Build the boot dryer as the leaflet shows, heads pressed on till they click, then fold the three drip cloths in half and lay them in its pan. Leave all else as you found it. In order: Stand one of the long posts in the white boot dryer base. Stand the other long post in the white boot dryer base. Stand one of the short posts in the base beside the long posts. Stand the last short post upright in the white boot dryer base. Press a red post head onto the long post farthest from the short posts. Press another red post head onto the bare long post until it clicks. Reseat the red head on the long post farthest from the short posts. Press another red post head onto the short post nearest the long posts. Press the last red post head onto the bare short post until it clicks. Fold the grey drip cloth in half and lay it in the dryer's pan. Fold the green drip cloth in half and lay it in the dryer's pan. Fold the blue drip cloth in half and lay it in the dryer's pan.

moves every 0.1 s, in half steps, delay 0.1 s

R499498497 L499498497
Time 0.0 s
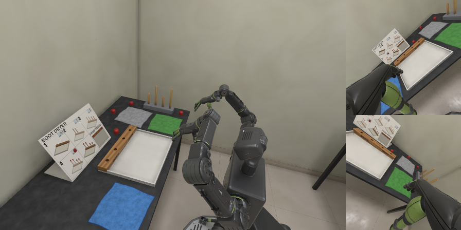C533 R574686555500600500407500536096t515488623i521606624m504606625r487607622l472604602e655685541 L535672453500600501594500465096t515512623i521394624m504394625r487393622l472396602e538638372

R499494497 L499496497
R499484497e500488500 L501486498e501486503
R499472497e499478502 L501472498e501472503
R498458499e499464502 L499460497e501460503
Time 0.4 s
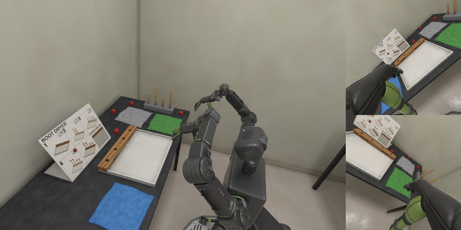C533 R574684555500600500407500536096t515488623i521606624m504606625r487607622l472604602e655684541 L535670453500600501594500465096t515512623i521394624m504394625r487393622l472396602e538637372

R498450499e501452498 L499452497e501456503
R499442497e504444495 L499444497e503454503
R499450497e501452498 L501450498e503456503
R501456498e500460500 L501456498e501458503
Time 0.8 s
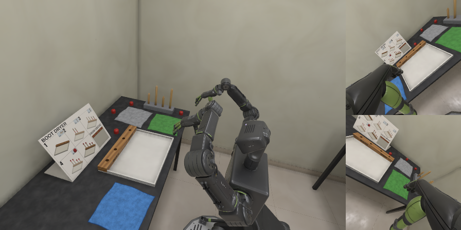C533 R574673555500600500407500536096t515488623i521606624m504606625r487607622l472604602e655673540 L535660453500600501594500465096t515512623i521394624m504394625r487393622l472396602e538628372

R501458498e499464502 L499458497e501458503
R499456497e499462502 L499458497e499458502
R499458497e499462502 L499458497e499458502
R499458497e499462502 L499460497e499458502
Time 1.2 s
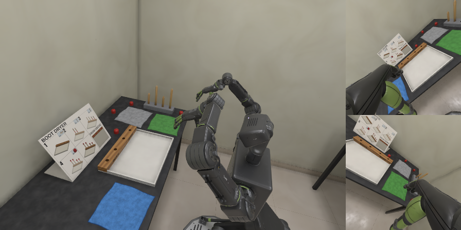C533 R574664555500600500407500536096t515488623i521606624m504606625r487607622l472604602e655664540 L535651453500600501594500465096t515512623i521394624m504394625r487393622l472396602e538619372

R499456497e499462502 L499458497e501458503
R501456498e500460500 L499456497e501458503
R501456498e500462500 L501456498e501458503
R501458498e499464502 L501458498e501458503
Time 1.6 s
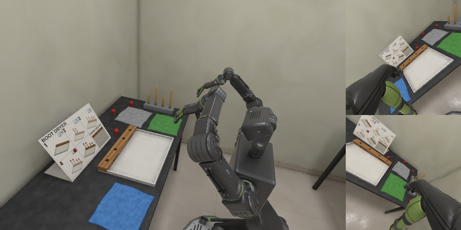C533 R574655555500600500407500536096t515488623i521606624m504606625r487607622l472604602e655655540 L535642453500600501594500465096t515512623i521394624m504394625r487393622l472396602e538610372

R499462497e497470503 L501464498e499460502
R499470497e496482507 L499472497e496464501
R499484497 L499486496e497478501
hold
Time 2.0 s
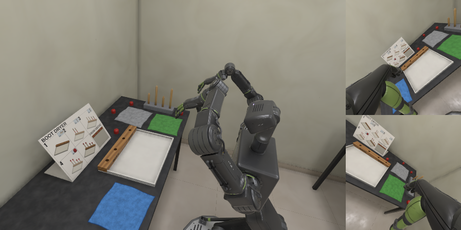C533 R574648555500600500407500536096t515488623i521606624m504606625r487607622l472604602e655648541 L535635453500600501594500465096t515512623i521394624m504394625r487393622l472396602e538602372

hold
hold
hold
L501496498
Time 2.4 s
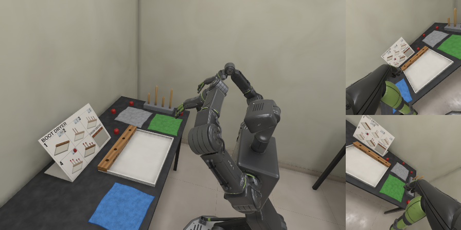C533 R574649555500600500407500536096t515488623i521606624m504606625r487607622l472604602e654648541 L535635453500600501594500465096t515512623i521394624m504394625r487393622l472396602e537601372

B503498500
B509494502
B518488503
B527482505
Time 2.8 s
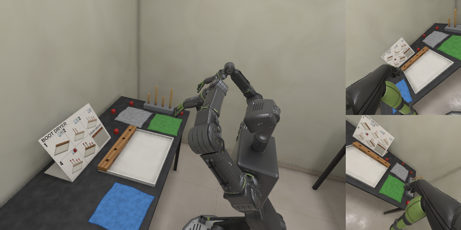C533 R573648556500600501406500535096t515488623i521606624m504606625r487607622l472604602e653648542 L534635454500600501594500466096t515512623i521394624m504394625r487393622l472396602e537601373

B535476506
B542471508
B547468508
B552465509
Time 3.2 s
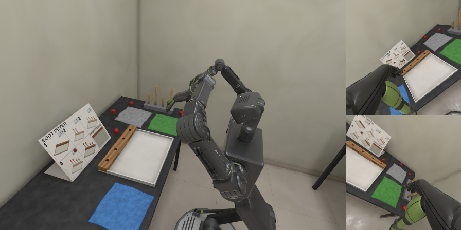C533 R558649572500600500406500533096t515488623i521606624m504606625r487607622l472604602e641648557 L521635469500600501595500467096t515512623i521394624m504394625r487393622l472396602e527601386

R499496496 B555463509
B556462510
B556462510
B556463510
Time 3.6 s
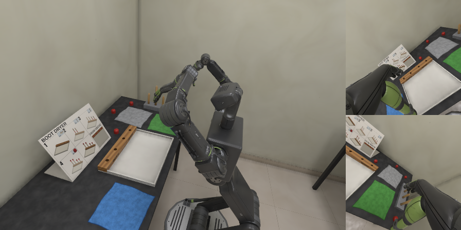C533 R537649593500600500405500531096t515488623i521606624m504606625r487607622l472604602e621648580 L503635490500600501595500470096t515512623i521394624m504394625r487393622l472396602e512601406

B554464509
B550467509
B545470508
B538474507
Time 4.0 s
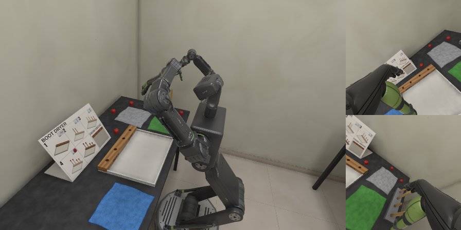C533 R516649613500600500404500528096t515488623i521606624m504606625r487607622l472604602e600648603 L484635509500600500596500473096t515512623i521394624m504394625r487393622l472396602e496601425

B531478505
B523484504
B515490503
B507496502
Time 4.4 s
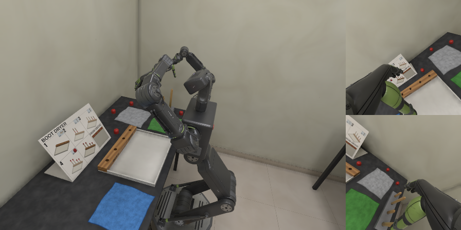C533 R504649624500600500404500527096t515488623i521606624m504606625r487607622l472604602e587648616 L474635519500600500597500474096t515512623i521394624m504394625r487393622l472396602e486601437

hold
hold
hold
hold
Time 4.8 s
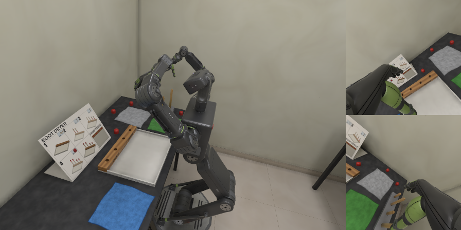C533 R504648623500600500404500526096t515488623i521606624m504606625r487607622l472604602e585648618 L474635518500600501597500474096t515512623i521394624m504394625r487393622l472396602e485601438

hold
hold
hold
hold
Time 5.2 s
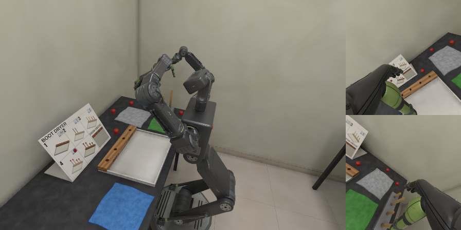C533 R503649625500600500404500526096t515488623i521606624m504606625r487607622l472604602e585648618 L474635520500600501597500474096t515512623i521394624m504394625r487393622l472396602e484601439

hold
hold
L501500498501500498500
L503504499502500494500
L507508498504500489500
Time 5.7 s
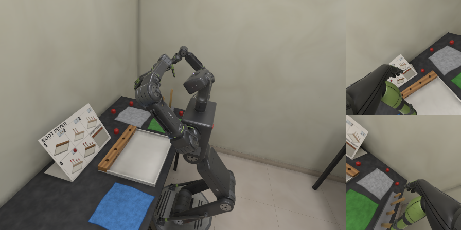C533 R503649624500600500404500526096t515488623i521606624m504606625r487607622l472604602e585648618 L474635519501600501597500474096t515512623i521394624m504394625r487393622l472396602e484601438

L511512497506502483500
L516516497508502477500e487510489
L520518496511502472500e486512485
L527518496514500465500e481520481
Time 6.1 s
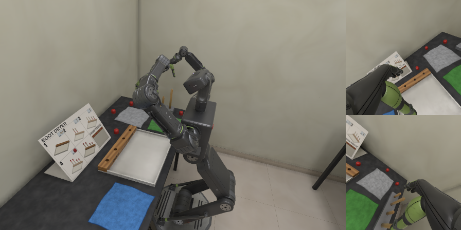C533 R503649624500600500404500526096t515488623i521606624m504606625r487607622l472604602e585648618 L476638520513599505596489473096t515512623i521394624m504394625r487393622l472396602e482603437

L532518498514500458500e475526481
L537514498516500453500e472530478
L539510496518498445500e472534472
L542502493520496439500e471540467
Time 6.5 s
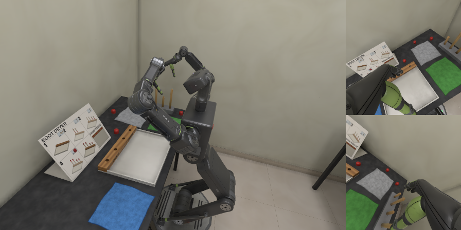C533 R503648624500600500404500526096t515488623i521606624m504606625r487607622l472604602e585648618 L484642520541590515589464471096t515512623i521394624m504394625r487393622l472396602e477608432

L545492492522494436500e470544465
L543480491521492431500e470548463
L535468489521488425500e471552461
L528454486521486418500e473558455
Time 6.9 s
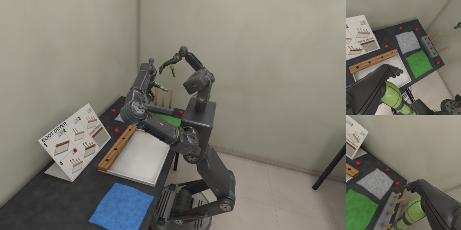C533 R503648624500600500404500526096t515488623i521606624m504606625r487607622l472604602e585648618 L495639520576558529565432466096t515512623i521394624m504394625r487393622l472396602e470617424

L516442482520482414500e478560453
L499432478519480411500e483564450
L482426473517480406500e487566449
L460424470514478401500e492568447
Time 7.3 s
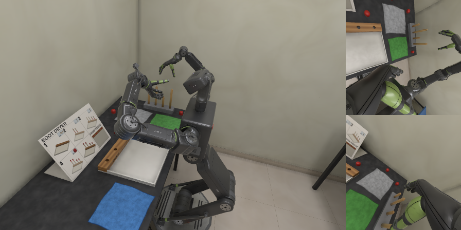C533 R503649624500600500404500526096t515488623i521606624m504606625r487607622l472604602e585648618 L499626517589498545519411459096t515512623i521394624m504394625r487393622l472396602e466630414

L436428464513476399500e498572444
L413436458509476398500e506566443
L393450454506478394500e513566443
L378468449505478392500e519564443
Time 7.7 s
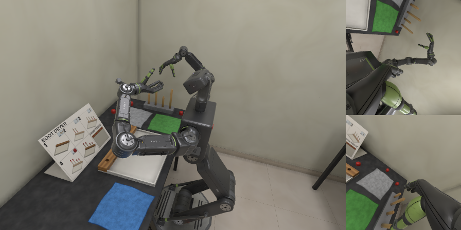C533 R503649624500600500404500526096t515488623i521606624m504606625r487607622l472604602e585648618 L485608511555437555463422449096t515512623i521394624m504394625r487393622l472396602e466644402

L365490442503478391500e525562443
L357516435503478391500e531560445
L355540430501480391500e537554445
L354564426500480392500e542542444
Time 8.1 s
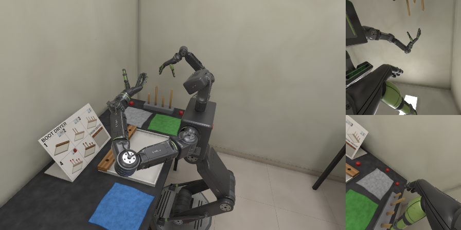C533 R503649624500600500404500526096t515488623i521606624m504606625r487607622l472604602e584648618 L454605499484419557427471438096t515512623i521394624m504394625r487393622l472396602e471658389

L357588418500478392500e549536447
L363608410499474394500e550528451
L374624399499472396500
L387640384498468398500
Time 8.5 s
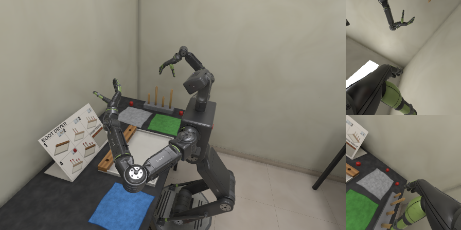C533 R503648624500600500404500526096t515488623i521606624m504606625r487607622l472604602e584648618 L420625482423459549439528426096t515512623i521394624m504394625r487393622l472396602e481665378

L404646371497466402500
L427648360496466406500
L450638354498468411500
L476622357498472419500
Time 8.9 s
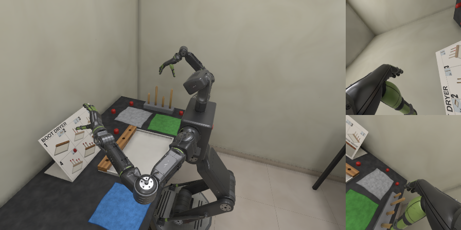C533 R503648624500600500404500526096t515488623i521606624m504606625r487607622l472604602e585648618 L399658455407525527490554417096t515512623i521394624m504394625r487393622l472396602e493667369

L502604368499476426500
L519586380501478433500
L531570394503482440500
L539552408505486447500
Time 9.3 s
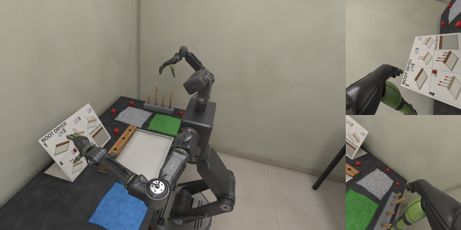C533 R503648624500600500404500526096t515488623i521606624m504606625r487607622l472604602e585648618 L399684426431572511536547419096t515512623i521394624m504394625r487393622l472396602e503665364

L543538422507490454500
L546526433508492458500
L544518445508494465500
L541510455508496471500
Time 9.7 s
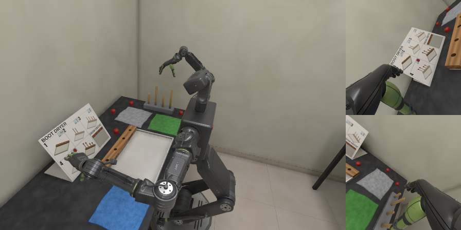C533 R503648624500600500404500526096t515488623i521606624m504606625r487607622l472604602e585648618 L409694408460591511557534425096t515512623i521394624m504394625r487393622l472396602e510662361

L535506463508496475500e516486497
L531500470507498479500e513486498
L524498479505498485500e511490499
L518498485504498489500e510492501
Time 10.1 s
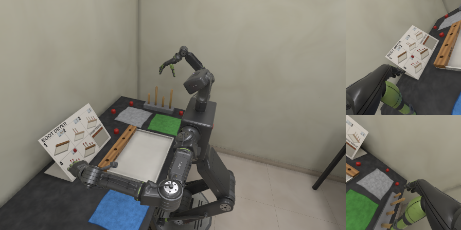C533 R503648624500600500404500527096t515488623i521606624m504606625r487607622l472604602e584648618 L418696400478596516565527429096t515512623i521394624m504394625r487393622l472396602e515659360

L511498491503500492500
L505498497
hold
hold
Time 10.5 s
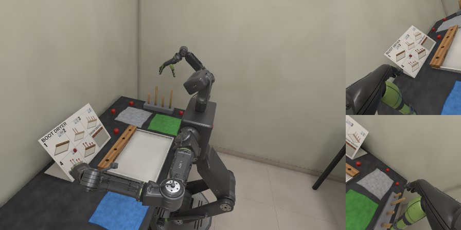C533 R503648624500600500404500526096t515488623i521606624m504606625r487607622l472604602e585648618 L421695398483597518567525430096t515512623i521394624m504394625r487393622l472396602e516658360

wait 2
Rr500498500
Ri501500500m501500500r500475500l501490505
Ri502500500m502500500r501445484l504460505
Rr502440459l507438484
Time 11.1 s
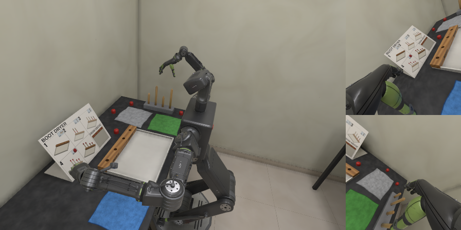C533 R503648624500600500404500526096t515488623i522605624m504606625r487592622l472599605e585648618 L421695398483597518567525430096t515512623i521394624m504394625r487393622l472396602e516658360

Ri502500500r503460446l506447457
Rr502486464l503474455
Rl500497472
Rr500500498l500500493
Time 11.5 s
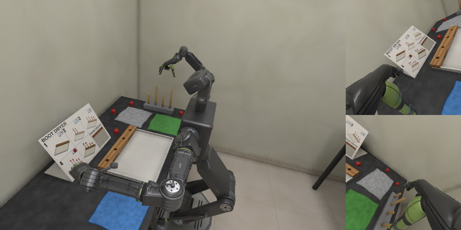C533 R503648624500600500404500526096t515488623i524605624m506606625r490540570l479538566e585648618 L421695398483597518567525430096t515512623i521394624m504394625r487393622l472396602e516658360

R501502503t500506501i500491501m500493500r500501496l500501496
R504510508500502500500t500512501i500485501m500488500
R510520514500506500500t500513501i500486501m500488500r500500497
R516532522500510500500t500513500i500489500m500488500
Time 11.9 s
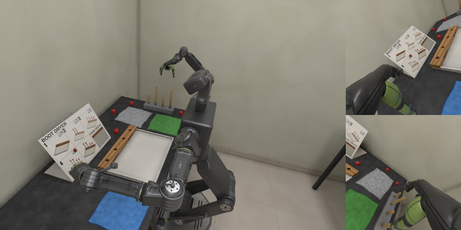C533 R504650625500600500404500528085t515496624i524594626m506598625r490541567l478539560e584650618 L421695398483597518567525430096t515512623i521394624m504394625r487393622l472396602e516658360

R520544530500512500500t500505500i500496500m500490500e435612516
R523558537500516500500t500506500i500497500m500495500e446616505
R530568542500520500500t500503500i500501500m501500500e475600492
R535572546501520498500t500512500i500496500m500497500r500500499l501500499e503582484
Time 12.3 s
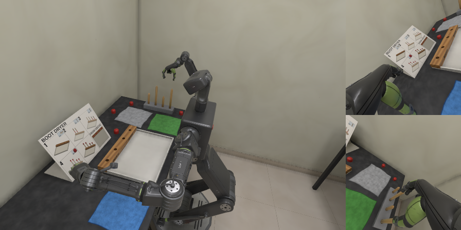C533 R508661632499600500407499537067t515505624i524587626m506587625r490540566l478539560e573672621 L421695398483597518567525430096t515512623i521394624m504394625r487393622l472396602e516658360

R536568544501520498500t500502500i500499500m500499500r499500500l501500500e521562482
R532558538501518498500t500512500i499494500m500492499r500500498l501500499e534546482
R525548532501514498500t500496500i500501500m500499500r500500501l500500501e533530484
R517536525501510498500i500501500e530520487
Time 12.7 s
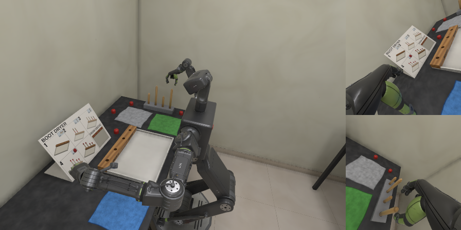C533 R515674640500600500413500550055t515514625i523583626m506583625r490540565l479539559e576687617 L421695398483597518567525430096t515512623i521394624m504394625r487393622l472396602e516658360

R511524516500506500500r500500501e524510491
R506510508502504501500
Rm500501500
hold
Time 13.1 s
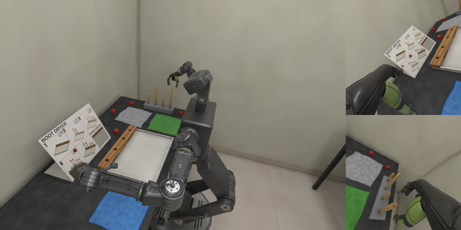C533 R517679643499600500415499553062t515508624i524585626m506585625r490540567l479539560e581690615 L421695398483597518567525430096t515512623i521394624m504394625r487393622l472396602e516658360

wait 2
R500502500t500501500m500499500
R500510500t500505500i500491500m500495500
R500522500e511510493
R500536500t500505500i500496500m500495500e519516487
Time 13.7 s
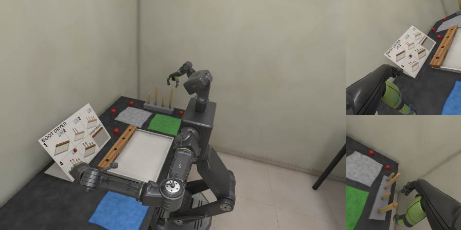C533 R517680643500600500415499553060t515509624i524584626m506584625r490540567l479539560e581690615 L421695398483597518567525430096t515512623i521394624m504394625r487393622l472396602e516658360

R500548500t500504500i500497500m500495500e518526483
R500552500t500504500
R498550499t500499500i500499500m500499500
R498540499t500509499i500495499m500496499r500500498l500500499
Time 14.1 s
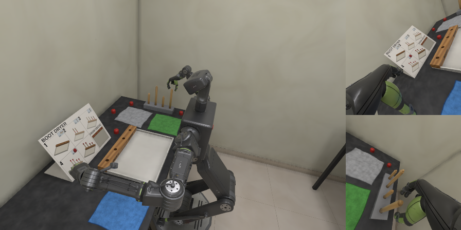C533 R517689643500600500415499553048t515515624i524577626m506578625r490540567l479539560e585696612 L421695398483597518567525430096t515512623i521394624m504394625r487393622l472396602e516658360

R499530502t500502500i500499500m500499500r500500499l500499500
R500516500t500509499i500496499m500495499r500500499l500500499
Rt500498500i500502500m500501500r500500501l501500500
hold
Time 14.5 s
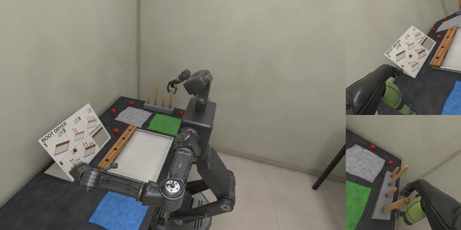C533 R517696643500600500415500553041t515519624i524574625m506575625r490540565l478539559e586701609 L421695398483597518567525430096t515512623i521394624m504394625r487393622l472396602e516658360

hold
hold
hold
R499498502
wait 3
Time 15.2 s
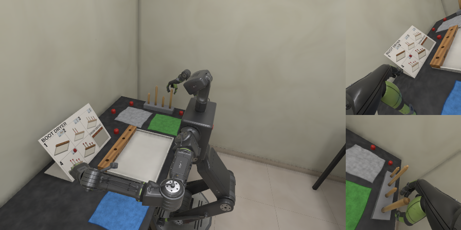C533 R517696643500600500415500553044t515518624i524576625m506576625r490540566l479539559e586701609 L421695398483597518567525430096t515512623i521394624m504394625r487393622l472396602e516658360

Rt500505500i500495500m500496500
hold
Rm500496500
Rt500503500i500495500m500496500
Rt500503500m500496500
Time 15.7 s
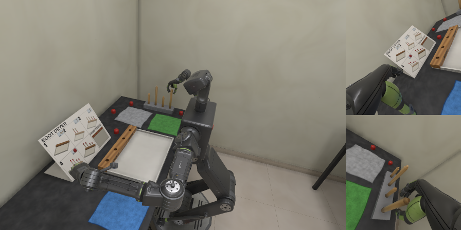C533 R517696643500600500415499553035t515522624i524571625m506572625r490540566l479539559e586701609 L421695398483597518567525430096t515512623i521394624m504394625r487393622l472396602e516658360

Rt500503500i500496500m500496500
Rt500503500i500495500m500496500
Rt500503500m500496500
Rt500503500i500495500m500496500
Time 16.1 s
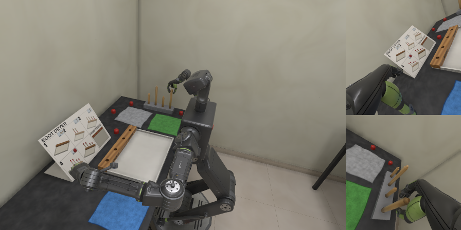C533 R517696643500600500415499553026t515525624i524565625m506567625r490540566l479539559e586701609 L421695398483597518567525430096t515512623i521394624m504394625r487393622l472396602e516658360

Rt500504500i500495500m500496500
Ri500495500m500496500
Rt499504500i500495500m500496500
Rt499504500i500495500m500496500
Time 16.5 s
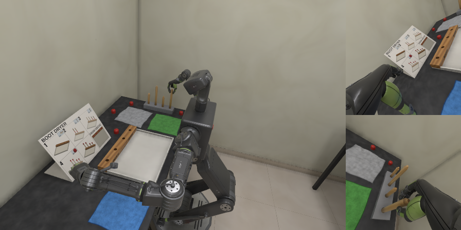C533 R517696643500600500415500553017t516529624i524559625m506562625r490540566l479539559e586701609 L421695398483597518567525430096t515512623i521394624m504394625r487393622l472396602e516658360

Rt500501500i500495500m500496500
Ri500498500m501500500
Rt502515495i498494497m500494497r500500499l500500499
Rt503531488i497488494m499488494r500500497l500500497
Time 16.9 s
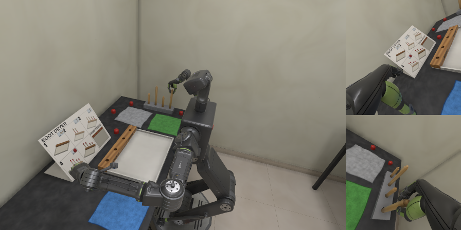C533 R517696643500600500415499553014t515529625i524556626m506560625r490540566l479539559e586701609 L421695398483597518567525430096t515512623i521394624m504394625r487393622l472396602e516658360

Rt504535485i497485493m499485492
Rt502526490i498488495m499487494r500500497
R500498500r500500497l501500498
Ri497490496m499485493l501501498
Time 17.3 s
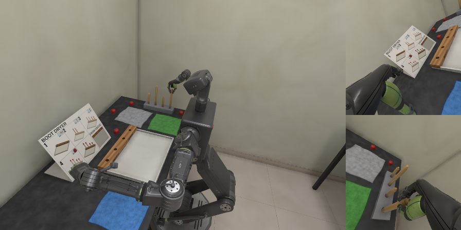C533 R517696643500600500415499553008t516534624i524554624m506561625r490540563l479539557e586701609 L421695398483597518567525430096t515512623i521394624m504394625r487393622l472396602e516658360

Rr500500497l501501498
Rr500500497l500500498
R500496500
R500492500r500501497l500500498
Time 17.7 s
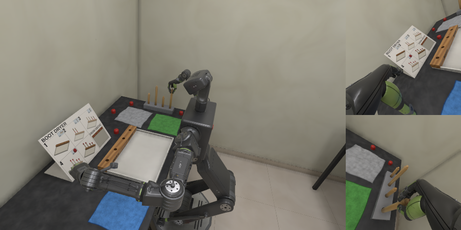C533 R517696643500600500415499553008t516534623i523553624m504561625r490540559l479540554e586701609 L421695398483597518567525430096t515512623i521394624m504394625r487393622l472396602e516658360

R500488500
R500486500
R500482500t501523490i498491496r499501499l500501499
R502476501
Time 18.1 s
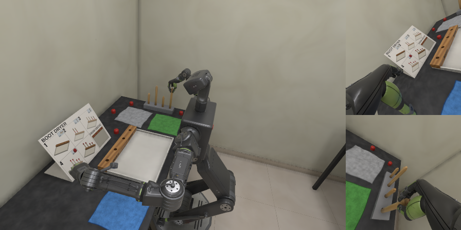C533 R517694643500600500415499553008t516534623i523553624m504561625r491541557l479540552e586699610 L421695398483597518567525430096t515512623i521394624m504394625r487393622l472396602e516658360

R502472501
R500468500m501484492r500502499l500501499
R500466500
R500464500
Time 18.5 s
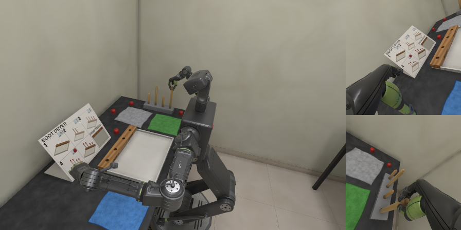C533 R517688643500600500415499553008t515535623i524553624m505561625r490542556l478541551e585696612 L421695398483597518567525430096t515512623i521394624m504394625r487393622l472396602e516658360

R500468500
R500470500
R502476501
R502480501
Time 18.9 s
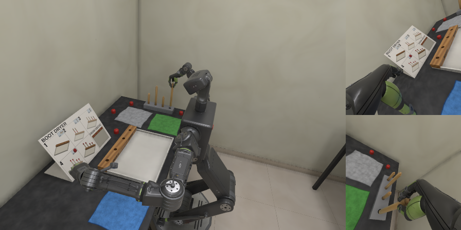C533 R517681643500600500415499553008t515534623i524553624m505561625r490543556l478542551e583691614 L421695398483597518567525430096t515512623i521394624m504394625r487393622l472396602e516658360

R500484500
R500486500
R500492500
R500496500
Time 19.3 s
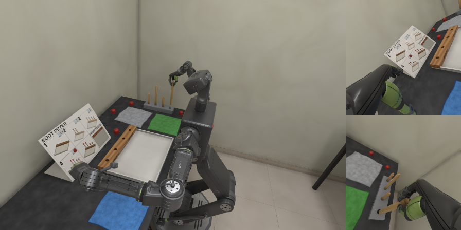C533 R517678643500600500415499553008t515534623i524553624m505561625r490543556l478542551e583688615 L421695398483597518567525430096t515512623i521394624m504394625r487393622l472396602e516658360

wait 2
L500500500
R500500500t500523491i498492497e503496497 Le503492499
Re504494495 Le503482499
Re504494493 L500500500e502476501
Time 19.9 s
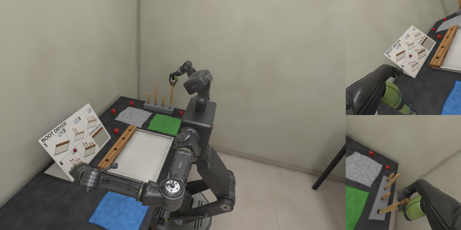C533 R517678643500600500415500553008t515534623i524553624m505561625r490543556l478542551e583687615 L421696398483597518567524430096t515512623i521394624m504394625r487393622l472396602e516658360

Re503494491 Le502472501
R500500500t501525490m500483491e504492487 Le500468500
Re505490485 Le500464500
Rt501526488i497492496m499482490e505490485 Le497462501
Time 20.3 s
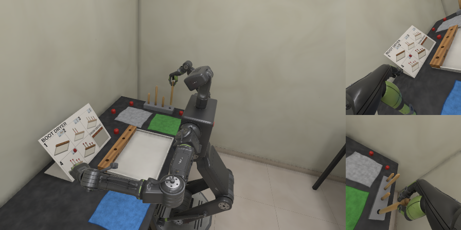C533 R517678643500600500415500553008t515534623i524552624m506561625r490543556l478542551e584686613 L421696398483597518567525430096t515512623i521394624m504394625r487393622l472396602e516652360

Rt502527488e505488485 Le497464501
Rt502528488i497491496m499481490e506486483 Le496466501
R500498500t502527488m501480489e505486485 Le496466501
Rt502528487e504486487 Le496470501
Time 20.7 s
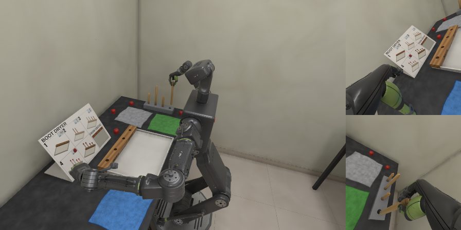C533 R517678643500600500415500553007t514535623i523552624m503561625r490543556l478542551e586684610 L421696398483597518567525430096t515512623i521394624m504394625r487393622l472396602e515644360

R500498500i498490496m502479489e504488489 Le497478501
Rt501528486i498491496m505476486e503490492 L500494500e498482499
Rt500527487m505474485 Le500488500
Rt501528486i498494497
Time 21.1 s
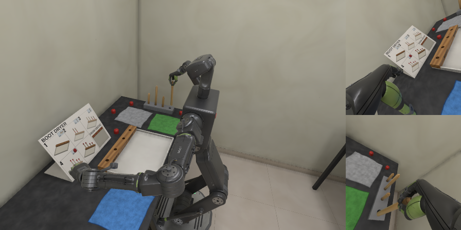C533 R517678643500600500415500553002t515538622i522548622m503563626r490543556l478542551e587681607 L421695398483597518566525430096t515512623i521394624m504394625r487393622l472396602e514639360

Rt502529486i499496498
Rt504530485
Rm499470483
Ri499497499m499469482
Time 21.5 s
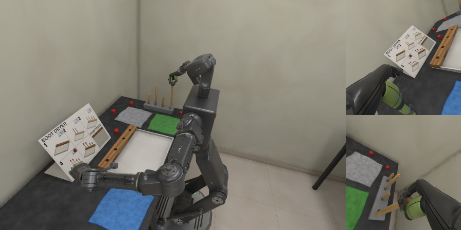C533 R517678643500600500415500553003t513538622i522546622m505565626r490543556l478542551e587681607 L421696398483597518566525429096t515512623i521394624m504394625r487393622l472396602e514638360

hold
Ri499498499m498471483
hold
hold
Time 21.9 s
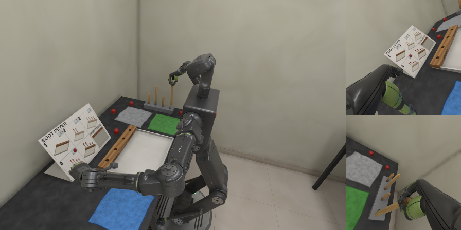C533 R517678643500600500415500553002t513538622i522546622m506565626r490543556l478542551e587681607 L421695398483597518566525429096t515512623i521394624m504394625r487393622l472396602e514638360

Ri500499500m498469482
hold
R498498493t505530485m498468481
R491498482
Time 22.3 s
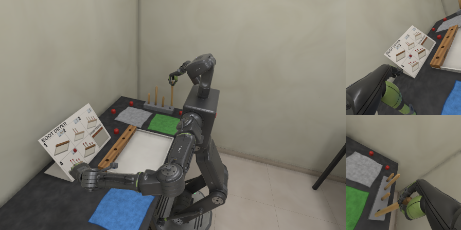C533 R517678643500600500415500553003t513538622i522546622m506565626r490543556l478542551e587681607 L421695398483597518566525429096t515512623i521394624m504394625r487393622l472396602e514638360

R484498472t505530485m498468480
R477498463
R470498452
R465500442500498500500
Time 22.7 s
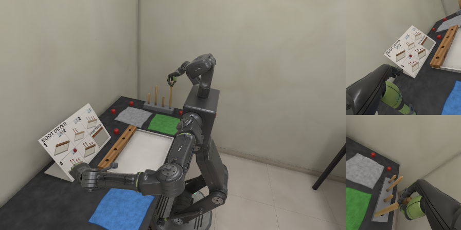C533 R513678638500600501415500553003t513538622i522546622m506565626r490543556l478542551e586681607 L421695398483597518566525429096t515512623i521394624m504394625r487393622l472396602e514638360

R455500432500496500500i499500500
R447498425501492503500
R444498422501488503500
R442498422503486503500t506530485m498469481
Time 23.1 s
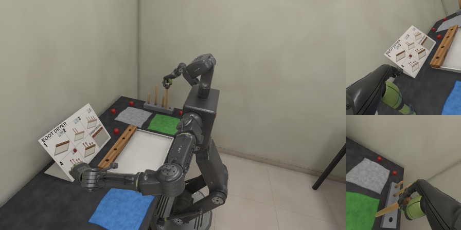C533 R504678624500600501414499551003t513538622i522546622m506565626r490543556l478542551e583679610 L421695398483597518566525429096t515512623i521394624m504394625r487393622l472396602e514638360

R439498423505482504500
R437496424504480506500
R449496439503482505500i500501500m498468479
R464498456503488505500e489438521
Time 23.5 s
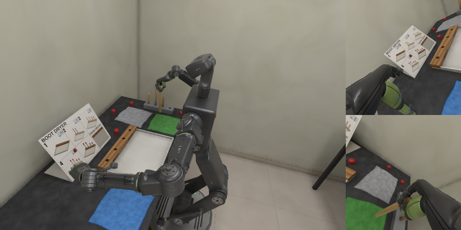C533 R490678607497600505408496539003t513538622i522546623m506565626r490543556l478542551e578668616 L421695398483597518566525429096t515512623i521394624m504394625r487393622l472396602e514638360

R473498468501490503500m499469480e496426520
R476496471501490503500m498471482e494424517
R474496470501492504500m498470481e478466509
R462498456503488505500m499468480e434546497
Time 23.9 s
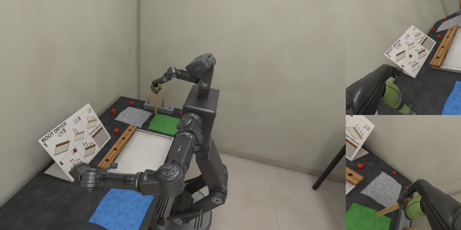C533 R483678599495600507405493531003t513538622i522547622m506565626r490543556l478542551e576653620 L421695398483597518566525429096t515512623i521394624m504394625r487393622l472396602e514638360

R446498435505482504500e394588488 L502498501
R437498422505478504500
R440496421505480504500
R447496419505482504500t506529486i500501501m499467479
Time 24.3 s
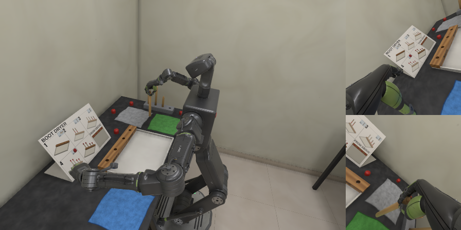C533 R473678586492599508403490520003t514539622i522547622m505565626r490543556l478542551e557666618 L421696398483597518566525429096t515512623i521394624m504394625r487393622l472396602e514638360

R454498417503484503500
R459498415503484503500
R463498414501486503500m499469480
R467498411499488502500
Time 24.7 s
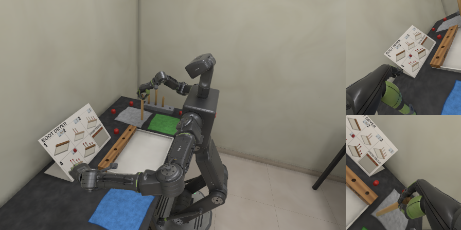C533 R461678568489599510401488507003t514539623i522547623m505565626r490543556l478542551e535673610 L421696398483597518566525429096t515512623i521394624m504394625r487393622l472396602e514638360

R467498411499490502500
R467498409499490502500
R469498410499488502500
R471498410500488500500
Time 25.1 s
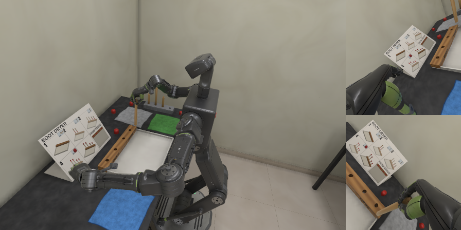C533 R453679548487599510401487499003t514539623i522547623m505565626r490543556l478542551e518675598 L421696398483597518566525429096t515512623i521394624m504394625r487393622l472396602e514638360

R469498410500490500500
R469500410497490501500
R469498410497488501500
R469498410499488502500
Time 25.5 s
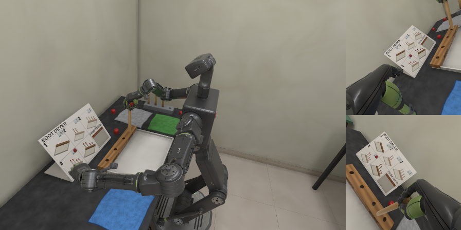C533 R446679528487599508401488491003t514539623i522547623m505565626r490543556l478542551e505675585 L421696398483597518566525429096t515512623i521394624m504394625r487393622l472396602e514638360

R469498410499490502500e455474440
R469500410500490500500e455450453
R469498410500488500500e458444456
R469498410499488502500e465462442
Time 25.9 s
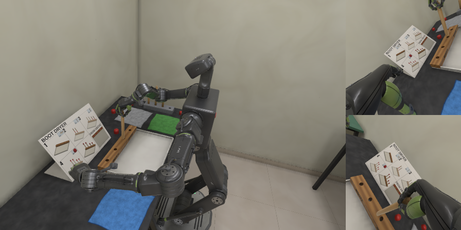C533 R439679508486599508402488483003t514539623i523547623m505565626r490543556l478542551e495670572 L421696398483597518566525429096t515512623i521394624m504394625r487393622l472396602e514638360

R469498410497490501500e471480429
R469498410497490501500e472470427
R471498410499488502500e473450436
R473498417499488502500e476436446
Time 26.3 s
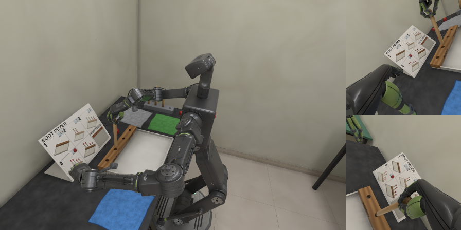C533 R431679488486599506404488475003t514539623i523547623m505565626r490543556l478542551e488662558 L421696398483597518566525429096t515512623i521394624m504394625r487393622l472396602e514638360

R475498429497492501500e482438452
R481498443498494499500e488450454
R486498453498494499500e493464458
R489498465e496472463
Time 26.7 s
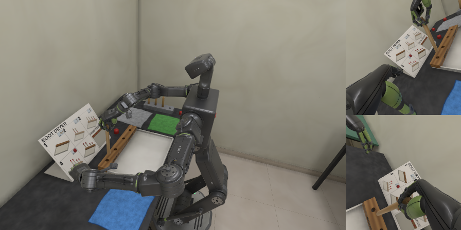C533 R425680472485599506406488469003t514539623i523547623m505565626r490543556l478542551e484650548 L421696398483597518566525429096t515512623i521394624m504394625r487393622l472396602e514638360

R493496477499496502500e497478472
R497496489e499488485
hold
hold
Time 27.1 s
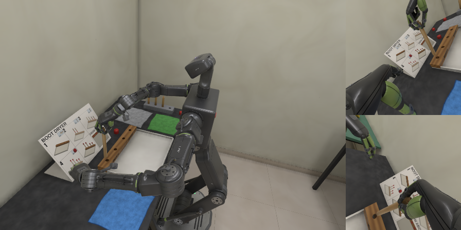C533 R423680466485599505407487466003t514539623i523547623m505565626r490543556l478542551e484645543 L421696398483597518566525429096t515512623i521394624m504394625r487393622l472396602e514638360

hold
hold
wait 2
R505496504
hold
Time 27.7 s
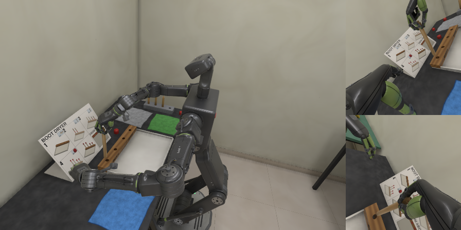C533 R423680466485599505407487466003t514539623i523547623m505565626r490543556l478542551e484645543 L421696398483597518566525429096t515512623i521394624m504394625r487393622l472396602e514638360

hold
R504498501
hold
R504500501
R503502503499500497500e499494496
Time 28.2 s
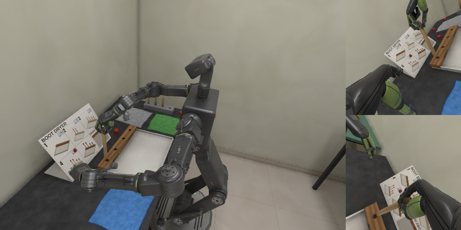C533 R423680466485599505407487466003t514539623i523547623m505565626r490543556l478542551e484645543 L421696398483597518566525429096t515512623i521394624m504394625r487393622l472396602e514638360

R503508505e499490497
R502510507498500499500e499494502
R504516508497500497500e500494506
R504516508e499496502
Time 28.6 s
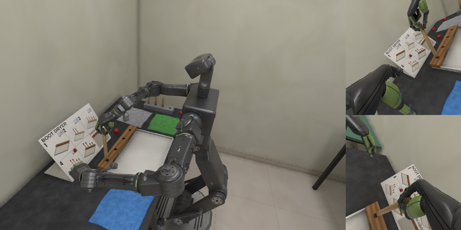C533 R423682467486599504407488466003t514539623i523547623m505565626r490543556l478542551e483644544 L421696398483597518566525429096t515512623i521394624m504394625r487393622l472396602e514638360

R501514509499500497500e501496504
R502508507e499492497
R503508505499500497500e500492500
R504498501498500499500e499494496
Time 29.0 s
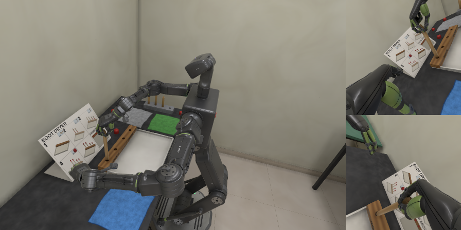C533 R423685468488599503406490466003t514539623i523547623m505565626r490543556l478542551e484643546 L421695398483597518566525429096t515512623i521394624m504394625r487393622l472396602e514638360

hold
hold
hold
R503500503
R504502501501500503500
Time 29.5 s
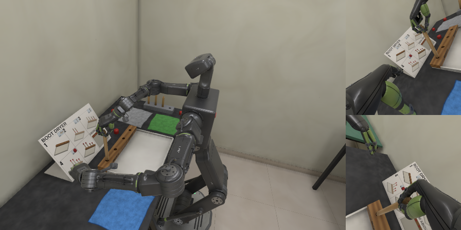C533 R423685468488599502406490466003t514539623i523547623m505565626r490543556l478542551e484642546 L421696398483597518566525429096t515512623i521394624m504394625r487393622l472396602e514638360

R504504501
R504502501
R502502501
R502504501
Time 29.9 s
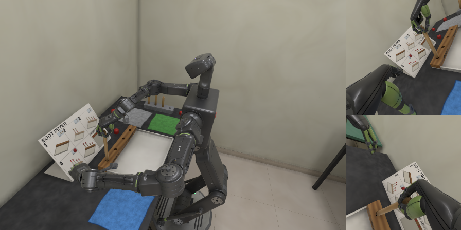C533 R423687468487599503406489466003t514539623i523547623m505565626r490543556l478542551e484643546 L421696398483597518566525429096t515512623i521394624m504394625r487393622l472396602e514638360

R504506501
R503506503
R503506503
R503510503
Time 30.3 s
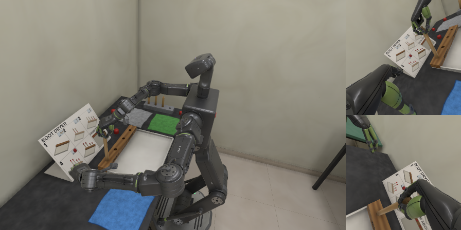C533 R423688468487599503406489466003t514539623i523547623m505565626r490543556l478542551e484644546 L421696398483597518566525429096t515512623i521394624m504394625r487393622l472396602e514638360

R501514503t505528486m499470481
R501516503
R503518503
R503520503
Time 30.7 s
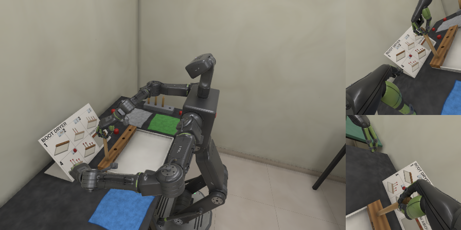C533 R423689468487599503407488466003t514539623i523547623m505565626r490543556l478542551e484645546 L421696398483597518566525429096t515512623i521394624m504394625r487393622l472396602e514638360

R503522503
R503522503
hold
hold
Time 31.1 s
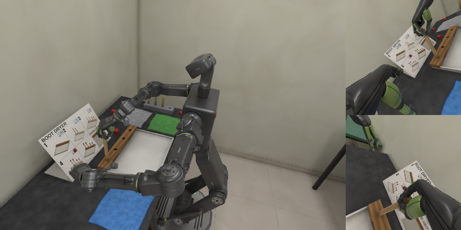C533 R423690468486599503407488466003t514539622i523547623m505565625r490543556l478542551e484646546 L421696398483597518566525429096t515512623i521394624m504394625r487393622l472396602e514638360

hold
R503518503
R503520503
R503520503
R503520503
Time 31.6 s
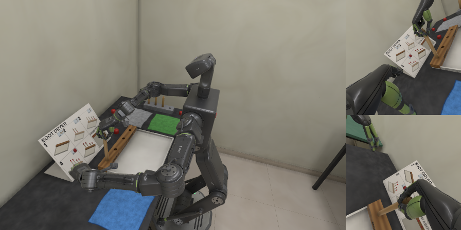C533 R423691468486599503407488466003t514539622i523547623m505565625r490543556l478542551e484646546 L421696398483597518566525429096t515512623i521394624m504394625r487393622l472396602e514638360

R503520503
R503520505
hold
hold
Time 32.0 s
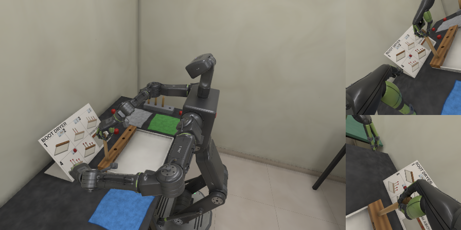C533 R423692468486599503407488466003t514539622i523547623m505565625r490543556l478542551e484647546 L421696398483597518566525429096t515512623i521394624m504394625r487393622l472396602e514638360

hold
R505518504
R505522504
R503524505
R503524505
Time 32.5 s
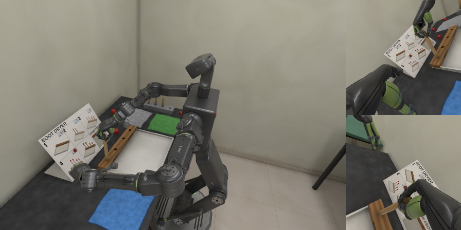C533 R423693468486599503407488466003t514539622i523547623m505565625r490543556l478542551e484647546 L421696398483597518566525429096t515512623i521394624m504394625r487393622l472396602e514638360

R503524503
R503524503
R503524503
R503524505
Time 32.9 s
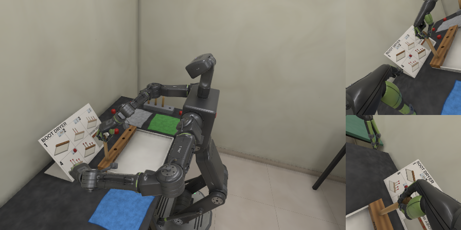C533 R423695468486599503407488466003t514539622i523547623m505565625r490543556l478542551e484648546 L421696398483597518566525429096t515512623i521394624m504394625r487393622l472396602e514638360

R503522505
R503520505
hold
hold
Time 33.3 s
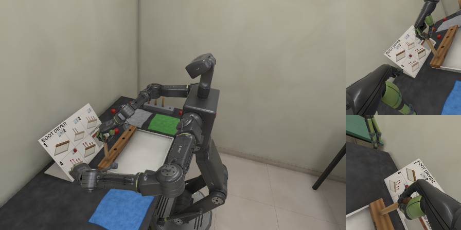C533 R423696468486599503407488466003t514539622i523547623m505565625r490543556l478542551e484649546 L421696398483597518566525429096t515512623i521394624m504394625r487393622l472396602e514638360

hold
R503518503
R503520503
R504520506t504527487m499470483
R504522506
hold
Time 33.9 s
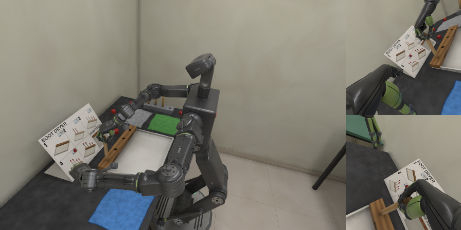C533 R423697468486599503407488466003t514539622i523548623m505565625r490543556l478542551e484649546 L421695398483597518566525429096t515512623i521394624m504394625r487393622l472396602e514638360

Rt506531483i497489494m500475490
hold
hold
R503514503
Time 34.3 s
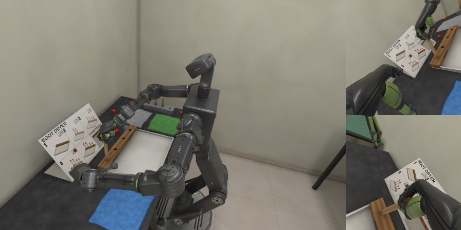C533 R423698468486599503407488466000t515541622i522547623m498563625r490543556l478542551e484650546 L421696398483597518566525429096t515512623i521394624m504394625r487393622l472396602e514638360

R505516504t504530484i497487493
R505518504
R503520505m506478490
Ri498485493
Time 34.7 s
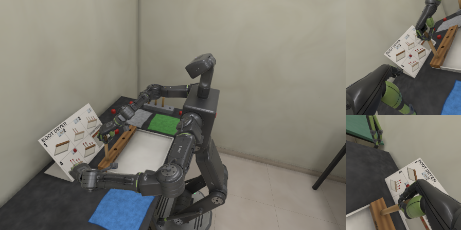C533 R423699468486599503407488466000t516542622i521549624m499561625r490543556l478542551e484650546 L421695398483597518566525429096t515512623i521394624m504394625r487393622l472396602e514638360

Rt504530483i499484492
R502516507i498483492m499477488
Rt503530483i496483492
Rt503529484m497479489
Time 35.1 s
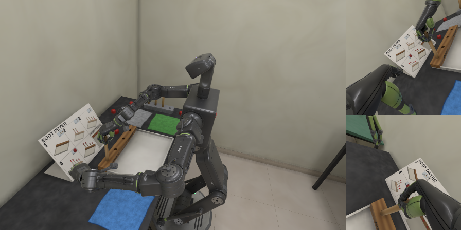C533 R423699467487599502407488466000t517543622i522550624m508560626r490543555l478542551e484651546 L421696398483597518566525430096t515512623i521394624m504394625r487393622l472396602e514638360

Rt501517492i499493496m499487493r500500503l500499501
Rt498491502i502513501m500506499r500498508l501499503
Rt498471503i501526501m500515499l501498508
Rt497467503i501523501m500518499r500497508l501498505
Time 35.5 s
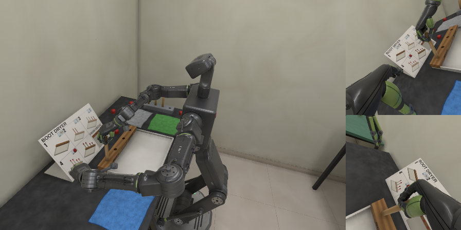C533 R423699467487599501407488466000t518544621i523553625m506561625r490542556l478541551e484651546 L421696398483597518566525429096t515512623i521394624m504394625r487393622l472396602e514638360

Rt497469501i499519500m500518500r500499507l500499503
Rt499489500m500509501r500499504l500500502
Rt500499500m500503501
hold
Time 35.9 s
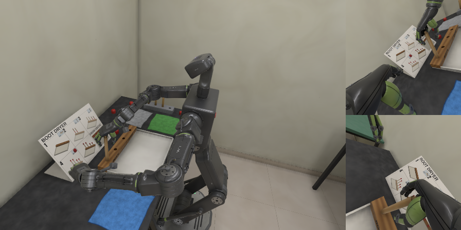C533 R423701468487599503406489466055t515510624i524579626m506581625r490540566l478539557e484652546 L420696398483597518566525429096t515512623i521394624m504394625r487393622l472396602e514638360

Rm500499500r500501500l500500501
Rt500501500
hold
hold
R504492501
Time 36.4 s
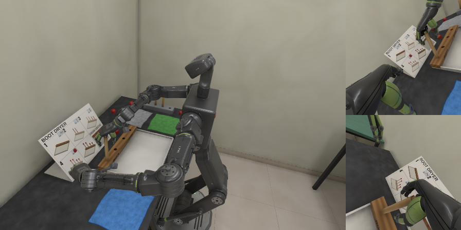C533 R423701468487599503406489466053t515513624i523580626m506581625r490541566l478539559e484652546 L421696398483597518566525429096t515512623i521394624m504394625r487393622l472396602e514638360

R504484501
R503474503
R503468503e497478497
R504462501e498474499
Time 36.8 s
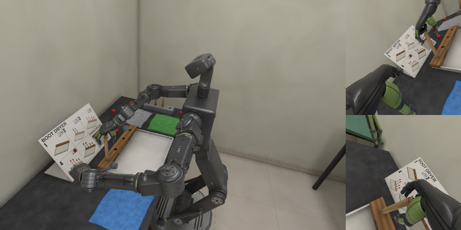C533 R423698468487599503406489466053t515513624i523580626m506581625r490541566l478539559e484650546 L421696398483597518566525429096t515512623i521394624m504394625r487393622l472396602e514638360

R504456501
R504452501
R501452503
R503458503
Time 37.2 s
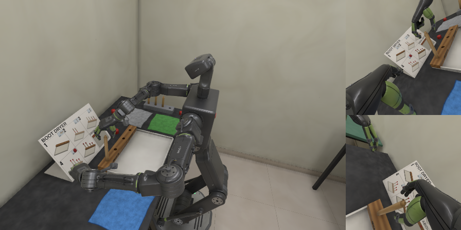C533 R423689468487599503406489466053t515513624i523580626m506581625r490541566l478539559e484645546 L421696398483597518566525429096t515512623i521394624m504394625r487393622l472396602e514638360

R504464501
R504474501
R502480501
hold
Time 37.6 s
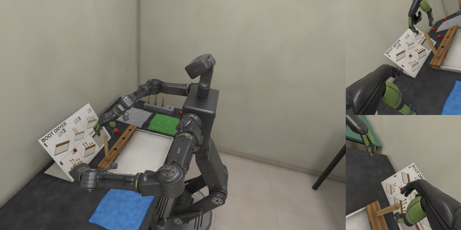C533 R423682468487599503406489466053t515513624i523580626m506581625r490541566l478539559e483641546 L421696398483597518566525429096t515512623i521394624m504394625r487393622l472396602e514638360

R504494501
hold
hold
R506498513t500504500i500496500m500496500
R511498525500502500500t501510499i500495499m500495499r500500499l501500500
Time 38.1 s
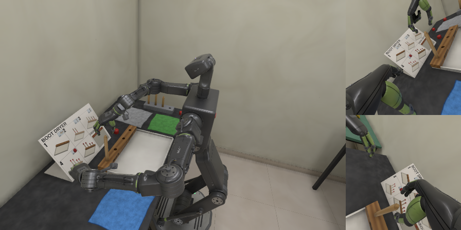C533 R423681468487599503406489466052t515513624i523580626m506581625r490541566l478539559e483641546 L421696398483597518566525429096t515512623i521394624m504394625r487393622l472396602e514638360

R515498539498504499500t500504500i500497500m500496500r500499500l501500501e502498532
R517496550499506497500t501513498i500494499m500493498r500500499l501500500e505494542
R521496564499508497500t499498500i501500500m500500501r500500501e508496553
R526498574499510497500m500501500
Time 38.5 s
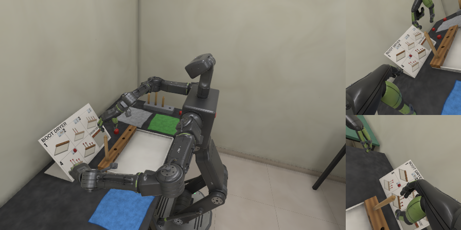C533 R426681477488599503405490470036t516523624i523574625m506574624r490540566l479539559e484640554 L421696398483597518566525429096t515512623i521394624m504394625r487393622l472396602e514638360

R532496587499510497500m500503501
R535496596499510496500
R536496601499512496500e530500582
R535496602499512496500e536496582
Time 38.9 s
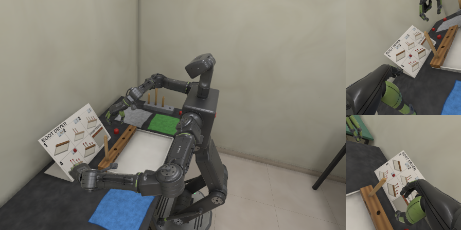C533 R432681496491600502403491477043t515518624i524576625m506576625r490540567l479539559e488641570 L421696398483597518566525429096t515512623i521394624m504394625r487393622l472396602e514638360

R535496602499512496500e542498582
R533496602497512495500e547500579
R534496600497512495500
R536496601499510496500
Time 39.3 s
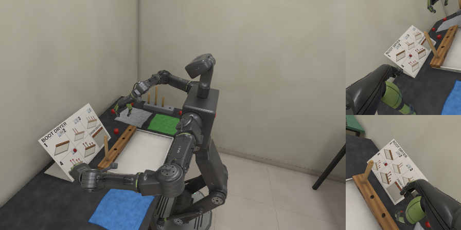C533 R439680517494600501401494486043t515518624i524576625m506576625r490540567l479539559e498641588 L421696398483597518566525429096t515512623i521394624m504394625r487393622l472396602e514638360

R536496601499510496500
R534496600499512496500
R534496600499512496500e571496560
R536498601499512496500e575492554
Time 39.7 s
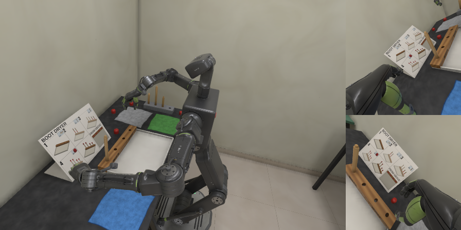C533 R447680539497600501400497495043t515518624i524576625m506576625r490540567l479539559e512642604 L421696398483597518566525429096t515512623i521394624m504394625r487393622l472396602e514638360

R536496601499512497500
R536496601499512497500
R533498602499512497500
R533500602499512497500
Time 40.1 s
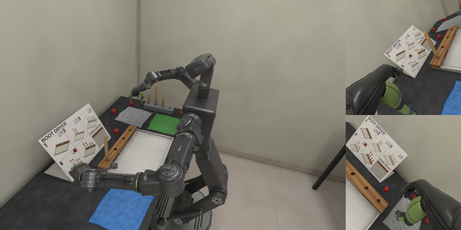C533 R454679560498600500400498504043t515518624i524576625m506576625r490540567l479539559e529641615 L421696398483597518566525429096t515512623i521394624m504394625r487393622l472396602e514638360

R533500602499512497500
R533500602501514498500
R533500602500514500500
R532502601500514500500
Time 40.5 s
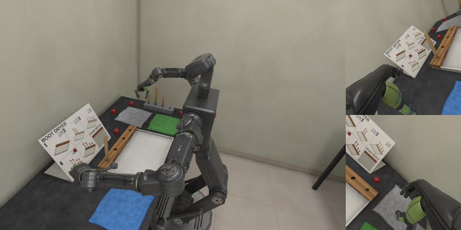C533 R461680582500600500401500513043t515518624i524576625m506576625r490540567l479539559e547642621 L421696398483597518566525429096t515512623i521394624m504394625r487393622l472396602e514638360

R532502601500514500500
R532502599500512500500
R533500602500514500500
R533500602500514500500
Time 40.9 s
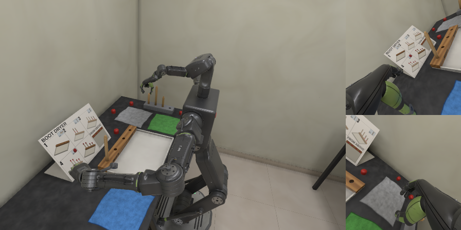C533 R468681604500600499403500523043t515518624i524576625m506576625r490540567l479539559e562642622 L421696398483597518566525429096t515512623i521394624m504394625r487393622l472396602e514638360

R532502601500514500500
R532502601500514500500
R532502599502514501500
R533502597502512501500
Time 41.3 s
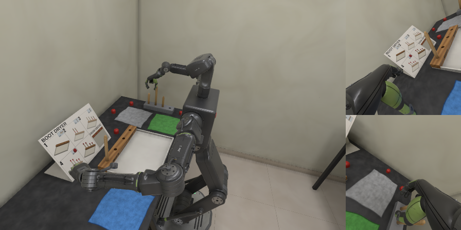C533 R474681626500600499406500533043t515518624i524576625m506576625r490540567l479539559e572641622 L421696398483597518566525429096t515512623i521394624m504394625r487393622l472396602e514638360

R531500590500512500500
R526500578500512500500
R521500564500510500500
R518500553502506501500
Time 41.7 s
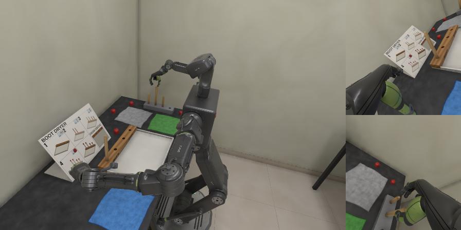C533 R480682644500600499409500541043t515518624i524576625m506576625r490540567l479539559e577640621 L421695398483597518566525429096t515512623i521394624m504394625r487393622l472396602e514638360

R514498540502504501500
R509498528500504500500
R506498515
hold
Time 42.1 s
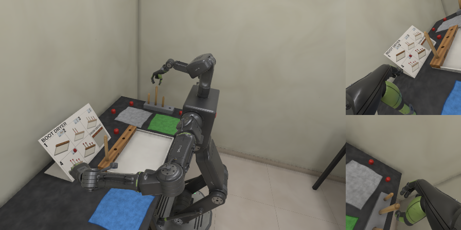C533 R483682652500600499410500544043t515518624i524576625m506576625r490540567l479539559e577640621 L421695398483597518566525429096t515512623i521394624m504394625r487393622l472396602e514638360

R503498499
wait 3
R501498498
R501498496
hold
hold
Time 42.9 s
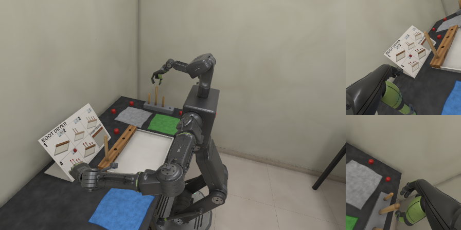C533 R483682652500600499410500544043t515518624i524576625m506576625r490540567l479539559e577640621 L421695398483597518566525429096t515512623i521394624m504394625r487393622l472396602e514638360

hold
R502506501
R504518499
R504530499
R504538499
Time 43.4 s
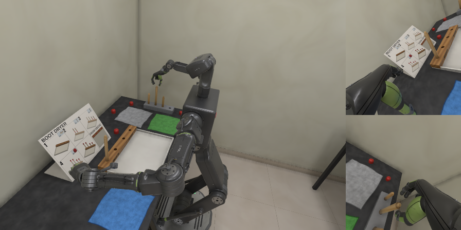C533 R483685652500600499410500544043t515518624i524576625m506576625r490540567l479539559e577641621 L421696398483597518566525429096t515512623i521394624m504394625r487393622l472396602e514638360

R504542499
R506542500
R504532499
R504522499
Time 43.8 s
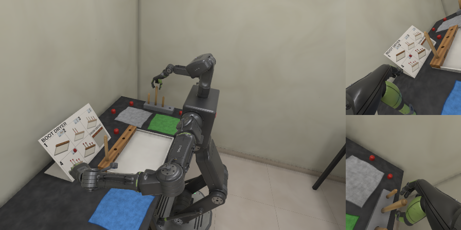C533 R484694652500600499410500544043t515518624i524576625m506576625r490540567l479539559e578641621 L421695398483597518566525429096t515512623i521394624m504394625r487393622l472396602e514638360

R503510499
hold
hold
hold
Rt500512500i500489500m500488500
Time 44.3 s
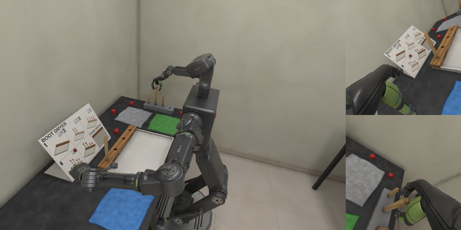C533 R484696652500600499410500544043t515518624i524576625m506576625r490540567l479539559e578641621 L421695398483597518566525429096t515512623i521394624m504394625r487393622l472396602e514638360

hold
Rt500511500i499489500m500488500
Rt500503500i499496500
Rt500502500i500496500m500496500
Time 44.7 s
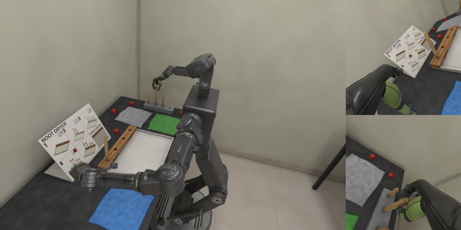C533 R484696652500600499410500544020t515529624i524564625m506564626r490540567l479539559e578641621 L421695398483597518566525429096t515512623i521394624m504394625r487393622l472396602e514638360

Rt500503500i500497500
Ri500497500
Rt501505498i499498499m500496498r500500499
Rt502516495i499493498m499490496r500500497l500500498
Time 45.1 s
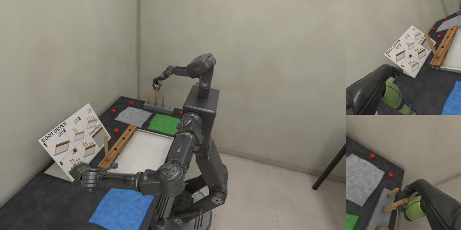C533 R484696652500600499410500544016t515531624i524561625m506562626r490540567l479539559e578641621 L421695398483597518566525429096t515512623i521394624m504394625r487393622l472396602e514638360

Ri499494498
Ri499494498r500500497l500500497
Rt500516494i499494497m500490495r500500497
Rt499514495i499495498m500491496r500500497l501501498
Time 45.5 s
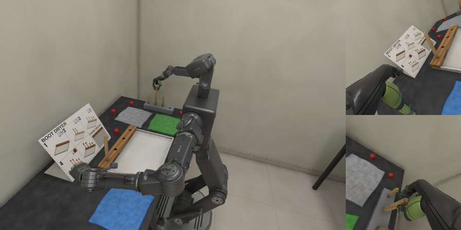C533 R484696652500600499410500544012t516533624i523559624m506560625r490540563l479540557e578641621 L421695398483597518566525429096t515512623i521394624m504394625r487393622l472396602e514638360

Rt499513495m500492496r500500497l501501498
Rt499512496i499496499r500500497l500501498
R502492501l500500498
R502482501t499513496r500501497l500500498
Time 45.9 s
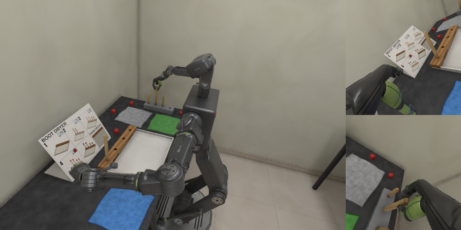C533 R484696652500600499410500544012t516533623i523559624m506560625r490540560l479541554e578641621 L421695398483597518566525429096t515512623i521394624m504394625r487393622l472396602e514638360

R502468501
R503456499l500501498
R501444498r499501498
R501434496
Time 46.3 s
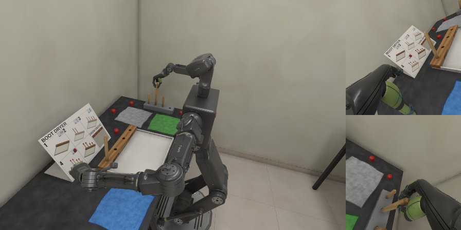C533 R484689652500600499410500544012t516533623i523559624m506561625r490541557l479541552e578641621 L421695398483597518566525429096t515512623i521394624m504394625r487393622l472396602e514638360

R494438479
R483458450i500495498m500491496r500502499
R474478426t499516495i499494498m500490496
R471490410500496500500t499518493i499493497m500489495
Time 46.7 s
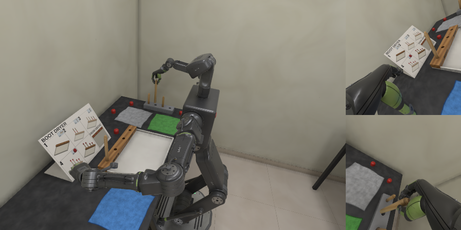C533 R481679645500600499410500544012t515533623i523559624m506561625r490542556l478542551e577640621 L421695398483597518566525429096t515512623i521394624m504394625r487393622l472396602e514638360

R469496403500492500500t500519493m500488495
R469500403500488500500
R470500406500484500500
R471500404500484500500t500515495i499495499m499490495
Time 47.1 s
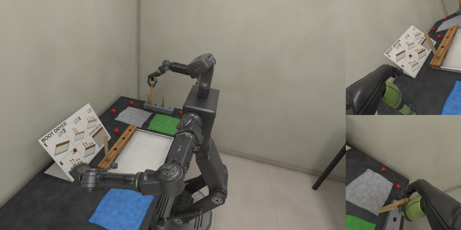C533 R474678625500600500407500538012t515533623i523559624m507561625r490543556l478542551e573641622 L421696398483597518566525429096t515512623i521394624m504394625r487393622l472396602e514638360

R469500403500484500500t499512496i499497499m499491496e456504504
R468500405498484499500t499510497i499498499m499492496e450500504
R468498405498484499500t499509497
R471500404500484500500
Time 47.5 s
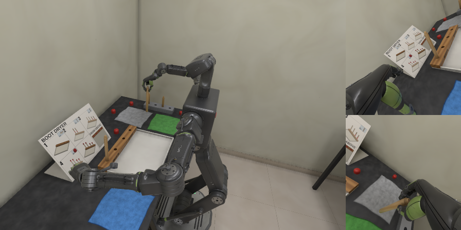C533 R466679604500600500404500527012t515533623i523559624m506561625r490543556l478542551e563642622 L421696398483597518567525429096t515512623i521394624m504394625r487393622l472396602e514638360

R471500404499484502500t499511497
R470500406499484502500t500514495i500495499m500491496
R470498406500484500500t500516495m499490496
R470500406500484500500t500517494i499494498m499489495
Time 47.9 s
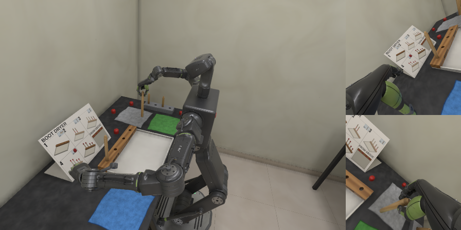C533 R459679584500600500401500515012t515533623i523559624m506561625r490543556l478542551e550644621 L421696398483597518566525429096t515512623i521394624m504394625r487393622l472396602e514638360

R470500406500486500500t500516495
R470500408500486500500t500514495i499495498
R468500407499488502500t500514496m500489496e422502468
R468500405499488502500t500513496i499496499m500490496e420498461
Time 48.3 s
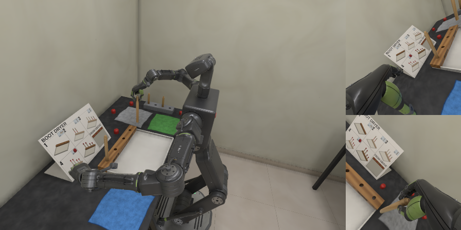C533 R452680563500600500400500504012t515533623i523558624m505561625r490543556l478542551e533646616 L421696398483597518566525429096t515512623i521394624m504394625r487393622l472396602e514638360

R470500406500488500500i499496499e420502454
R470502408498488499500t500512496e425502452
R470500408497490501500t500511496i500497499m500491496
R470500408499490502500t499510497
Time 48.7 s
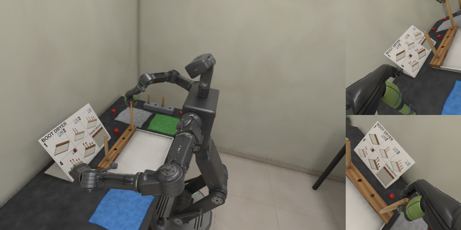C533 R445680542500600499400500496012t514533624i523559624m506561625r490543556l478542551e516646607 L421696398483597518567525429096t515512623i521394624m504394625r487393622l472396602e514638360

R470500406500488500500i500498499
R470500406500488500500
R470500408499488502500t500512496i499497499
R470500408499490502500
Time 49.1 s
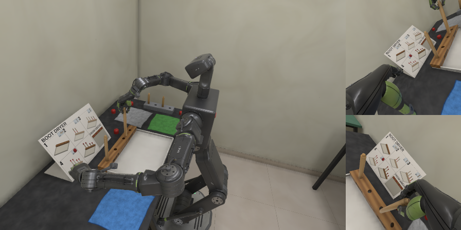C533 R438681522501600500401501487012t514532624i524559624m506561625r490543556l478542551e501646593 L421696398483597518566525429096t515512623i521394624m504394625r487393622l472396602e514638360

R472500413499490502500t500513496e453492425
R475500422499490502500t500515495i499495498m500489495
R478500434499492502500t501517494i499494498m500488495
R482498446499494502500t500515495i499495498m500489495
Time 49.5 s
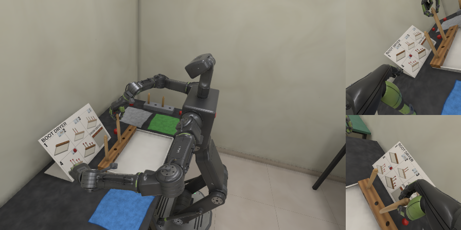C533 R431681503500600500402500480012t514533623i523558624m506561625r490543556l478542551e492645578 L421696398483597518566525429096t515512623i521394624m504394625r487393622l472396602e514638360

R489498458499494502500t500512496i500497499m500491496
R493498470
R496498482498498499500
Rt500511497
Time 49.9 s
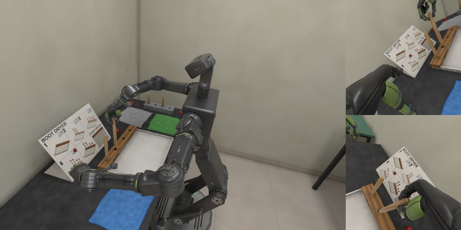C533 R428682495500600500403500476012t514533623i524558624m507561625r490543556l478542551e488645569 L421696398483597518566525429096t515512623i521394624m504394625r487393622l472396602e514638360

hold
hold
hold
Ri499498500
R503496503
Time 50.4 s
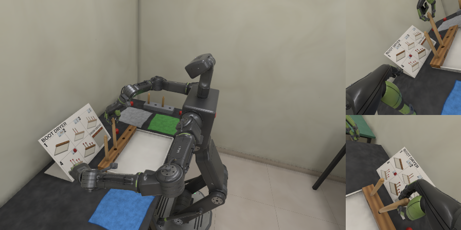C533 R428682494500600499403500476012t514532624i524558624m507561625r490543556l478542551e488645568 L421696398483597518566525429096t515512623i521394624m504394625r487393622l472396602e514638360

R503496505
Rt500510497m499492496
Ri499498499
R504498501t501509498m499492497
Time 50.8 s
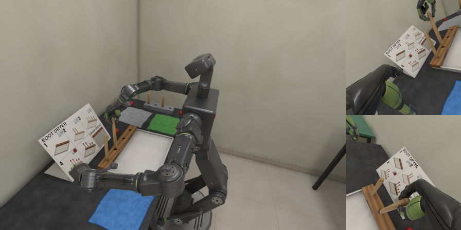C533 R428682495500600499403500476012t514532624i523558625m507561625r490543556l478542551e488645568 L421696398483597518566525429096t515512623i521394624m504394625r487393622l472396602e514638360

Ri500499499m500493497
R502506501
R501514498
R501520498
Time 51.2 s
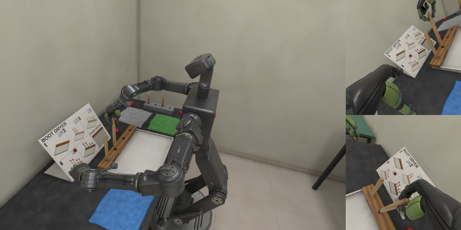C533 R428682494500600499403500476013t515532624i523559624m506560625r490543556l478542551e488646568 L421696398483597518566525429096t515512623i521394624m504394625r487393622l472396602e514638360

R503518499
R503510499
R502502501
hold
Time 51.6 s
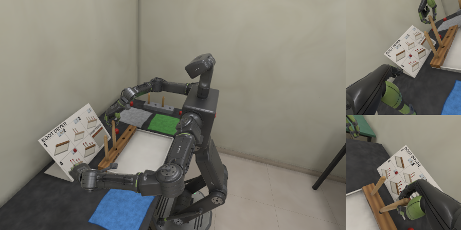C533 R427686494500600499403500476013t515532624i524559624m507560625r490543556l478542551e488648568 L421696398483597518566525429096t515512623i521394624m504394625r487393622l472396602e514638360

hold
R505496504
R506496506
R508496507
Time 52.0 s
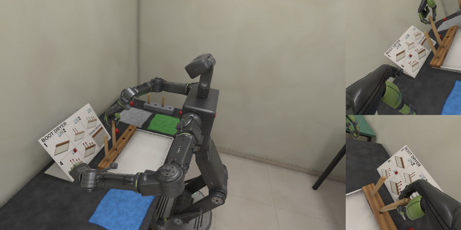C533 R427686494500600499403500476013t515532624i524559624m507560625r490543556l478542551e488648568 L421696398483597518566525429096t515512623i521394624m504394625r487393622l472396602e514638360

R506498506
hold
hold
Rt499509497
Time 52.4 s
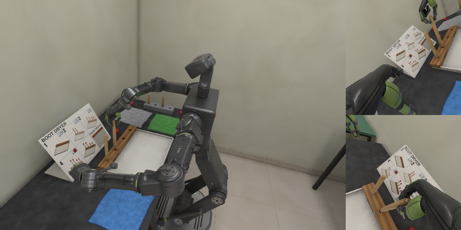C533 R428686495500600499403500476013t515532624i524559624m507560625r490543556l478542551e488648569 L421696398483597518566525429096t515512623i521394624m504394625r487393622l472396602e514638360

hold
hold
R504498501
Rt499511497i499498500m499492497
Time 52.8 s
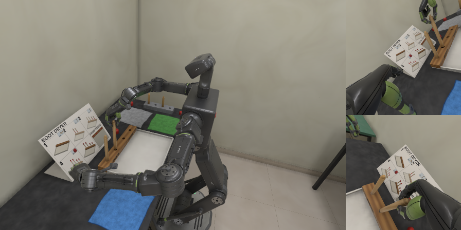C533 R428686495500600499403500476013t515532624i524559624m507561625r490543556l478542551e488648569 L421696398483597518566525429096t515512623i521394624m504394625r487393622l472396602e514638360

R506502502i499497500
R504504501
R502506501m500491496
R503506499t500509497i500498499m500492496
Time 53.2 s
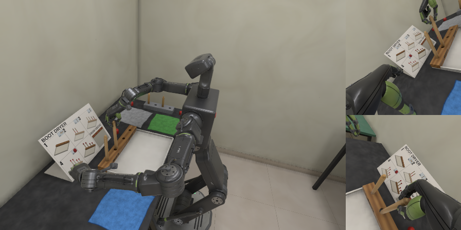C533 R428687495500600499403500476012t515533624i523559625m506561625r490543556l478542551e488649569 L421696398483597518566525429096t515512623i521394624m504394625r487393622l472396602e514638360

R504508499t499508498i500499499m500493497
R504514501
R502518501t500511497i499498499m500492497
R502518501t501515495i499496499m500491496e499504496
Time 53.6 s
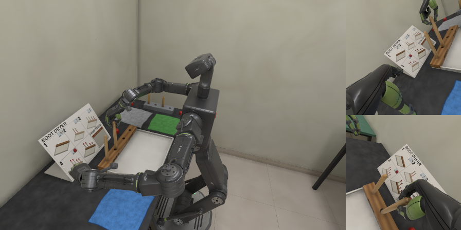C533 R428689494500600499403500476013t514532624i523559624m506560625r490543556l478542551e488650569 L421696398483597518566525429096t515512623i521394624m504394625r487393622l472396602e514638360

R504516501i499495499e499500497
R503516503
R505522504i499494498
R503518503
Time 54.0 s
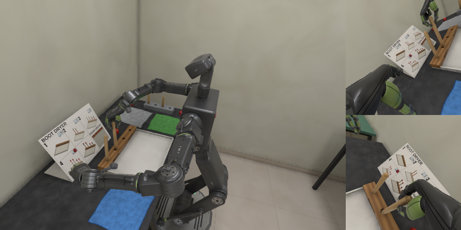C533 R428691494500600499403499476012t515532624i523560625m507560624r490543556l478542551e488650569 L421696398483597518566525429096t515512623i521394624m504394625r487393622l472396602e514638360

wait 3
R503504503t501516495
R503500503
R503496503
R504492501
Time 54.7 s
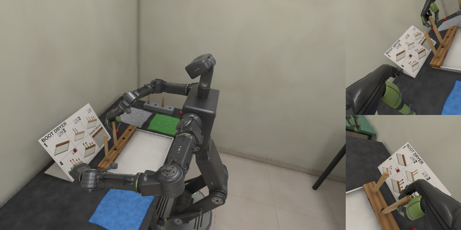C533 R428692494500600499403500476012t515532624i523559625m507560624r490543556l478542551e488651569 L421696398483597518566525429096t515512623i521394624m504394625r487393622l472396602e514638360

R504490501t501513496i499495498m499493497
Rt501510497i499497499m499494498
R504494501
Ri499496499
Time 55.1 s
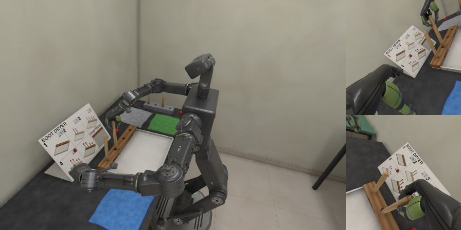C533 R428691494500600499403500476013t515532624i523560625m506560625r490543556l478542551e488650569 L421696398483597518566525429096t515512623i521394624m504394625r487393622l472396602e514638360

hold
hold
R500498500
R499498497
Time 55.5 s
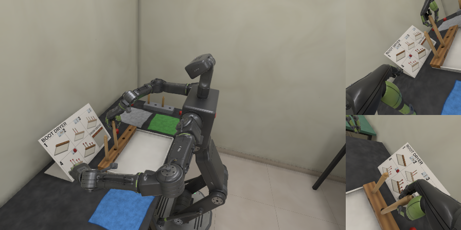C533 R428691494500600499403500476013t515532624i523560625m506560625r490543556l478542551e488650569 L421696398483597518566525429096t515512623i521394624m504394625r487393622l472396602e514638360

R499498496
R499498496
Rt500509497m500495498
R502498501
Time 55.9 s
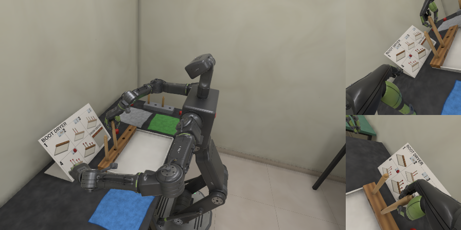C533 R427691493500600499403500476013t515532624i523560625m506560625r490543556l478542551e488650567 L421696398483597518566525429096t515512623i521394624m504394625r487393622l472396602e514638360

hold
hold
R503498503499500502500t500512497i499495498m500494498
R505498504i499494498
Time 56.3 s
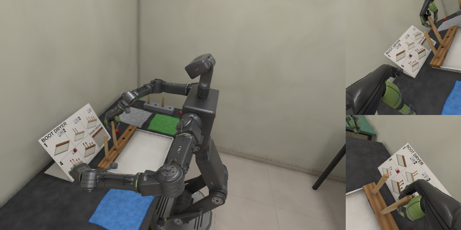C533 R427691493500600499403500476013t515532624i523560625m506560625r490543556l478542551e488650567 L421696398483597518566525429096t515512623i521394624m504394625r487393622l472396602e514638360

R506498506499500504500
R508496509496500505500
R506496506496500505500t501510497i500495499
R504496506497500503500t501509497i500496499m500495498
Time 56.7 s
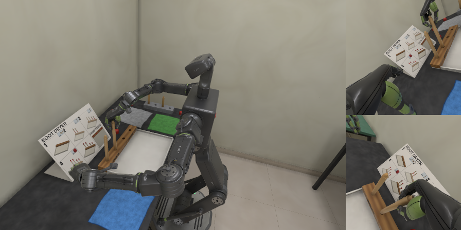C533 R428691494498600498403497476013t514532624i523560625m506560625r490543556l478542551e489651569 L421696398483597518566525429096t515512623i521394624m504394625r487393622l472396602e514638360

Rt500508497
Rt500507498
Ri499497498m500496498
Rt500508498
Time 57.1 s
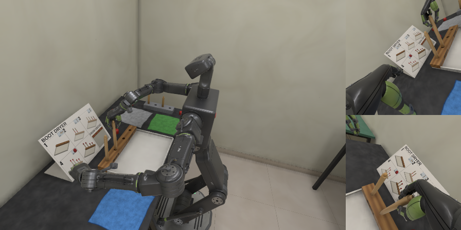C533 R428691494496600497403496476013t515532624i524560625m506560625r490543556l478542551e489651570 L421696398483597518566525429096t515512623i521394624m504394625r487393622l472396602e514638360

Rt501509498i499497499
Rt501512497i499495499m500494498
R502500501t501514496i499494499m499493498
R502504501t501513496i499494498
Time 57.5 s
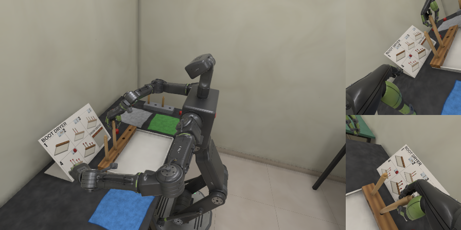C533 R428691494496600497403496476013t515532624i524560625m507560625r490543556l478542551e489651570 L421696398483597518566525429096t515512623i521394624m504394625r487393622l472396602e514638360

R502508501t501511497
R501508503t501509497i499495498m500495497
R503508503t500508498i499496499m500495498
R503508503t501509497
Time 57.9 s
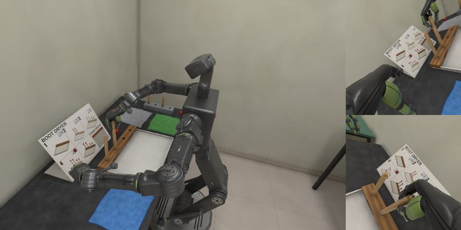C533 R428692494496600497403495476012t515532624i524560625m506559625r490543556l478542551e489652570 L421696398483597518566525429096t515512623i521394624m504394625r487393622l472396602e514638360

R504508501t501512496i499495498m500494498
Rt501514496i499494498
Rm500493497
Rt501517494i499492497m500491496
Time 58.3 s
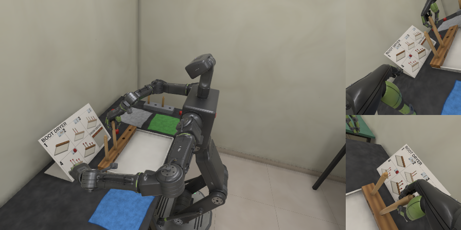C533 R427693494496600497403495476012t515533623i523559625m506560625r490543556l478542551e489652570 L421696398483597518566525429096t515512623i521394624m504394625r487393622l472396602e514638360

R503504503
R503502505t501516495
R503500505t501515495
R503498505
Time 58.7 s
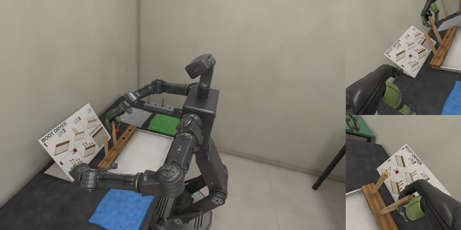C533 R427693495496600497403495476012t515533623i524559624m506560625r490543556l478542551e489652570 L421696398483597518566525429096t515512623i521394624m504394625r487393622l472396602e514638360

Rt501515495i498493498m499492497
Rt501511497i498495499m500494498
Rt501508498i499496499m500495498
hold
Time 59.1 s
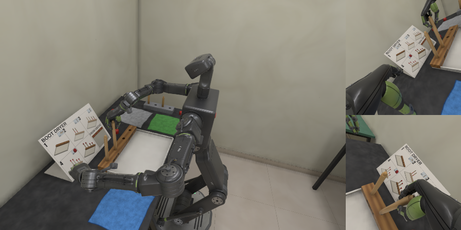C533 R427693495496600497403496476013t515532624i523560625m506560625r490543556l478542551e489652571 L421696398483597518566525429096t515512623i521394624m504394625r487393622l472396602e514638360

Rt500507498i499496498m500496498
R502496501
Rt500507498i499497499
R501494503t501509498i499496499
Rt501511497i499495499m500494498
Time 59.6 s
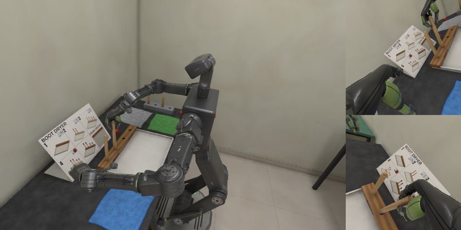C533 R427692495497600497403496476013t515532624i523560625m507560625r490543556l478542551e489652570 L421696398483597518566525429096t515512623i521394624m504394625r487393622l472396602e514638360

hold
R503496503
Rt501509497m499495498
Rt500508498i499496498
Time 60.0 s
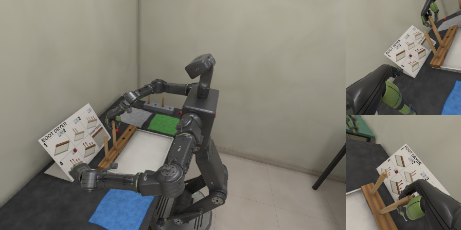C533 R427692495496600497403496476013t515532624i523560625m507560625r490543556l478542551e489652571 L421696398483597518566525429096t515512623i521394624m504394625r487393622l472396602e514638360

Rt500507498m500496498
R503498503
Rt501508498
R505502504t501510497m500495498
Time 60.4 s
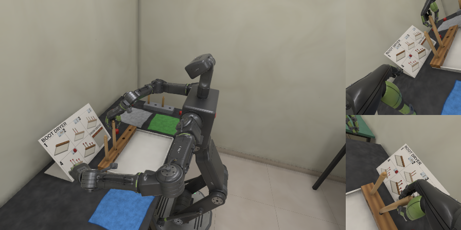C533 R427692495496600497403496476013t515532624i523560624m507560625r490543556l478542551e489652571 L421696398483597518566525429096t515512623i521394624m504394625r487393622l472396602e514638360

R503504503t501511497i499495499
R503506503t501512497
R504506501
R504506501i499494498m499494498
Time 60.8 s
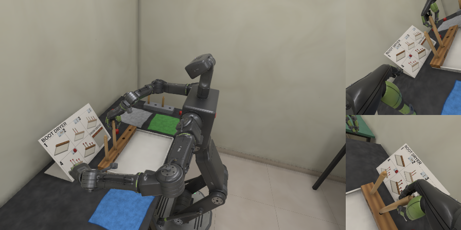C533 R427693496496600497403495476013t515532624i523560625m507560625r490543556l478542551e490652571 L421696398483597518566525429096t515512623i521394624m504394625r487393622l472396602e514638360

Rt501512496
Rt501513496
hold
Rt501516495i499492497m500492497
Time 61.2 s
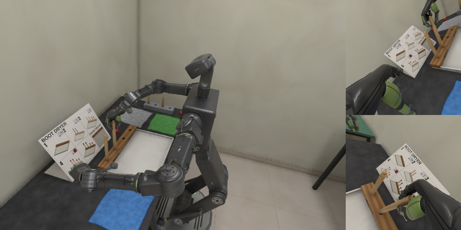C533 R427693496496600497403495476012t515532624i523559625m506560625r490543556l478542551e490653571 L421696398483597518566525429096t515512623i521394624m504394625r487393622l472396602e514638360

R504504501t503527489i498487495m500487494r500500501
R504502501t503532485i498484493m499484492
R504500501t504533485i497484493
Rt503531486m499483492
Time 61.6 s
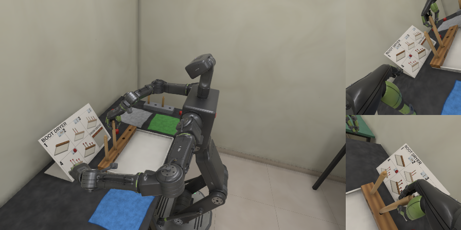C533 R427693496496600497403496476011t515534623i524559624m505559625r490543556l478542551e490653571 L421696398483597518566525429096t515512623i521394624m504394625r487393622l472396602e514638360

R504498501t503527488i497485494m501485493r500500499
hold
R501496503t503525490i499486495m501487494
R501492503t501517494i498491497m500491496l500501499
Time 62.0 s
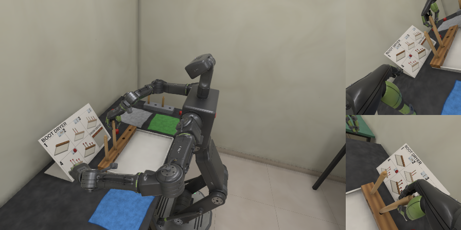C533 R427693496496600497403496476011t515533623i523559624m506559625r490543556l478542551e490653571 L421696398483597518566525429096t515512623i521394624m504394625r487393622l472396602e514638360

Rt501515495i498492497m500492497
Rt501513496i498493497m499492497
Rt501512496i499493498
Rm500493497
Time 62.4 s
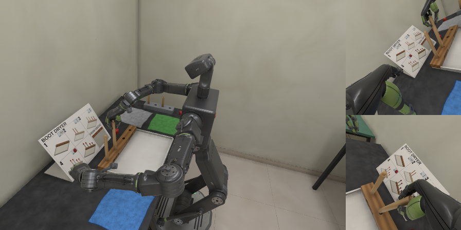C533 R427692496496600497403496476012t515533624i524559624m506560626r490543556l478542550e489652571 L421696398483597518566525429096t515512623i521394624m504394625r487393622l472396602e514638360

Rt501514496m500492497l500499501
Rt501515495i498492497m500492496
hold
hold
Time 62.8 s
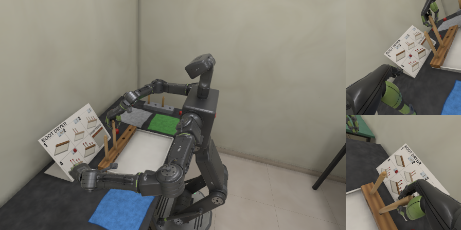C533 R427692496496600497403496476012t514532624i524558625m507559626r490543556l478542551e489652571 L421696398483597518566525429096t515512623i521394624m504394625r487393622l472396602e514638360

hold
R504496499502500501500
R505496497t502517495m499491497
R504496495504500501500
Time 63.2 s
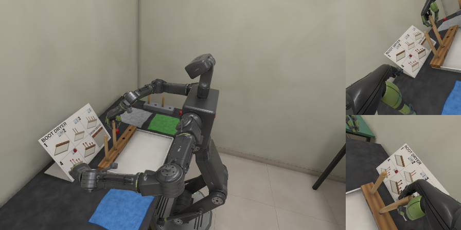C533 R427692495496600498403496476012t514532624i524558625m506559625r490543556l478541551e489652571 L421696398483597518566525429096t515512623i521394624m504394625r487393622l472396602e514638360

R504496495506500502500
R506494496506500502500t502516495m500491496
R505496497504500501500
Rt502514495i498493497m500492496
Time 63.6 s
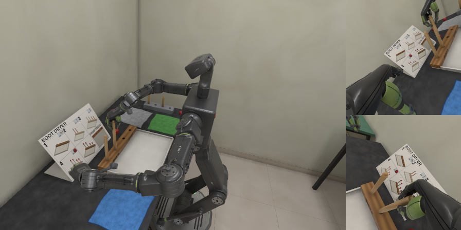C533 R428692494495600501403496476012t515533624i524558625m506559626r490543556l478541551e489651569 L421696398483597518566525429096t515512623i521394624m504394625r487393622l472396602e514638360

R502496501502500501500t501513496m500493497
Ri498494498
Rt501514496i498493498m500493497
Rt501516495m500492496
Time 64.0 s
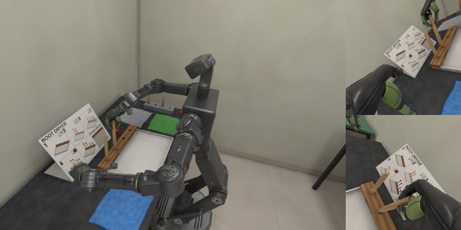C533 R428691494495600502403496476012t515532624i523559625m506559626r490543556l478541551e488651568 L421696398483597518566525429096t515512623i521394624m504394625r487393622l472396602e514638360

R503498503i499492497
R503498505t501515495
R504498506
R504498506
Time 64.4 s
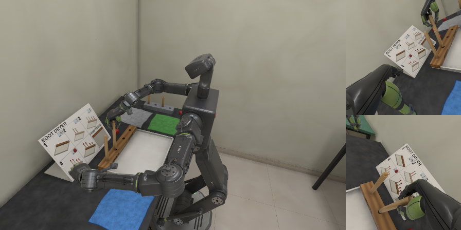C533 R428692495495600502403496476012t515532624i524558625m506559626r490543556l478541551e488651569 L421696398483597518566525429096t515512623i521394624m504394625r487393622l472396602e514638360

hold
hold
hold
R504496501
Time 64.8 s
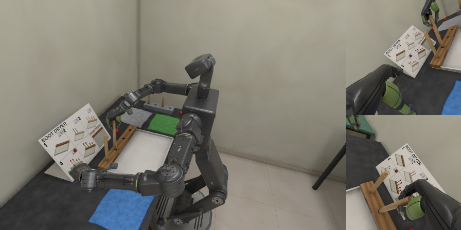C533 R428692495495600502403496476012t515532624i524558625m506559626r490543556l478541551e489651569 L421696398483597518566525429096t515512623i521394624m504394625r487393622l472396602e514638360

R506498500
hold
hold
hold
R503500503
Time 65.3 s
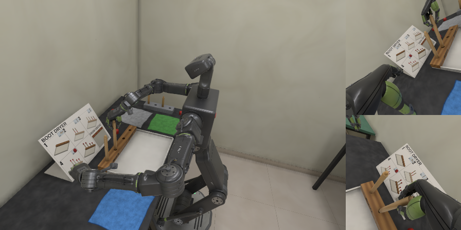C533 R428692495495600502403496476012t515532624i524558625m506559626r490543556l478541551e489651569 L421696398483597518566525429096t515512623i521394624m504394625r487393622l472396602e514638360

R503504503
R504508501
R502506501
R502502501
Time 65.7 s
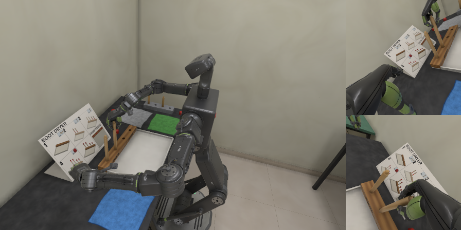C533 R428693495495600502403496476012t515532624i524558624m506559625r490543556l478541551e489652569 L421696398483597518566525429096t515512623i521394624m504394625r487393622l472396602e514638360

R504500501
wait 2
R502504501
R500506500t502518494i498491497m500491496
R500510500t502521492i498490496m500490495
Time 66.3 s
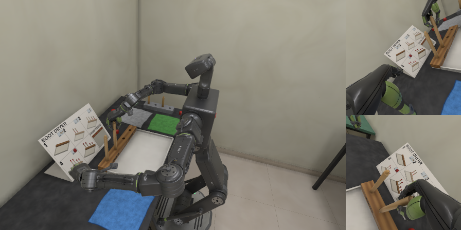C533 R428693495495600502403496476012t515532624i524558624m506559625r490543556l478541551e489652569 L421696398483597518566525429096t515512623i521394624m504394625r487393622l472396602e514638360

R502512501t502524491i497488496m499488495
R503514503i497488495
R503516503m499488494
R503520503
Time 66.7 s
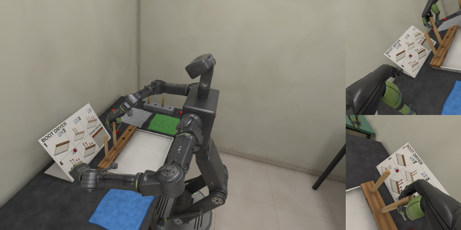C533 R428694494495600502403495476011t515533624i523558625m505559625r490543556l478541551e489653569 L421696398483597518566525429096t515512623i521394624m504394625r487393622l472396602e514638360

R503522503
R503522503
R503522503t503525490e501504498
R503520503
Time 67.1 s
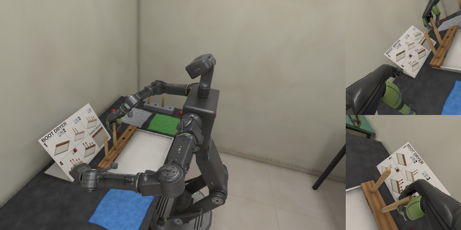C533 R428696494495600502403495476011t514533624i523558624m505559625r490543556l478541551e489654569 L421696398483597518566525429096t515512623i521394624m504394625r487393622l472396602e514638360

hold
Rm500488495
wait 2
R503516503
R503518503
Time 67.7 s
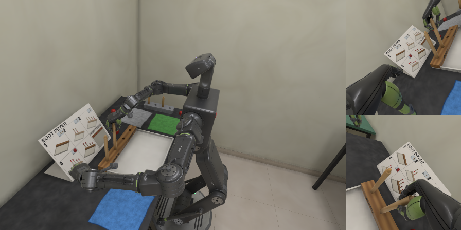C533 R428697494494600502403495476011t515533624i523558624m505559625r490543556l478541551e489653569 L421696398483597518566525429096t515512623i521394624m504394625r487393622l472396602e514638360

R503522503
R505524504
R505526504
R505526504
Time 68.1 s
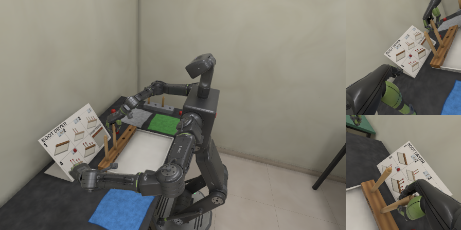C533 R428698494494600502403495476011t515533624i523558624m505559625r490543556l478541551e489654569 L421696398483597518566525429096t515512623i521394624m504394625r487393622l472396602e514638360

R503526503t502524491
R503526503
R506526502
R506524502
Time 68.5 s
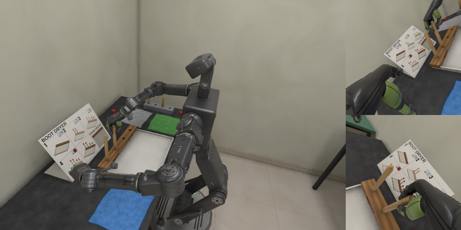C533 R428701494494600502403495476011t514533624i523558624m505559625r490543556l478541551e489655568 L421696398483597518566525429096t515512623i521394624m504394625r487393622l472396602e514638360

R503522503
R503520503t502523491m500488495
hold
hold
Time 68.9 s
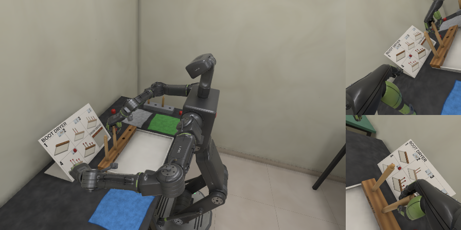C533 R428702494494600502403495476011t514533624i523558624m506559625r490543556l478541551e489656568 L421695398483597518566525429096t515512623i521394624m504394625r487393622l472396602e514638360

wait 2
R505512504t502519494i499491497m500491497
R505508504t500506498i500497499m500497499
R505504504t500499500i500501500m500501500
R503502503t500497500i499503500m500503500
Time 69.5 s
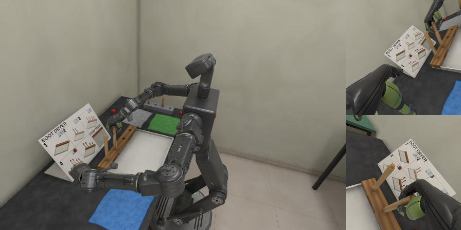C533 R428702494495600502403496476012t514532624i523559624m506560625r490543556l478541551e489656568 L421696398483597518566525429096t515512623i521394624m504394625r487393622l472396602e514638360

R503498503t500495500i500505500m500504500
Rt500483500i501519500m500518499r500498504l501498502
R504494501t501484500i501520500r500499504l501498505
Rt501490501i500512501m500512500r500498507l501499504
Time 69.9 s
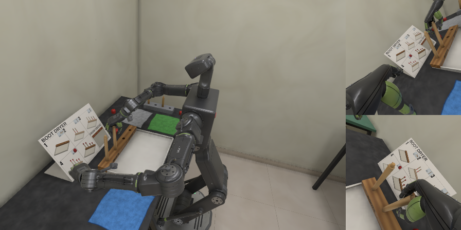C533 R428703495495600503403496476034t514522624i523571625m506571625r490542558l478540552e489656569 L421696398483597518566525429096t515512623i521394624m504394625r487393622l472396602e514638360

Rr500500504l500500503
Rl500500502
Rt500501500i500499500r500500502
Rl500500502
R504496501t500502500r500499503l501499503
R504486501t500507499i500497500m500497499r500499502l501500502
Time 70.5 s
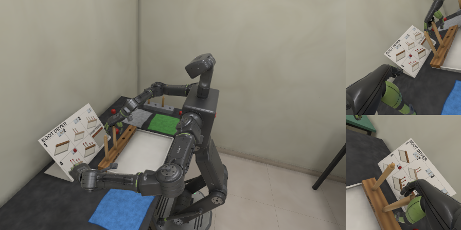C533 R428702494495600502403496476047t515516625i523578625m506578625r490541564l478540557e489656569 L421696398483597518566525429096t515512623i521394624m504394625r487393622l472396602e514638360

R504476501t500501500i501500500m501500500l501500502
R503462503t500506499i500496500m500496500l500501500
R503452503t500497500i501500500m500499500l500500501
R501438503t500498500m500499500e493464496
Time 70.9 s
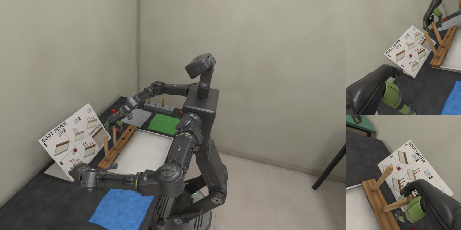C533 R428698494495600502403496476042t515520624i524576625m506577625r490540566l479539559e489654569 L421696398483597518566525429096t515512623i521394624m504394625r487393622l472396602e514638360

R503430505i500501500e494454500
R510432520e500460513
R518442540
R526462566
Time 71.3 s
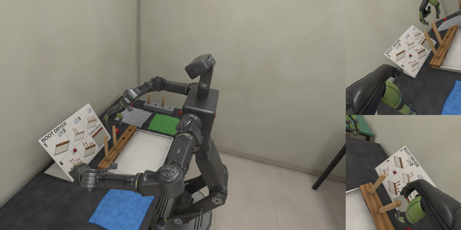C533 R429685496495600502403496476043t515518624i524576625m506576625r490540566l479539560e488646570 L421696398483597518566525429096t515512623i521394624m504394625r487393622l472396602e514638360

R535488585500502500500
R540502594499508497500
R545506593499512497500
R545508591499514497500e552506570
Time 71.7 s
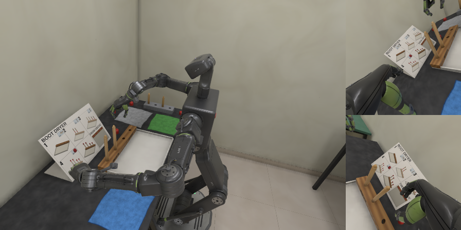C533 R435680512495600502402496478043t515518624i524576625m506576625r490540566l479539560e496646585 L421696398483597518566525429096t515512623i521394624m504394625r487393622l472396602e514638360

R544508589499514497500e554500565
R544508590501514498500e561500565
R545508591501516498500
R544506590498516499500
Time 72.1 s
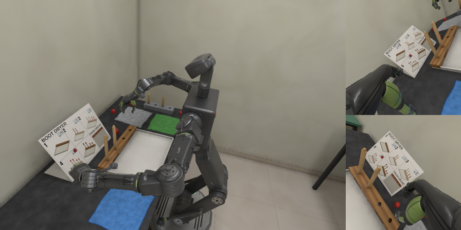C533 R444683532497600502401497489043t515518624i524576625m506576625r490540566l479539560e508647600 L421696398483597518567525429096t515512623i521394624m504394625r487393622l472396602e514638360

R544508590499514497500
R544508590499514497500
R544508590499514497500
R545508591499514497500
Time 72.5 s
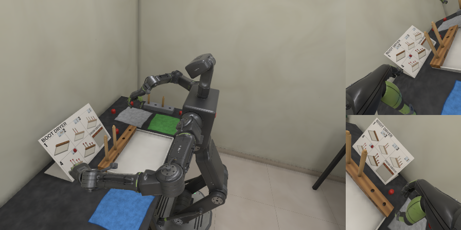C533 R454684551498600501400498500043t515518624i524576625m506576625r490540566l479539560e525648612 L421696398483597518566525429096t515512623i521394624m504394625r487393622l472396602e514638360

R544506590501514498500e589488536
R544508590501514498500
R544508590498516499500
R544508590498516499500
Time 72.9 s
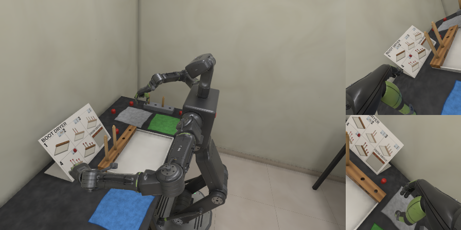C533 R463686570499600501401499511043t515518624i524576625m506576625r490540566l479539560e544646620 L421696398483597518566525429096t515512623i521394624m504394625r487393622l472396602e514638360

R544510590499514497500
R544514590501512498500
R544518589500512500500
R545520587500512500500
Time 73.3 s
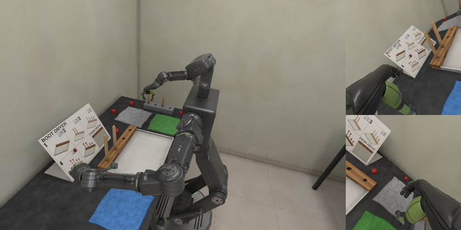C533 R472689590500600500402500521043t515518624i524576625m506576625r490540566l479539560e563644622 L421696398483597518566525429096t515512623i521394624m504394625r487393622l472396602e514638360

R545522587500510500500
R545524587500510500500
R545522587500510500500
R545522587500510500500
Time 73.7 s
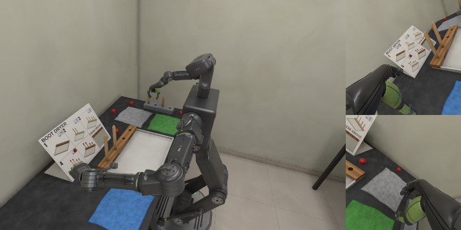C533 R481694609500600500404500529043t515518624i524576625m506576625r490540566l479539560e579641621 L421696398483597518566525429096t515512623i521394624m504394625r487393622l472396602e514638360

R545522587500512500500
R545522587500512500500
R543522586500510500500e530496491
R539520578500508500500
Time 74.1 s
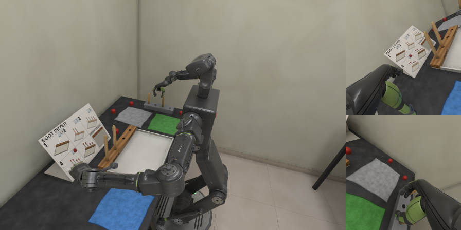C533 R491699627500600499407500537043t515518624i524576625m506576625r490540566l479539560e589637618 L421695398483597518566525429096t515512623i521394624m504394625r487393622l472396602e514638360

R534518568502508501500
R530516556502508501500
R523512544500506500500
R518506534500504500500
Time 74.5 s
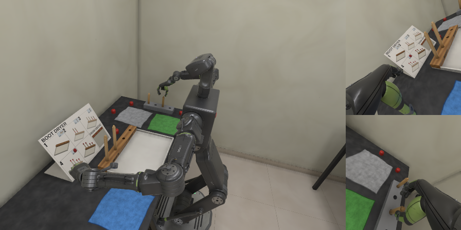C533 R498703642500600500409500542043t515518624i524576625m506576625r490540566l479539560e592637617 L421695398483597518566525429096t515512623i521394624m504394625r487393622l472396602e514638360

R513504523
R508502513500502500500
hold
hold
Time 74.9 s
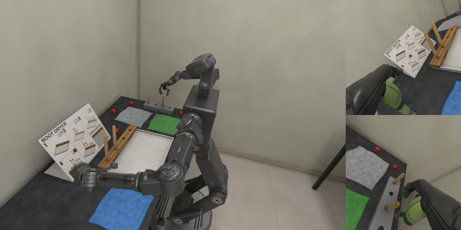C533 R501705648500600499410500544043t515518624i524576625m506576625r490540566l479539560e593636616 L421695398483597518566525429096t515512623i521394624m504394625r487393622l472396602e514638360

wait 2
R501498498
R499500496
hold
R499498497
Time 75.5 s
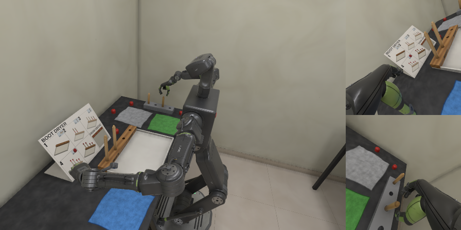C533 R501705648500600499410500544043t515518624i524576625m506576625r490540566l479539560e593636616 L421695398483597518566525429096t515512623i521394624m504394625r487393622l472396602e514638360

R500498500
hold
R502500501
R500508500
R500518500
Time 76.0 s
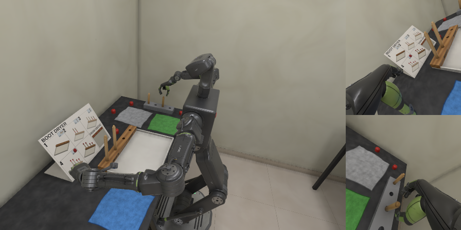C533 R501705647500600499410500544043t515518624i524576625m506576625r490540566l479539560e593636616 L421695398483597518566525429096t515512623i521394624m504394625r487393622l472396602e514638360

R500532500
R501542503
R499544502
R501544503
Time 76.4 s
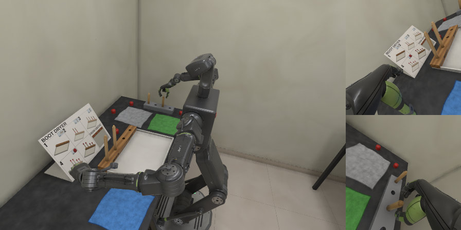C533 R501711648500600499410500544043t515518624i524576625m506576625r490540566l479539560e591637617 L421695398483597518566525429096t515512623i521394624m504394625r487393622l472396602e514638360

R499536502
R502526501
R502512501
hold
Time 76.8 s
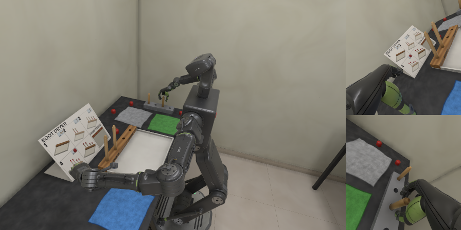C533 R501719648500600499410500544043t515518624i524576625m506576625r490540566l479539560e588638618 L421695398483597518566525429096t515512623i521394624m504394625r487393622l472396602e514638360

hold
Rt500506500i500494500m500494500
Rt500512500i500488500m500488500
Rt500512500i500488500m500488500
Rt500511500i500488500m500489500
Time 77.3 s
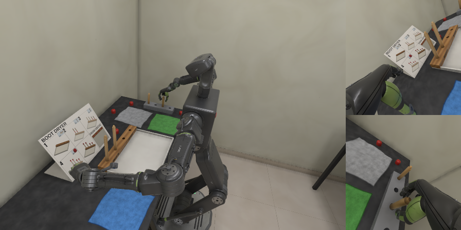C533 R501720648500600500410500544033t515523624i524570625m506570625r490540566l479539560e588639618 L421695398483597518566525429096t515512623i521394624m504394625r487393622l472396602e514638360

Rt500503500i500495500m500495500
Rt500503500i500496500m500496500
Rt500506498i499497499m500497498l500500499
Rt502521492i498490496m499490495r500501498l500500497
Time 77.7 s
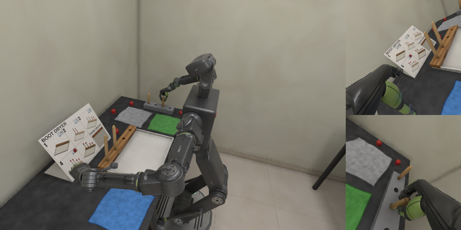C533 R501720648500600500410500544016t515530625i524560626m506561626r490540566l479539560e588639618 L421695398483597518566525429096t515512623i521394624m504394625r487393622l472396602e514638360

Rt504532485i497485493m499485492r500500497l501500497
Rt503527489i498487495m499487494
Rt501519493i498490497m500490496r500500497l501501497
Ri498490496m500489495r500500497
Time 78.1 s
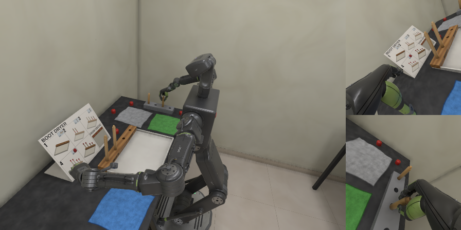C533 R501720648500600500410500544011t516534623i523559625m506561625r490540563l479539557e588639618 L421695398483597518566525429096t515512623i521394624m504394625r487393622l472396602e514638360

Rt501518493i498490496m500490495
R501496498t501515495i499492497m500491496r500500497l500500498
R501488498t500514495l500500498
R500478500m500492497r500501497l500500498
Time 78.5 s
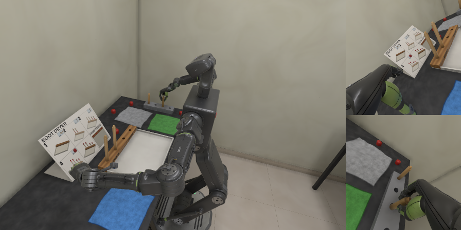C533 R501720648500600499410500544011t516534624i523559625m506561625r491540560l479540554e588639618 L421695398483597518566525429096t515512623i521394624m504394625r487393622l472396602e514638360

R502464501l500501498
R502454501t500516494
R503442499t501517494m500491496r499501499
R500438494
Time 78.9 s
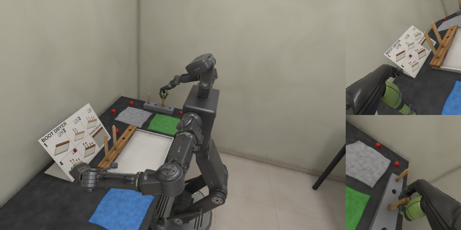C533 R501713648500600500410500545012t515533623i524559625m506561625r491541557l479541552e590637618 L421695398483597518566525429096t515512623i521394624m504394625r487393622l472396602e514638360

R492446474i498491497m500490496r499501499l500501499
R481464449r500501499
R473480430500498500500
R466492419500496500500t501519493m499489495r500501499
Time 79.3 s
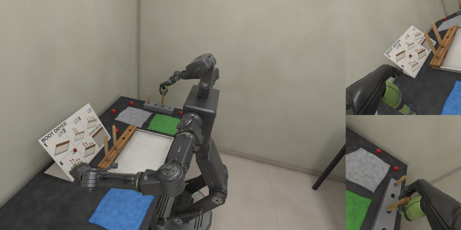C533 R499703643500600500410500545011t515534623i523559625m506561625r490542556l478542551e592636617 L421695398483597518566525429096t515512623i521394624m504394625r487393622l472396602e514638360

R460496417500494500500t500517494m499490495
R458498418500490500500i499492497
R455500420500488500500t501520493i499490496m500489495
R455500422500488500500t501517494i499492497m500491496
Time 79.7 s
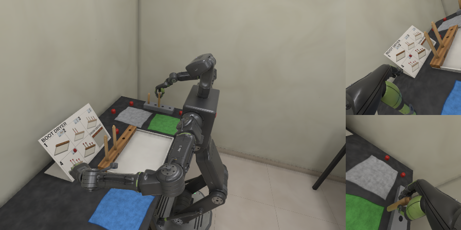C533 R490702625500600500408500540011t515534623i523559625m505560625r490543556l478542551e587638618 L421695398483597518566525429096t515512623i521394624m504394625r487393622l472396602e514638360

R455498422498488499500
R455498420498488499500
R455498420500488500500
R455498422500488500500e434518509
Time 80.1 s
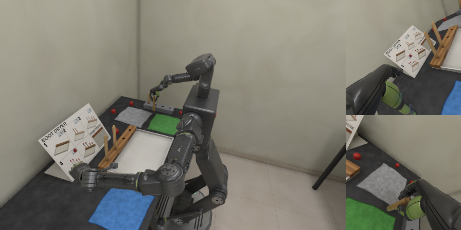C533 R480702608500600499405501532011t515533623i524558625m505561625r490543556l478542551e576643621 L421696398483597518566525429096t515512623i521394624m504394625r487393622l472396602e514638360

R456498422499488502500
R456496422499486502500
R457500420500488500500
R456498422500488500500
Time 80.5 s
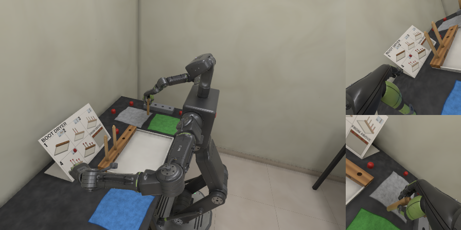C533 R470702591500600499403500523011t515533623i524558625m505561625r490543556l478542551e561647622 L421696398483597518566525429096t515512623i521394624m504394625r487393622l472396602e514638360

R457500420500488500500
R460500419499490502500
R462502420499490502500
R463504420500492500500e420514473
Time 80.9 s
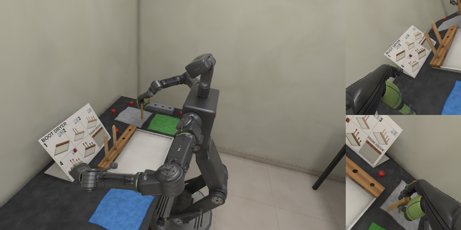C533 R460702574500600499401500515011t515533623i524558625m505561625r490543556l478542551e544652619 L421696398483597518566525429096t515512623i521394624m504394625r487393622l472396602e514638360

R463506420500492500500e418512466
R462504418499492502500e420514461
R462504418499490502500e424514456
R463504420500490500500
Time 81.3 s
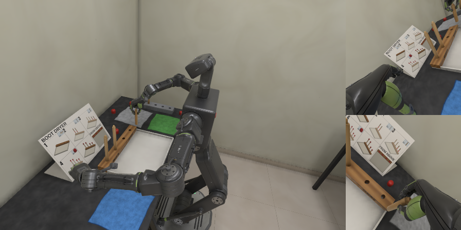C533 R451704556500600499400500508011t515533623i524558625m505561625r490543556l478542551e527655612 L421696398483597518566525429096t515512623i521394624m504394625r487393622l472396602e514638360

R463504420500492500500
R463506420499492502500
R467504428499492502500
R473502436500492500500
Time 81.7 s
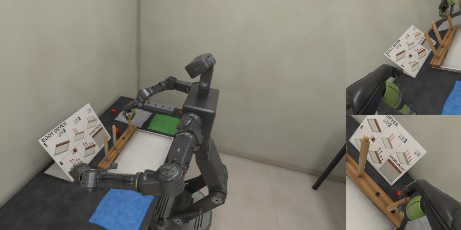C533 R442705538500600500400500502011t515533623i524558625m505560625r490543556l478542551e512658601 L421696398483597518566525429096t515512623i521394624m504394625r487393622l472396602e514638360

R477500448500494500500e461500459
R482500458499496502500e469498466
R487500470t500517494m500490496
R492500478499498502500
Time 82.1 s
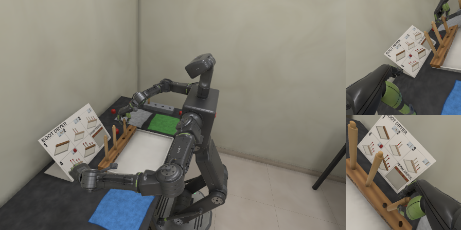C533 R437706526500600500400500497011t515533623i524558625m505560625r490543556l478542551e503659592 L421696398483597518566525429096t515512623i521394624m504394625r487393622l472396602e514638360

R497498489
R501498498
hold
hold
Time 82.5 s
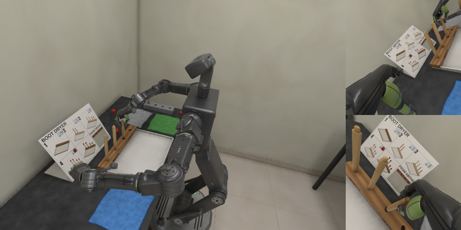C533 R435706523500600500400500496011t515534623i524558625m505561625r490543556l478542551e501659590 L421696398483597518566525429096t515512623i521394624m504394625r487393622l472396602e514638360

hold
hold
R503496503
R505496504
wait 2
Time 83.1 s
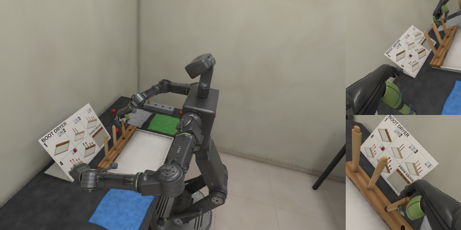C533 R435706523500600500400500496011t515534623i524558625m505561625r490543556l478542551e502659590 L421696398483597518566525429096t515512623i521394624m504394625r487393622l472396602e514638360

hold
R501502503t500516494
R502504501
R502508501
R502510501
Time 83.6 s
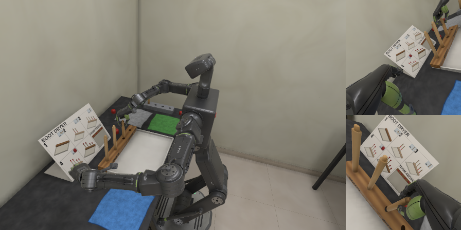C533 R435707523499600500400499496011t514533623i524558625m505561625r490543556l478542551e502660590 L421696398483597518566525429096t515512623i521394624m504394625r487393622l472396602e514638360

R502510501
R502506501
hold
hold
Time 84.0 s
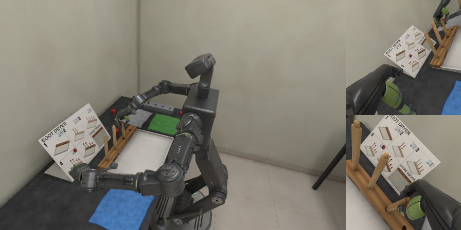C533 R435709523500600500400500496011t514533623i524558625m505561625r490543556l478542551e502661590 L421696398483597518566525429096t515512623i521394624m504394625r487393622l472396602e514638360

hold
R502500501
R502504501t501517494m500489495
R502508501
R502508501
R501508503
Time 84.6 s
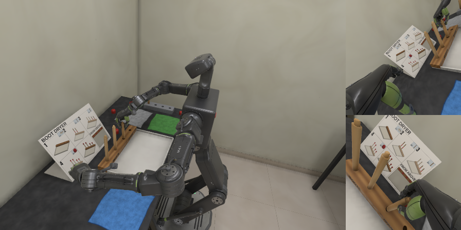C533 R435710523500600500400500496011t515533623i524558625m506561625r490543556l478542551e502662589 L421696398483597518566525429096t515512623i521394624m504394625r487393622l472396602e514638360

R503510503
R504510501
R504508501
R504508501501500498500t501520493i498491497m500488494
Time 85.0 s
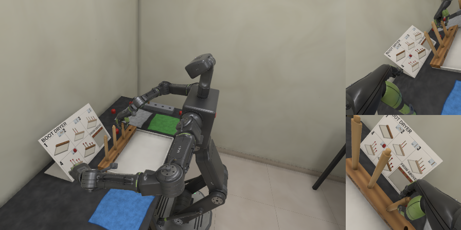C533 R435712523499600499400499496011t515533623i524558625m506561625r490543556l478542551e502663589 L421696398483597518566525429096t515512623i521394624m504394625r487393622l472396602e514638360

Rt502523491i497489496m500486493
Rt502526489i497488495m500485492
hold
hold
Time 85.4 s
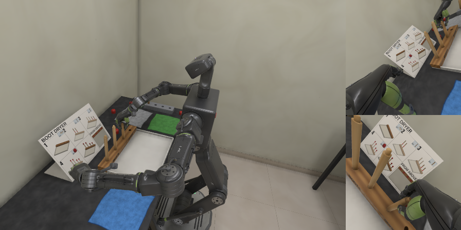C533 R435712523500600500400500496011t515533623i523558624m507560624r490543556l478542551e502663589 L421696398483597518566525429096t515512623i521394624m504394625r487393622l472396602e514638360

R505508504m499486493
R506512502
R504514501t502524490i498489496
R504518501
R505520504
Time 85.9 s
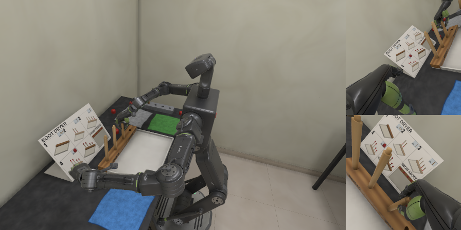C533 R435713523499600500400499496011t514534623i523558624m507561624r490543556l478542551e502663589 L421696398483597518566525429096t515512623i521394624m504394625r487393622l472396602e514638360

R505520504
R505522504
R505524504
R507524504
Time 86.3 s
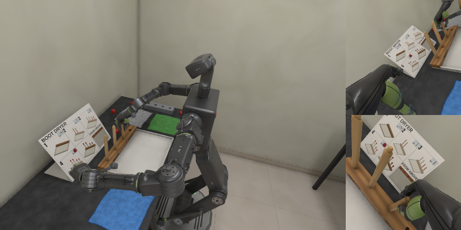C533 R434714523499600500400499496011t515534623i523558625m507561624r490543556l478542551e502664589 L421696398483597518566525429096t515512623i521394624m504394625r487393622l472396602e514638360

R507522504
hold
hold
hold
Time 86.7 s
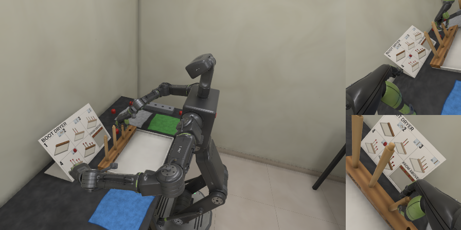C533 R435716523499600500400499496011t515534623i523558625m507561624r490543556l478542551e503665589 L421696398483597518566525429096t515512623i521394624m504394625r487393622l472396602e514638360

R507516504
R506520506
R506524506t503524490
R507526504
R505526504
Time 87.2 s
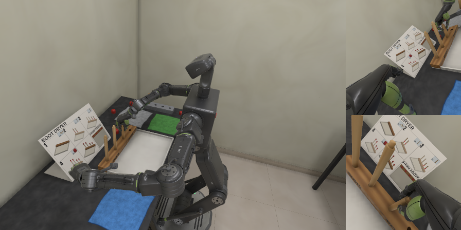C533 R435717523499600500400499496011t515534623i523558625m507561624r490543556l478542551e503665589 L421696398483597518566525429096t515512623i521394624m504394625r487393622l472396602e514638360

R505526504
R505524504
R507524504t504525490m498485493
R507522504e501504498
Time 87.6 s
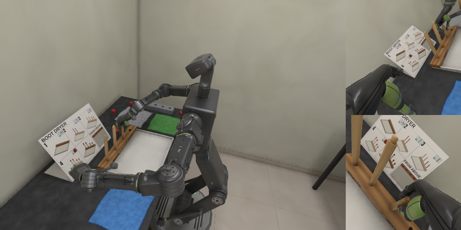C533 R435720523499600500400499496011t515534623i523558625m507561624r490543556l478542551e503667588 L421696398483597518566525429096t515512623i521394624m504394625r487393622l472396602e514638360

R505522504e501504498
R505522504e501506498
R505522504
Rt504527489i498489495
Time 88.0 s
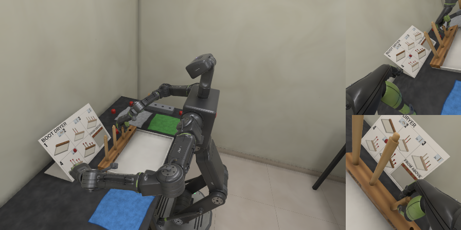C533 R435721523499600500400499496011t515534623i523557624m506560624r490543556l478542551e503667588 L421696398483597518566525429096t515512623i521394624m504394625r487393622l472396602e514638360

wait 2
R505514504t501514495i499494498m500492497
R505510504t499500500i500500501m500499500
R505506504t500498500i500502500m500502500
R505502504t500496500i500504500m500504500
R505496504t500490500i501512500m500511500r500499502l500499501
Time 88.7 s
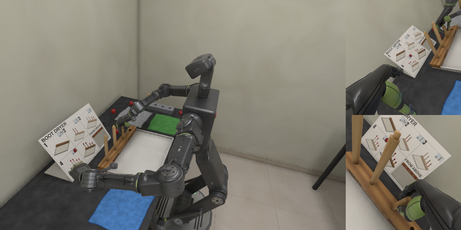C533 R435722523500600500400500496014t515531624i524559625m506561624r490543556l478542551e503667588 L420696398483597518567525429096t515512623i521394624m504394625r487393622l472396602e514638360

R505492504t500483500i501520500m500517500r500497503l501497503
Rt500487501i500517501m500513501r500498506l500499504
Rt500493501i499508501m500506501r500499504l500499503
Rm500501501r500500503l500499506
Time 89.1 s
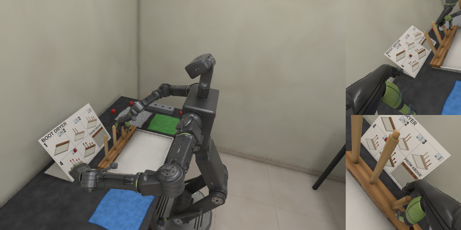C533 R435721523500600500400500496045t515517624i525577625m506577624r490540559l478540553e503667589 L421696398483597518566525429096t515512623i521394624m504394625r487393622l472396602e514638360

Rr500500502
Rr500500502
Rr500500502
R502496501t500502500i500499500r500500503
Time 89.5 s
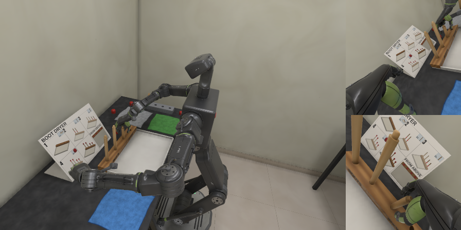C533 R435721523500600500400500496047t515516625i524578626m506578625r490540563l478539559e503667589 L421696398483597518566525429096t515512623i521394624m504394625r487393622l472396602e514638360

R502486501t500506499i500496499m500497499r500500502
R504476501t500501500i500499500m500499500r500500502
R504462501m500499500
R503450503i500501500
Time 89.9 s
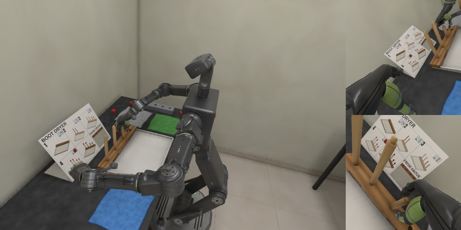C533 R435718523500600500400500496042t515519624i524576625m506576625r490540566l478539559e503666589 L421696398483597518566525429096t515512623i521394624m504394625r487393622l472396602e514638360

R503436503t500499500
R506430508
R514444534e512466527
R525464563e534470549
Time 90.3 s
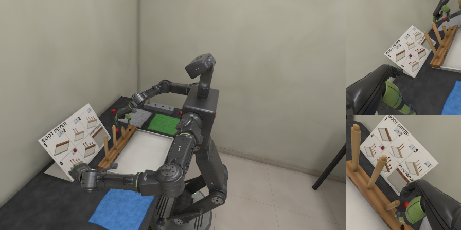C533 R436705524500600500400500496044t515517624i524576625m506576625r490540566l478539559e502660590 L421696398483597518566525429096t515512623i521394624m504394625r487393622l472396602e514638360

R530482586500502500500
R533494597500504500500
R530498601500508500500
R526498599500512500500
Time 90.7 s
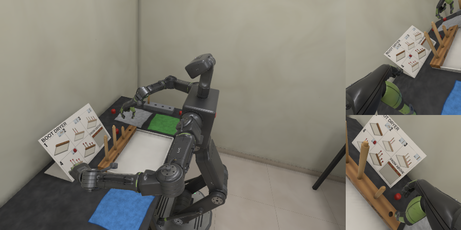C533 R442702543500600500400500499044t515517624i524576625m506576625r490540566l478539559e513656603 L421696398483597518566525429096t515512623i521394624m504394625r487393622l472396602e514638360

R525500601500512500500
R525498601500512500500e568484542
R525498603500514500500e564482534
R525498601498514499500e566484530
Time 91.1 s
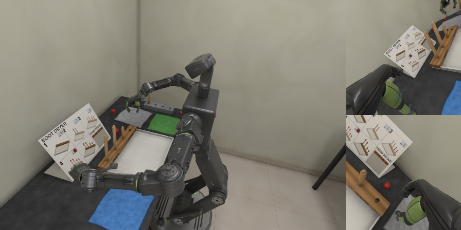C533 R447702565500600500400500508044t515517624i524576625m506576625r490540566l478539559e528654613 L421696398483597518566525429096t515512623i521394624m504394625r487393622l472396602e514638360

R523498602500512500500
R523500602500512500500
R525500601500512500500
R525500601500514500500
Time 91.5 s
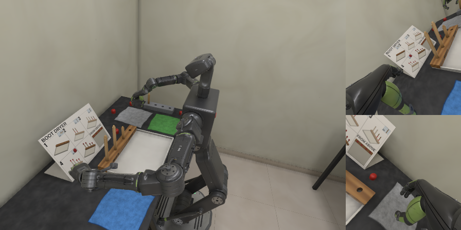C533 R452702586500600499401500517044t515517624i524576625m506576625r490540566l478539559e542651619 L421696398483597518566525429096t515512623i521394624m504394625r487393622l472396602e514638360

R525500601500512500500
R523502602500512500500
R523502602500512500500
R523502601500512500500
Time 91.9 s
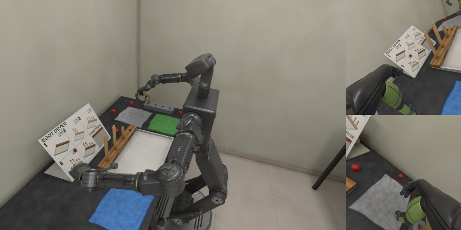C533 R456702608500600499404500526044t515517624i524576625m506576625r490540566l478539559e553649621 L421696398483597518566525429096t515512623i521394624m504394625r487393622l472396602e514638360

R523502601500512500500
R523502601502512501500
R523504601502512501500e512490502
R521504600500512500500
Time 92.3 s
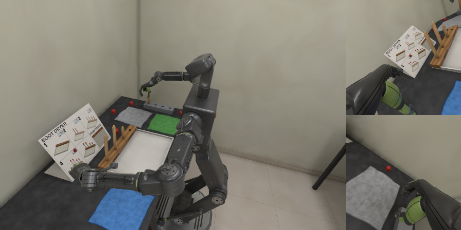C533 R461703630500600500406500535044t515517624i524576625m506576625r490540566l478539559e560648622 L421696398483597518566525429096t515512623i521394624m504394625r487393622l472396602e514638360

R520500591500510500500
R520502578500508500500
R516500565502508501500
R514500553502508501500
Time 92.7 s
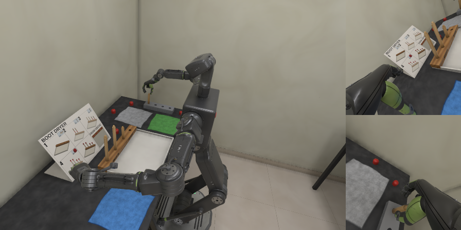C533 R465704649500600499409500541044t515517624i524576625m506576625r490540566l478539559e561647622 L421696398483597518566525429096t515512623i521394624m504394625r487393622l472396602e514638360

R510500539
R508500528500502500500
R504498514500502500500
hold
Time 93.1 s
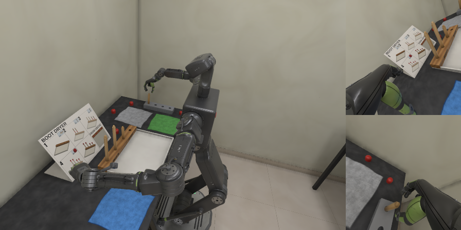C533 R467704657500600499410500544044t515517624i524576625m506576625r490540566l478539559e560647622 L421696398483597518566525429096t515512623i521394624m504394625r487393622l472396602e514638360

hold
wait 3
R501498498
hold
hold
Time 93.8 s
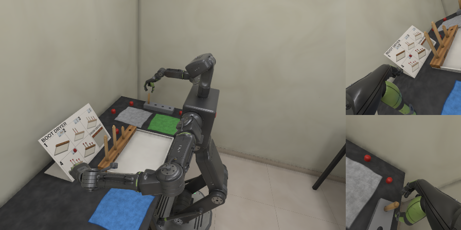C533 R467704657500600500410500544044t515517624i524576625m506576625r490540566l478539559e560647622 L421695398483597518566525429096t515512623i521394624m504394625r487393622l472396602e514638360

hold
R503508499
R503520499
R501534498
R500542500
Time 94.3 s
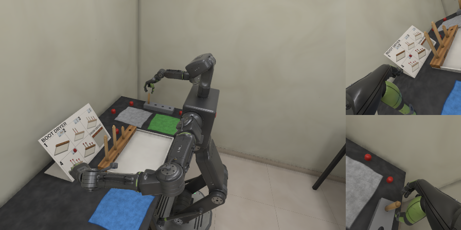C533 R467707657500600500410500544044t515517624i524576625m506576625r490540566l478539559e560648622 L421695398483597518566525429096t515512623i521394624m504394625r487393622l472396602e514638360

R500546500
R502544501
R503536499
R503524499
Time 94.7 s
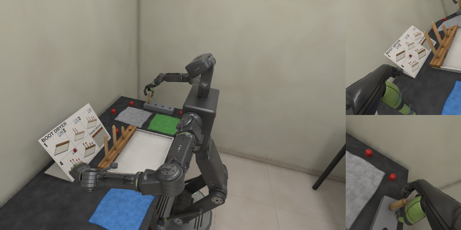C533 R467717657500600500410500544044t515517624i524576625m506576625r490540566l478539559e558651622 L421696398483597518566525429096t515512623i521394624m504394625r487393622l472396602e514638360

R501512498
hold
hold
hold
Rt500512500i500488500m500488500
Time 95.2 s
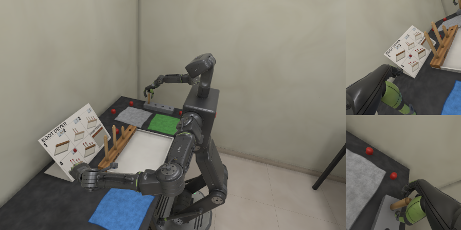C533 R466720656500600500410500544044t515517624i524576625m506576625r490540566l478539559e557652621 L421695398483597518566525429096t515512623i521394624m504394625r487393622l472396602e514638360

hold
Rt500512500i500488500m500488500
Rt500509500
Rt500503500i500495500m500495500
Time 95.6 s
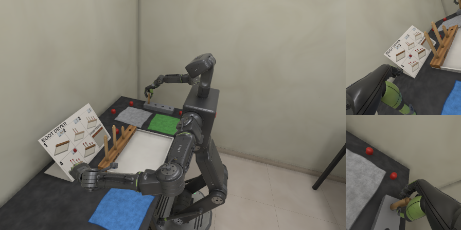C533 R466720656500600500410500544020t515529624i524564625m506564625r490540566l478539559e557652621 L421695398483597518566525429096t515512623i521394624m504394625r487393622l472396602e514638360

Rt500503500i500496500m500496500
Rt501507498i499496499m500496498
Rt502522492i498491496m500490495r500500497l501501498
Rt504532485i498486494m499485492
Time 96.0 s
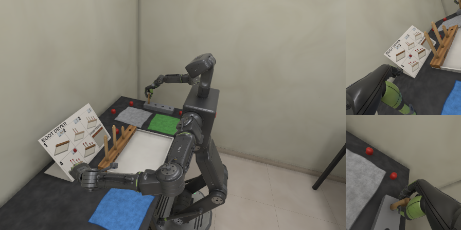C533 R466720656500600500410500544014t515532625i523559625m506562625r490540566l478539559e557652621 L421695398483597518566525429096t515512623i521394624m504394625r487393622l472396602e514638360

Rt502525489i499490496m499487494r500500497l501501497
Rt501517493i499493497m499490495r500500497
Ri498495498m500488495r500500497l500500498
Rt501515494r500500497l500500498
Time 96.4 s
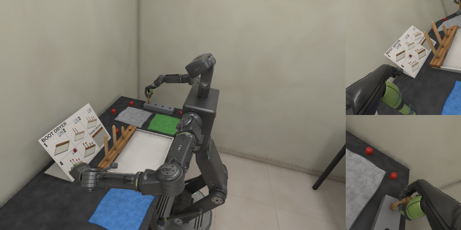C533 R466720656500600500410500544010t516535623i524557624m505563625r490540562l479540556e557652621 L421695398483597518566525429096t515512623i521394624m504394625r487393622l472396602e514638360

R502492501t501516494r500500497l500500498
R502482501t501519494i499493498m500487495l500501498
R503470499t500519493m500486494r500501497l500501498
R503460499
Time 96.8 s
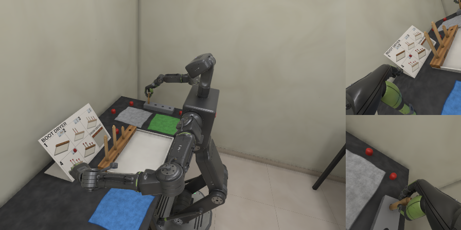C533 R467718656500600500410500544009t516535623i523557624m505563625r490540559l478541554e557652621 L421695398483597518566525429096t515512623i521394624m504394625r487393622l472396602e514638360

R502448501t500518494l500501498
R501438498t500516494i499495498m500487494r500501499
R497438484t499515495m500487495
R487452462t499514495i499496499m500488495r499501499e504482501
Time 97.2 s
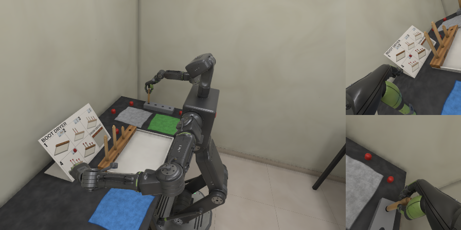C533 R466707656500600500410500545009t516535624i524556624m505562625r490541557l478542552e559649622 L421695398483597518566525429096t515512623i521394624m504394625r487393622l472396602e514638360

R479472438t499513496i499497499r499501499
R475486422500498500500t499512496m500489495
R477496412500494500500r500501499
R480498409500492500500t499514495
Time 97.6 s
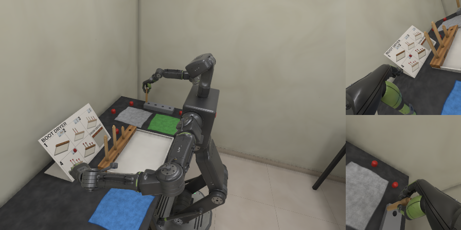C533 R462702642500600500410500544010t515535624i524556624m505562625r490542556l478542551e559647622 L421696398483597518566525429096t515512623i521394624m504394625r487393622l472396602e514638360

R484500408498490499500t499511496i499498499m501490496
R486500411498488499500t499513496i499497499m500489495
R486502411500488500500t499515495i499496499m500488495
R486500409500488500500t499512496i499498499m500489495
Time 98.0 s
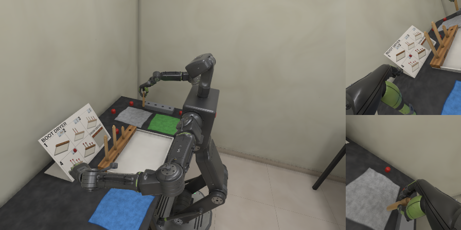C533 R457702623500600500407500536010t515534624i523556624m506562625r490543556l478542551e557648622 L421696398483597518566525429096t515512623i521394624m504394625r487393622l472396602e514638360

R486500409500488500500e472502497
R486500411500488500500
R486500411500488500500
R486500411498488499500t500514495
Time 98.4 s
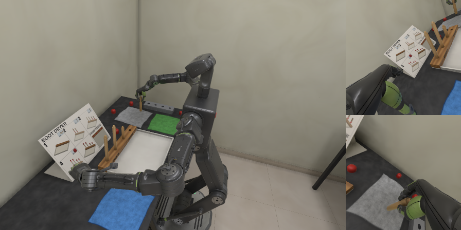C533 R454703603500600500404500528011t514534624i523557624m507562625r490543556l478542551e551649621 L421696398483597518566525429096t515512623i521394624m504394625r487393622l472396602e514638360

R486502411498488499500
R483504412500488500500
R483506412499488502500t501515495i499496499m499488495e445510482
R483508412499490502500
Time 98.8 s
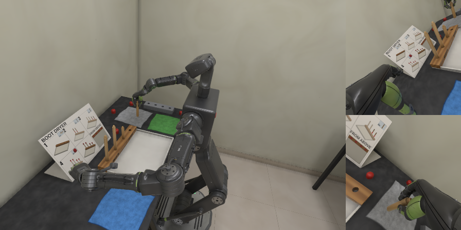C533 R450704584500600500402500519011t514534624i523557624m507562625r490543556l478542551e542652619 L421696398483597518566525429096t515512623i521394624m504394625r487393622l472396602e514638360

R483508412500490500500t501516495
R482512414500490500500
R481510418500492500500
R484508427500492500500t501514495i500497499
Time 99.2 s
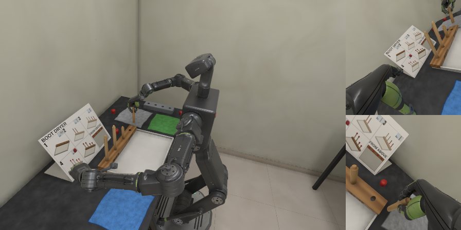C533 R445706565500600500401500512011t514534624i523557624m506562625r490543556l478542551e530655614 L421696398483597518566525429096t515512623i521394624m504394625r487393622l472396602e514638360

R489506439499492502500e456506473
R491506451497494501500t500513496
R494502462500496500500i499498499m500489495
R495502471500496500500t500512496
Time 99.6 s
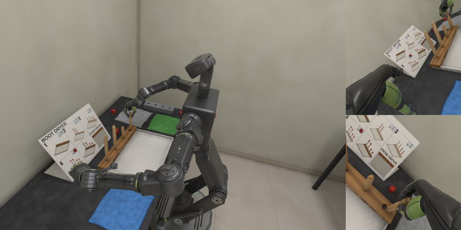C533 R442708552500600499400500507011t515534624i524557624m506562625r490543556l478542551e520657608 L421696398483597518566525429096t515512623i521394624m504394625r487393622l472396602e514638360

R497500482
hold
hold
R504498501t501514495
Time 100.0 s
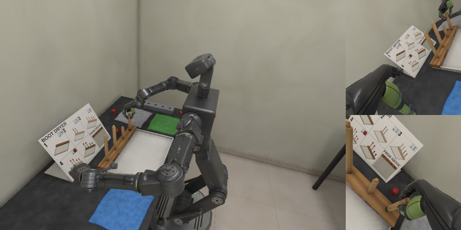C533 R441708549500600500400500506011t515534624i523557624m507562625r490543556l478542551e517658605 L421696398483597518566525429096t515512623i521394624m504394625r487393622l472396602e514638360

hold
hold
Rt501515495i499496499m499488494
R501498503t501516495m499487494
hold
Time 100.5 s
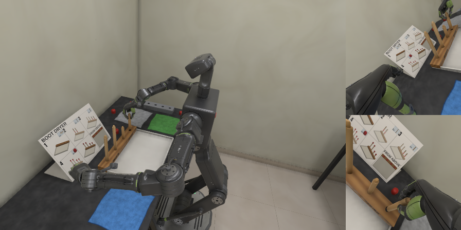C533 R441708549500600500400500506011t515534624i523557624m507562625r490543556l478542551e517658605 L421696398483597518566525429096t515512623i521394624m504394625r487393622l472396602e514638360

R503498503
hold
Rt500515495i500497499m499488495
hold
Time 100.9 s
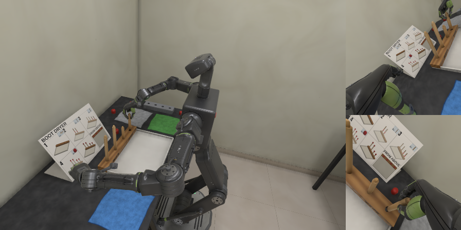C533 R441708549500600500400500506011t515534624i523557625m507562625r490543556l478542551e517658606 L421696398483597518566525429096t515512623i521394624m504394625r487393622l472396602e514638360

R502500501t500514496i500498499
R503504499t500513496
R503508499m500489495
R502510501
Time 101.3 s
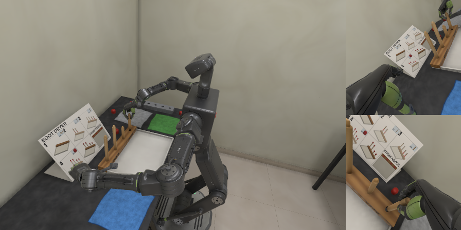C533 R441709549500600500400500506011t515534624i524557624m506562625r490543556l478542551e517659605 L421696398483597518566525429096t515512623i521394624m504394625r487393622l472396602e514638360

R502510501
R504510501
R504508501
R501506503
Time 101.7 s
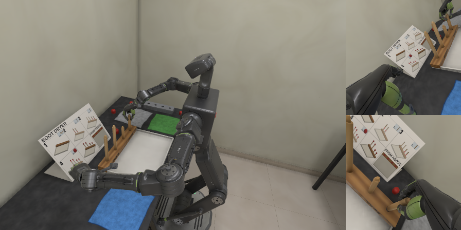C533 R441712548500600500400500506011t515534624i524557624m507562625r490543556l478542551e517660605 L421696398483597518566525429096t515512623i521394624m504394625r487393622l472396602e514638360

R502508501m499488495
R504510501t501516494i499497499m499487494
Rt501518494i499496499m499486494
Rt501519493
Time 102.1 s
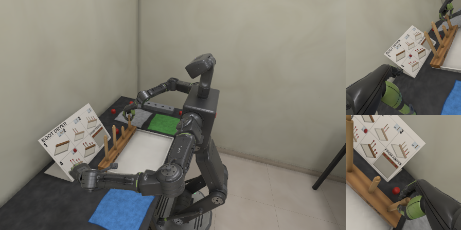C533 R441712548499600500400499506011t515534624i524557624m506562625r490543556l478542551e517660605 L421696398483597518566525429096t515512623i521394624m504394625r487393622l472396602e514638360

Rt501521492i499495498m499485493
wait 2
R503510503
R503512503t502522492
R506516502
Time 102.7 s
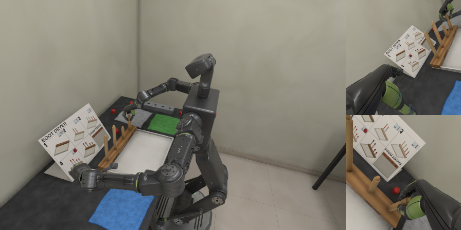C533 R441713548499600500400499506010t515534624i523556624m506562625r490543556l478542551e517661605 L421696398483597518566525429096t515512623i521394624m504394625r487393622l472396602e514638360

R506518502
R506520502
R506524502
R506526502t499521491m499484493
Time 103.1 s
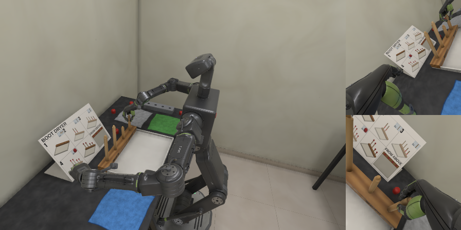C533 R441714548499600500400499506007t518536624i523554623m506561624r490543556l478542551e517661605 L421696398483597518566525429096t515512623i521394624m504394625r487393622l472396602e514638360

R503518503t499515493i499495498m499490497
R507516504t497509496i499494498m500495499
R507518504t497507498m500496500
R506518506t497505498i499495499m500497499
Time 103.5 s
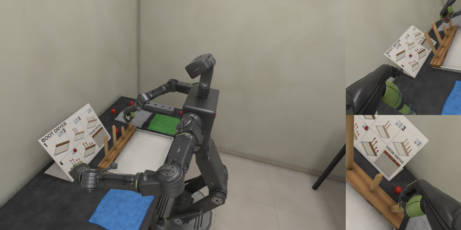C533 R441717548499600499400499506000t520545621i523555624m506554622r490543555l478542551e518663604 L421696398483597518566525429096t515512623i521394624m504394625r487393622l472396602e514638360

R504522506t497503499i499496500m500498500r500500501
R504526506t496500500i500498500m500500501
R505528504t495498501i500499500m500501501
R505526504t494491503i501504501m500506503r501497513l501497509
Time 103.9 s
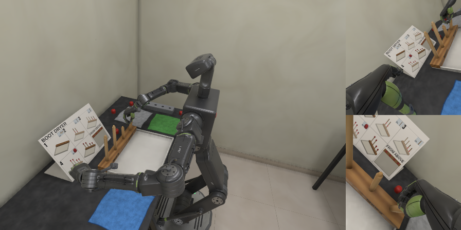C533 R441719548500600500400500506000t520543622i523554624m506553623r489543554l478542551e518664604 L421696398483597518566525429096t515512623i521394624m504394625r487393622l472396602e514638360

R503512503t495490503
R504506501t496490503i500504501r500498509
R506506502t495490502
R505506504
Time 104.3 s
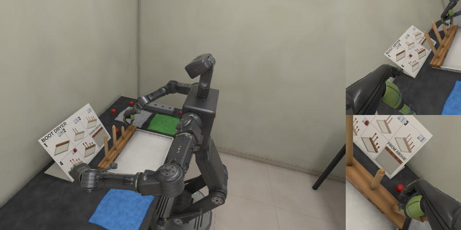C533 R441723548500600500400500506007t516536624i524558625m506559626r490540566l479539560e518665604 L421696398483597518566525429096t515512623i521394624m504394625r487393622l472396602e514638360

R503504505t496494500
Rt497497500
Rt497499500
Rt498501500
R504498501t498503499
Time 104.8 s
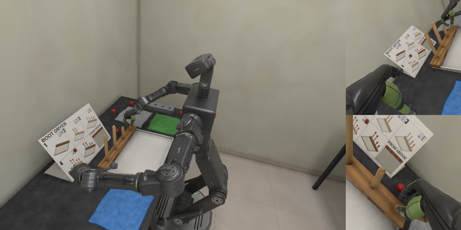C533 R441724548500600500400500506015t514529626i523559625m506559626r490540566l479539560e518666604 L421696398483597518566525429096t515512623i521394624m504394625r487393622l472396602e514638360

Rt498497499i500506500m500506500
Rt498484498i500518500m500518500
Rt498477498i500520500m500521500
Rt500479498i500515500
Rt502494500
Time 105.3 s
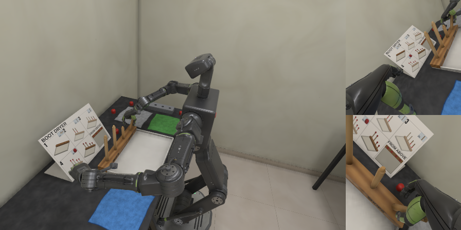C533 R441724549500600500400500506048t512513624i523576626m506577626r490540566l479539560e518666604 L421696398483597518566525429096t515512623i521394624m504394625r487393622l472396602e514638360

Rt502503501
hold
hold
hold
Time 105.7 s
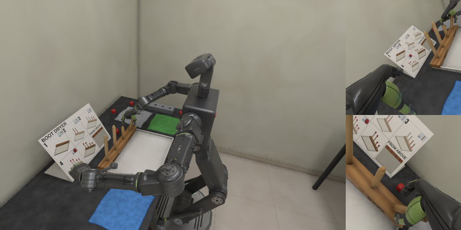C533 R441724548500600500400500506053t514512624i524580625m506581626r490540566l479539560e518666604 L421696398483597518566525429096t515512623i521394624m504394625r487393622l472396602e514638360

Rt501501500
hold
Rr500500499
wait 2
R503492503
R503488503r500500501
R505480504e499488504
R507476504e498482506
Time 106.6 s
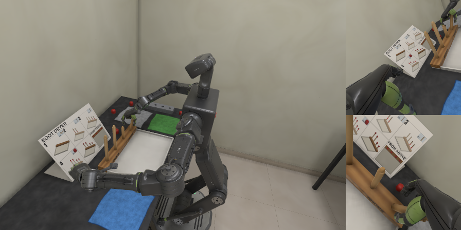C533 R442723549500600500400500506052t515513624i524580625m506581626r490540566l479539560e518666604 L421696398483597518566525429096t515512623i521394624m504394625r487393622l472396602e514638360

R508470507
R509464509
R511458510
R513456513
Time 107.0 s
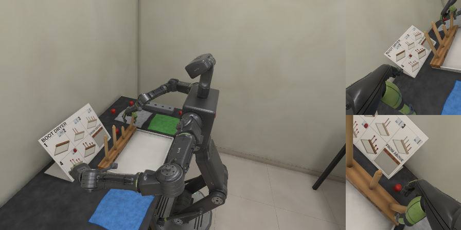C533 R443717550500600500400500506052t515513624i524580625m506581626r490540566l479539560e519662606 L421696398483597518566525429096t515512623i521394624m504394625r487393622l472396602e514638360

R513470513494500504500
R513484513491500509500
R513496513488500511500
R511498512488500511500
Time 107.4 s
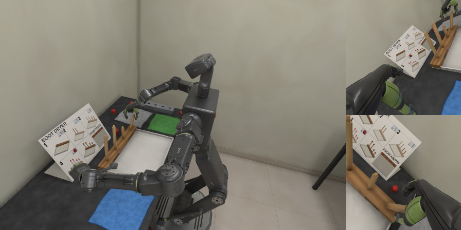C533 R445711552497600496400497506052t515513624i524580625m506581626r490540566l479539560e524660609 L421696398483597518566525429096t515512623i521394624m504394625r487393622l472396602e514638360

R511500512487500513500
R511500512487500513500
R511500512487500513500
R511500512487500513500
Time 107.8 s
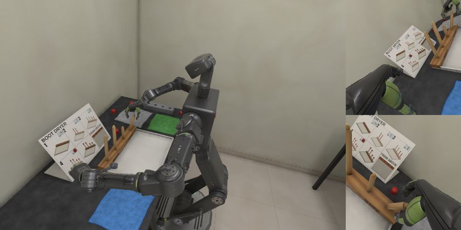C533 R446711554488598487401489507052t515513624i524580625m506581626r490540566l479539560e531661613 L421696398483597518566525429096t515512623i521394624m504394625r487393622l472396602e514638360

R509500511488500511500
R508500509489500509500
R505504504
R502510501497500503500
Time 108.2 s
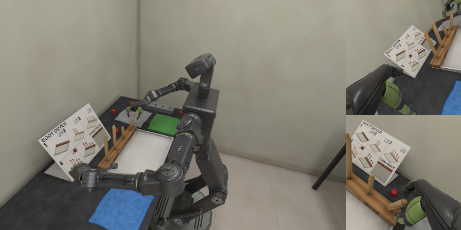C533 R448711556480596479402482508052t515513624i524580625m506581626r490540566l479539560e538662615 L421696398483597518566525429096t515512623i521394624m504394625r487393622l472396602e514638360

R500512500
R500510500
hold
R502502501
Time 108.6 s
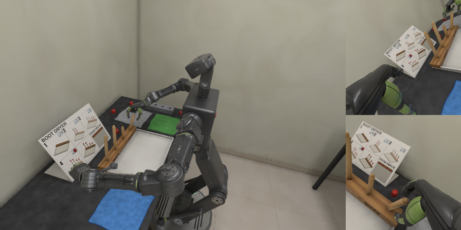C533 R447713555479595478402480508052t515513624i524580625m506581626r490540566l479539560e539664615 L421696398483597518566525429096t515512623i521394624m504394625r487393622l472396602e514638360

hold
hold
Rt500506500i500494500m500494500
Rt500512500i500488500m500487500
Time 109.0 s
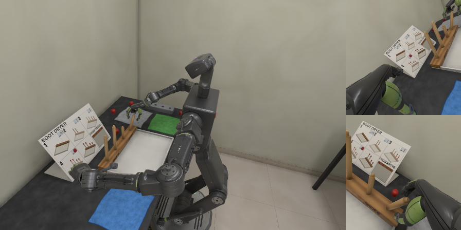C533 R447714555479595478402480508052t515513624i524580625m506581626r490540566l479539560e539664615 L421696398483597518566525429096t515512623i521394624m504394625r487393622l472396602e514638360

Rt500512500i500488500
Rt500511500i500487500m500487500
Rt500510500i500489500m500489500
Rt500509500i500494500m500494500
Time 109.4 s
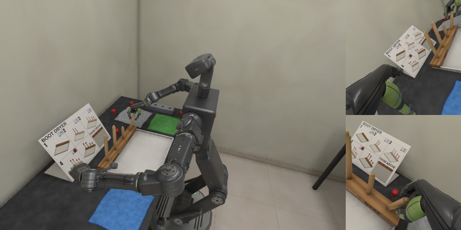C533 R447714555479595478402480508024t515527625i524565626m506565626r490540566l479539560e539664615 L421696398483597518566525429096t515512623i521394624m504394625r487393622l472396602e514638360

Rt500504500i500496500m500496500
Rt500504498i499495498m500496498r500500499
Rt502516494i498489496m500491496r500500497l501501498
Rt503526489i497484494m500487493l501500497
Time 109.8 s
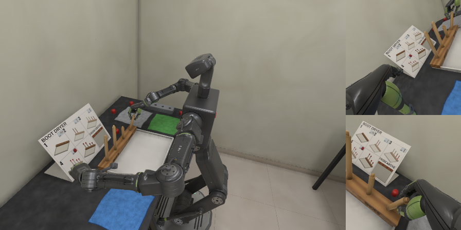C533 R447714555479595478402480508014t515531624i524561626m506559625r490540566l479539560e539664615 L421696398483597518566525429096t515512623i521394624m504394625r487393622l472396602e514638360

Rm500489495r500500497
Rt502523491i498486495m499491496r500500497l501500497
Rt501517494i498489496m499493497r500500497
Rt501516495m499494497r500500497l501500498
Rt501514496i498490497m500495498r500500497l500500498
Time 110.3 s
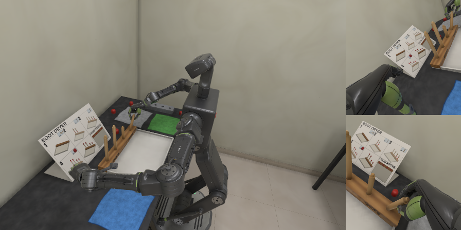C533 R447714555479595478402480508011t515533624i524560626m506557624r490540562l479539556e539664615 L421696398483597518566525429096t515512623i521394624m504394625r487393622l472396602e514638360

Rt501512496i499491497m500496498l500500498
R502496501t501512496r500501497l500500498
R501496498503500497500t501511497m500497499l500501498
R497494495506500496500i498492497
R496494492506500494500t501512496r500501499
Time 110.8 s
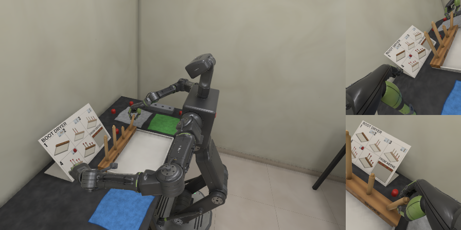C533 R447714555480596479402481508012t515532624i524560626m506557624r490541558l479539553e538664615 L421696398483597518566525429096t515512623i521394624m504394625r487393622l472396602e514638360

R492494491509500491500l500501499
R491494491512500489500e460488487
R489494488513500487500t502513496i499491497m500496498r499501499l500501499e455488483
R490496486513500487500t502515496e454490480
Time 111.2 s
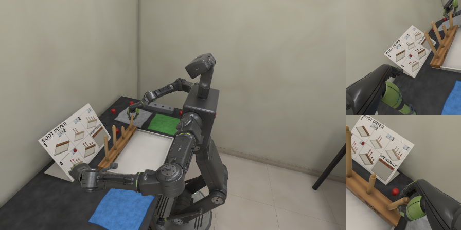C533 R445713553486598485401487507012t515532624i524560625m506558625r490541557l478541551e532663612 L421696398483597518566525429096t515512623i521394624m504394625r487393622l472396602e514638360

R490498486513500487500t502515495i498490497m500495498r499501499
R491498489512500489500r500501499
R492498491511500491500
R494498492509500492500m500496498
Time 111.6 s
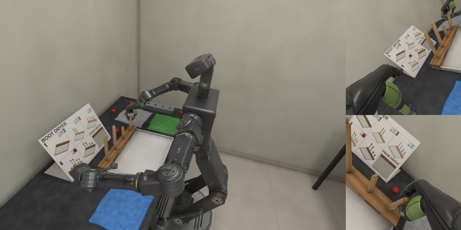C533 R443713551495600494400495507012t515532624i524560625m506557625r490542556l478541551e523661608 L421696398483597518566525429096t515512623i521394624m504394625r487393622l472396602e514638360

R496498494506500494500i499491497
R499500497t502514496
R500500500503500499500
Rt502515495
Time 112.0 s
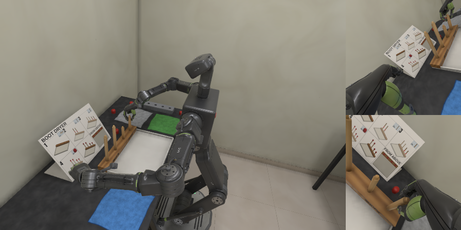C533 R442713549500600499400500506012t515532624i524560626m506557624r490543556l478541551e518660606 L421696398483597518566525429096t515512623i521394624m504394625r487393622l472396602e514638360

Rt503517494i498490496m500495498
Rt503519494i497489496m500494498
Rt503520493i497488495
R502502501m499493497
R502506501
R502508501
R504512501
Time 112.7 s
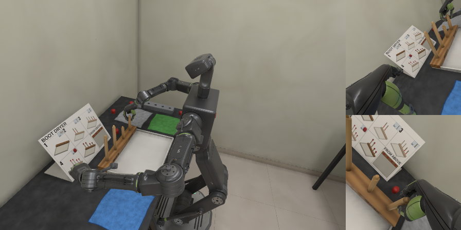C533 R442713549500600500400500506011t515532624i524559625m506557624r490543556l478541551e518660605 L421696398483597518566525429096t515512623i521394624m504394625r487393622l472396602e514638360

R503516503t504521492i498487495
R503518503
R503520503t504521492i497486495
R506520502
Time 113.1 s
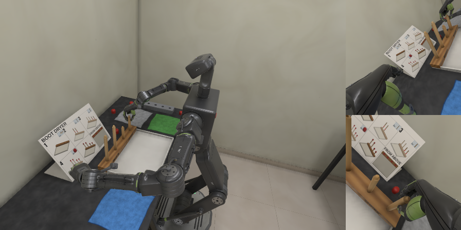C533 R441713549499600500400499506010t515533623i525560625m505557624r490543556l478541551e518661605 L421696398483597518566525429096t515512623i521394624m504394625r487393622l472396602e514638360

R506520502
R506520502t502520493i497483494
R508522503
R508522503
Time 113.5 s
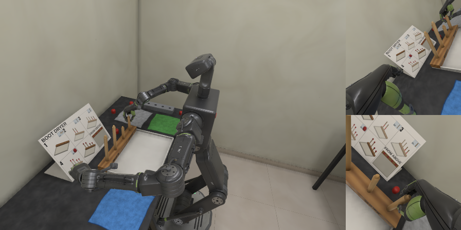C533 R441715549499600500400499506009t516534623i524561626m505556624r490543556l478541551e518661605 L421696398483597518566525429096t515512623i521394624m504394625r487393622l472396602e514638360

Rt502518493m501496499
hold
Rt502516494i496484494m501498500
Rt502516495i496485495m500499500
Rt502514495i496486495
R506510502t502514496
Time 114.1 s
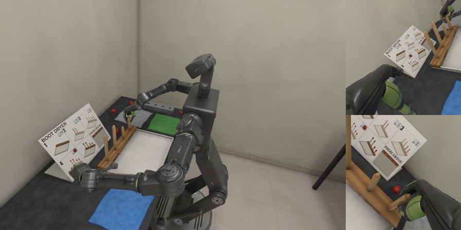C533 R441716549499600500400499506009t516534623i526561626m506555624r490543556l478541551e518662605 L421696398483597518566525429096t515512623i521394624m504394625r487393622l472396602e514638360

R507506504t502513496m501500500
R506502506i496484494
R508500509t503513496i496485494
R508498509i496486495
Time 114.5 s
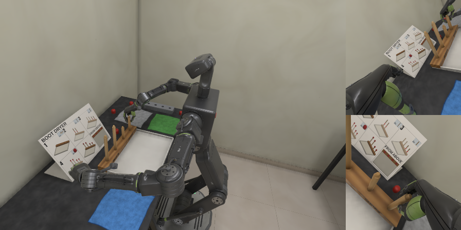C533 R441716550500600500400500506009t515534623i525561626m506555624r490543556l478541551e518662605 L421696398483597518566525429096t515512623i521394624m504394625r487393622l472396602e514638360

Rt503513496
R505500504
Rt503512496m500501500
Rt504513496i497485495m500500501
Ri497485494
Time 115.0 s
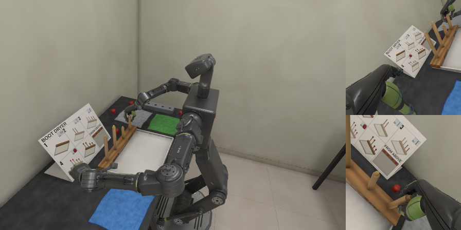C533 R442716551500600500400500506010t515534623i525562626m506556624r490543556l478541551e519662606 L421696398483597518566525429096t515512623i521394624m504394625r487393622l472396602e514638360

Rt503511497i497488496m500499500
Rt501504499i499496499m500500499
Rt500499500i500501500m500501499
Rt500497500i500504500m500504500
Rt500495500i500505500m500506500
Rt500487500i500512499m500517501r500500503l500500503
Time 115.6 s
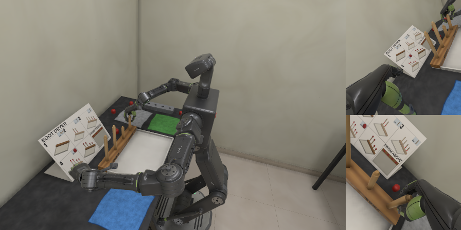C533 R442716551500600500400500506015t515531624i525565626m506558624r490543556l478541551e519662606 L421696398483597518566525429096t515512623i521394624m504394625r487393622l472396602e514638360

Rt500490501i499510500m500514501r500499504l500499503
Ri499505500r500498507l501498506
Rr500499504l500499504
Rr500501504l500500503
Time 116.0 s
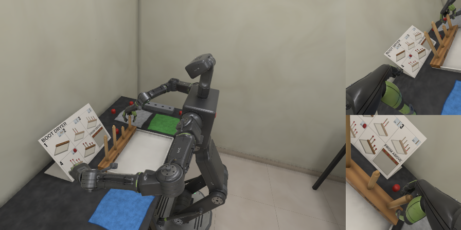C533 R442716551500600500400500506038t515521624i524574626m506573625r490541561l478540555e519662606 L421696398483597518566525429096t515512623i521394624m504394625r487393622l472396602e514638360

Rr500500502l500500502
Rr500500502
hold
Rr500499501l501500501
Rr500499501
R501496503r500499501
R502490501r500500501l500499501
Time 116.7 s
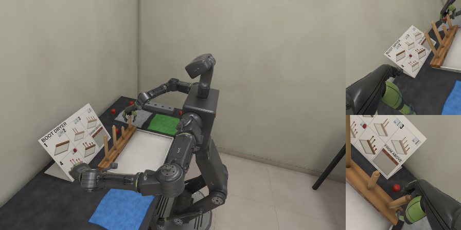C533 R442716551500600500400500506038t515520625i524573626m506573625r490540565l479540559e519662606 L421696398483597518566525429096t515512623i521394624m504394625r487393622l472396602e514638360

R502482501r500500501
R503472499
R503464497
R503460497
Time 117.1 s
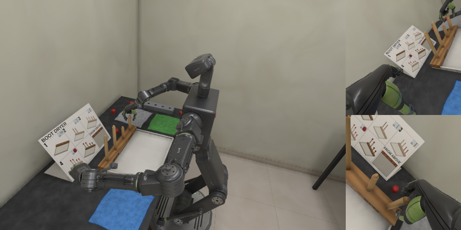C533 R442712550500600500400500506038t515521625i524573626m506573625r490540566l479539560e519661606 L421696398483597518566525429096t515512623i521394624m504394625r487393622l472396602e514638360

R501462496e492480499
R501468498e492480499
R503476499
hold
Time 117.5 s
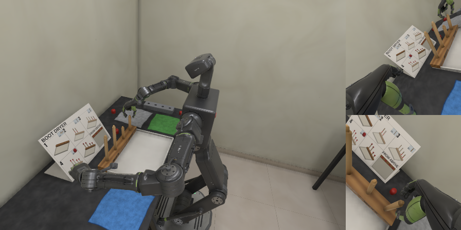C533 R442705549500600500400500506038t515521625i524573626m506573625r490540566l479539560e518657606 L421696398483597518566525430096t515512623i521394624m504394625r487393622l472396602e514638360

hold
R501498503
hold
Rt500506500i500494500m500495501
Rm500495501
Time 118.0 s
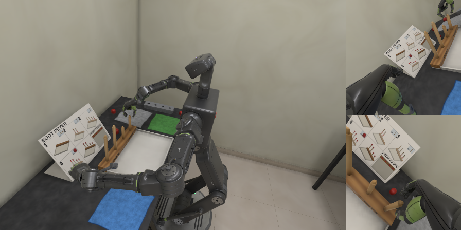C533 R442704549500600500400500506038t515521625i524573626m506573625r490540566l479539560e517656606 L421696398483597518566525429096t515512623i521394624m504394625r487393622l472396602e514638360

Rt500506500i500493500m500495500
Rt500505500i500493500m500494500
Rt500505500i500493500m500494500
Rt500505500i500493500m500494500
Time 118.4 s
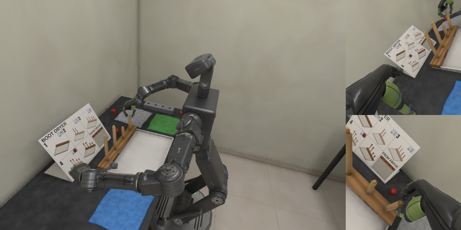C533 R442704549500600500400500506024t515527625i524565626m506567626r490540566l479539560e517656606 L421696398483597518566525429096t515512623i521394624m504394625r487393622l472396602e514638360

Rt500505500i500493500m500494500
Rt500505500m500494500
Rt500505500m500495500
Rt500503499i500497499m500497499
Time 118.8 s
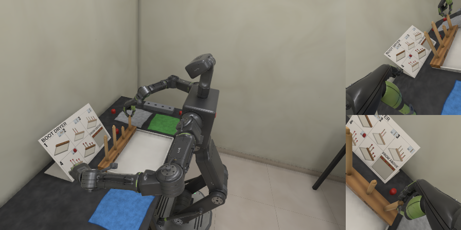C533 R442704549500600500400500506010t515533625i524557626m506559626r490540566l479539560e517656606 L421696398483597518566525429096t515512623i521394624m504394625r487393622l472396602e514638360

Rt501511496i499492497m500494497r500500498l500501498
Rr500500497l501500497
Rt500505498i499497499m500497498l501501497
Rt501507498i499497499m499495498r500500497l501501497
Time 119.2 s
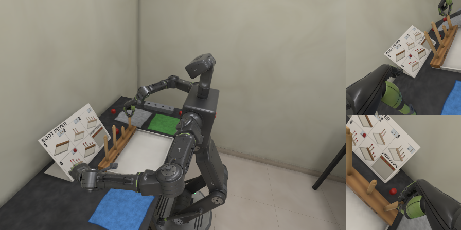C533 R442704549500600500400500506003t515537624i524553625m507557625r490540564l478539558e517656606 L421696398483597518566525429096t515512623i521394624m504394625r487393622l472396602e514638360

Rt501510497m499494497r500500497
Rt501513496i499495498m499493497l500500498
R504500501t501512496r500500497l500500498
R504502501l500500498
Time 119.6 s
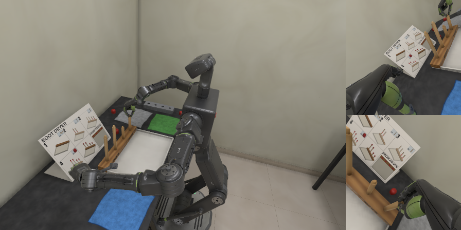C533 R442704549500600500400500506002t515537624i524552625m506557625r490540561l479540555e517656606 L421696398483597518566525429096t515512623i521394624m504394625r487393622l472396602e514638360

R501504503t501510497i499496499m500494497r500501497l500501498
R501508503t501509497i499497499l500501498
R504510501t501510497i499497499r500501498l500501498
R504512501t502512496i499497499m500493497
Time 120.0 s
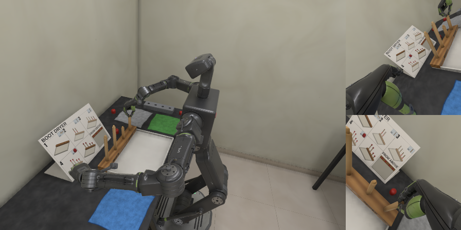C533 R442704549499600500400499506002t515537624i523551624m506557625r490541558l478541552e517656606 L421696398483597518566525429096t515512623i521394624m504394625r487393622l472396602e514638360

R504516501t502513496i499496499r499501499l500501499
R504518501
R506520502t502512496i499497499r499501499
R508524503t501511496m500494498r500501499
R507526504t501509497i499498499m500495498
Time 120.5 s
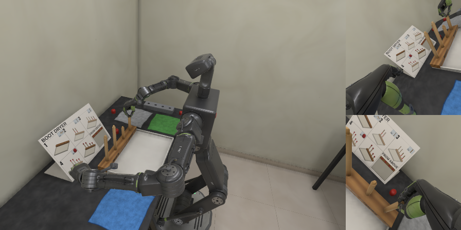C533 R441705549498600500400498506001t515537624i523551625m506557625r490542556l478542551e517657606 L421696398483597518566525429096t515512623i521394624m504394625r487393622l472396602e514638360

R507526504
Rt501508497i500499499
Rt501509497i500498499r500501500
Rt501511497m500494498
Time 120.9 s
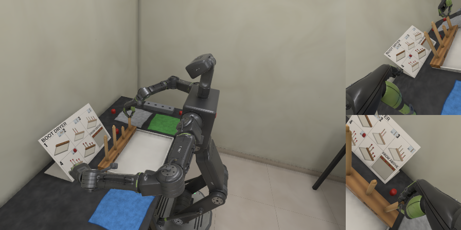C533 R441706549498600500400498506002t515537624i523551624m506557625r490543556l478542551e518657606 L421696398483597518566525429096t515512623i521394624m504394625r487393622l472396602e514638360

Rt502515495i499496499m500493497
Rt502517494m500492497
R508520501t502516494
R510520501t501514495m499493497
R512522502t501512496i499497499m499494498
R512524502t501511496
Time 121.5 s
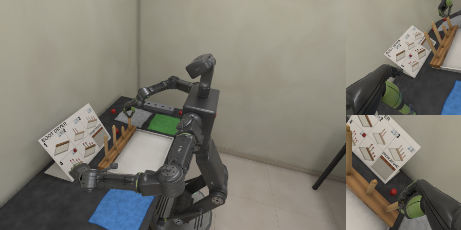C533 R441706549498600500400498506001t515537624i523551624m506556625r490543556l478542551e518658606 L421696398483597518566525429096t515512623i521394624m504394625r487393622l472396602e514638360

R509528503i499498499m500495498
R508528503t501510497
R508528503
R508528503t501512496m500495498
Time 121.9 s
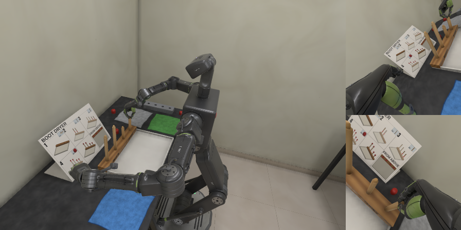C533 R442708549498600500400498506002t515537624i523551624m506556624r490543556l478542551e518658606 L421696398483597518566525429096t515512623i521394624m504394625r487393622l472396602e514638360

hold
hold
hold
R508522503t501513495i499497499
R508526503
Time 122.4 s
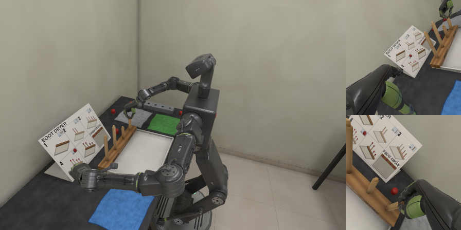C533 R442709549498600500400498506002t515537624i523551624m506556624r490543556l478542551e518659606 L421696398483597518566525429096t515512623i521394624m504394625r487393622l472396602e514638360

R508528503
R508528503t501514496m500494498
R508528503t501515495i499496499m500493498
R508528503m500493497
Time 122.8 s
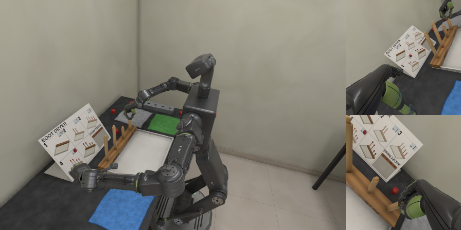C533 R442710549498600500400498506002t515537624i523551624m506556625r490543556l478542551e518660606 L421696398483597518566525429096t515512623i521394624m504394625r487393622l472396602e514638360

R508526503t501514495m500494498
R508526503t502512496
R508528503t501510497i499497499m500495498
Rt501509497i500498499m500496498
R509530505t501508497
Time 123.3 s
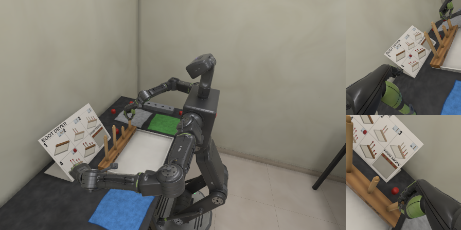C533 R442711549497600500400498506002t515536624i523550624m506556624r490543556l478542551e518660606 L421695398483597518566525430096t515512623i521394624m504394625r487393622l472396602e514638360

Rt501508498i500499500m500497499
R509528505500500494500t501510497i499499500m500496499
Rt501514495i499497499m500495498
Rt501513496
R509528505t501512496i500498499
R509522505
R509516505
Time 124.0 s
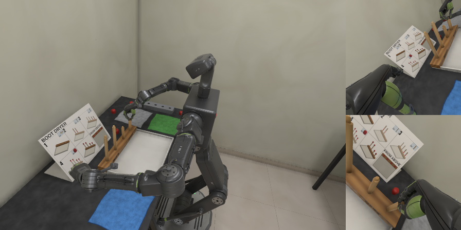C533 R442711549498600499400498506002t515536624i523550624m506555624r490543556l478542551e518660606 L421696398483597518566525429096t515512623i521394624m504394625r487393622l472396602e514638360

R509512503
R508506503
R507502504
R506500502
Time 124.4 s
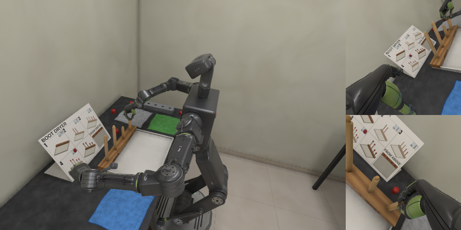C533 R442711549499600499400499506002t515536624i524550624m506556624r490543556l478542551e518660606 L421696398483597518566525429096t515512623i521394624m504394625r487393622l472396602e514638360

R506500502
hold
Rt501510497
hold
Rt501508497m500495498
Rt500503499i500499499m500498499
Rt500499500i500501500m500501500
Rt500497500i500504500m500504500
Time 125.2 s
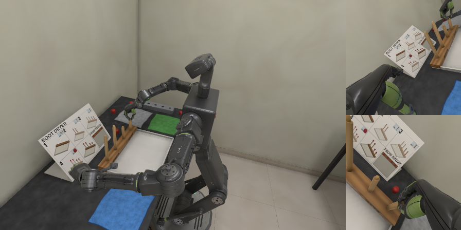C533 R443711549500600500400500506003t515536624i524550624m506556624r490543556l478542551e518660606 L421696398483597518566525429096t515512623i521394624m504394625r487393622l472396602e514638360

Rt500495500i501506500m500506500
Rt500483500i501519501m500518500r500498503l501498502
Rt500473500i501533500m500528500r500499503l500499503
Ri499531501m500529500r500498507l501498506
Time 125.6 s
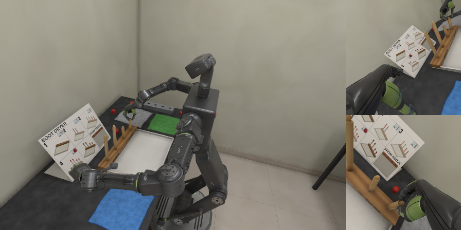C533 R443711549500600500400500506025t515526624i525562624m506568624r490542557l478541552e518660606 L421696398483597518566525429096t515512623i521394624m504394625r487393622l472396602e514638360

R502496501t500486500i499519500m500515500r500500504l500499503
Ri499506501m500503501r500499503
Rr500500502l500500502
hold
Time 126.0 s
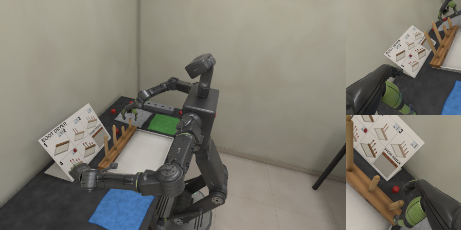C533 R443711549500600500400500506066t515507624i524587625m506588625r490541562l478540556e518660606 L421696398483597518566525429096t515512623i521394624m504394625r487393622l472396602e514638360

Ri500499500m500499500r500500502
Rr500500502l500500502
hold
R501492503r500499501
R503486503r500499501l501499501
R504480501
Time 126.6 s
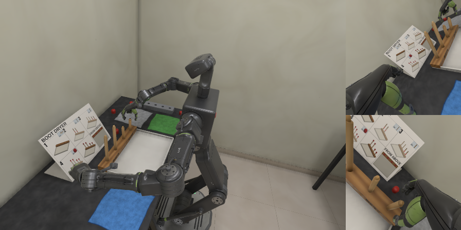C533 R443711549500600500400500506065t515507624i524586625m506587625r490541565l478540559e518660606 L421696398483597518566525429096t515512623i521394624m504394625r487393622l472396602e514638360

R504476501
R501470503500498500500e497480503
R499468508500496500500
R497470514500490500500
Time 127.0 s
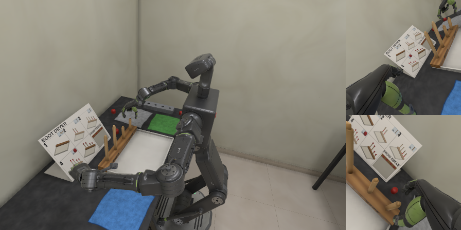C533 R443706549500600500400500506065t515507624i524586625m506587625r490540566l479539560e518657606 L421696398483597518566525429096t515512623i521394624m504394625r487393622l472396602e514638360

R496476520500486500500
R494478523499482502500
R496480526499482502500
R496480524500484500500
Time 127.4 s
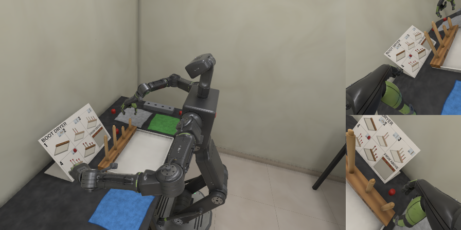C533 R441701553500600500400500496065t515507624i524586625m506587625r490540566l479539560e520654609 L421696398483597518566525429096t515512623i521394624m504394625r487393622l472396602e514638360

R496482520500486500500
R497486516500488500500
R497488514500490500500
R499490510500492500500
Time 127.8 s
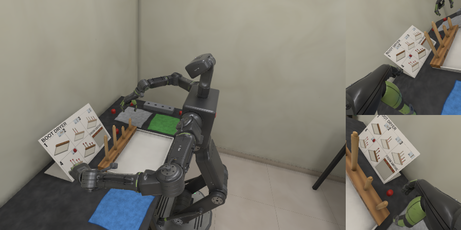C533 R440697557500600500401500485065t515507624i524586625m506587625r490540566l479539560e523652611 L421696398483597518566525429096t515512623i521394624m504394625r487393622l472396602e514638360

R501494509
R503496505500498500500
hold
hold
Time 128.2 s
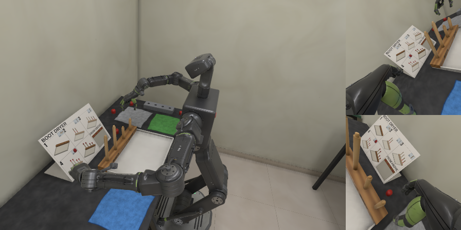C533 R439696559500600500402500481065t515507624i524586625m506587625r490540566l479539560e523651611 L421696398483597518566525429096t515512623i521394624m504394625r487393622l472396602e514638360

hold
R510500508499502502500
R518502515499504502500
R530504525500506500500
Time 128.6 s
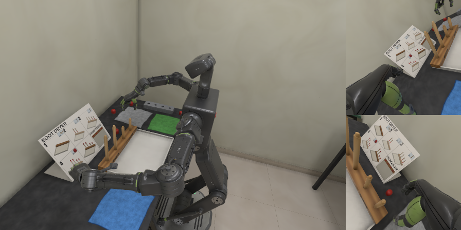C533 R440696559500600500402500482065t515507624i524586625m506587625r490540566l479539560e524651611 L420696398483597518566525429096t515512623i521394624m504394625r487393622l472396602e514638360

R539506530500506500500
R546508539500508500500
R554510546500510500500
R564512553498512499500
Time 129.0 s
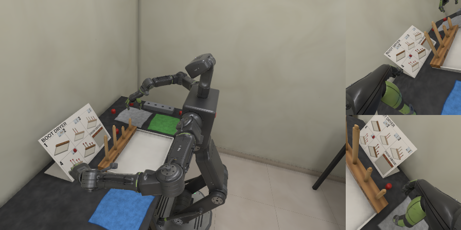C533 R449698566500600500401500487065t515507624i524586625m506587625r490540566l479539560e532651615 L421696398483597518566525429096t515512623i521394624m504394625r487393622l472396602e514638360

R571514560498514499500e584484526
R574512563500516500500
R574512563500514500500
R574514563501514498500
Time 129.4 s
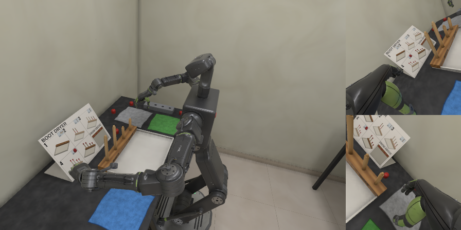C533 R463701579499600500400499498065t515507624i524586625m506587625r490540566l479539560e550649621 L421696398483597518566525429096t515512623i521394624m504394625r487393622l472396602e514638360

R574516563501514498500
R575514561500514500500
R575514561500514500500
R575514561500514500500
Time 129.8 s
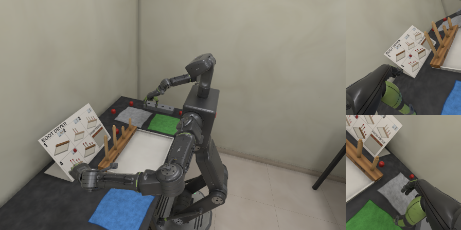C533 R479704592499600500400500509065t515507624i524586625m506587625r490540566l479539560e570645622 L421696398483597518566525429096t515512623i521394624m504394625r487393622l472396602e514638360

R574516563500514500500
R575518559498516499500
R574520556498516499500
R575524554501516498500e566472474
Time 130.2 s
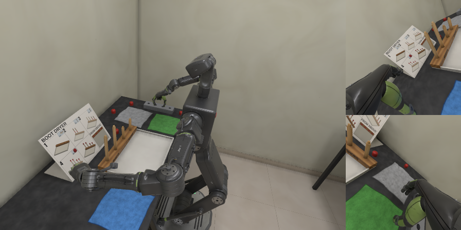C533 R495708605500600499402500520065t515507624i524586625m506587625r490540566l479539560e588638618 L421695398483597518566525429096t515512623i521394624m504394625r487393622l472396602e514638360

R575526553501516498500e560474472
R576528551500516500500e550476470
R578532549500516500500e546474471
R576532549500516500500e543478472
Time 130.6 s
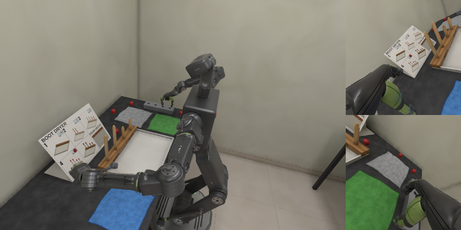C533 R512714616500600500405500531065t515507624i524586625m506587625r490540566l479539560e601632612 L421696398483597518566525429096t515512623i521394624m504394625r487393622l472396602e514638360

R576532549500518500500
R576532549500518500500
R575532546500516500500
R568530542501514498500
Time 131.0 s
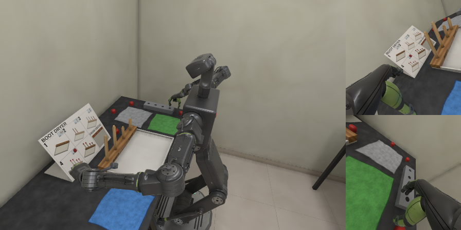C533 R528721626499600500410500543065t515507624i524586625m506587625r490540566l479539560e609628606 L421695398483597518566525429096t515512623i521394624m504394625r487393622l472396602e514638360

R559526539501512498500
R548520533500510500500
R540516526500510500500
R530512518500508500500
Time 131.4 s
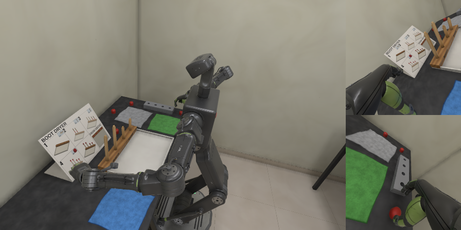C533 R540727634500600500414500550065t515507624i524586625m506587625r490540566l479539560e612627603 L421695398483597518566525429096t515512623i521394624m504394625r487393622l472396602e514638360

R523508514
R512504508500502500500
hold
R498498499
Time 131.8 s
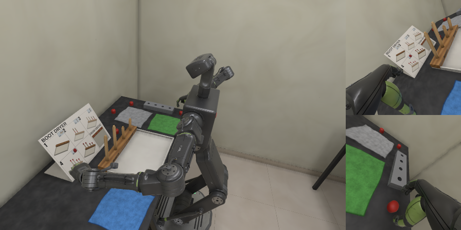C533 R545728636500600500415500553065t515507624i524586625m506587625r490540566l479539560e614627602 L421695398483597518566525429096t515512623i521394624m504394625r487393622l472396602e514638360

hold
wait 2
R498500499
R496500501
hold
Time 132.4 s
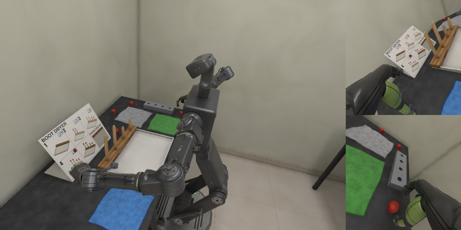C533 R544728636500600500415500553065t515507624i524586625m506587625r490540566l479539560e614627602 L421695398483597518566525429096t515512623i521394624m504394625r487393622l472396602e514638360

hold
hold
R500508500
R500520500
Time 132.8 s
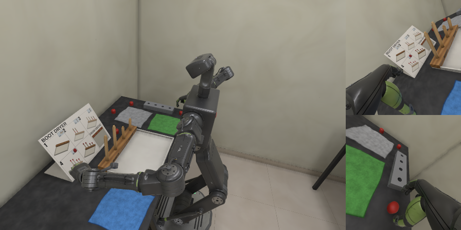C533 R544728636500600500415500553065t515507624i524586625m506587625r490540566l479539560e614627603 L421695398483597518566525429096t515512623i521394624m504394625r487393622l472396602e514638360

R499532502
R501540503
R501542503
R501542503
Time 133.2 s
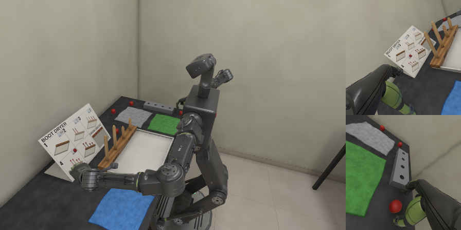C533 R544735636500600499415500553065t515507624i524586625m506587625r490540566l479539560e614633603 L421695398483597518566525429096t515512623i521394624m504394625r487393622l472396602e514638360

R501534503
R499524502
R500512500
hold
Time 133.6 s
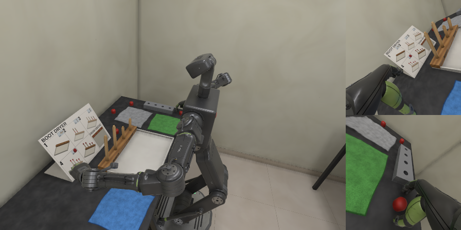C533 R544743637500600499415500553065t515507624i524586625m506587625r490540566l479539560e613640604 L421695398483597518566525429096t515512623i521394624m504394625r487393622l472396602e514638360

hold
hold
R501502498t500511500i500490500m500489500
R503506499i500495500m500495499r500500499l500501499
R502506501t500504500m500496500r499500500
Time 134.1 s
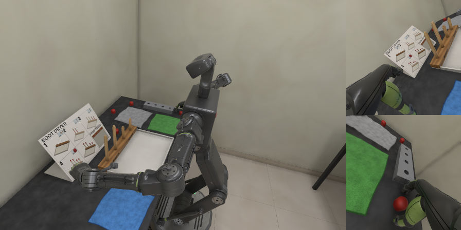C533 R544743637500600499415500553062t515508624i524585626m506585625r490540566l479539560e614641604 L421695398483597518566525429096t515512623i521394624m504394625r487393622l472396602e514638360

R502502501t500503500i500496500m500496500
Rt501512498i499492499m500492499r500500499
Rt500503500i500496500m500496500r501500500l500499501
Rt501513498i499493499m500494499r500500499l500500499
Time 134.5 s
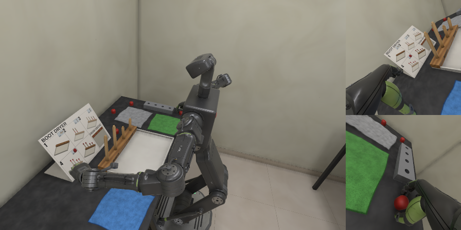C533 R545744637500600499415500553044t515518624i524577625m506577625r490540566l479540559e614642604 L421695398483597518566525429096t515512623i521394624m504394625r487393622l472396602e514638360

Rt499495501i500502501m500502501r500500501l500500501
Rt499502500i500496500m500496500
Rt499498500i501500500m500500501
Rt501515497i500492498m500492498r500500499l501500499
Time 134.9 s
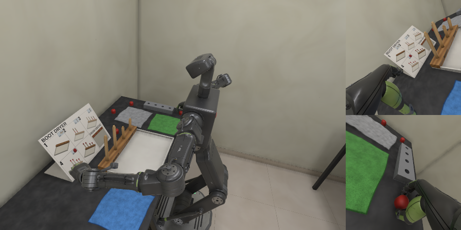C533 R545744637500600499415500553038t515521624i523574626m506574625r490540566l478539560e614642604 L421695398483597518566525429096t515512623i521394624m504394625r487393622l472396602e514638360

Rt503530491i499485497m500486496r500500497l501500497
Rt504538485i498480495m499481493
Rr500500497l501500497
Rt504535486i497480494m499482493r500500497
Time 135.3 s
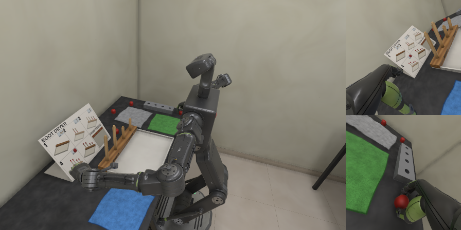C533 R545744637500600499415500553030t515526624i524571625m506571625r490540564l479539558e614642604 L421695398483597518566525429096t515512623i521394624m504394625r487393622l472396602e514638360

Rt503530489i497482495m500484494l501500498
Rt503525492i498485497m501487496r500500497l500500498
R500498500t503523492i498486496m501488496l500500498
R500488500t502517496i499490498m501492498r500500497l500500498
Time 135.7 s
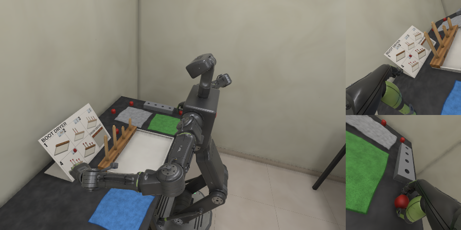C533 R545744637500600499415500553029t515526624i524571625m505570625r490540561l479539555e614642604 L421695398483597518566525429096t515512623i521394624m504394625r487393622l472396602e514638360

R500476500t502516496r500501497l500501498
R500464500l500501498
R498452499t502518495
R489442496
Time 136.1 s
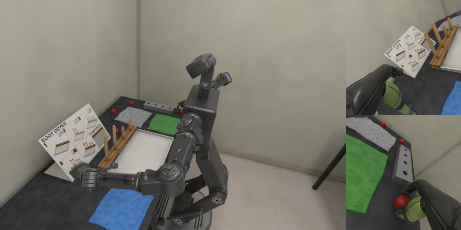C533 R545740637500600500415500553030t515525624i524570625m506570625r490540558l479540552e614638604 L421695398483597518566525429096t515512623i521394624m504394625r487393622l472396602e514638360

R477438494t502520494m500491497r499501499l500501499
R454438491t502521494i498489498
R432440483500498500500t502522493i498489497m499490496r500502499e484482509
R418446475500492500500i498488497e475496517
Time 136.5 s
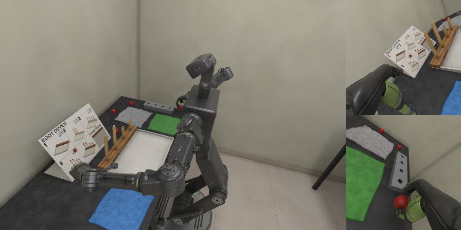C533 R540727636500600500415500553030t515525624i524570625m506570625r490541557l478541551e612628604 L421695398483597518566525429096t515512623i521394624m504394625r487393622l472396602e514638360

R413454469500486500500t503522493m500490497e472504522
R415458465500484500500t503523493
R413460464500484500500t503524493i498488497
R413460463500484500500
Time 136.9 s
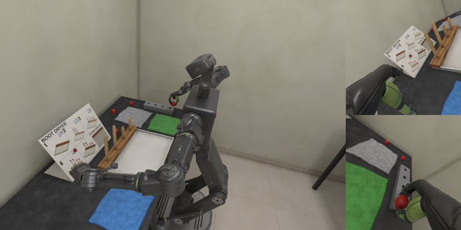C533 R521716629500600500411500546030t515526624i524570625m506570625r490542556l478541551e607628608 L421695398483597518566525429096t515512623i521394624m504394625r487393622l472396602e514638360

R414462461500484500500
R418462454500484500500t503522493
R423464447499484502500
R427466440499486502500
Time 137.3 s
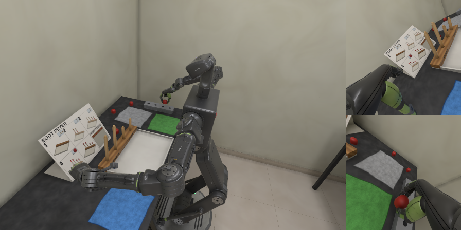C533 R503709621501600500406501535030t515526624i524570625m506570625r490542556l478541551e597633614 L421695398483597518566525429096t515512623i521394624m504394625r487393622l472396602e514638360

R429466434500486500500
R430466432500484500500t502521494i498489497m500491497
R432466431499484502500
R432466433499486502500
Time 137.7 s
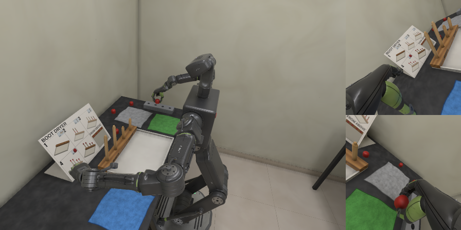C533 R487702607500600499403501524030t515526624i524570625m506570625r490542556l478541551e583639620 L421695398483597518566525429096t515512623i521394624m504394625r487393622l472396602e514638360

R434468434502486501500
R435468430502486501500e409522507
R441468425500486500500e407516501
R451468418500486500500t503522493m500490497e411514495
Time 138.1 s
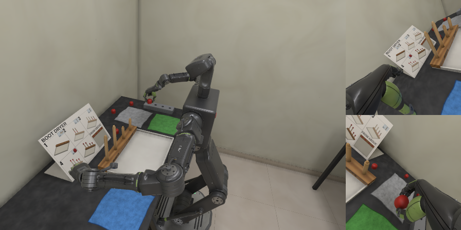C533 R472695592500600500401500514030t515525624i524570625m506570625r490542556l478541551e565646622 L421695398483597518566525429096t515512623i521394624m504394625r487393622l472396602e514638360

R462472413499486502500e418510492
R467472409499488502500
R470472408500488500500
R468472407500488500500
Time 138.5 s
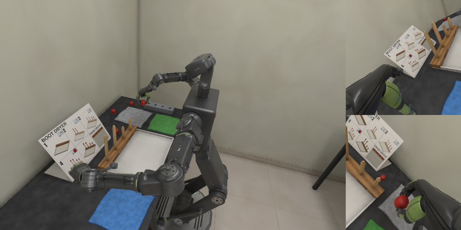C533 R462689573500600500400500504030t515526624i524571625m506570625r490542556l478541551e547648620 L421696398483597518566525429096t515512623i521394624m504394625r487393622l472396602e514638360

R465472408500488500500t502523493i498487497
R467472409500488500500
R467472409499486502500
R467472411499486502500e419488452
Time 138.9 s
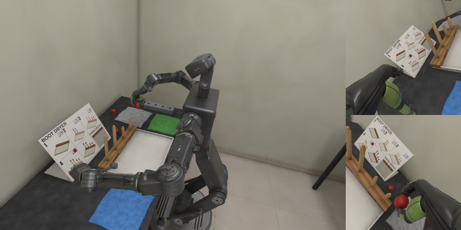C533 R454683553500600500400500495030t515526624i524571625m506570625r490542556l478541551e527649613 L421696398483597518567525429096t515512623i521394624m504394625r487393622l472396602e514638360

R468472411499488502500e420482444
R469472410500488500500e422482438
R468474407498488499500e429486436
R468478407497488501500
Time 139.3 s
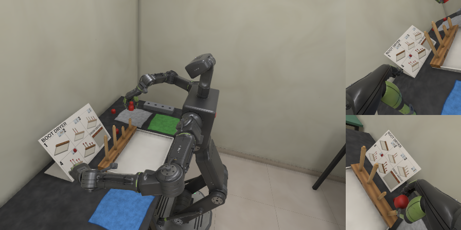C533 R447678533500600500401500486030t515526624i524571625m506570625r490542556l478541551e509646602 L421696398483597518566525429096t515512623i521394624m504394625r487393622l472396602e514638360

R467486409499490502500t502522493i499488497
R468494407500490500500
R468496405499490502500
R468496405499492502500
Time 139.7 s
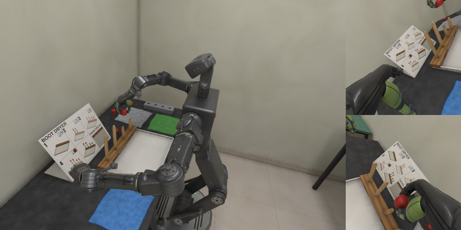C533 R439675513501600500403501477030t515526624i524571625m506570625r490542556l478541551e496644586 L421696398483597518566525429096t515512623i521394624m504394625r487393622l472396602e514638360

R468498405499492502500t502526491i497486496m500488496e459486415
R468498405499492502500t503529489i497484495m499487495e465486410
R467500409499492502500t503530489m499486495
R471502416499492502500t504530489i498483496e478490415
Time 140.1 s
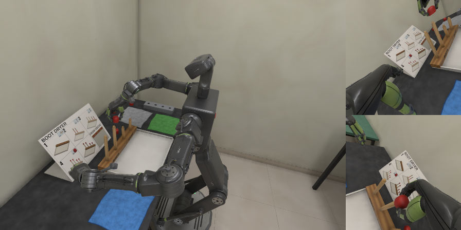C533 R431675492500600500404500471029t515526624i524570625m506570625r490542556l478541551e487642567 L421696398483597518566525429096t515512623i521394624m504394625r487393622l472396602e514639360

R477510429t504531488i498482495m500485495e486478428
R481512443499498502500e491472438
R486512455497498501500t503530489i498483495m500486495e494474447
R491508465t503528489m500487495
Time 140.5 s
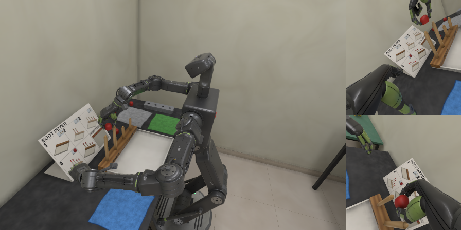C533 R425677475500600500405500467029t515527624i524571625m505570625r490542556l478541551e484637552 L420696398483597518567525430096t515512623i521394624m504394625r487393622l472396602e514637360

R496500475t503527491i498484496
R499502489t503526491i498485496m500488496
Rt503525491
Rt503525492i498486497m500489497
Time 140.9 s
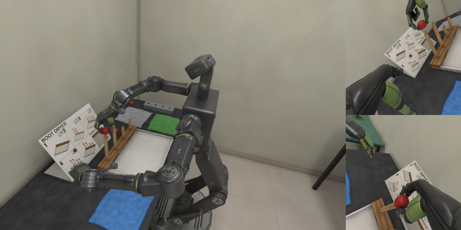C533 R423679469500600499406500467029t515526624i524570625m505570625r490542556l478541551e484636546 L421695398483597518566525430096t515512623i521394624m504394625r487393622l472396602e514638360

Rt503524492
hold
hold
Rt503522493i497487496m501489496
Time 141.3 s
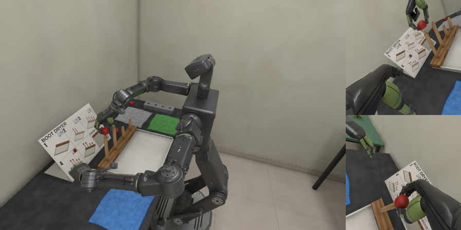C533 R423679469500600499406500467029t515526624i524571626m505570625r490542556l478541551e484636546 L421696398483597518566525429096t515512623i521394624m504394625r487393622l472396602e514639360

R506496502
hold
Rt503524492i498486496m500489496
Rt502520494i499488497m500491497r499501499
hold
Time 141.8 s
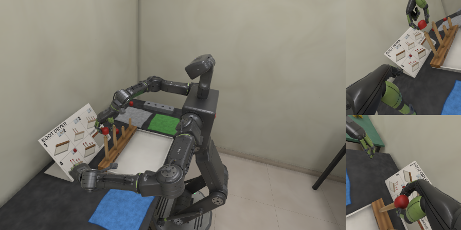C533 R423679469500600499406499467030t515526624i523571625m506570625r490542556l478541551e484636546 L421696398483597518566525429096t515512623i521394624m504394625r487393622l472396602e514638360

R503498503
R503502503
R503506503
R501508504
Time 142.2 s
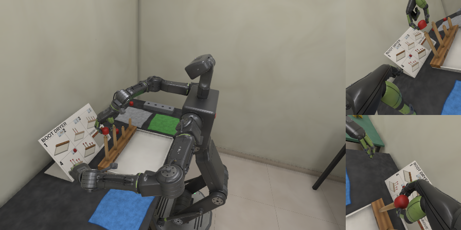C533 R423679470500600499406499467030t515526624i524571625m506570625r490543556l478542551e484636546 L421696398483597518566525429096t515512623i521394624m504394625r487393622l472396602e514638360

R499510504t502521494
R498512506
R501512504
R501508504
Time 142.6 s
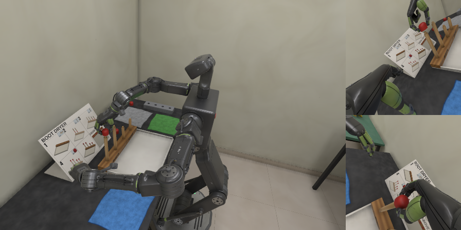C533 R423682470500600499406500467030t515526624i524570625m506570625r490543556l478542551e484638547 L421696398483597518566525429096t515512623i521394624m504394625r487393622l472396602e514639360

R503504503
R503500503
hold
hold
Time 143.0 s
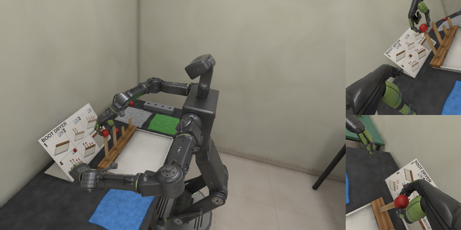C533 R423683470500600499406500467030t515526624i524570625m506570625r490543556l478542551e484639547 L421696398483597518566525429096t515512623i521394624m504394625r487393622l472396602e514639360

R501500503
R501502503
R501504503
R502504501
R504506501
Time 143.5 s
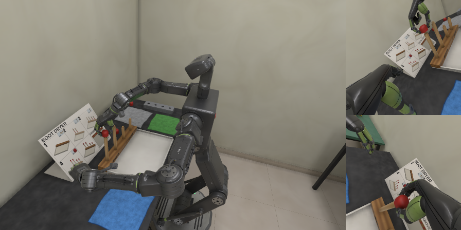C533 R422684471500600499406500467030t515526624i524570625m506570625r490543556l478542551e484640547 L421696398483597518566525429096t515512623i521394624m504394625r487393622l472396602e514638360

R504508501
R503508503t503522493
R503506503
hold
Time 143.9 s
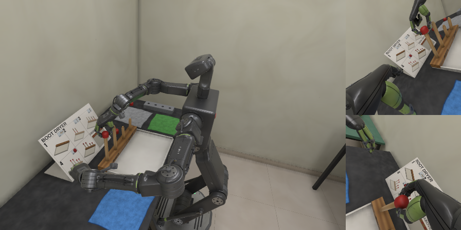C533 R422686470500600499406500467030t515526624i524570625m506570625r490543556l478542551e484641547 L421696398483597518566525430096t515512623i521394624m504394625r487393622l472396602e514638360

hold
Rt503523493i497487497m500490497
R502498501
hold
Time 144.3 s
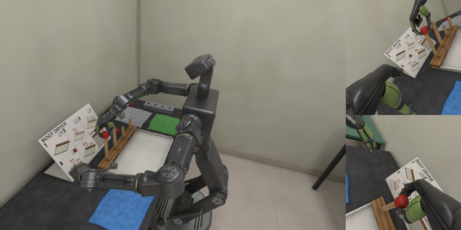C533 R422687471500600499406500467030t516526624i524571625m506570625r490543556l478542551e484641547 L421696398483597518566525429096t515512623i521394624m504394625r487393622l472396602e514639360

Rt502523493
hold
R504500501
R504504501
R503504503
R503506503t502524492m500489496
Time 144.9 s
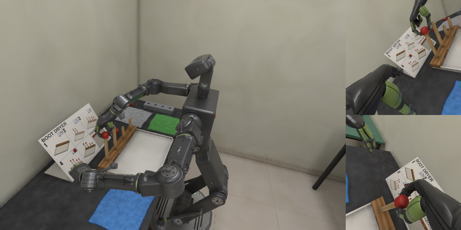C533 R422687470500600499406499467030t516526624i523571625m506570625r490543556l478542551e483641547 L421696398483597518566525429096t515512623i521394624m504394625r487393622l472396602e514638360

R503508503t502527491i498484496m500488496
R503510503t503531489i498483495m500486495
R503512503t503532488i498482495m499485495
R503514503
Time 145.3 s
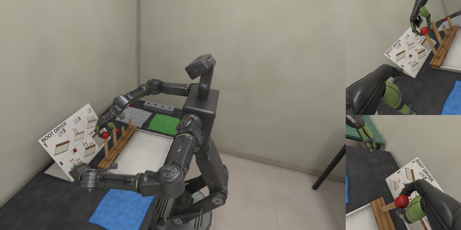C533 R422688470499600499406499467029t515526624i523570625m506570625r490543556l478542551e484642547 L421696398483597518566525429096t515512623i521394624m504394625r487393622l472396602e514639360

R503514503m500486495
R503514503
hold
Rt503530489i498484496m500487496
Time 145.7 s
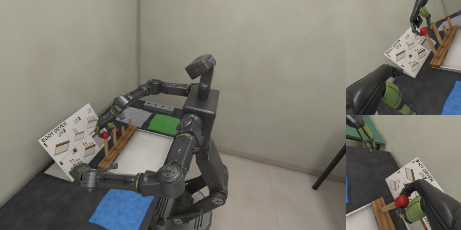C533 R422688470499600499406498467028t515527624i523570625m506569625r490543556l478542551e484642547 L421696398483597518566525429096t515512623i521394624m504394625r487393622l472396602e514639360

Rt503529490
R505516504
R505518504t503528490i498485496m499488496
R503520503
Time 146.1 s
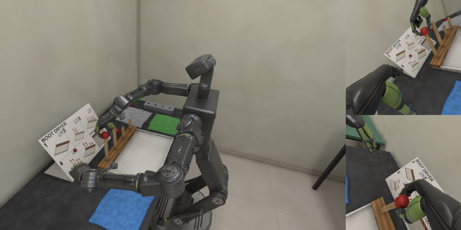C533 R422688470499600499406498467028t515527624i524570625m506569625r490543556l478542551e484642547 L421696398483597518566525429096t515512623i521394624m504394625r487393622l472396602e514639360

R503520503t503527491
R505520504503500497500
Rt503528490m500487495
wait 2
R505514504t504529489
R505510504t504530489
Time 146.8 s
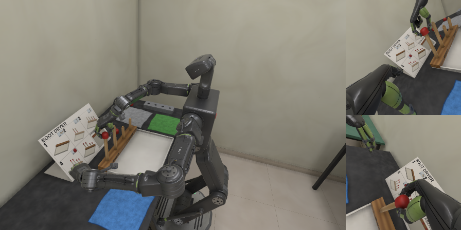C533 R422688470499600499406498467028t514527623i523570625m505569624r490543556l478542551e484642547 L421696398483597518566525429096t515512623i521394624m504394625r487393622l472396602e514639360

R503504503i498484496m500486495
R505500504
R505498504
R505496504t503529489i498485496m500487495
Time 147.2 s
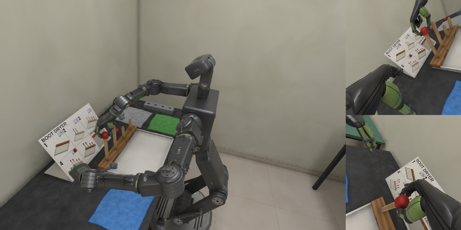C533 R422688470499600499406499467028t515527624i523570625m505569624r490543556l478542551e484642547 L420696398483597518566525429096t515512623i521394624m504394625r487393622l472396602e514639360

R506494502t503528490
R506492502t502521494i499489498m501491497
Rt502518495i499491498m501492498
hold
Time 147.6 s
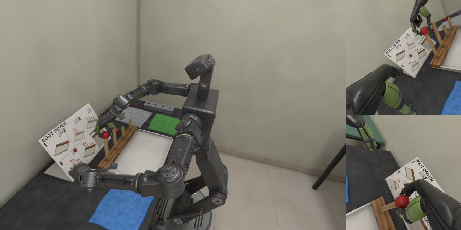C533 R422687470500600500406499467029t515526624i524570625m506569625r490543556l478542551e484642547 L421696398483597518566525429096t515512623i521394624m504394625r487393622l472396602e514638360

Rt502518495m500492497
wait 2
R504496501t502521494i499491498
R504494501
R504492501t503522493i499490498m500491497
hold
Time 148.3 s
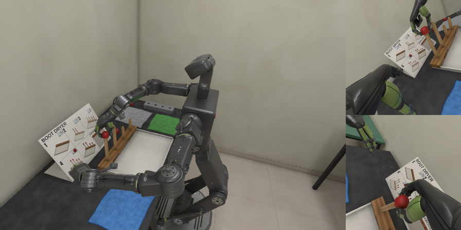C533 R422687470500600500406500467029t515526624i524570625m506569625r490543556l478542551e483642547 L421696398483597518566525429096t515512623i521394624m504394625r487393622l472396602e514638360

hold
R503496503
hold
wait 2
R504502501
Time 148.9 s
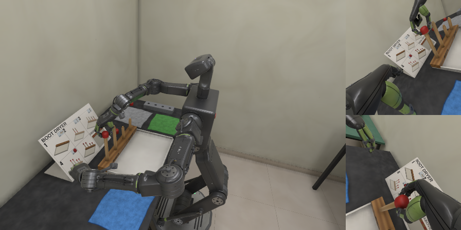C533 R422687471500600500406499467029t515526624i524570625m506569625r490543556l478542551e484641547 L421696398483597518566525429096t515512623i521394624m504394625r487393622l472396602e514638360

R504506501
R504508501t502520494e500498494
R504508501
R503508503
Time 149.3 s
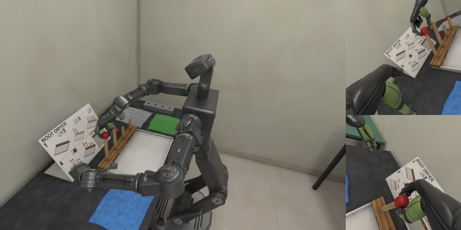C533 R422688470499600499406499467029t515526624i524570625m506569625r490543556l478542551e483641547 L421696398483597518566525429096t515512623i521394624m504394625r487393622l472396602e514638360

R503512503t502522493i498489497
R503516503t503525492i498487497m499488496
R504518501t503529489i498485496m499487495
R503520503t504532488i498483496m500485495
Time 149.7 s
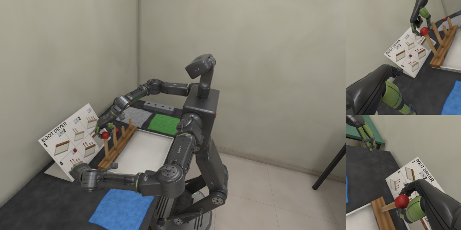C533 R422688470499600499406499467028t515527624i524570625m506569624r490543556l478542551e484642547 L421696398483597518566525429096t515512623i521394624m504394625r487393622l472396602e514638360

R503522503t504532487
R505524504
R505526504
Rt503530488i497483495m499486495
Rt503529489i497484496
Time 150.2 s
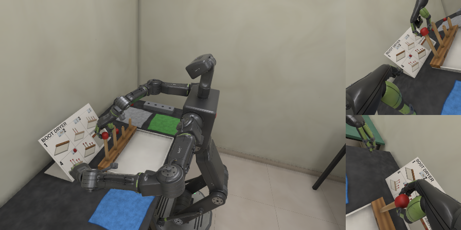C533 R422689470498600499406498467027t515528623i525571625m506569624r490543556l478542551e483642547 L421695398483597518566525429096t515512623i521394624m504394625r487393622l472396602e514638360

Rt503527490i497485496m500487496
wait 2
R505520504
R505514504
R503510503
R503504503
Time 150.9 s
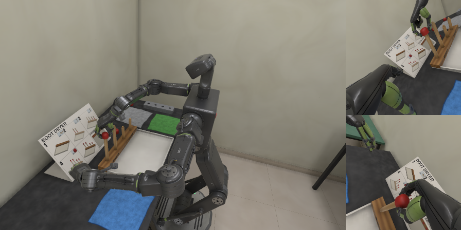C533 R422689470499600499406499467027t515528623i525571625m506569624r490543556l478542551e483642547 L421696398483597518566525429096t515512623i521394624m504394625r487393622l472396602e514638360

R505500504
R505496504
R506494502
R506492502t503524492i498487497m499488496
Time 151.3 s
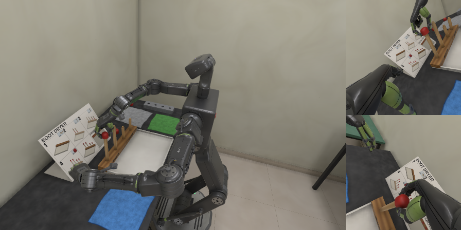C533 R422688471500600500406500467028t515528623i525571625m506569625r490543556l478542551e483642547 L420696398483597518566525429096t515512623i521394624m504394625r487393622l472396602e514638360

R506490502t502517495i498490498m500492497
hold
R504494501t502517495
Ri498491498
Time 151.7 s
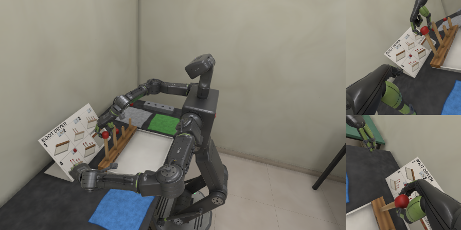C533 R422687470500600500406499467028t515527624i524571625m506569624r490543556l478542551e483641547 L421696398483597518566525429096t515512623i521394624m504394625r487393622l472396602e514638360

Rt502520494i498490498
Rt502522493i498489497m500491497
R503496503i498488497m500490497
R503492503t502522493
R504488501t502523493
R504486501
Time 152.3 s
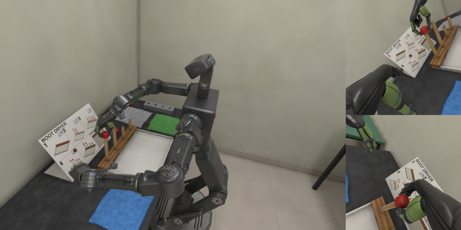C533 R422687471500600500406500467028t515527624i524571625m506569624r490543556l478542551e484641547 L421696398483597518566525429096t515512623i521394624m504394625r487393622l472396602e514638360

R504486501
R503484503
R503484503
R503488503t502526491i498486497m500488496
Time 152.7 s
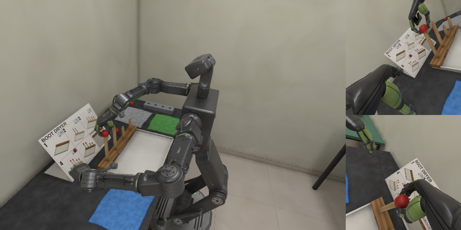C533 R422684470500600500406500467028t515527624i524571625m506569625r490543556l478542551e484640547 L421696398483597518566525429096t515512623i521394624m504394625r487393622l472396602e514638360

R504492501t503529489i498485496m500487495
R504494501m499486495
hold
Rm500487495
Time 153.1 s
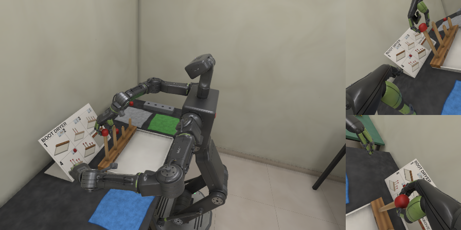C533 R422683470500600500406500467028t515527624i525571625m506569625r490543556l478542551e484639547 L421696398483597518566525429096t515512623i521394624m504394625r487393622l472396602e514638360

Rt503527490
Rt502526491i498486497m500488496
R502500501t502525491i498487497m500489496
R502504501t502524492
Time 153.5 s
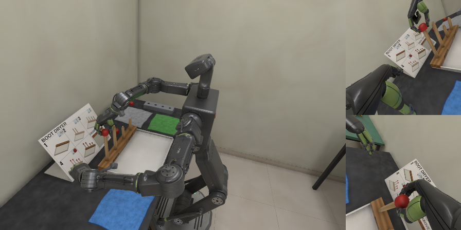C533 R422683470500600500406500467028t515527624i525570625m506569625r490543556l478542551e484639547 L421696398483597518566525429096t515512623i521394624m504394625r487393622l472396602e514638360

R504510501t502523492i498488497m500490496
R504510501t502522493
Rm500490497
hold
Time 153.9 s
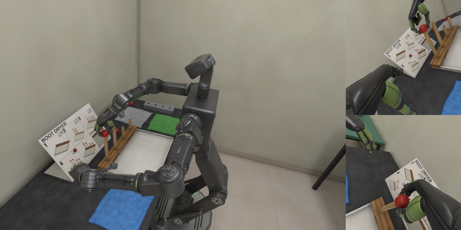C533 R422685470500600500406500467028t514527624i525571625m506569624r490543556l478542551e483640546 L421696398483597518566525429096t515512623i521394624m504394625r487393622l472396602e514638360

hold
R504502501
R503504503
R503506503
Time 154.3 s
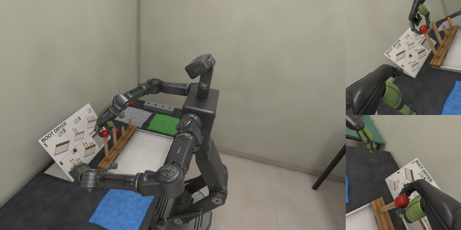C533 R422686470500600500406500467028t514527624i525571625m506569625r490543556l478542551e483640546 L421696398483597518566525429096t515512623i521394624m504394625r487393622l472396602e514638360

R503504503t503523492m500489496
R504502501
hold
Rt503525492i498487497
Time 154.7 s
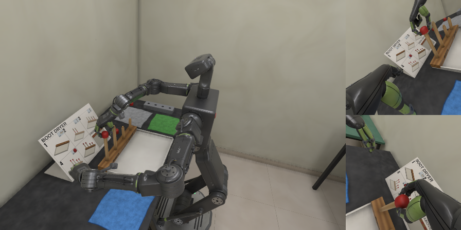C533 R422687470500600500406500467028t515527624i525571625m506569625r490543556l478542551e483641547 L421696398483597518566525429096t515512623i521394624m504394625r487393622l472396602e514638360

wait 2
R504500501
R504502501
Rt503523492
Rt502519494i498489498m500491497
R503498503t502514496i498492499m500493498
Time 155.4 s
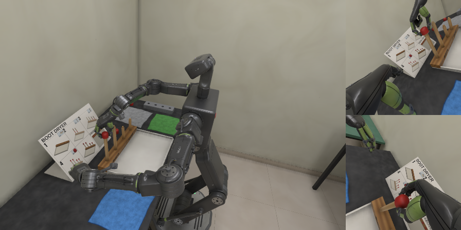C533 R422688470500600500406500467028t515527624i525571625m506569625r490543556l478542551e483642546 L421696398483597518566525429096t515512623i521394624m504394625r487393622l472396602e514638360

Ri498492498
hold
hold
R504500501t501517495i498491498
R504502501t502520494i498490498m500491497
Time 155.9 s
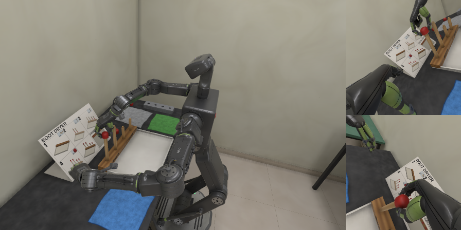C533 R422688470500600500406500467029t515527624i524571625m506569625r490543556l478542551e483642547 L421696398483597518566525429096t515512623i521394624m504394625r487393622l472396602e514638360

Ri498489498
Rt502521494
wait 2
R502494501t501519494
R500490500
R501484498
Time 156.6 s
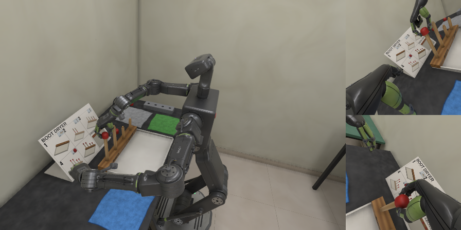C533 R422688470500600500406500467028t515527624i524571625m506569625r490543556l478542551e483642546 L421696398483597518566525429096t515512623i521394624m504394625r487393622l472396602e514638360

R501478498
R502474501t501518495i499490498e499482489
R503472503e500480494
R503474503t502517495m500492498
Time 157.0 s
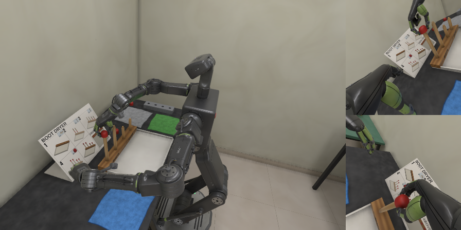C533 R422684470500600500406500467028t515527624i524571625m506569625r490543556l478542551e483640545 L421696398483597518566525429096t515512623i521394624m504394625r487393622l472396602e514638360

R503476503
R504484501t502519494i498489498m500491497
R504490501t502522493i498488497m500489496
R504494501t502524492i498487497
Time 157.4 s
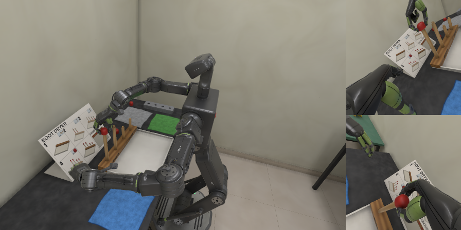C533 R422680470500600500406500467028t515527624i525571626m506570625r490543556l478542551e484637545 L421696398483597518566525429096t515512623i521394624m504394625r487393622l472396602e514638360

Rt502523492
Ri498488497
Rt503522492
R501496503
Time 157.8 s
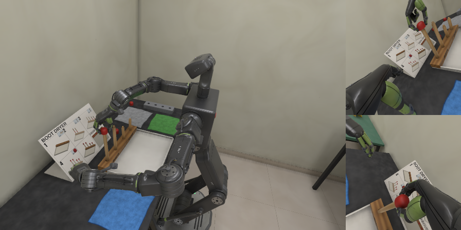C533 R422680470500600500406500467028t514528624i525571625m506570625r490543556l478542551e484637545 L421696398483597518566525429096t515512623i521394624m504394625r487393622l472396602e514638360

R502494501
R502490501
R502490501t503524492i498487497m500488496
R502490501
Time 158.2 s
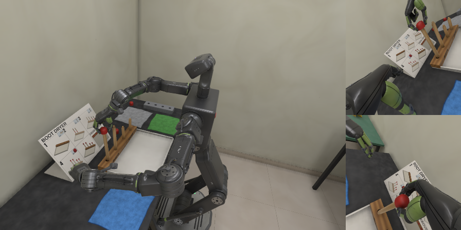C533 R421679470500600500406500467028t514528623i525571625m506570625r490543556l478542551e484637545 L421696398483597518566525429096t515512623i521394624m504394625r487393622l472396602e514638360

hold
hold
hold
R504498501499500502500
R504500501497500503500t503523493m500489496
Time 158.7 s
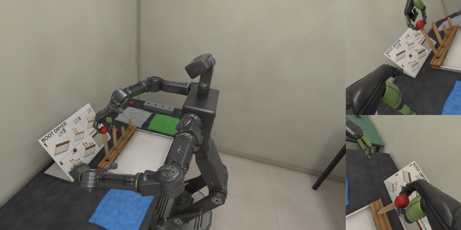C533 R421678469500600500406500467028t514528623i525571626m506569625r490543556l478542551e484636545 L421696398483597518566525429096t515512623i521394624m504394625r487393622l472396602e514638360

R503502503
R503502503
R504500501499500502500
R504498501t503521493i498488497
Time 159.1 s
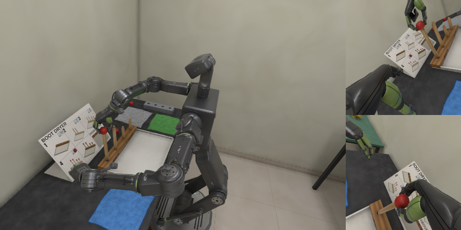C533 R421679470499600498406498467028t514527624i525571626m506569625r490543556l478542551e484637546 L421696398483597518566525429096t515512623i521394624m504394625r487393622l472396602e514638360

Rm500490496
Rt503520493i498489497
Rt503521493i498488497
R506498502t503522493
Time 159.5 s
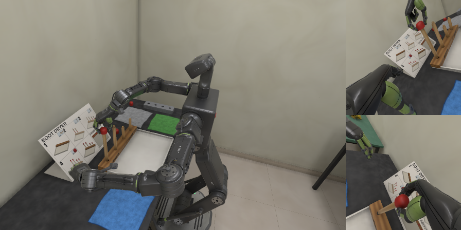C533 R421679469498600498406498467028t515527624i525571625m506569625r490543556l478542551e484637546 L421696398483597518566525429096t515512623i521394624m504394625r487393622l472396602e514638360

Rt503524492i497487497m499489496
R505502504t503525492m499488496
R505504504
R504506501t503525491i498486496
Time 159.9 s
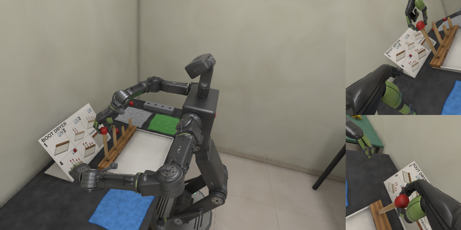C533 R422679470498600498406498467028t515527624i524571625m505569625r490543556l478542551e484637546 L421696398483597518566525429096t515512623i521394624m504394625r487393622l472396602e514638360

R504506501
Rt503524492m501489496
hold
hold
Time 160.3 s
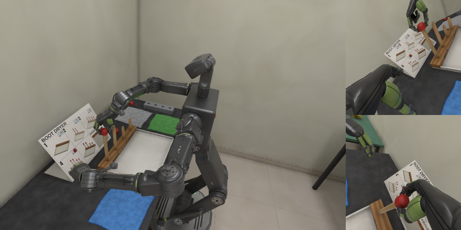C533 R422681470498600498406498467028t515528624i524571625m505569625r490543556l478542551e484638546 L421696398483597518566525429096t515512623i521394624m504394625r487393622l472396602e514638360

R502502501
R502506501
R504510501
R504510501t502523492i498487497
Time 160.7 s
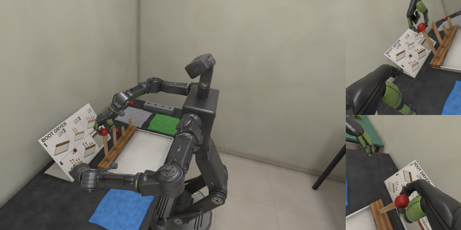C533 R422682470498600498406498467028t515528624i524571625m506569625r490543556l478542551e484639546 L421696398483597518566525429096t515512623i521394624m504394625r487393622l472396602e514638360

hold
hold
hold
R504504501
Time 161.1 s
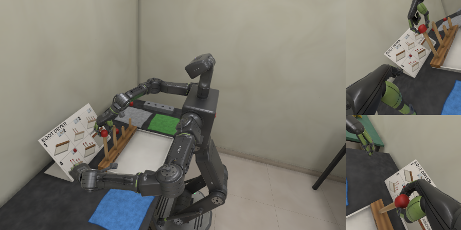C533 R422684470498600498406498467028t515528624i524571625m506569625r490543556l478542551e483640546 L421696398483597518566525429096t515512623i521394624m504394625r487393622l472396602e514638360

R503510503
R503512503
R501510503
hold
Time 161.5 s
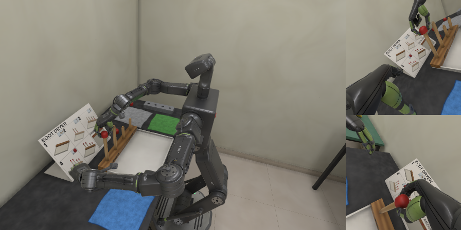C533 R422686470498600498406498467028t515528624i524571625m506569625r490543556l478542551e483641547 L421696398483597518566525429096t515512623i521394624m504394625r487393622l472396602e514638360

R504500501
hold
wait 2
R503500503
R504504501
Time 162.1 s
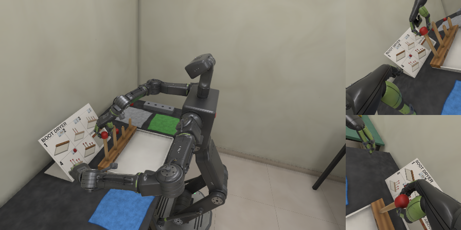C533 R422687470498600498406498467028t515528624i524571625m506569625r490543556l478542551e483642547 L421696398483597518566525429096t515512623i521394624m504394625r487393622l472396602e514638360

R502506501
R502504501
Rt501522493i499488497
hold
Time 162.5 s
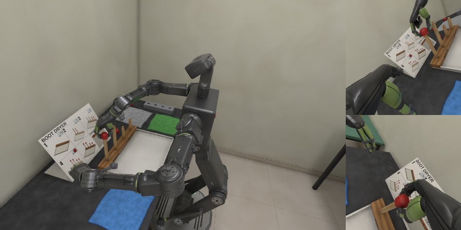C533 R421688470498600498406498467028t515528624i524571625m506569625r490543556l478542551e484642546 L421696398483597518566525429096t515512623i521394624m504394625r487393622l472396602e514638360

hold
hold
R504504501
R504508501
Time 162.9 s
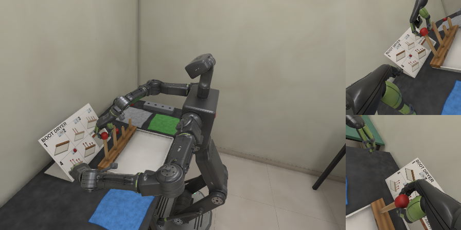C533 R422688470498600498406498467028t514527624i525571625m506569625r490543556l478542551e484642546 L421696398483597518566525429096t515512623i521394624m504394625r487393622l472396602e514638360

R504512501
R503516503
R503518503t503524492i498487497
R503520503
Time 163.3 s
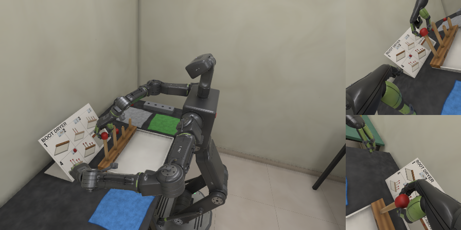C533 R422689469497600498406497467027t514528623i525571625m506569624r490543556l478542551e484643546 L421695398483597518566525429096t515512623i521394624m504394625r487393622l472396602e514638360

Rt503526490i497486496m500487495
R503520503t504527490i497485496
Rt504528490i497484496
Rt504530488i497483495m499485495
R503520503t505532487i497482495
hold
R503518503m500484495
R503514503
R503510503t505531488m500485495
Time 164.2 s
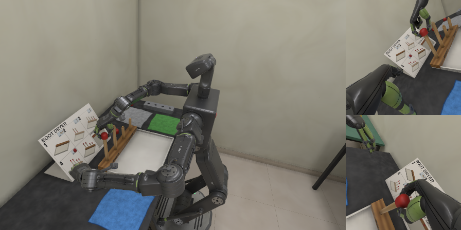C533 R422689469497600498406497467027t514528623i524571625m505569624r490543556l478542551e484643546 L421696398483597518566525429096t515512623i521394624m504394625r487393622l472396602e514638360

R503504503t505530489i498483496e499494496
R503500503t505528489i498484496m501486495
R503496503t504527490m501487495
R505494504t504525491i498486496m501488496
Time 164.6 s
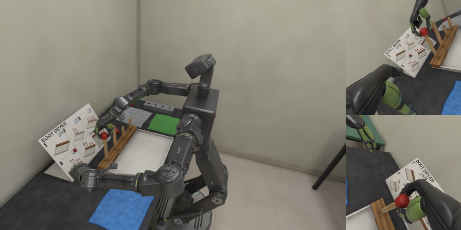C533 R422688469498600498406497467027t514528623i524571625m506569624r490543556l478542551e483642546 L420696398483597518566525429096t515512623i521394624m504394625r487393622l472396602e514638360

Rt503524492m500489496
R503492503t503523493i498487497
Rt503522493
Rm500490497
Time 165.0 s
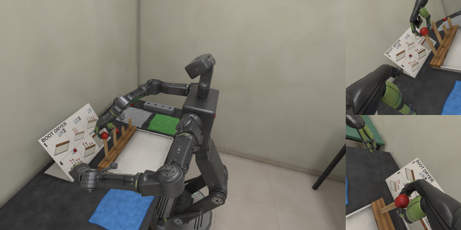C533 R422688470498600498406498467028t514527624i524571625m506569624r490543556l478542551e483642547 L421696398483597518566525429096t515512623i521394624m504394625r487393622l472396602e514638360

Ri498488497
hold
hold
R504500501t503524492i498487497m500489496
R504502501
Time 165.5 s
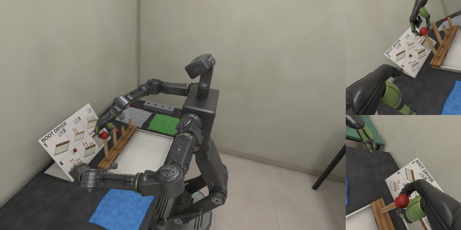C533 R422688470498600498406498467028t514528624i524571625m506570625r490543556l478542551e483641547 L421696398483597518566525429096t515512623i521394624m504394625r487393622l472396602e514638360

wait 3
Rt501512497i499493499m500494498
Rt501500500i500499500m500499500
Rt500498500i500502500m500502500
Rt500496500i500504500m500504500
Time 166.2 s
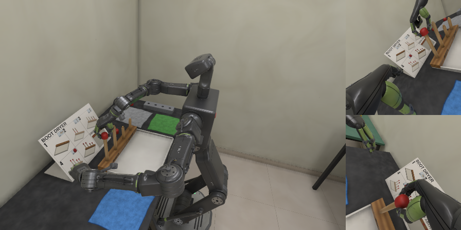C533 R422688470498600498406498467030t515526624i524572626m506570625r490543556l478542551e484642547 L421696398483597518566525429096t515512623i521394624m504394625r487393622l472396602e514638360

Rt500488500i500511500m500511500r500499502l500499502
Rt500480500i499517499m500518500r501496503l501498503
Rt500484500i499511499m500512500r500499505l501498505
Rt500492500i499505500r500499504
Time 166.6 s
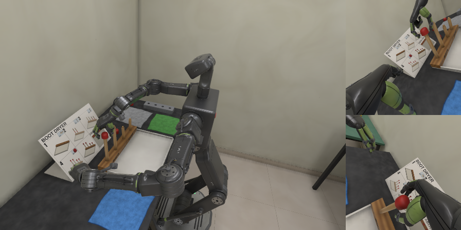C533 R422688470498600498406498467058t515512624i524585625m506584625r490541558l478540553e484642547 L421696398483597518566525429096t515512623i521394624m504394625r487393622l472396602e514638360

Rr500500506
Rl500500502
Ri500499500r500500504
Rr500500502l500500502
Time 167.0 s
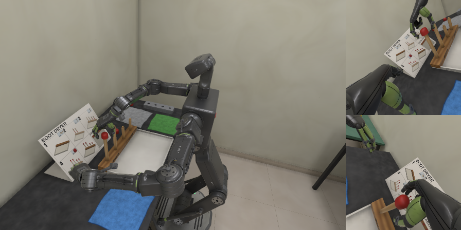C533 R422688470498600498406498467065t514507624i523587626m506587625r490540564l479539557e484642547 L421696398483597518566525429096t515512623i521394624m504394625r487393622l472396602e514638360

hold
Rr500500501l500500502
hold
R504494501
R504484501
R504472501l501500500
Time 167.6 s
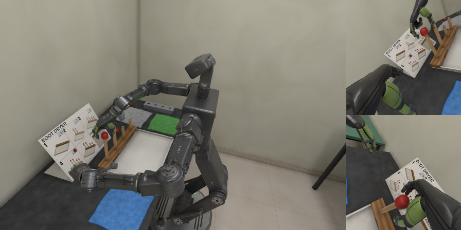C533 R422688470498600498406498467064t514507624i523586625m506587625r490540566l478539559e484642547 L421696398483597518566525429096t515512623i521394624m504394625r487393622l472396602e514638360

R504460501
R503452503
R503442503e502464494
R506442515500496500500e504452508
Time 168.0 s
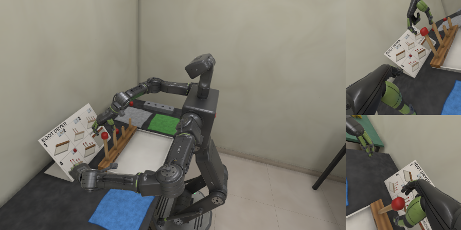C533 R422681470498600498406498467064t514507624i523586625m506587625r490540566l479539559e484638546 L421696398483597518566525429096t515512623i521394624m504394625r487393622l472396602e514638360

R509454537500490500500e506456532
R513472561501484498500
R516488577501480498500
R520500587501478498500
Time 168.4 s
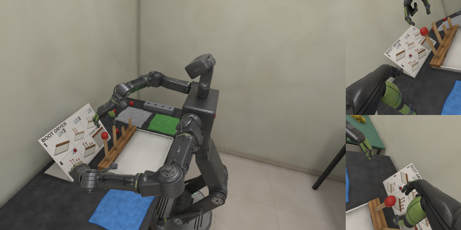C533 R423671476498600498408498461064t514507624i523586625m506587625r490540566l479539559e485630554 L421696398483597518566525429096t515512623i521394624m504394625r487393622l472396602e514638360

R519504589501478498500
R519502589502476501500
R520502587502476501500
R520504587501476498500
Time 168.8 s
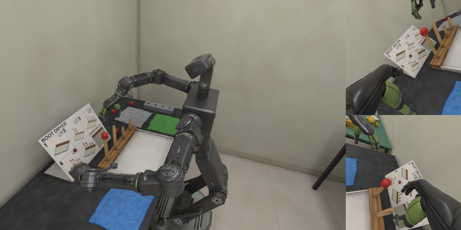C533 R426672495499600499416499446064t514507624i523586625m506587625r490540566l479539559e489634572 L421696398483597518566525429096t515512623i521394624m504394625r487393622l472396602e514638360

R520508587501476498500
R520514587501476498500
R520516587500474500500
R520518585500474500500
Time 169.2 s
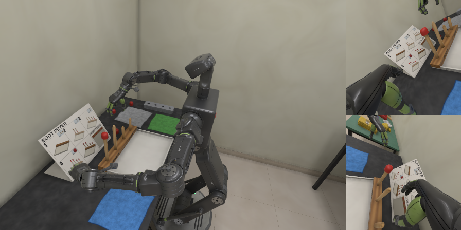C533 R430674513500600499427499432064t514507624i523586625m506587625r490540566l479539559e497639587 L421696398483597518566525429096t515512623i521394624m504394625r487393622l472396602e514638360

R520518585500474500500
R518516580500474500500
R516514573500478500500
R515512562502482501500
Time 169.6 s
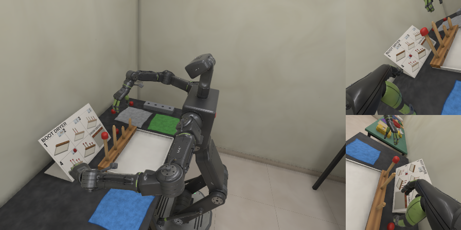C533 R434678531500600499441499419064t514507624i523586625m506587625r490540566l479539559e505645597 L421696398483597518566525429096t515512623i521394624m504394625r487393622l472396602e514638360

R513512551502484501500
R510508539500486500500
R509506530501490498500e508500507
R506502519e503496503
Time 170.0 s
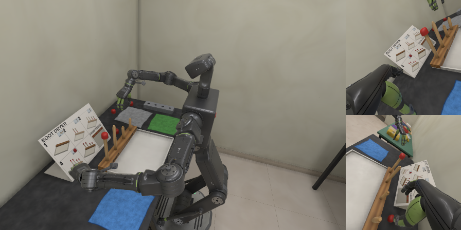C533 R436681542500600499452499412064t514507624i523586625m506587625r490540566l479539559e509648601 L421696398483597518566525429096t515512623i521394624m504394625r487393622l472396602e514638360

R504498508500498500500e500498500
Re500498500
hold
hold
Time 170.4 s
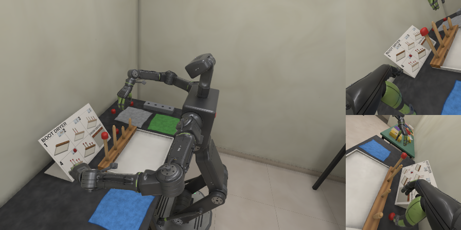C533 R437682545500600500454500411064t514507624i523586625m506587625r490540566l479539559e510647602 L421696398483597518567525429096t515512623i521394624m504394625r487393622l472396602e514638360

hold
L504496501
L508498501 B502500500
L513498498 B505500500
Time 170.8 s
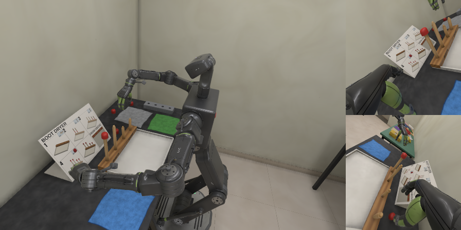C533 R437682545500600500454500411064t514507624i523586625m506587625r490540566l479539559e510647602 L421696398483597518566525429096t515512623i521394624m504394625r487393622l472396602e514638360

L516498497 B508500500
L518498497 B509500500
L522498497500498500500 B511500500
L528498492 B513500500
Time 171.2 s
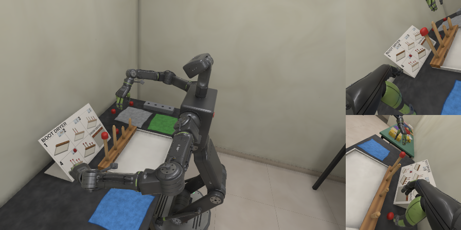C533 R433682545500600500454500411064t514507624i523586625m506587625r490540566l479539559e507647603 L421696398483597518567525430096t515512623i521394624m504394625r487393622l472396602e514636361

L532496492 B514500500
L532496494 B515500499
L532498494 B515500499
L532498494 B516500500
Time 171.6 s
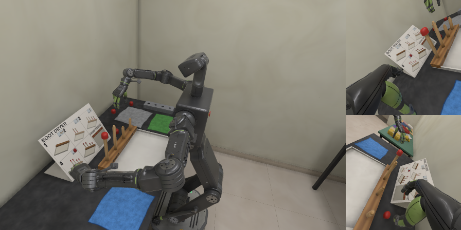C533 R428682547500600500454500411064t514507624i523586625m506587625r490540566l479539559e502647604 L421696398483597518567525430096t515512623i521394624m504394625r487393622l472396602e513632361

L532496492 B515500500
L532496492 B515500500
L530498493 B513500500
L527498494 B512500500
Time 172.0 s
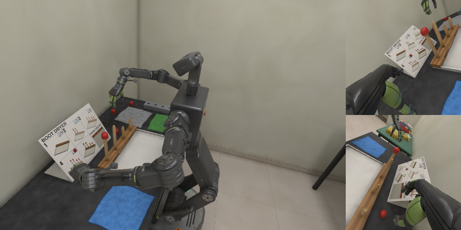C533 R421682549500600500454500411064t514507624i523586625m506587625r490540566l479539559e496647606 L421696398483597518567525430096t515512623i521394624m504394625r487393622l472396602e512629363

L522496497 B510500500
L520496498 B509500500
L513498498 B506500500
L509498499 B504500500
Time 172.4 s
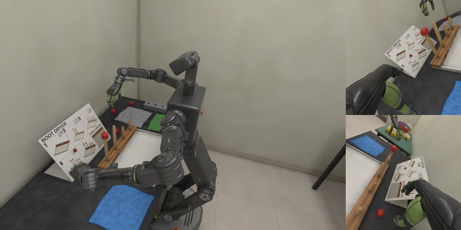C533 R417682550500600500454500411064t514507624i523586625m506587625r490540566l479539559e491647607 L421695398483597518567525430096t515512623i521394624m504394625r487393622l472396602e512628364

hold
hold
hold
R504500501
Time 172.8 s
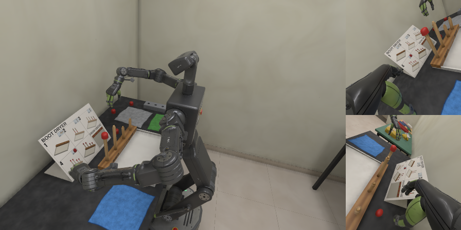C533 R417682550500600500454500411064t514507624i523586625m506587625r490540566l479539559e490647607 L421696398483597518567525430096t515512623i521394624m504394625r487393622l472396602e511627364

R501506503e499508497 L501496503e500506500
R501514503e499514497 Le502510501
R502520501e498522499 L502496501e506514502
R504524501e498528499 Le506520502
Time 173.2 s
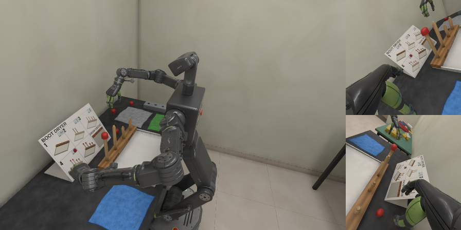C533 R417684550500600500454500411064t514507624i523586625m506587625r490540566l479539559e490649607 L421695398483597518567525430096t515512623i521394624m504394625r487393622l472396602e511628364

R504528501e498532499 Le508524503
R502530501e498534499 Le508524501
R501538503e499538497 Le508528503
R501538503e498540499 Le508530503
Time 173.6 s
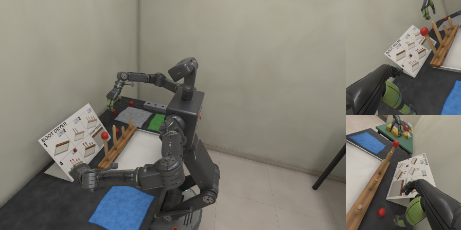C533 R417691550500600500454500411064t514507624i523586625m506587625r490540566l479539559e490656607 L421695398483597518567525430096t515512623i521394624m504394625r487393622l472396602e513633365

R504542501e498544499 Le508532503
R504536501e498542499 Le508530503
R502534501e498538499 Le506528502
R501532503e498534499 Le506528502
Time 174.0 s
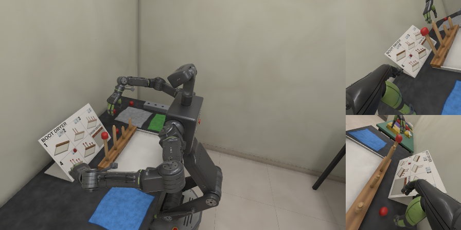C533 R417700550500600500454500411064t514507624i523586625m506587625r490540566l479539559e490665607 L421696398483597518567524430096t515512623i521394624m504394625r487393622l472396602e515639365

R502528501e498530499 Le504524501
R502522501e500524500 L502498501e504518501
R502514501e500516500 Le502512501
R503508503e500510500
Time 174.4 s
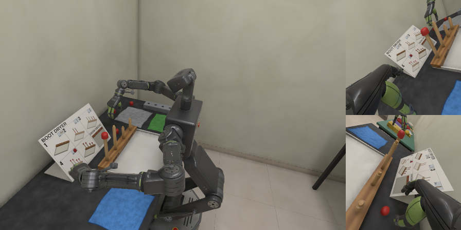C533 R417706550500600500454500411064t514507624i523586625m506587625r490540566l479539559e490671607 L421695398483597518567524430096t515512623i521394624m504394625r487393622l472396602e516644366

hold
R502500501
R502500501
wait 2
R502506501
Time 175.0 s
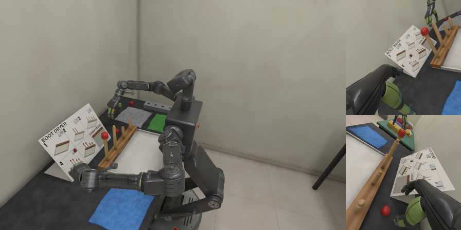C533 R417707550500600500454500411064t514507624i523586625m506587625r490540566l479539559e490672607 L421695398483597518567524430096t515512623i521394624m504394625r487393622l472396602e516645366

R501514503
R501522503
R501530504
R499540504
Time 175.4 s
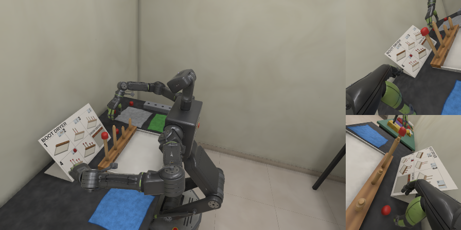C533 R417710550500600500454500411064t514507624i523586625m506587625r490540566l479539559e490674607 L421696398483597518567524430096t515512623i521394624m504394625r487393622l472396602e516645366

R498548506
R499556504
R499564504
R499566502
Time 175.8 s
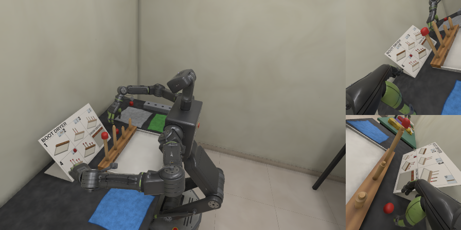C533 R416720551500600500454500411064t514507624i523586625m506587625r490540566l479539559e491679607 L421696398483597518567524430096t515512623i521394624m504394625r487393622l472396602e516645366

R501566503e503522497
R502560501e503520497
R502552501
R502542501
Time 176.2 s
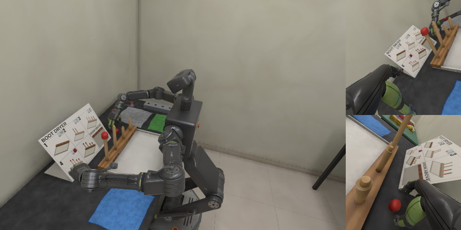C533 R416734551500600500454500411064t514507624i523586625m506587625r490540566l479539559e491685606 L421696398483597518567524430096t515512623i521394624m504394625r487393622l472396602e516645366

R501534503
R501524503
R504518501
R502508501
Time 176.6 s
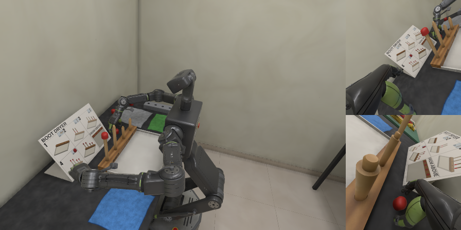C533 R416742551500600500454500411064t514507624i523586625m506587625r490540566l479539559e492689605 L421696398483597518567524430096t515512623i521394624m504394625r487393622l472396602e516645366

hold
hold
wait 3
R499498502
hold
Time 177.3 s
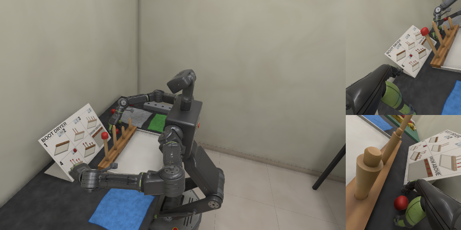C533 R416744551500600500454500411064t514507624i523586625m506587625r490540566l479539559e492689604 L421696398483597518567524430096t515512623i521394624m504394625r487393622l472396602e516645366

hold
hold
Rt501513500i500488500m500488500
hold
Rt500512500i500488500m500488500
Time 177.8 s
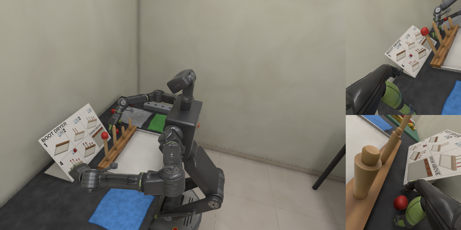C533 R415744551500600500454500411060t515509624i523584625m506584625r490540566l479539559e491689604 L421696398483597518567524430096t515512623i521394624m504394625r487393622l472396602e516645366

Rt500510500i500489500m500489500
Rt500508500i500495500m500496500
Rt500502500i500495500m500495500
Rt500505499i500496499m500497499
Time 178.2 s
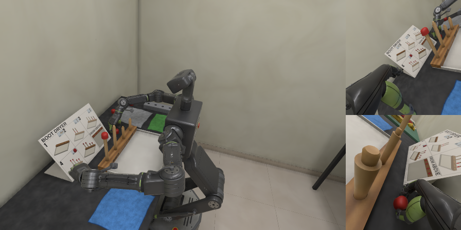C533 R415744551500600500454500411033t515522625i524570626m506570625r490540566l479539559e491689604 L421696398483597518567524430096t515512623i521394624m504394625r487393622l472396602e516645366

Rt502520494i499488497m500490496r500500497l500500498
Rt504535487i498482494m500484493
Rt504538485i497480494m500483493r500500497l501500497
Rt504538484i497478493m499481493r500500497
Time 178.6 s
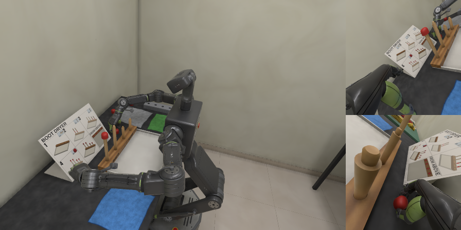C533 R415744551500600500454500411029t515525624i524569625m506568624r490540564l479539558e491689604 L421696398483597518567524430096t515512623i521394624m504394625r487393622l472396602e516645366

Rt504537485m499482493r500500497l501500498
Rt504533487i497480494m499483494r500500497l500500498
Rt504529490i497483495m500486495r500500497l500500498
Rt503524492i498486496m500489496l500500498
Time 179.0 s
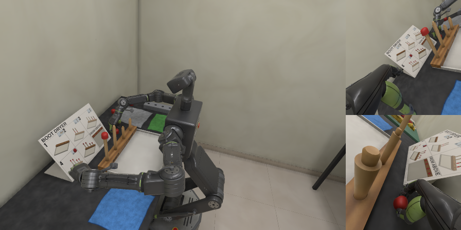C533 R415744551500600500454500411029t515525624i524569626m506568625r490540561l479539555e491689604 L421696398483597518567524430096t515512623i521394624m504394625r487393622l472396602e516645366

R502494501t502517495i499489497m500492497r500501497l500501498
R504484501t502515497i499490498m500493498l500501498
R502472501t502513497i499491498m500494498l500501498
R501460503t502516496m500493498r499501498
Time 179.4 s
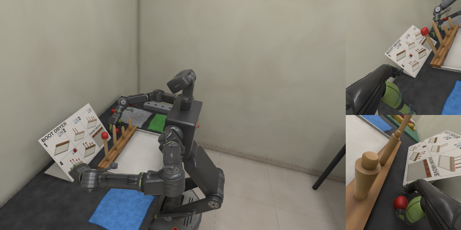C533 R415742551500600500454500411030t515523624i524568626m506568625r491541558l479540552e492689605 L421696398483597518567524430096t515512623i521394624m504394625r487393622l472396602e516645366

R501448503t502518496i498490498l500501499
R504438501t502520494i498489497m500492497r499501499
R504426501t502523493i498487496m500490496r500502499
R504414501e494456506
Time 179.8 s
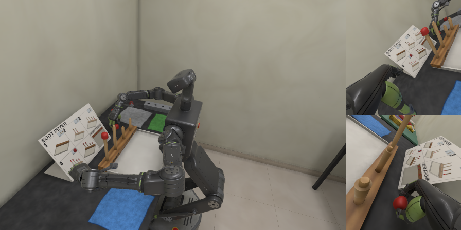C533 R415730551500600500454500411030t515524624i524569626m506568625r490542556l478541551e491685606 L421696398483597518567524430096t515512623i521394624m504394625r487393622l472396602e516645366

R502408501t502523493e491452503
R501408503t502525492i498486496m500489496e491454501
R503408499
R503410497500502500500
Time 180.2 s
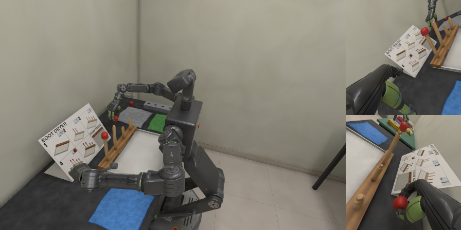C533 R415711551500600500454500411029t515524624i524568625m506568625r490543556l478541551e490675607 L421696398483597518567524430096t515512623i521394624m504394625r487393622l472396602e516645366

R507414485500506500500t503524493
R512422470500514500500
R514430452500520500500t503523494m500490497
R518436441500524500500t502521494i498487497m500491497
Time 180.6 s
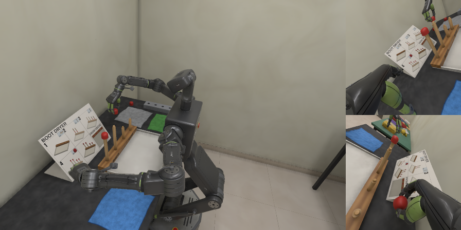C533 R416694546500600500447500415029t515524624i524568625m506568625r490543556l478541551e488667606 L421696398483597518567524430096t515512623i521394624m504394625r487393622l472396602e516645366

R517438436500526500500i498488497e485454482
R518440434500526500500t502520495m500492498e484446478
R518446432500526500500t502519495i498489497
R520454429500528500500t502518495
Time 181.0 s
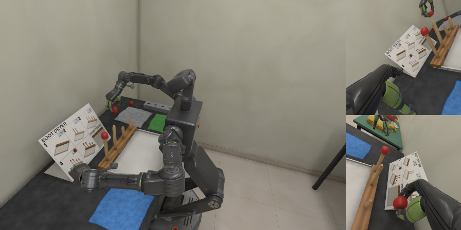C533 R420681532500600500432500426030t515524624i524568626m506568625r490543556l478541551e485657603 L421696398483597518567524430096t515512623i521394624m504394625r487393622l472396602e516645366

R521468425500526500500m500493497
R523484419500526500500t502517496
R522494415500526500500t502519495m500492497
R523498413498524499500t502521494i498488496m500491497
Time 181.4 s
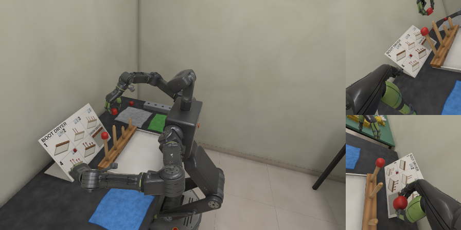C533 R424675515500600500419500441030t515523624i524568626m506568625r490543556l478541551e480649594 L421696398483597518567524430096t515512623i521394624m504394625r487393622l472396602e516645366

R522500421498522499500t502523494i498487497
R518506434499520502500
R514512452499514502500t502524493i498486497m500490497
R510518470500508500500i498486496e490492473
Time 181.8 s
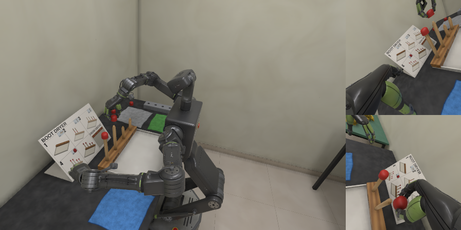C533 R427676498500600500411500454030t515524624i524569626m506568625r490543556l478541551e475644582 L421696398483597518567524430096t515512623i521394624m504394625r487393622l472396602e516645366

R507522485500506500500t502521494i498487496m500491497
R504518493t502519495i498488496m500492497
R503512499t502517496i498489497
R502504501498500499500i498490497m500493498
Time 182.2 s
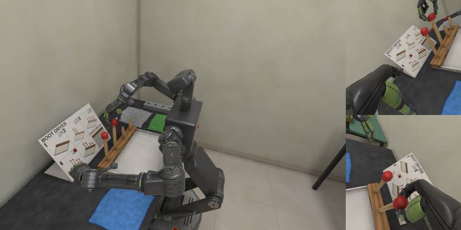C533 R428681495500600500410500457030t515524624i524568626m506568625r490543556l478541551e473643579 L421696398483597518567524430096t515512623i521394624m504394625r487393622l472396602e516645366

R502500501t502518495i498489497
Rt502519495m500493497
hold
R502498501t502520495i498488497m500492497
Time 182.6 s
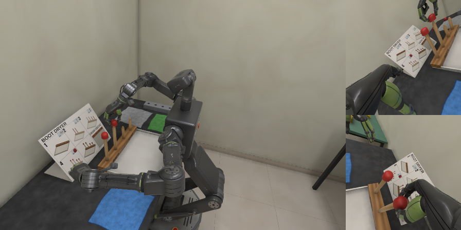C533 R428681495500600500410500457030t515523624i524568626m506568625r490543556l478541551e473644579 L421696398483597518567524430096t515512623i521394624m504394625r487393622l472396602e516645366

R499502502t502522494
R499506502i498487496m500491497
R499508502
R502508501
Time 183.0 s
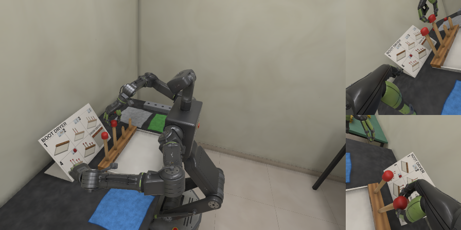C533 R428683495500600500410500457030t515524624i524568626m506568625r490543556l478541551e473644579 L421696398483597518567524430096t515512623i521394624m504394625r487393622l472396602e516645366

R504510501
R504508501t502523493
R501506503
R501504503
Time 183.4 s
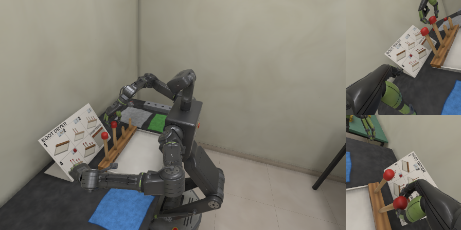C533 R428685495500600500410500457030t515524624i524568625m506568625r490543556l478541551e472646579 L421696398483597518567524430096t515512623i521394624m504394625r487393622l472396602e516645366

Rt502523493
hold
hold
R504502501
R504506501
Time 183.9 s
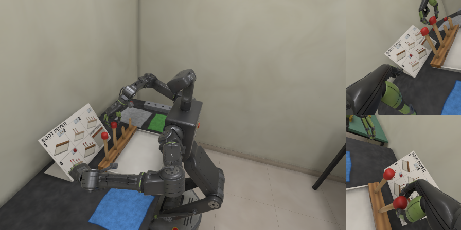C533 R427685495500600500410500457029t515524624i524569625m506568625r490543556l478541551e472646579 L421696398483597518567524430096t515512623i521394624m504394625r487393622l472396602e516645366

R501508503
R501512503
R501516503 L502498501
R501520503t503524493i498486496m500490497
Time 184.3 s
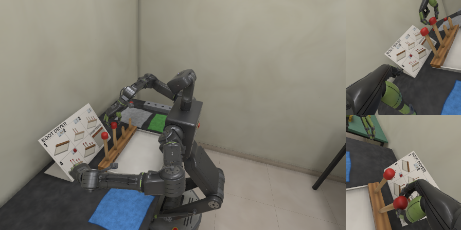C533 R427686495499600499410499457030t515524624i524568625m506568625r490543556l478541551e472647579 L421695398483597518567524430096t515512623i521394624m504394625r487393622l472396602e516645366

R501524503t503526492i498485496
R503528503t503527492m500489497
R503528503m500488496
R501530503
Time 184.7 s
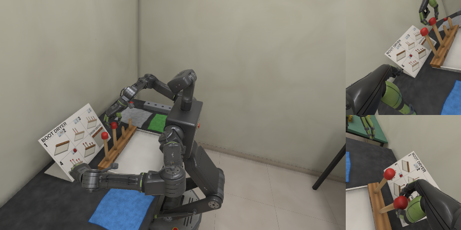C533 R428686494498600499410498457029t515524624i524568625m506568625r490543556l478541551e472647579 L421695398483597518567525430096t515512623i521394624m504394625r487393622l472396602e516645366

hold
R501530504
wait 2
R501524504
R501518504
R501512504
R501504504
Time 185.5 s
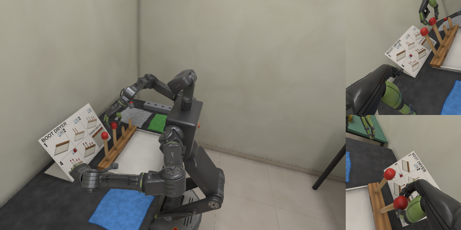C533 R428686494499600499410499457029t515524624i524568625m506567624r490543556l478541551e472647579 L421695398483597518567525430096t515512623i521394624m504394625r487393622l472396602e516645366

R503498503
R503494503
R503490503t502525492i498486496
R501488503t502523493i498487496m500489496
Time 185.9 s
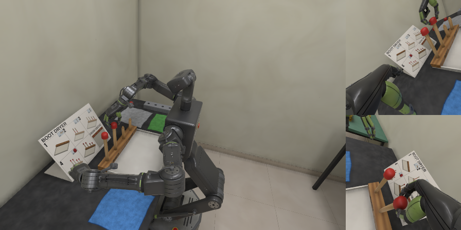C533 R428686495500600500410500457029t515524624i524568625m506568625r490543556l478541551e472647579 L421696398483597518567524430096t515512623i521394624m504394625r487393622l472396602e516645366

Rt501521494i498488497m500490496
Rt501520495i498489497m500491497
Rt501519495
Rt501518495m499492497
Rt501517496i498490498
R504496501
R504502501
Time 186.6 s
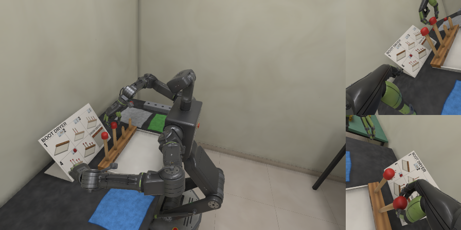C533 R427686495500600500410500457030t515524624i524568626m506568625r490543556l478541551e472647579 L421696398483597518567524430096t515512623i521394624m504394625r487393622l472396602e516645366

Ri499490497
hold
hold
hold
Rt502519495
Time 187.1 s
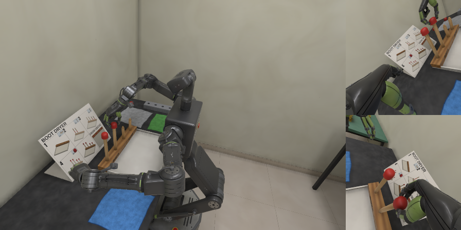C533 R427686495500600500410499457029t515524624i524568625m506567625r490543556l478541551e472647579 L421696398483597518567524430096t515512623i521394624m504394625r487393622l472396602e516645366

R503504503t502520495i498489497m501492497
hold
Rt502521494m500491497
Ri498488497
Rt502522494
Rt501517496i499491498m500493498
Rt500506499i500497499m500498499
Rt500499500i500501500m500501500
Rt500497500i500503500m500503500
Rt500495500i500505500m500505500
Rt500483500i500518500m501518500r500498504l500500503
Ri499517500m501518500r500499504l500499503
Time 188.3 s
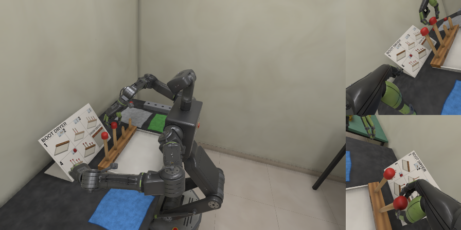C533 R428686495500600500410500457036t515520624i524572626m505570625r490543556l478541551e472647579 L421696398483597518567524430096t515512623i521394624m504394625r487393622l472396602e516645366

Rt500490500i499511500m501512500r500498507l501498506
R504498501r500500504l500499503
Rr500500504l500500503
Rr500500502l500500502
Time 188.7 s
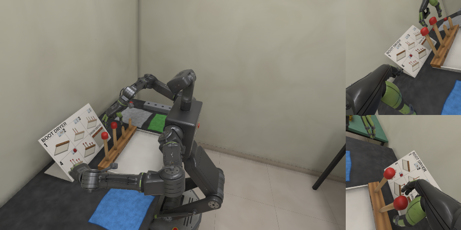C533 R428687495500600500410500457066t515506624i524587626m506587625r490541562l479540556e472647579 L421696398483597518567524430096t515512623i521394624m504394625r487393622l472396602e516645366

Rr500500502
hold
Rr500499501l500500501
Rr500499501
hold
Rr500500501l501499501
R501496503
hold
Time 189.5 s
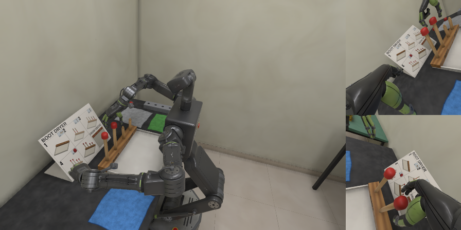C533 R428687495500600500410500457065t515507624i524587626m507587625r490540566l479539559e472647579 L421696398483597518567524430096t515512623i521394624m504394625r487393622l472396602e516645366

R502496501
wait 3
R501490503
R501480503e502482494
R504468501
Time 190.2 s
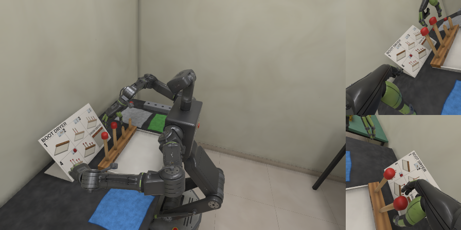C533 R428686495500600500410500457065t515507624i524587626m507587625r490540566l479539560e472647579 L421696398483597518567524430096t515512623i521394624m504394625r487393622l472396602e516645366

R504460501
R501456496
R498454487500502500500
R495466465500504500500
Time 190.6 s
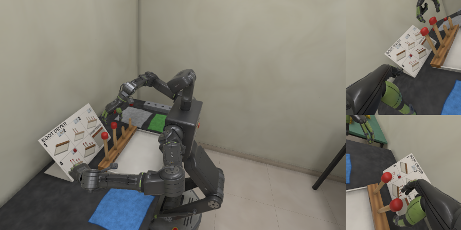C533 R427678494500600500410500457065t515507624i524587626m507587625r490540566l479539560e473642578 L421696398483597518567524430096t515512623i521394624m504394625r487393622l472396602e516645366

R490480442500506500500
R486492428500508500500
R485498425502510501500e493472415
R486504428500508500500e500466418
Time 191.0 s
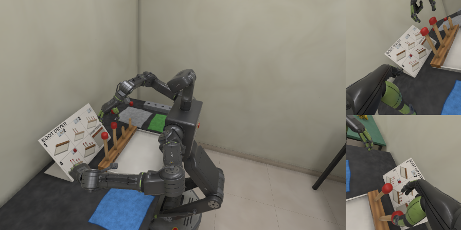C533 R425673483500600500408500461065t515507624i524587626m507587625r490540566l479539560e470639566 L421696398483597518567524430096t515512623i521394624m504394625r487393622l472396602e516645366

R489510437499508502500
R492524460
R497540482
R499544497
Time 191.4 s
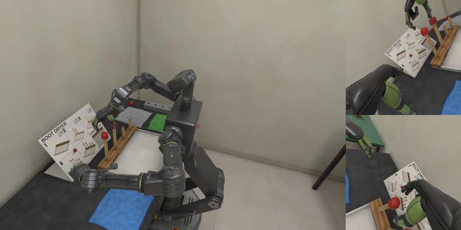C533 R422676470500600501406500466065t515507624i524587626m507587625r490540566l479539560e470635552 L421696398483597518567524430096t515512623i521394624m504394625r487393622l472396602e516645366

R501540503
R501530503
R502520501
R504510501
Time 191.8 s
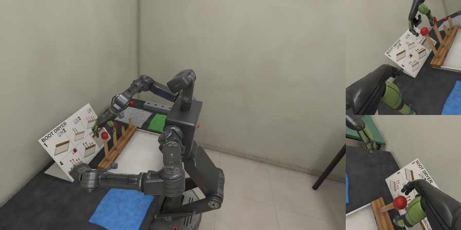C533 R422685469500600500406500466065t515507624i524587626m507587625r490540566l479539560e468639552 L421696398483597518567524430096t515512623i521394624m504394625r487393622l472396602e516645366

hold
hold
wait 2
R502496501
hold
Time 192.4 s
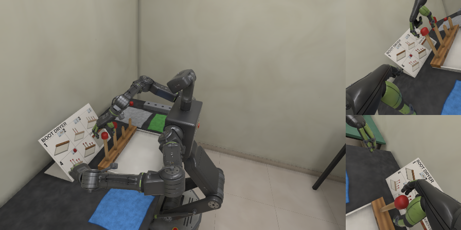C533 R422687469500600500406500466065t515507624i524587626m507587625r490540566l479539560e468640552 L421696398483597518567524430096t515512623i521394624m504394625r487393622l472396602e516645366

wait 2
Rt500512500i500490500m500488501
hold
Rt500511500i500490500m500488500
Rt500510500i500488500m500489500
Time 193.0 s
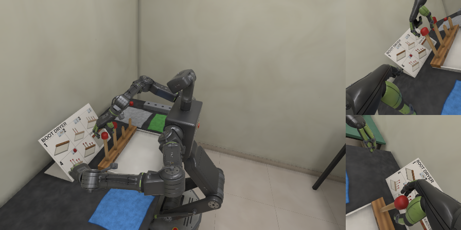C533 R422686469500600500406500466049t515515625i524580626m507578626r490540566l479539560e468640552 L421696398483597518567524430096t515512623i521394624m504394625r487393622l472396602e516645366

Rt500509500i500494500m500494500
Rt500504500i500493500m500494500
Rt501505499i500496499m500495498
Rt502520494i499488497m499488495r500500497l500500498
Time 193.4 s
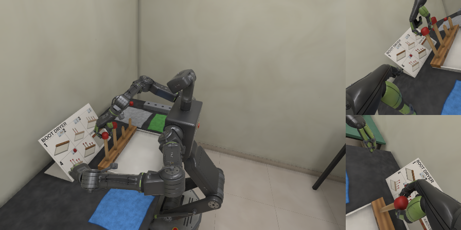C533 R422686469500600500406500466034t515522625i524571626m507571626r490540566l479539560e468640552 L421696398483597518567524430096t515512623i521394624m504394625r487393622l472396602e516645366

Rt504535487i498483494m499483492l501500497
Rt502528491i498487496m499487495r500500497
Rt501523493i499489497m500489496r500500497l501501497
Rt501522493r500500497
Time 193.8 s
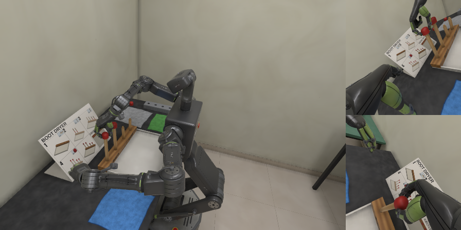C533 R422687469500600500406500466030t516524624i524568625m506569625r490540563l479539557e468640552 L421696398483597518567524430096t515512623i521394624m504394625r487393622l472396602e516645366

Rt501521494i499490497r500500497l500500498
Rt501520495i498491498m500490497r500500497l500500498
Rt501519495l500500498
Ri499492498m499491497r500501497l500501498
R502502501l500501498
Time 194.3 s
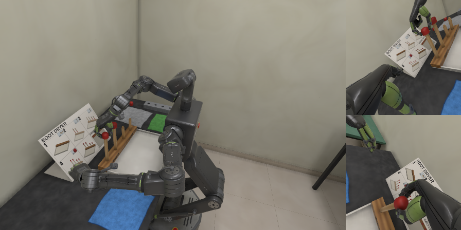C533 R422686469500600500406500466031t515523624i524569625m507569625r490540559l479540554e468640552 L421696398483597518567524430096t515512623i521394624m504394625r487393622l472396602e516645366

R502506501t501518496
R503510503t501519495i499491497r499501499l500501499
R503514503t501524493i498488497m500488496l500501499
R501518503t502528491i498487496m500486495r499501499
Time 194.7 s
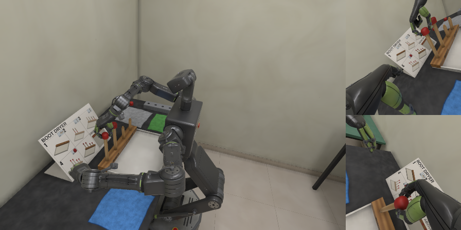C533 R422687469499600500406499466031t515523624i524568625m506568625r490541557l479541552e468640552 L421695398483597518567524430096t515512623i521394624m504394625r487393622l472396602e516645366

R501520503t503534487i498483495m500483493r500501499
R501520503t503535486e499502496
R503522503i498483495r500501499
R503522503t503533487i497483495
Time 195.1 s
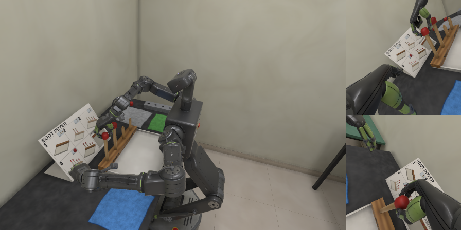C533 R422688469498600499406498466028t515525623i524568625m506568624r490542556l478542551e468640552 L421695398483597518567524430096t515512623i521394624m504394625r487393622l472396602e516645366

R503524503501500496500
Rt503530490i497485496m499485495
Rt503528491i498486496m500486495
Rt503526491m500487495
Rt503525492i498487497m500488496
hold
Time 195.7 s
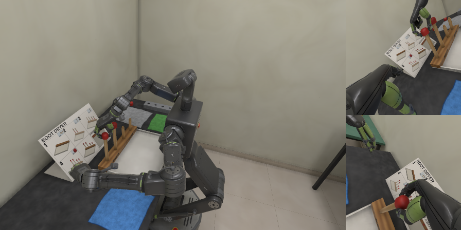C533 R422688469498600499406498466028t515525623i524568625m505567624r490543556l478542551e468640552 L421695398483597518567525430096t515512623i521394624m504394625r487393622l472396602e516645366

Rt503526492m500487496
Rt503527491i498486496m500487495
Rt503528491i498485496m500486495
hold
R503526503t503530490i498484496
R503530503
R503532503
R501534504
R501532504t503528491i497485496
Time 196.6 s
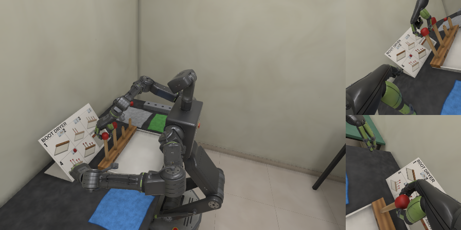C533 R422689469498600499406498466027t515525623i525568625m506567624r490543556l478542551e467641552 L421695398483597518567525430096t515512623i521394624m504394625r487393622l472396602e516645366

hold
hold
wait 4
R503522503
R503514503
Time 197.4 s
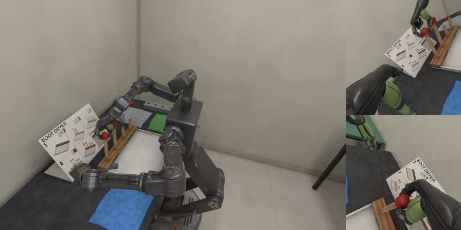C533 R422689469498600499406498466027t515525623i524568625m506566623r490543556l478542551e467641552 L421695398483597518567525430096t515512623i521394624m504394625r487393622l472396602e516645366

R501508503
R501502503
R503496503
R503492503t503526491i498486496m500488496
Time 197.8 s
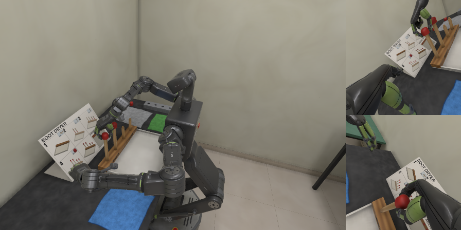C533 R422689469500600500406499466027t515525623i524569625m506566624r490543556l478542551e467641552 L421696398483597518567524430096t515512623i521394624m504394625r487393622l472396602e516645366

R501492503t503524492i498487496m500489496
R501492503t502523493m500490496
Rt502522494i498488497m500490497
Rt502521494m500491497
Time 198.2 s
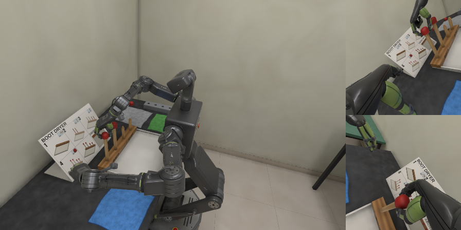C533 R422688469500600500406500466028t515525624i524569625m506566624r490543556l478542551e468640552 L421696398483597518567524430096t515512623i521394624m504394625r487393622l472396602e516645366

hold
Rt501520494i499489497
hold
R504500501
R504504501
hold
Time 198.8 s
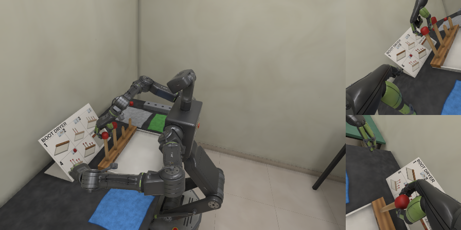C533 R422688469500600500406500466028t515525624i524569625m505566624r490543556l478542551e468640552 L421696398483597518567524430096t515512623i521394624m504394625r487393622l472396602e516645366

R501500503
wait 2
Rt501516496i498492498m500493498
Rt500505499i499497499m500498499
Rt500499500i500501500m500501500
Rt500497500i501503500m500503500
Rt500496500i500505500m500505500
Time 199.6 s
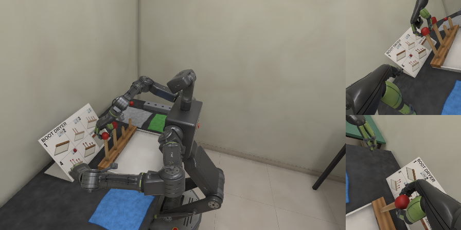C533 R422689469500600500406500466030t515523624i524569625m505567624r490543556l478542551e467641552 L421696398483597518567524430096t515512623i521394624m504394625r487393622l472396602e516645366

Rt500494500i500507500m500508501r500498504l500500503
Ri499505500m501507501r500499504l500499503
Rt500497500r500498507l501498506
Rl500499503
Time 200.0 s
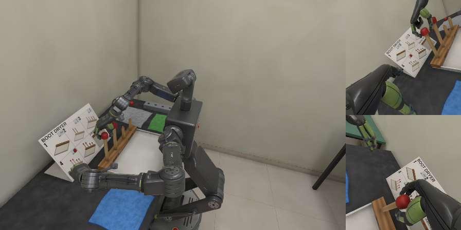C533 R422689469500600500406500466043t515518624i524576625m506575625r490541559l478541553e467641552 L421696398483597518567524430096t515512623i521394624m504394625r487393622l472396602e516645366

Rr500500504l500500503
Rr500500502l500500502
Rr500500502
Rr500500502
Rr500500502l501500501
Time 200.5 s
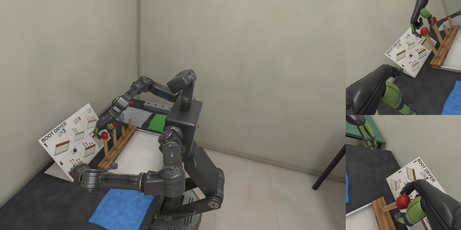C533 R422689469500600500406500466045t515517624i524577625m506576625r490541565l478540558e467641552 L421696398483597518567524430096t515512623i521394624m504394625r487393622l472396602e516645366

R501492503
R501486504
R501484504l500499501
R501486503
hold
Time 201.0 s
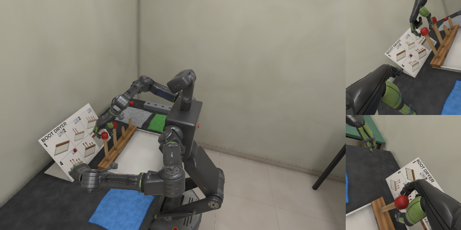C533 R421687469500600500406500466045t515517624i524577625m506576625r490541566l479540559e468640552 L421696398483597518567524430096t515512623i521394624m504394625r487393622l472396602e516645366

R504496501
hold
hold
R501498503t500506500i500494500m500495500
Rt500503500i500499500m500499500
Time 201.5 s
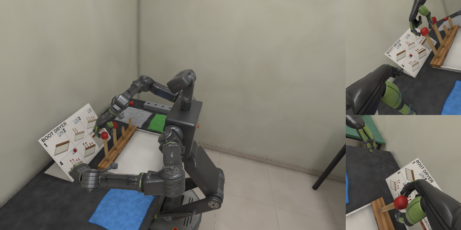C533 R422686469500600500406500466045t515517624i524577625m506576625r490540566l479539560e468640552 L421696398483597518567524430096t515512623i521394624m504394625r487393622l472396602e516645366

Rt501516498i499493499m500493498r500500498l500501498
Rt500503500i500495500m500495500r500499500l501500500
Rt500502501i500496501m500496501
Rt501507499i500497500m500497500r499500500
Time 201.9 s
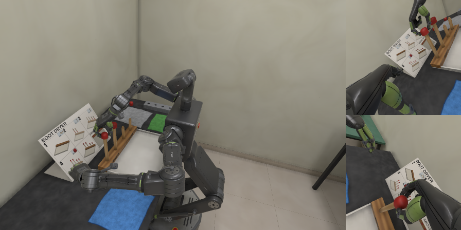C533 R421686469500600500406500466032t515525624i523572625m506572624r490540565l479539559e468640552 L421696398483597518567524430096t515512623i521394624m504394625r487393622l472396602e516645366

Rt502525493i499491498m500492497r500500498l500500498
Rt504538484i498484494m499485493r500500497
Ri498482494m499484493r500500497l501500497
Rt504537484i498478493m499480492r500500497l501501497
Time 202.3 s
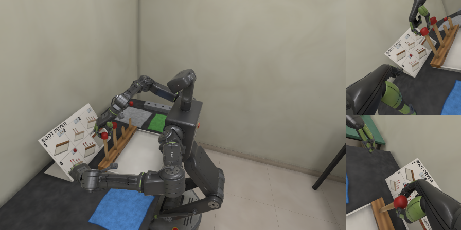C533 R421686469500600500406500466029t515527624i524571625m506570625r490540564l479539558e468640552 L421696398483597518567524430096t515512623i521394624m504394625r487393622l472396602e516645366

Rr500500497
Rr500500497l500500498
Rt504535485i497480494m500482493r500500497l500500498
Rt503531488i497482495m500484494l500500498
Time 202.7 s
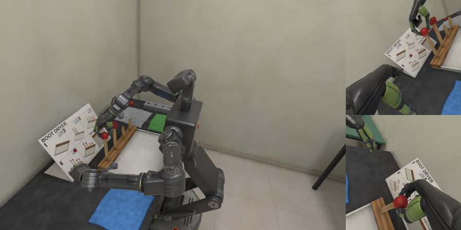C533 R421686469500600500406500466028t515527624i525570625m505569625r490540561l479540555e468640552 L421696398483597518567524430096t515512623i521394624m504394625r487393622l472396602e516645366

R501496503t503529489i497484496m500486495r500501497l500501498
R501490503t503528490l500501498
R502484501t503526491i497485496m500487496
R504480501t503525492r500501499l500501499
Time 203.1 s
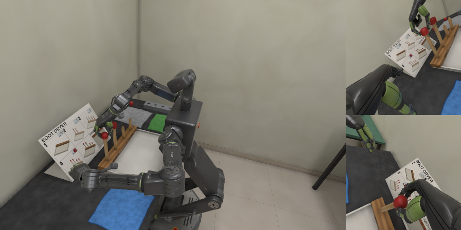C533 R421685469500600500406500466028t515527624i524571625m506570625r490540558l478540552e468640552 L421696398483597518567524430096t515512623i521394624m504394625r487393622l472396602e516645366

R504476501m500488496l500501499
R501470503t502524492i498486496r500501499
R501464503r500501499
R504462501e508478490
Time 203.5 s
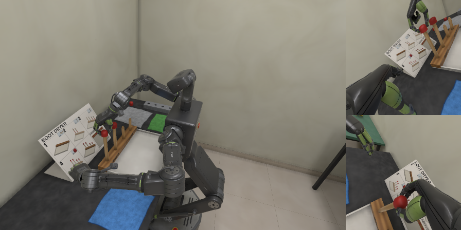C533 R421681469500600500406500466029t516526624i523571625m506569625r490541557l478542551e469638552 L421696398483597518567524430096t515512623i521394624m504394625r487393622l472396602e516645366

R504462501t502529490i498484496m500486495r499502499e509476491
R502462501t502531488i498483495e512472489
R501466503m500485494e513472487
R501470503e512474489
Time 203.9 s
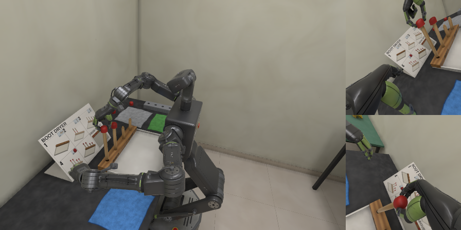C533 R421673469500600500406500466029t515527624i523571625m505569625r490543556l478542551e471633551 L421696398483597518567524430096t515512623i521394624m504394625r487393622l472396602e516645366

R504474501t503530489
R504478501
R501484503
R501488503t503529489m500486495
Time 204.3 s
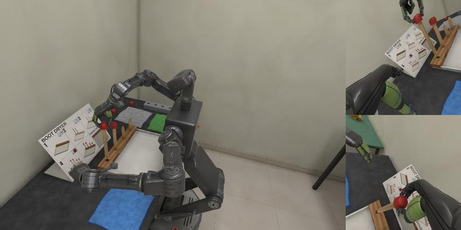C533 R422668469500600500406500466029t515527624i523570625m505569625r490543556l478542551e472629550 L421696398483597518567524430096t515512623i521394624m504394625r487393622l472396602e516645366

Rt503528490i498484496
R504496501
hold
hold
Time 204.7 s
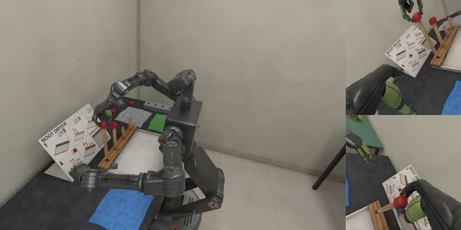C533 R421666469500600500406500466029t515526624i523570625m505569625r490543556l478542551e473628549 L421696398483597518567524430096t515512623i521394624m504394625r487393622l472396602e516645366

hold
R501504503
R501510503t502527491i499485496m501487496
R501520503502500501500
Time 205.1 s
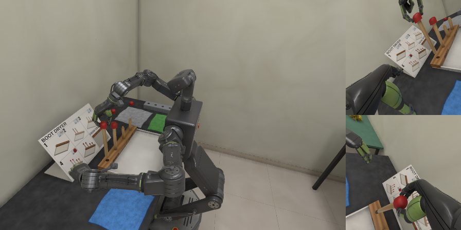C533 R421667469500600500406500466029t515526624i523570625m505569625r490543556l478542551e473629549 L421696398483597518567524430096t515512623i521394624m504394625r487393622l472396602e516645366

R504526501
R504528501t502525491m499488495
R501526503t502524492i497487496
R501522503t502523493m499489496
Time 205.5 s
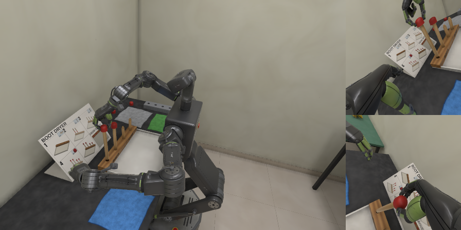C533 R421673469500600501406500466029t515526624i525570625m506570625r490543556l478542551e472631550 L421696398483597518567524430096t515512623i521394624m504394625r487393622l472396602e516645366

R502514501t502525491i498486496m500488495
R504506501t503528490i498484496m500487495
Rt503530489m500486495
R501498503t503531488i498483495
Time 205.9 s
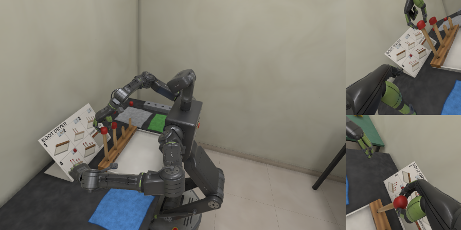C533 R421676469500600501406500466029t515526624i524570625m506569625r490543556l478542551e471632550 L421696398483597518567524430096t515512623i521394624m504394625r487393622l472396602e516645366

R501498503
hold
Rt503529489i497484495
R503500503
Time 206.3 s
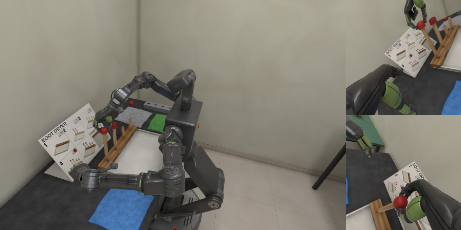C533 R421676469500600501406500466028t515527624i524570625m506570625r490543556l478542551e471633550 L421696398483597518567524430096t515512623i521394624m504394625r487393622l472396602e516645366

R504502501t503527490i497485496m500487495
R502506501
R502508501t503527491
R503508503
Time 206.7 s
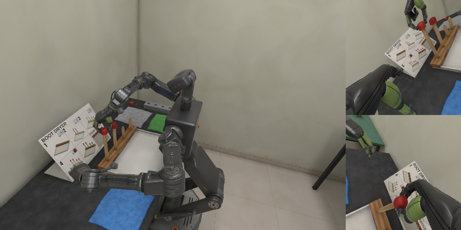C533 R421678469500600501406500466029t515526624i523570625m506569625r490543556l478542551e470633550 L421696398483597518567524430096t515512623i521394624m504394625r487393622l472396602e516645366

R503506503
Rt503526491
hold
hold
R502504501t503527490
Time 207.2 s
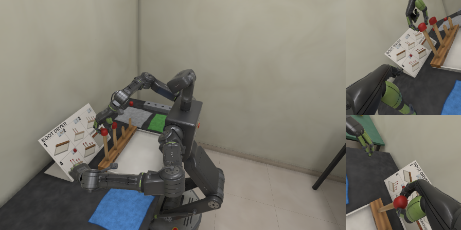C533 R421679469500600501406500466029t515526624i523570625m506569625r490543556l478542551e470634551 L421696398483597518567524430096t515512623i521394624m504394625r487393622l472396602e516645366

R502510501e501498492
R504512501
R503508503t503528490
R501506503
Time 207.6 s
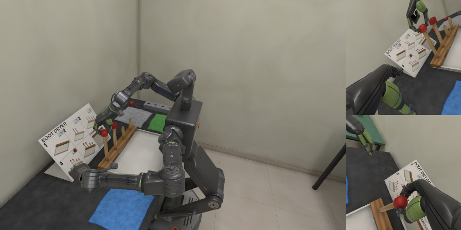C533 R422681469500600501406500466029t515526624i523570625m506569625r490543556l478542551e470634551 L421696398483597518567524430096t515512623i521394624m504394625r487393622l472396602e516645366

hold
hold
hold
R504502501
R503508503
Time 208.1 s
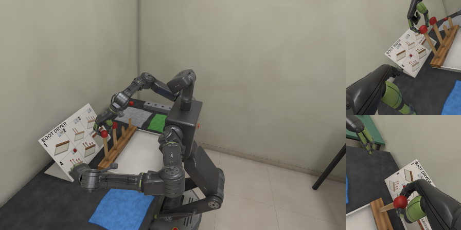C533 R421682469500600501406500466029t515526624i523570625m506569625r490543556l478542551e470634551 L421696398483597518567524430096t515512623i521394624m504394625r487393622l472396602e516645366

R503510503
R501508503
hold
R502500501
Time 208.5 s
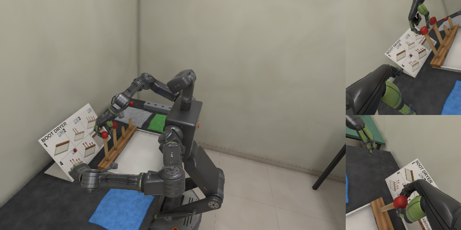C533 R421684469500600501406500466029t515526624i523570625m506569625r490543556l478542551e470635551 L421696398483597518567524430096t515512623i521394624m504394625r487393622l472396602e516645366

hold
hold
R503502503
R503504503
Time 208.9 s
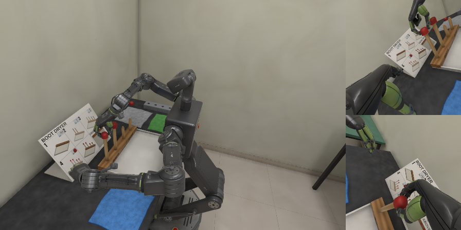C533 R421685469500600501406500466029t515526624i523570625m506569625r490543556l478542551e469635551 L421696398483597518567524430096t515512623i521394624m504394625r487393622l472396602e516645366

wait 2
R502504501
R502508501
R503512503
R503518503
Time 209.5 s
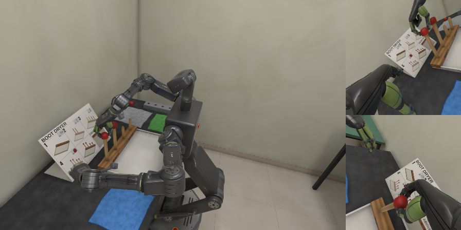C533 R421686469499600500406500466029t515526624i523570625m506569625r490543556l478542551e469636551 L421696398483597518567524430096t515512623i521394624m504394625r487393622l472396602e516645366

R501522503t503529489i498484495m500486495
R501526503503500499500t503530489i498483495
R501528503t504532488m500485495
R501528503t504535486i498481495m500483494e491520495
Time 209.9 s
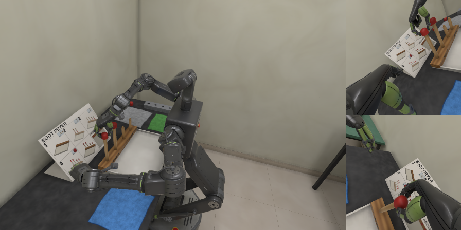C533 R422686469499600500406499466029t515526624i523570625m506569624r490543556l478542551e469636551 L421695398483597518567525430096t515512623i521394624m504394625r487393622l472396602e516645366

Rt504537484i498480494m500482493
hold
hold
hold
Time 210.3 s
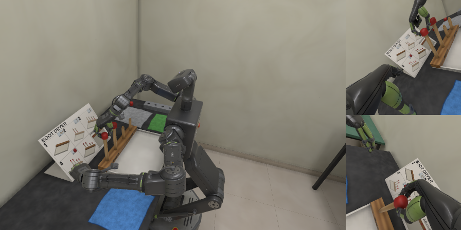C533 R421686469498600500406499467028t515527624i524570625m506569624r490543556l478542551e469637551 L421695398483597518567525430096t515512623i521394624m504394625r487393622l472396602e516645366

hold
R501522503t504535486i497481495m499483494
R501516503
R501510503t504533487i497482495m500484494
R501504503t504532488
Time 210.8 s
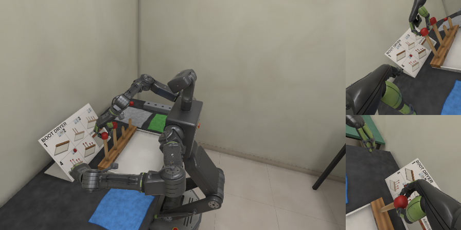C533 R421686469499600501406499466028t515527624i524571625m505569624r490543556l478542551e469637551 L421695398483597518567525430096t515512623i521394624m504394625r487393622l472396602e516645366

R503498503t504530489i498483496m500485495
R503494503i498484496m500486495
R503494503t503529490
R501492503t502527491i498485496m500487496
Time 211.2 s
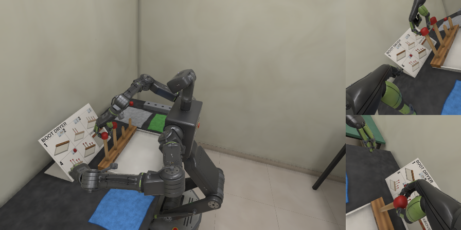C533 R421685469500600501406500466029t515527624i524571626m506569625r490543556l478542551e469637551 L421696398483597518567524430096t515512623i521394624m504394625r487393622l472396602e516645366

Rt502526491i498486496
Rt502525492m500488496
Rt502524492i498487497
hold
Rt502525492
R504502501t502526491i498486496
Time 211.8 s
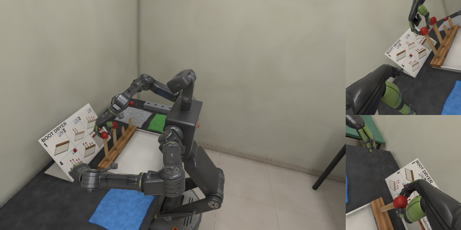C533 R421685469500600501406500466029t515526624i524571626m506570625r490543556l478542551e469637551 L421696398483597518567524430096t515512623i521394624m504394625r487393622l472396602e516645366

R504506501
hold
R503502503t503527490m499487495
Rt503528490i498485496m499486495
Rt503529490
Rt502522493i499489497m500489496
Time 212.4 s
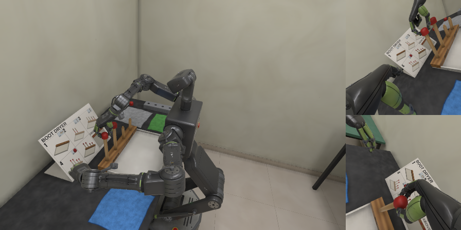C533 R422686469499600501406500466029t515526624i524570625m505569625r490543556l478542551e469637551 L421696398483597518567524430096t515512623i521394624m504394625r487393622l472396602e516645366

Rt501508498i500496499m500496499
Rt500499500i500501500m500501500
Rt500497500i500503500m500503500
Rt500495500i499505500m500505500
Rt500482500i500517500m501518500r500498504l500498504
Rt500482500i499515500m501517500r500499504l500499503
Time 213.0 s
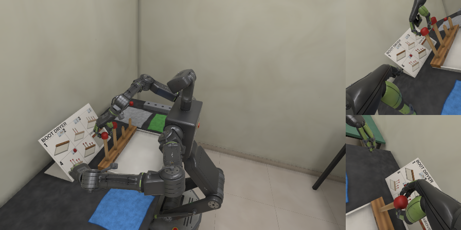C533 R422686469500600501406500466038t515522624i524575625m505574625r490543556l478542551e469637551 L421696398483597518567524430096t515512623i521394624m504394625r487393622l472396602e516645366

Rt500487500i500509500m501510500r500498507l501498506
Rt500496500r500500504l501500503
Rr500500504l500500503
Rr500500502l500500502
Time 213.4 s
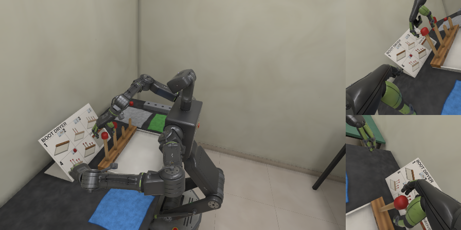C533 R422686469500600501406500466065t515507624i524587626m506587625r490541563l478540557e469637551 L421696398483597518567524430096t515512623i521394624m504394625r487393622l472396602e516645366

Rr500500502
Rr500500502
Rl501500501
Rr500499501
R502496501r500499501
R502486501l500500501
R502474501
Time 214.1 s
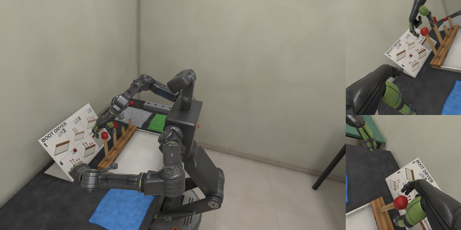C533 R421686469500600501406500466065t515507624i524587626m506587625r490540566l479540559e469637551 L421696398483597518567524430096t515512623i521394624m504394625r487393622l472396602e516645366

R501462503
R503450503
R505442510
R505442523500502500500
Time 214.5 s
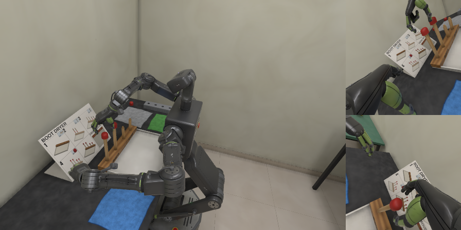C533 R422677469500600501406500466065t515507624i524587626m506587625r490540566l478539560e470635551 L421696398483597518567524430096t515512623i521394624m504394625r487393622l472396602e516645366

R508458553500504500500e515476539
R513478582500506500500e517484569
R517492601498506499500e518496586
R518498605498506499500e522502592
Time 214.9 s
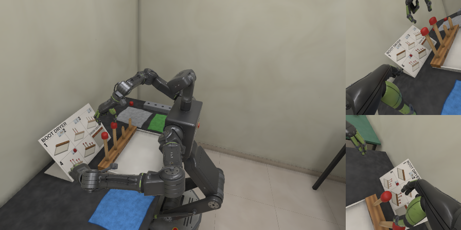C533 R423670482500600501405500469065t515507624i524587626m506587625r490540566l478539560e473630559 L421696398483597518567525430096t515512623i521394624m504394625r487393622l472396602e516645366

R517500607500506500500
R518500605500506500500
R516500602500506500500
R514500604501506498500
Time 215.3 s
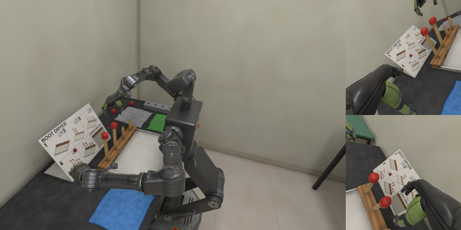C533 R427670505499600500404499474065t515507624i524587626m506587625r490540566l478539560e478632580 L421696398483597518567524430096t515512623i521394624m504394625r487393622l472396602e516645366

R507506606501508498500e543514573
R501514604500512500500e545516568
R493520603500514500500e541522560
R487524601500514500500e537528553
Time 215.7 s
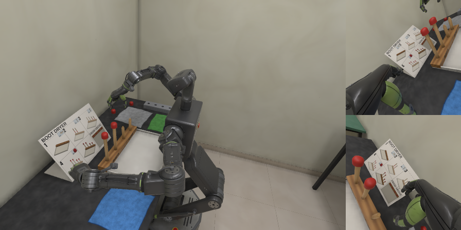C533 R428673527499600500402499481065t515507624i524587626m506587625r490540566l478539560e488635597 L421696398483597518567524430096t515512623i521394624m504394625r487393622l472396602e516645366

R487526601500516500500e539528549
R487526601500516500500e540528545
R487524603500516500500e539526541
R487524603500516500500e539526536
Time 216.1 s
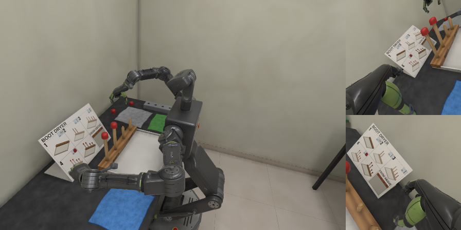C533 R424679548500600500400500492065t515507624i524587626m506587625r490540566l478539560e497642608 L421696398483597518567524430096t515512623i521394624m504394625r487393622l472396602e516645366

R487524601500516500500e536524531
R486528599500514500500
R479534594500514500500
R473544588502514501500
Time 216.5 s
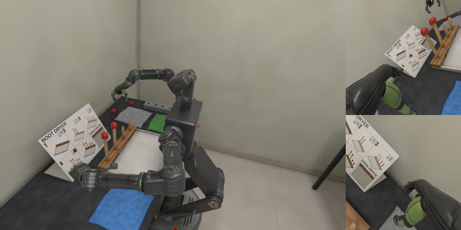C533 R421685570500600499400500503065t515507624i524587626m506587625r490540566l478539560e505647616 L421696398483597518567524430096t515512623i521394624m504394625r487393622l472396602e516645366

R466554577502512501500
R461562571500512500500
R460566569500512500500
R458566568499512502500e489522496
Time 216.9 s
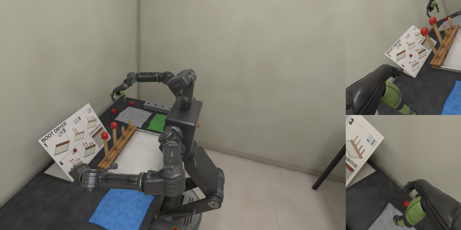C533 R413697587501600500401501513065t515507624i524587626m506587625r490540566l478539560e506654618 L421696398483597518567524430096t515512623i521394624m504394625r487393622l472396602e516645366

R458566568499510502500
R459564571499510502500
R460566569501512503500
R459566566501512503500
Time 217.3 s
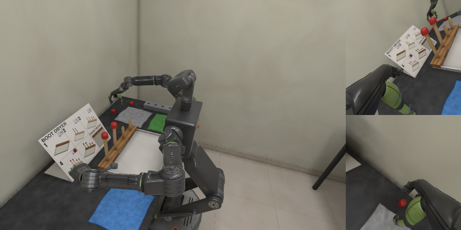C533 R404712601500600499402500521065t515507624i524587626m506587625r490540566l478539560e503660616 L421696398483597518567524430096t515512623i521394624m504394625r487393622l472396602e516646366

R463560561500510500500
R467550554500508500500
R473540544501508503500
R480534535501506503500
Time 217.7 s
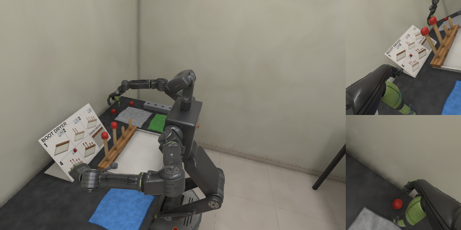C533 R396725614501600500404501527065t515507624i524587626m506587625r490540566l478539560e496667612 L421696398483597518567524430096t515512623i521394624m504394625r487393622l472396602e516646366

R487524527499504502500
R491516520
R494508511500502500500
hold
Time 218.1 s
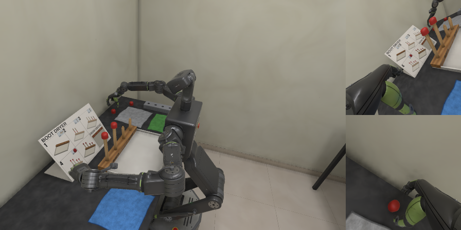C533 R393730619500600500405500530065t515507624i524587626m506587625r490540566l478539560e492671609 L421696398483597518567524430096t515512623i521394624m504394625r487393622l472396602e516646366

hold
hold
hold
R502506501
R502516501
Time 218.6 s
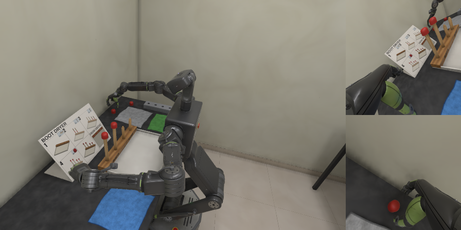C533 R393730619500600500405500530065t515507624i524587626m506587625r490540566l478539560e491671609 L421696398483597518567524430096t515512623i521394624m504394625r487393622l472396602e516646366

R502526501
R502532501e496510494
R504538501
R504536501
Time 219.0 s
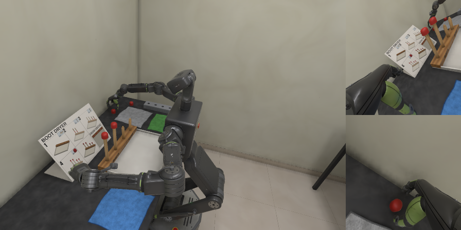C533 R393735619500600500405501530065t515507624i524587626m506587625r490540566l478539560e491673608 L421696398483597518567524430096t515512623i521394624m504394625r487393622l472396602e516645366

R504532501
R504520501
R504510501
hold
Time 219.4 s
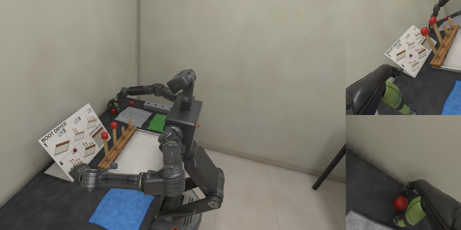C533 R393742619500600500405500530065t515507624i524587626m506587625r490540566l478539560e490677607 L421696398483597518567524430096t515512623i521394624m504394625r487393622l472396602e516645366

hold
hold
R501500503
R501502503
hold
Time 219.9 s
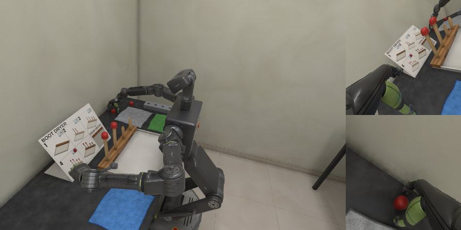C533 R393743620500600500405500530065t515507624i524587626m506587625r490540566l478539560e490677607 L421696398483597518567524430096t515512623i521394624m504394625r487393622l472396602e516645366

hold
hold
Rt500512500i500489500m500488500
R502498501
Rt500512500i500489500m500488500
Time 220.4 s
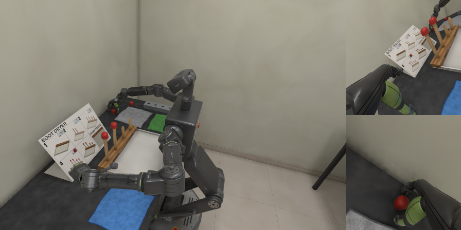C533 R393743620500600500405500530055t515512624i524581626m506581625r490540566l478539560e490677607 L421696398483597518567524430096t515512623i521394624m504394625r487393622l472396602e516645366

Rt500510500i500488500m500488500
Rt500509500i500494500m500495500
Rt500504500i500494500m500495500
Rt501505499i499496499m500496499
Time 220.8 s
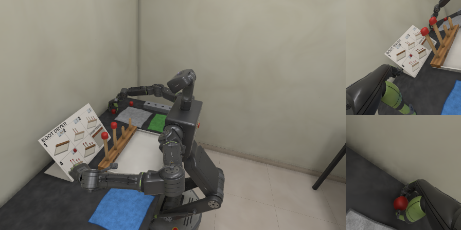C533 R393743620500600500405500530033t515522625i524570626m506570626r490540566l478539560e490677607 L421696398483597518567524430096t515512623i521394624m504394625r487393622l472396602e516645366

Rt502520494i498488497m500488496r500500497l501500498
Rt504534487i498482494m499482492
Rt504538485i498481494m499481492r500500497l501500497
Rt504538485i498479493m499480492r500500497l501500497
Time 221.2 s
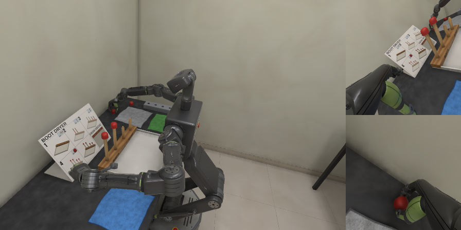C533 R393743620500600500405500530029t515524624i524568625m506568625r490540564l479540558e490677607 L421696398483597518567524430096t515512623i521394624m504394625r487393622l472396602e516645366

R502498501t503536485r500500497
Rt503534487i497481494m500482493r500500497l500500498
Rt502529490i497484495m500484494r500500497l500500498
Rt502525492i497486496m500487495l500500498
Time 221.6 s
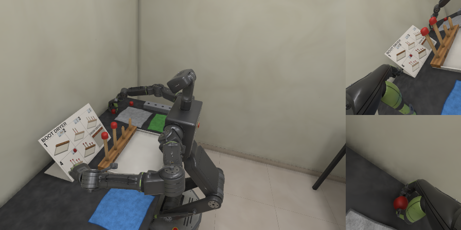C533 R393743620500600500405500530029t515524624i524568625m506568625r490540561l479540555e490677607 L421696398483597518567524430096t515512623i521394624m504394625r487393622l472396602e516645366

R502494501t501519495i498489498m499489497r500501497l500501498
R504484501t501515496i499491498m499491497l500501498
R504470501t500514497i499492498
R504456499t500513497m500492497r500501499l500501498
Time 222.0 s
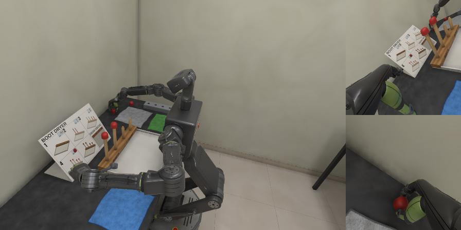C533 R393741619500600500405500530030t515523624i524568626m506568626r490541557l478541552e490677607 L421696398483597518567524430096t515512623i521394624m504394625r487393622l472396602e516645366

R506444500t501516496
R506432500t502522494i498490497m500490496r500501499
R512430489500498500500t502525493i498489497m500488496r500501499e512458515
R520430473500494500500t502527492i498487496m500487495e521458520
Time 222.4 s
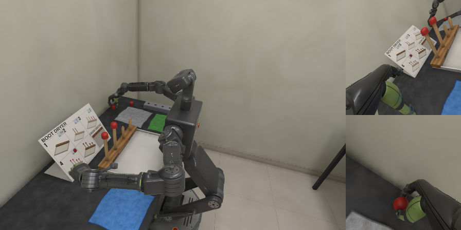C533 R394729619500600500405500530030t515523624i524567625m506568625r490542556l478541551e492672610 L421696398483597518567524430096t515512623i521394624m504394625r487393622l472396602e516645366

R529440453500490500500t502528491r499501499
R537452434500486500500
R541458423500484500500t503527492
R544462420500482500500
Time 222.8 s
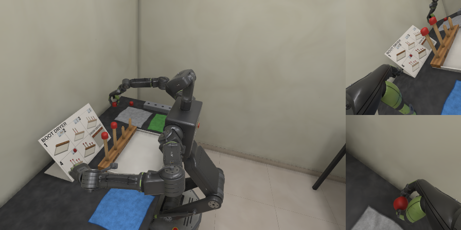C533 R400717607500600500403500522029t514523624i524567625m506568625r490543556l478541551e498664614 L421695398483597518567524430096t515512623i521394624m504394625r487393622l472396602e516645366

R542462419498482499500t502525493i498488497
R542464419498484499500t502523493i499489497m499488496
R541462421500484500500t502522494m500489496e509476503
R544462420501482498500t502521494i499490497
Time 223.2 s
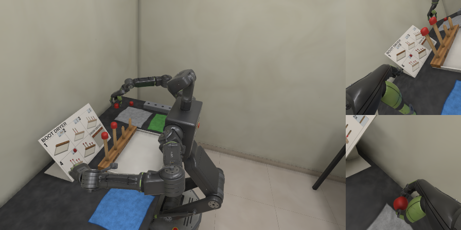C533 R409710590499600500401499510030t515523624i524567625m506568625r489543556l478541551e503661617 L421696398483597518567524430096t515512623i521394624m504394625r487393622l472396602e516645366

R544462420499482497500m500490496
R541462421498482499500t502520495
R541462421500482500500
R541464421500484500500t502522494m499489496
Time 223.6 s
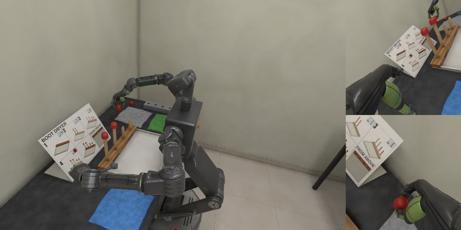C533 R417702572500600500400500497030t515523624i524567625m506568625r489543556l478541551e505656617 L421696398483597518567524430096t515512623i521394624m504394625r487393622l472396602e516646366

R540468418498482499500t502523493i498489497
R539474416498482499500t502524493e482478485
R537484415500482500500m500488496e475480481
R534494412500480500500t502526492i498488496m500487495e468486477
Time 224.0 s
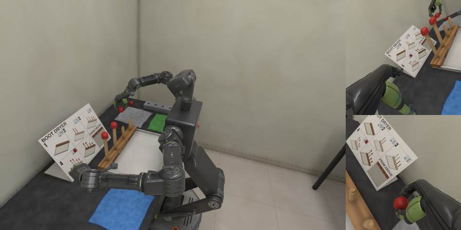C533 R425696554499600500401499484030t515523624i524567625m506568625r489543556l478541551e502652615 L421695398483597518567524430096t515512623i521394624m504394625r487393622l472396602e516646366

R530502411499480497500e463492473
R530504411498480499500e460492468
R528504417500482500500
R523508430500484500500
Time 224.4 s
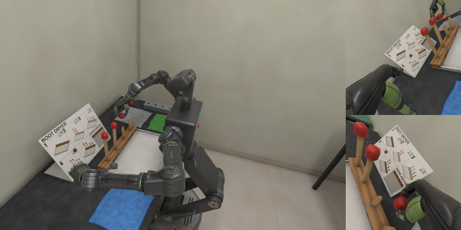C533 R431696534500600500405500470029t515523624i524567625m506568625r489543556l478541551e495650609 L421696398483597518567524430096t515512623i521394624m504394625r487393622l472396602e516645366

R519514449498488499500
R512522470498492499500
R506526487
R504526495
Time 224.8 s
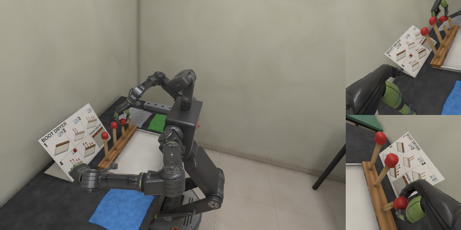C533 R434700524500600500407500462029t515523624i524567625m506568625r489543556l478541551e489651604 L421696398483597518567524430096t515512623i521394624m504394625r487393622l472396602e516645366

R503518499
hold
hold
hold
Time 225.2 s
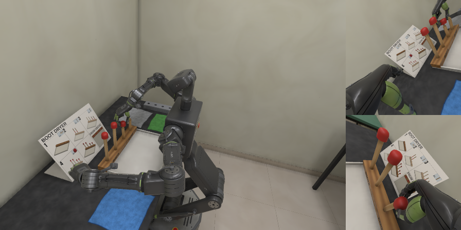C533 R435704524500600500407500462029t515523624i524567625m506568625r489543556l478541551e488653604 L421696398483597518567524430096t515512623i521394624m504394625r487393622l472396602e516645366

R501502503
R499506504
R499510502
R499510502
R502510501
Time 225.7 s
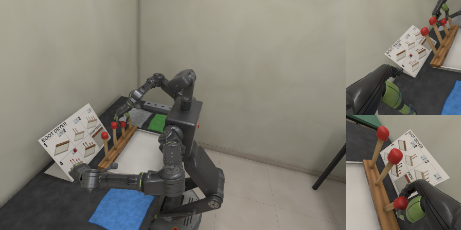C533 R434705524500600500407500462029t515523624i524567625m506568625r489543556l478541551e487654604 L421696398483597518567524430096t515512623i521394624m504394625r487393622l472396602e516645366

R501510503
R501512503
R501514503
Rt503527492i498487497m500486495
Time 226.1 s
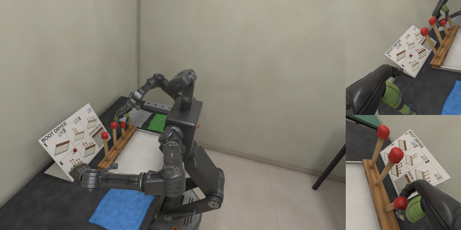C533 R434706524500600500407500462030t514523624i524567625m506568625r489543556l478541551e487655604 L421695398483597518567525430096t515512623i521394624m504394625r487393622l472396602e516645366

R503514503t503528491m500486494
Rt503529491i498486497
Rt503528491
hold
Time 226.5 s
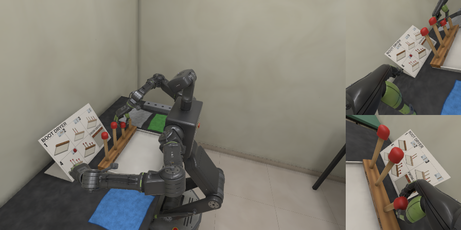C533 R434706524500600499407499462030t514523624i524567625m507568625r489543556l478541551e487655604 L421695398483597518567525430096t515512623i521394624m504394625r487393622l472396602e516645366

R501508503t503527492i498487497m499487495
R501504503t503526492i498488497
R501502503
R501500503t502524493i499489497m500488496
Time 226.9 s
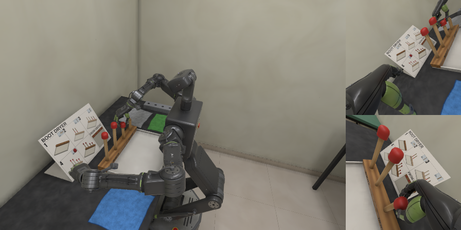C533 R434706524500600500407500462030t515523624i524567626m506568625r489543556l478541551e487655604 L421696398483597518567525430096t515512623i521394624m504394625r487393622l472396602e516645366

Rt502523494e499494497
R502500501t502522494
Ri498490497
Rt502521495m499489496
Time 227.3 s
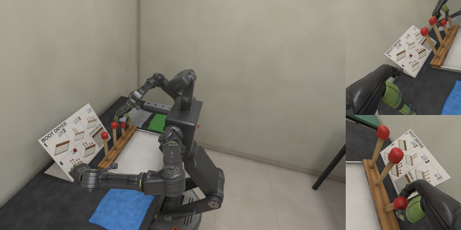C533 R434706523500600500407500462030t515523624i524567626m507568625r489543556l478541551e487654604 L421696398483597518567524430096t515512623i521394624m504394625r487393622l472396602e516645366

Rt502520495i498491498
hold
Rt502522494i499490498
hold
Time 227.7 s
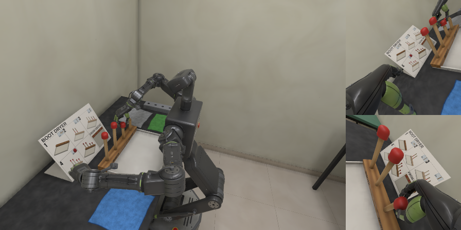C533 R434706523500600500407500462030t515523624i524567626m506568625r489543556l478541551e487654604 L421696398483597518567524430096t515512623i521394624m504394625r487393622l472396602e516645366

Rt502523494i499489497
R504502501
R504504501
R501506503
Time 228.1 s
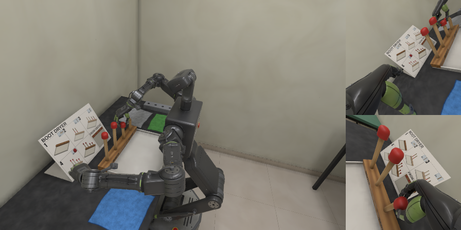C533 R434706523500600500407500462030t515523624i524567626m506568625r489543556l478541551e487654604 L421696398483597518567524430096t515512623i521394624m504394625r487393622l472396602e516645366

R501506503
hold
hold
R501502503
R501496503
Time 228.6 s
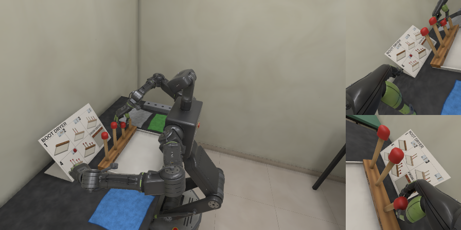C533 R434706523500600500407500462030t514523624i524567626m506568625r489543556l478541551e487654604 L421696398483597518567524430096t515512623i521394624m504394625r487393622l472396602e516645366

R501494503
R502494501
R502494501
R503496499
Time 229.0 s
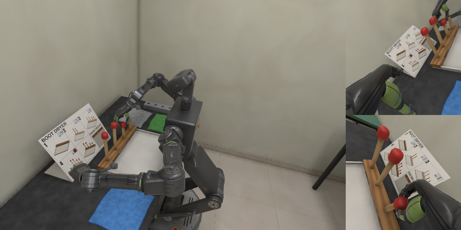C533 R434705523500600500407500462030t514523624i524567626m506568625r489543556l478541551e487654604 L421696398483597518567524430096t515512623i521394624m504394625r487393622l472396602e516645366

hold
hold
hold
hold
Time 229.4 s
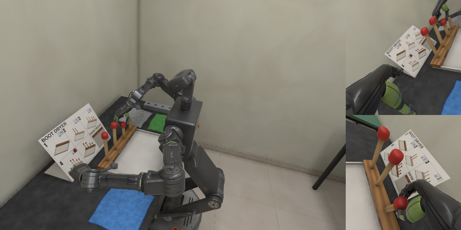C533 R434705523500600500407500462030t514523624i524567626m506568625r489543556l478541551e487653604 L421696398483597518567524430096t515512623i521394624m504394625r487393622l472396602e516645366

hold
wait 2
R505498504
hold
hold
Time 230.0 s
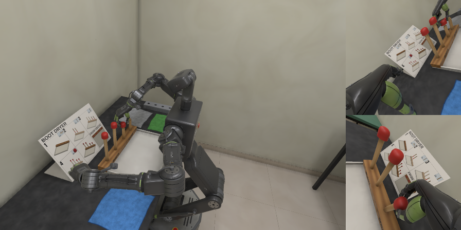C533 R435705523500600500407500462030t514523624i524567626m506568625r489543556l478541551e487653604 L421696398483597518567524430096t515512623i521394624m504394625r487393622l472396602e516645366

hold
R502500501
R502502501
R502504501
R501506503
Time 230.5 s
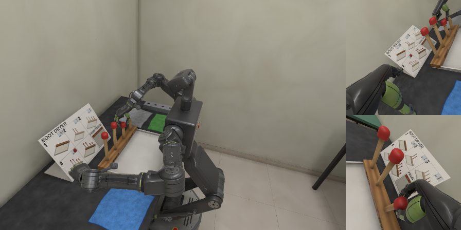C533 R435705523500600500407500463030t514523624i524567626m506568625r489543556l478541551e487654604 L421696398483597518567524430096t515512623i521394624m504394625r487393622l472396602e516645366

R501506503
R502504501t503522494i498490497
hold
hold
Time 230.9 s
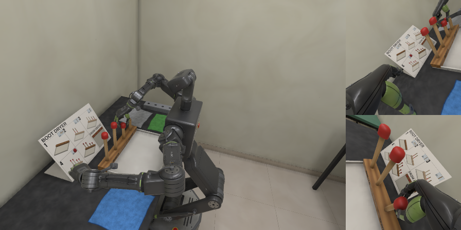C533 R435707523500600500407500462030t515523624i524567626m506568625r489543556l478541551e487654604 L421696398483597518567524430096t515512623i521394624m504394625r487393622l472396602e516645366

hold
R501504503t502524493i498488497m500488495
R501508503
R503510503
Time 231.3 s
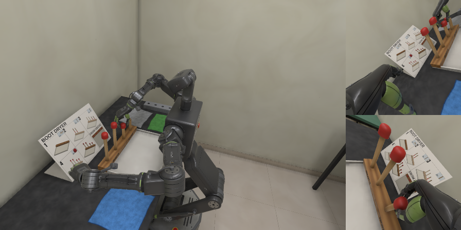C533 R435708523500600500407500462030t515523624i524567626m506567625r489543556l478541551e487655604 L421696398483597518567524430096t515512623i521394624m504394625r487393622l472396602e516645366

R504510501
R502512501
R501516503
R501520503
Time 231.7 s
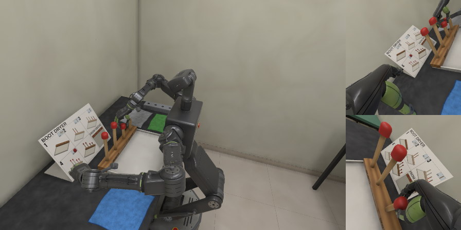C533 R435709523500600500407499462030t515523624i524567626m506567625r489543556l478541551e487656604 L421695398483597518567525430096t515512623i521394624m504394625r487393622l472396602e516645366

R503524505t502525493
R503528505t502526492m500487495
R503530505501500498500t502528492i498486496
R503530505t503529491i498485495m499486495
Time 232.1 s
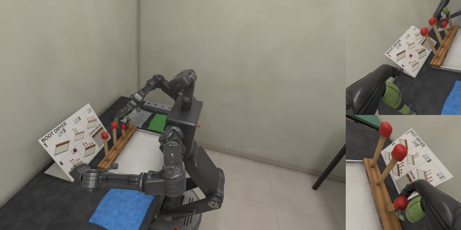C533 R434709523499600499407499462030t515523624i524567626m506567625r489543556l478541551e487657604 L421695398483597518567525430096t515512623i521394624m504394625r487393622l472396602e516645366

R503532505t503531490i498484495m499485495
hold
Rt503533489i498483495m500484494
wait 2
R503526505
R503518505t503532489
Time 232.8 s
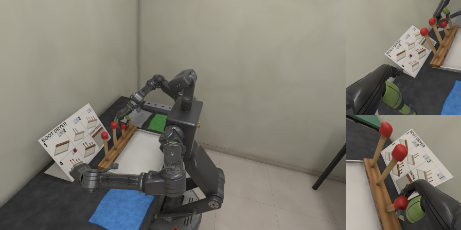C533 R434709523498600499407498462029t515523624i524567625m506567625r489543556l478541551e487657604 L421695398483597518567525430096t515512623i521394624m504394625r487393622l472396602e516645366

R503512505e500498500
R503506505t503531490i498484495m500485495e502492501
R503502505t503530491i498485496e502494501
R501498504t503528491i498486496m499486495e500498500
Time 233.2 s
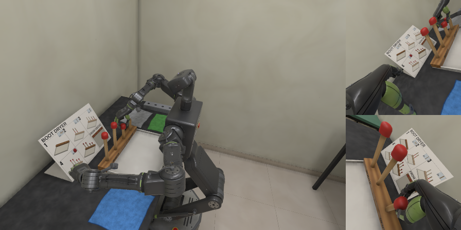C533 R435709523500600500407500462029t515523624i524567625m506567625r489543556l478541551e487655604 L421696398483597518567524430096t515512623i521394624m504394625r487393622l472396602e516645366

R501496503t502526492i498487496m499487495
R501494503t502523494i498488497m499488496
Rt502521495i498489497m500489496
Rt502519495i498490497m500490496
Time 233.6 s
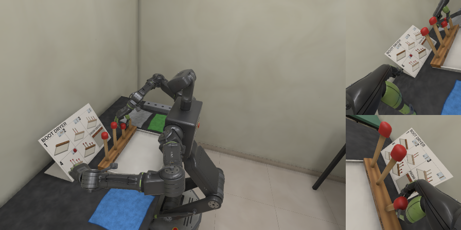C533 R434708523500600500407500462030t515523624i524567626m506567625r489543556l478541551e487655604 L421696398483597518567524430096t515512623i521394624m504394625r487393622l472396602e516645366

R502496501t502518496i498491498m500491497
hold
Rt502521495i499490497m500490497
Rt502522494m500490496
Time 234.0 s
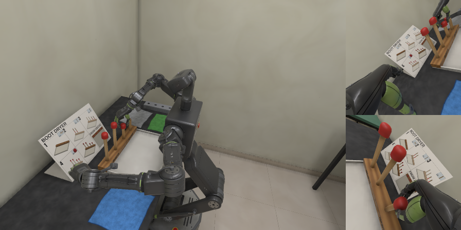C533 R435708523500600500407500462030t515522624i524567626m506567625r489543556l478541551e487655604 L421696398483597518567524430096t515512623i521394624m504394625r487393622l472396602e516645366

R503496503
R503492503t502521494i498490497
R502492501
R502494501t502523494i498489497m499489496
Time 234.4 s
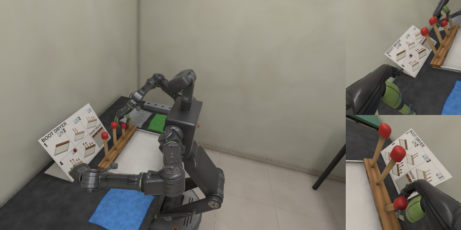C533 R435707523500600500407500462030t515522624i524567625m506567625r489543556l478541551e487654604 L421696398483597518567524430096t515512623i521394624m504394625r487393622l472396602e516645366

Rt502524493
Rt502525493i498488497m499488496
hold
R501500503
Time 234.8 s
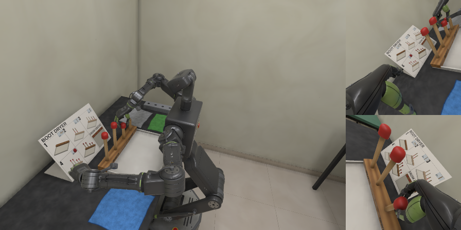C533 R435707523500600500407500462030t515523624i524567626m505567625r489543556l478541551e487654604 L421696398483597518567524430096t515512623i521394624m504394625r487393622l472396602e516645366

R501506503t502524493
R502508501t501523494i499489497m500489496
R502508501t501522494
R502506501
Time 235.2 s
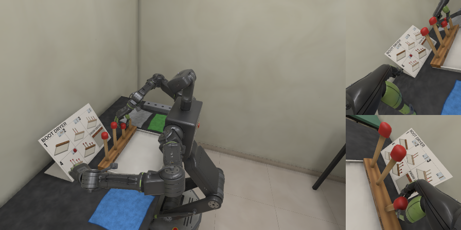C533 R435708523500600500407500462030t515522624i524567626m505567625r489543556l478541551e487655604 L421696398483597518567524430096t515512623i521394624m504394625r487393622l472396602e516645366

Rt501521495i498490497m500490496
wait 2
Rt501511498i500495499m500495498
Rt500501500i501500500m500500501
Rt500498500i500503500m500502500
Rt500496500i500504500m500504500
Rt500491500i500513500m500512500r500499502l500499501
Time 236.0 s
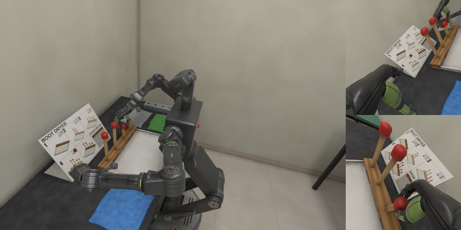C533 R435709523500600500407500462033t515520625i524568626m505568626r489543556l478541551e487655604 L421696398483597518567524430096t515512623i521394624m504394625r487393622l472396602e516645366

Rt500483499i500518499m500520499r500498506l501498505
Rt500489500i500515500m501515500r500499504l500499504
Rr500499503l501498504
Ri500502500r500499505l501499504
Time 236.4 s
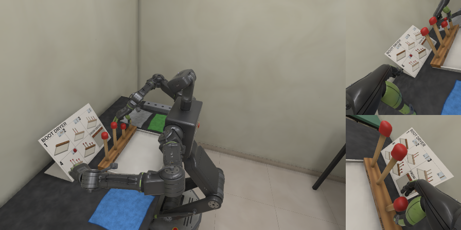C533 R435709523500600500407500462064t515507624i524585625m506586625r490541560l478540554e487655604 L421696398483597518567524430096t515512623i521394624m504394625r487393622l472396602e516645366

Rt500501500
Rr500500504l500501503
Rl500500502
hold
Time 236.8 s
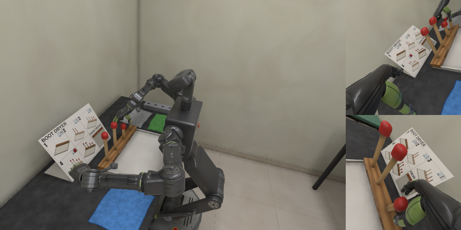C533 R435709523500600500407500462065t515507624i524587625m506587626r490540565l478539559e487655604 L421696398483597518567524430096t515512623i521394624m504394625r487393622l472396602e516645366

Rr500500501
hold
R501492503
R501482503
R504466501
R504452501
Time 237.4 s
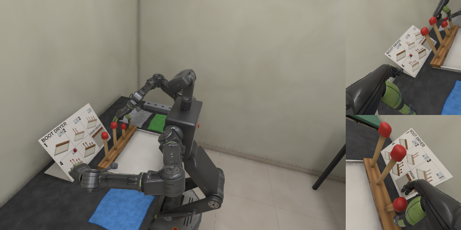C533 R434708523500600500407500462065t515507624i524587625m506587626r490540566l478539560e487655604 L421696398483597518567524430096t515512623i521394624m504394625r487393622l472396602e516645366

R503444505
R502440513500502500500
R502450537500508500500
R501472572500514500500e544488534
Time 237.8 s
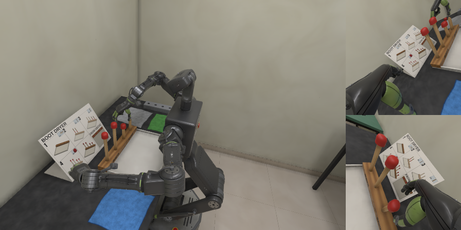C533 R435697524500600500407500463065t515507624i524587625m506587626r490540566l478539560e489649604 L421696398483597518567524430096t515512623i521394624m504394625r487393622l472396602e516645366

R503492598500520500500e560500548
R504500609500522500500e566510549
R503504611500522500500e567514546
R503506611500522500500
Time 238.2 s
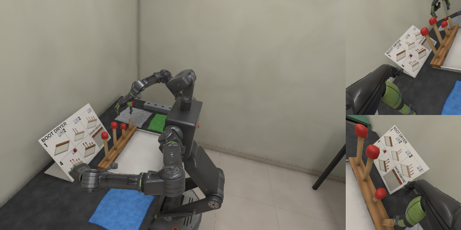C533 R435693543500600500403500476065t515507624i524587625m506587626r490540566l478539560e501649614 L421696398483597518567524430096t515512623i521394624m504394625r487393622l472396602e516645366

R502506608500524500500
R502508608500524500500
R499512609502522501500
R495520610502522501500
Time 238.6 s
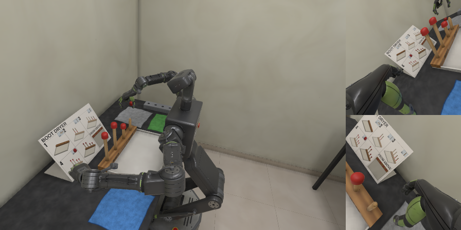C533 R435695566500600499400500493065t515507624i524587625m506587626r490540566l478539560e515654622 L421696398483597518567524430096t515512623i521394624m504394625r487393622l472396602e516645366

R492526607500522500500
R488530606500522500500e535510510
R488530606500522500500
R488528606500522500500
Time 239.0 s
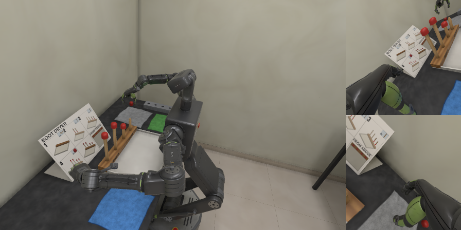C533 R434701589500600500400500509065t515507624i524587625m506587626r490540566l478539560e524658625 L421695398483597518567525430096t515512623i521394624m504394625r487393622l472396602e516646366

R488530606500524500500
R488530606502524501500
R490530604502522501500
R490530604500522500500
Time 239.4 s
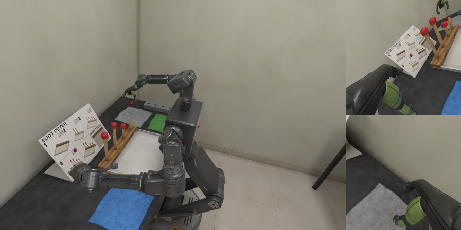C533 R431707612500600500403500526065t515507624i524587625m506587626r490540566l478539560e528661626 L421695398483597518567524430096t515512623i521394624m504394625r487393622l472396602e516646366

R488530606500522500500e492506499
R486530605502522501500e486504497
R488530604502522501500e482506496
R488530604499524502500e472510495
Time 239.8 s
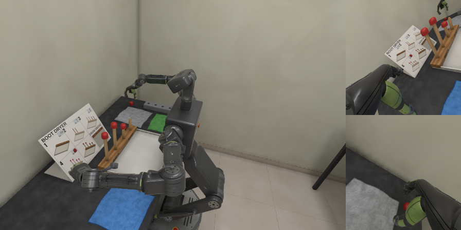C533 R429714635500600500409500541065t515507624i524587625m506587626r490540566l478539560e527662626 L421695398483597518567524430096t515512623i521394624m504394625r487393622l472396602e516645366

R489530595499522502500e471510492
R490530579502518501500
R494534557502512501500
R495538534502506501500
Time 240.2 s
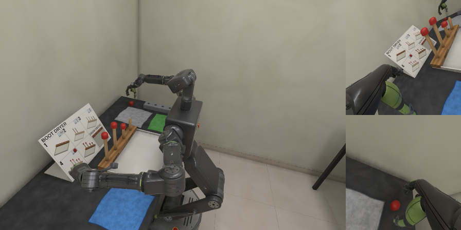C533 R427721655500600499416501555065t515507624i524587625m506587626r490540566l478539560e521665625 L421695398483597518567524430096t515512623i521394624m504394625r487393622l472396602e516645366

R499538516
R500530506
R501520503499502502500
hold
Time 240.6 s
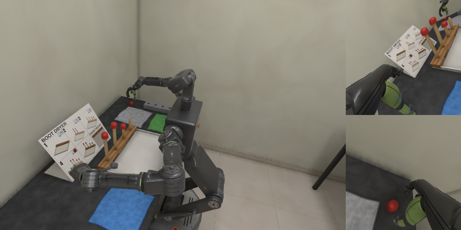C533 R426729660500600500418500557065t515507624i524587625m506587626r490540566l478539560e517668623 L421695398483597518567524430096t515512623i521394624m504394625r487393622l472396602e516645366

hold
hold
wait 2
R501498498
hold
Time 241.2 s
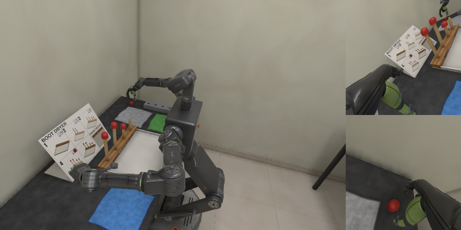C533 R426730660500600500418500558065t515507624i524587625m506587626r490540566l478539560e517669623 L421695398483597518567524430096t515512623i521394624m504394625r487393622l472396602e516645366

R501498498
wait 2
R500506500
R500516500
R503528499
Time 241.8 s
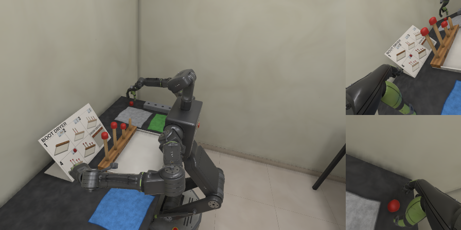C533 R426731660500600500418500558065t515507624i524587625m506587626r490540566l478539560e517669623 L421695398483597518567524430096t515512623i521394624m504394625r487393622l472396602e516645366

R503536499
R502538501
R500536500
R501530498
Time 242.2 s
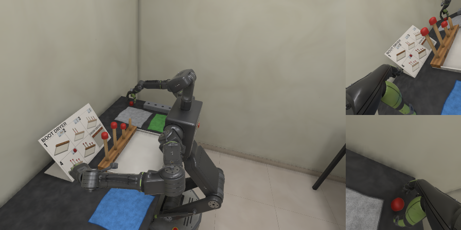C533 R426738660500600500418500558065t515507624i524587625m506587626r490540566l478539560e516672623 L421695398483597518567524430096t515512623i521394624m504394625r487393622l472396602e516645366

R503522499
R502510501
hold
hold
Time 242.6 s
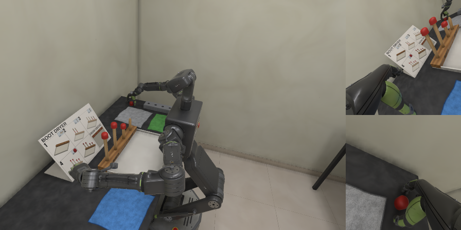C533 R426743660500600500418500558065t515507624i524587625m506587626r490540566l478539560e515674622 L421695398483597518567524430096t515512623i521394624m504394625r487393622l472396602e516645366

hold
Rt500512500i500488500m500488500
hold
Rt500511500i500488500m500488500
Rt500510500i499488500m500488500
Rt500509500i500495500m500494500
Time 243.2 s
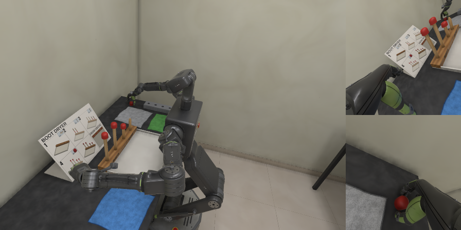C533 R426743660500600500418500558043t515518624i524575625m506576626r490540566l478539560e515674622 L421695398483597518567524430096t515512623i521394624m504394625r487393622l472396602e516645366

Rt500508500i500495500m500494500
Rt501505499i500496499m500496498
Rt502520494i498488497m499488495r500500497l501501498
Rt504533487i497482494m499481492
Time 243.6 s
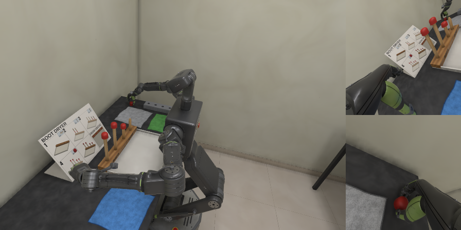C533 R426743660500600500418500558032t515523625i524569626m506570626r490540566l478539560e515674622 L421695398483597518567524430096t515512623i521394624m504394625r487393622l472396602e516645366

Rt504535486i498483494l501501497
Rt504536486i498481494m500480492r500500497l501500497
Rt503535486
Rt503534487r500500497l500500498
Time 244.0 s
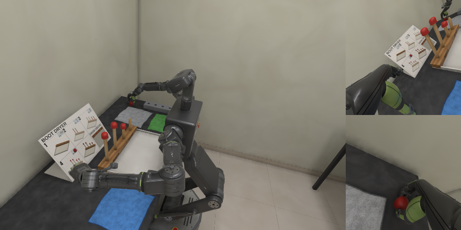C533 R426743660500600500418500558029t515524624i524567625m506569625r490540563l479540556e515674622 L421695398483597518567524430096t515512623i521394624m504394625r487393622l472396602e516645366

Rt502530489i497484495m499483494r500500497l500500498
Rt502526491i497486496m499485495l500500498
R503494499t501522494i498489497m499488496r500501497l500501498
R503484499t501519495i498490498l500501498
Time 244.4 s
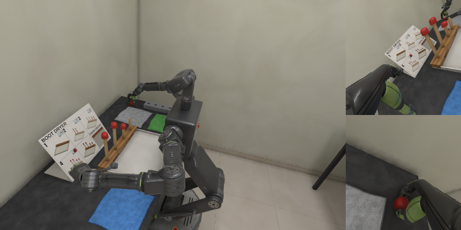C533 R426743660500600500418500558029t515524624i524567625m507569625r490540559l479540554e515674622 L421695398483597518567524430096t515512623i521394624m504394625r487393622l472396602e516645366

R503470499t501518496i498491498m500489497r500501498
R503458497t501517496m500490497r500501498l500501499e509474505
R504446495l500501499e511470506
R504436495t501519495i499492498r500501499
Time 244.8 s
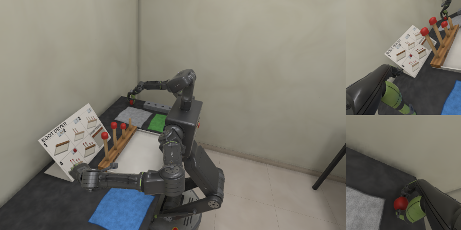C533 R426738659500600500418500558030t515523624i524567625m506568626r490541557l478541552e516671623 L421695398483597518567524430096t515512623i521394624m504394625r487393622l472396602e516645366

R504432487500496500500t502520494i499491497r500502499
R508432471500492500500t502522494i499490497m500489496
R513440449501488498500t502523494i498489497m499488496
R516454427500484500500t502526492i498488497m499486495
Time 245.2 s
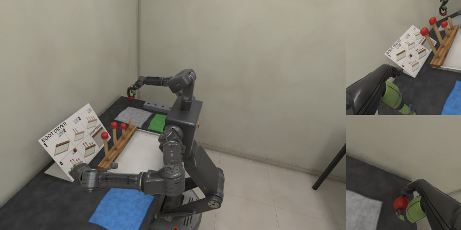C533 R426724656500600500417500555030t515523624i524567625m506568626r490543556l478541551e520666625 L421696398483597518567524430096t515512623i521394624m504394625r487393622l472396602e516645366

R516464415500480500500t502527492i498487497
R517468413500478500500i498487496
R517468413498478499500t502526492i498488496m500487495
R517470413498478499500t502524493m500488495
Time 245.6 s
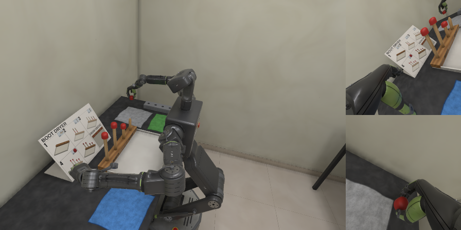C533 R429716639499600501410499543029t515523624i524567626m506568626r490543556l478541551e528664626 L421695398483597518567524430096t515512623i521394624m504394625r487393622l472396602e516645366

R515470410498478499500t502523494i499490497m500489496e515486501
R515468412500478500500t501522494
R517468413501480498500
R517468413498480499500t501521494i498491497
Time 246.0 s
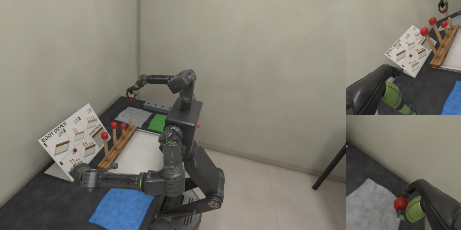C533 R432710620499600500404499528030t515523624i524566625m506568626r490543556l478541551e531662627 L421696398483597518567524430096t515512623i521394624m504394625r487393622l472396602e516646366

R515470412498478499500m500490496
R516470415500478500500
R515468412500478500500t502523494i498490498m500489496
R516470415498478499500t502526492i498488497m500487495
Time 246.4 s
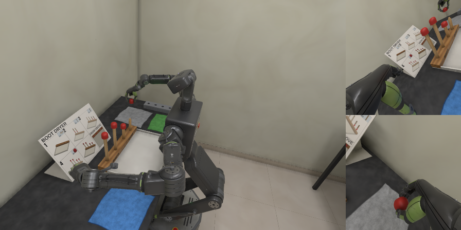C533 R436703601499600500401499513030t515523624i524567625m506568626r490543556l478541551e531660627 L421695398483597518567524430096t515512623i521394624m504394625r487393622l472396602e516646366

R515472412498478499500t502527492m500486495e479482495
R515478412501478498500t502526492m500487495e471480492
R513484411500476500500t502525492e469484492
R511494411498476499500t502524493e460488487
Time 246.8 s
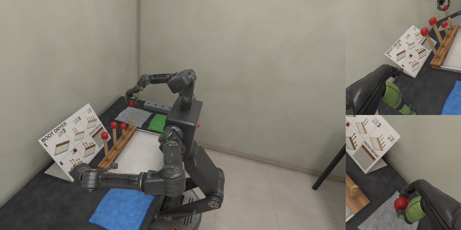C533 R439697582500600500400500497030t515523624i523567625m506568625r490543556l478541551e526657625 L421695398483597518567524430096t515512623i521394624m504394625r487393622l472396602e516645366

R508498408498476499500i499489497m500488496e454486485
R508500408500474500500t501523494
R509502417500476500500t501522494
R508508431498480499500t501521494m500489496
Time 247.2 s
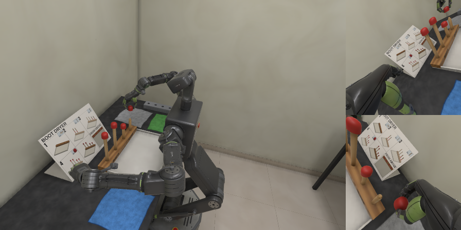C533 R440697561500600500402500478030t515523624i524567625m506568626r490543556l478541551e517654622 L421696398483597518567524430096t515512623i521394624m504394625r487393622l472396602e516645366

R506516451498486499500t501520495i498490497
R503524472500492500500
R502528488499496502500
R501524496i498491497
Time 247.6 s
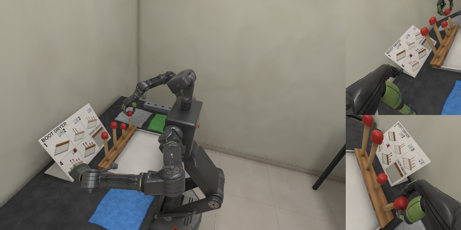C533 R441700550500600501405500468030t514523624i524567625m506568626r490543556l478541551e510654620 L421696398483597518567524430096t515512623i521394624m504394625r487393622l472396602e516645366

R502516501
R501506503t502522494
Rt502523494i499490497
Rt503524493i499489497m500488496
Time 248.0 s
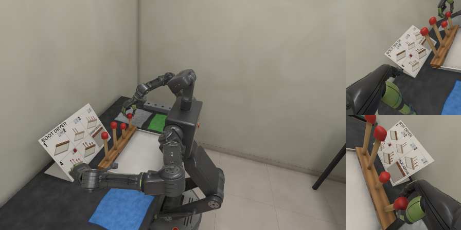C533 R441704549500600500406500467030t514523624i524567625m506568626r490543556l478541551e509656620 L421696398483597518567524430096t515512623i521394624m504394625r487393622l472396602e516645366

Rt503526492i498488496m500487495
hold
Rt502525493i498488497
R501500504
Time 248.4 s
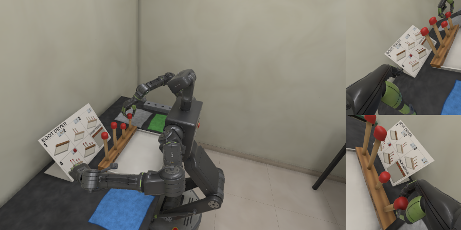C533 R441704549500600500406500467030t514523624i524567625m506568626r490543556l478541551e509656620 L421696398483597518567524430096t515512623i521394624m504394625r487393622l472396602e516645366

Rt503526492
Rt502525493
Rt502523494i498489497m499488496
Rt502521494i498490497m500489496
Rt502520495i498491497m500490496
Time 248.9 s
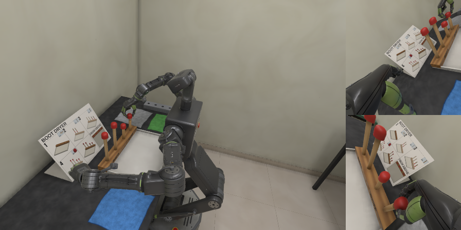C533 R441704549500600500406500467030t514523624i524566625m506568626r490543556l478541551e509656620 L421696398483597518567524430096t515512623i521394624m504394625r487393622l472396602e516645366

R506500502t502519495
R506500500t502520495
Rt502522494i498490497m499489496
Rt502524493i498489497m499488496
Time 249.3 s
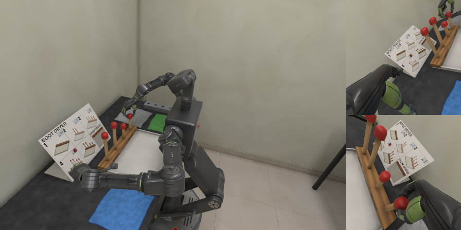C533 R442704549500600500406500467030t515523624i524567625m507568625r490543556l478541551e510657620 L421696398483597518567524430096t515512623i521394624m504394625r487393622l472396602e516645366

Rt503525493i498488497
Rt503526492m500487495
hold
R501500503t502525492
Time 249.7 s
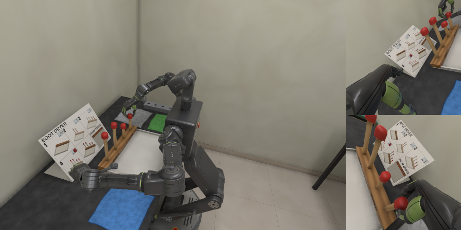C533 R442704549500600500406500467029t515523624i524567625m506568626r490543556l478541551e510657620 L421696398483597518567524430096t515512623i521394624m504394625r487393622l472396602e516645366

R501502503t502524493
R503506503
R503506503t502523494m500488496
R501506503t501522494i498489497
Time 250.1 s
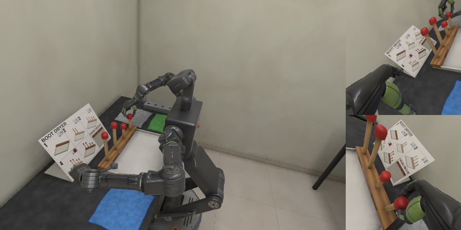C533 R442705549500600500406500467029t515523624i524567625m506568626r490543556l478541551e510657620 L421696398483597518567524430096t515512623i521394624m504394625r487393622l472396602e516645366

R502504501t501521494m500489496
hold
R501502503t501520495i499490497
hold
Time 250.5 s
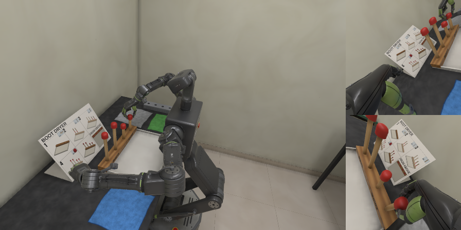C533 R442706549500600500406500467030t515523624i523567625m506568626r490543556l478541551e510657620 L421696398483597518567524430096t515512623i521394624m504394625r487393622l472396602e516645366

Rt501521494i498489497
hold
R501502503
R501508503t501523494m500488496
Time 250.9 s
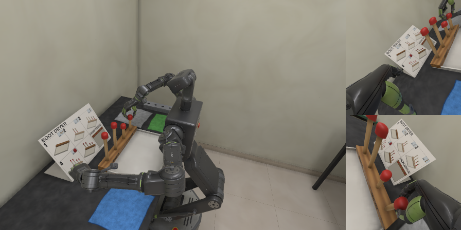C533 R442707549500600500406500467030t515523624i524567625m506568626r490543556l478541551e510658620 L421696398483597518567524430096t515512623i521394624m504394625r487393622l472396602e516645366

R501512503t501524493i499488496
R501512503
R501510503
R502512501
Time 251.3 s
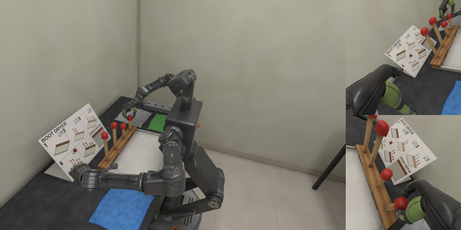C533 R442708549499600500406499467029t514523624i524566625m506568626r490543556l478541551e510659620 L421696398483597518567524430096t515512623i521394624m504394625r487393622l472396602e516645366

R501516503
R501522503t502525493
R501524503t503527492i497488497m500487495
R501526503t504528491i498487496m499486494
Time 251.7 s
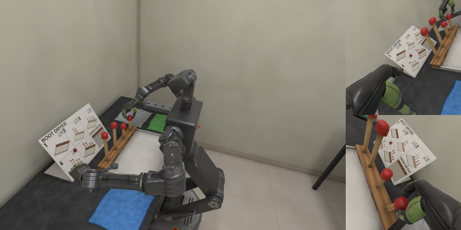C533 R442709549498600500406498467030t514523624i524566625m506568625r490543556l478541551e510659620 L421695398483597518567525430096t515512623i521394624m504394625r487393622l472396602e516645366

R503526503t504529491m499485494
R503528505t504530490i498486496
Rt504533489i497485496m500483494
Rt504534488i497484495m500483493
hold
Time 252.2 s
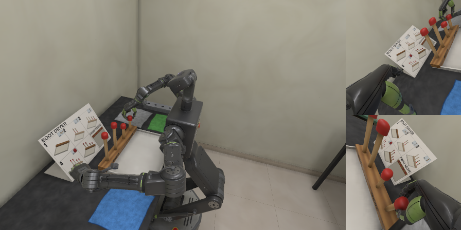C533 R441709549498600500406498467029t514523624i524566625m506568625r490543556l478541551e509659620 L421695398483597518567525430096t515512623i521394624m504394625r487393622l472396602e516645366

hold
R503520503t504532489i497484495m499483494
R503514503e497496497
R501508503t504530490i498486496m499484494
R501502504t504529491m500485494
R503498503t504528492m500485495
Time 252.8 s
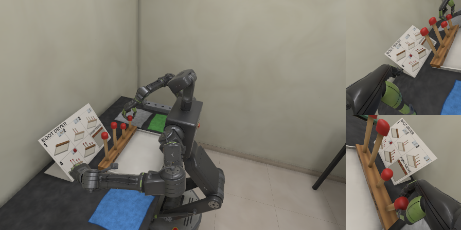C533 R442709549499600500406499467029t514523624i524566625m505568625r490543556l478541551e509658620 L421696398483597518567525430096t515512623i521394624m504394625r487393622l472396602e516645366

R503494503t503526492i498487496m500486495
R502492501t503525493i498488497
R502490501t502523493i498489497m500488495
R502492501t502522494i498490497m500488496
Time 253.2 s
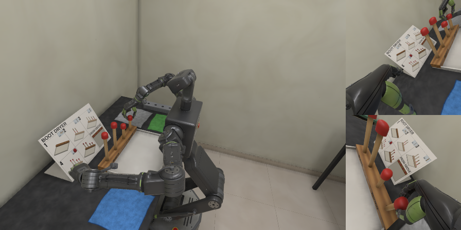C533 R442708549500600500406500467029t514523624i524566625m505568625r490543556l478541551e510658620 L421696398483597518567524430096t515512623i521394624m504394625r487393622l472396602e516645366

Rt502521494m500489496
Rt502520495
Ri498491498
Rt502523494i498490497m500488496
R501494503
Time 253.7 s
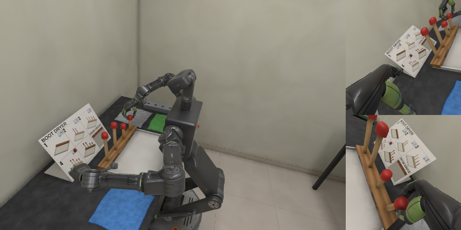C533 R442708549500600500406500467030t514523624i524566625m505568625r490543556l478541551e510658620 L421696398483597518567524430096t515512623i521394624m504394625r487393622l472396602e516645366

R501490503t502524493i499488497m500487495
R501490503t502525493
hold
Rt501524493i498489497
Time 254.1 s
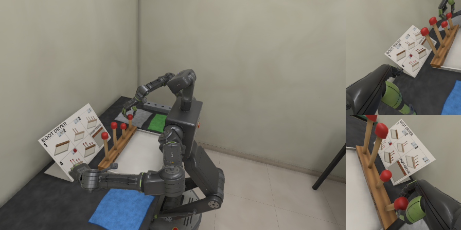C533 R442706549499600500406499467029t514523624i524566625m505568626r490543556l478541551e510657620 L421696398483597518567524430096t515512623i521394624m504394625r487393622l472396602e516645366

Rt501523494i498490497m500488496
Rt501521494m500489496
R502504501
R502510501t502521495
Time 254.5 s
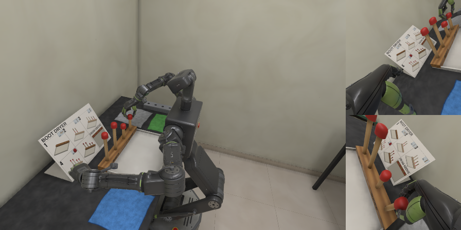C533 R442706549499600500406499467030t514523624i524566625m506568626r490543556l478541551e510657620 L421696398483597518567524430096t515512623i521394624m504394625r487393622l472396602e516645366

R502512501
R501510503
R501506503
hold
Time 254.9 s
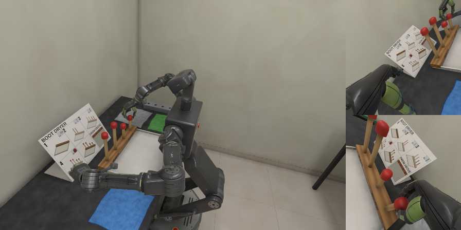C533 R442708549499600500406500467030t514523624i524566625m506568626r490543556l478541551e509658620 L421696398483597518567524430096t515512623i521394624m504394625r487393622l472396602e516645366

R502502501t502520495i498491498
hold
hold
hold
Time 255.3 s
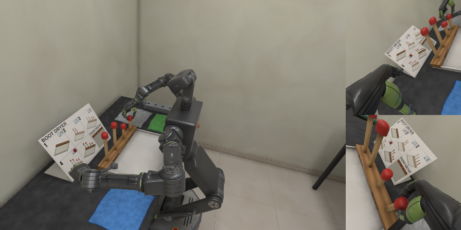C533 R442709549499600500406499467030t514523624i524566625m506568626r490543556l478541551e509658620 L421696398483597518567524430096t515512623i521394624m504394625r487393622l472396602e516645366

Rt501510498i499496499m500495498
Rt499500500i501500500m500499500
Rt500498500i500502500m500502500
Rt500496500i500504500m500504500
Rt501491500i500513500m500511500r500499502l500499501
R501500503t501482499i499521499m500519499r500496503l501497503
Rt501488500i500516500m501514500r500499505l501498505
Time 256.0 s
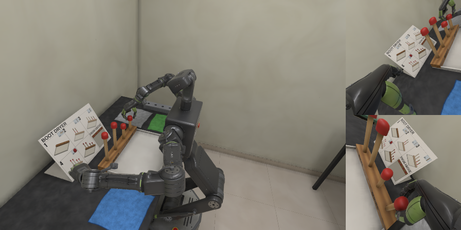C533 R442709549500600500406500467045t514515625i524575626m506576626r490542557l478541552e509658620 L421696398483597518567524430096t515512623i521394624m504394625r487393622l472396602e516645366

Rt501494500i500508500r500499504
Rr499501505
Rt500501500i500499500r500499505l500500502
Rt500501500
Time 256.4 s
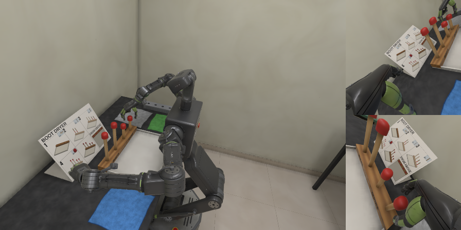C533 R442709549500600500406500467066t515506624i524587626m506587626r490541562l479539556e509658620 L421696398483597518567524430096t515512623i521394624m504394625r487393622l472396602e516645366

Rr500500502l500500502
Rr500500501
Rl500500502
hold
R501492503
R501482503
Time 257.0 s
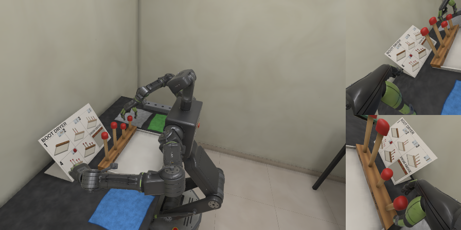C533 R442709549500600500406500467065t515507624i524587626m506587626r490540566l478539559e509658620 L421696398483597518567524430096t515512623i521394624m504394625r487393622l472396602e516645366

R501468503
R501454503l501500500
R503444505
R502444507
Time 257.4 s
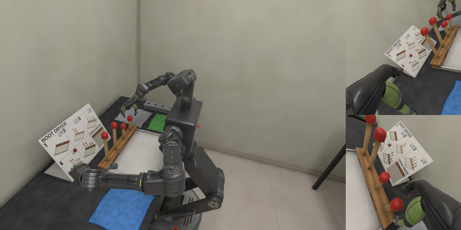C533 R442701549500600500406500467065t515507624i524587626m507587626r490540566l479539559e510656620 L421696398483597518567524430096t515512623i521394624m504394625r487393622l472396602e516645366

R501450511e507474498
R500462513
R501478511
R500490506
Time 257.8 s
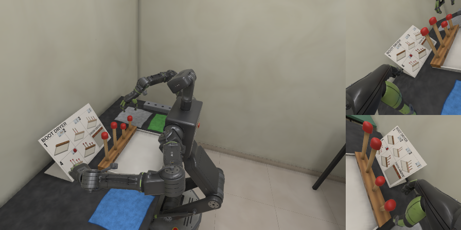C533 R442692551499600500406499467065t515507624i524587626m507587626r490540566l479539559e511651620 L421696398483597518567524430096t515512623i521394624m504394625r487393622l472396602e516645366

R501496503
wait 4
Lr500502500
Li501500500m501500500r500520501l501508504
Li502500500r501552487l503537506
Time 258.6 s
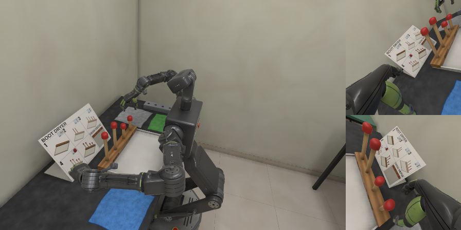C533 R442691551500600500406500467065t515507624i524587626m507587626r490540566l479539559e512651620 L421696398483597518567524430096t515512623i521394624m504394625r487394622l472396602e516645366

Lm502500500r502563457l507561486
Li502500500r502543447l507555457
Lr502515460l505528453
Lr501502486
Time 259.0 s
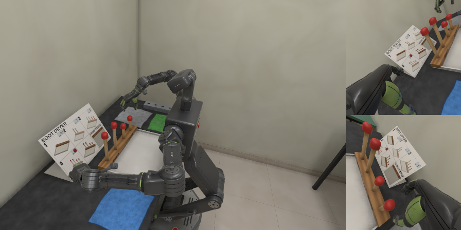C533 R442691551500600500406500467065t515507624i524587626m507587626r490540566l479539559e512651620 L421696398483597518567524430096t515512623i523394624m506394625r489459584l478457590e516645366

Lr500500498l500499493
Lr500500498l500500498
Lr500499497l500500498 B499494503
Lr500500498l500500498 B497482508
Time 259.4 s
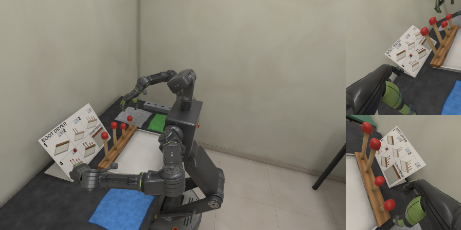C533 R442691551500600500406500467065t515507624i524587626m507587626r490540566l479539559e512651620 L421696398483597518567524430096t515512623i524395624m506394625r490460569l479461562e516645366

Lr500500498 B495469513
B493458518
B492449522
B491442525
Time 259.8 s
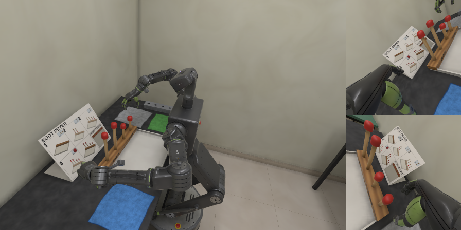C533 R444692558500600500407500464065t515507624i524587626m507587626r490540566l479539559e513651630 L429696404483597517569524432096t515512623i524395624m506394625r490460567l479461560e525645376

B491438527
B490436528
B490437528
B491440526
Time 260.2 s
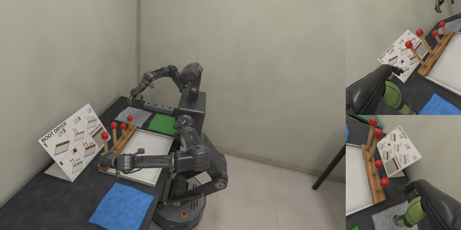C533 R450691576500600500410499456065t515507624i524587626m507587626r490540566l479539559e512651652 L447695421481597516575524438096t515512623i524395624m506394625r490460566l479461560e545645400

B492446523
B493455520
B494466515
B496477510
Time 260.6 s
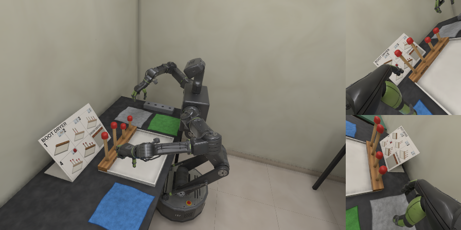C533 R454691592499600499413499450065t515507624i524587626m507587626r490540566l479539559e510651671 L462695437480597514579524443096t515512623i524395624m506394625r490460566l479461560e561645422

B498489505
hold
hold
hold
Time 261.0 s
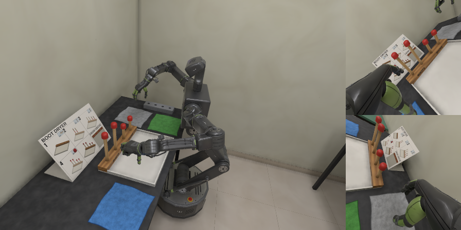C533 R454691595500600500414499448065t515507624i524587626m507587626r490540566l479539559e509651676 L466695441480597514580524445096t515512623i524395624m506394625r490460566l479461560e565645428

hold
hold
hold
hold
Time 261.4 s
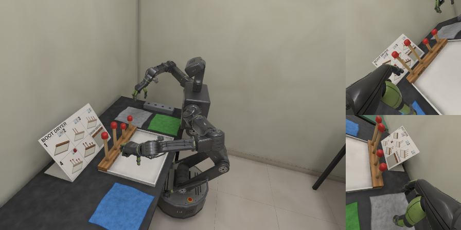C533 R454691595500600500414500449065t515507624i524587626m507587626r490540566l479539559e509651676 L465696440480597514580524445096t515512623i524395624m506394625r490460566l479461560e565645428

hold
hold
R499500504500498500500t500503500i500497500m500496500 L502498513500504500500t500497501i500504501m500504500
R496502507500496500500t500505500i500498500m500497499 L504496527498508499500t500488501i500515501m500512500e499508497
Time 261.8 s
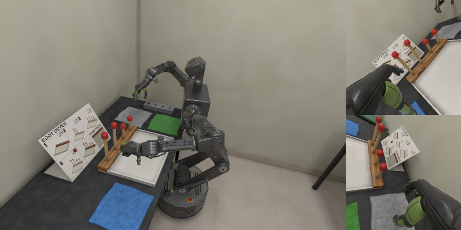C533 R454691595500600500414500449065t515507624i524587626m507587626r490540566l479539559e509651676 L465696440480597514580524445096t515512623i524395624m506394625r490460566l479461560e565645428

R491504509500496500500t501519499i499491500m500491499r500500498l500500498 L506496540496512499500m500512500e499516496
R488506511500494500500t500507500i499496500m500496499r499500500l499500500 L508498551496516499500t500487500i500511500m500512500
R483508513500490500500t500498500i500499500m500500501r500500501l500500501 L509500566497522497500t500489500i500510500m500512500
R480510515500488500500m500503500 L510498577497526497500t500494500i500505500m500511500
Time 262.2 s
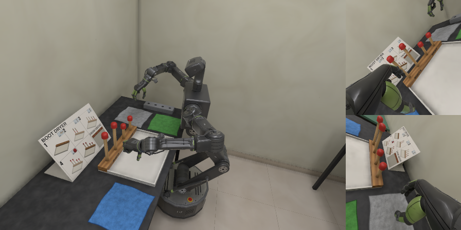C533 R452693596500600500416500446046t516519624i523580626m506580625r490540565l479539558e509652676 L466696448482597514575523438077t515500624i524410625m506406625r490460566l479461560e564647427

R477512518498488499500 L510498590497530497500t500493500i500504500m500505500
R475514519500486500500i500501500m500501500 L513498601494532498500t500495500
R473514518499486502500 L514498608494534498500t501482499i499508500m500506499r500500498l500499498
R473514518499486502500 L514498608495536496500t500494500i500503500m500504500r500500499l500500499
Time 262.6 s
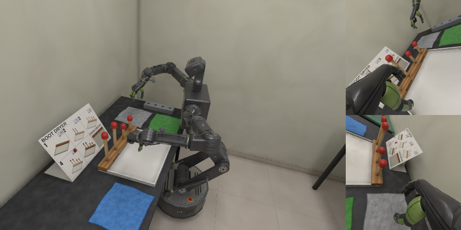C533 R447695599500600500422500438056t515511624i524582626m507583625r490540566l479539560e509655677 L469696466487598514561519423060t515491624i524416626m506416625r490460566l479461560e559649426

R472514520500484500500 L514498608495536496500t501484498i499509499m500509498r500500498l500499498
R473514518500484500500 L514498608495534496500t499508501i500497500m500497501r500500501l500500501
R475514519500486500500 L514498608495534496500
R475514517500486500500 L513500608495534496500t499511501m500495501
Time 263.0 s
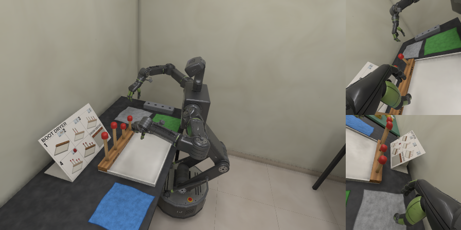C533 R441699603500600500429500429057t515511624i524582626m507583625r490540566l479539560e508658676 L472696489493599512539513409040t516478624i523423625m506422624r490460565l478461558e545659424

R473512516500484500500 L511502607495532496500
R473512518500484500500 L506506608494528498500
R474514521500486500500 L504508609496524501500
R475514519499486502500 L504510609496522501500
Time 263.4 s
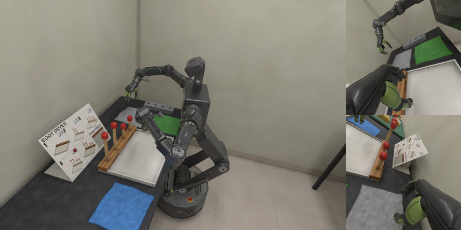C533 R435702607500600500438500422057t515511624i524582626m507583625r490540566l479539560e505660675 L473698511498600508517509402056t515489625i523418626m506417625r490460566l478461560e519678430

R475512517499486502500 L502512608496522501500
R475512517500486500500 L500512608496522501500
R478516516500486500500e484506486 L501512606496520501500
R478518514500486500500 L501512606496520501500
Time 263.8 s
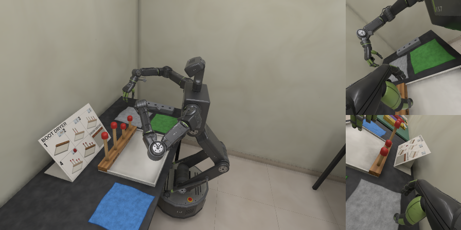C533 R429706611500600500446500416057t515511624i524582626m507583625r490540566l479539560e502663673 L472700534499600505501505400056t515489625i523418626m506417625r490460566l478461560e496687447

R480522515500488500500 L503512604496522501500
R484526511500488500500 L501512604496522501500
R484530509500490500500 L499514603497520501500
R487534508499490502500 L495518602497518501500
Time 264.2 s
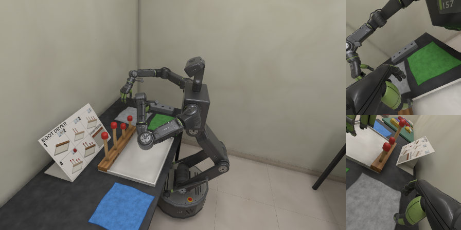C533 R424711614500600500455500411057t515511624i524582626m507583625r490540566l479539560e499666670 L472704556501600501485502401056t515489625i523417626m506417625r490460566l478461560e480689468

R489536507499492502500 L489528595497514501500
R489536507500492500500 L481538589499510502500
R490536505500492500500 L474546584501508503500
R491538503502492501500 L471550581502508501500
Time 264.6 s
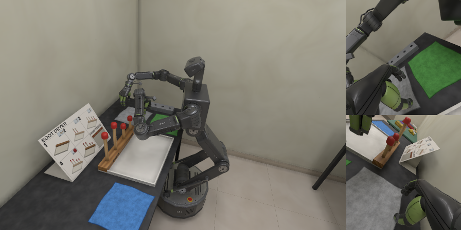C533 R421719616500600499461500408057t515511624i524582626m507583625r490540566l479539560e497670667 L469710578500600499475499403056t515489625i523417626m506417625r490460566l478461560e473690489

R492540504502494501500 L469552580502506501500
R495536503500494500500e488516485 L470552578502506501500
R497534501e491512489 L474552565501506503500
R498530499499498502500 L481548551
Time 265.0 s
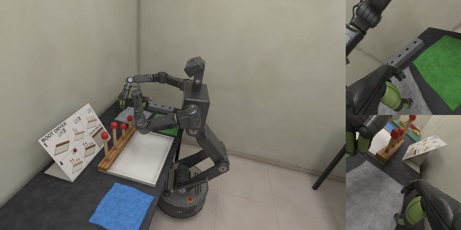C533 R419728617501600500466500406057t515511624i524582626m507583625r490540566l479539560e495674665 L462721595501600499469499405056t515489625i523417626m506417625r490460566l478461560e473693507

R499524497 L488546530504502501500
R501518498 L493542515e504508514
R501512498502498501500 L497534503e499500502
R503510499 L498524499e498498499
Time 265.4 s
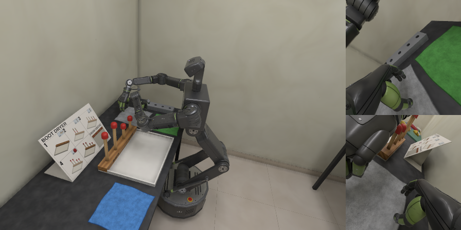C533 R419734617500600499467499406057t515511624i524582626m507583625r490540566l479539560e494677664 L459732604500600500467500406056t515489625i523417626m506417625r490460566l478461560e475695514

R503504499 L501512498
hold
hold
hold
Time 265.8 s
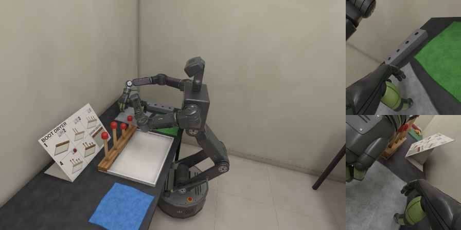C533 R419736618500600500468500405057t515511624i524582626m507583625r490540566l479539560e494678663 L458735604500600500467500406056t515489625i523417626m506417625r490460566l478461560e474695514

hold
hold
R503496497 L503498497
R504496493 L504496495
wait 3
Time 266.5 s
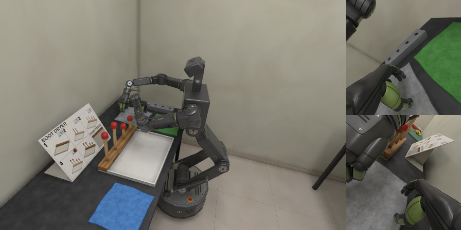C533 R419735617500600500468500405057t515511624i524582626m507583625r490540566l479539560e494678663 L459735604500600500467500406056t515489625i523417626m506417625r490460566l478461560e474695513

hold
Le492478499
Le485458495
L499498497e483452494
Le486456497
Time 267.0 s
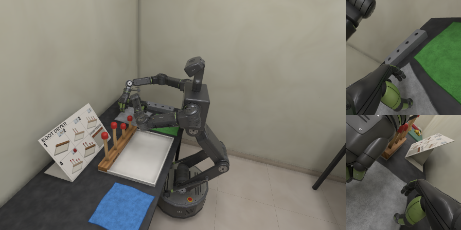C533 R419735617500600500468500405057t515511624i524582626m507583625r490540566l479539560e494677663 L459735604500600500467500406056t515489625i523417626m506417625r490460566l478461560e473690512

Le490460499
hold
hold
L501498496
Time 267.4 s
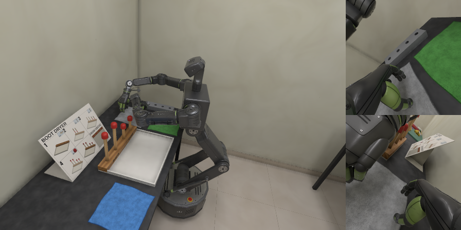C533 R419735617500600500468500405057t515511624i524582626m507583625r490540566l479539560e494677663 L458735604500600500467500406056t515489625i523417626m506417625r490460566l478461560e470683511

R503502499 L502504494
R503510499 L503510492
R504518501 L501518490
R504522501 L499522489
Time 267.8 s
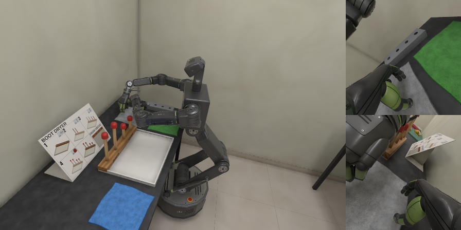C533 R419737617500600500468500405057t515511624i524582626m507583625r490540566l479539560e494678663 L459736603500600500467500406056t515489625i523417626m506417625r490460566l478461560e471684511

R504524501 L501526490
R504524501 L503526491
R503520499 L502522494
R503514497 L501516496
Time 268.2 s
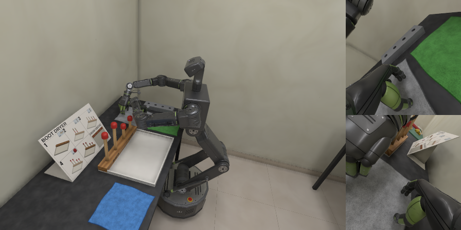C533 R419742618500600500467500405057t515511624i524582626m507583625r490540566l479539560e494681663 L458742601500600500467500406056t515489625i523417626m506417625r490460566l478461560e471687510

hold
L503500499499500502500
R501498498
hold
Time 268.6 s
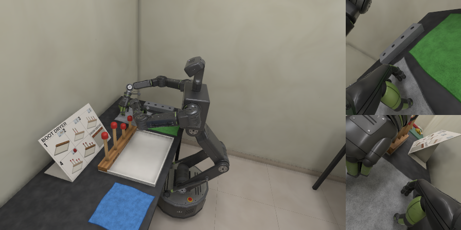C533 R419744618500600500468500405057t515511624i524582626m507583625r490540566l479539560e494682662 L458744601500600500467500406056t515489625i523417626m506417625r490460566l478461560e472688510

hold
R503498499 L501500498
R503500499
L503500499
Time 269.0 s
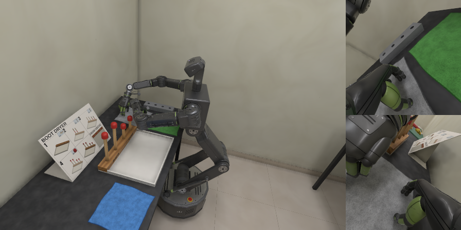C533 R419745618500600500468500405057t515511624i524582626m507583625r490540566l479539560e494682662 L458745601500600500467500406056t515489625i523417626m506417625r490460566l478461560e472688510

hold
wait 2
R503500499 L503500497i501499500
R503502499 L503502497
hold
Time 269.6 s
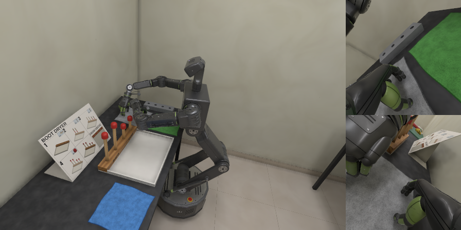C533 R419745618500600500468500405057t515511624i524582626m507583625r490540566l479539560e494682662 L458745601500600500467500406057t515489625i523417626m506417625r490460566l478461560e472688510

hold
R501500498 L501498498
L501494498m501499500
L504494501i500500499
R503500499 L505496504
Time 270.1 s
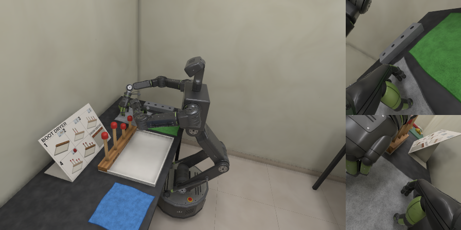C533 R419745618500600500468500405057t515511624i524582626m507583625r490540566l479539560e494683662 L458745601500600500467500406057t515489625i524417626m506417625r490460566l478461560e472688510

L503500503i499500500
Rt499499500 L502504501m499500500
Rm499500500 L501504498i500500501
hold
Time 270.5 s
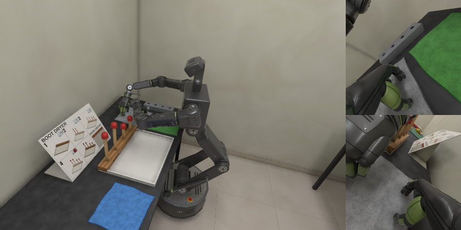C533 R419745618500600500468500405057t515511624i524582626m506583625r490540566l479539560e494683662 L459745602500600500467500406057t515489625i523417625m506417625r490460566l478461560e472689511

hold
Rt500505500i500495500m500495500 Lt500496500i500505500m500505500
hold
Ri500495500 Lt500496500m500505500
Rt500505500i500495500m500495500 Lt500496500i500505500m500505500
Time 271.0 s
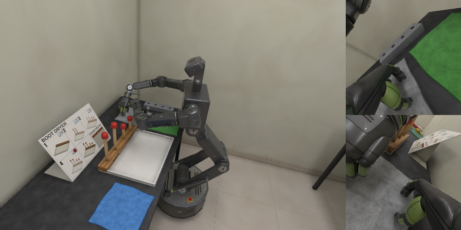C533 R419745618500600500468500405051t515513624i524578626m506579625r490540566l479539560e494683662 L459745602500600500467500406051t515486625i524420626m506421625r490460566l478461560e472689511

Ri500495500m500495500 L501502496t500496500i500505500m500505500
Rt500504500i500495500m500495500 Lt500496500i500505500m500505500
Rt500504500i500494500m500495500 Lt500495500i500506500m500505500
Rt500505500i500494500m500495500 Lt500495500i500506500m500505500
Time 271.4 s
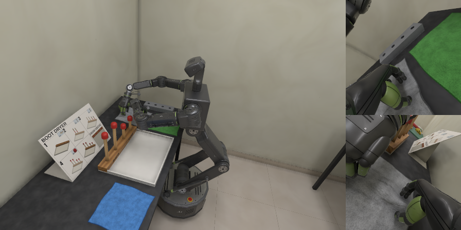C533 R419745618500600500468500405042t515516624i524573626m506573625r490540566l479539560e494683662 L459745602500600501467500406042t515482625i524424626m506426625r490460566l478461560e472689511

Rt500505500i500494500m500495500 Lt500495500i500506500m500505500
Rt500505500i500494500m500495500 Lt500495500i500506500m500505500
Rt500505500i500494500m500495500 Lt500494500i500506500m500505500
Rt500505500i500494500m500495500 Lt501494500i500506500m500505500
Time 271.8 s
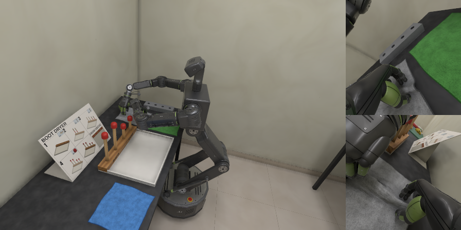C533 R419745618500600500468500405031t515521625i524566626m506567625r490540566l479539560e494683662 L459745602500600500467500406030t514477625i524431626m506433625r490460566l478461560e472689511

Rt500506500i500494500m500495500 Lt501494500i500506500m500505500
Rt500506500i500494500m500495500 Lt500494500i500506500m500505500
Rt500506500i500493500m500495500 Lt500494500i500506500m500505500
Rt500506500i500493500m500495500 Lt500494500i500506500m500505500
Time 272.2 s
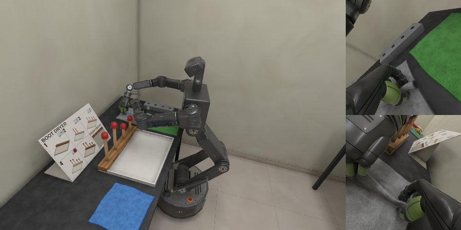C533 R419745618500600500468500405018t515527625i524559626m506561625r490540566l479539560e494683662 L459745602500600500467500406017t515470625i524438626m506439625r490460566l478461560e472689511

Rt500506500i500493500m500495500 Lt500494499i500506499m500505500
Rt500506500i500493499m500495500 Lt500493499i500506499m500505500
Rt500506499i500493498m500495500 Lt500494500i500506500m500505500
Rt500506500m500495500 Lm500505500
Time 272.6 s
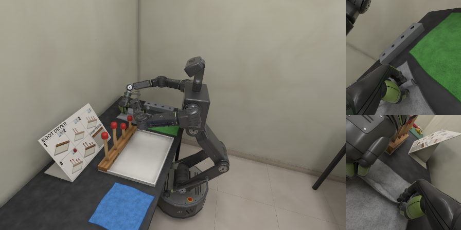C533 R419745618500600500468500405005t515533625i524551626m506555625r490540566l479539560e494683662 L459745602500600500467500406003t515463624i524445625m506445625r490460566l478461560e472689511

Rt500506500i500497499m500495500 Lt500495500i500505500m500505500
Rt500506500m500495500 Lt500492499i500506499m500505500
Rt500504499i499500500m500499499 Lt500491499m500506499
Rt501520493i496492497m499491495r500500498l500500498 Lt501487496i498505498m500505497
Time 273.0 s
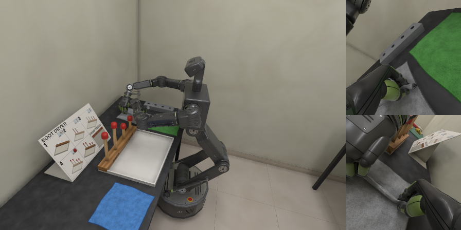C533 R419745618500600500468500405000t516536626i525550625m506551626r490540566l479539560e494682662 L459745602500600500467500406000t515462626i525449626m506448626r490460566l478461560e472689511

Rt503534484i494484493m498485490r500500497 Lt503471488i495512495m499513493r500500497l501500498
Rt505543476i493479489m498480487l501500497 Lt505458478i493519491m498520488
Ri493479489m498481488r500500497l501501497 Lt506455475i494521489m497521487r500500497l501499497
Rt505541477r500500497 Lt507456475r500500497l501500497
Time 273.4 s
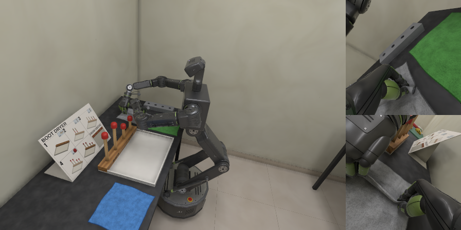C533 R419745618500600500468500405000t515538625i524549625m507549625r490540564l479539557e494683662 L459745602499600500467500406000t514460626i523451625m506450626r490460564l479461558e472689511

Ri493480490r500500497l500500498 Lr500500497
Rr500500497l500500498 Lr500500497l500500498
Rl500500498 Lr500500497l500500498
Rr500501497l500501498 Ll500500498
Rl500501498 Lr500499497l500499498
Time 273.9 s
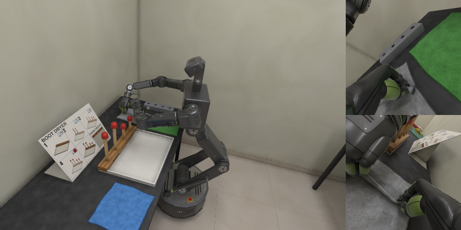C533 R419745618500600500468500405000t515538625i524549625m506549625r490540560l479540554e494683662 L459745602499600500467500406000t514460625i524451625m507450626r490460560l479460554e472689511

Rr500501498l500501498 Ll500499498
Rr499501498
Rl500501499 Lr499499499l500499499
Rr499501499 Ll500499499
Rr500502499 Lr500499499
Lr500499499
Lr500498499
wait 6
R503494499 L503496497
R503488499 L503490497e496488501
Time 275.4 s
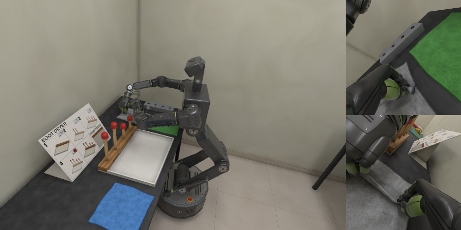C533 R419745618500600500468500405000t515538625i524549625m506549625r490543556l478542551e494683662 L459745602499600500467500406000t514460625i524451625m507450626r490457556l478458551e472689511

R501478498 L501480496
R501468498 L503470497
R503460499e497480503 L505462497
R503456499e497476503 L503456499
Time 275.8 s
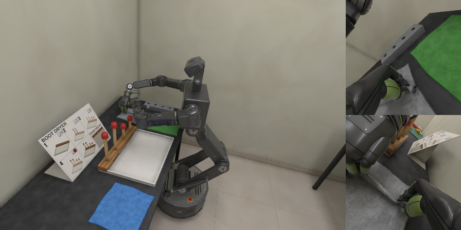C533 R419742618500600500468500405000t515538625i524549625m506549625r490543556l478542551e495681663 L459741602500600500467500406000t514459625i524451625m507450626r490457556l478458551e471686510

R503448499e497476503 L503448499
R503442499e497478503 L503444499
R503440499e499476504 L503442497
R503442499e496476501 L503440497
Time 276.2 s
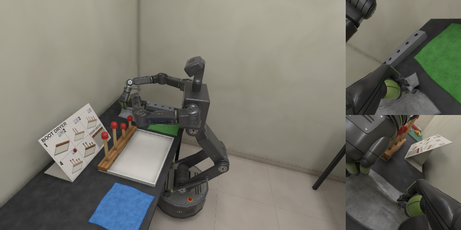C533 R419731618500600500468500405000t515538625i524549625m506549625r490543556l478542551e495676664 L459731602499600500467500406000t514459625i524451625m507450626r490457556l478458551e470680510

R501440498e494474498 L503440497
R501440498e494474498 L505442497
R508444496e499478502 L509444497
R514444496e504480506 L515446494
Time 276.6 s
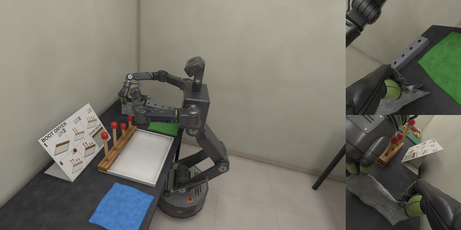C533 R419719618500600500467500405000t515538625i524549625m506549625r490543556l478542551e495670665 L459719602499600500467500406000t514459625i524451625m507450626r490457556l478458551e469674509

R525448494e510476514 L524450491
R533454490 L534454488
R540462488 L541460484
R545464486 L545462486
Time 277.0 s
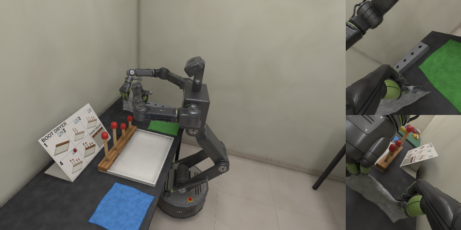C533 R424709617500600500467500405000t515538625i524549625m506549625r490543556l478542551e498665668 L463709601499600500467500406000t514459625i524451625m507450626r490457556l478458551e468668507

R549474485 L547476484
R552482484 L552484484
R554490482 L555490480499500497500
R554494482 L555494480e501486479
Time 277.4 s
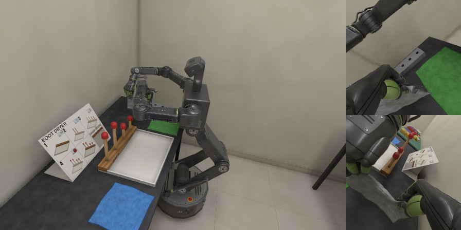C533 R434703614500600500467500405000t515538625i524549625m506549625r490543556l478542551e503663673 L473703598499600500467500406000t514459625i524451625m507450626r490457556l478458551e468665503

R557496481 L557496481e501488485
R557498481 L555496480e501492485
R552496484 L551496481
R545498486 L546498484
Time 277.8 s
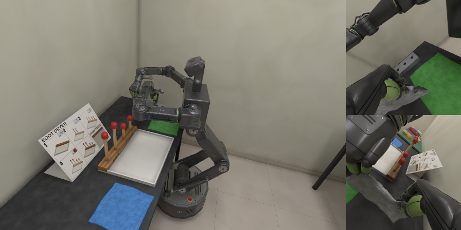C533 R445702610500600500467500405000t515538625i524549625m506549625r490543556l478542551e510663678 L485702594500600500467500406000t514459625i524451625m507450626r490457556l478458551e468662499

R536496487 L538498487
R531498489e513492506 L531498489
R523498493 L522496491
R517498493 L517496493
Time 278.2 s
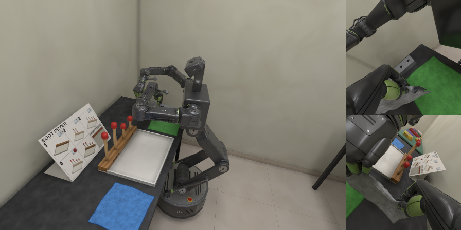C533 R453702608500600500467500405000t515538625i524549625m506549625r490543556l478542551e514662681 L493702592500600500467500406000t514459625i524451625m507450626r490457556l478458551e468661497

L510498495
R503498497
hold
hold
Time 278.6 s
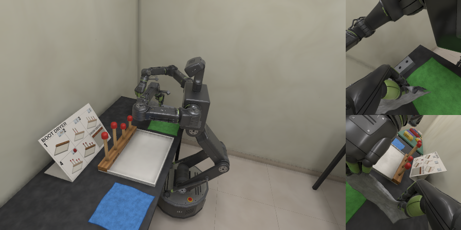C533 R455702607500600500467499405000t515538625i524549625m506549625r490543556l478542551e515662681 L495702591500600500467500406000t514459625i524451625m507450626r490457556l478458551e469661497

hold
hold
hold
hold
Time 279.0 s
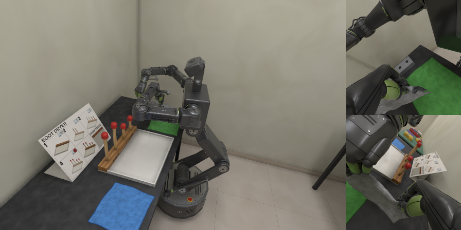C533 R455702607500600499467499405000t515538625i524549625m506549625r490543556l478542551e515662681 L495702591500600500467500406000t514459625i524451625m507450626r490457556l478458551e468661497

hold
hold
B500502500
B498509501
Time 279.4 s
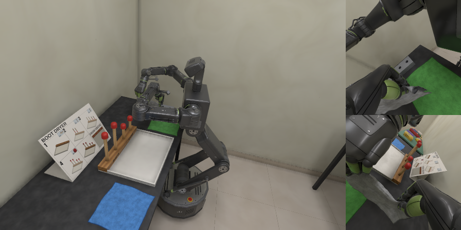C533 R455702607500600499467499405000t515538625i524549625m506549625r490543556l478542551e515662681 L495702591500600500467500406000t514459625i524451625m507450626r490457556l478458551e468661497

B495519503
B492531505
B489542507
B486551508
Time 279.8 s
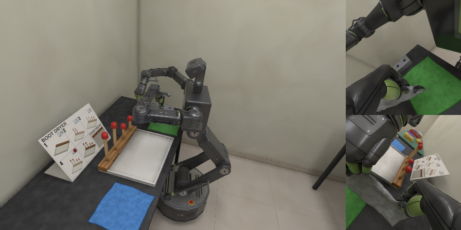C533 R457702597500600499468499405000t515538625i524549625m506549625r490543556l478542551e515662673 L496702581500600499468500405000t514459625i524451625m507450626r490457556l478458551e470661488

L504496495 B485558509
B484562509
B484563510
B483563510
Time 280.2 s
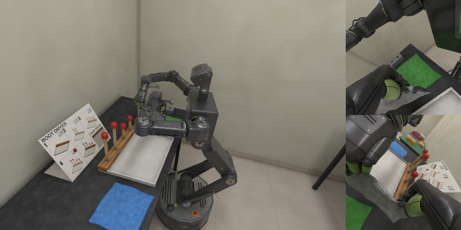C533 R461702567500600500471500404000t515538625i524549625m506549625r490543556l478542551e517662648 L501702553500600500470500404000t514459625i524451625m507450626r490457556l478458551e477661462

B484560509
B485556508
B487549508
B490541507
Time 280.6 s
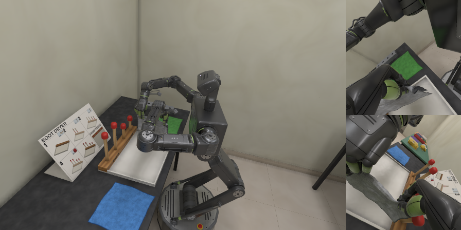C533 R466702539500600500474500404000t515538625i524549625m506549625r490543556l478542551e520662620 L506702526500600500473500404000t514459625i524451625m507450626r490457556l478458551e485661434

B493530505
R500500506500500500500 B495519503
R500500506 B498508501
hold
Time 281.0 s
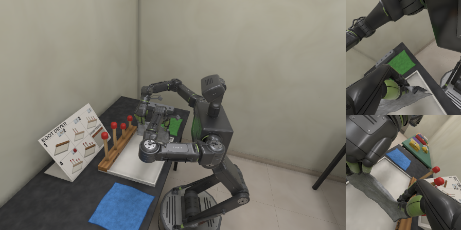C533 R469702526500600500475500403000t515538625i524549625m506549625r490543556l478542551e522662605 L509702513500600500474500403000t514459625i524451625m507450626r490457556l478458551e490661418

hold
hold
hold
hold
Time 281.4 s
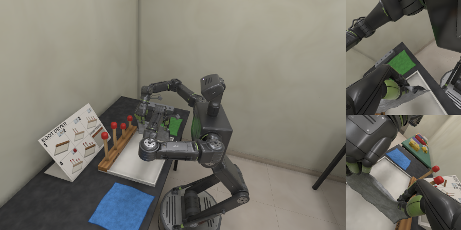C533 R468702527500600500475500403000t515538625i524549625m506549625r490543556l478542551e522662605 L509702514500600500474500403000t514459625i524451625m507450626r490457556l478458551e490661418

hold
hold
hold
R503498499
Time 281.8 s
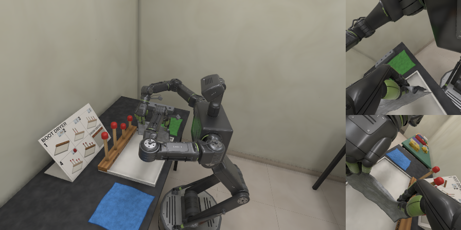C533 R468702526500600500475500403000t515538625i524549625m506549625r490543556l478542551e522662605 L509702514500600500474500403000t514459625i524451625m507450626r490457556l478458551e490661418

hold
hold
hold
hold
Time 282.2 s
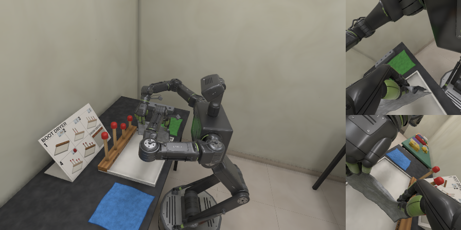C533 R469702526500600500475500403000t515538625i524549625m506549625r490543556l478542551e522662605 L509702514500600500474500403000t514459625i524451625m507450626r490457556l478458551e490661418

hold
hold
hold
hold
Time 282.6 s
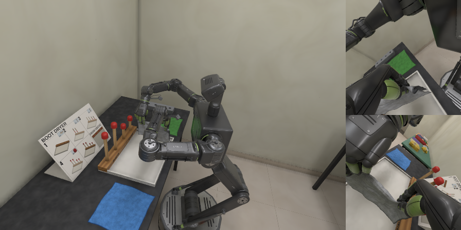C533 R469702526500600500475500403000t515538625i524549625m506549625r490543556l478542551e522662605 L509702514500600500474500403000t514459625i524451625m507450626r490457556l478458551e490661418

hold
R499502497 L501502498
R496506499 L499506497
R496510499 L496512499
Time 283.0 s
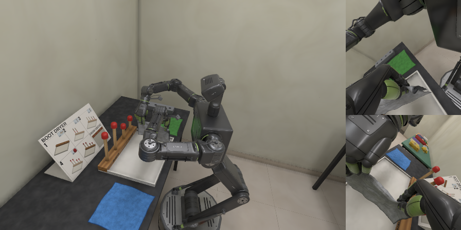C533 R468702526500600500475500403000t515538625i524549625m506549625r490543556l478542551e522662605 L509702514500600500474500403000t514459625i524451625m507450626r490457556l478458551e490661418

R494514500 L494516500
R492520499 L492520499
R489524501 L490524499
R487530500 L487528500
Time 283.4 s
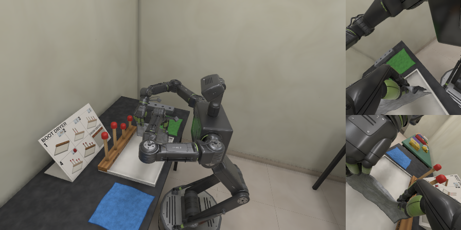C533 R466706527500600500475500403000t515538625i524549625m506549625r490543556l478542551e521663605 L507706514500600500474500403000t514459625i524451625m507450626r490457556l478458551e490664418

R485532499 L487532500
R486534497 L488534498
R489534494 L489534494
R493534489 L494536487
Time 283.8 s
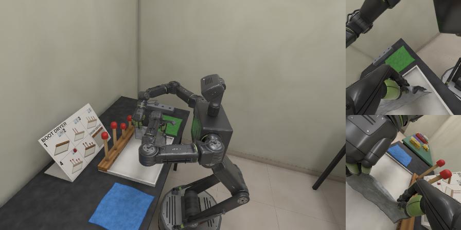C533 R463714527500600500475500403000t515538625i524549625m506549625r490543556l478542551e519666604 L503714514501600500474500403000t514459625i524451625m507450626r490457556l478458551e490668418

R495532484 L496534482
R497530478 L497530478
R496526473 L496526475
R494520468e479502482 L494522468
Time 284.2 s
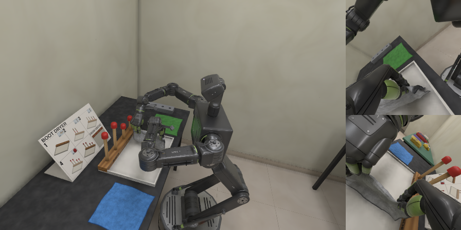C533 R462721523500600500475500403000t515538625i524549625m506549625r490543556l478542551e517669602 L502721511500600500474500403000t514459625i524451625m507450626r490457556l478458551e491673415

R492514466 L493516464
R493514464502500501500 L493514464504500499500e511506460
R493516464506500500500 L492516466507500498500e514514458
R492518466509500497500 L492520466509500497500
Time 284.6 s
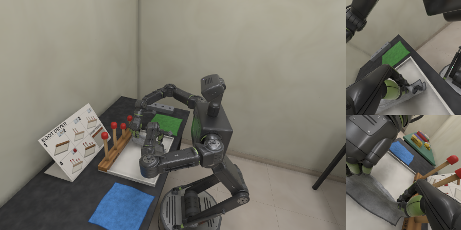C533 R460725516500600501475501403000t515538625i524549625m506549625r490543556l478542551e512670597 L500725504501600502474502403000t514459625i524451625m507450626r490457556l478458551e493676407

R494520468512500496500 L494522466511500497500
R495524471513500498500 L494522468514500496500
R496522469515500499500 L493524470514500496500
R494522468514500496500 L493524470514500496500
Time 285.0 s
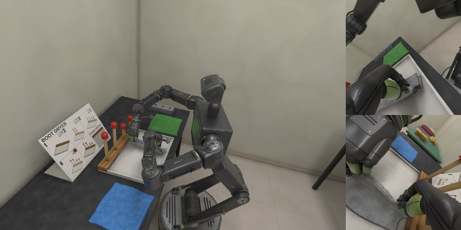C533 R458731510503599510475510404000t515538625i524549625m506549625r490543556l478542551e505670590 L498730497503599511474511404000t514459625i524451625m507450626r490457556l478458551e497682398

R494522468514500496500 L494522468514500496500
R496524469513500498500 L494522468514500496500
R495524471513500498500 L493524470514500496500
R493524470514500496500 L493524470514500496500
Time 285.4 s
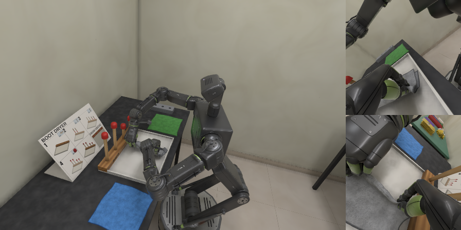C533 R457736504505598520475521405000t515538625i524549625m506549625r490543556l478542551e499671581 L497736491506598520475521406000t514460625i524451625m507450626r490457556l478458551e504689389

R493522470514500496500e475496449 L495522471513500498500
R495518471511500497500 L494520473511500497500
R496514473509500499500 L494516475509500497500
R499512478507500498500 L497512478507500498500
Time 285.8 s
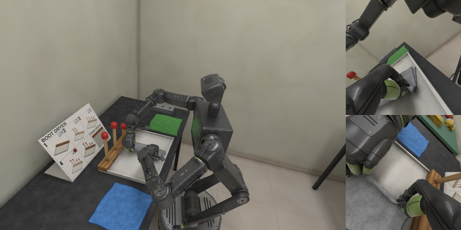C533 R455740498508595529476530408000t515538625i524549625m506549625r490543556l478542551e493670570 L495740485508595529475531408000t514460625i524451625m507450626r490457556l478458551e511694383

R497506482506500500500 L497508482504500499500
R498504487 L498506487503500499500
R499502491502500501500 L499504491503500499500
R499500496 L500504494
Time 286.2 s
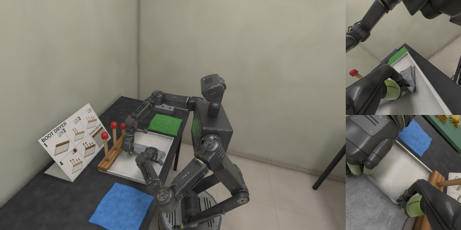C533 R454742494508594533476534409000t515538625i524549625m506549625r490543556l478542551e491671564 L494742482509594533476534409000t514459625i524451625m507450626r490457556l478458551e515697380

hold
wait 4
R499500502
hold
hold
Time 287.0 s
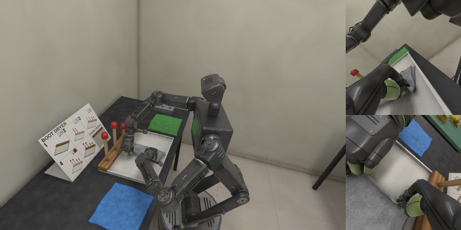C533 R454743494508594533476534409000t515538625i524549625m506549625r490543556l478542551e491672563 L494742481509594533476535409000t514459625i524451625m507450626r490457556l478458551e515697380

hold
Rt505536481i494483492m498485490r500500501 Lt506462479i495517491m498517489r500500501
Rt502519492i498497498m499497496r500499502l501499503 Lt503481491i498504497m499504495r500501502l501502502
Rt500497498i500512500m500512499r500499505l501497505 Lt501505498i500488501m500489499r500501505l501502506
Rt500488500i500513500m500517501r500498505l500498504 L502502501t501514499i500484501m500484500r500502505l500502505
Rt500485500i500517499m500517501 Lt501517500i500483500m500484501r500501504
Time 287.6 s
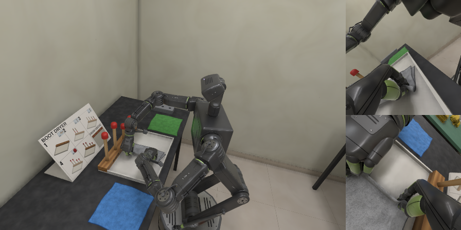C533 R454743494509594533476534409000t515539624i524552626m506553624r490542558l479540554e491672563 L494742481509594533476535409000t514458624i523447625m506447624r490458558l479460553e515697380

Rt500488501i501516500m500510501r500500502l500500502 Lt501519501i500490499m500490501l500500502
Rt500496501i500514500r500500502 Lt500517501i500497499m500498500r500500502
Ri500511500m501504501r500500502 Lt500516502m500501500r500500502l501500502
Rt500501500i500509501r500500502l501500502 Lt500515502i500501500r500500502
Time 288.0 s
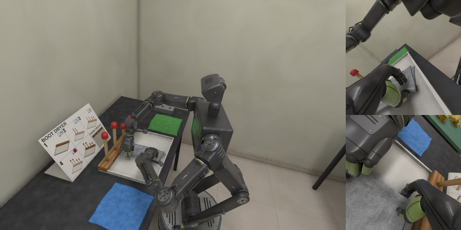C533 R454742494508594533476534409026t515526624i524566624m506566624r490541562l478539557e491671563 L495742482509594533476535409022t516469622i523432625m506432625r490459562l478461557e515697380

Ri500508502m501503502r500500502 Lt500514503r500500502l500500502
Rm500503502
Ri501506503l500500501 Lt499513503l500500501
Rr500499501 Lt499513503r500501501
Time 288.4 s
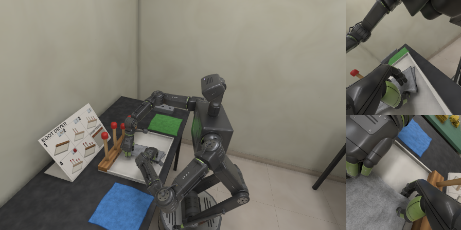C533 R454742494508594533476534409027t515527624i523569624m507567625r490541565l479539559e491671564 L494741482509594533476535409025t516472623i523433625m506433625r490459565l478461559e515697380

Ri501505503
R503504497r500499501 L499506496
R502504494i501506502 L499506491
R501502490m500501500 L498504487t499514502
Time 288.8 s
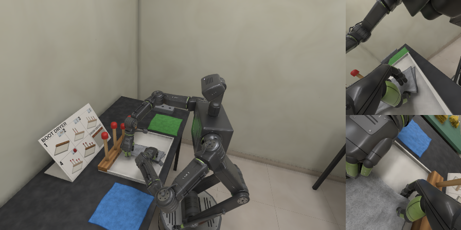C533 R454742494508594533476534409026t515527624i523567626m506568626r490540566l479539559e491671563 L494741481509594533476534409025t516473624i523433625m506433625r490460566l478461560e515697380

R501498485i502507501 L499502485
R499496483 L497498482t498513502
R497492482m500498500 L496494480
R497486482 L496488480e504488487
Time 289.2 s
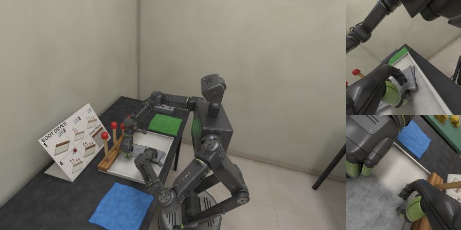C533 R453741491509594533476534409028t515527624i524570626m506569626r490540566l479539559e490671561 L494740478509594533476534409029t515477625i523433625m506433625r490460566l478461560e516696378

R497480482i500499500m500498499 L497484484t499506500e502486488
R499476485i499495499 L498478487t500498500
R499474489i499494499 L499474489t501490499
R499474489 L499474489t501489499
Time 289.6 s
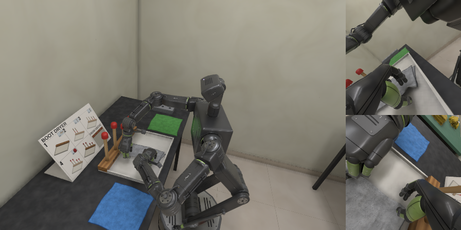C533 R452737487509594533476534409027t515527624i524570626m506567625r490540566l479539559e489670558 L493737474509594533476534409035t514483626i523433625m506433625r490460566l478461560e517694376

R501474492 L499474491
R501474496 L499474496
R500474500e497482497 L500474500
R502476501 L502476501
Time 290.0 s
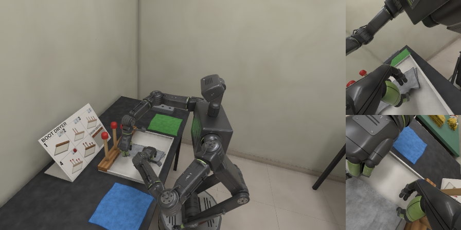C533 R452732486509594533476534409025t515527624i524567626m506567625r490540566l479539559e489668557 L492732473509594533476534409026t515474625i523433625m506433625r490460566l478461560e518691374

R502480501 L502478501
R502484501 L502482501
R502486501 L502486501
R502488501 L502490501
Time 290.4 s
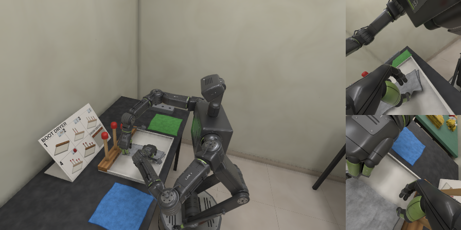C533 R452728486508594533476534409025t515527624i524567626m506567625r490540566l479539559e489665556 L492728473509594533476534409026t515474625i523433625m506433625r490460566l478461560e517689374

L502494501
L502496501
hold
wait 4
L503500505
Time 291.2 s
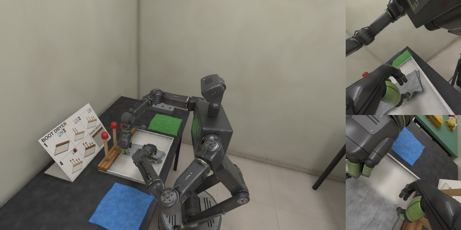C533 R452727485509594533476534409025t515527624i524567626m506567625r490540566l479539559e489664556 L492727472509594533476534409026t515474625i523433625m506433625r490460566l478461560e517689373

hold
hold
L501498503
hold
B500499500
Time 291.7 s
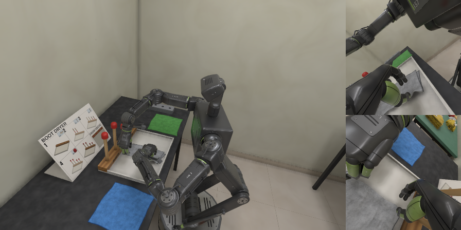C533 R452727485509594533476534409025t515527624i524567626m506567625r490540566l479539559e489664556 L492727473509594533476534409026t515474625i523433625m506433625r490460566l478461560e517689374

R501496503 B497493499
B493481499
B487467498
B483456497
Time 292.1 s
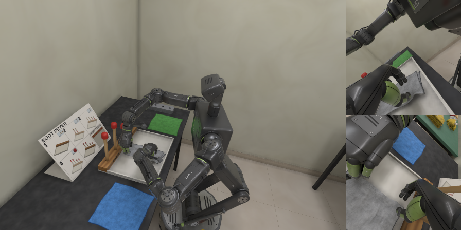C533 R453727490509594533476535409025t515527624i524567626m506567625r490540566l479539559e490664560 L493727477509594534476535410026t515474625i523433625m506433625r490460566l478461560e518689377

B480448495
B478443495
R501500496 B478443495
B480447496
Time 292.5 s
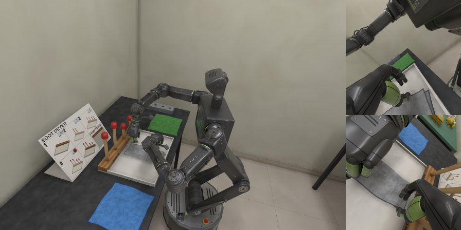C533 R462727516509594532474534409025t515527624i524567626m506567625r490540566l479539559e499664583 L502727503510594533474534410026t515474625i523433625m506433625r490460566l478461560e524689400

B483455497
B487465497
B491478498
B496491499
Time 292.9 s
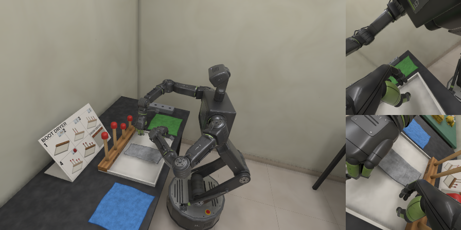C533 R469727536509594532474533410025t515527624i524567626m506567625r490540566l479539559e507664603 L509727522510594532473534410026t515474625i523433625m506433625r490460566l478461560e531689420

hold
hold
hold
hold
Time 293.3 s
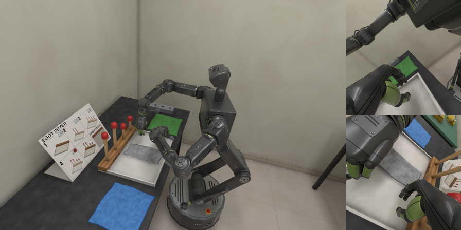C533 R469727535510594533474534410025t515527624i524567626m506567625r490540566l479539559e508664605 L509727522510594533474535410026t515474625i523433625m506433625r490460566l478461560e532689422

hold
hold
hold
hold
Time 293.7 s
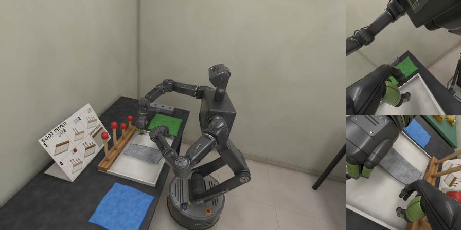C533 R469727536509594533474534410025t515527624i524567626m506567625r490540566l479539559e508664606 L509727523510594533473534410026t515474625i523433625m506433625r490460566l478461560e532689422

R505498510t500494500i500507500m500507500 L505498510t500506499i500494500m500494500
R508496520497500501500t500484500i500516500m500516500 L509496522497500501500t500516499i500484500m500484500
R513494532493500502500 L514494534493500502500
R516492541491498501500 L515492543492498504500t500510500
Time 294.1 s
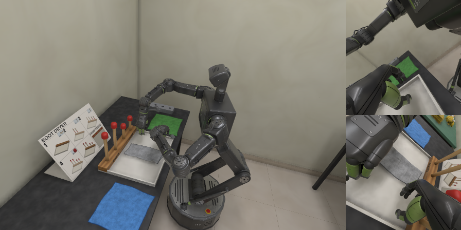C533 R470727538509595531473533409045t515518624i524577626m506577625r490540566l479539559e509664608 L510727525510594532473533410045t515483624i523423625m506423625r490460566l478461560e531689424

R518492553491498501500m500503500 L518492553491498503500
R520490559491498503500 L521492562491498503500
R523490571488498504500 L526490574488496504500
R526488578486496504500e550504584 L530490582486496504500e444470572
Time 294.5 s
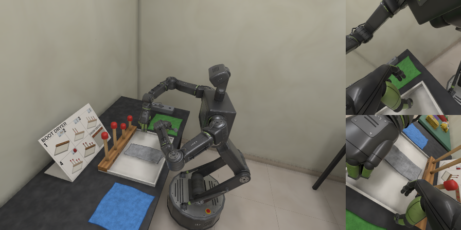C533 R474726549506597525474526407057t515511624i524583626m506583625r490540566l479539559e514665621 L514726537507596525474526407057t515489624i523417625m506417625r490460566l478461560e523687431

R530488582486496504500e556502584 L530488586486498504500
R530490582487498502500e561506577 L530488586486498504500
R528492581487498502500 L530490586487496506500
R528498581487498502500 L531496584488496504500
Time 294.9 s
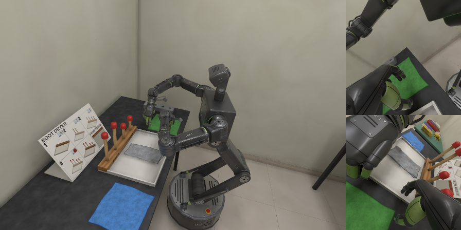C533 R480724567503599514476515404057t515511624i524583626m506583625r490540566l479539559e526666640 L520724555505599515475515404057t515489624i523417625m506417625r490460566l478461560e512681449

R526504578489498503500 L530502582488498504500
R527514577489498503500 L528512579488498504500
R526520574489500503500 L529520577491498503500
R525524571491500501500 L528524575492500504500
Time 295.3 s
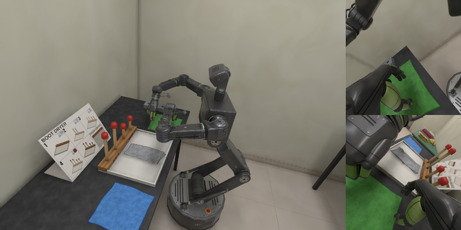C533 R485726584501600505477505403057t515511624i524583626m506583625r490540566l479539559e541670653 L525726573502600506477506403057t515489624i523417625m506417625r490460566l478461560e506677471

R519526557493500502500 L524528561492500504500e508520578
R514532540496500501500 L517530544495500503500e512536559
R509534522e516504508 L510532527e511536535
R507532511500500500500 L506532515500500500500e513542519
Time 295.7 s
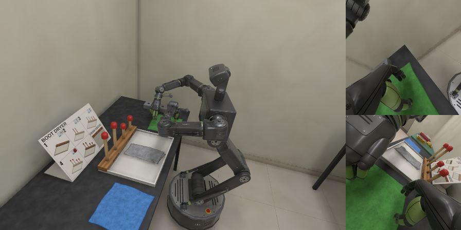C533 R489733595500600500477500403057t515511624i524583626m506583625r490540566l479539559e552672659 L529732585500600500476500403057t515489624i523417625m506417625r490460566l478461560e507681488

R503524503 L503526505e512540508
R502520501 L504520499e509532503
R503510499500500500500 L503510499e505516504
R503502499 Le503506505
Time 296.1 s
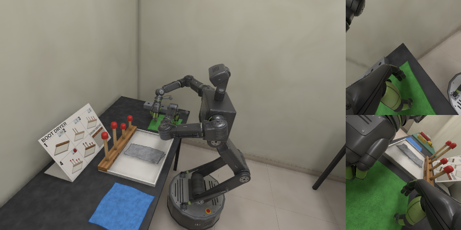C533 R489738597500600500477500403057t515511624i524583626m506583625r490540566l479539559e553673659 L530738587500600500476500403057t515489624i523417625m506417625r490460566l478461560e509689490

hold
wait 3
R501496496 L503498497
L502498494
hold
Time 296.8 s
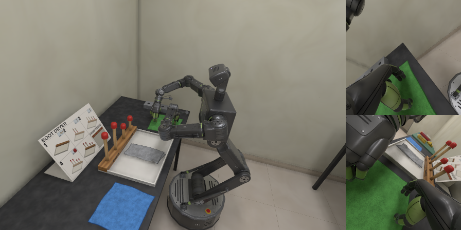C533 R489738596500600500477500403057t515511624i524583626m506583625r490540566l479539559e553673659 L530738586500600500476500403057t515489624i523417625m506417625r490460566l478461560e510689490

hold
hold
R500510500 L502510501
R497524501 L502524501
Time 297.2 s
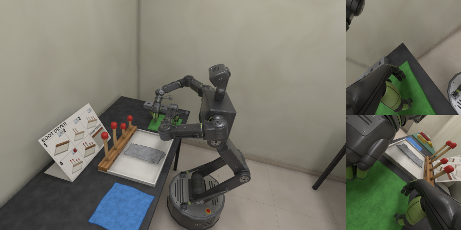C533 R489738596500600500477500403057t515511624i524583626m506583625r490540566l479539559e553673659 L529738586500600500477500403057t515489624i523417625m506417625r490460566l478461560e510689490

R498532499 L502530501
R499528497 L503526499e510526501
R501516498 L501516498e508522501
Le504510501
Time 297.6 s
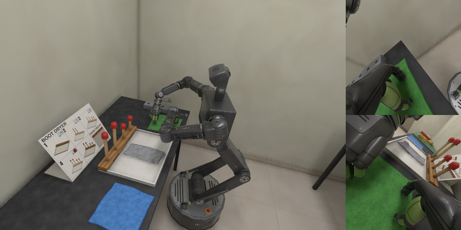C533 R488745597500600500477500403057t515511624i524583626m506583625r490540566l479539559e552675658 L530745587501600500476500403057t515489624i523417625m506417625r490460566l478461560e511693490

R503498499
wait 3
R503500499
R503502499 Lt500501500m500500501
hold
hold
Rt500506501i500495500m500495501 Lt500495500i500505500m500505500
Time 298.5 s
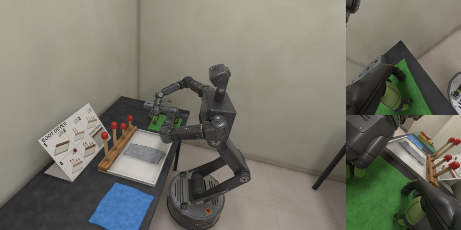C533 R488745597500600500477500403057t515511624i524583626m506583625r490540566l479539559e552676658 L530745587500600500477500403057t515490624i523417625m506417625r490460566l478461560e511695490

Rt500506500m500495500
Lt500495500i500505500m500505500
Rt500505500i500495500m500495500 Lt500496500i500505500m500505500
Rt500504500i500495500m500495500 Lt500496500m500505500
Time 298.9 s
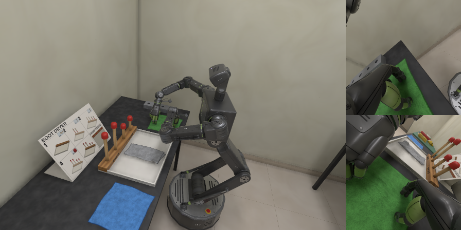C533 R488745597500600500477500403049t515515624i524578626m506578625r490540566l479539559e552676658 L529745587500600500477500403048t515485624i523422625m506422625r490460566l478461560e511695490

Rt500504500i500495500 Lt500496500i500504500m500505500
Rt500504500i500494500m500495500 Lt500496500i500504500m500505500
Rt500504500i500494500m500495500 Lt500496500i500504500m500505500
Rt500504500i500494500m500495500 Lt500496500i500504500m500505500
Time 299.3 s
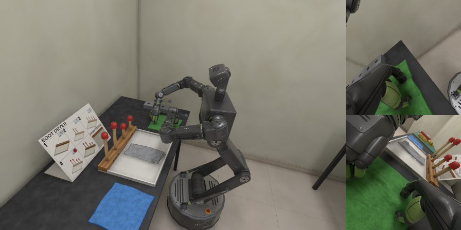C533 R488745597500600500477500403040t515518624i524572626m506572625r490540566l479539559e552676658 L529745587500600500477500403039t515482624i523427625m506428625r490460566l478461560e511695490

Rt500505500i500494500m500495500 Lt500495500i500504500m500505500
Rt500505500i500494500m500495500 Lt500495500i500504500m500505500
Rt500505500i500494500m500495500 Lt500495500i500504500m500505500
Rt500505500i500494500m500495500 Lt500495500i500504500m500505500
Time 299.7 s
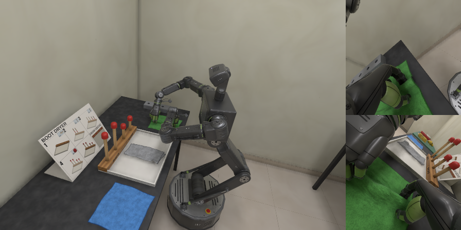C533 R488745597500600500477500403029t515522625i524565626m506566625r490540566l479539559e552676658 L529745586500600500477500403030t515477625i523432625m506433625r490460566l478461560e511694490

Rt500505500i500494500m500495500 Lt500495500i500504500m500505500
R503504499t500506500i500494500m500495500 Lt500495500i500504500m500505500
Rt500506500i500494500m500495500 Lt500494500i500504500m500505500
Rt500506500i500493500m500495500 Lt500494500i500504500m500505500
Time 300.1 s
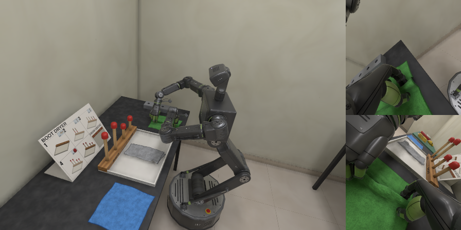C533 R488745597500600500477500403017t515527625i524559626m506560625r490540566l479539559e552676658 L529745586500600500477500403019t515473625i523437625m506439625r490460566l478461560e511694490

Rt500506500i500493500m500495500 Lt500494500i500504501m500505500
Rt500506500i500493499m500495500 Lt501494500i500504501m500505500
Rt500506500i500493498m500495500 Lt501494500i500505500m500505500
Rt500506500m500495500 Lt500494500i500506500m500506500
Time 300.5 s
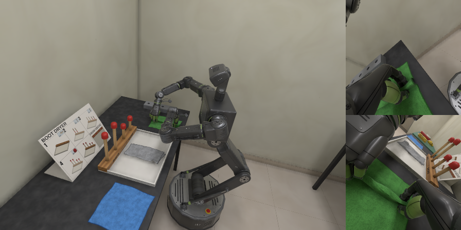C533 R488745597500600500477500403004t515534625i524550626m506554625r490540566l479539559e552676658 L529745587500600500477500403007t515466625i523442626m506445626r490460566l478461560e511694490

Rt500507499m500495500 Lt500494500i501506500m500506500
Rt500503499i499499500 Lt500494500i500506500m500506500
Rt502518494i496493498m499492496r500500499l500500499 Lt500492499i500506498
Rt504533485i494485493m498486491r500500497l500500497 Lt500493498i500503499m500503498
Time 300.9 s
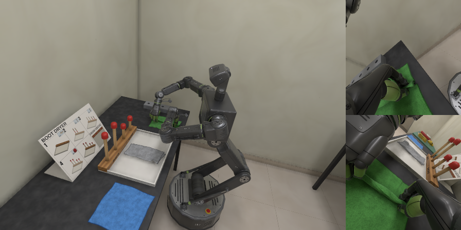C533 R488745597500600500477500403000t515535625i525550626m507550626r490540566l479539559e552676658 L529744587500600500477500403000t515463626i524448626m507449627r490460566l478461560e511694490

R503504499t506543477i493479490m497482488l501500497 Lt502479492i498509496m499510494r500500499l501500499
Rr500500497 Lt504465483i495515493m498517489r500500497l501500497
Rr500500497l501501498 Lt506457475i493520490m496522486
Rl501501498 Lr500500497
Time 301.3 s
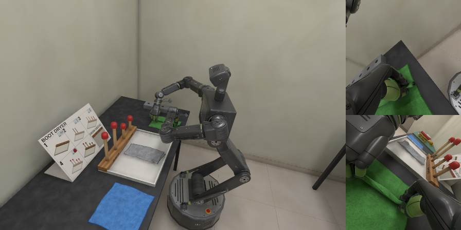C533 R488745597500600500477500403000t515536625i523549625m507549625r490540563l479539556e552676658 L529744587500600500477500403000t514461625i525451625m507449626r490460564l479461558e511694490

Rm497482488r500500497l500500498 Lt507458476i493518491r500500497l501500497
Rr500500497l500500498
Rl500500498 Lr500500497
Rr500501497l500501498 Lr500500497l500500498
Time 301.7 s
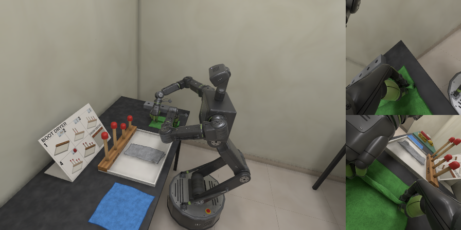C533 R488745597500600500477500403000t515536625i523549625m507549625r490540559l479540554e551676658 L529744587500600500477500403000t514460625i524451625m507449626r490460561l479461555e511694490

R503500499l500501498 L503500497i494519490l500500498
R503496499 L503496497r500499498l500499498
R501490498r499501499l500501499 L503488497
R501480498 L505480497r499499499l500499499
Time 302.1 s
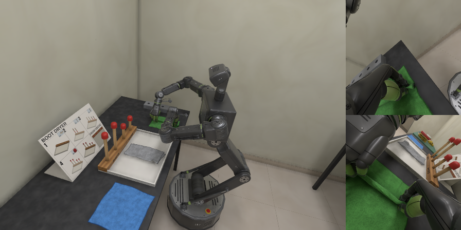C533 R488745597500600500477500403000t515536625i523549625m507549625r491541557l479541551e552676658 L529744586500600500477500403000t514460625i524451625m507449626r491460558l479460552e511694490

R503472499r499502499 L504472499r499499499l500499499
R503466499 L503468499
R501462498 L503462499r500499499l500499499
R501458498 L503458499r500499499
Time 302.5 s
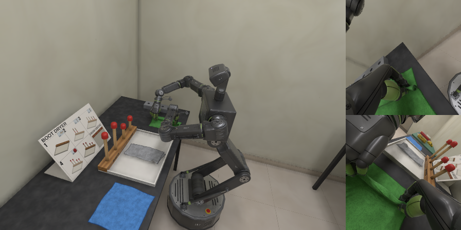C533 R488739597500600500477500403000t515536625i523549625m507549625r490542556l478542551e553674659 L529739586500600500477500403000t514460625i524451625m507449626r490459557l479459551e511692490

R501454498 L503454499
R503454499 L503454497r500499499
R503452499 L503452497
R503452499 L503454497e492464506
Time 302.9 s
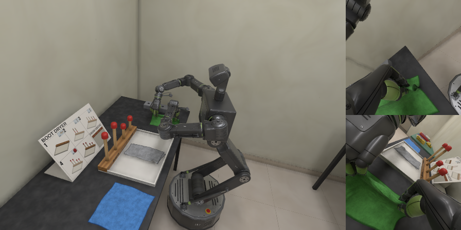C533 R488730597500600500476500403000t515536625i523549625m507549625r490543556l478542551e554672659 L529729586500600500477500403000t514460625i524451625m507449626r490458556l478459551e509687490

R501454496 L501454496e490450505
R499456496 L500456494e489440501
R497458491 L496458488e491444495
R491460482 L492462480e492452485
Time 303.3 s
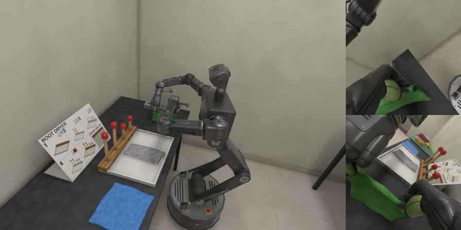C533 R488721596500600500476500403000t515536625i523549625m507549625r490543556l478542551e554670660 L529720586500600500477500403000t514460625i524451625m507449626r490457556l478459551e507677490

R487464477i494480490e478486490 L487468475500502500500
R484470472500502500500 L483474469
R483478469 L482482466
R482490465 L481492462500502500500
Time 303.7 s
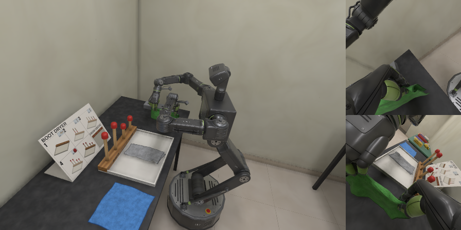C533 R485714591500600500476500403000t515536625i523549625m507549625r490543556l478542551e550667658 L526713580500600500476500403000t514460625i524451625m507449626r490457556l478459551e506670485

R481496462500502500500 L481498462
R480500459 L479500461
R480502459 L480502459
R480502459501502503500 L480502459500502500500
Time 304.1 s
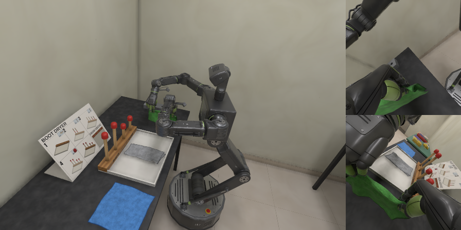C533 R480714584500600500475500403000t515536625i523549625m507549625r490543556l478542551e543667654 L521713573500600500475500403000t514460625i524451625m507449626r490457556l478459551e505671477

R480502459 L480502459
R481500462500502500500e468494477 L480502459
R482502460 L480502459500502500500
R482504458 L482504460e506522468
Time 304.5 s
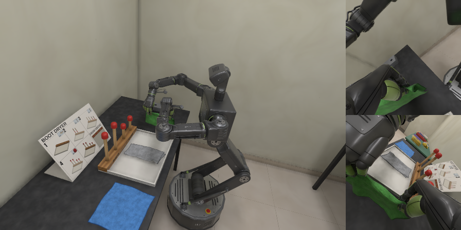C533 R475714576500600500474500404000t515536625i523549625m507549625r490543556l478542551e536667649 L516714564500600500474500403000t514460625i524451625m507449626r490457556l478459551e506673469

R487508458 L486506460e508520465
R491510459 L489510458
R491510459 L489510456
R491510459 L489512456
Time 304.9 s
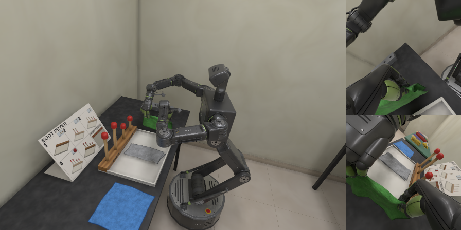C533 R472717567500600500474500404000t515536625i523549625m507549625r490543556l478542551e530667643 L513716555500600500473500404000t514460625i524451625m507449626r490457556l478459551e508676461

R491510457 L491510457
R492508455 L491508457
R491506457 L489508456
R491506457e475496468 L489508456
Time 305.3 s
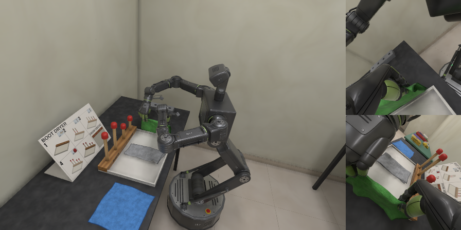C533 R470719558500600500474500404000t515536625i523549625m507549625r490543556l478542551e524669638 L511719546500600500473500404000t514460625i524451625m507449626r490457556l478459551e510678452

R491510457 L491510457
R492512460 L492514460
R494518462 L492518461
R493522464 L492522466501500498500
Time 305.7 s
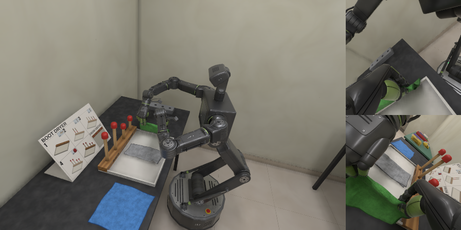C533 R468722549500600500474500404000t515536625i523549625m507549625r490543556l478542551e519669631 L508722537499600500473500404000t514460625i524451625m507449626r490457556l478459551e514680444

R494524466504500501500 L494524468503500497500
R493524470509502499500 L493524470507500498500
R495524471511502497500 L493524470511500497500
R494524473513500498500 L493526470514500496500
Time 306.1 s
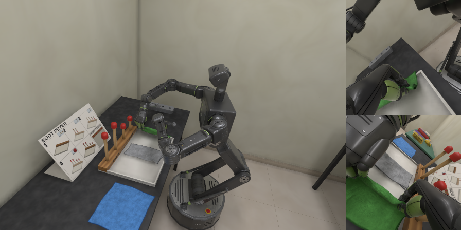C533 R466728542501600504473504404000t515536625i523549625m507549625r490543556l478542551e515671624 L507727531501600504473504404000t514460625i524451625m507449626r490457556l478459551e518684438

R496524473514500496500 L494524473516500497500e530522466
R496524473516500497500 L494524475516500497500e529520470
R496522473516500497500 L494524475516500497500
R496522475516500497500 L494526475514500496500
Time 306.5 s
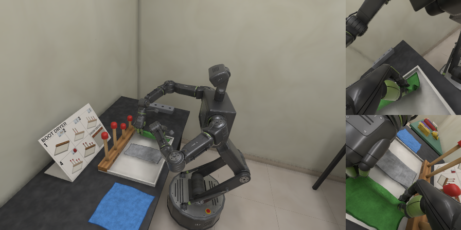C533 R464733537504599515473515405000t515536625i523549625m506549625r490543556l478542551e511671614 L505733525504599515474516405000t514460625i524451625m507449626r490457556l478459551e525689430

R494524475514500496500 L494526473514500496500
R496524473514500496500 L496524475516500497500
R496522473514500496500 L496522475514500496500
R496520475511500497500 L496518475511500497500
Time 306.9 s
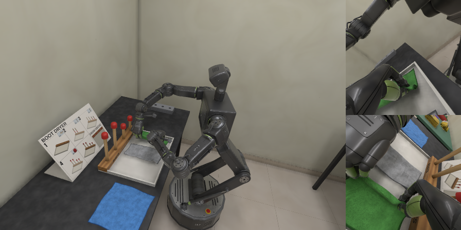C533 R463739531507596526474527407000t515536625i523548625m506549625r490543556l478542551e508672603 L504739520506596526474527407000t514460625i524451625m507449626r490457556l478459551e531694426

R496514480509500499500 L495514477509500497500
R497510482506500500500e494498460 L496510482507500498500
R497506484504500499500 L496508486504500499500
R498502487 L499506489503500499500
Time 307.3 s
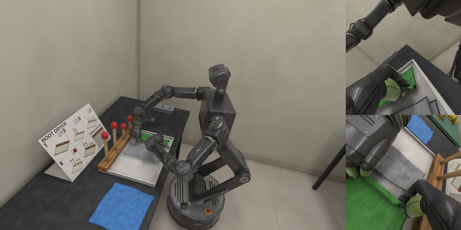C533 R462742527508594532474533409000t515536625i523548625m506549625r490543556l478542551e506672593 L503742515508594532475533409000t514460625i524451625m507450626r490457556l478459551e536697423

R500502494502500501500 L500502494
R500500500 L501502498500500500500
hold
hold
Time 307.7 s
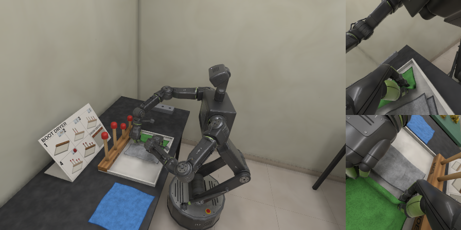C533 R461743526508594533474534410000t515536625i523548625m506549625r490543556l478542551e506672590 L502742514509594533475535410000t514460625i524451625m507449626r490457556l478459551e537698422

R502498501
hold
R501498503
R503498505
hold
R501498503
hold
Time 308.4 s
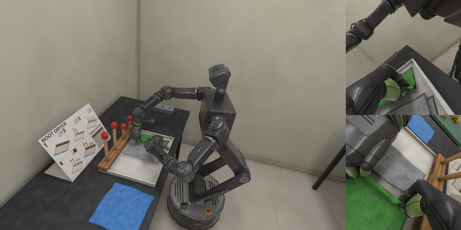C533 R462743526508594533474534410000t515536625i523548625m506549625r490543556l478542551e506672590 L502742514509594533475535410000t514460625i524451625m507449626r490457556l478459551e537698422

hold
Rt505538480i495483492m498485490 Lt506463480i495516492m497518489r500500501l500500501
Rt502521491i499497498m499498496r500499502l501498502 Lt504482491i498503497m499505495r500500503l500500503
Rt500499498i500512500m500512499r500498505l500499504 Lt502505498i501488500m499489498r500502508l501502507
Rt500490500i501517500m500517500r500498509l500498505 Lt501513500i501483501m499484500r500502505l500501505
Rt500486501i500518499m500517501l500499504 Lt501516500i500482500m500484500r500501503l500501503
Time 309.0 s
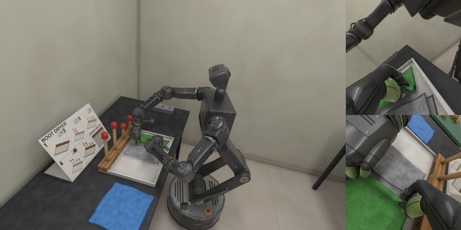C533 R461743526508594533474534410000t515539623i523554625m506555624r490541559l478540554e506672590 L502742514509594533475534410000t515460623i524445625m506444624r490459561l479460555e537698422

Ri500516500m500509501l500500502 Lt500518502i500489500m500491501r500500502l500500502
Rt500496500i500513500m500505501r500500502l501500502 Lt500516502i499497500m500498500
Lt500515502i500501500r500500502
Rt500501500i501508501l501500502 Lt500514502r500500502l500500501
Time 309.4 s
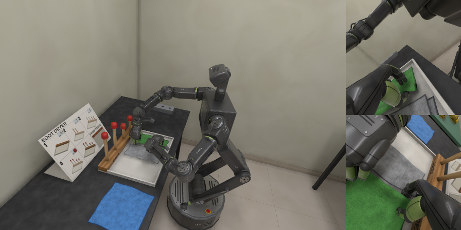C533 R461742526508594533474534410026t515526624i523568623m506567625r490540566l478540557e506672590 L502742514508594533475534410022t515469623i524432625m506432625r490459564l478460558e537698422

Ri501506502m500502501 Lt500514502i500501500
Lt500514502
Rl500499501 Lt500514502l501501501
Ri501505502m501501501 Lt500514503
R503504499i501505503 L501504496
R502502494 L501504492t499514503
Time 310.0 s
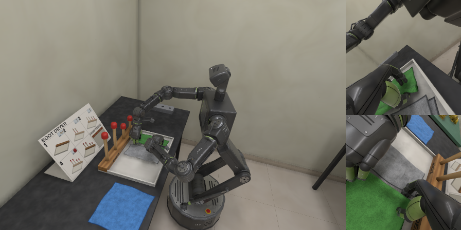C533 R461742526508594533474534409026t515527624i523568624m506568625r490540566l478539559e506672590 L502741514508594533475534410024t516473623i524433625m506433625r490459566l479461560e536698422

R499500489i502505502 L498502487
R499498483 L498500480
R498492480m499499500 L497496478t499512502
R497484478 L495488477
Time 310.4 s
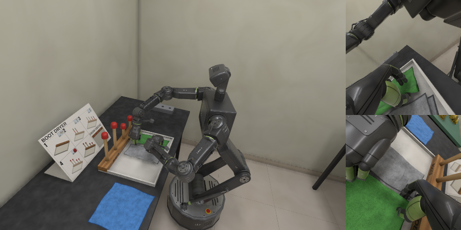C533 R461741524508594533474534409026t515527624i524567626m507568626r490540566l478539560e506672588 L502741512509594533475534410028t515476625i524433625m506433625r490459566l479461560e537697421

R497474478 L495478477t500507501e504482489
R498466480i499497499m500499499 L497468478t500501500
R503464484496498501500i499495499 L503464484497498501500t500491499
R509470491491496501500 L509470491491498501500t500490498
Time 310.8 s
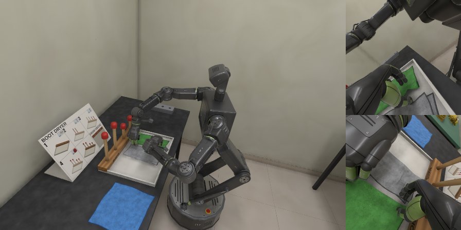C533 R460737519508594533474534410028t515527624i525572626m506567626r490540566l478539560e506670583 L500737507508594533475534409036t515484626i524433625m506433625r490459566l479461560e539694419

R515474494489496503500 L515474492487496502500t500491498
R516478497487496502500 L518478496486496504500
R518478496487496502500 L518478496486496504500
R520480496484496503500 L518478496487496502500
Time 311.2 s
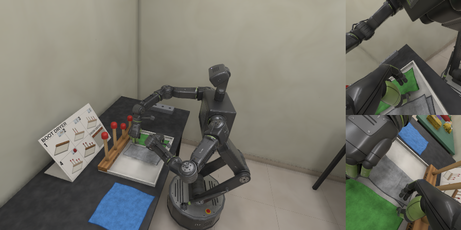C533 R462732516506596526477527407025t515527624i524567626m506567625r490540566l478539560e506669587 L503731504506596526477527406026t515474624i524433625m506433625r490459566l479461560e540689416

R520480496484496503500 L519478494487496502500
R520480496484496503500 L519480494484496503500
R519478494487496502500e503494524 L518478496484496503500
R518478496487496502500 L518478496484496503500e497476495
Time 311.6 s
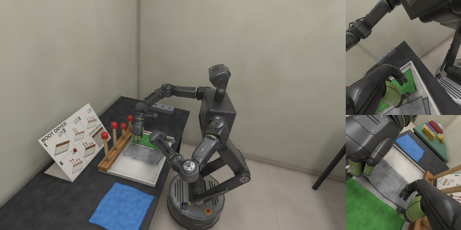C533 R466728514503599515479516403025t515527624i524567626m506567625r490540566l478539560e506669594 L506727503503599516479516404025t515473624i524433625m506433625r490459566l479461560e540685414

R518480497487494502500 L518480496487496502500
R516478497486496504500 L516480497489496503500
R515488499489498503500 L516488497489496503500
R513486498491498501500 L511486497491498501500
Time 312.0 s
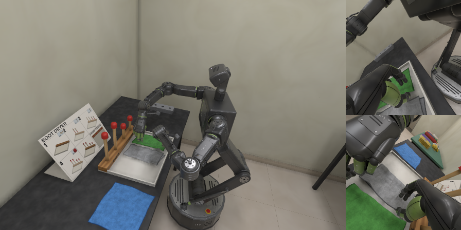C533 R469724513501600506482506402025t515527624i524567626m506567625r490540566l478539560e507668599 L510724501501600506482506402025t515473624i524433625m506433625r490459566l479461560e540681413

R511490499494498500500 L509490499493498502500
R506492500496498501500 L508492501496498501500
R504494499 L506494500
hold
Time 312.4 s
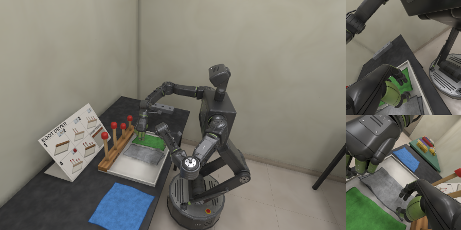C533 R471722512500600501484501401025t515527624i524567626m506567625r490540566l478539560e507668602 L511722500500600501484501401025t515473624i524433625m506433625r490459566l479461560e540679413

R504498501
hold
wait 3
L503498505
L502498507
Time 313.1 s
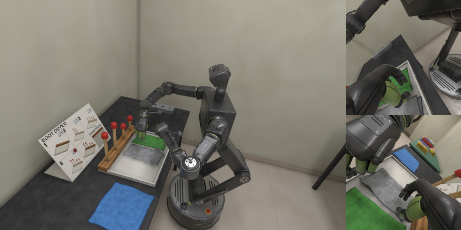C533 R471722512500600501484501401025t515527624i524567626m506567625r490540566l478539560e507668602 L512721500500600501484501401025t515473624i524433625m506433625r490459566l479461560e540679413

hold
hold
hold
B500501500
B501506499
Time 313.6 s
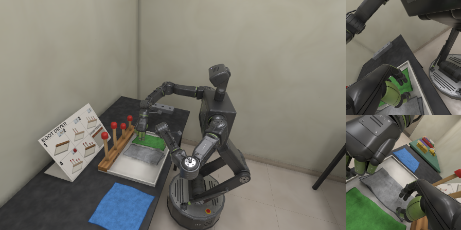C533 R471722512500600501484501401025t515527624i524567626m506567625r490540566l478539560e507668602 L512721501500600501484501401025t515473624i524433625m506433625r490459566l479461560e540679413

B502513498
B502521496
R502498494500500500500 B503528495
B504535494
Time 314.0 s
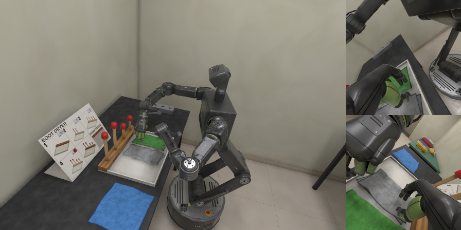C533 R470722509500600500483500401025t515527624i524567626m506567625r490540566l478539560e507668598 L511721497500600500483500401025t515473624i524433625m506433625r490459566l479461560e538679408

B505541493
B506546492
B507550491
B507555490
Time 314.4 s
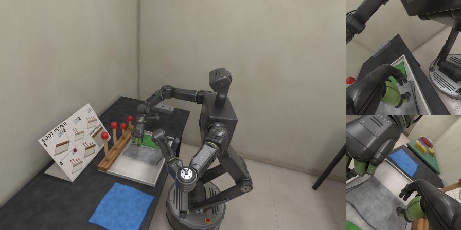C533 R468721494500600500481500402025t515527624i524567626m506567625r490540566l478539560e506668583 L508721481500600500481500402025t515473624i524433625m506433625r490459566l479461560e534679393

B507559490
B507561489
R503498499 B508563489
B508564489
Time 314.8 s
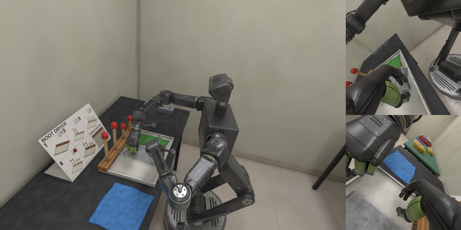C533 R463722473500600500478500402025t515527624i524567626m506567625r490540566l478539560e505668561 L503721459500600500478501402025t515473624i524433625m506433625r490459566l479461560e526679370

B508564489
B508563489
B508561489
B508559490
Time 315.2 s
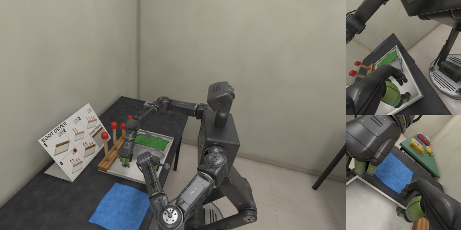C533 R457722449500600500475500403025t515527624i524567626m506567625r490540566l478539560e502668536 L497722434500600501475501403025t515473624i524433625m506433625r490459566l479461560e517679345

B507556490
B506552491
B506547492
B505541493
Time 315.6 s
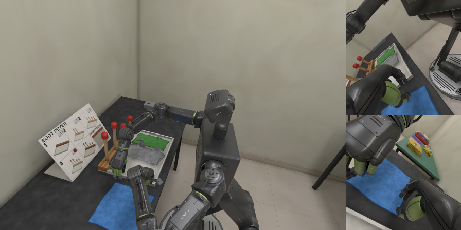C533 R451722429500600500472500404025t515527624i524567626m506567625r490540566l478539560e499668515 L490722413500600501472501404025t515473624i524433625m506433625r490459566l479461560e508679323

B504535494
B503529495
B503522496
B502515497
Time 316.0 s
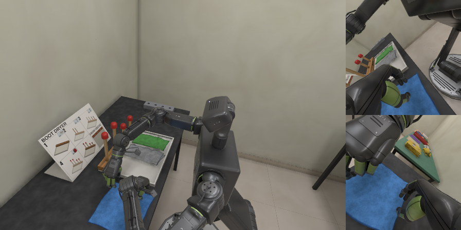C533 R447722416500600500470500405025t515527624i524567626m506567625r490540566l478539560e496668501 L486722399500600501471501404025t515473624i524433625m506433625r490459566l479461560e501679309

B501508498
hold
hold
hold
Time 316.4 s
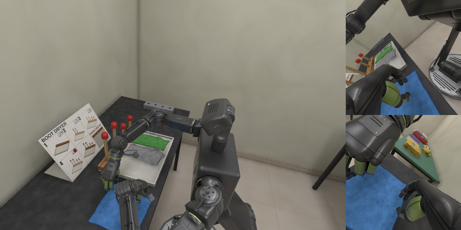C533 R446722413500600500470500405025t515527624i524567626m506567625r490540566l478539560e496668497 L485722396500600501470501405025t515473624i524433625m506433625r490459566l479461560e500679305

hold
hold
hold
hold
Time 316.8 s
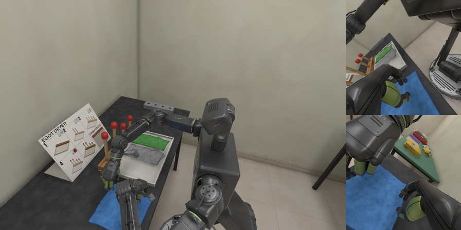C533 R446722413500600500470500405025t515527624i524567626m506567625r490540566l478539560e495668497 L485721396500600501470501405025t515473624i524433625m506433625r490459566l479461560e500679305

hold
R500500500t500493500i500507500m500508500 L502500501t500508500i500492500m500492500
R499504496t500484500i500516500m500516500 L501504498t500516500i500484500m500484500
R499508491 L497510495
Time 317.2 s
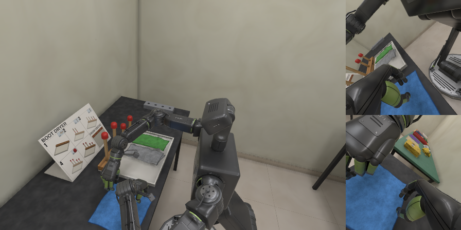C533 R446722413500600500470500405028t515526624i524568626m506568625r490540566l478539560e495668497 L485722396500600500470501405028t515475624i524432625m506432625r490459566l479461560e500679305

R497510489 L498512493
R494514487m500503500 L497516491
R492516485 L497518491
R491520482 L495524490
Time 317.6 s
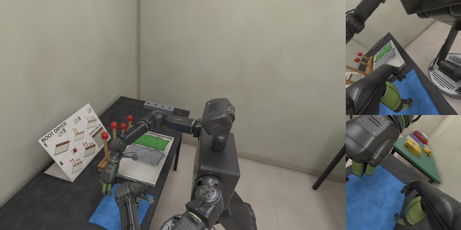C533 R445724411500600500470500405057t515511624i524583626m506582625r490540566l478539560e495670494 L484725394500600500470501405056t515489624i524418625m506417625r490459566l479461560e501680304

R491524482 L495526490
R493528483 L496528492
R494528487 L497528495
R496526492 L499528496
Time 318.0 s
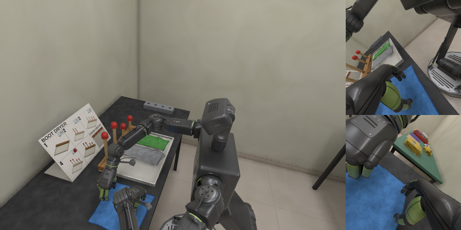C533 R443730406500600500470501405057t515511624i524583626m506583625r490540566l478539560e493674489 L483730392501600500470501405057t515489624i524417625m506417625r490459566l479461560e503682303

R499524496 L501524498
R501520496 L501520498497502501500
R501516498 L502516501
R502512501 L502510501
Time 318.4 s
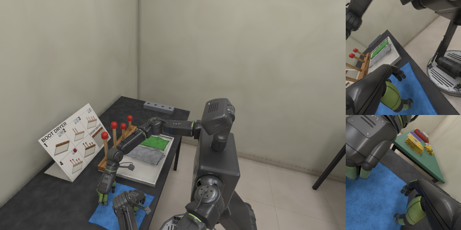C533 R442736405500600501470501405057t515511624i524583626m506583625r490540566l478539560e493677486 L482736391500600500469500405057t515489624i524417625m506417625r490459566l479461560e504684303

R504508501 L501506503
hold
R501500503 L502500501
hold
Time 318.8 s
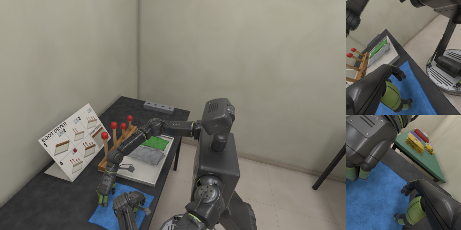C533 R442738405500600500470500405057t515511624i524583626m506583625r490540566l478539560e493679486 L482738391500600499469499405057t515489624i524417625m506417625r490459566l479461560e504685304

hold
R502500501 L503502503
R499506502 L504508501
R499514504 L504514501
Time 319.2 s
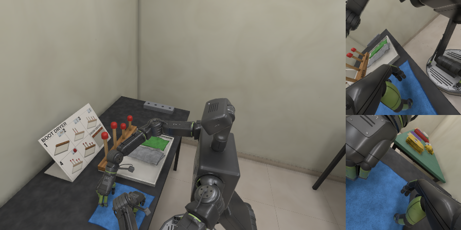C533 R442738405500600500470500405057t515511624i524583626m506583625r490540566l478539560e493679486 L482739391500600499469499405057t515489624i524417625m506417625r490459566l479461560e504685303

R497516503e500504494 L503518499
R499518502 L503520499
R500518500 L502518501
R502516501 L504514501
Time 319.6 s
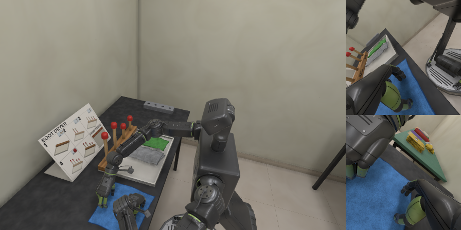C533 R441742405500600500470501405057t515511624i524583626m506583625r490540566l478539560e493680485 L482743390500600499469499405057t515489624i524417625m506417625r490459566l479461560e504686304

R501510503 L504510501
L502504501
R502500501
R502498501
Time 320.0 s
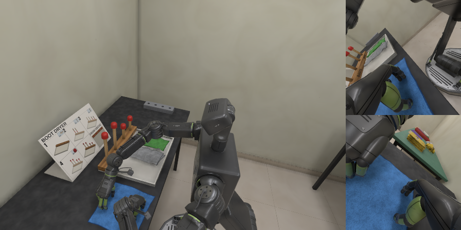C533 R441745405500600500470500405057t515511624i524583626m506583625r490540566l478539560e494682484 L482745390500600500469500405057t515489624i524418625m506417625r490459566l479461560e504687304

Li500499500
Lm500499501
hold
R502500501
Lt501500501
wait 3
Rt500506500i500495500m500495501 L502504501t500496499i500505500m500505500
Rm500495500 Lt500497499
R503500503 Lt500496500i500505500
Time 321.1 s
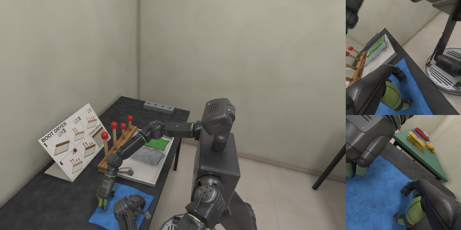C533 R441745405500600500470500405056t515511624i524582626m506582625r490540566l478539560e494682484 L482745391500600500469500405056t515489625i524418625m506418625r490459566l479461560e504687304

Rt500504500i500495500m500495500 Lt500495500i500505500m500505500
R501500503t500504500i500495500m500495500 Li500505500m500505500
Ri500494500 Li500505500m500505500
Rt500504500i500494500m500495500 Lt500496500i500505500m500505500
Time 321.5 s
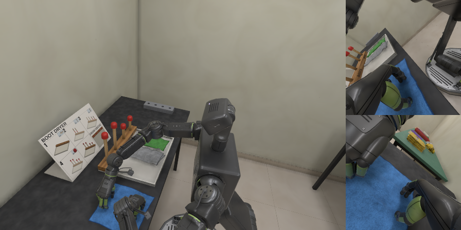C533 R441745405500600500470500405044t515517624i524576626m506575625r490540566l478539560e494682484 L482745391500600500469500405046t515485624i524424625m506424625r490459566l479461560e504687304

Rt500504500i500494500m500495500 L500504500500500500500t500496500m500504500
Rt500504500i500494500m500495500 Lt500496500i500504500m500504500
Rt500505500i500494500m500495500 Lt500495500i500504500m500504500
Rt500505500i500494500m500495500 Li500504500m500504500
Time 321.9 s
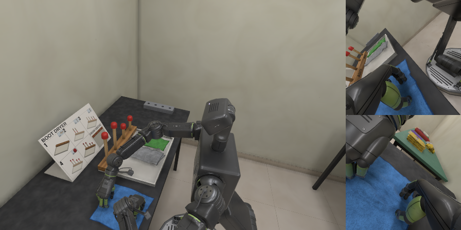C533 R441745405500600500470500405034t515521625i524570626m506570625r490540566l478539560e494682484 L482745391500600500469500405039t515482624i524428625m506429625r490459566l479461560e504687304

Rt500505500i500494500m500495500 Lt500495500i500504500m500505500
Rt500505500i500493500m500495500 Lt500495500i500504500m500505500
Rt500505500i500493500m500495500 Lt500495500i500504500m500505500
Rt500506500i499493500m500495500 Lt500494500i500504500m500505500
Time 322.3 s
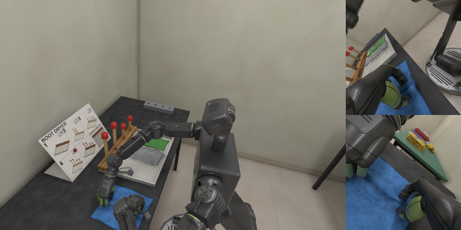C533 R441745405500600500470500405022t515526625i524563626m506564625r490540566l478539560e494682484 L482745391500600500469500405031t515479625i524433625m506434625r490459566l479461560e504687304

Rt500506499i499493499m500495500 L504504501t500494500i500504500m500505500
Rt500506499i500493499m500495500 Lt500494500i500504500m500505500
Rt500505500i500493500m500495500 Lt501493500i500504500m500505500
Rt500504500m500495500 Lt501493499i500504500m500505500
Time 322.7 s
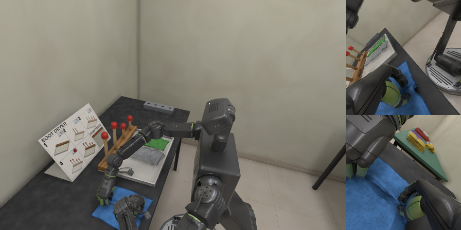C533 R441745405500600500470500405009t515532624i524555625m506557625r490540566l478539560e494682484 L482745391500600500469500405022t514476625i524438625m506440625r490459566l479461560e504687304

Rt500504500i500494499m500495500 Lt501492499i500504500m500505500
Rt500506499m500495500 Lt501492499i500504500m500505500
Rt500506500m500495500 Li500504500m500505500
Rt500506500i499497499m500495500 Lt500495500i500504500m500505500
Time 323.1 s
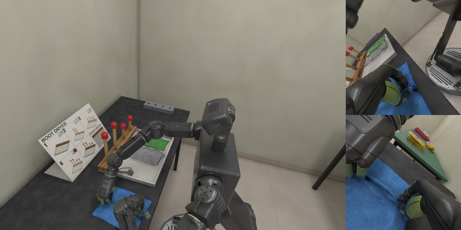C533 R441745405500600500470500405000t515535625i525550626m506551625r490540566l478539560e494682484 L482745391500600500469500405010t515470624i523444625m506446625r490459566l479461560e504687304

Rt500509498i498494498m500497499 Lt500495500i500504500m500505500
Rt502525490i495487495m499489494r500500498l501501498 L503504499t500494500i500504501m500505500
Rt504539480i493481491m497482489r500500497 Li500504500m500501499
Rt505542476i491479489m496480487l501501497 Lt500498499i500505499
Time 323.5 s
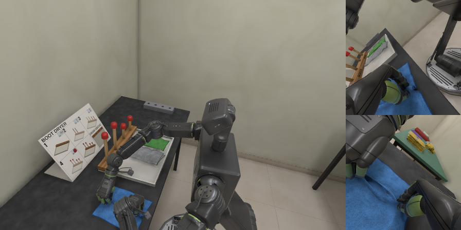C533 R441745405500600500470500405000t516536625i525549625m507549626r490540566l478539559e494682484 L482744391500600500469500405004t515468625i524448625m507449626r490459566l479461560e504687304

Rr500500497 Lt501488496i499504498m499506497
Rr500500497l501500498 Lt503473490i497510495m498514493r500500498l500500498
Rl500500498 Lt505460481i495515492m497520489r500500497
Rr500500497l500500498 Lt506458478i495516491m497522487l501500497
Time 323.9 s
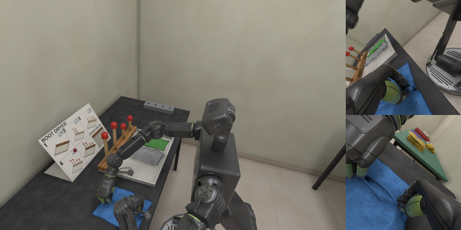C533 R441745405500600500470500405000t516537625i525548625m506548625r490540562l479540556e494682484 L482745391500600500469500405000t514466624i523452624m507449626r490459565l479461559e504687304

Rl500500498 Lr500500497l501499497
Rr500501497l500501498 Lr500500497
Rr500501497l500501498 Li495516492l500500498
Rl500501498 Lr500500497l500500498
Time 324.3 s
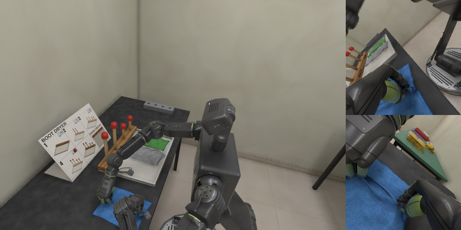C533 R441745405500600500470500405000t516537625i525548625m506548625r490540559l479540553e494682484 L482744391500600500469500405000t512463624i523453624m506449626r490459561l479460556e504687304

Rr500501498 L503504499m497522486l500500498
R501498503l500501499 L503500499i495516492r500499497l500499498
R501492503r500501499 L503496499m497522486l500499498
R501484503r500502499 L503488499i495516491
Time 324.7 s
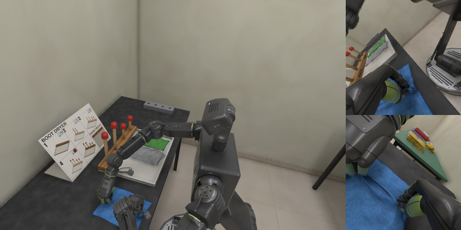C533 R441745405500600500470500405000t516537625i525548625m506548625r490541557l478541551e494682484 L482744391500600500469500405000t512463624i523453624m507450626r490459559l479460553e504687304

R501476503 L504480499t509460478i495516491r499499498l500499498
R501470503 L504472501
R501466503 L504466501r499499499l500499499e497482497
R501460503 L504460501r500499499
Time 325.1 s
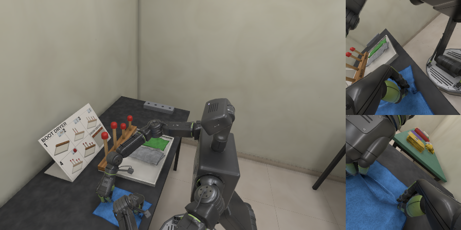C533 R441741405500600501470501405000t516537625i525548625m506547625r490543556l478542551e493680485 L482741390500600500469500405000t512463624i523453624m507450626r490458556l478459551e504686303

R504458501 L502456501
R504456501 L502454501r500499500
R501454503 L504454501
R501454503 L503454503
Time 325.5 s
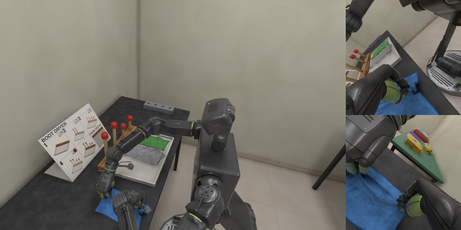C533 R441733405500600500470500405000t516537625i525548625m506547625r490543556l478542551e493676486 L482732390500600500469500405000t512462624i523453624m507450626r490457556l478458551e504682303

R501456503e496472499 L501454503
R501456503 L501454503
R503456505 L503456505
R501458511 L499460515500498500500
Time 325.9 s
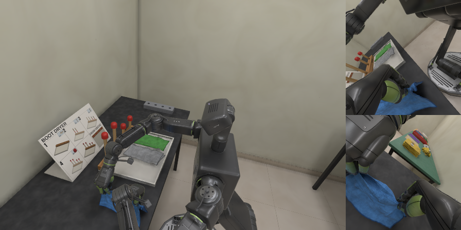C533 R441724405500600500470500405000t516537625i525548625m506547625r490543556l478542551e493670487 L482723391500600500469500405000t512462624i523453624m507450626r490457556l478458551e503679303

R496462518 L499464523e479484518
R494466523500498500500 L497468528
R492470529 L495474534500498500500
R492482535500498500500 L494484538
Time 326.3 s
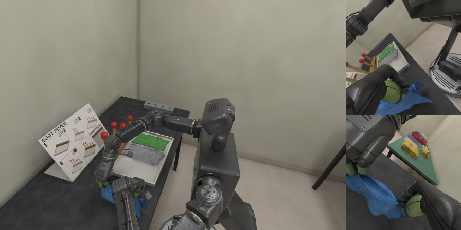C533 R440715408500600500470500405000t516537625i525548625m506547625r490543556l478542551e493666489 L481715395500600500470500405000t512462624i523453624m507450626r490457556l478458551e499676305

R492488537 L493490540500498500500
R490496541500498500500 L492498542498498499500
R490500541 L492500542
R491500539500498500500 L494500538499498502500
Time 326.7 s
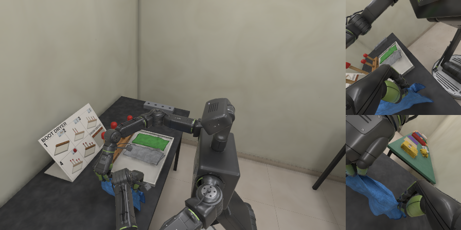C533 R437713416500600500471500404000t516537625i525548625m506547625r490543556l478542551e494666493 L479713403500600500471500404000t512462624i523453624m507450626r490457556l478458551e493677312

R493500534 L497500535
R496500526500498500500 L497500528502498501500
R496500524500498500500 L499500523
R496498518 L499500516500498500500
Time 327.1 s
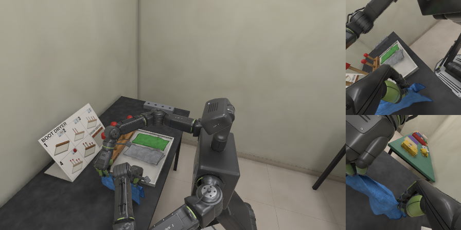C533 R436714423500600500472500404000t516537625i525548625m506547625r490543556l478542551e495667496 L477714410500600500473500404000t512462624i523453624m507450626r490457556l478458551e488677318

R498498512 L500500513
R500498506 L502498507
L503498503
hold
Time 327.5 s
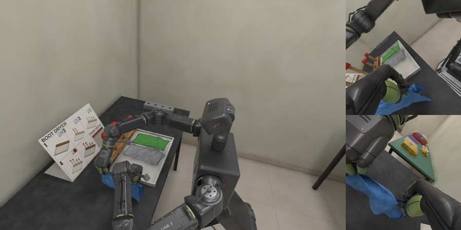C533 R435714426500600500473500404000t516537625i525548625m506547625r490543556l478542551e496668498 L477714413500600500473500404000t512462624i523453624m507450626r490457556l478458551e487678321

hold
hold
hold
hold
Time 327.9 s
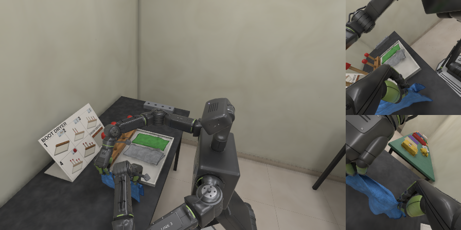C533 R435714425500600500473500404000t516537625i525548625m506547625r490543556l478542551e496668497 L477714413500600500473500404000t512462624i523453624m507450626r490457556l478458551e487678321

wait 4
R503498505 L505500504
R503500509 L506502508
R506504515e503498509 L506504513
R506506519 L507506517
R507506523 L509508522
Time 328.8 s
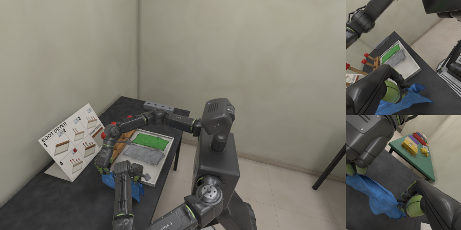C533 R435715427500600500473500404000t516537625i525548625m506547625r490543556l478542551e496668499 L477715414500600500473500404000t512462624i523453624m507450626r490457556l478458551e486678322

R508510526 L510510527m497523486e489498520
R509512530 L511512529
R509514535 L510512533t508461479
R511514535 L512514534
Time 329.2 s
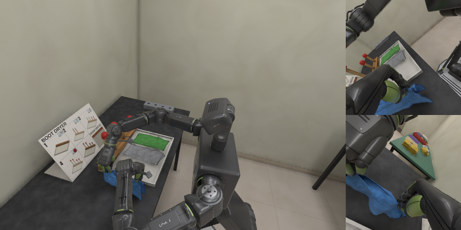C533 R436717432500600500473500404000t516537625i525548625m506547625r490543556l478542551e498669503 L478717419500600500473500404000t512462624i523453624m506450627r490457556l478458551e484678326

R511512535 L513512536
R511508537 L513510536
R511506537 L513506536
R513504538 L513504536
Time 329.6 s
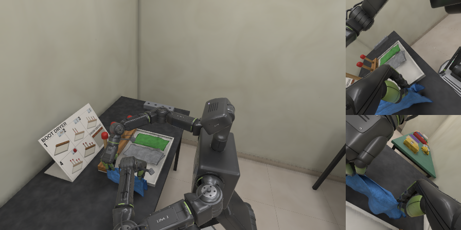C533 R438720439500600500473500404000t516537625i525548625m506547625r490543556l478542551e501671509 L480720427500600500473500404000t512462624i523454624m506450627r490457556l478458551e482680332

R513504538 L513504536
R511502537 L513504538
R511502537e514500522 L513504538
R511504537e516502522 L513504536
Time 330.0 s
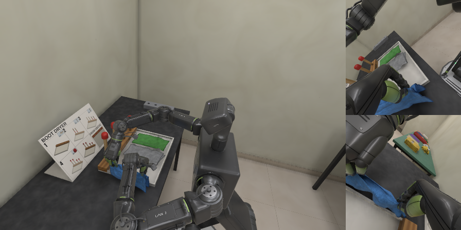C533 R441721447500600500473500404000t516537625i525548625m506547625r490543556l478542551e505672515 L483721435500600500473500404000t512462624i523453624m506450627r490457556l478458551e479681339

R509506537e515504520 L512506534
R509510535e516504520 L510512533
R508514532 L511516531
R507518530497500501500 L511518529497500501500
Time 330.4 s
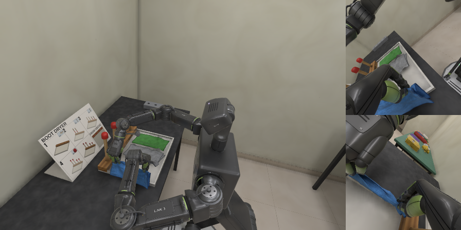C533 R443723455500600500473500404000t516537625i525548625m506547625r490543556l478542551e508673520 L484723442500600500473500404000t512462624i523453624m506450627r490457556l478458551e478682346

R508520528 L512520527
R508520526493500502500 L511520525495500503500
R507518523491500503500 L509520522491500503500
R507518523489500503500 L509520522489500503500
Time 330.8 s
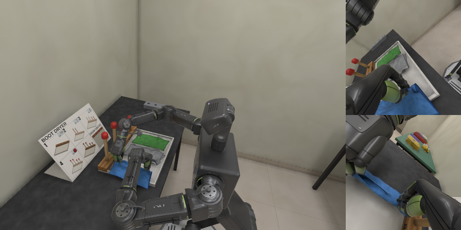C533 R444728461499600497473497404000t516537625i525548625m506547625r490543556l478542551e512676524 L486728448499600497473497404000t512462624i523453624m506450627r490457556l478458551e477684353

R506518521488500504500 L509520522488500504500
R505518523486500504500 L508518520488500504500e497488541
R506518521486500504500 L508518520488500504500
R506518521486500504500 L508518520486500504500
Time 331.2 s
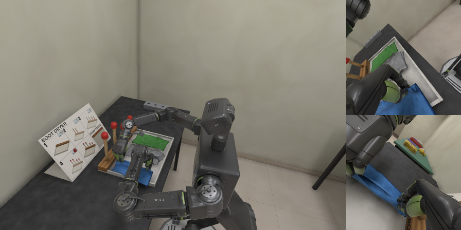C533 R445732465497599489473488404000t516537625i525548625m506547625r490543556l478542551e517681527 L487732453497599489473488404000t512462624i523453624m506450627r490457556l478458551e476683362

R506520521488500504500 L510520520486500504500
R506518521488500504500 L508518520488500504500
R506518521486500504500 L508518520488498504500
R506518521486500504500 L508518520488498504500
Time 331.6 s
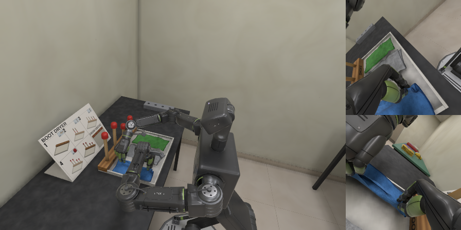C533 R447737470495598479474479406000t516537625i525548625m506547625r490543556l478542551e521686530 L488737457494598479473478406000t512462624i523453624m506450627r490457556l478458551e476682371

R505518523488500504500 L510518520489500503500
R505514523491500503500 L510514520489500503500
R505510523491500501500 L510512520491500503500
R504506518493500502500t505541477 L509508518495500503500
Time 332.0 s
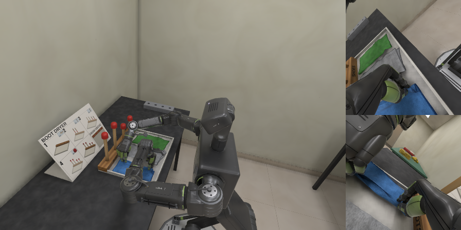C533 R448741474492595471474470408000t516537625i525549625m506547625r490543556l478542551e525691531 L489741462493595470474469408000t512462624i523453624m506450627r490457556l478458551e478682381

R503506516 L508506515497500501500
R502506513497500501500 L507504511497500501500
R503504511 L506504508
hold
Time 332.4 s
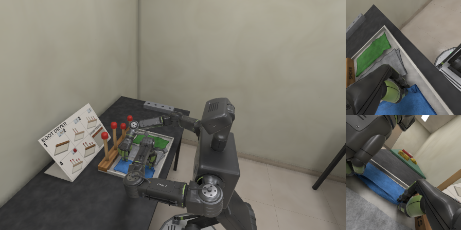C533 R448742478492594467475466409000t516537625i525549625m506547625r490543556l478542551e527692531 L490742465491594467475466409000t512462624i523453624m506450627r490457556l478458551e480682386

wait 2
Rt505540478i491480490m497483488 Lm497522485
Rt503530485i495489494m499491492r500499502l501499501 Lt507472487i497508496m498514490r500501502l500501501
Rt500508496i498503499m500507498r500498506l500499502 Lt504493497i501490502m500496497r500501504l501502505
Rt499491500i500516501m501518501r500499506l501498507 Lt503509501i501484502m500483500r500502508l500501505
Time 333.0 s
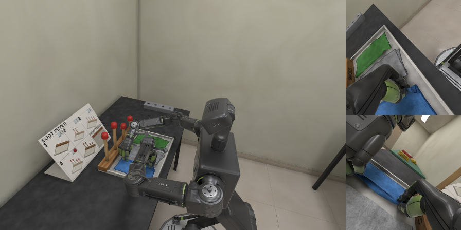C533 R449742478492594467475466409000t516538625i525549625m506547625r490543556l478542551e527692532 L490742466491594467475466410000t512462624i522453624m507450627r490457556l478458551e480682387

Rt499486500i499517500m502520502r500498508 Lt503513501i502482500m499484498r500501505l501502507
Rt499484501i499515499m502516502 Lt503516501i501482499m499486499
Ri499506499m500506500l500499502 Lt501508501i501483500m499488500r500500502
Rt500491501i499501500m500501500 Lt500502500i501486501m499491501r500500502
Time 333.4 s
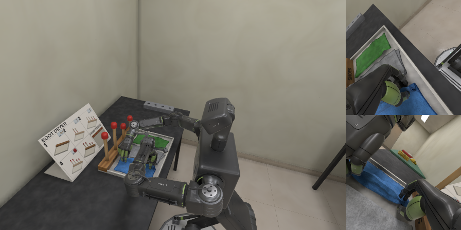C533 R448742479491594467475466409020t515531623i524566626m506567625r490540565l479540558e527692531 L491742466491594467475466410019t515472624i523439624m506436623r490459563l479461558e480682387

Ri500498500m500498500l500500501 L500502500i501489502m500492502r500500502
Rt500493501 Li501490502
Rt499493502i500499500m500499500 Li502490503m501495503r500501501
Rt499493502 Lt500499500r500501501
Rt499492502
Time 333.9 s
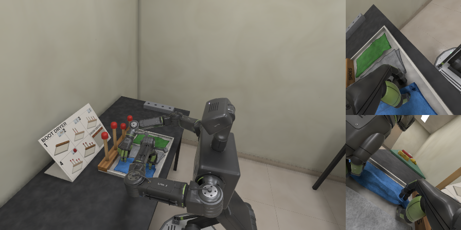C533 R448742479491594467475466409024t515528623i524567625m507567625r490540566l479539559e527692531 L491742466491594467475466409026t515474624i523433623m506432624r490459565l479461559e480682387

Lm501496503
R503502503 L502504501498500499500i502490503
R504502506 L503502503
R506498508 L504502506m500496502
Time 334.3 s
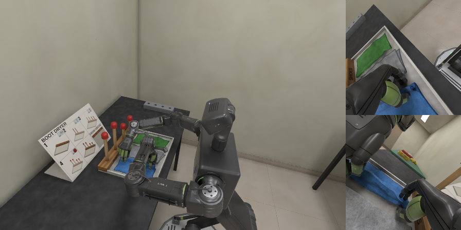C533 R448742479492594467475466409025t515527624i524567625m506567625r490540566l479539559e527692531 L491742466491594467475466410025t515473624i524433625m506432625r490460566l479461559e480682387

R505496510 L506498508
R504492512e503490505 L505494510
R505488510t500496501 L504490512m500498501
R505480510t500498501 L504484512m500501500
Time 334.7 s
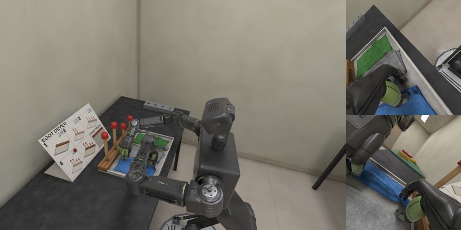C533 R449741482492594467475466409031t514521625i524567625m506567625r490540566l479539559e528691533 L492741468492594466474465410029t515473624i525429627m506429627r490460566l479461559e481681389

R506476508t501504499 L503478509i500498500m500504498
R506474508t501506499 L504474508i499506499
R506474506 L504472506i498508499
R507472504 L507472504i499507499
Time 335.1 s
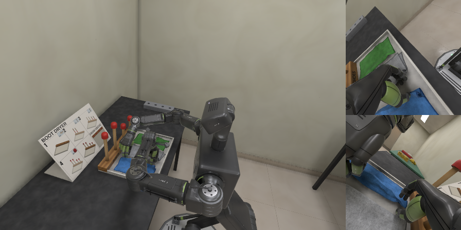C533 R450736484492594467475466409027t515525625i524567625m506567625r490540566l479539559e529689534 L492736471491594466474465410028t515473624i525427626m506432625r490460566l479461559e481679392

R508472501 L508474503i499504499
R511474499t500501500 L511476499
R511474497 L512476496
R511476497 L512476496
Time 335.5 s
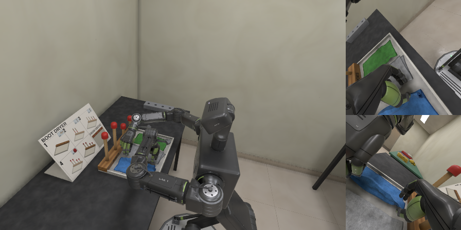C533 R451731485492594467475466409026t515526625i524567625m506567625r490540566l479539559e531687536 L494731472491594466475465410025t515473624i523433625m506433625r490460566l479461559e481677393

R512480496 L509478497
R509484497 L509482497
R507486498 L507486498e499486502
R505488497 L505490497
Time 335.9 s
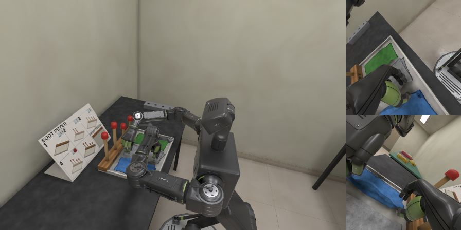C533 R453727484492594467475466409025t515527625i524567625m506567625r490540566l479539559e532685538 L495727471491594466475465410025t515473624i523433625m506433625r490460566l479461559e481675393

R505490497e501492503 L505492497
hold
hold
hold
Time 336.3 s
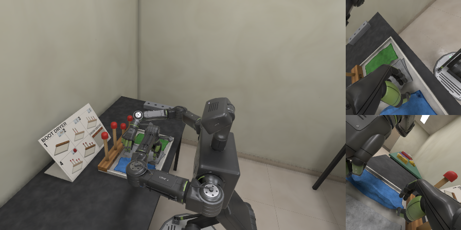C533 R454726484491594467475466409025t515527625i524567625m506567625r490540566l479539559e533684538 L496726471491594466475465410025t515473624i523433625m506433625r490460566l479461559e481673393

hold
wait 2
R502496494 L501498496
L502498494
hold
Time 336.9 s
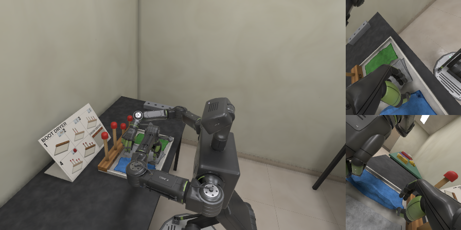C533 R454726484492594467475466410025t515527625i524567625m506567625r490540566l479539559e533684538 L496726471491594466475465410025t515473624i523433625m506433625r490460566l479461559e481673393

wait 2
R502498494t500506500i500495500m500495500 L499498496t500496500i500505500m500505500
R501498492 L496496492
R500498487i500495500m500495500 L493496489t500496500i500505500m500505500
R499498485t500505500i500495500m500495500 L491498489t500496500i500505500m500505500
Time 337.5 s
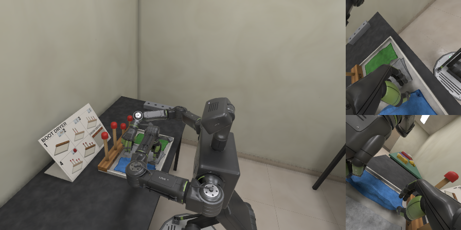C533 R454726483492594467475466410018t515530625i524563625m506563625r490540566l479539559e533684538 L495726470491594466475465410019t515470624i523437625m506436625r490460566l479461559e480673392

R499498483t500505500i500495500m500495500 L488500485i500505500m500505500
R499498478t499505500i500495500m500495500 L487498483t500496500i500505500m500505500
R498498474t500510497i499495498m500496498r500500499 L484498480t499496500m500504500
R497498472t500502500i500499500m500499500r499500500 L482498479t499496500
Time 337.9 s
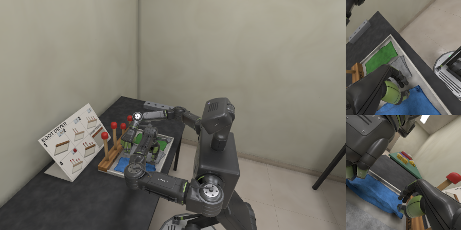C533 R453726480492594467475466409007t515536625i524558625m506558625r490540566l479539559e531685537 L493726468491594466475465410009t516466624i523442625m506442625r490460566l479461559e479673389

R497498472 L480498477t500493498i499504499m500504499r500500499
R499498472i500501501m500500501r500500501 L480498477t500498500i500501500m500501500r500500501
R499498472 L480498477m500499500
R497498472 L480498478t500502501r500500501
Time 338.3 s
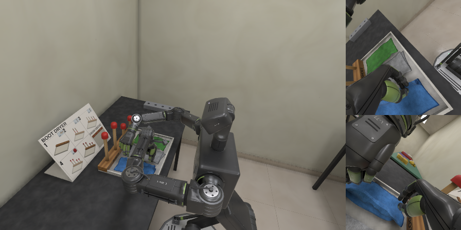C533 R452726474492594467475466409003t515538625i524556625m506557625r490540566l479539559e529685536 L488726463491594467475465410000t515460623i523446625m506446625r490460566l479461559e478673385

R498502474 L480498478
R499504477504500499500e489494494 L480498478
R500506481507500498500 L482500479503500499500i500499500
R501508484507500498500 L484502480
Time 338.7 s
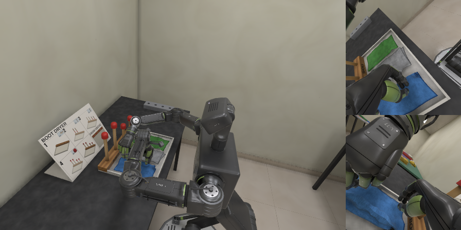C533 R451727469492594468475467409003t515538625i523556625m506556625r490540566l479539559e527685534 L484727459491594466475465410003t515462624i523445625m506444625r490460567l479461559e477674380

R503512486509500499500 L487506483504500499500
R502510488509498499500 L492510487509498499500
R502510488509498499500 L496512488511498497500
R501510485509500499500 L494512487509500497500
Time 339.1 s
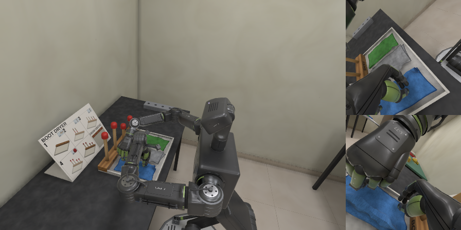C533 R451730467493596473475473407003t515538625i523556625m506556625r490540566l479539559e525685533 L481728456493595470475469408003t515462624i523444625m506444625r490460567l479461559e476676375

R501510485511500499500 L494514487509500499500
R502512488509498497500 L496514488511498499500
R502512488509498497500 L496514488511498497500
R502512488509500499500 L495512490509500497500
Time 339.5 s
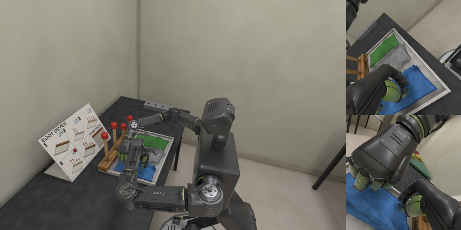C533 R451733465495598480475479405003t515538625i523556625m506556625r490540566l479539559e523684531 L479732454494597477475476406003t515462624i523444625m506444625r490460567l479461559e476680369

R503514492506500500500 L494514492509500497500
R503516499504500499500 L497516495509500499500
R503520503 L499520497
R504522506 L501522503503500499500
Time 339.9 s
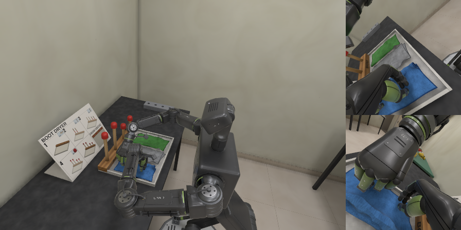C533 R451737464496599485475484404003t515538625i523556625m506556625r490540566l479539559e521684530 L478735453496599484475484405003t515462624i523444625m506444625r490460567l479461559e476684364

R505520510 L504522508
R506514515 L504520512
R507506517 L505514516
R508502520 L508508520
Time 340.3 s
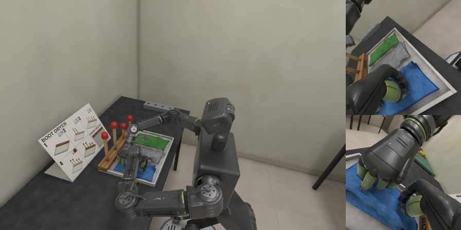C533 R452741466496599485475485404003t515538625i523556625m506556625r490540566l479539559e522686530 L478740455497599485475485404003t515462624i523444625m506444625r490460567l479461559e477687366

R509500522e509494509 L509502524
R509498524 L510500527
R507498523 L509498524e502496526
R507498517 L508498520e501492523
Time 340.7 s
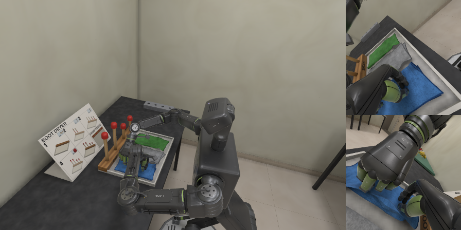C533 R454742471496599485475485404003t515538625i523556625m506556625r490540566l479539559e525686533 L480742460497599485475485404003t515462624i523444625m506444625r490460567l479461559e478688371

R506498515 L505496516
R504498512 L506496513
R504498508 L506498508
R504496506 L504498506
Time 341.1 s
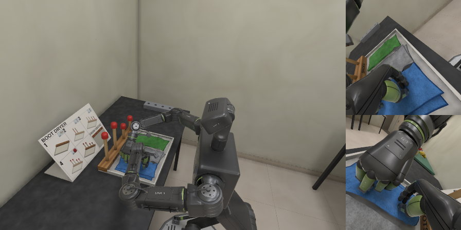C533 R455742475496599485475485404003t515538625i523556625m506556625r490540566l479539559e527685534 L481742464497599485475485404003t515462624i523444625m506444625r490460567l479461559e478687375

hold
R503498499
L501498498
hold
hold
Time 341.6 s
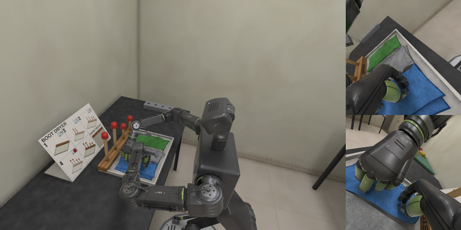C533 R455742476496599485475485404003t515538625i523556625m506556625r490540566l479539559e527685535 L481742465497599485475485404003t515462624i523444625m506444625r490460567l479461559e478687376

hold
R501498496 L501498496
R500498494 L502498494
R501496492 L501498492
R501496492 L499498489
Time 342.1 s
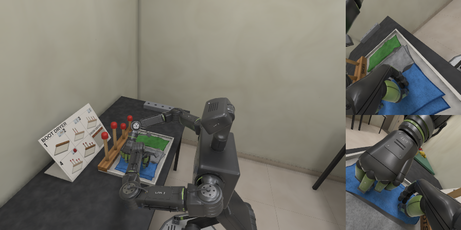C533 R455742475496599485475485404003t515538625i523556625m506556625r490540566l479539559e527686534 L481742465497599485475485404003t515462624i523444625m506444625r490460567l479461559e478687376

R499498491 L499498489
R499498491 L499498489
R499498491 L499498489
R501496492 L499498491
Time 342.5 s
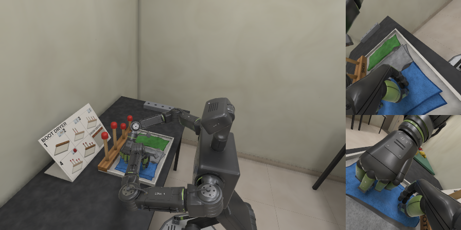C533 R454742474496599485475485404003t515538625i523556625m506556625r490540566l479539559e526686534 L480742463497599485475485404003t515462624i523444625m506444625r490460567l479461559e478687374

R501498492 L500498494
L500498494
R501498496
hold
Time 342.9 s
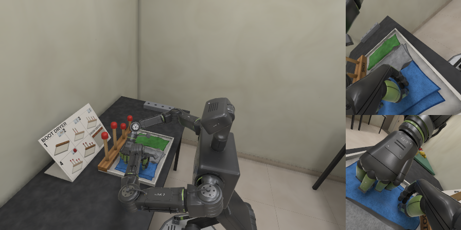C533 R454742473496599485475485404003t515538625i523556625m506556625r490540566l479539559e526686533 L480742462497599485475485404003t515462624i523444625m506444625r490460567l479461559e478687373

hold
L501498496
R501500496 L501500496
R501502496 L501502496
R501504496 L501504496
R501502496 L500502494
R500500494 L501502492
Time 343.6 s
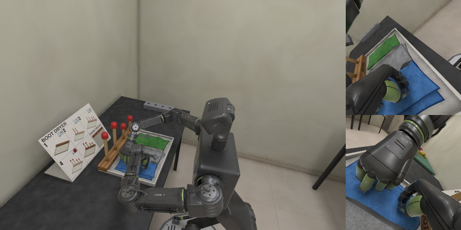C533 R454743473496599485475485404003t515538625i523556625m506556625r490540566l479539559e526686533 L480742462497599485475485404003t515462624i523444625m506444625r490460567l479461559e478688372

R499502489 L499502491
R499502489 L499502489i501500500
R499502489 L497502489
R501502492t499499499 L499502491
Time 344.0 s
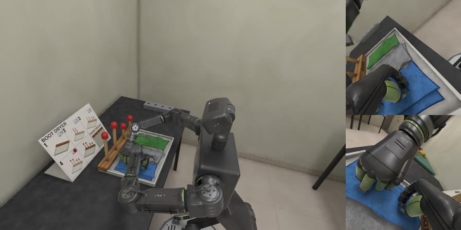C533 R454743471496599485475485404003t515538625i523556625m506556625r490540566l479539559e525686532 L480742460497599485475485404003t515462624i523445625m506444625r490460567l479461559e478688371

R501502492 L501502492
hold
Rt500499500 Li500499501
Li500498501
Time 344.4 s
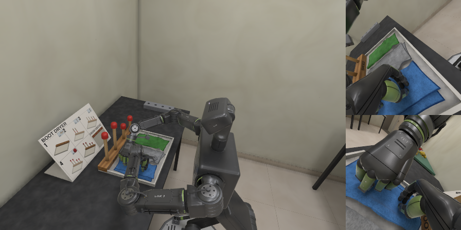C533 R453743470496599485475485404003t515538624i523556625m506556625r490540566l479539559e524687532 L479743459497599485475485404003t515462624i524445625m506444625r490460567l479461559e478688370

Rt500499501 Lm500500501
L499502496
hold
R503496497 L501498496
R503490499 L501492496i500498501
R501482498 L501482496
R503476499 L503474499i500499500m500500499
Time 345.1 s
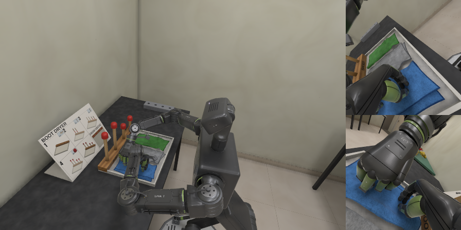C533 R454742470496599485475485404004t515537624i523556625m506556625r490540566l479539559e524686532 L479742459497599485475485404003t515462624i524444626m506444626r490460567l479461559e478688370

R504470499t500501500 L503468497i500501499
R504464499 L504464495
R508460501e503474509 L508458488
R513458504e505476510 L512456483
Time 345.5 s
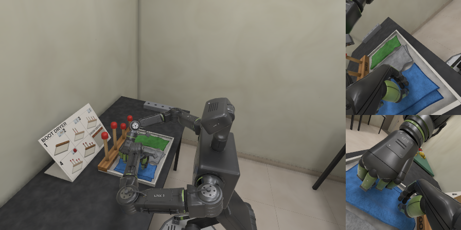C533 R454736470496599485475485404003t515538624i523556625m506556625r490540566l479539559e525684533 L480736459497599485475485404003t515462624i524444625m506444625r490460567l479461559e477685369

R515456507e511480512 L513454479
R516456508 L514456477
R522460510 L516462472
R525464513 L517466468
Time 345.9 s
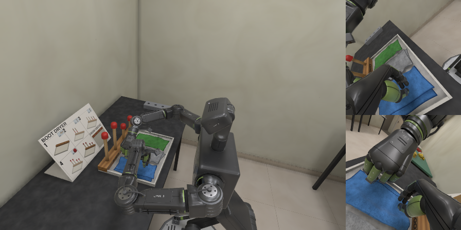C533 R456728472496599485475485404003t515538624i523556625m506556625r490540566l479539559e527679536 L482727455496599485475485404003t515462624i524444625m506444625r490460567l479461559e476680366

R528468516 L518472464
R532472519 L518474460
R533474520 L518474458
R533476520 L518476460e500484462
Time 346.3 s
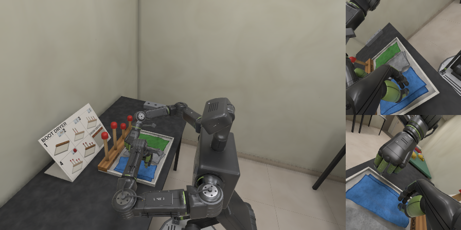C533 R462721476496599485475485404003t515538624i523556625m506556625r490540566l479539559e533676540 L486721448496599485475485404003t515462624i524444625m506444625r490460567l479461559e475677359

R530478518 L516480463
R526480517 L515482467
R521482511 L513484473
R518486508 L512486477
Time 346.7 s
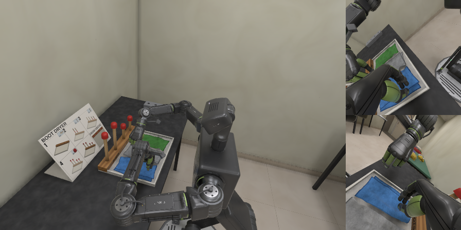C533 R468717480496599485475484404003t515538624i523556625m506556625r490540566l479539559e540674543 L489716440496599485475485404003t515462624i524444625m506444625r490460567l479461559e475675351

R515488507 L508488482
R509490505 L506492487
R506494502 L504496493
hold
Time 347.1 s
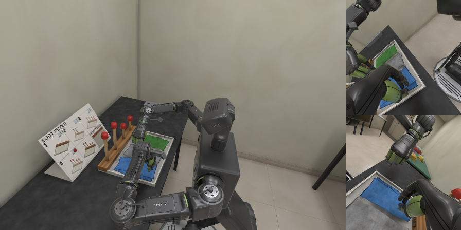C533 R471714482496599485475484404003t515538624i523556625m506556625r490540566l479539559e543673545 L491714436496599485475485404003t515462624i524444625m506444625r490460567l479461559e476674348

L501498496
hold
R503498499502500501500t500494500i500506500m500506500 Lt500507500i500494500m500494500
R508496503t500482500i500517500m500518500 L502498494500498500500t500518500i500482500m500482500
R514494509503504499500t500471500i500527500m500524500 L499496489t500529500i500471500m500473500
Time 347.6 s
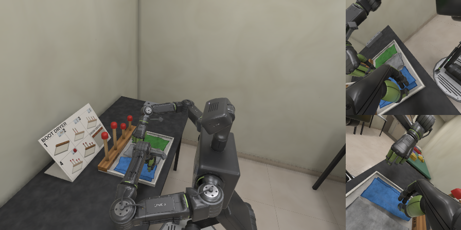C533 R471714482496599485475485404005t515537624i523557625m506557625r490540566l479539559e543673545 L491714436496599485475485404005t515463624i524443625m506443625r490460567l479461559e476674348

R523492514503506499500t500464500i500532501m500534500 L497494484502496501500t500536500i500467501m500470501
R529490520503508499500t501466499i500535499m500532501 L498494480504494501500t500534499i500466499m500467501
R535488527503508499500m500526500 L498494474504494499500t500523498m500475500
R542488533503510499500t500488498 L496494469503494499500
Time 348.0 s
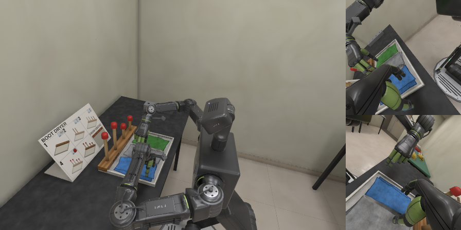C533 R476713486496599487471486405078t515500625i523594627m507593626r490540566l479539559e549672547 L490714433497599486478486403079t515501625i524405627m506408626r490460567l479461559e477674344

R551486538505514497500 L493492464503492499500
R557484544505516497500 L492492461504490499500
R559482545505516497500 L492492460504490499500
R561482546505514497500 L492492460504490501500
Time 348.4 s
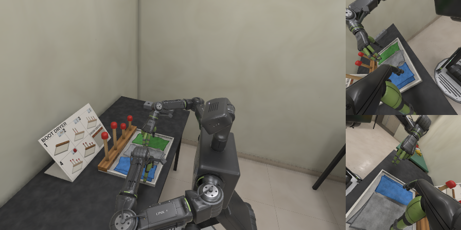C533 R486711495496599490462490408096t515488623i523604625m507606626r490540566l479539559e563669550 L489712427498599489484489402096t515512623i524396625m506394625r490460567l479461559e479674336

R558482547505514497500 L492490460504490501500
R557484549505516497500 L491490459504490499500
R557488549505518497500 L491492459503492499500
R557490549505518497500 L491492459503492499500
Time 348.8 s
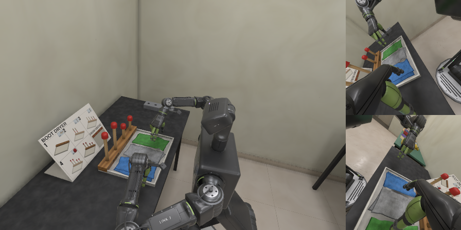C533 R498707505497600494452493413096t515488623i523604625m507606626r490540566l479539559e580665549 L487711418499600492491492401096t515512623i524396625m506394625r490460567l479461559e484674326

R557492551503518497500e578492482 L493492458504490499500
R556492553503520497500 L493492458504490499500
R555494550501520496500 L491490459504490499500
R555494550501520496500 L491490459504490499500e531492458
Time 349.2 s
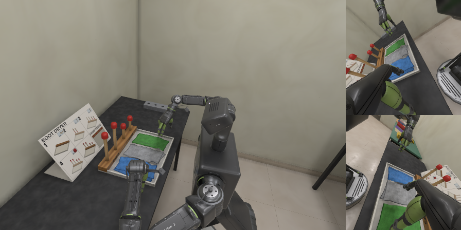C533 R510706517497600497439496420096t515488623i523604625m507606626r490540566l479539559e597662545 L485709410500600494498494400096t515512623i524396625m506394625r490460567l479461559e490674316

R554494552503520499500e563490468 L492492460504490499500e533490458
R554494552503518499500 L492492460504490501500
R550494546503518499500 L491492463504492501500
R541496541503516497500 L492496468503494499500
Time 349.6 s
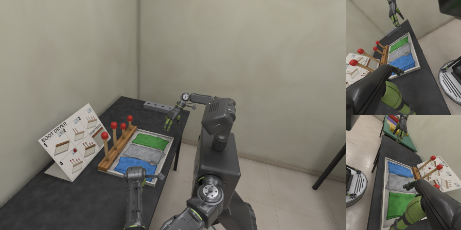C533 R522705528498600498429498430096t515488623i523604625m507606626r490540566l479539559e611660538 L483707402500600498506498400096t515512623i524396625m506394625r490460567l479461559e497673307

R533494534503512497500 L492494474503494499500
R527496528501510498500 L492496478503494499500
R521498520500508500500 L495496484
R515498513500506500500 L498496487500498500500
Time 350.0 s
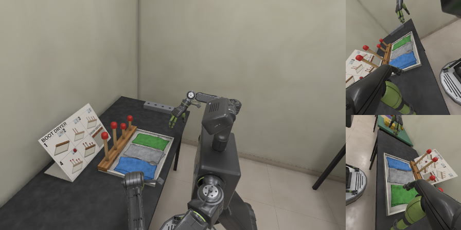C533 R530704536500600500422499438096t515488623i523604625m507606626r490540566l479539559e618659534 L482707396500600500510500401096t515512623i524396625m506394625r490460567l479461559e502672302

R508498507 L498498493500498500500
hold
hold
hold
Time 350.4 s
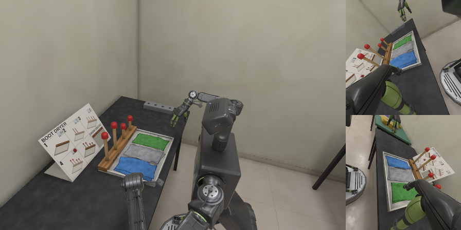C533 R533704538499600499420499440096t515488623i523604625m507606626r490540566l479539559e620659532 L482706395500600500511500401096t515512623i524396625m506394625r490460567l479461559e504672301

hold
hold
R496498499 L496500499
hold
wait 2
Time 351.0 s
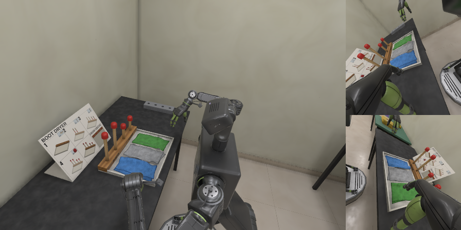C533 R532704538500600499420499440096t515488623i523604625m507606626r490540566l479539559e620659532 L481707395500600500511500401096t515512623i524396625m506394625r490460567l479461559e503672301

hold
hold
hold
hold
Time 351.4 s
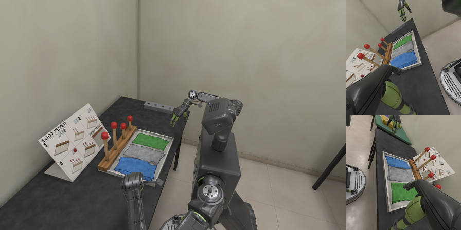C533 R532704538500600499420499440096t515488623i523604625m507606626r490540566l479539559e620659532 L481707395500600500511500401096t515512623i524396625m506394625r490460567l479461559e503672301

hold
hold
hold
hold
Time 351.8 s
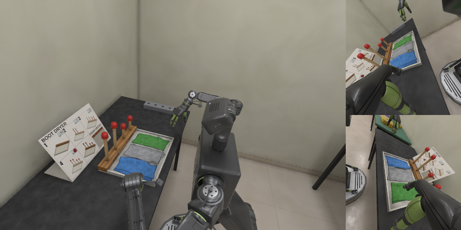C533 R532704538500600499420499440096t515488623i523604625m507606626r490540566l479539559e620659532 L481707395500600500511500401096t515512623i524396625m506394625r490460567l479461559e503672301

done
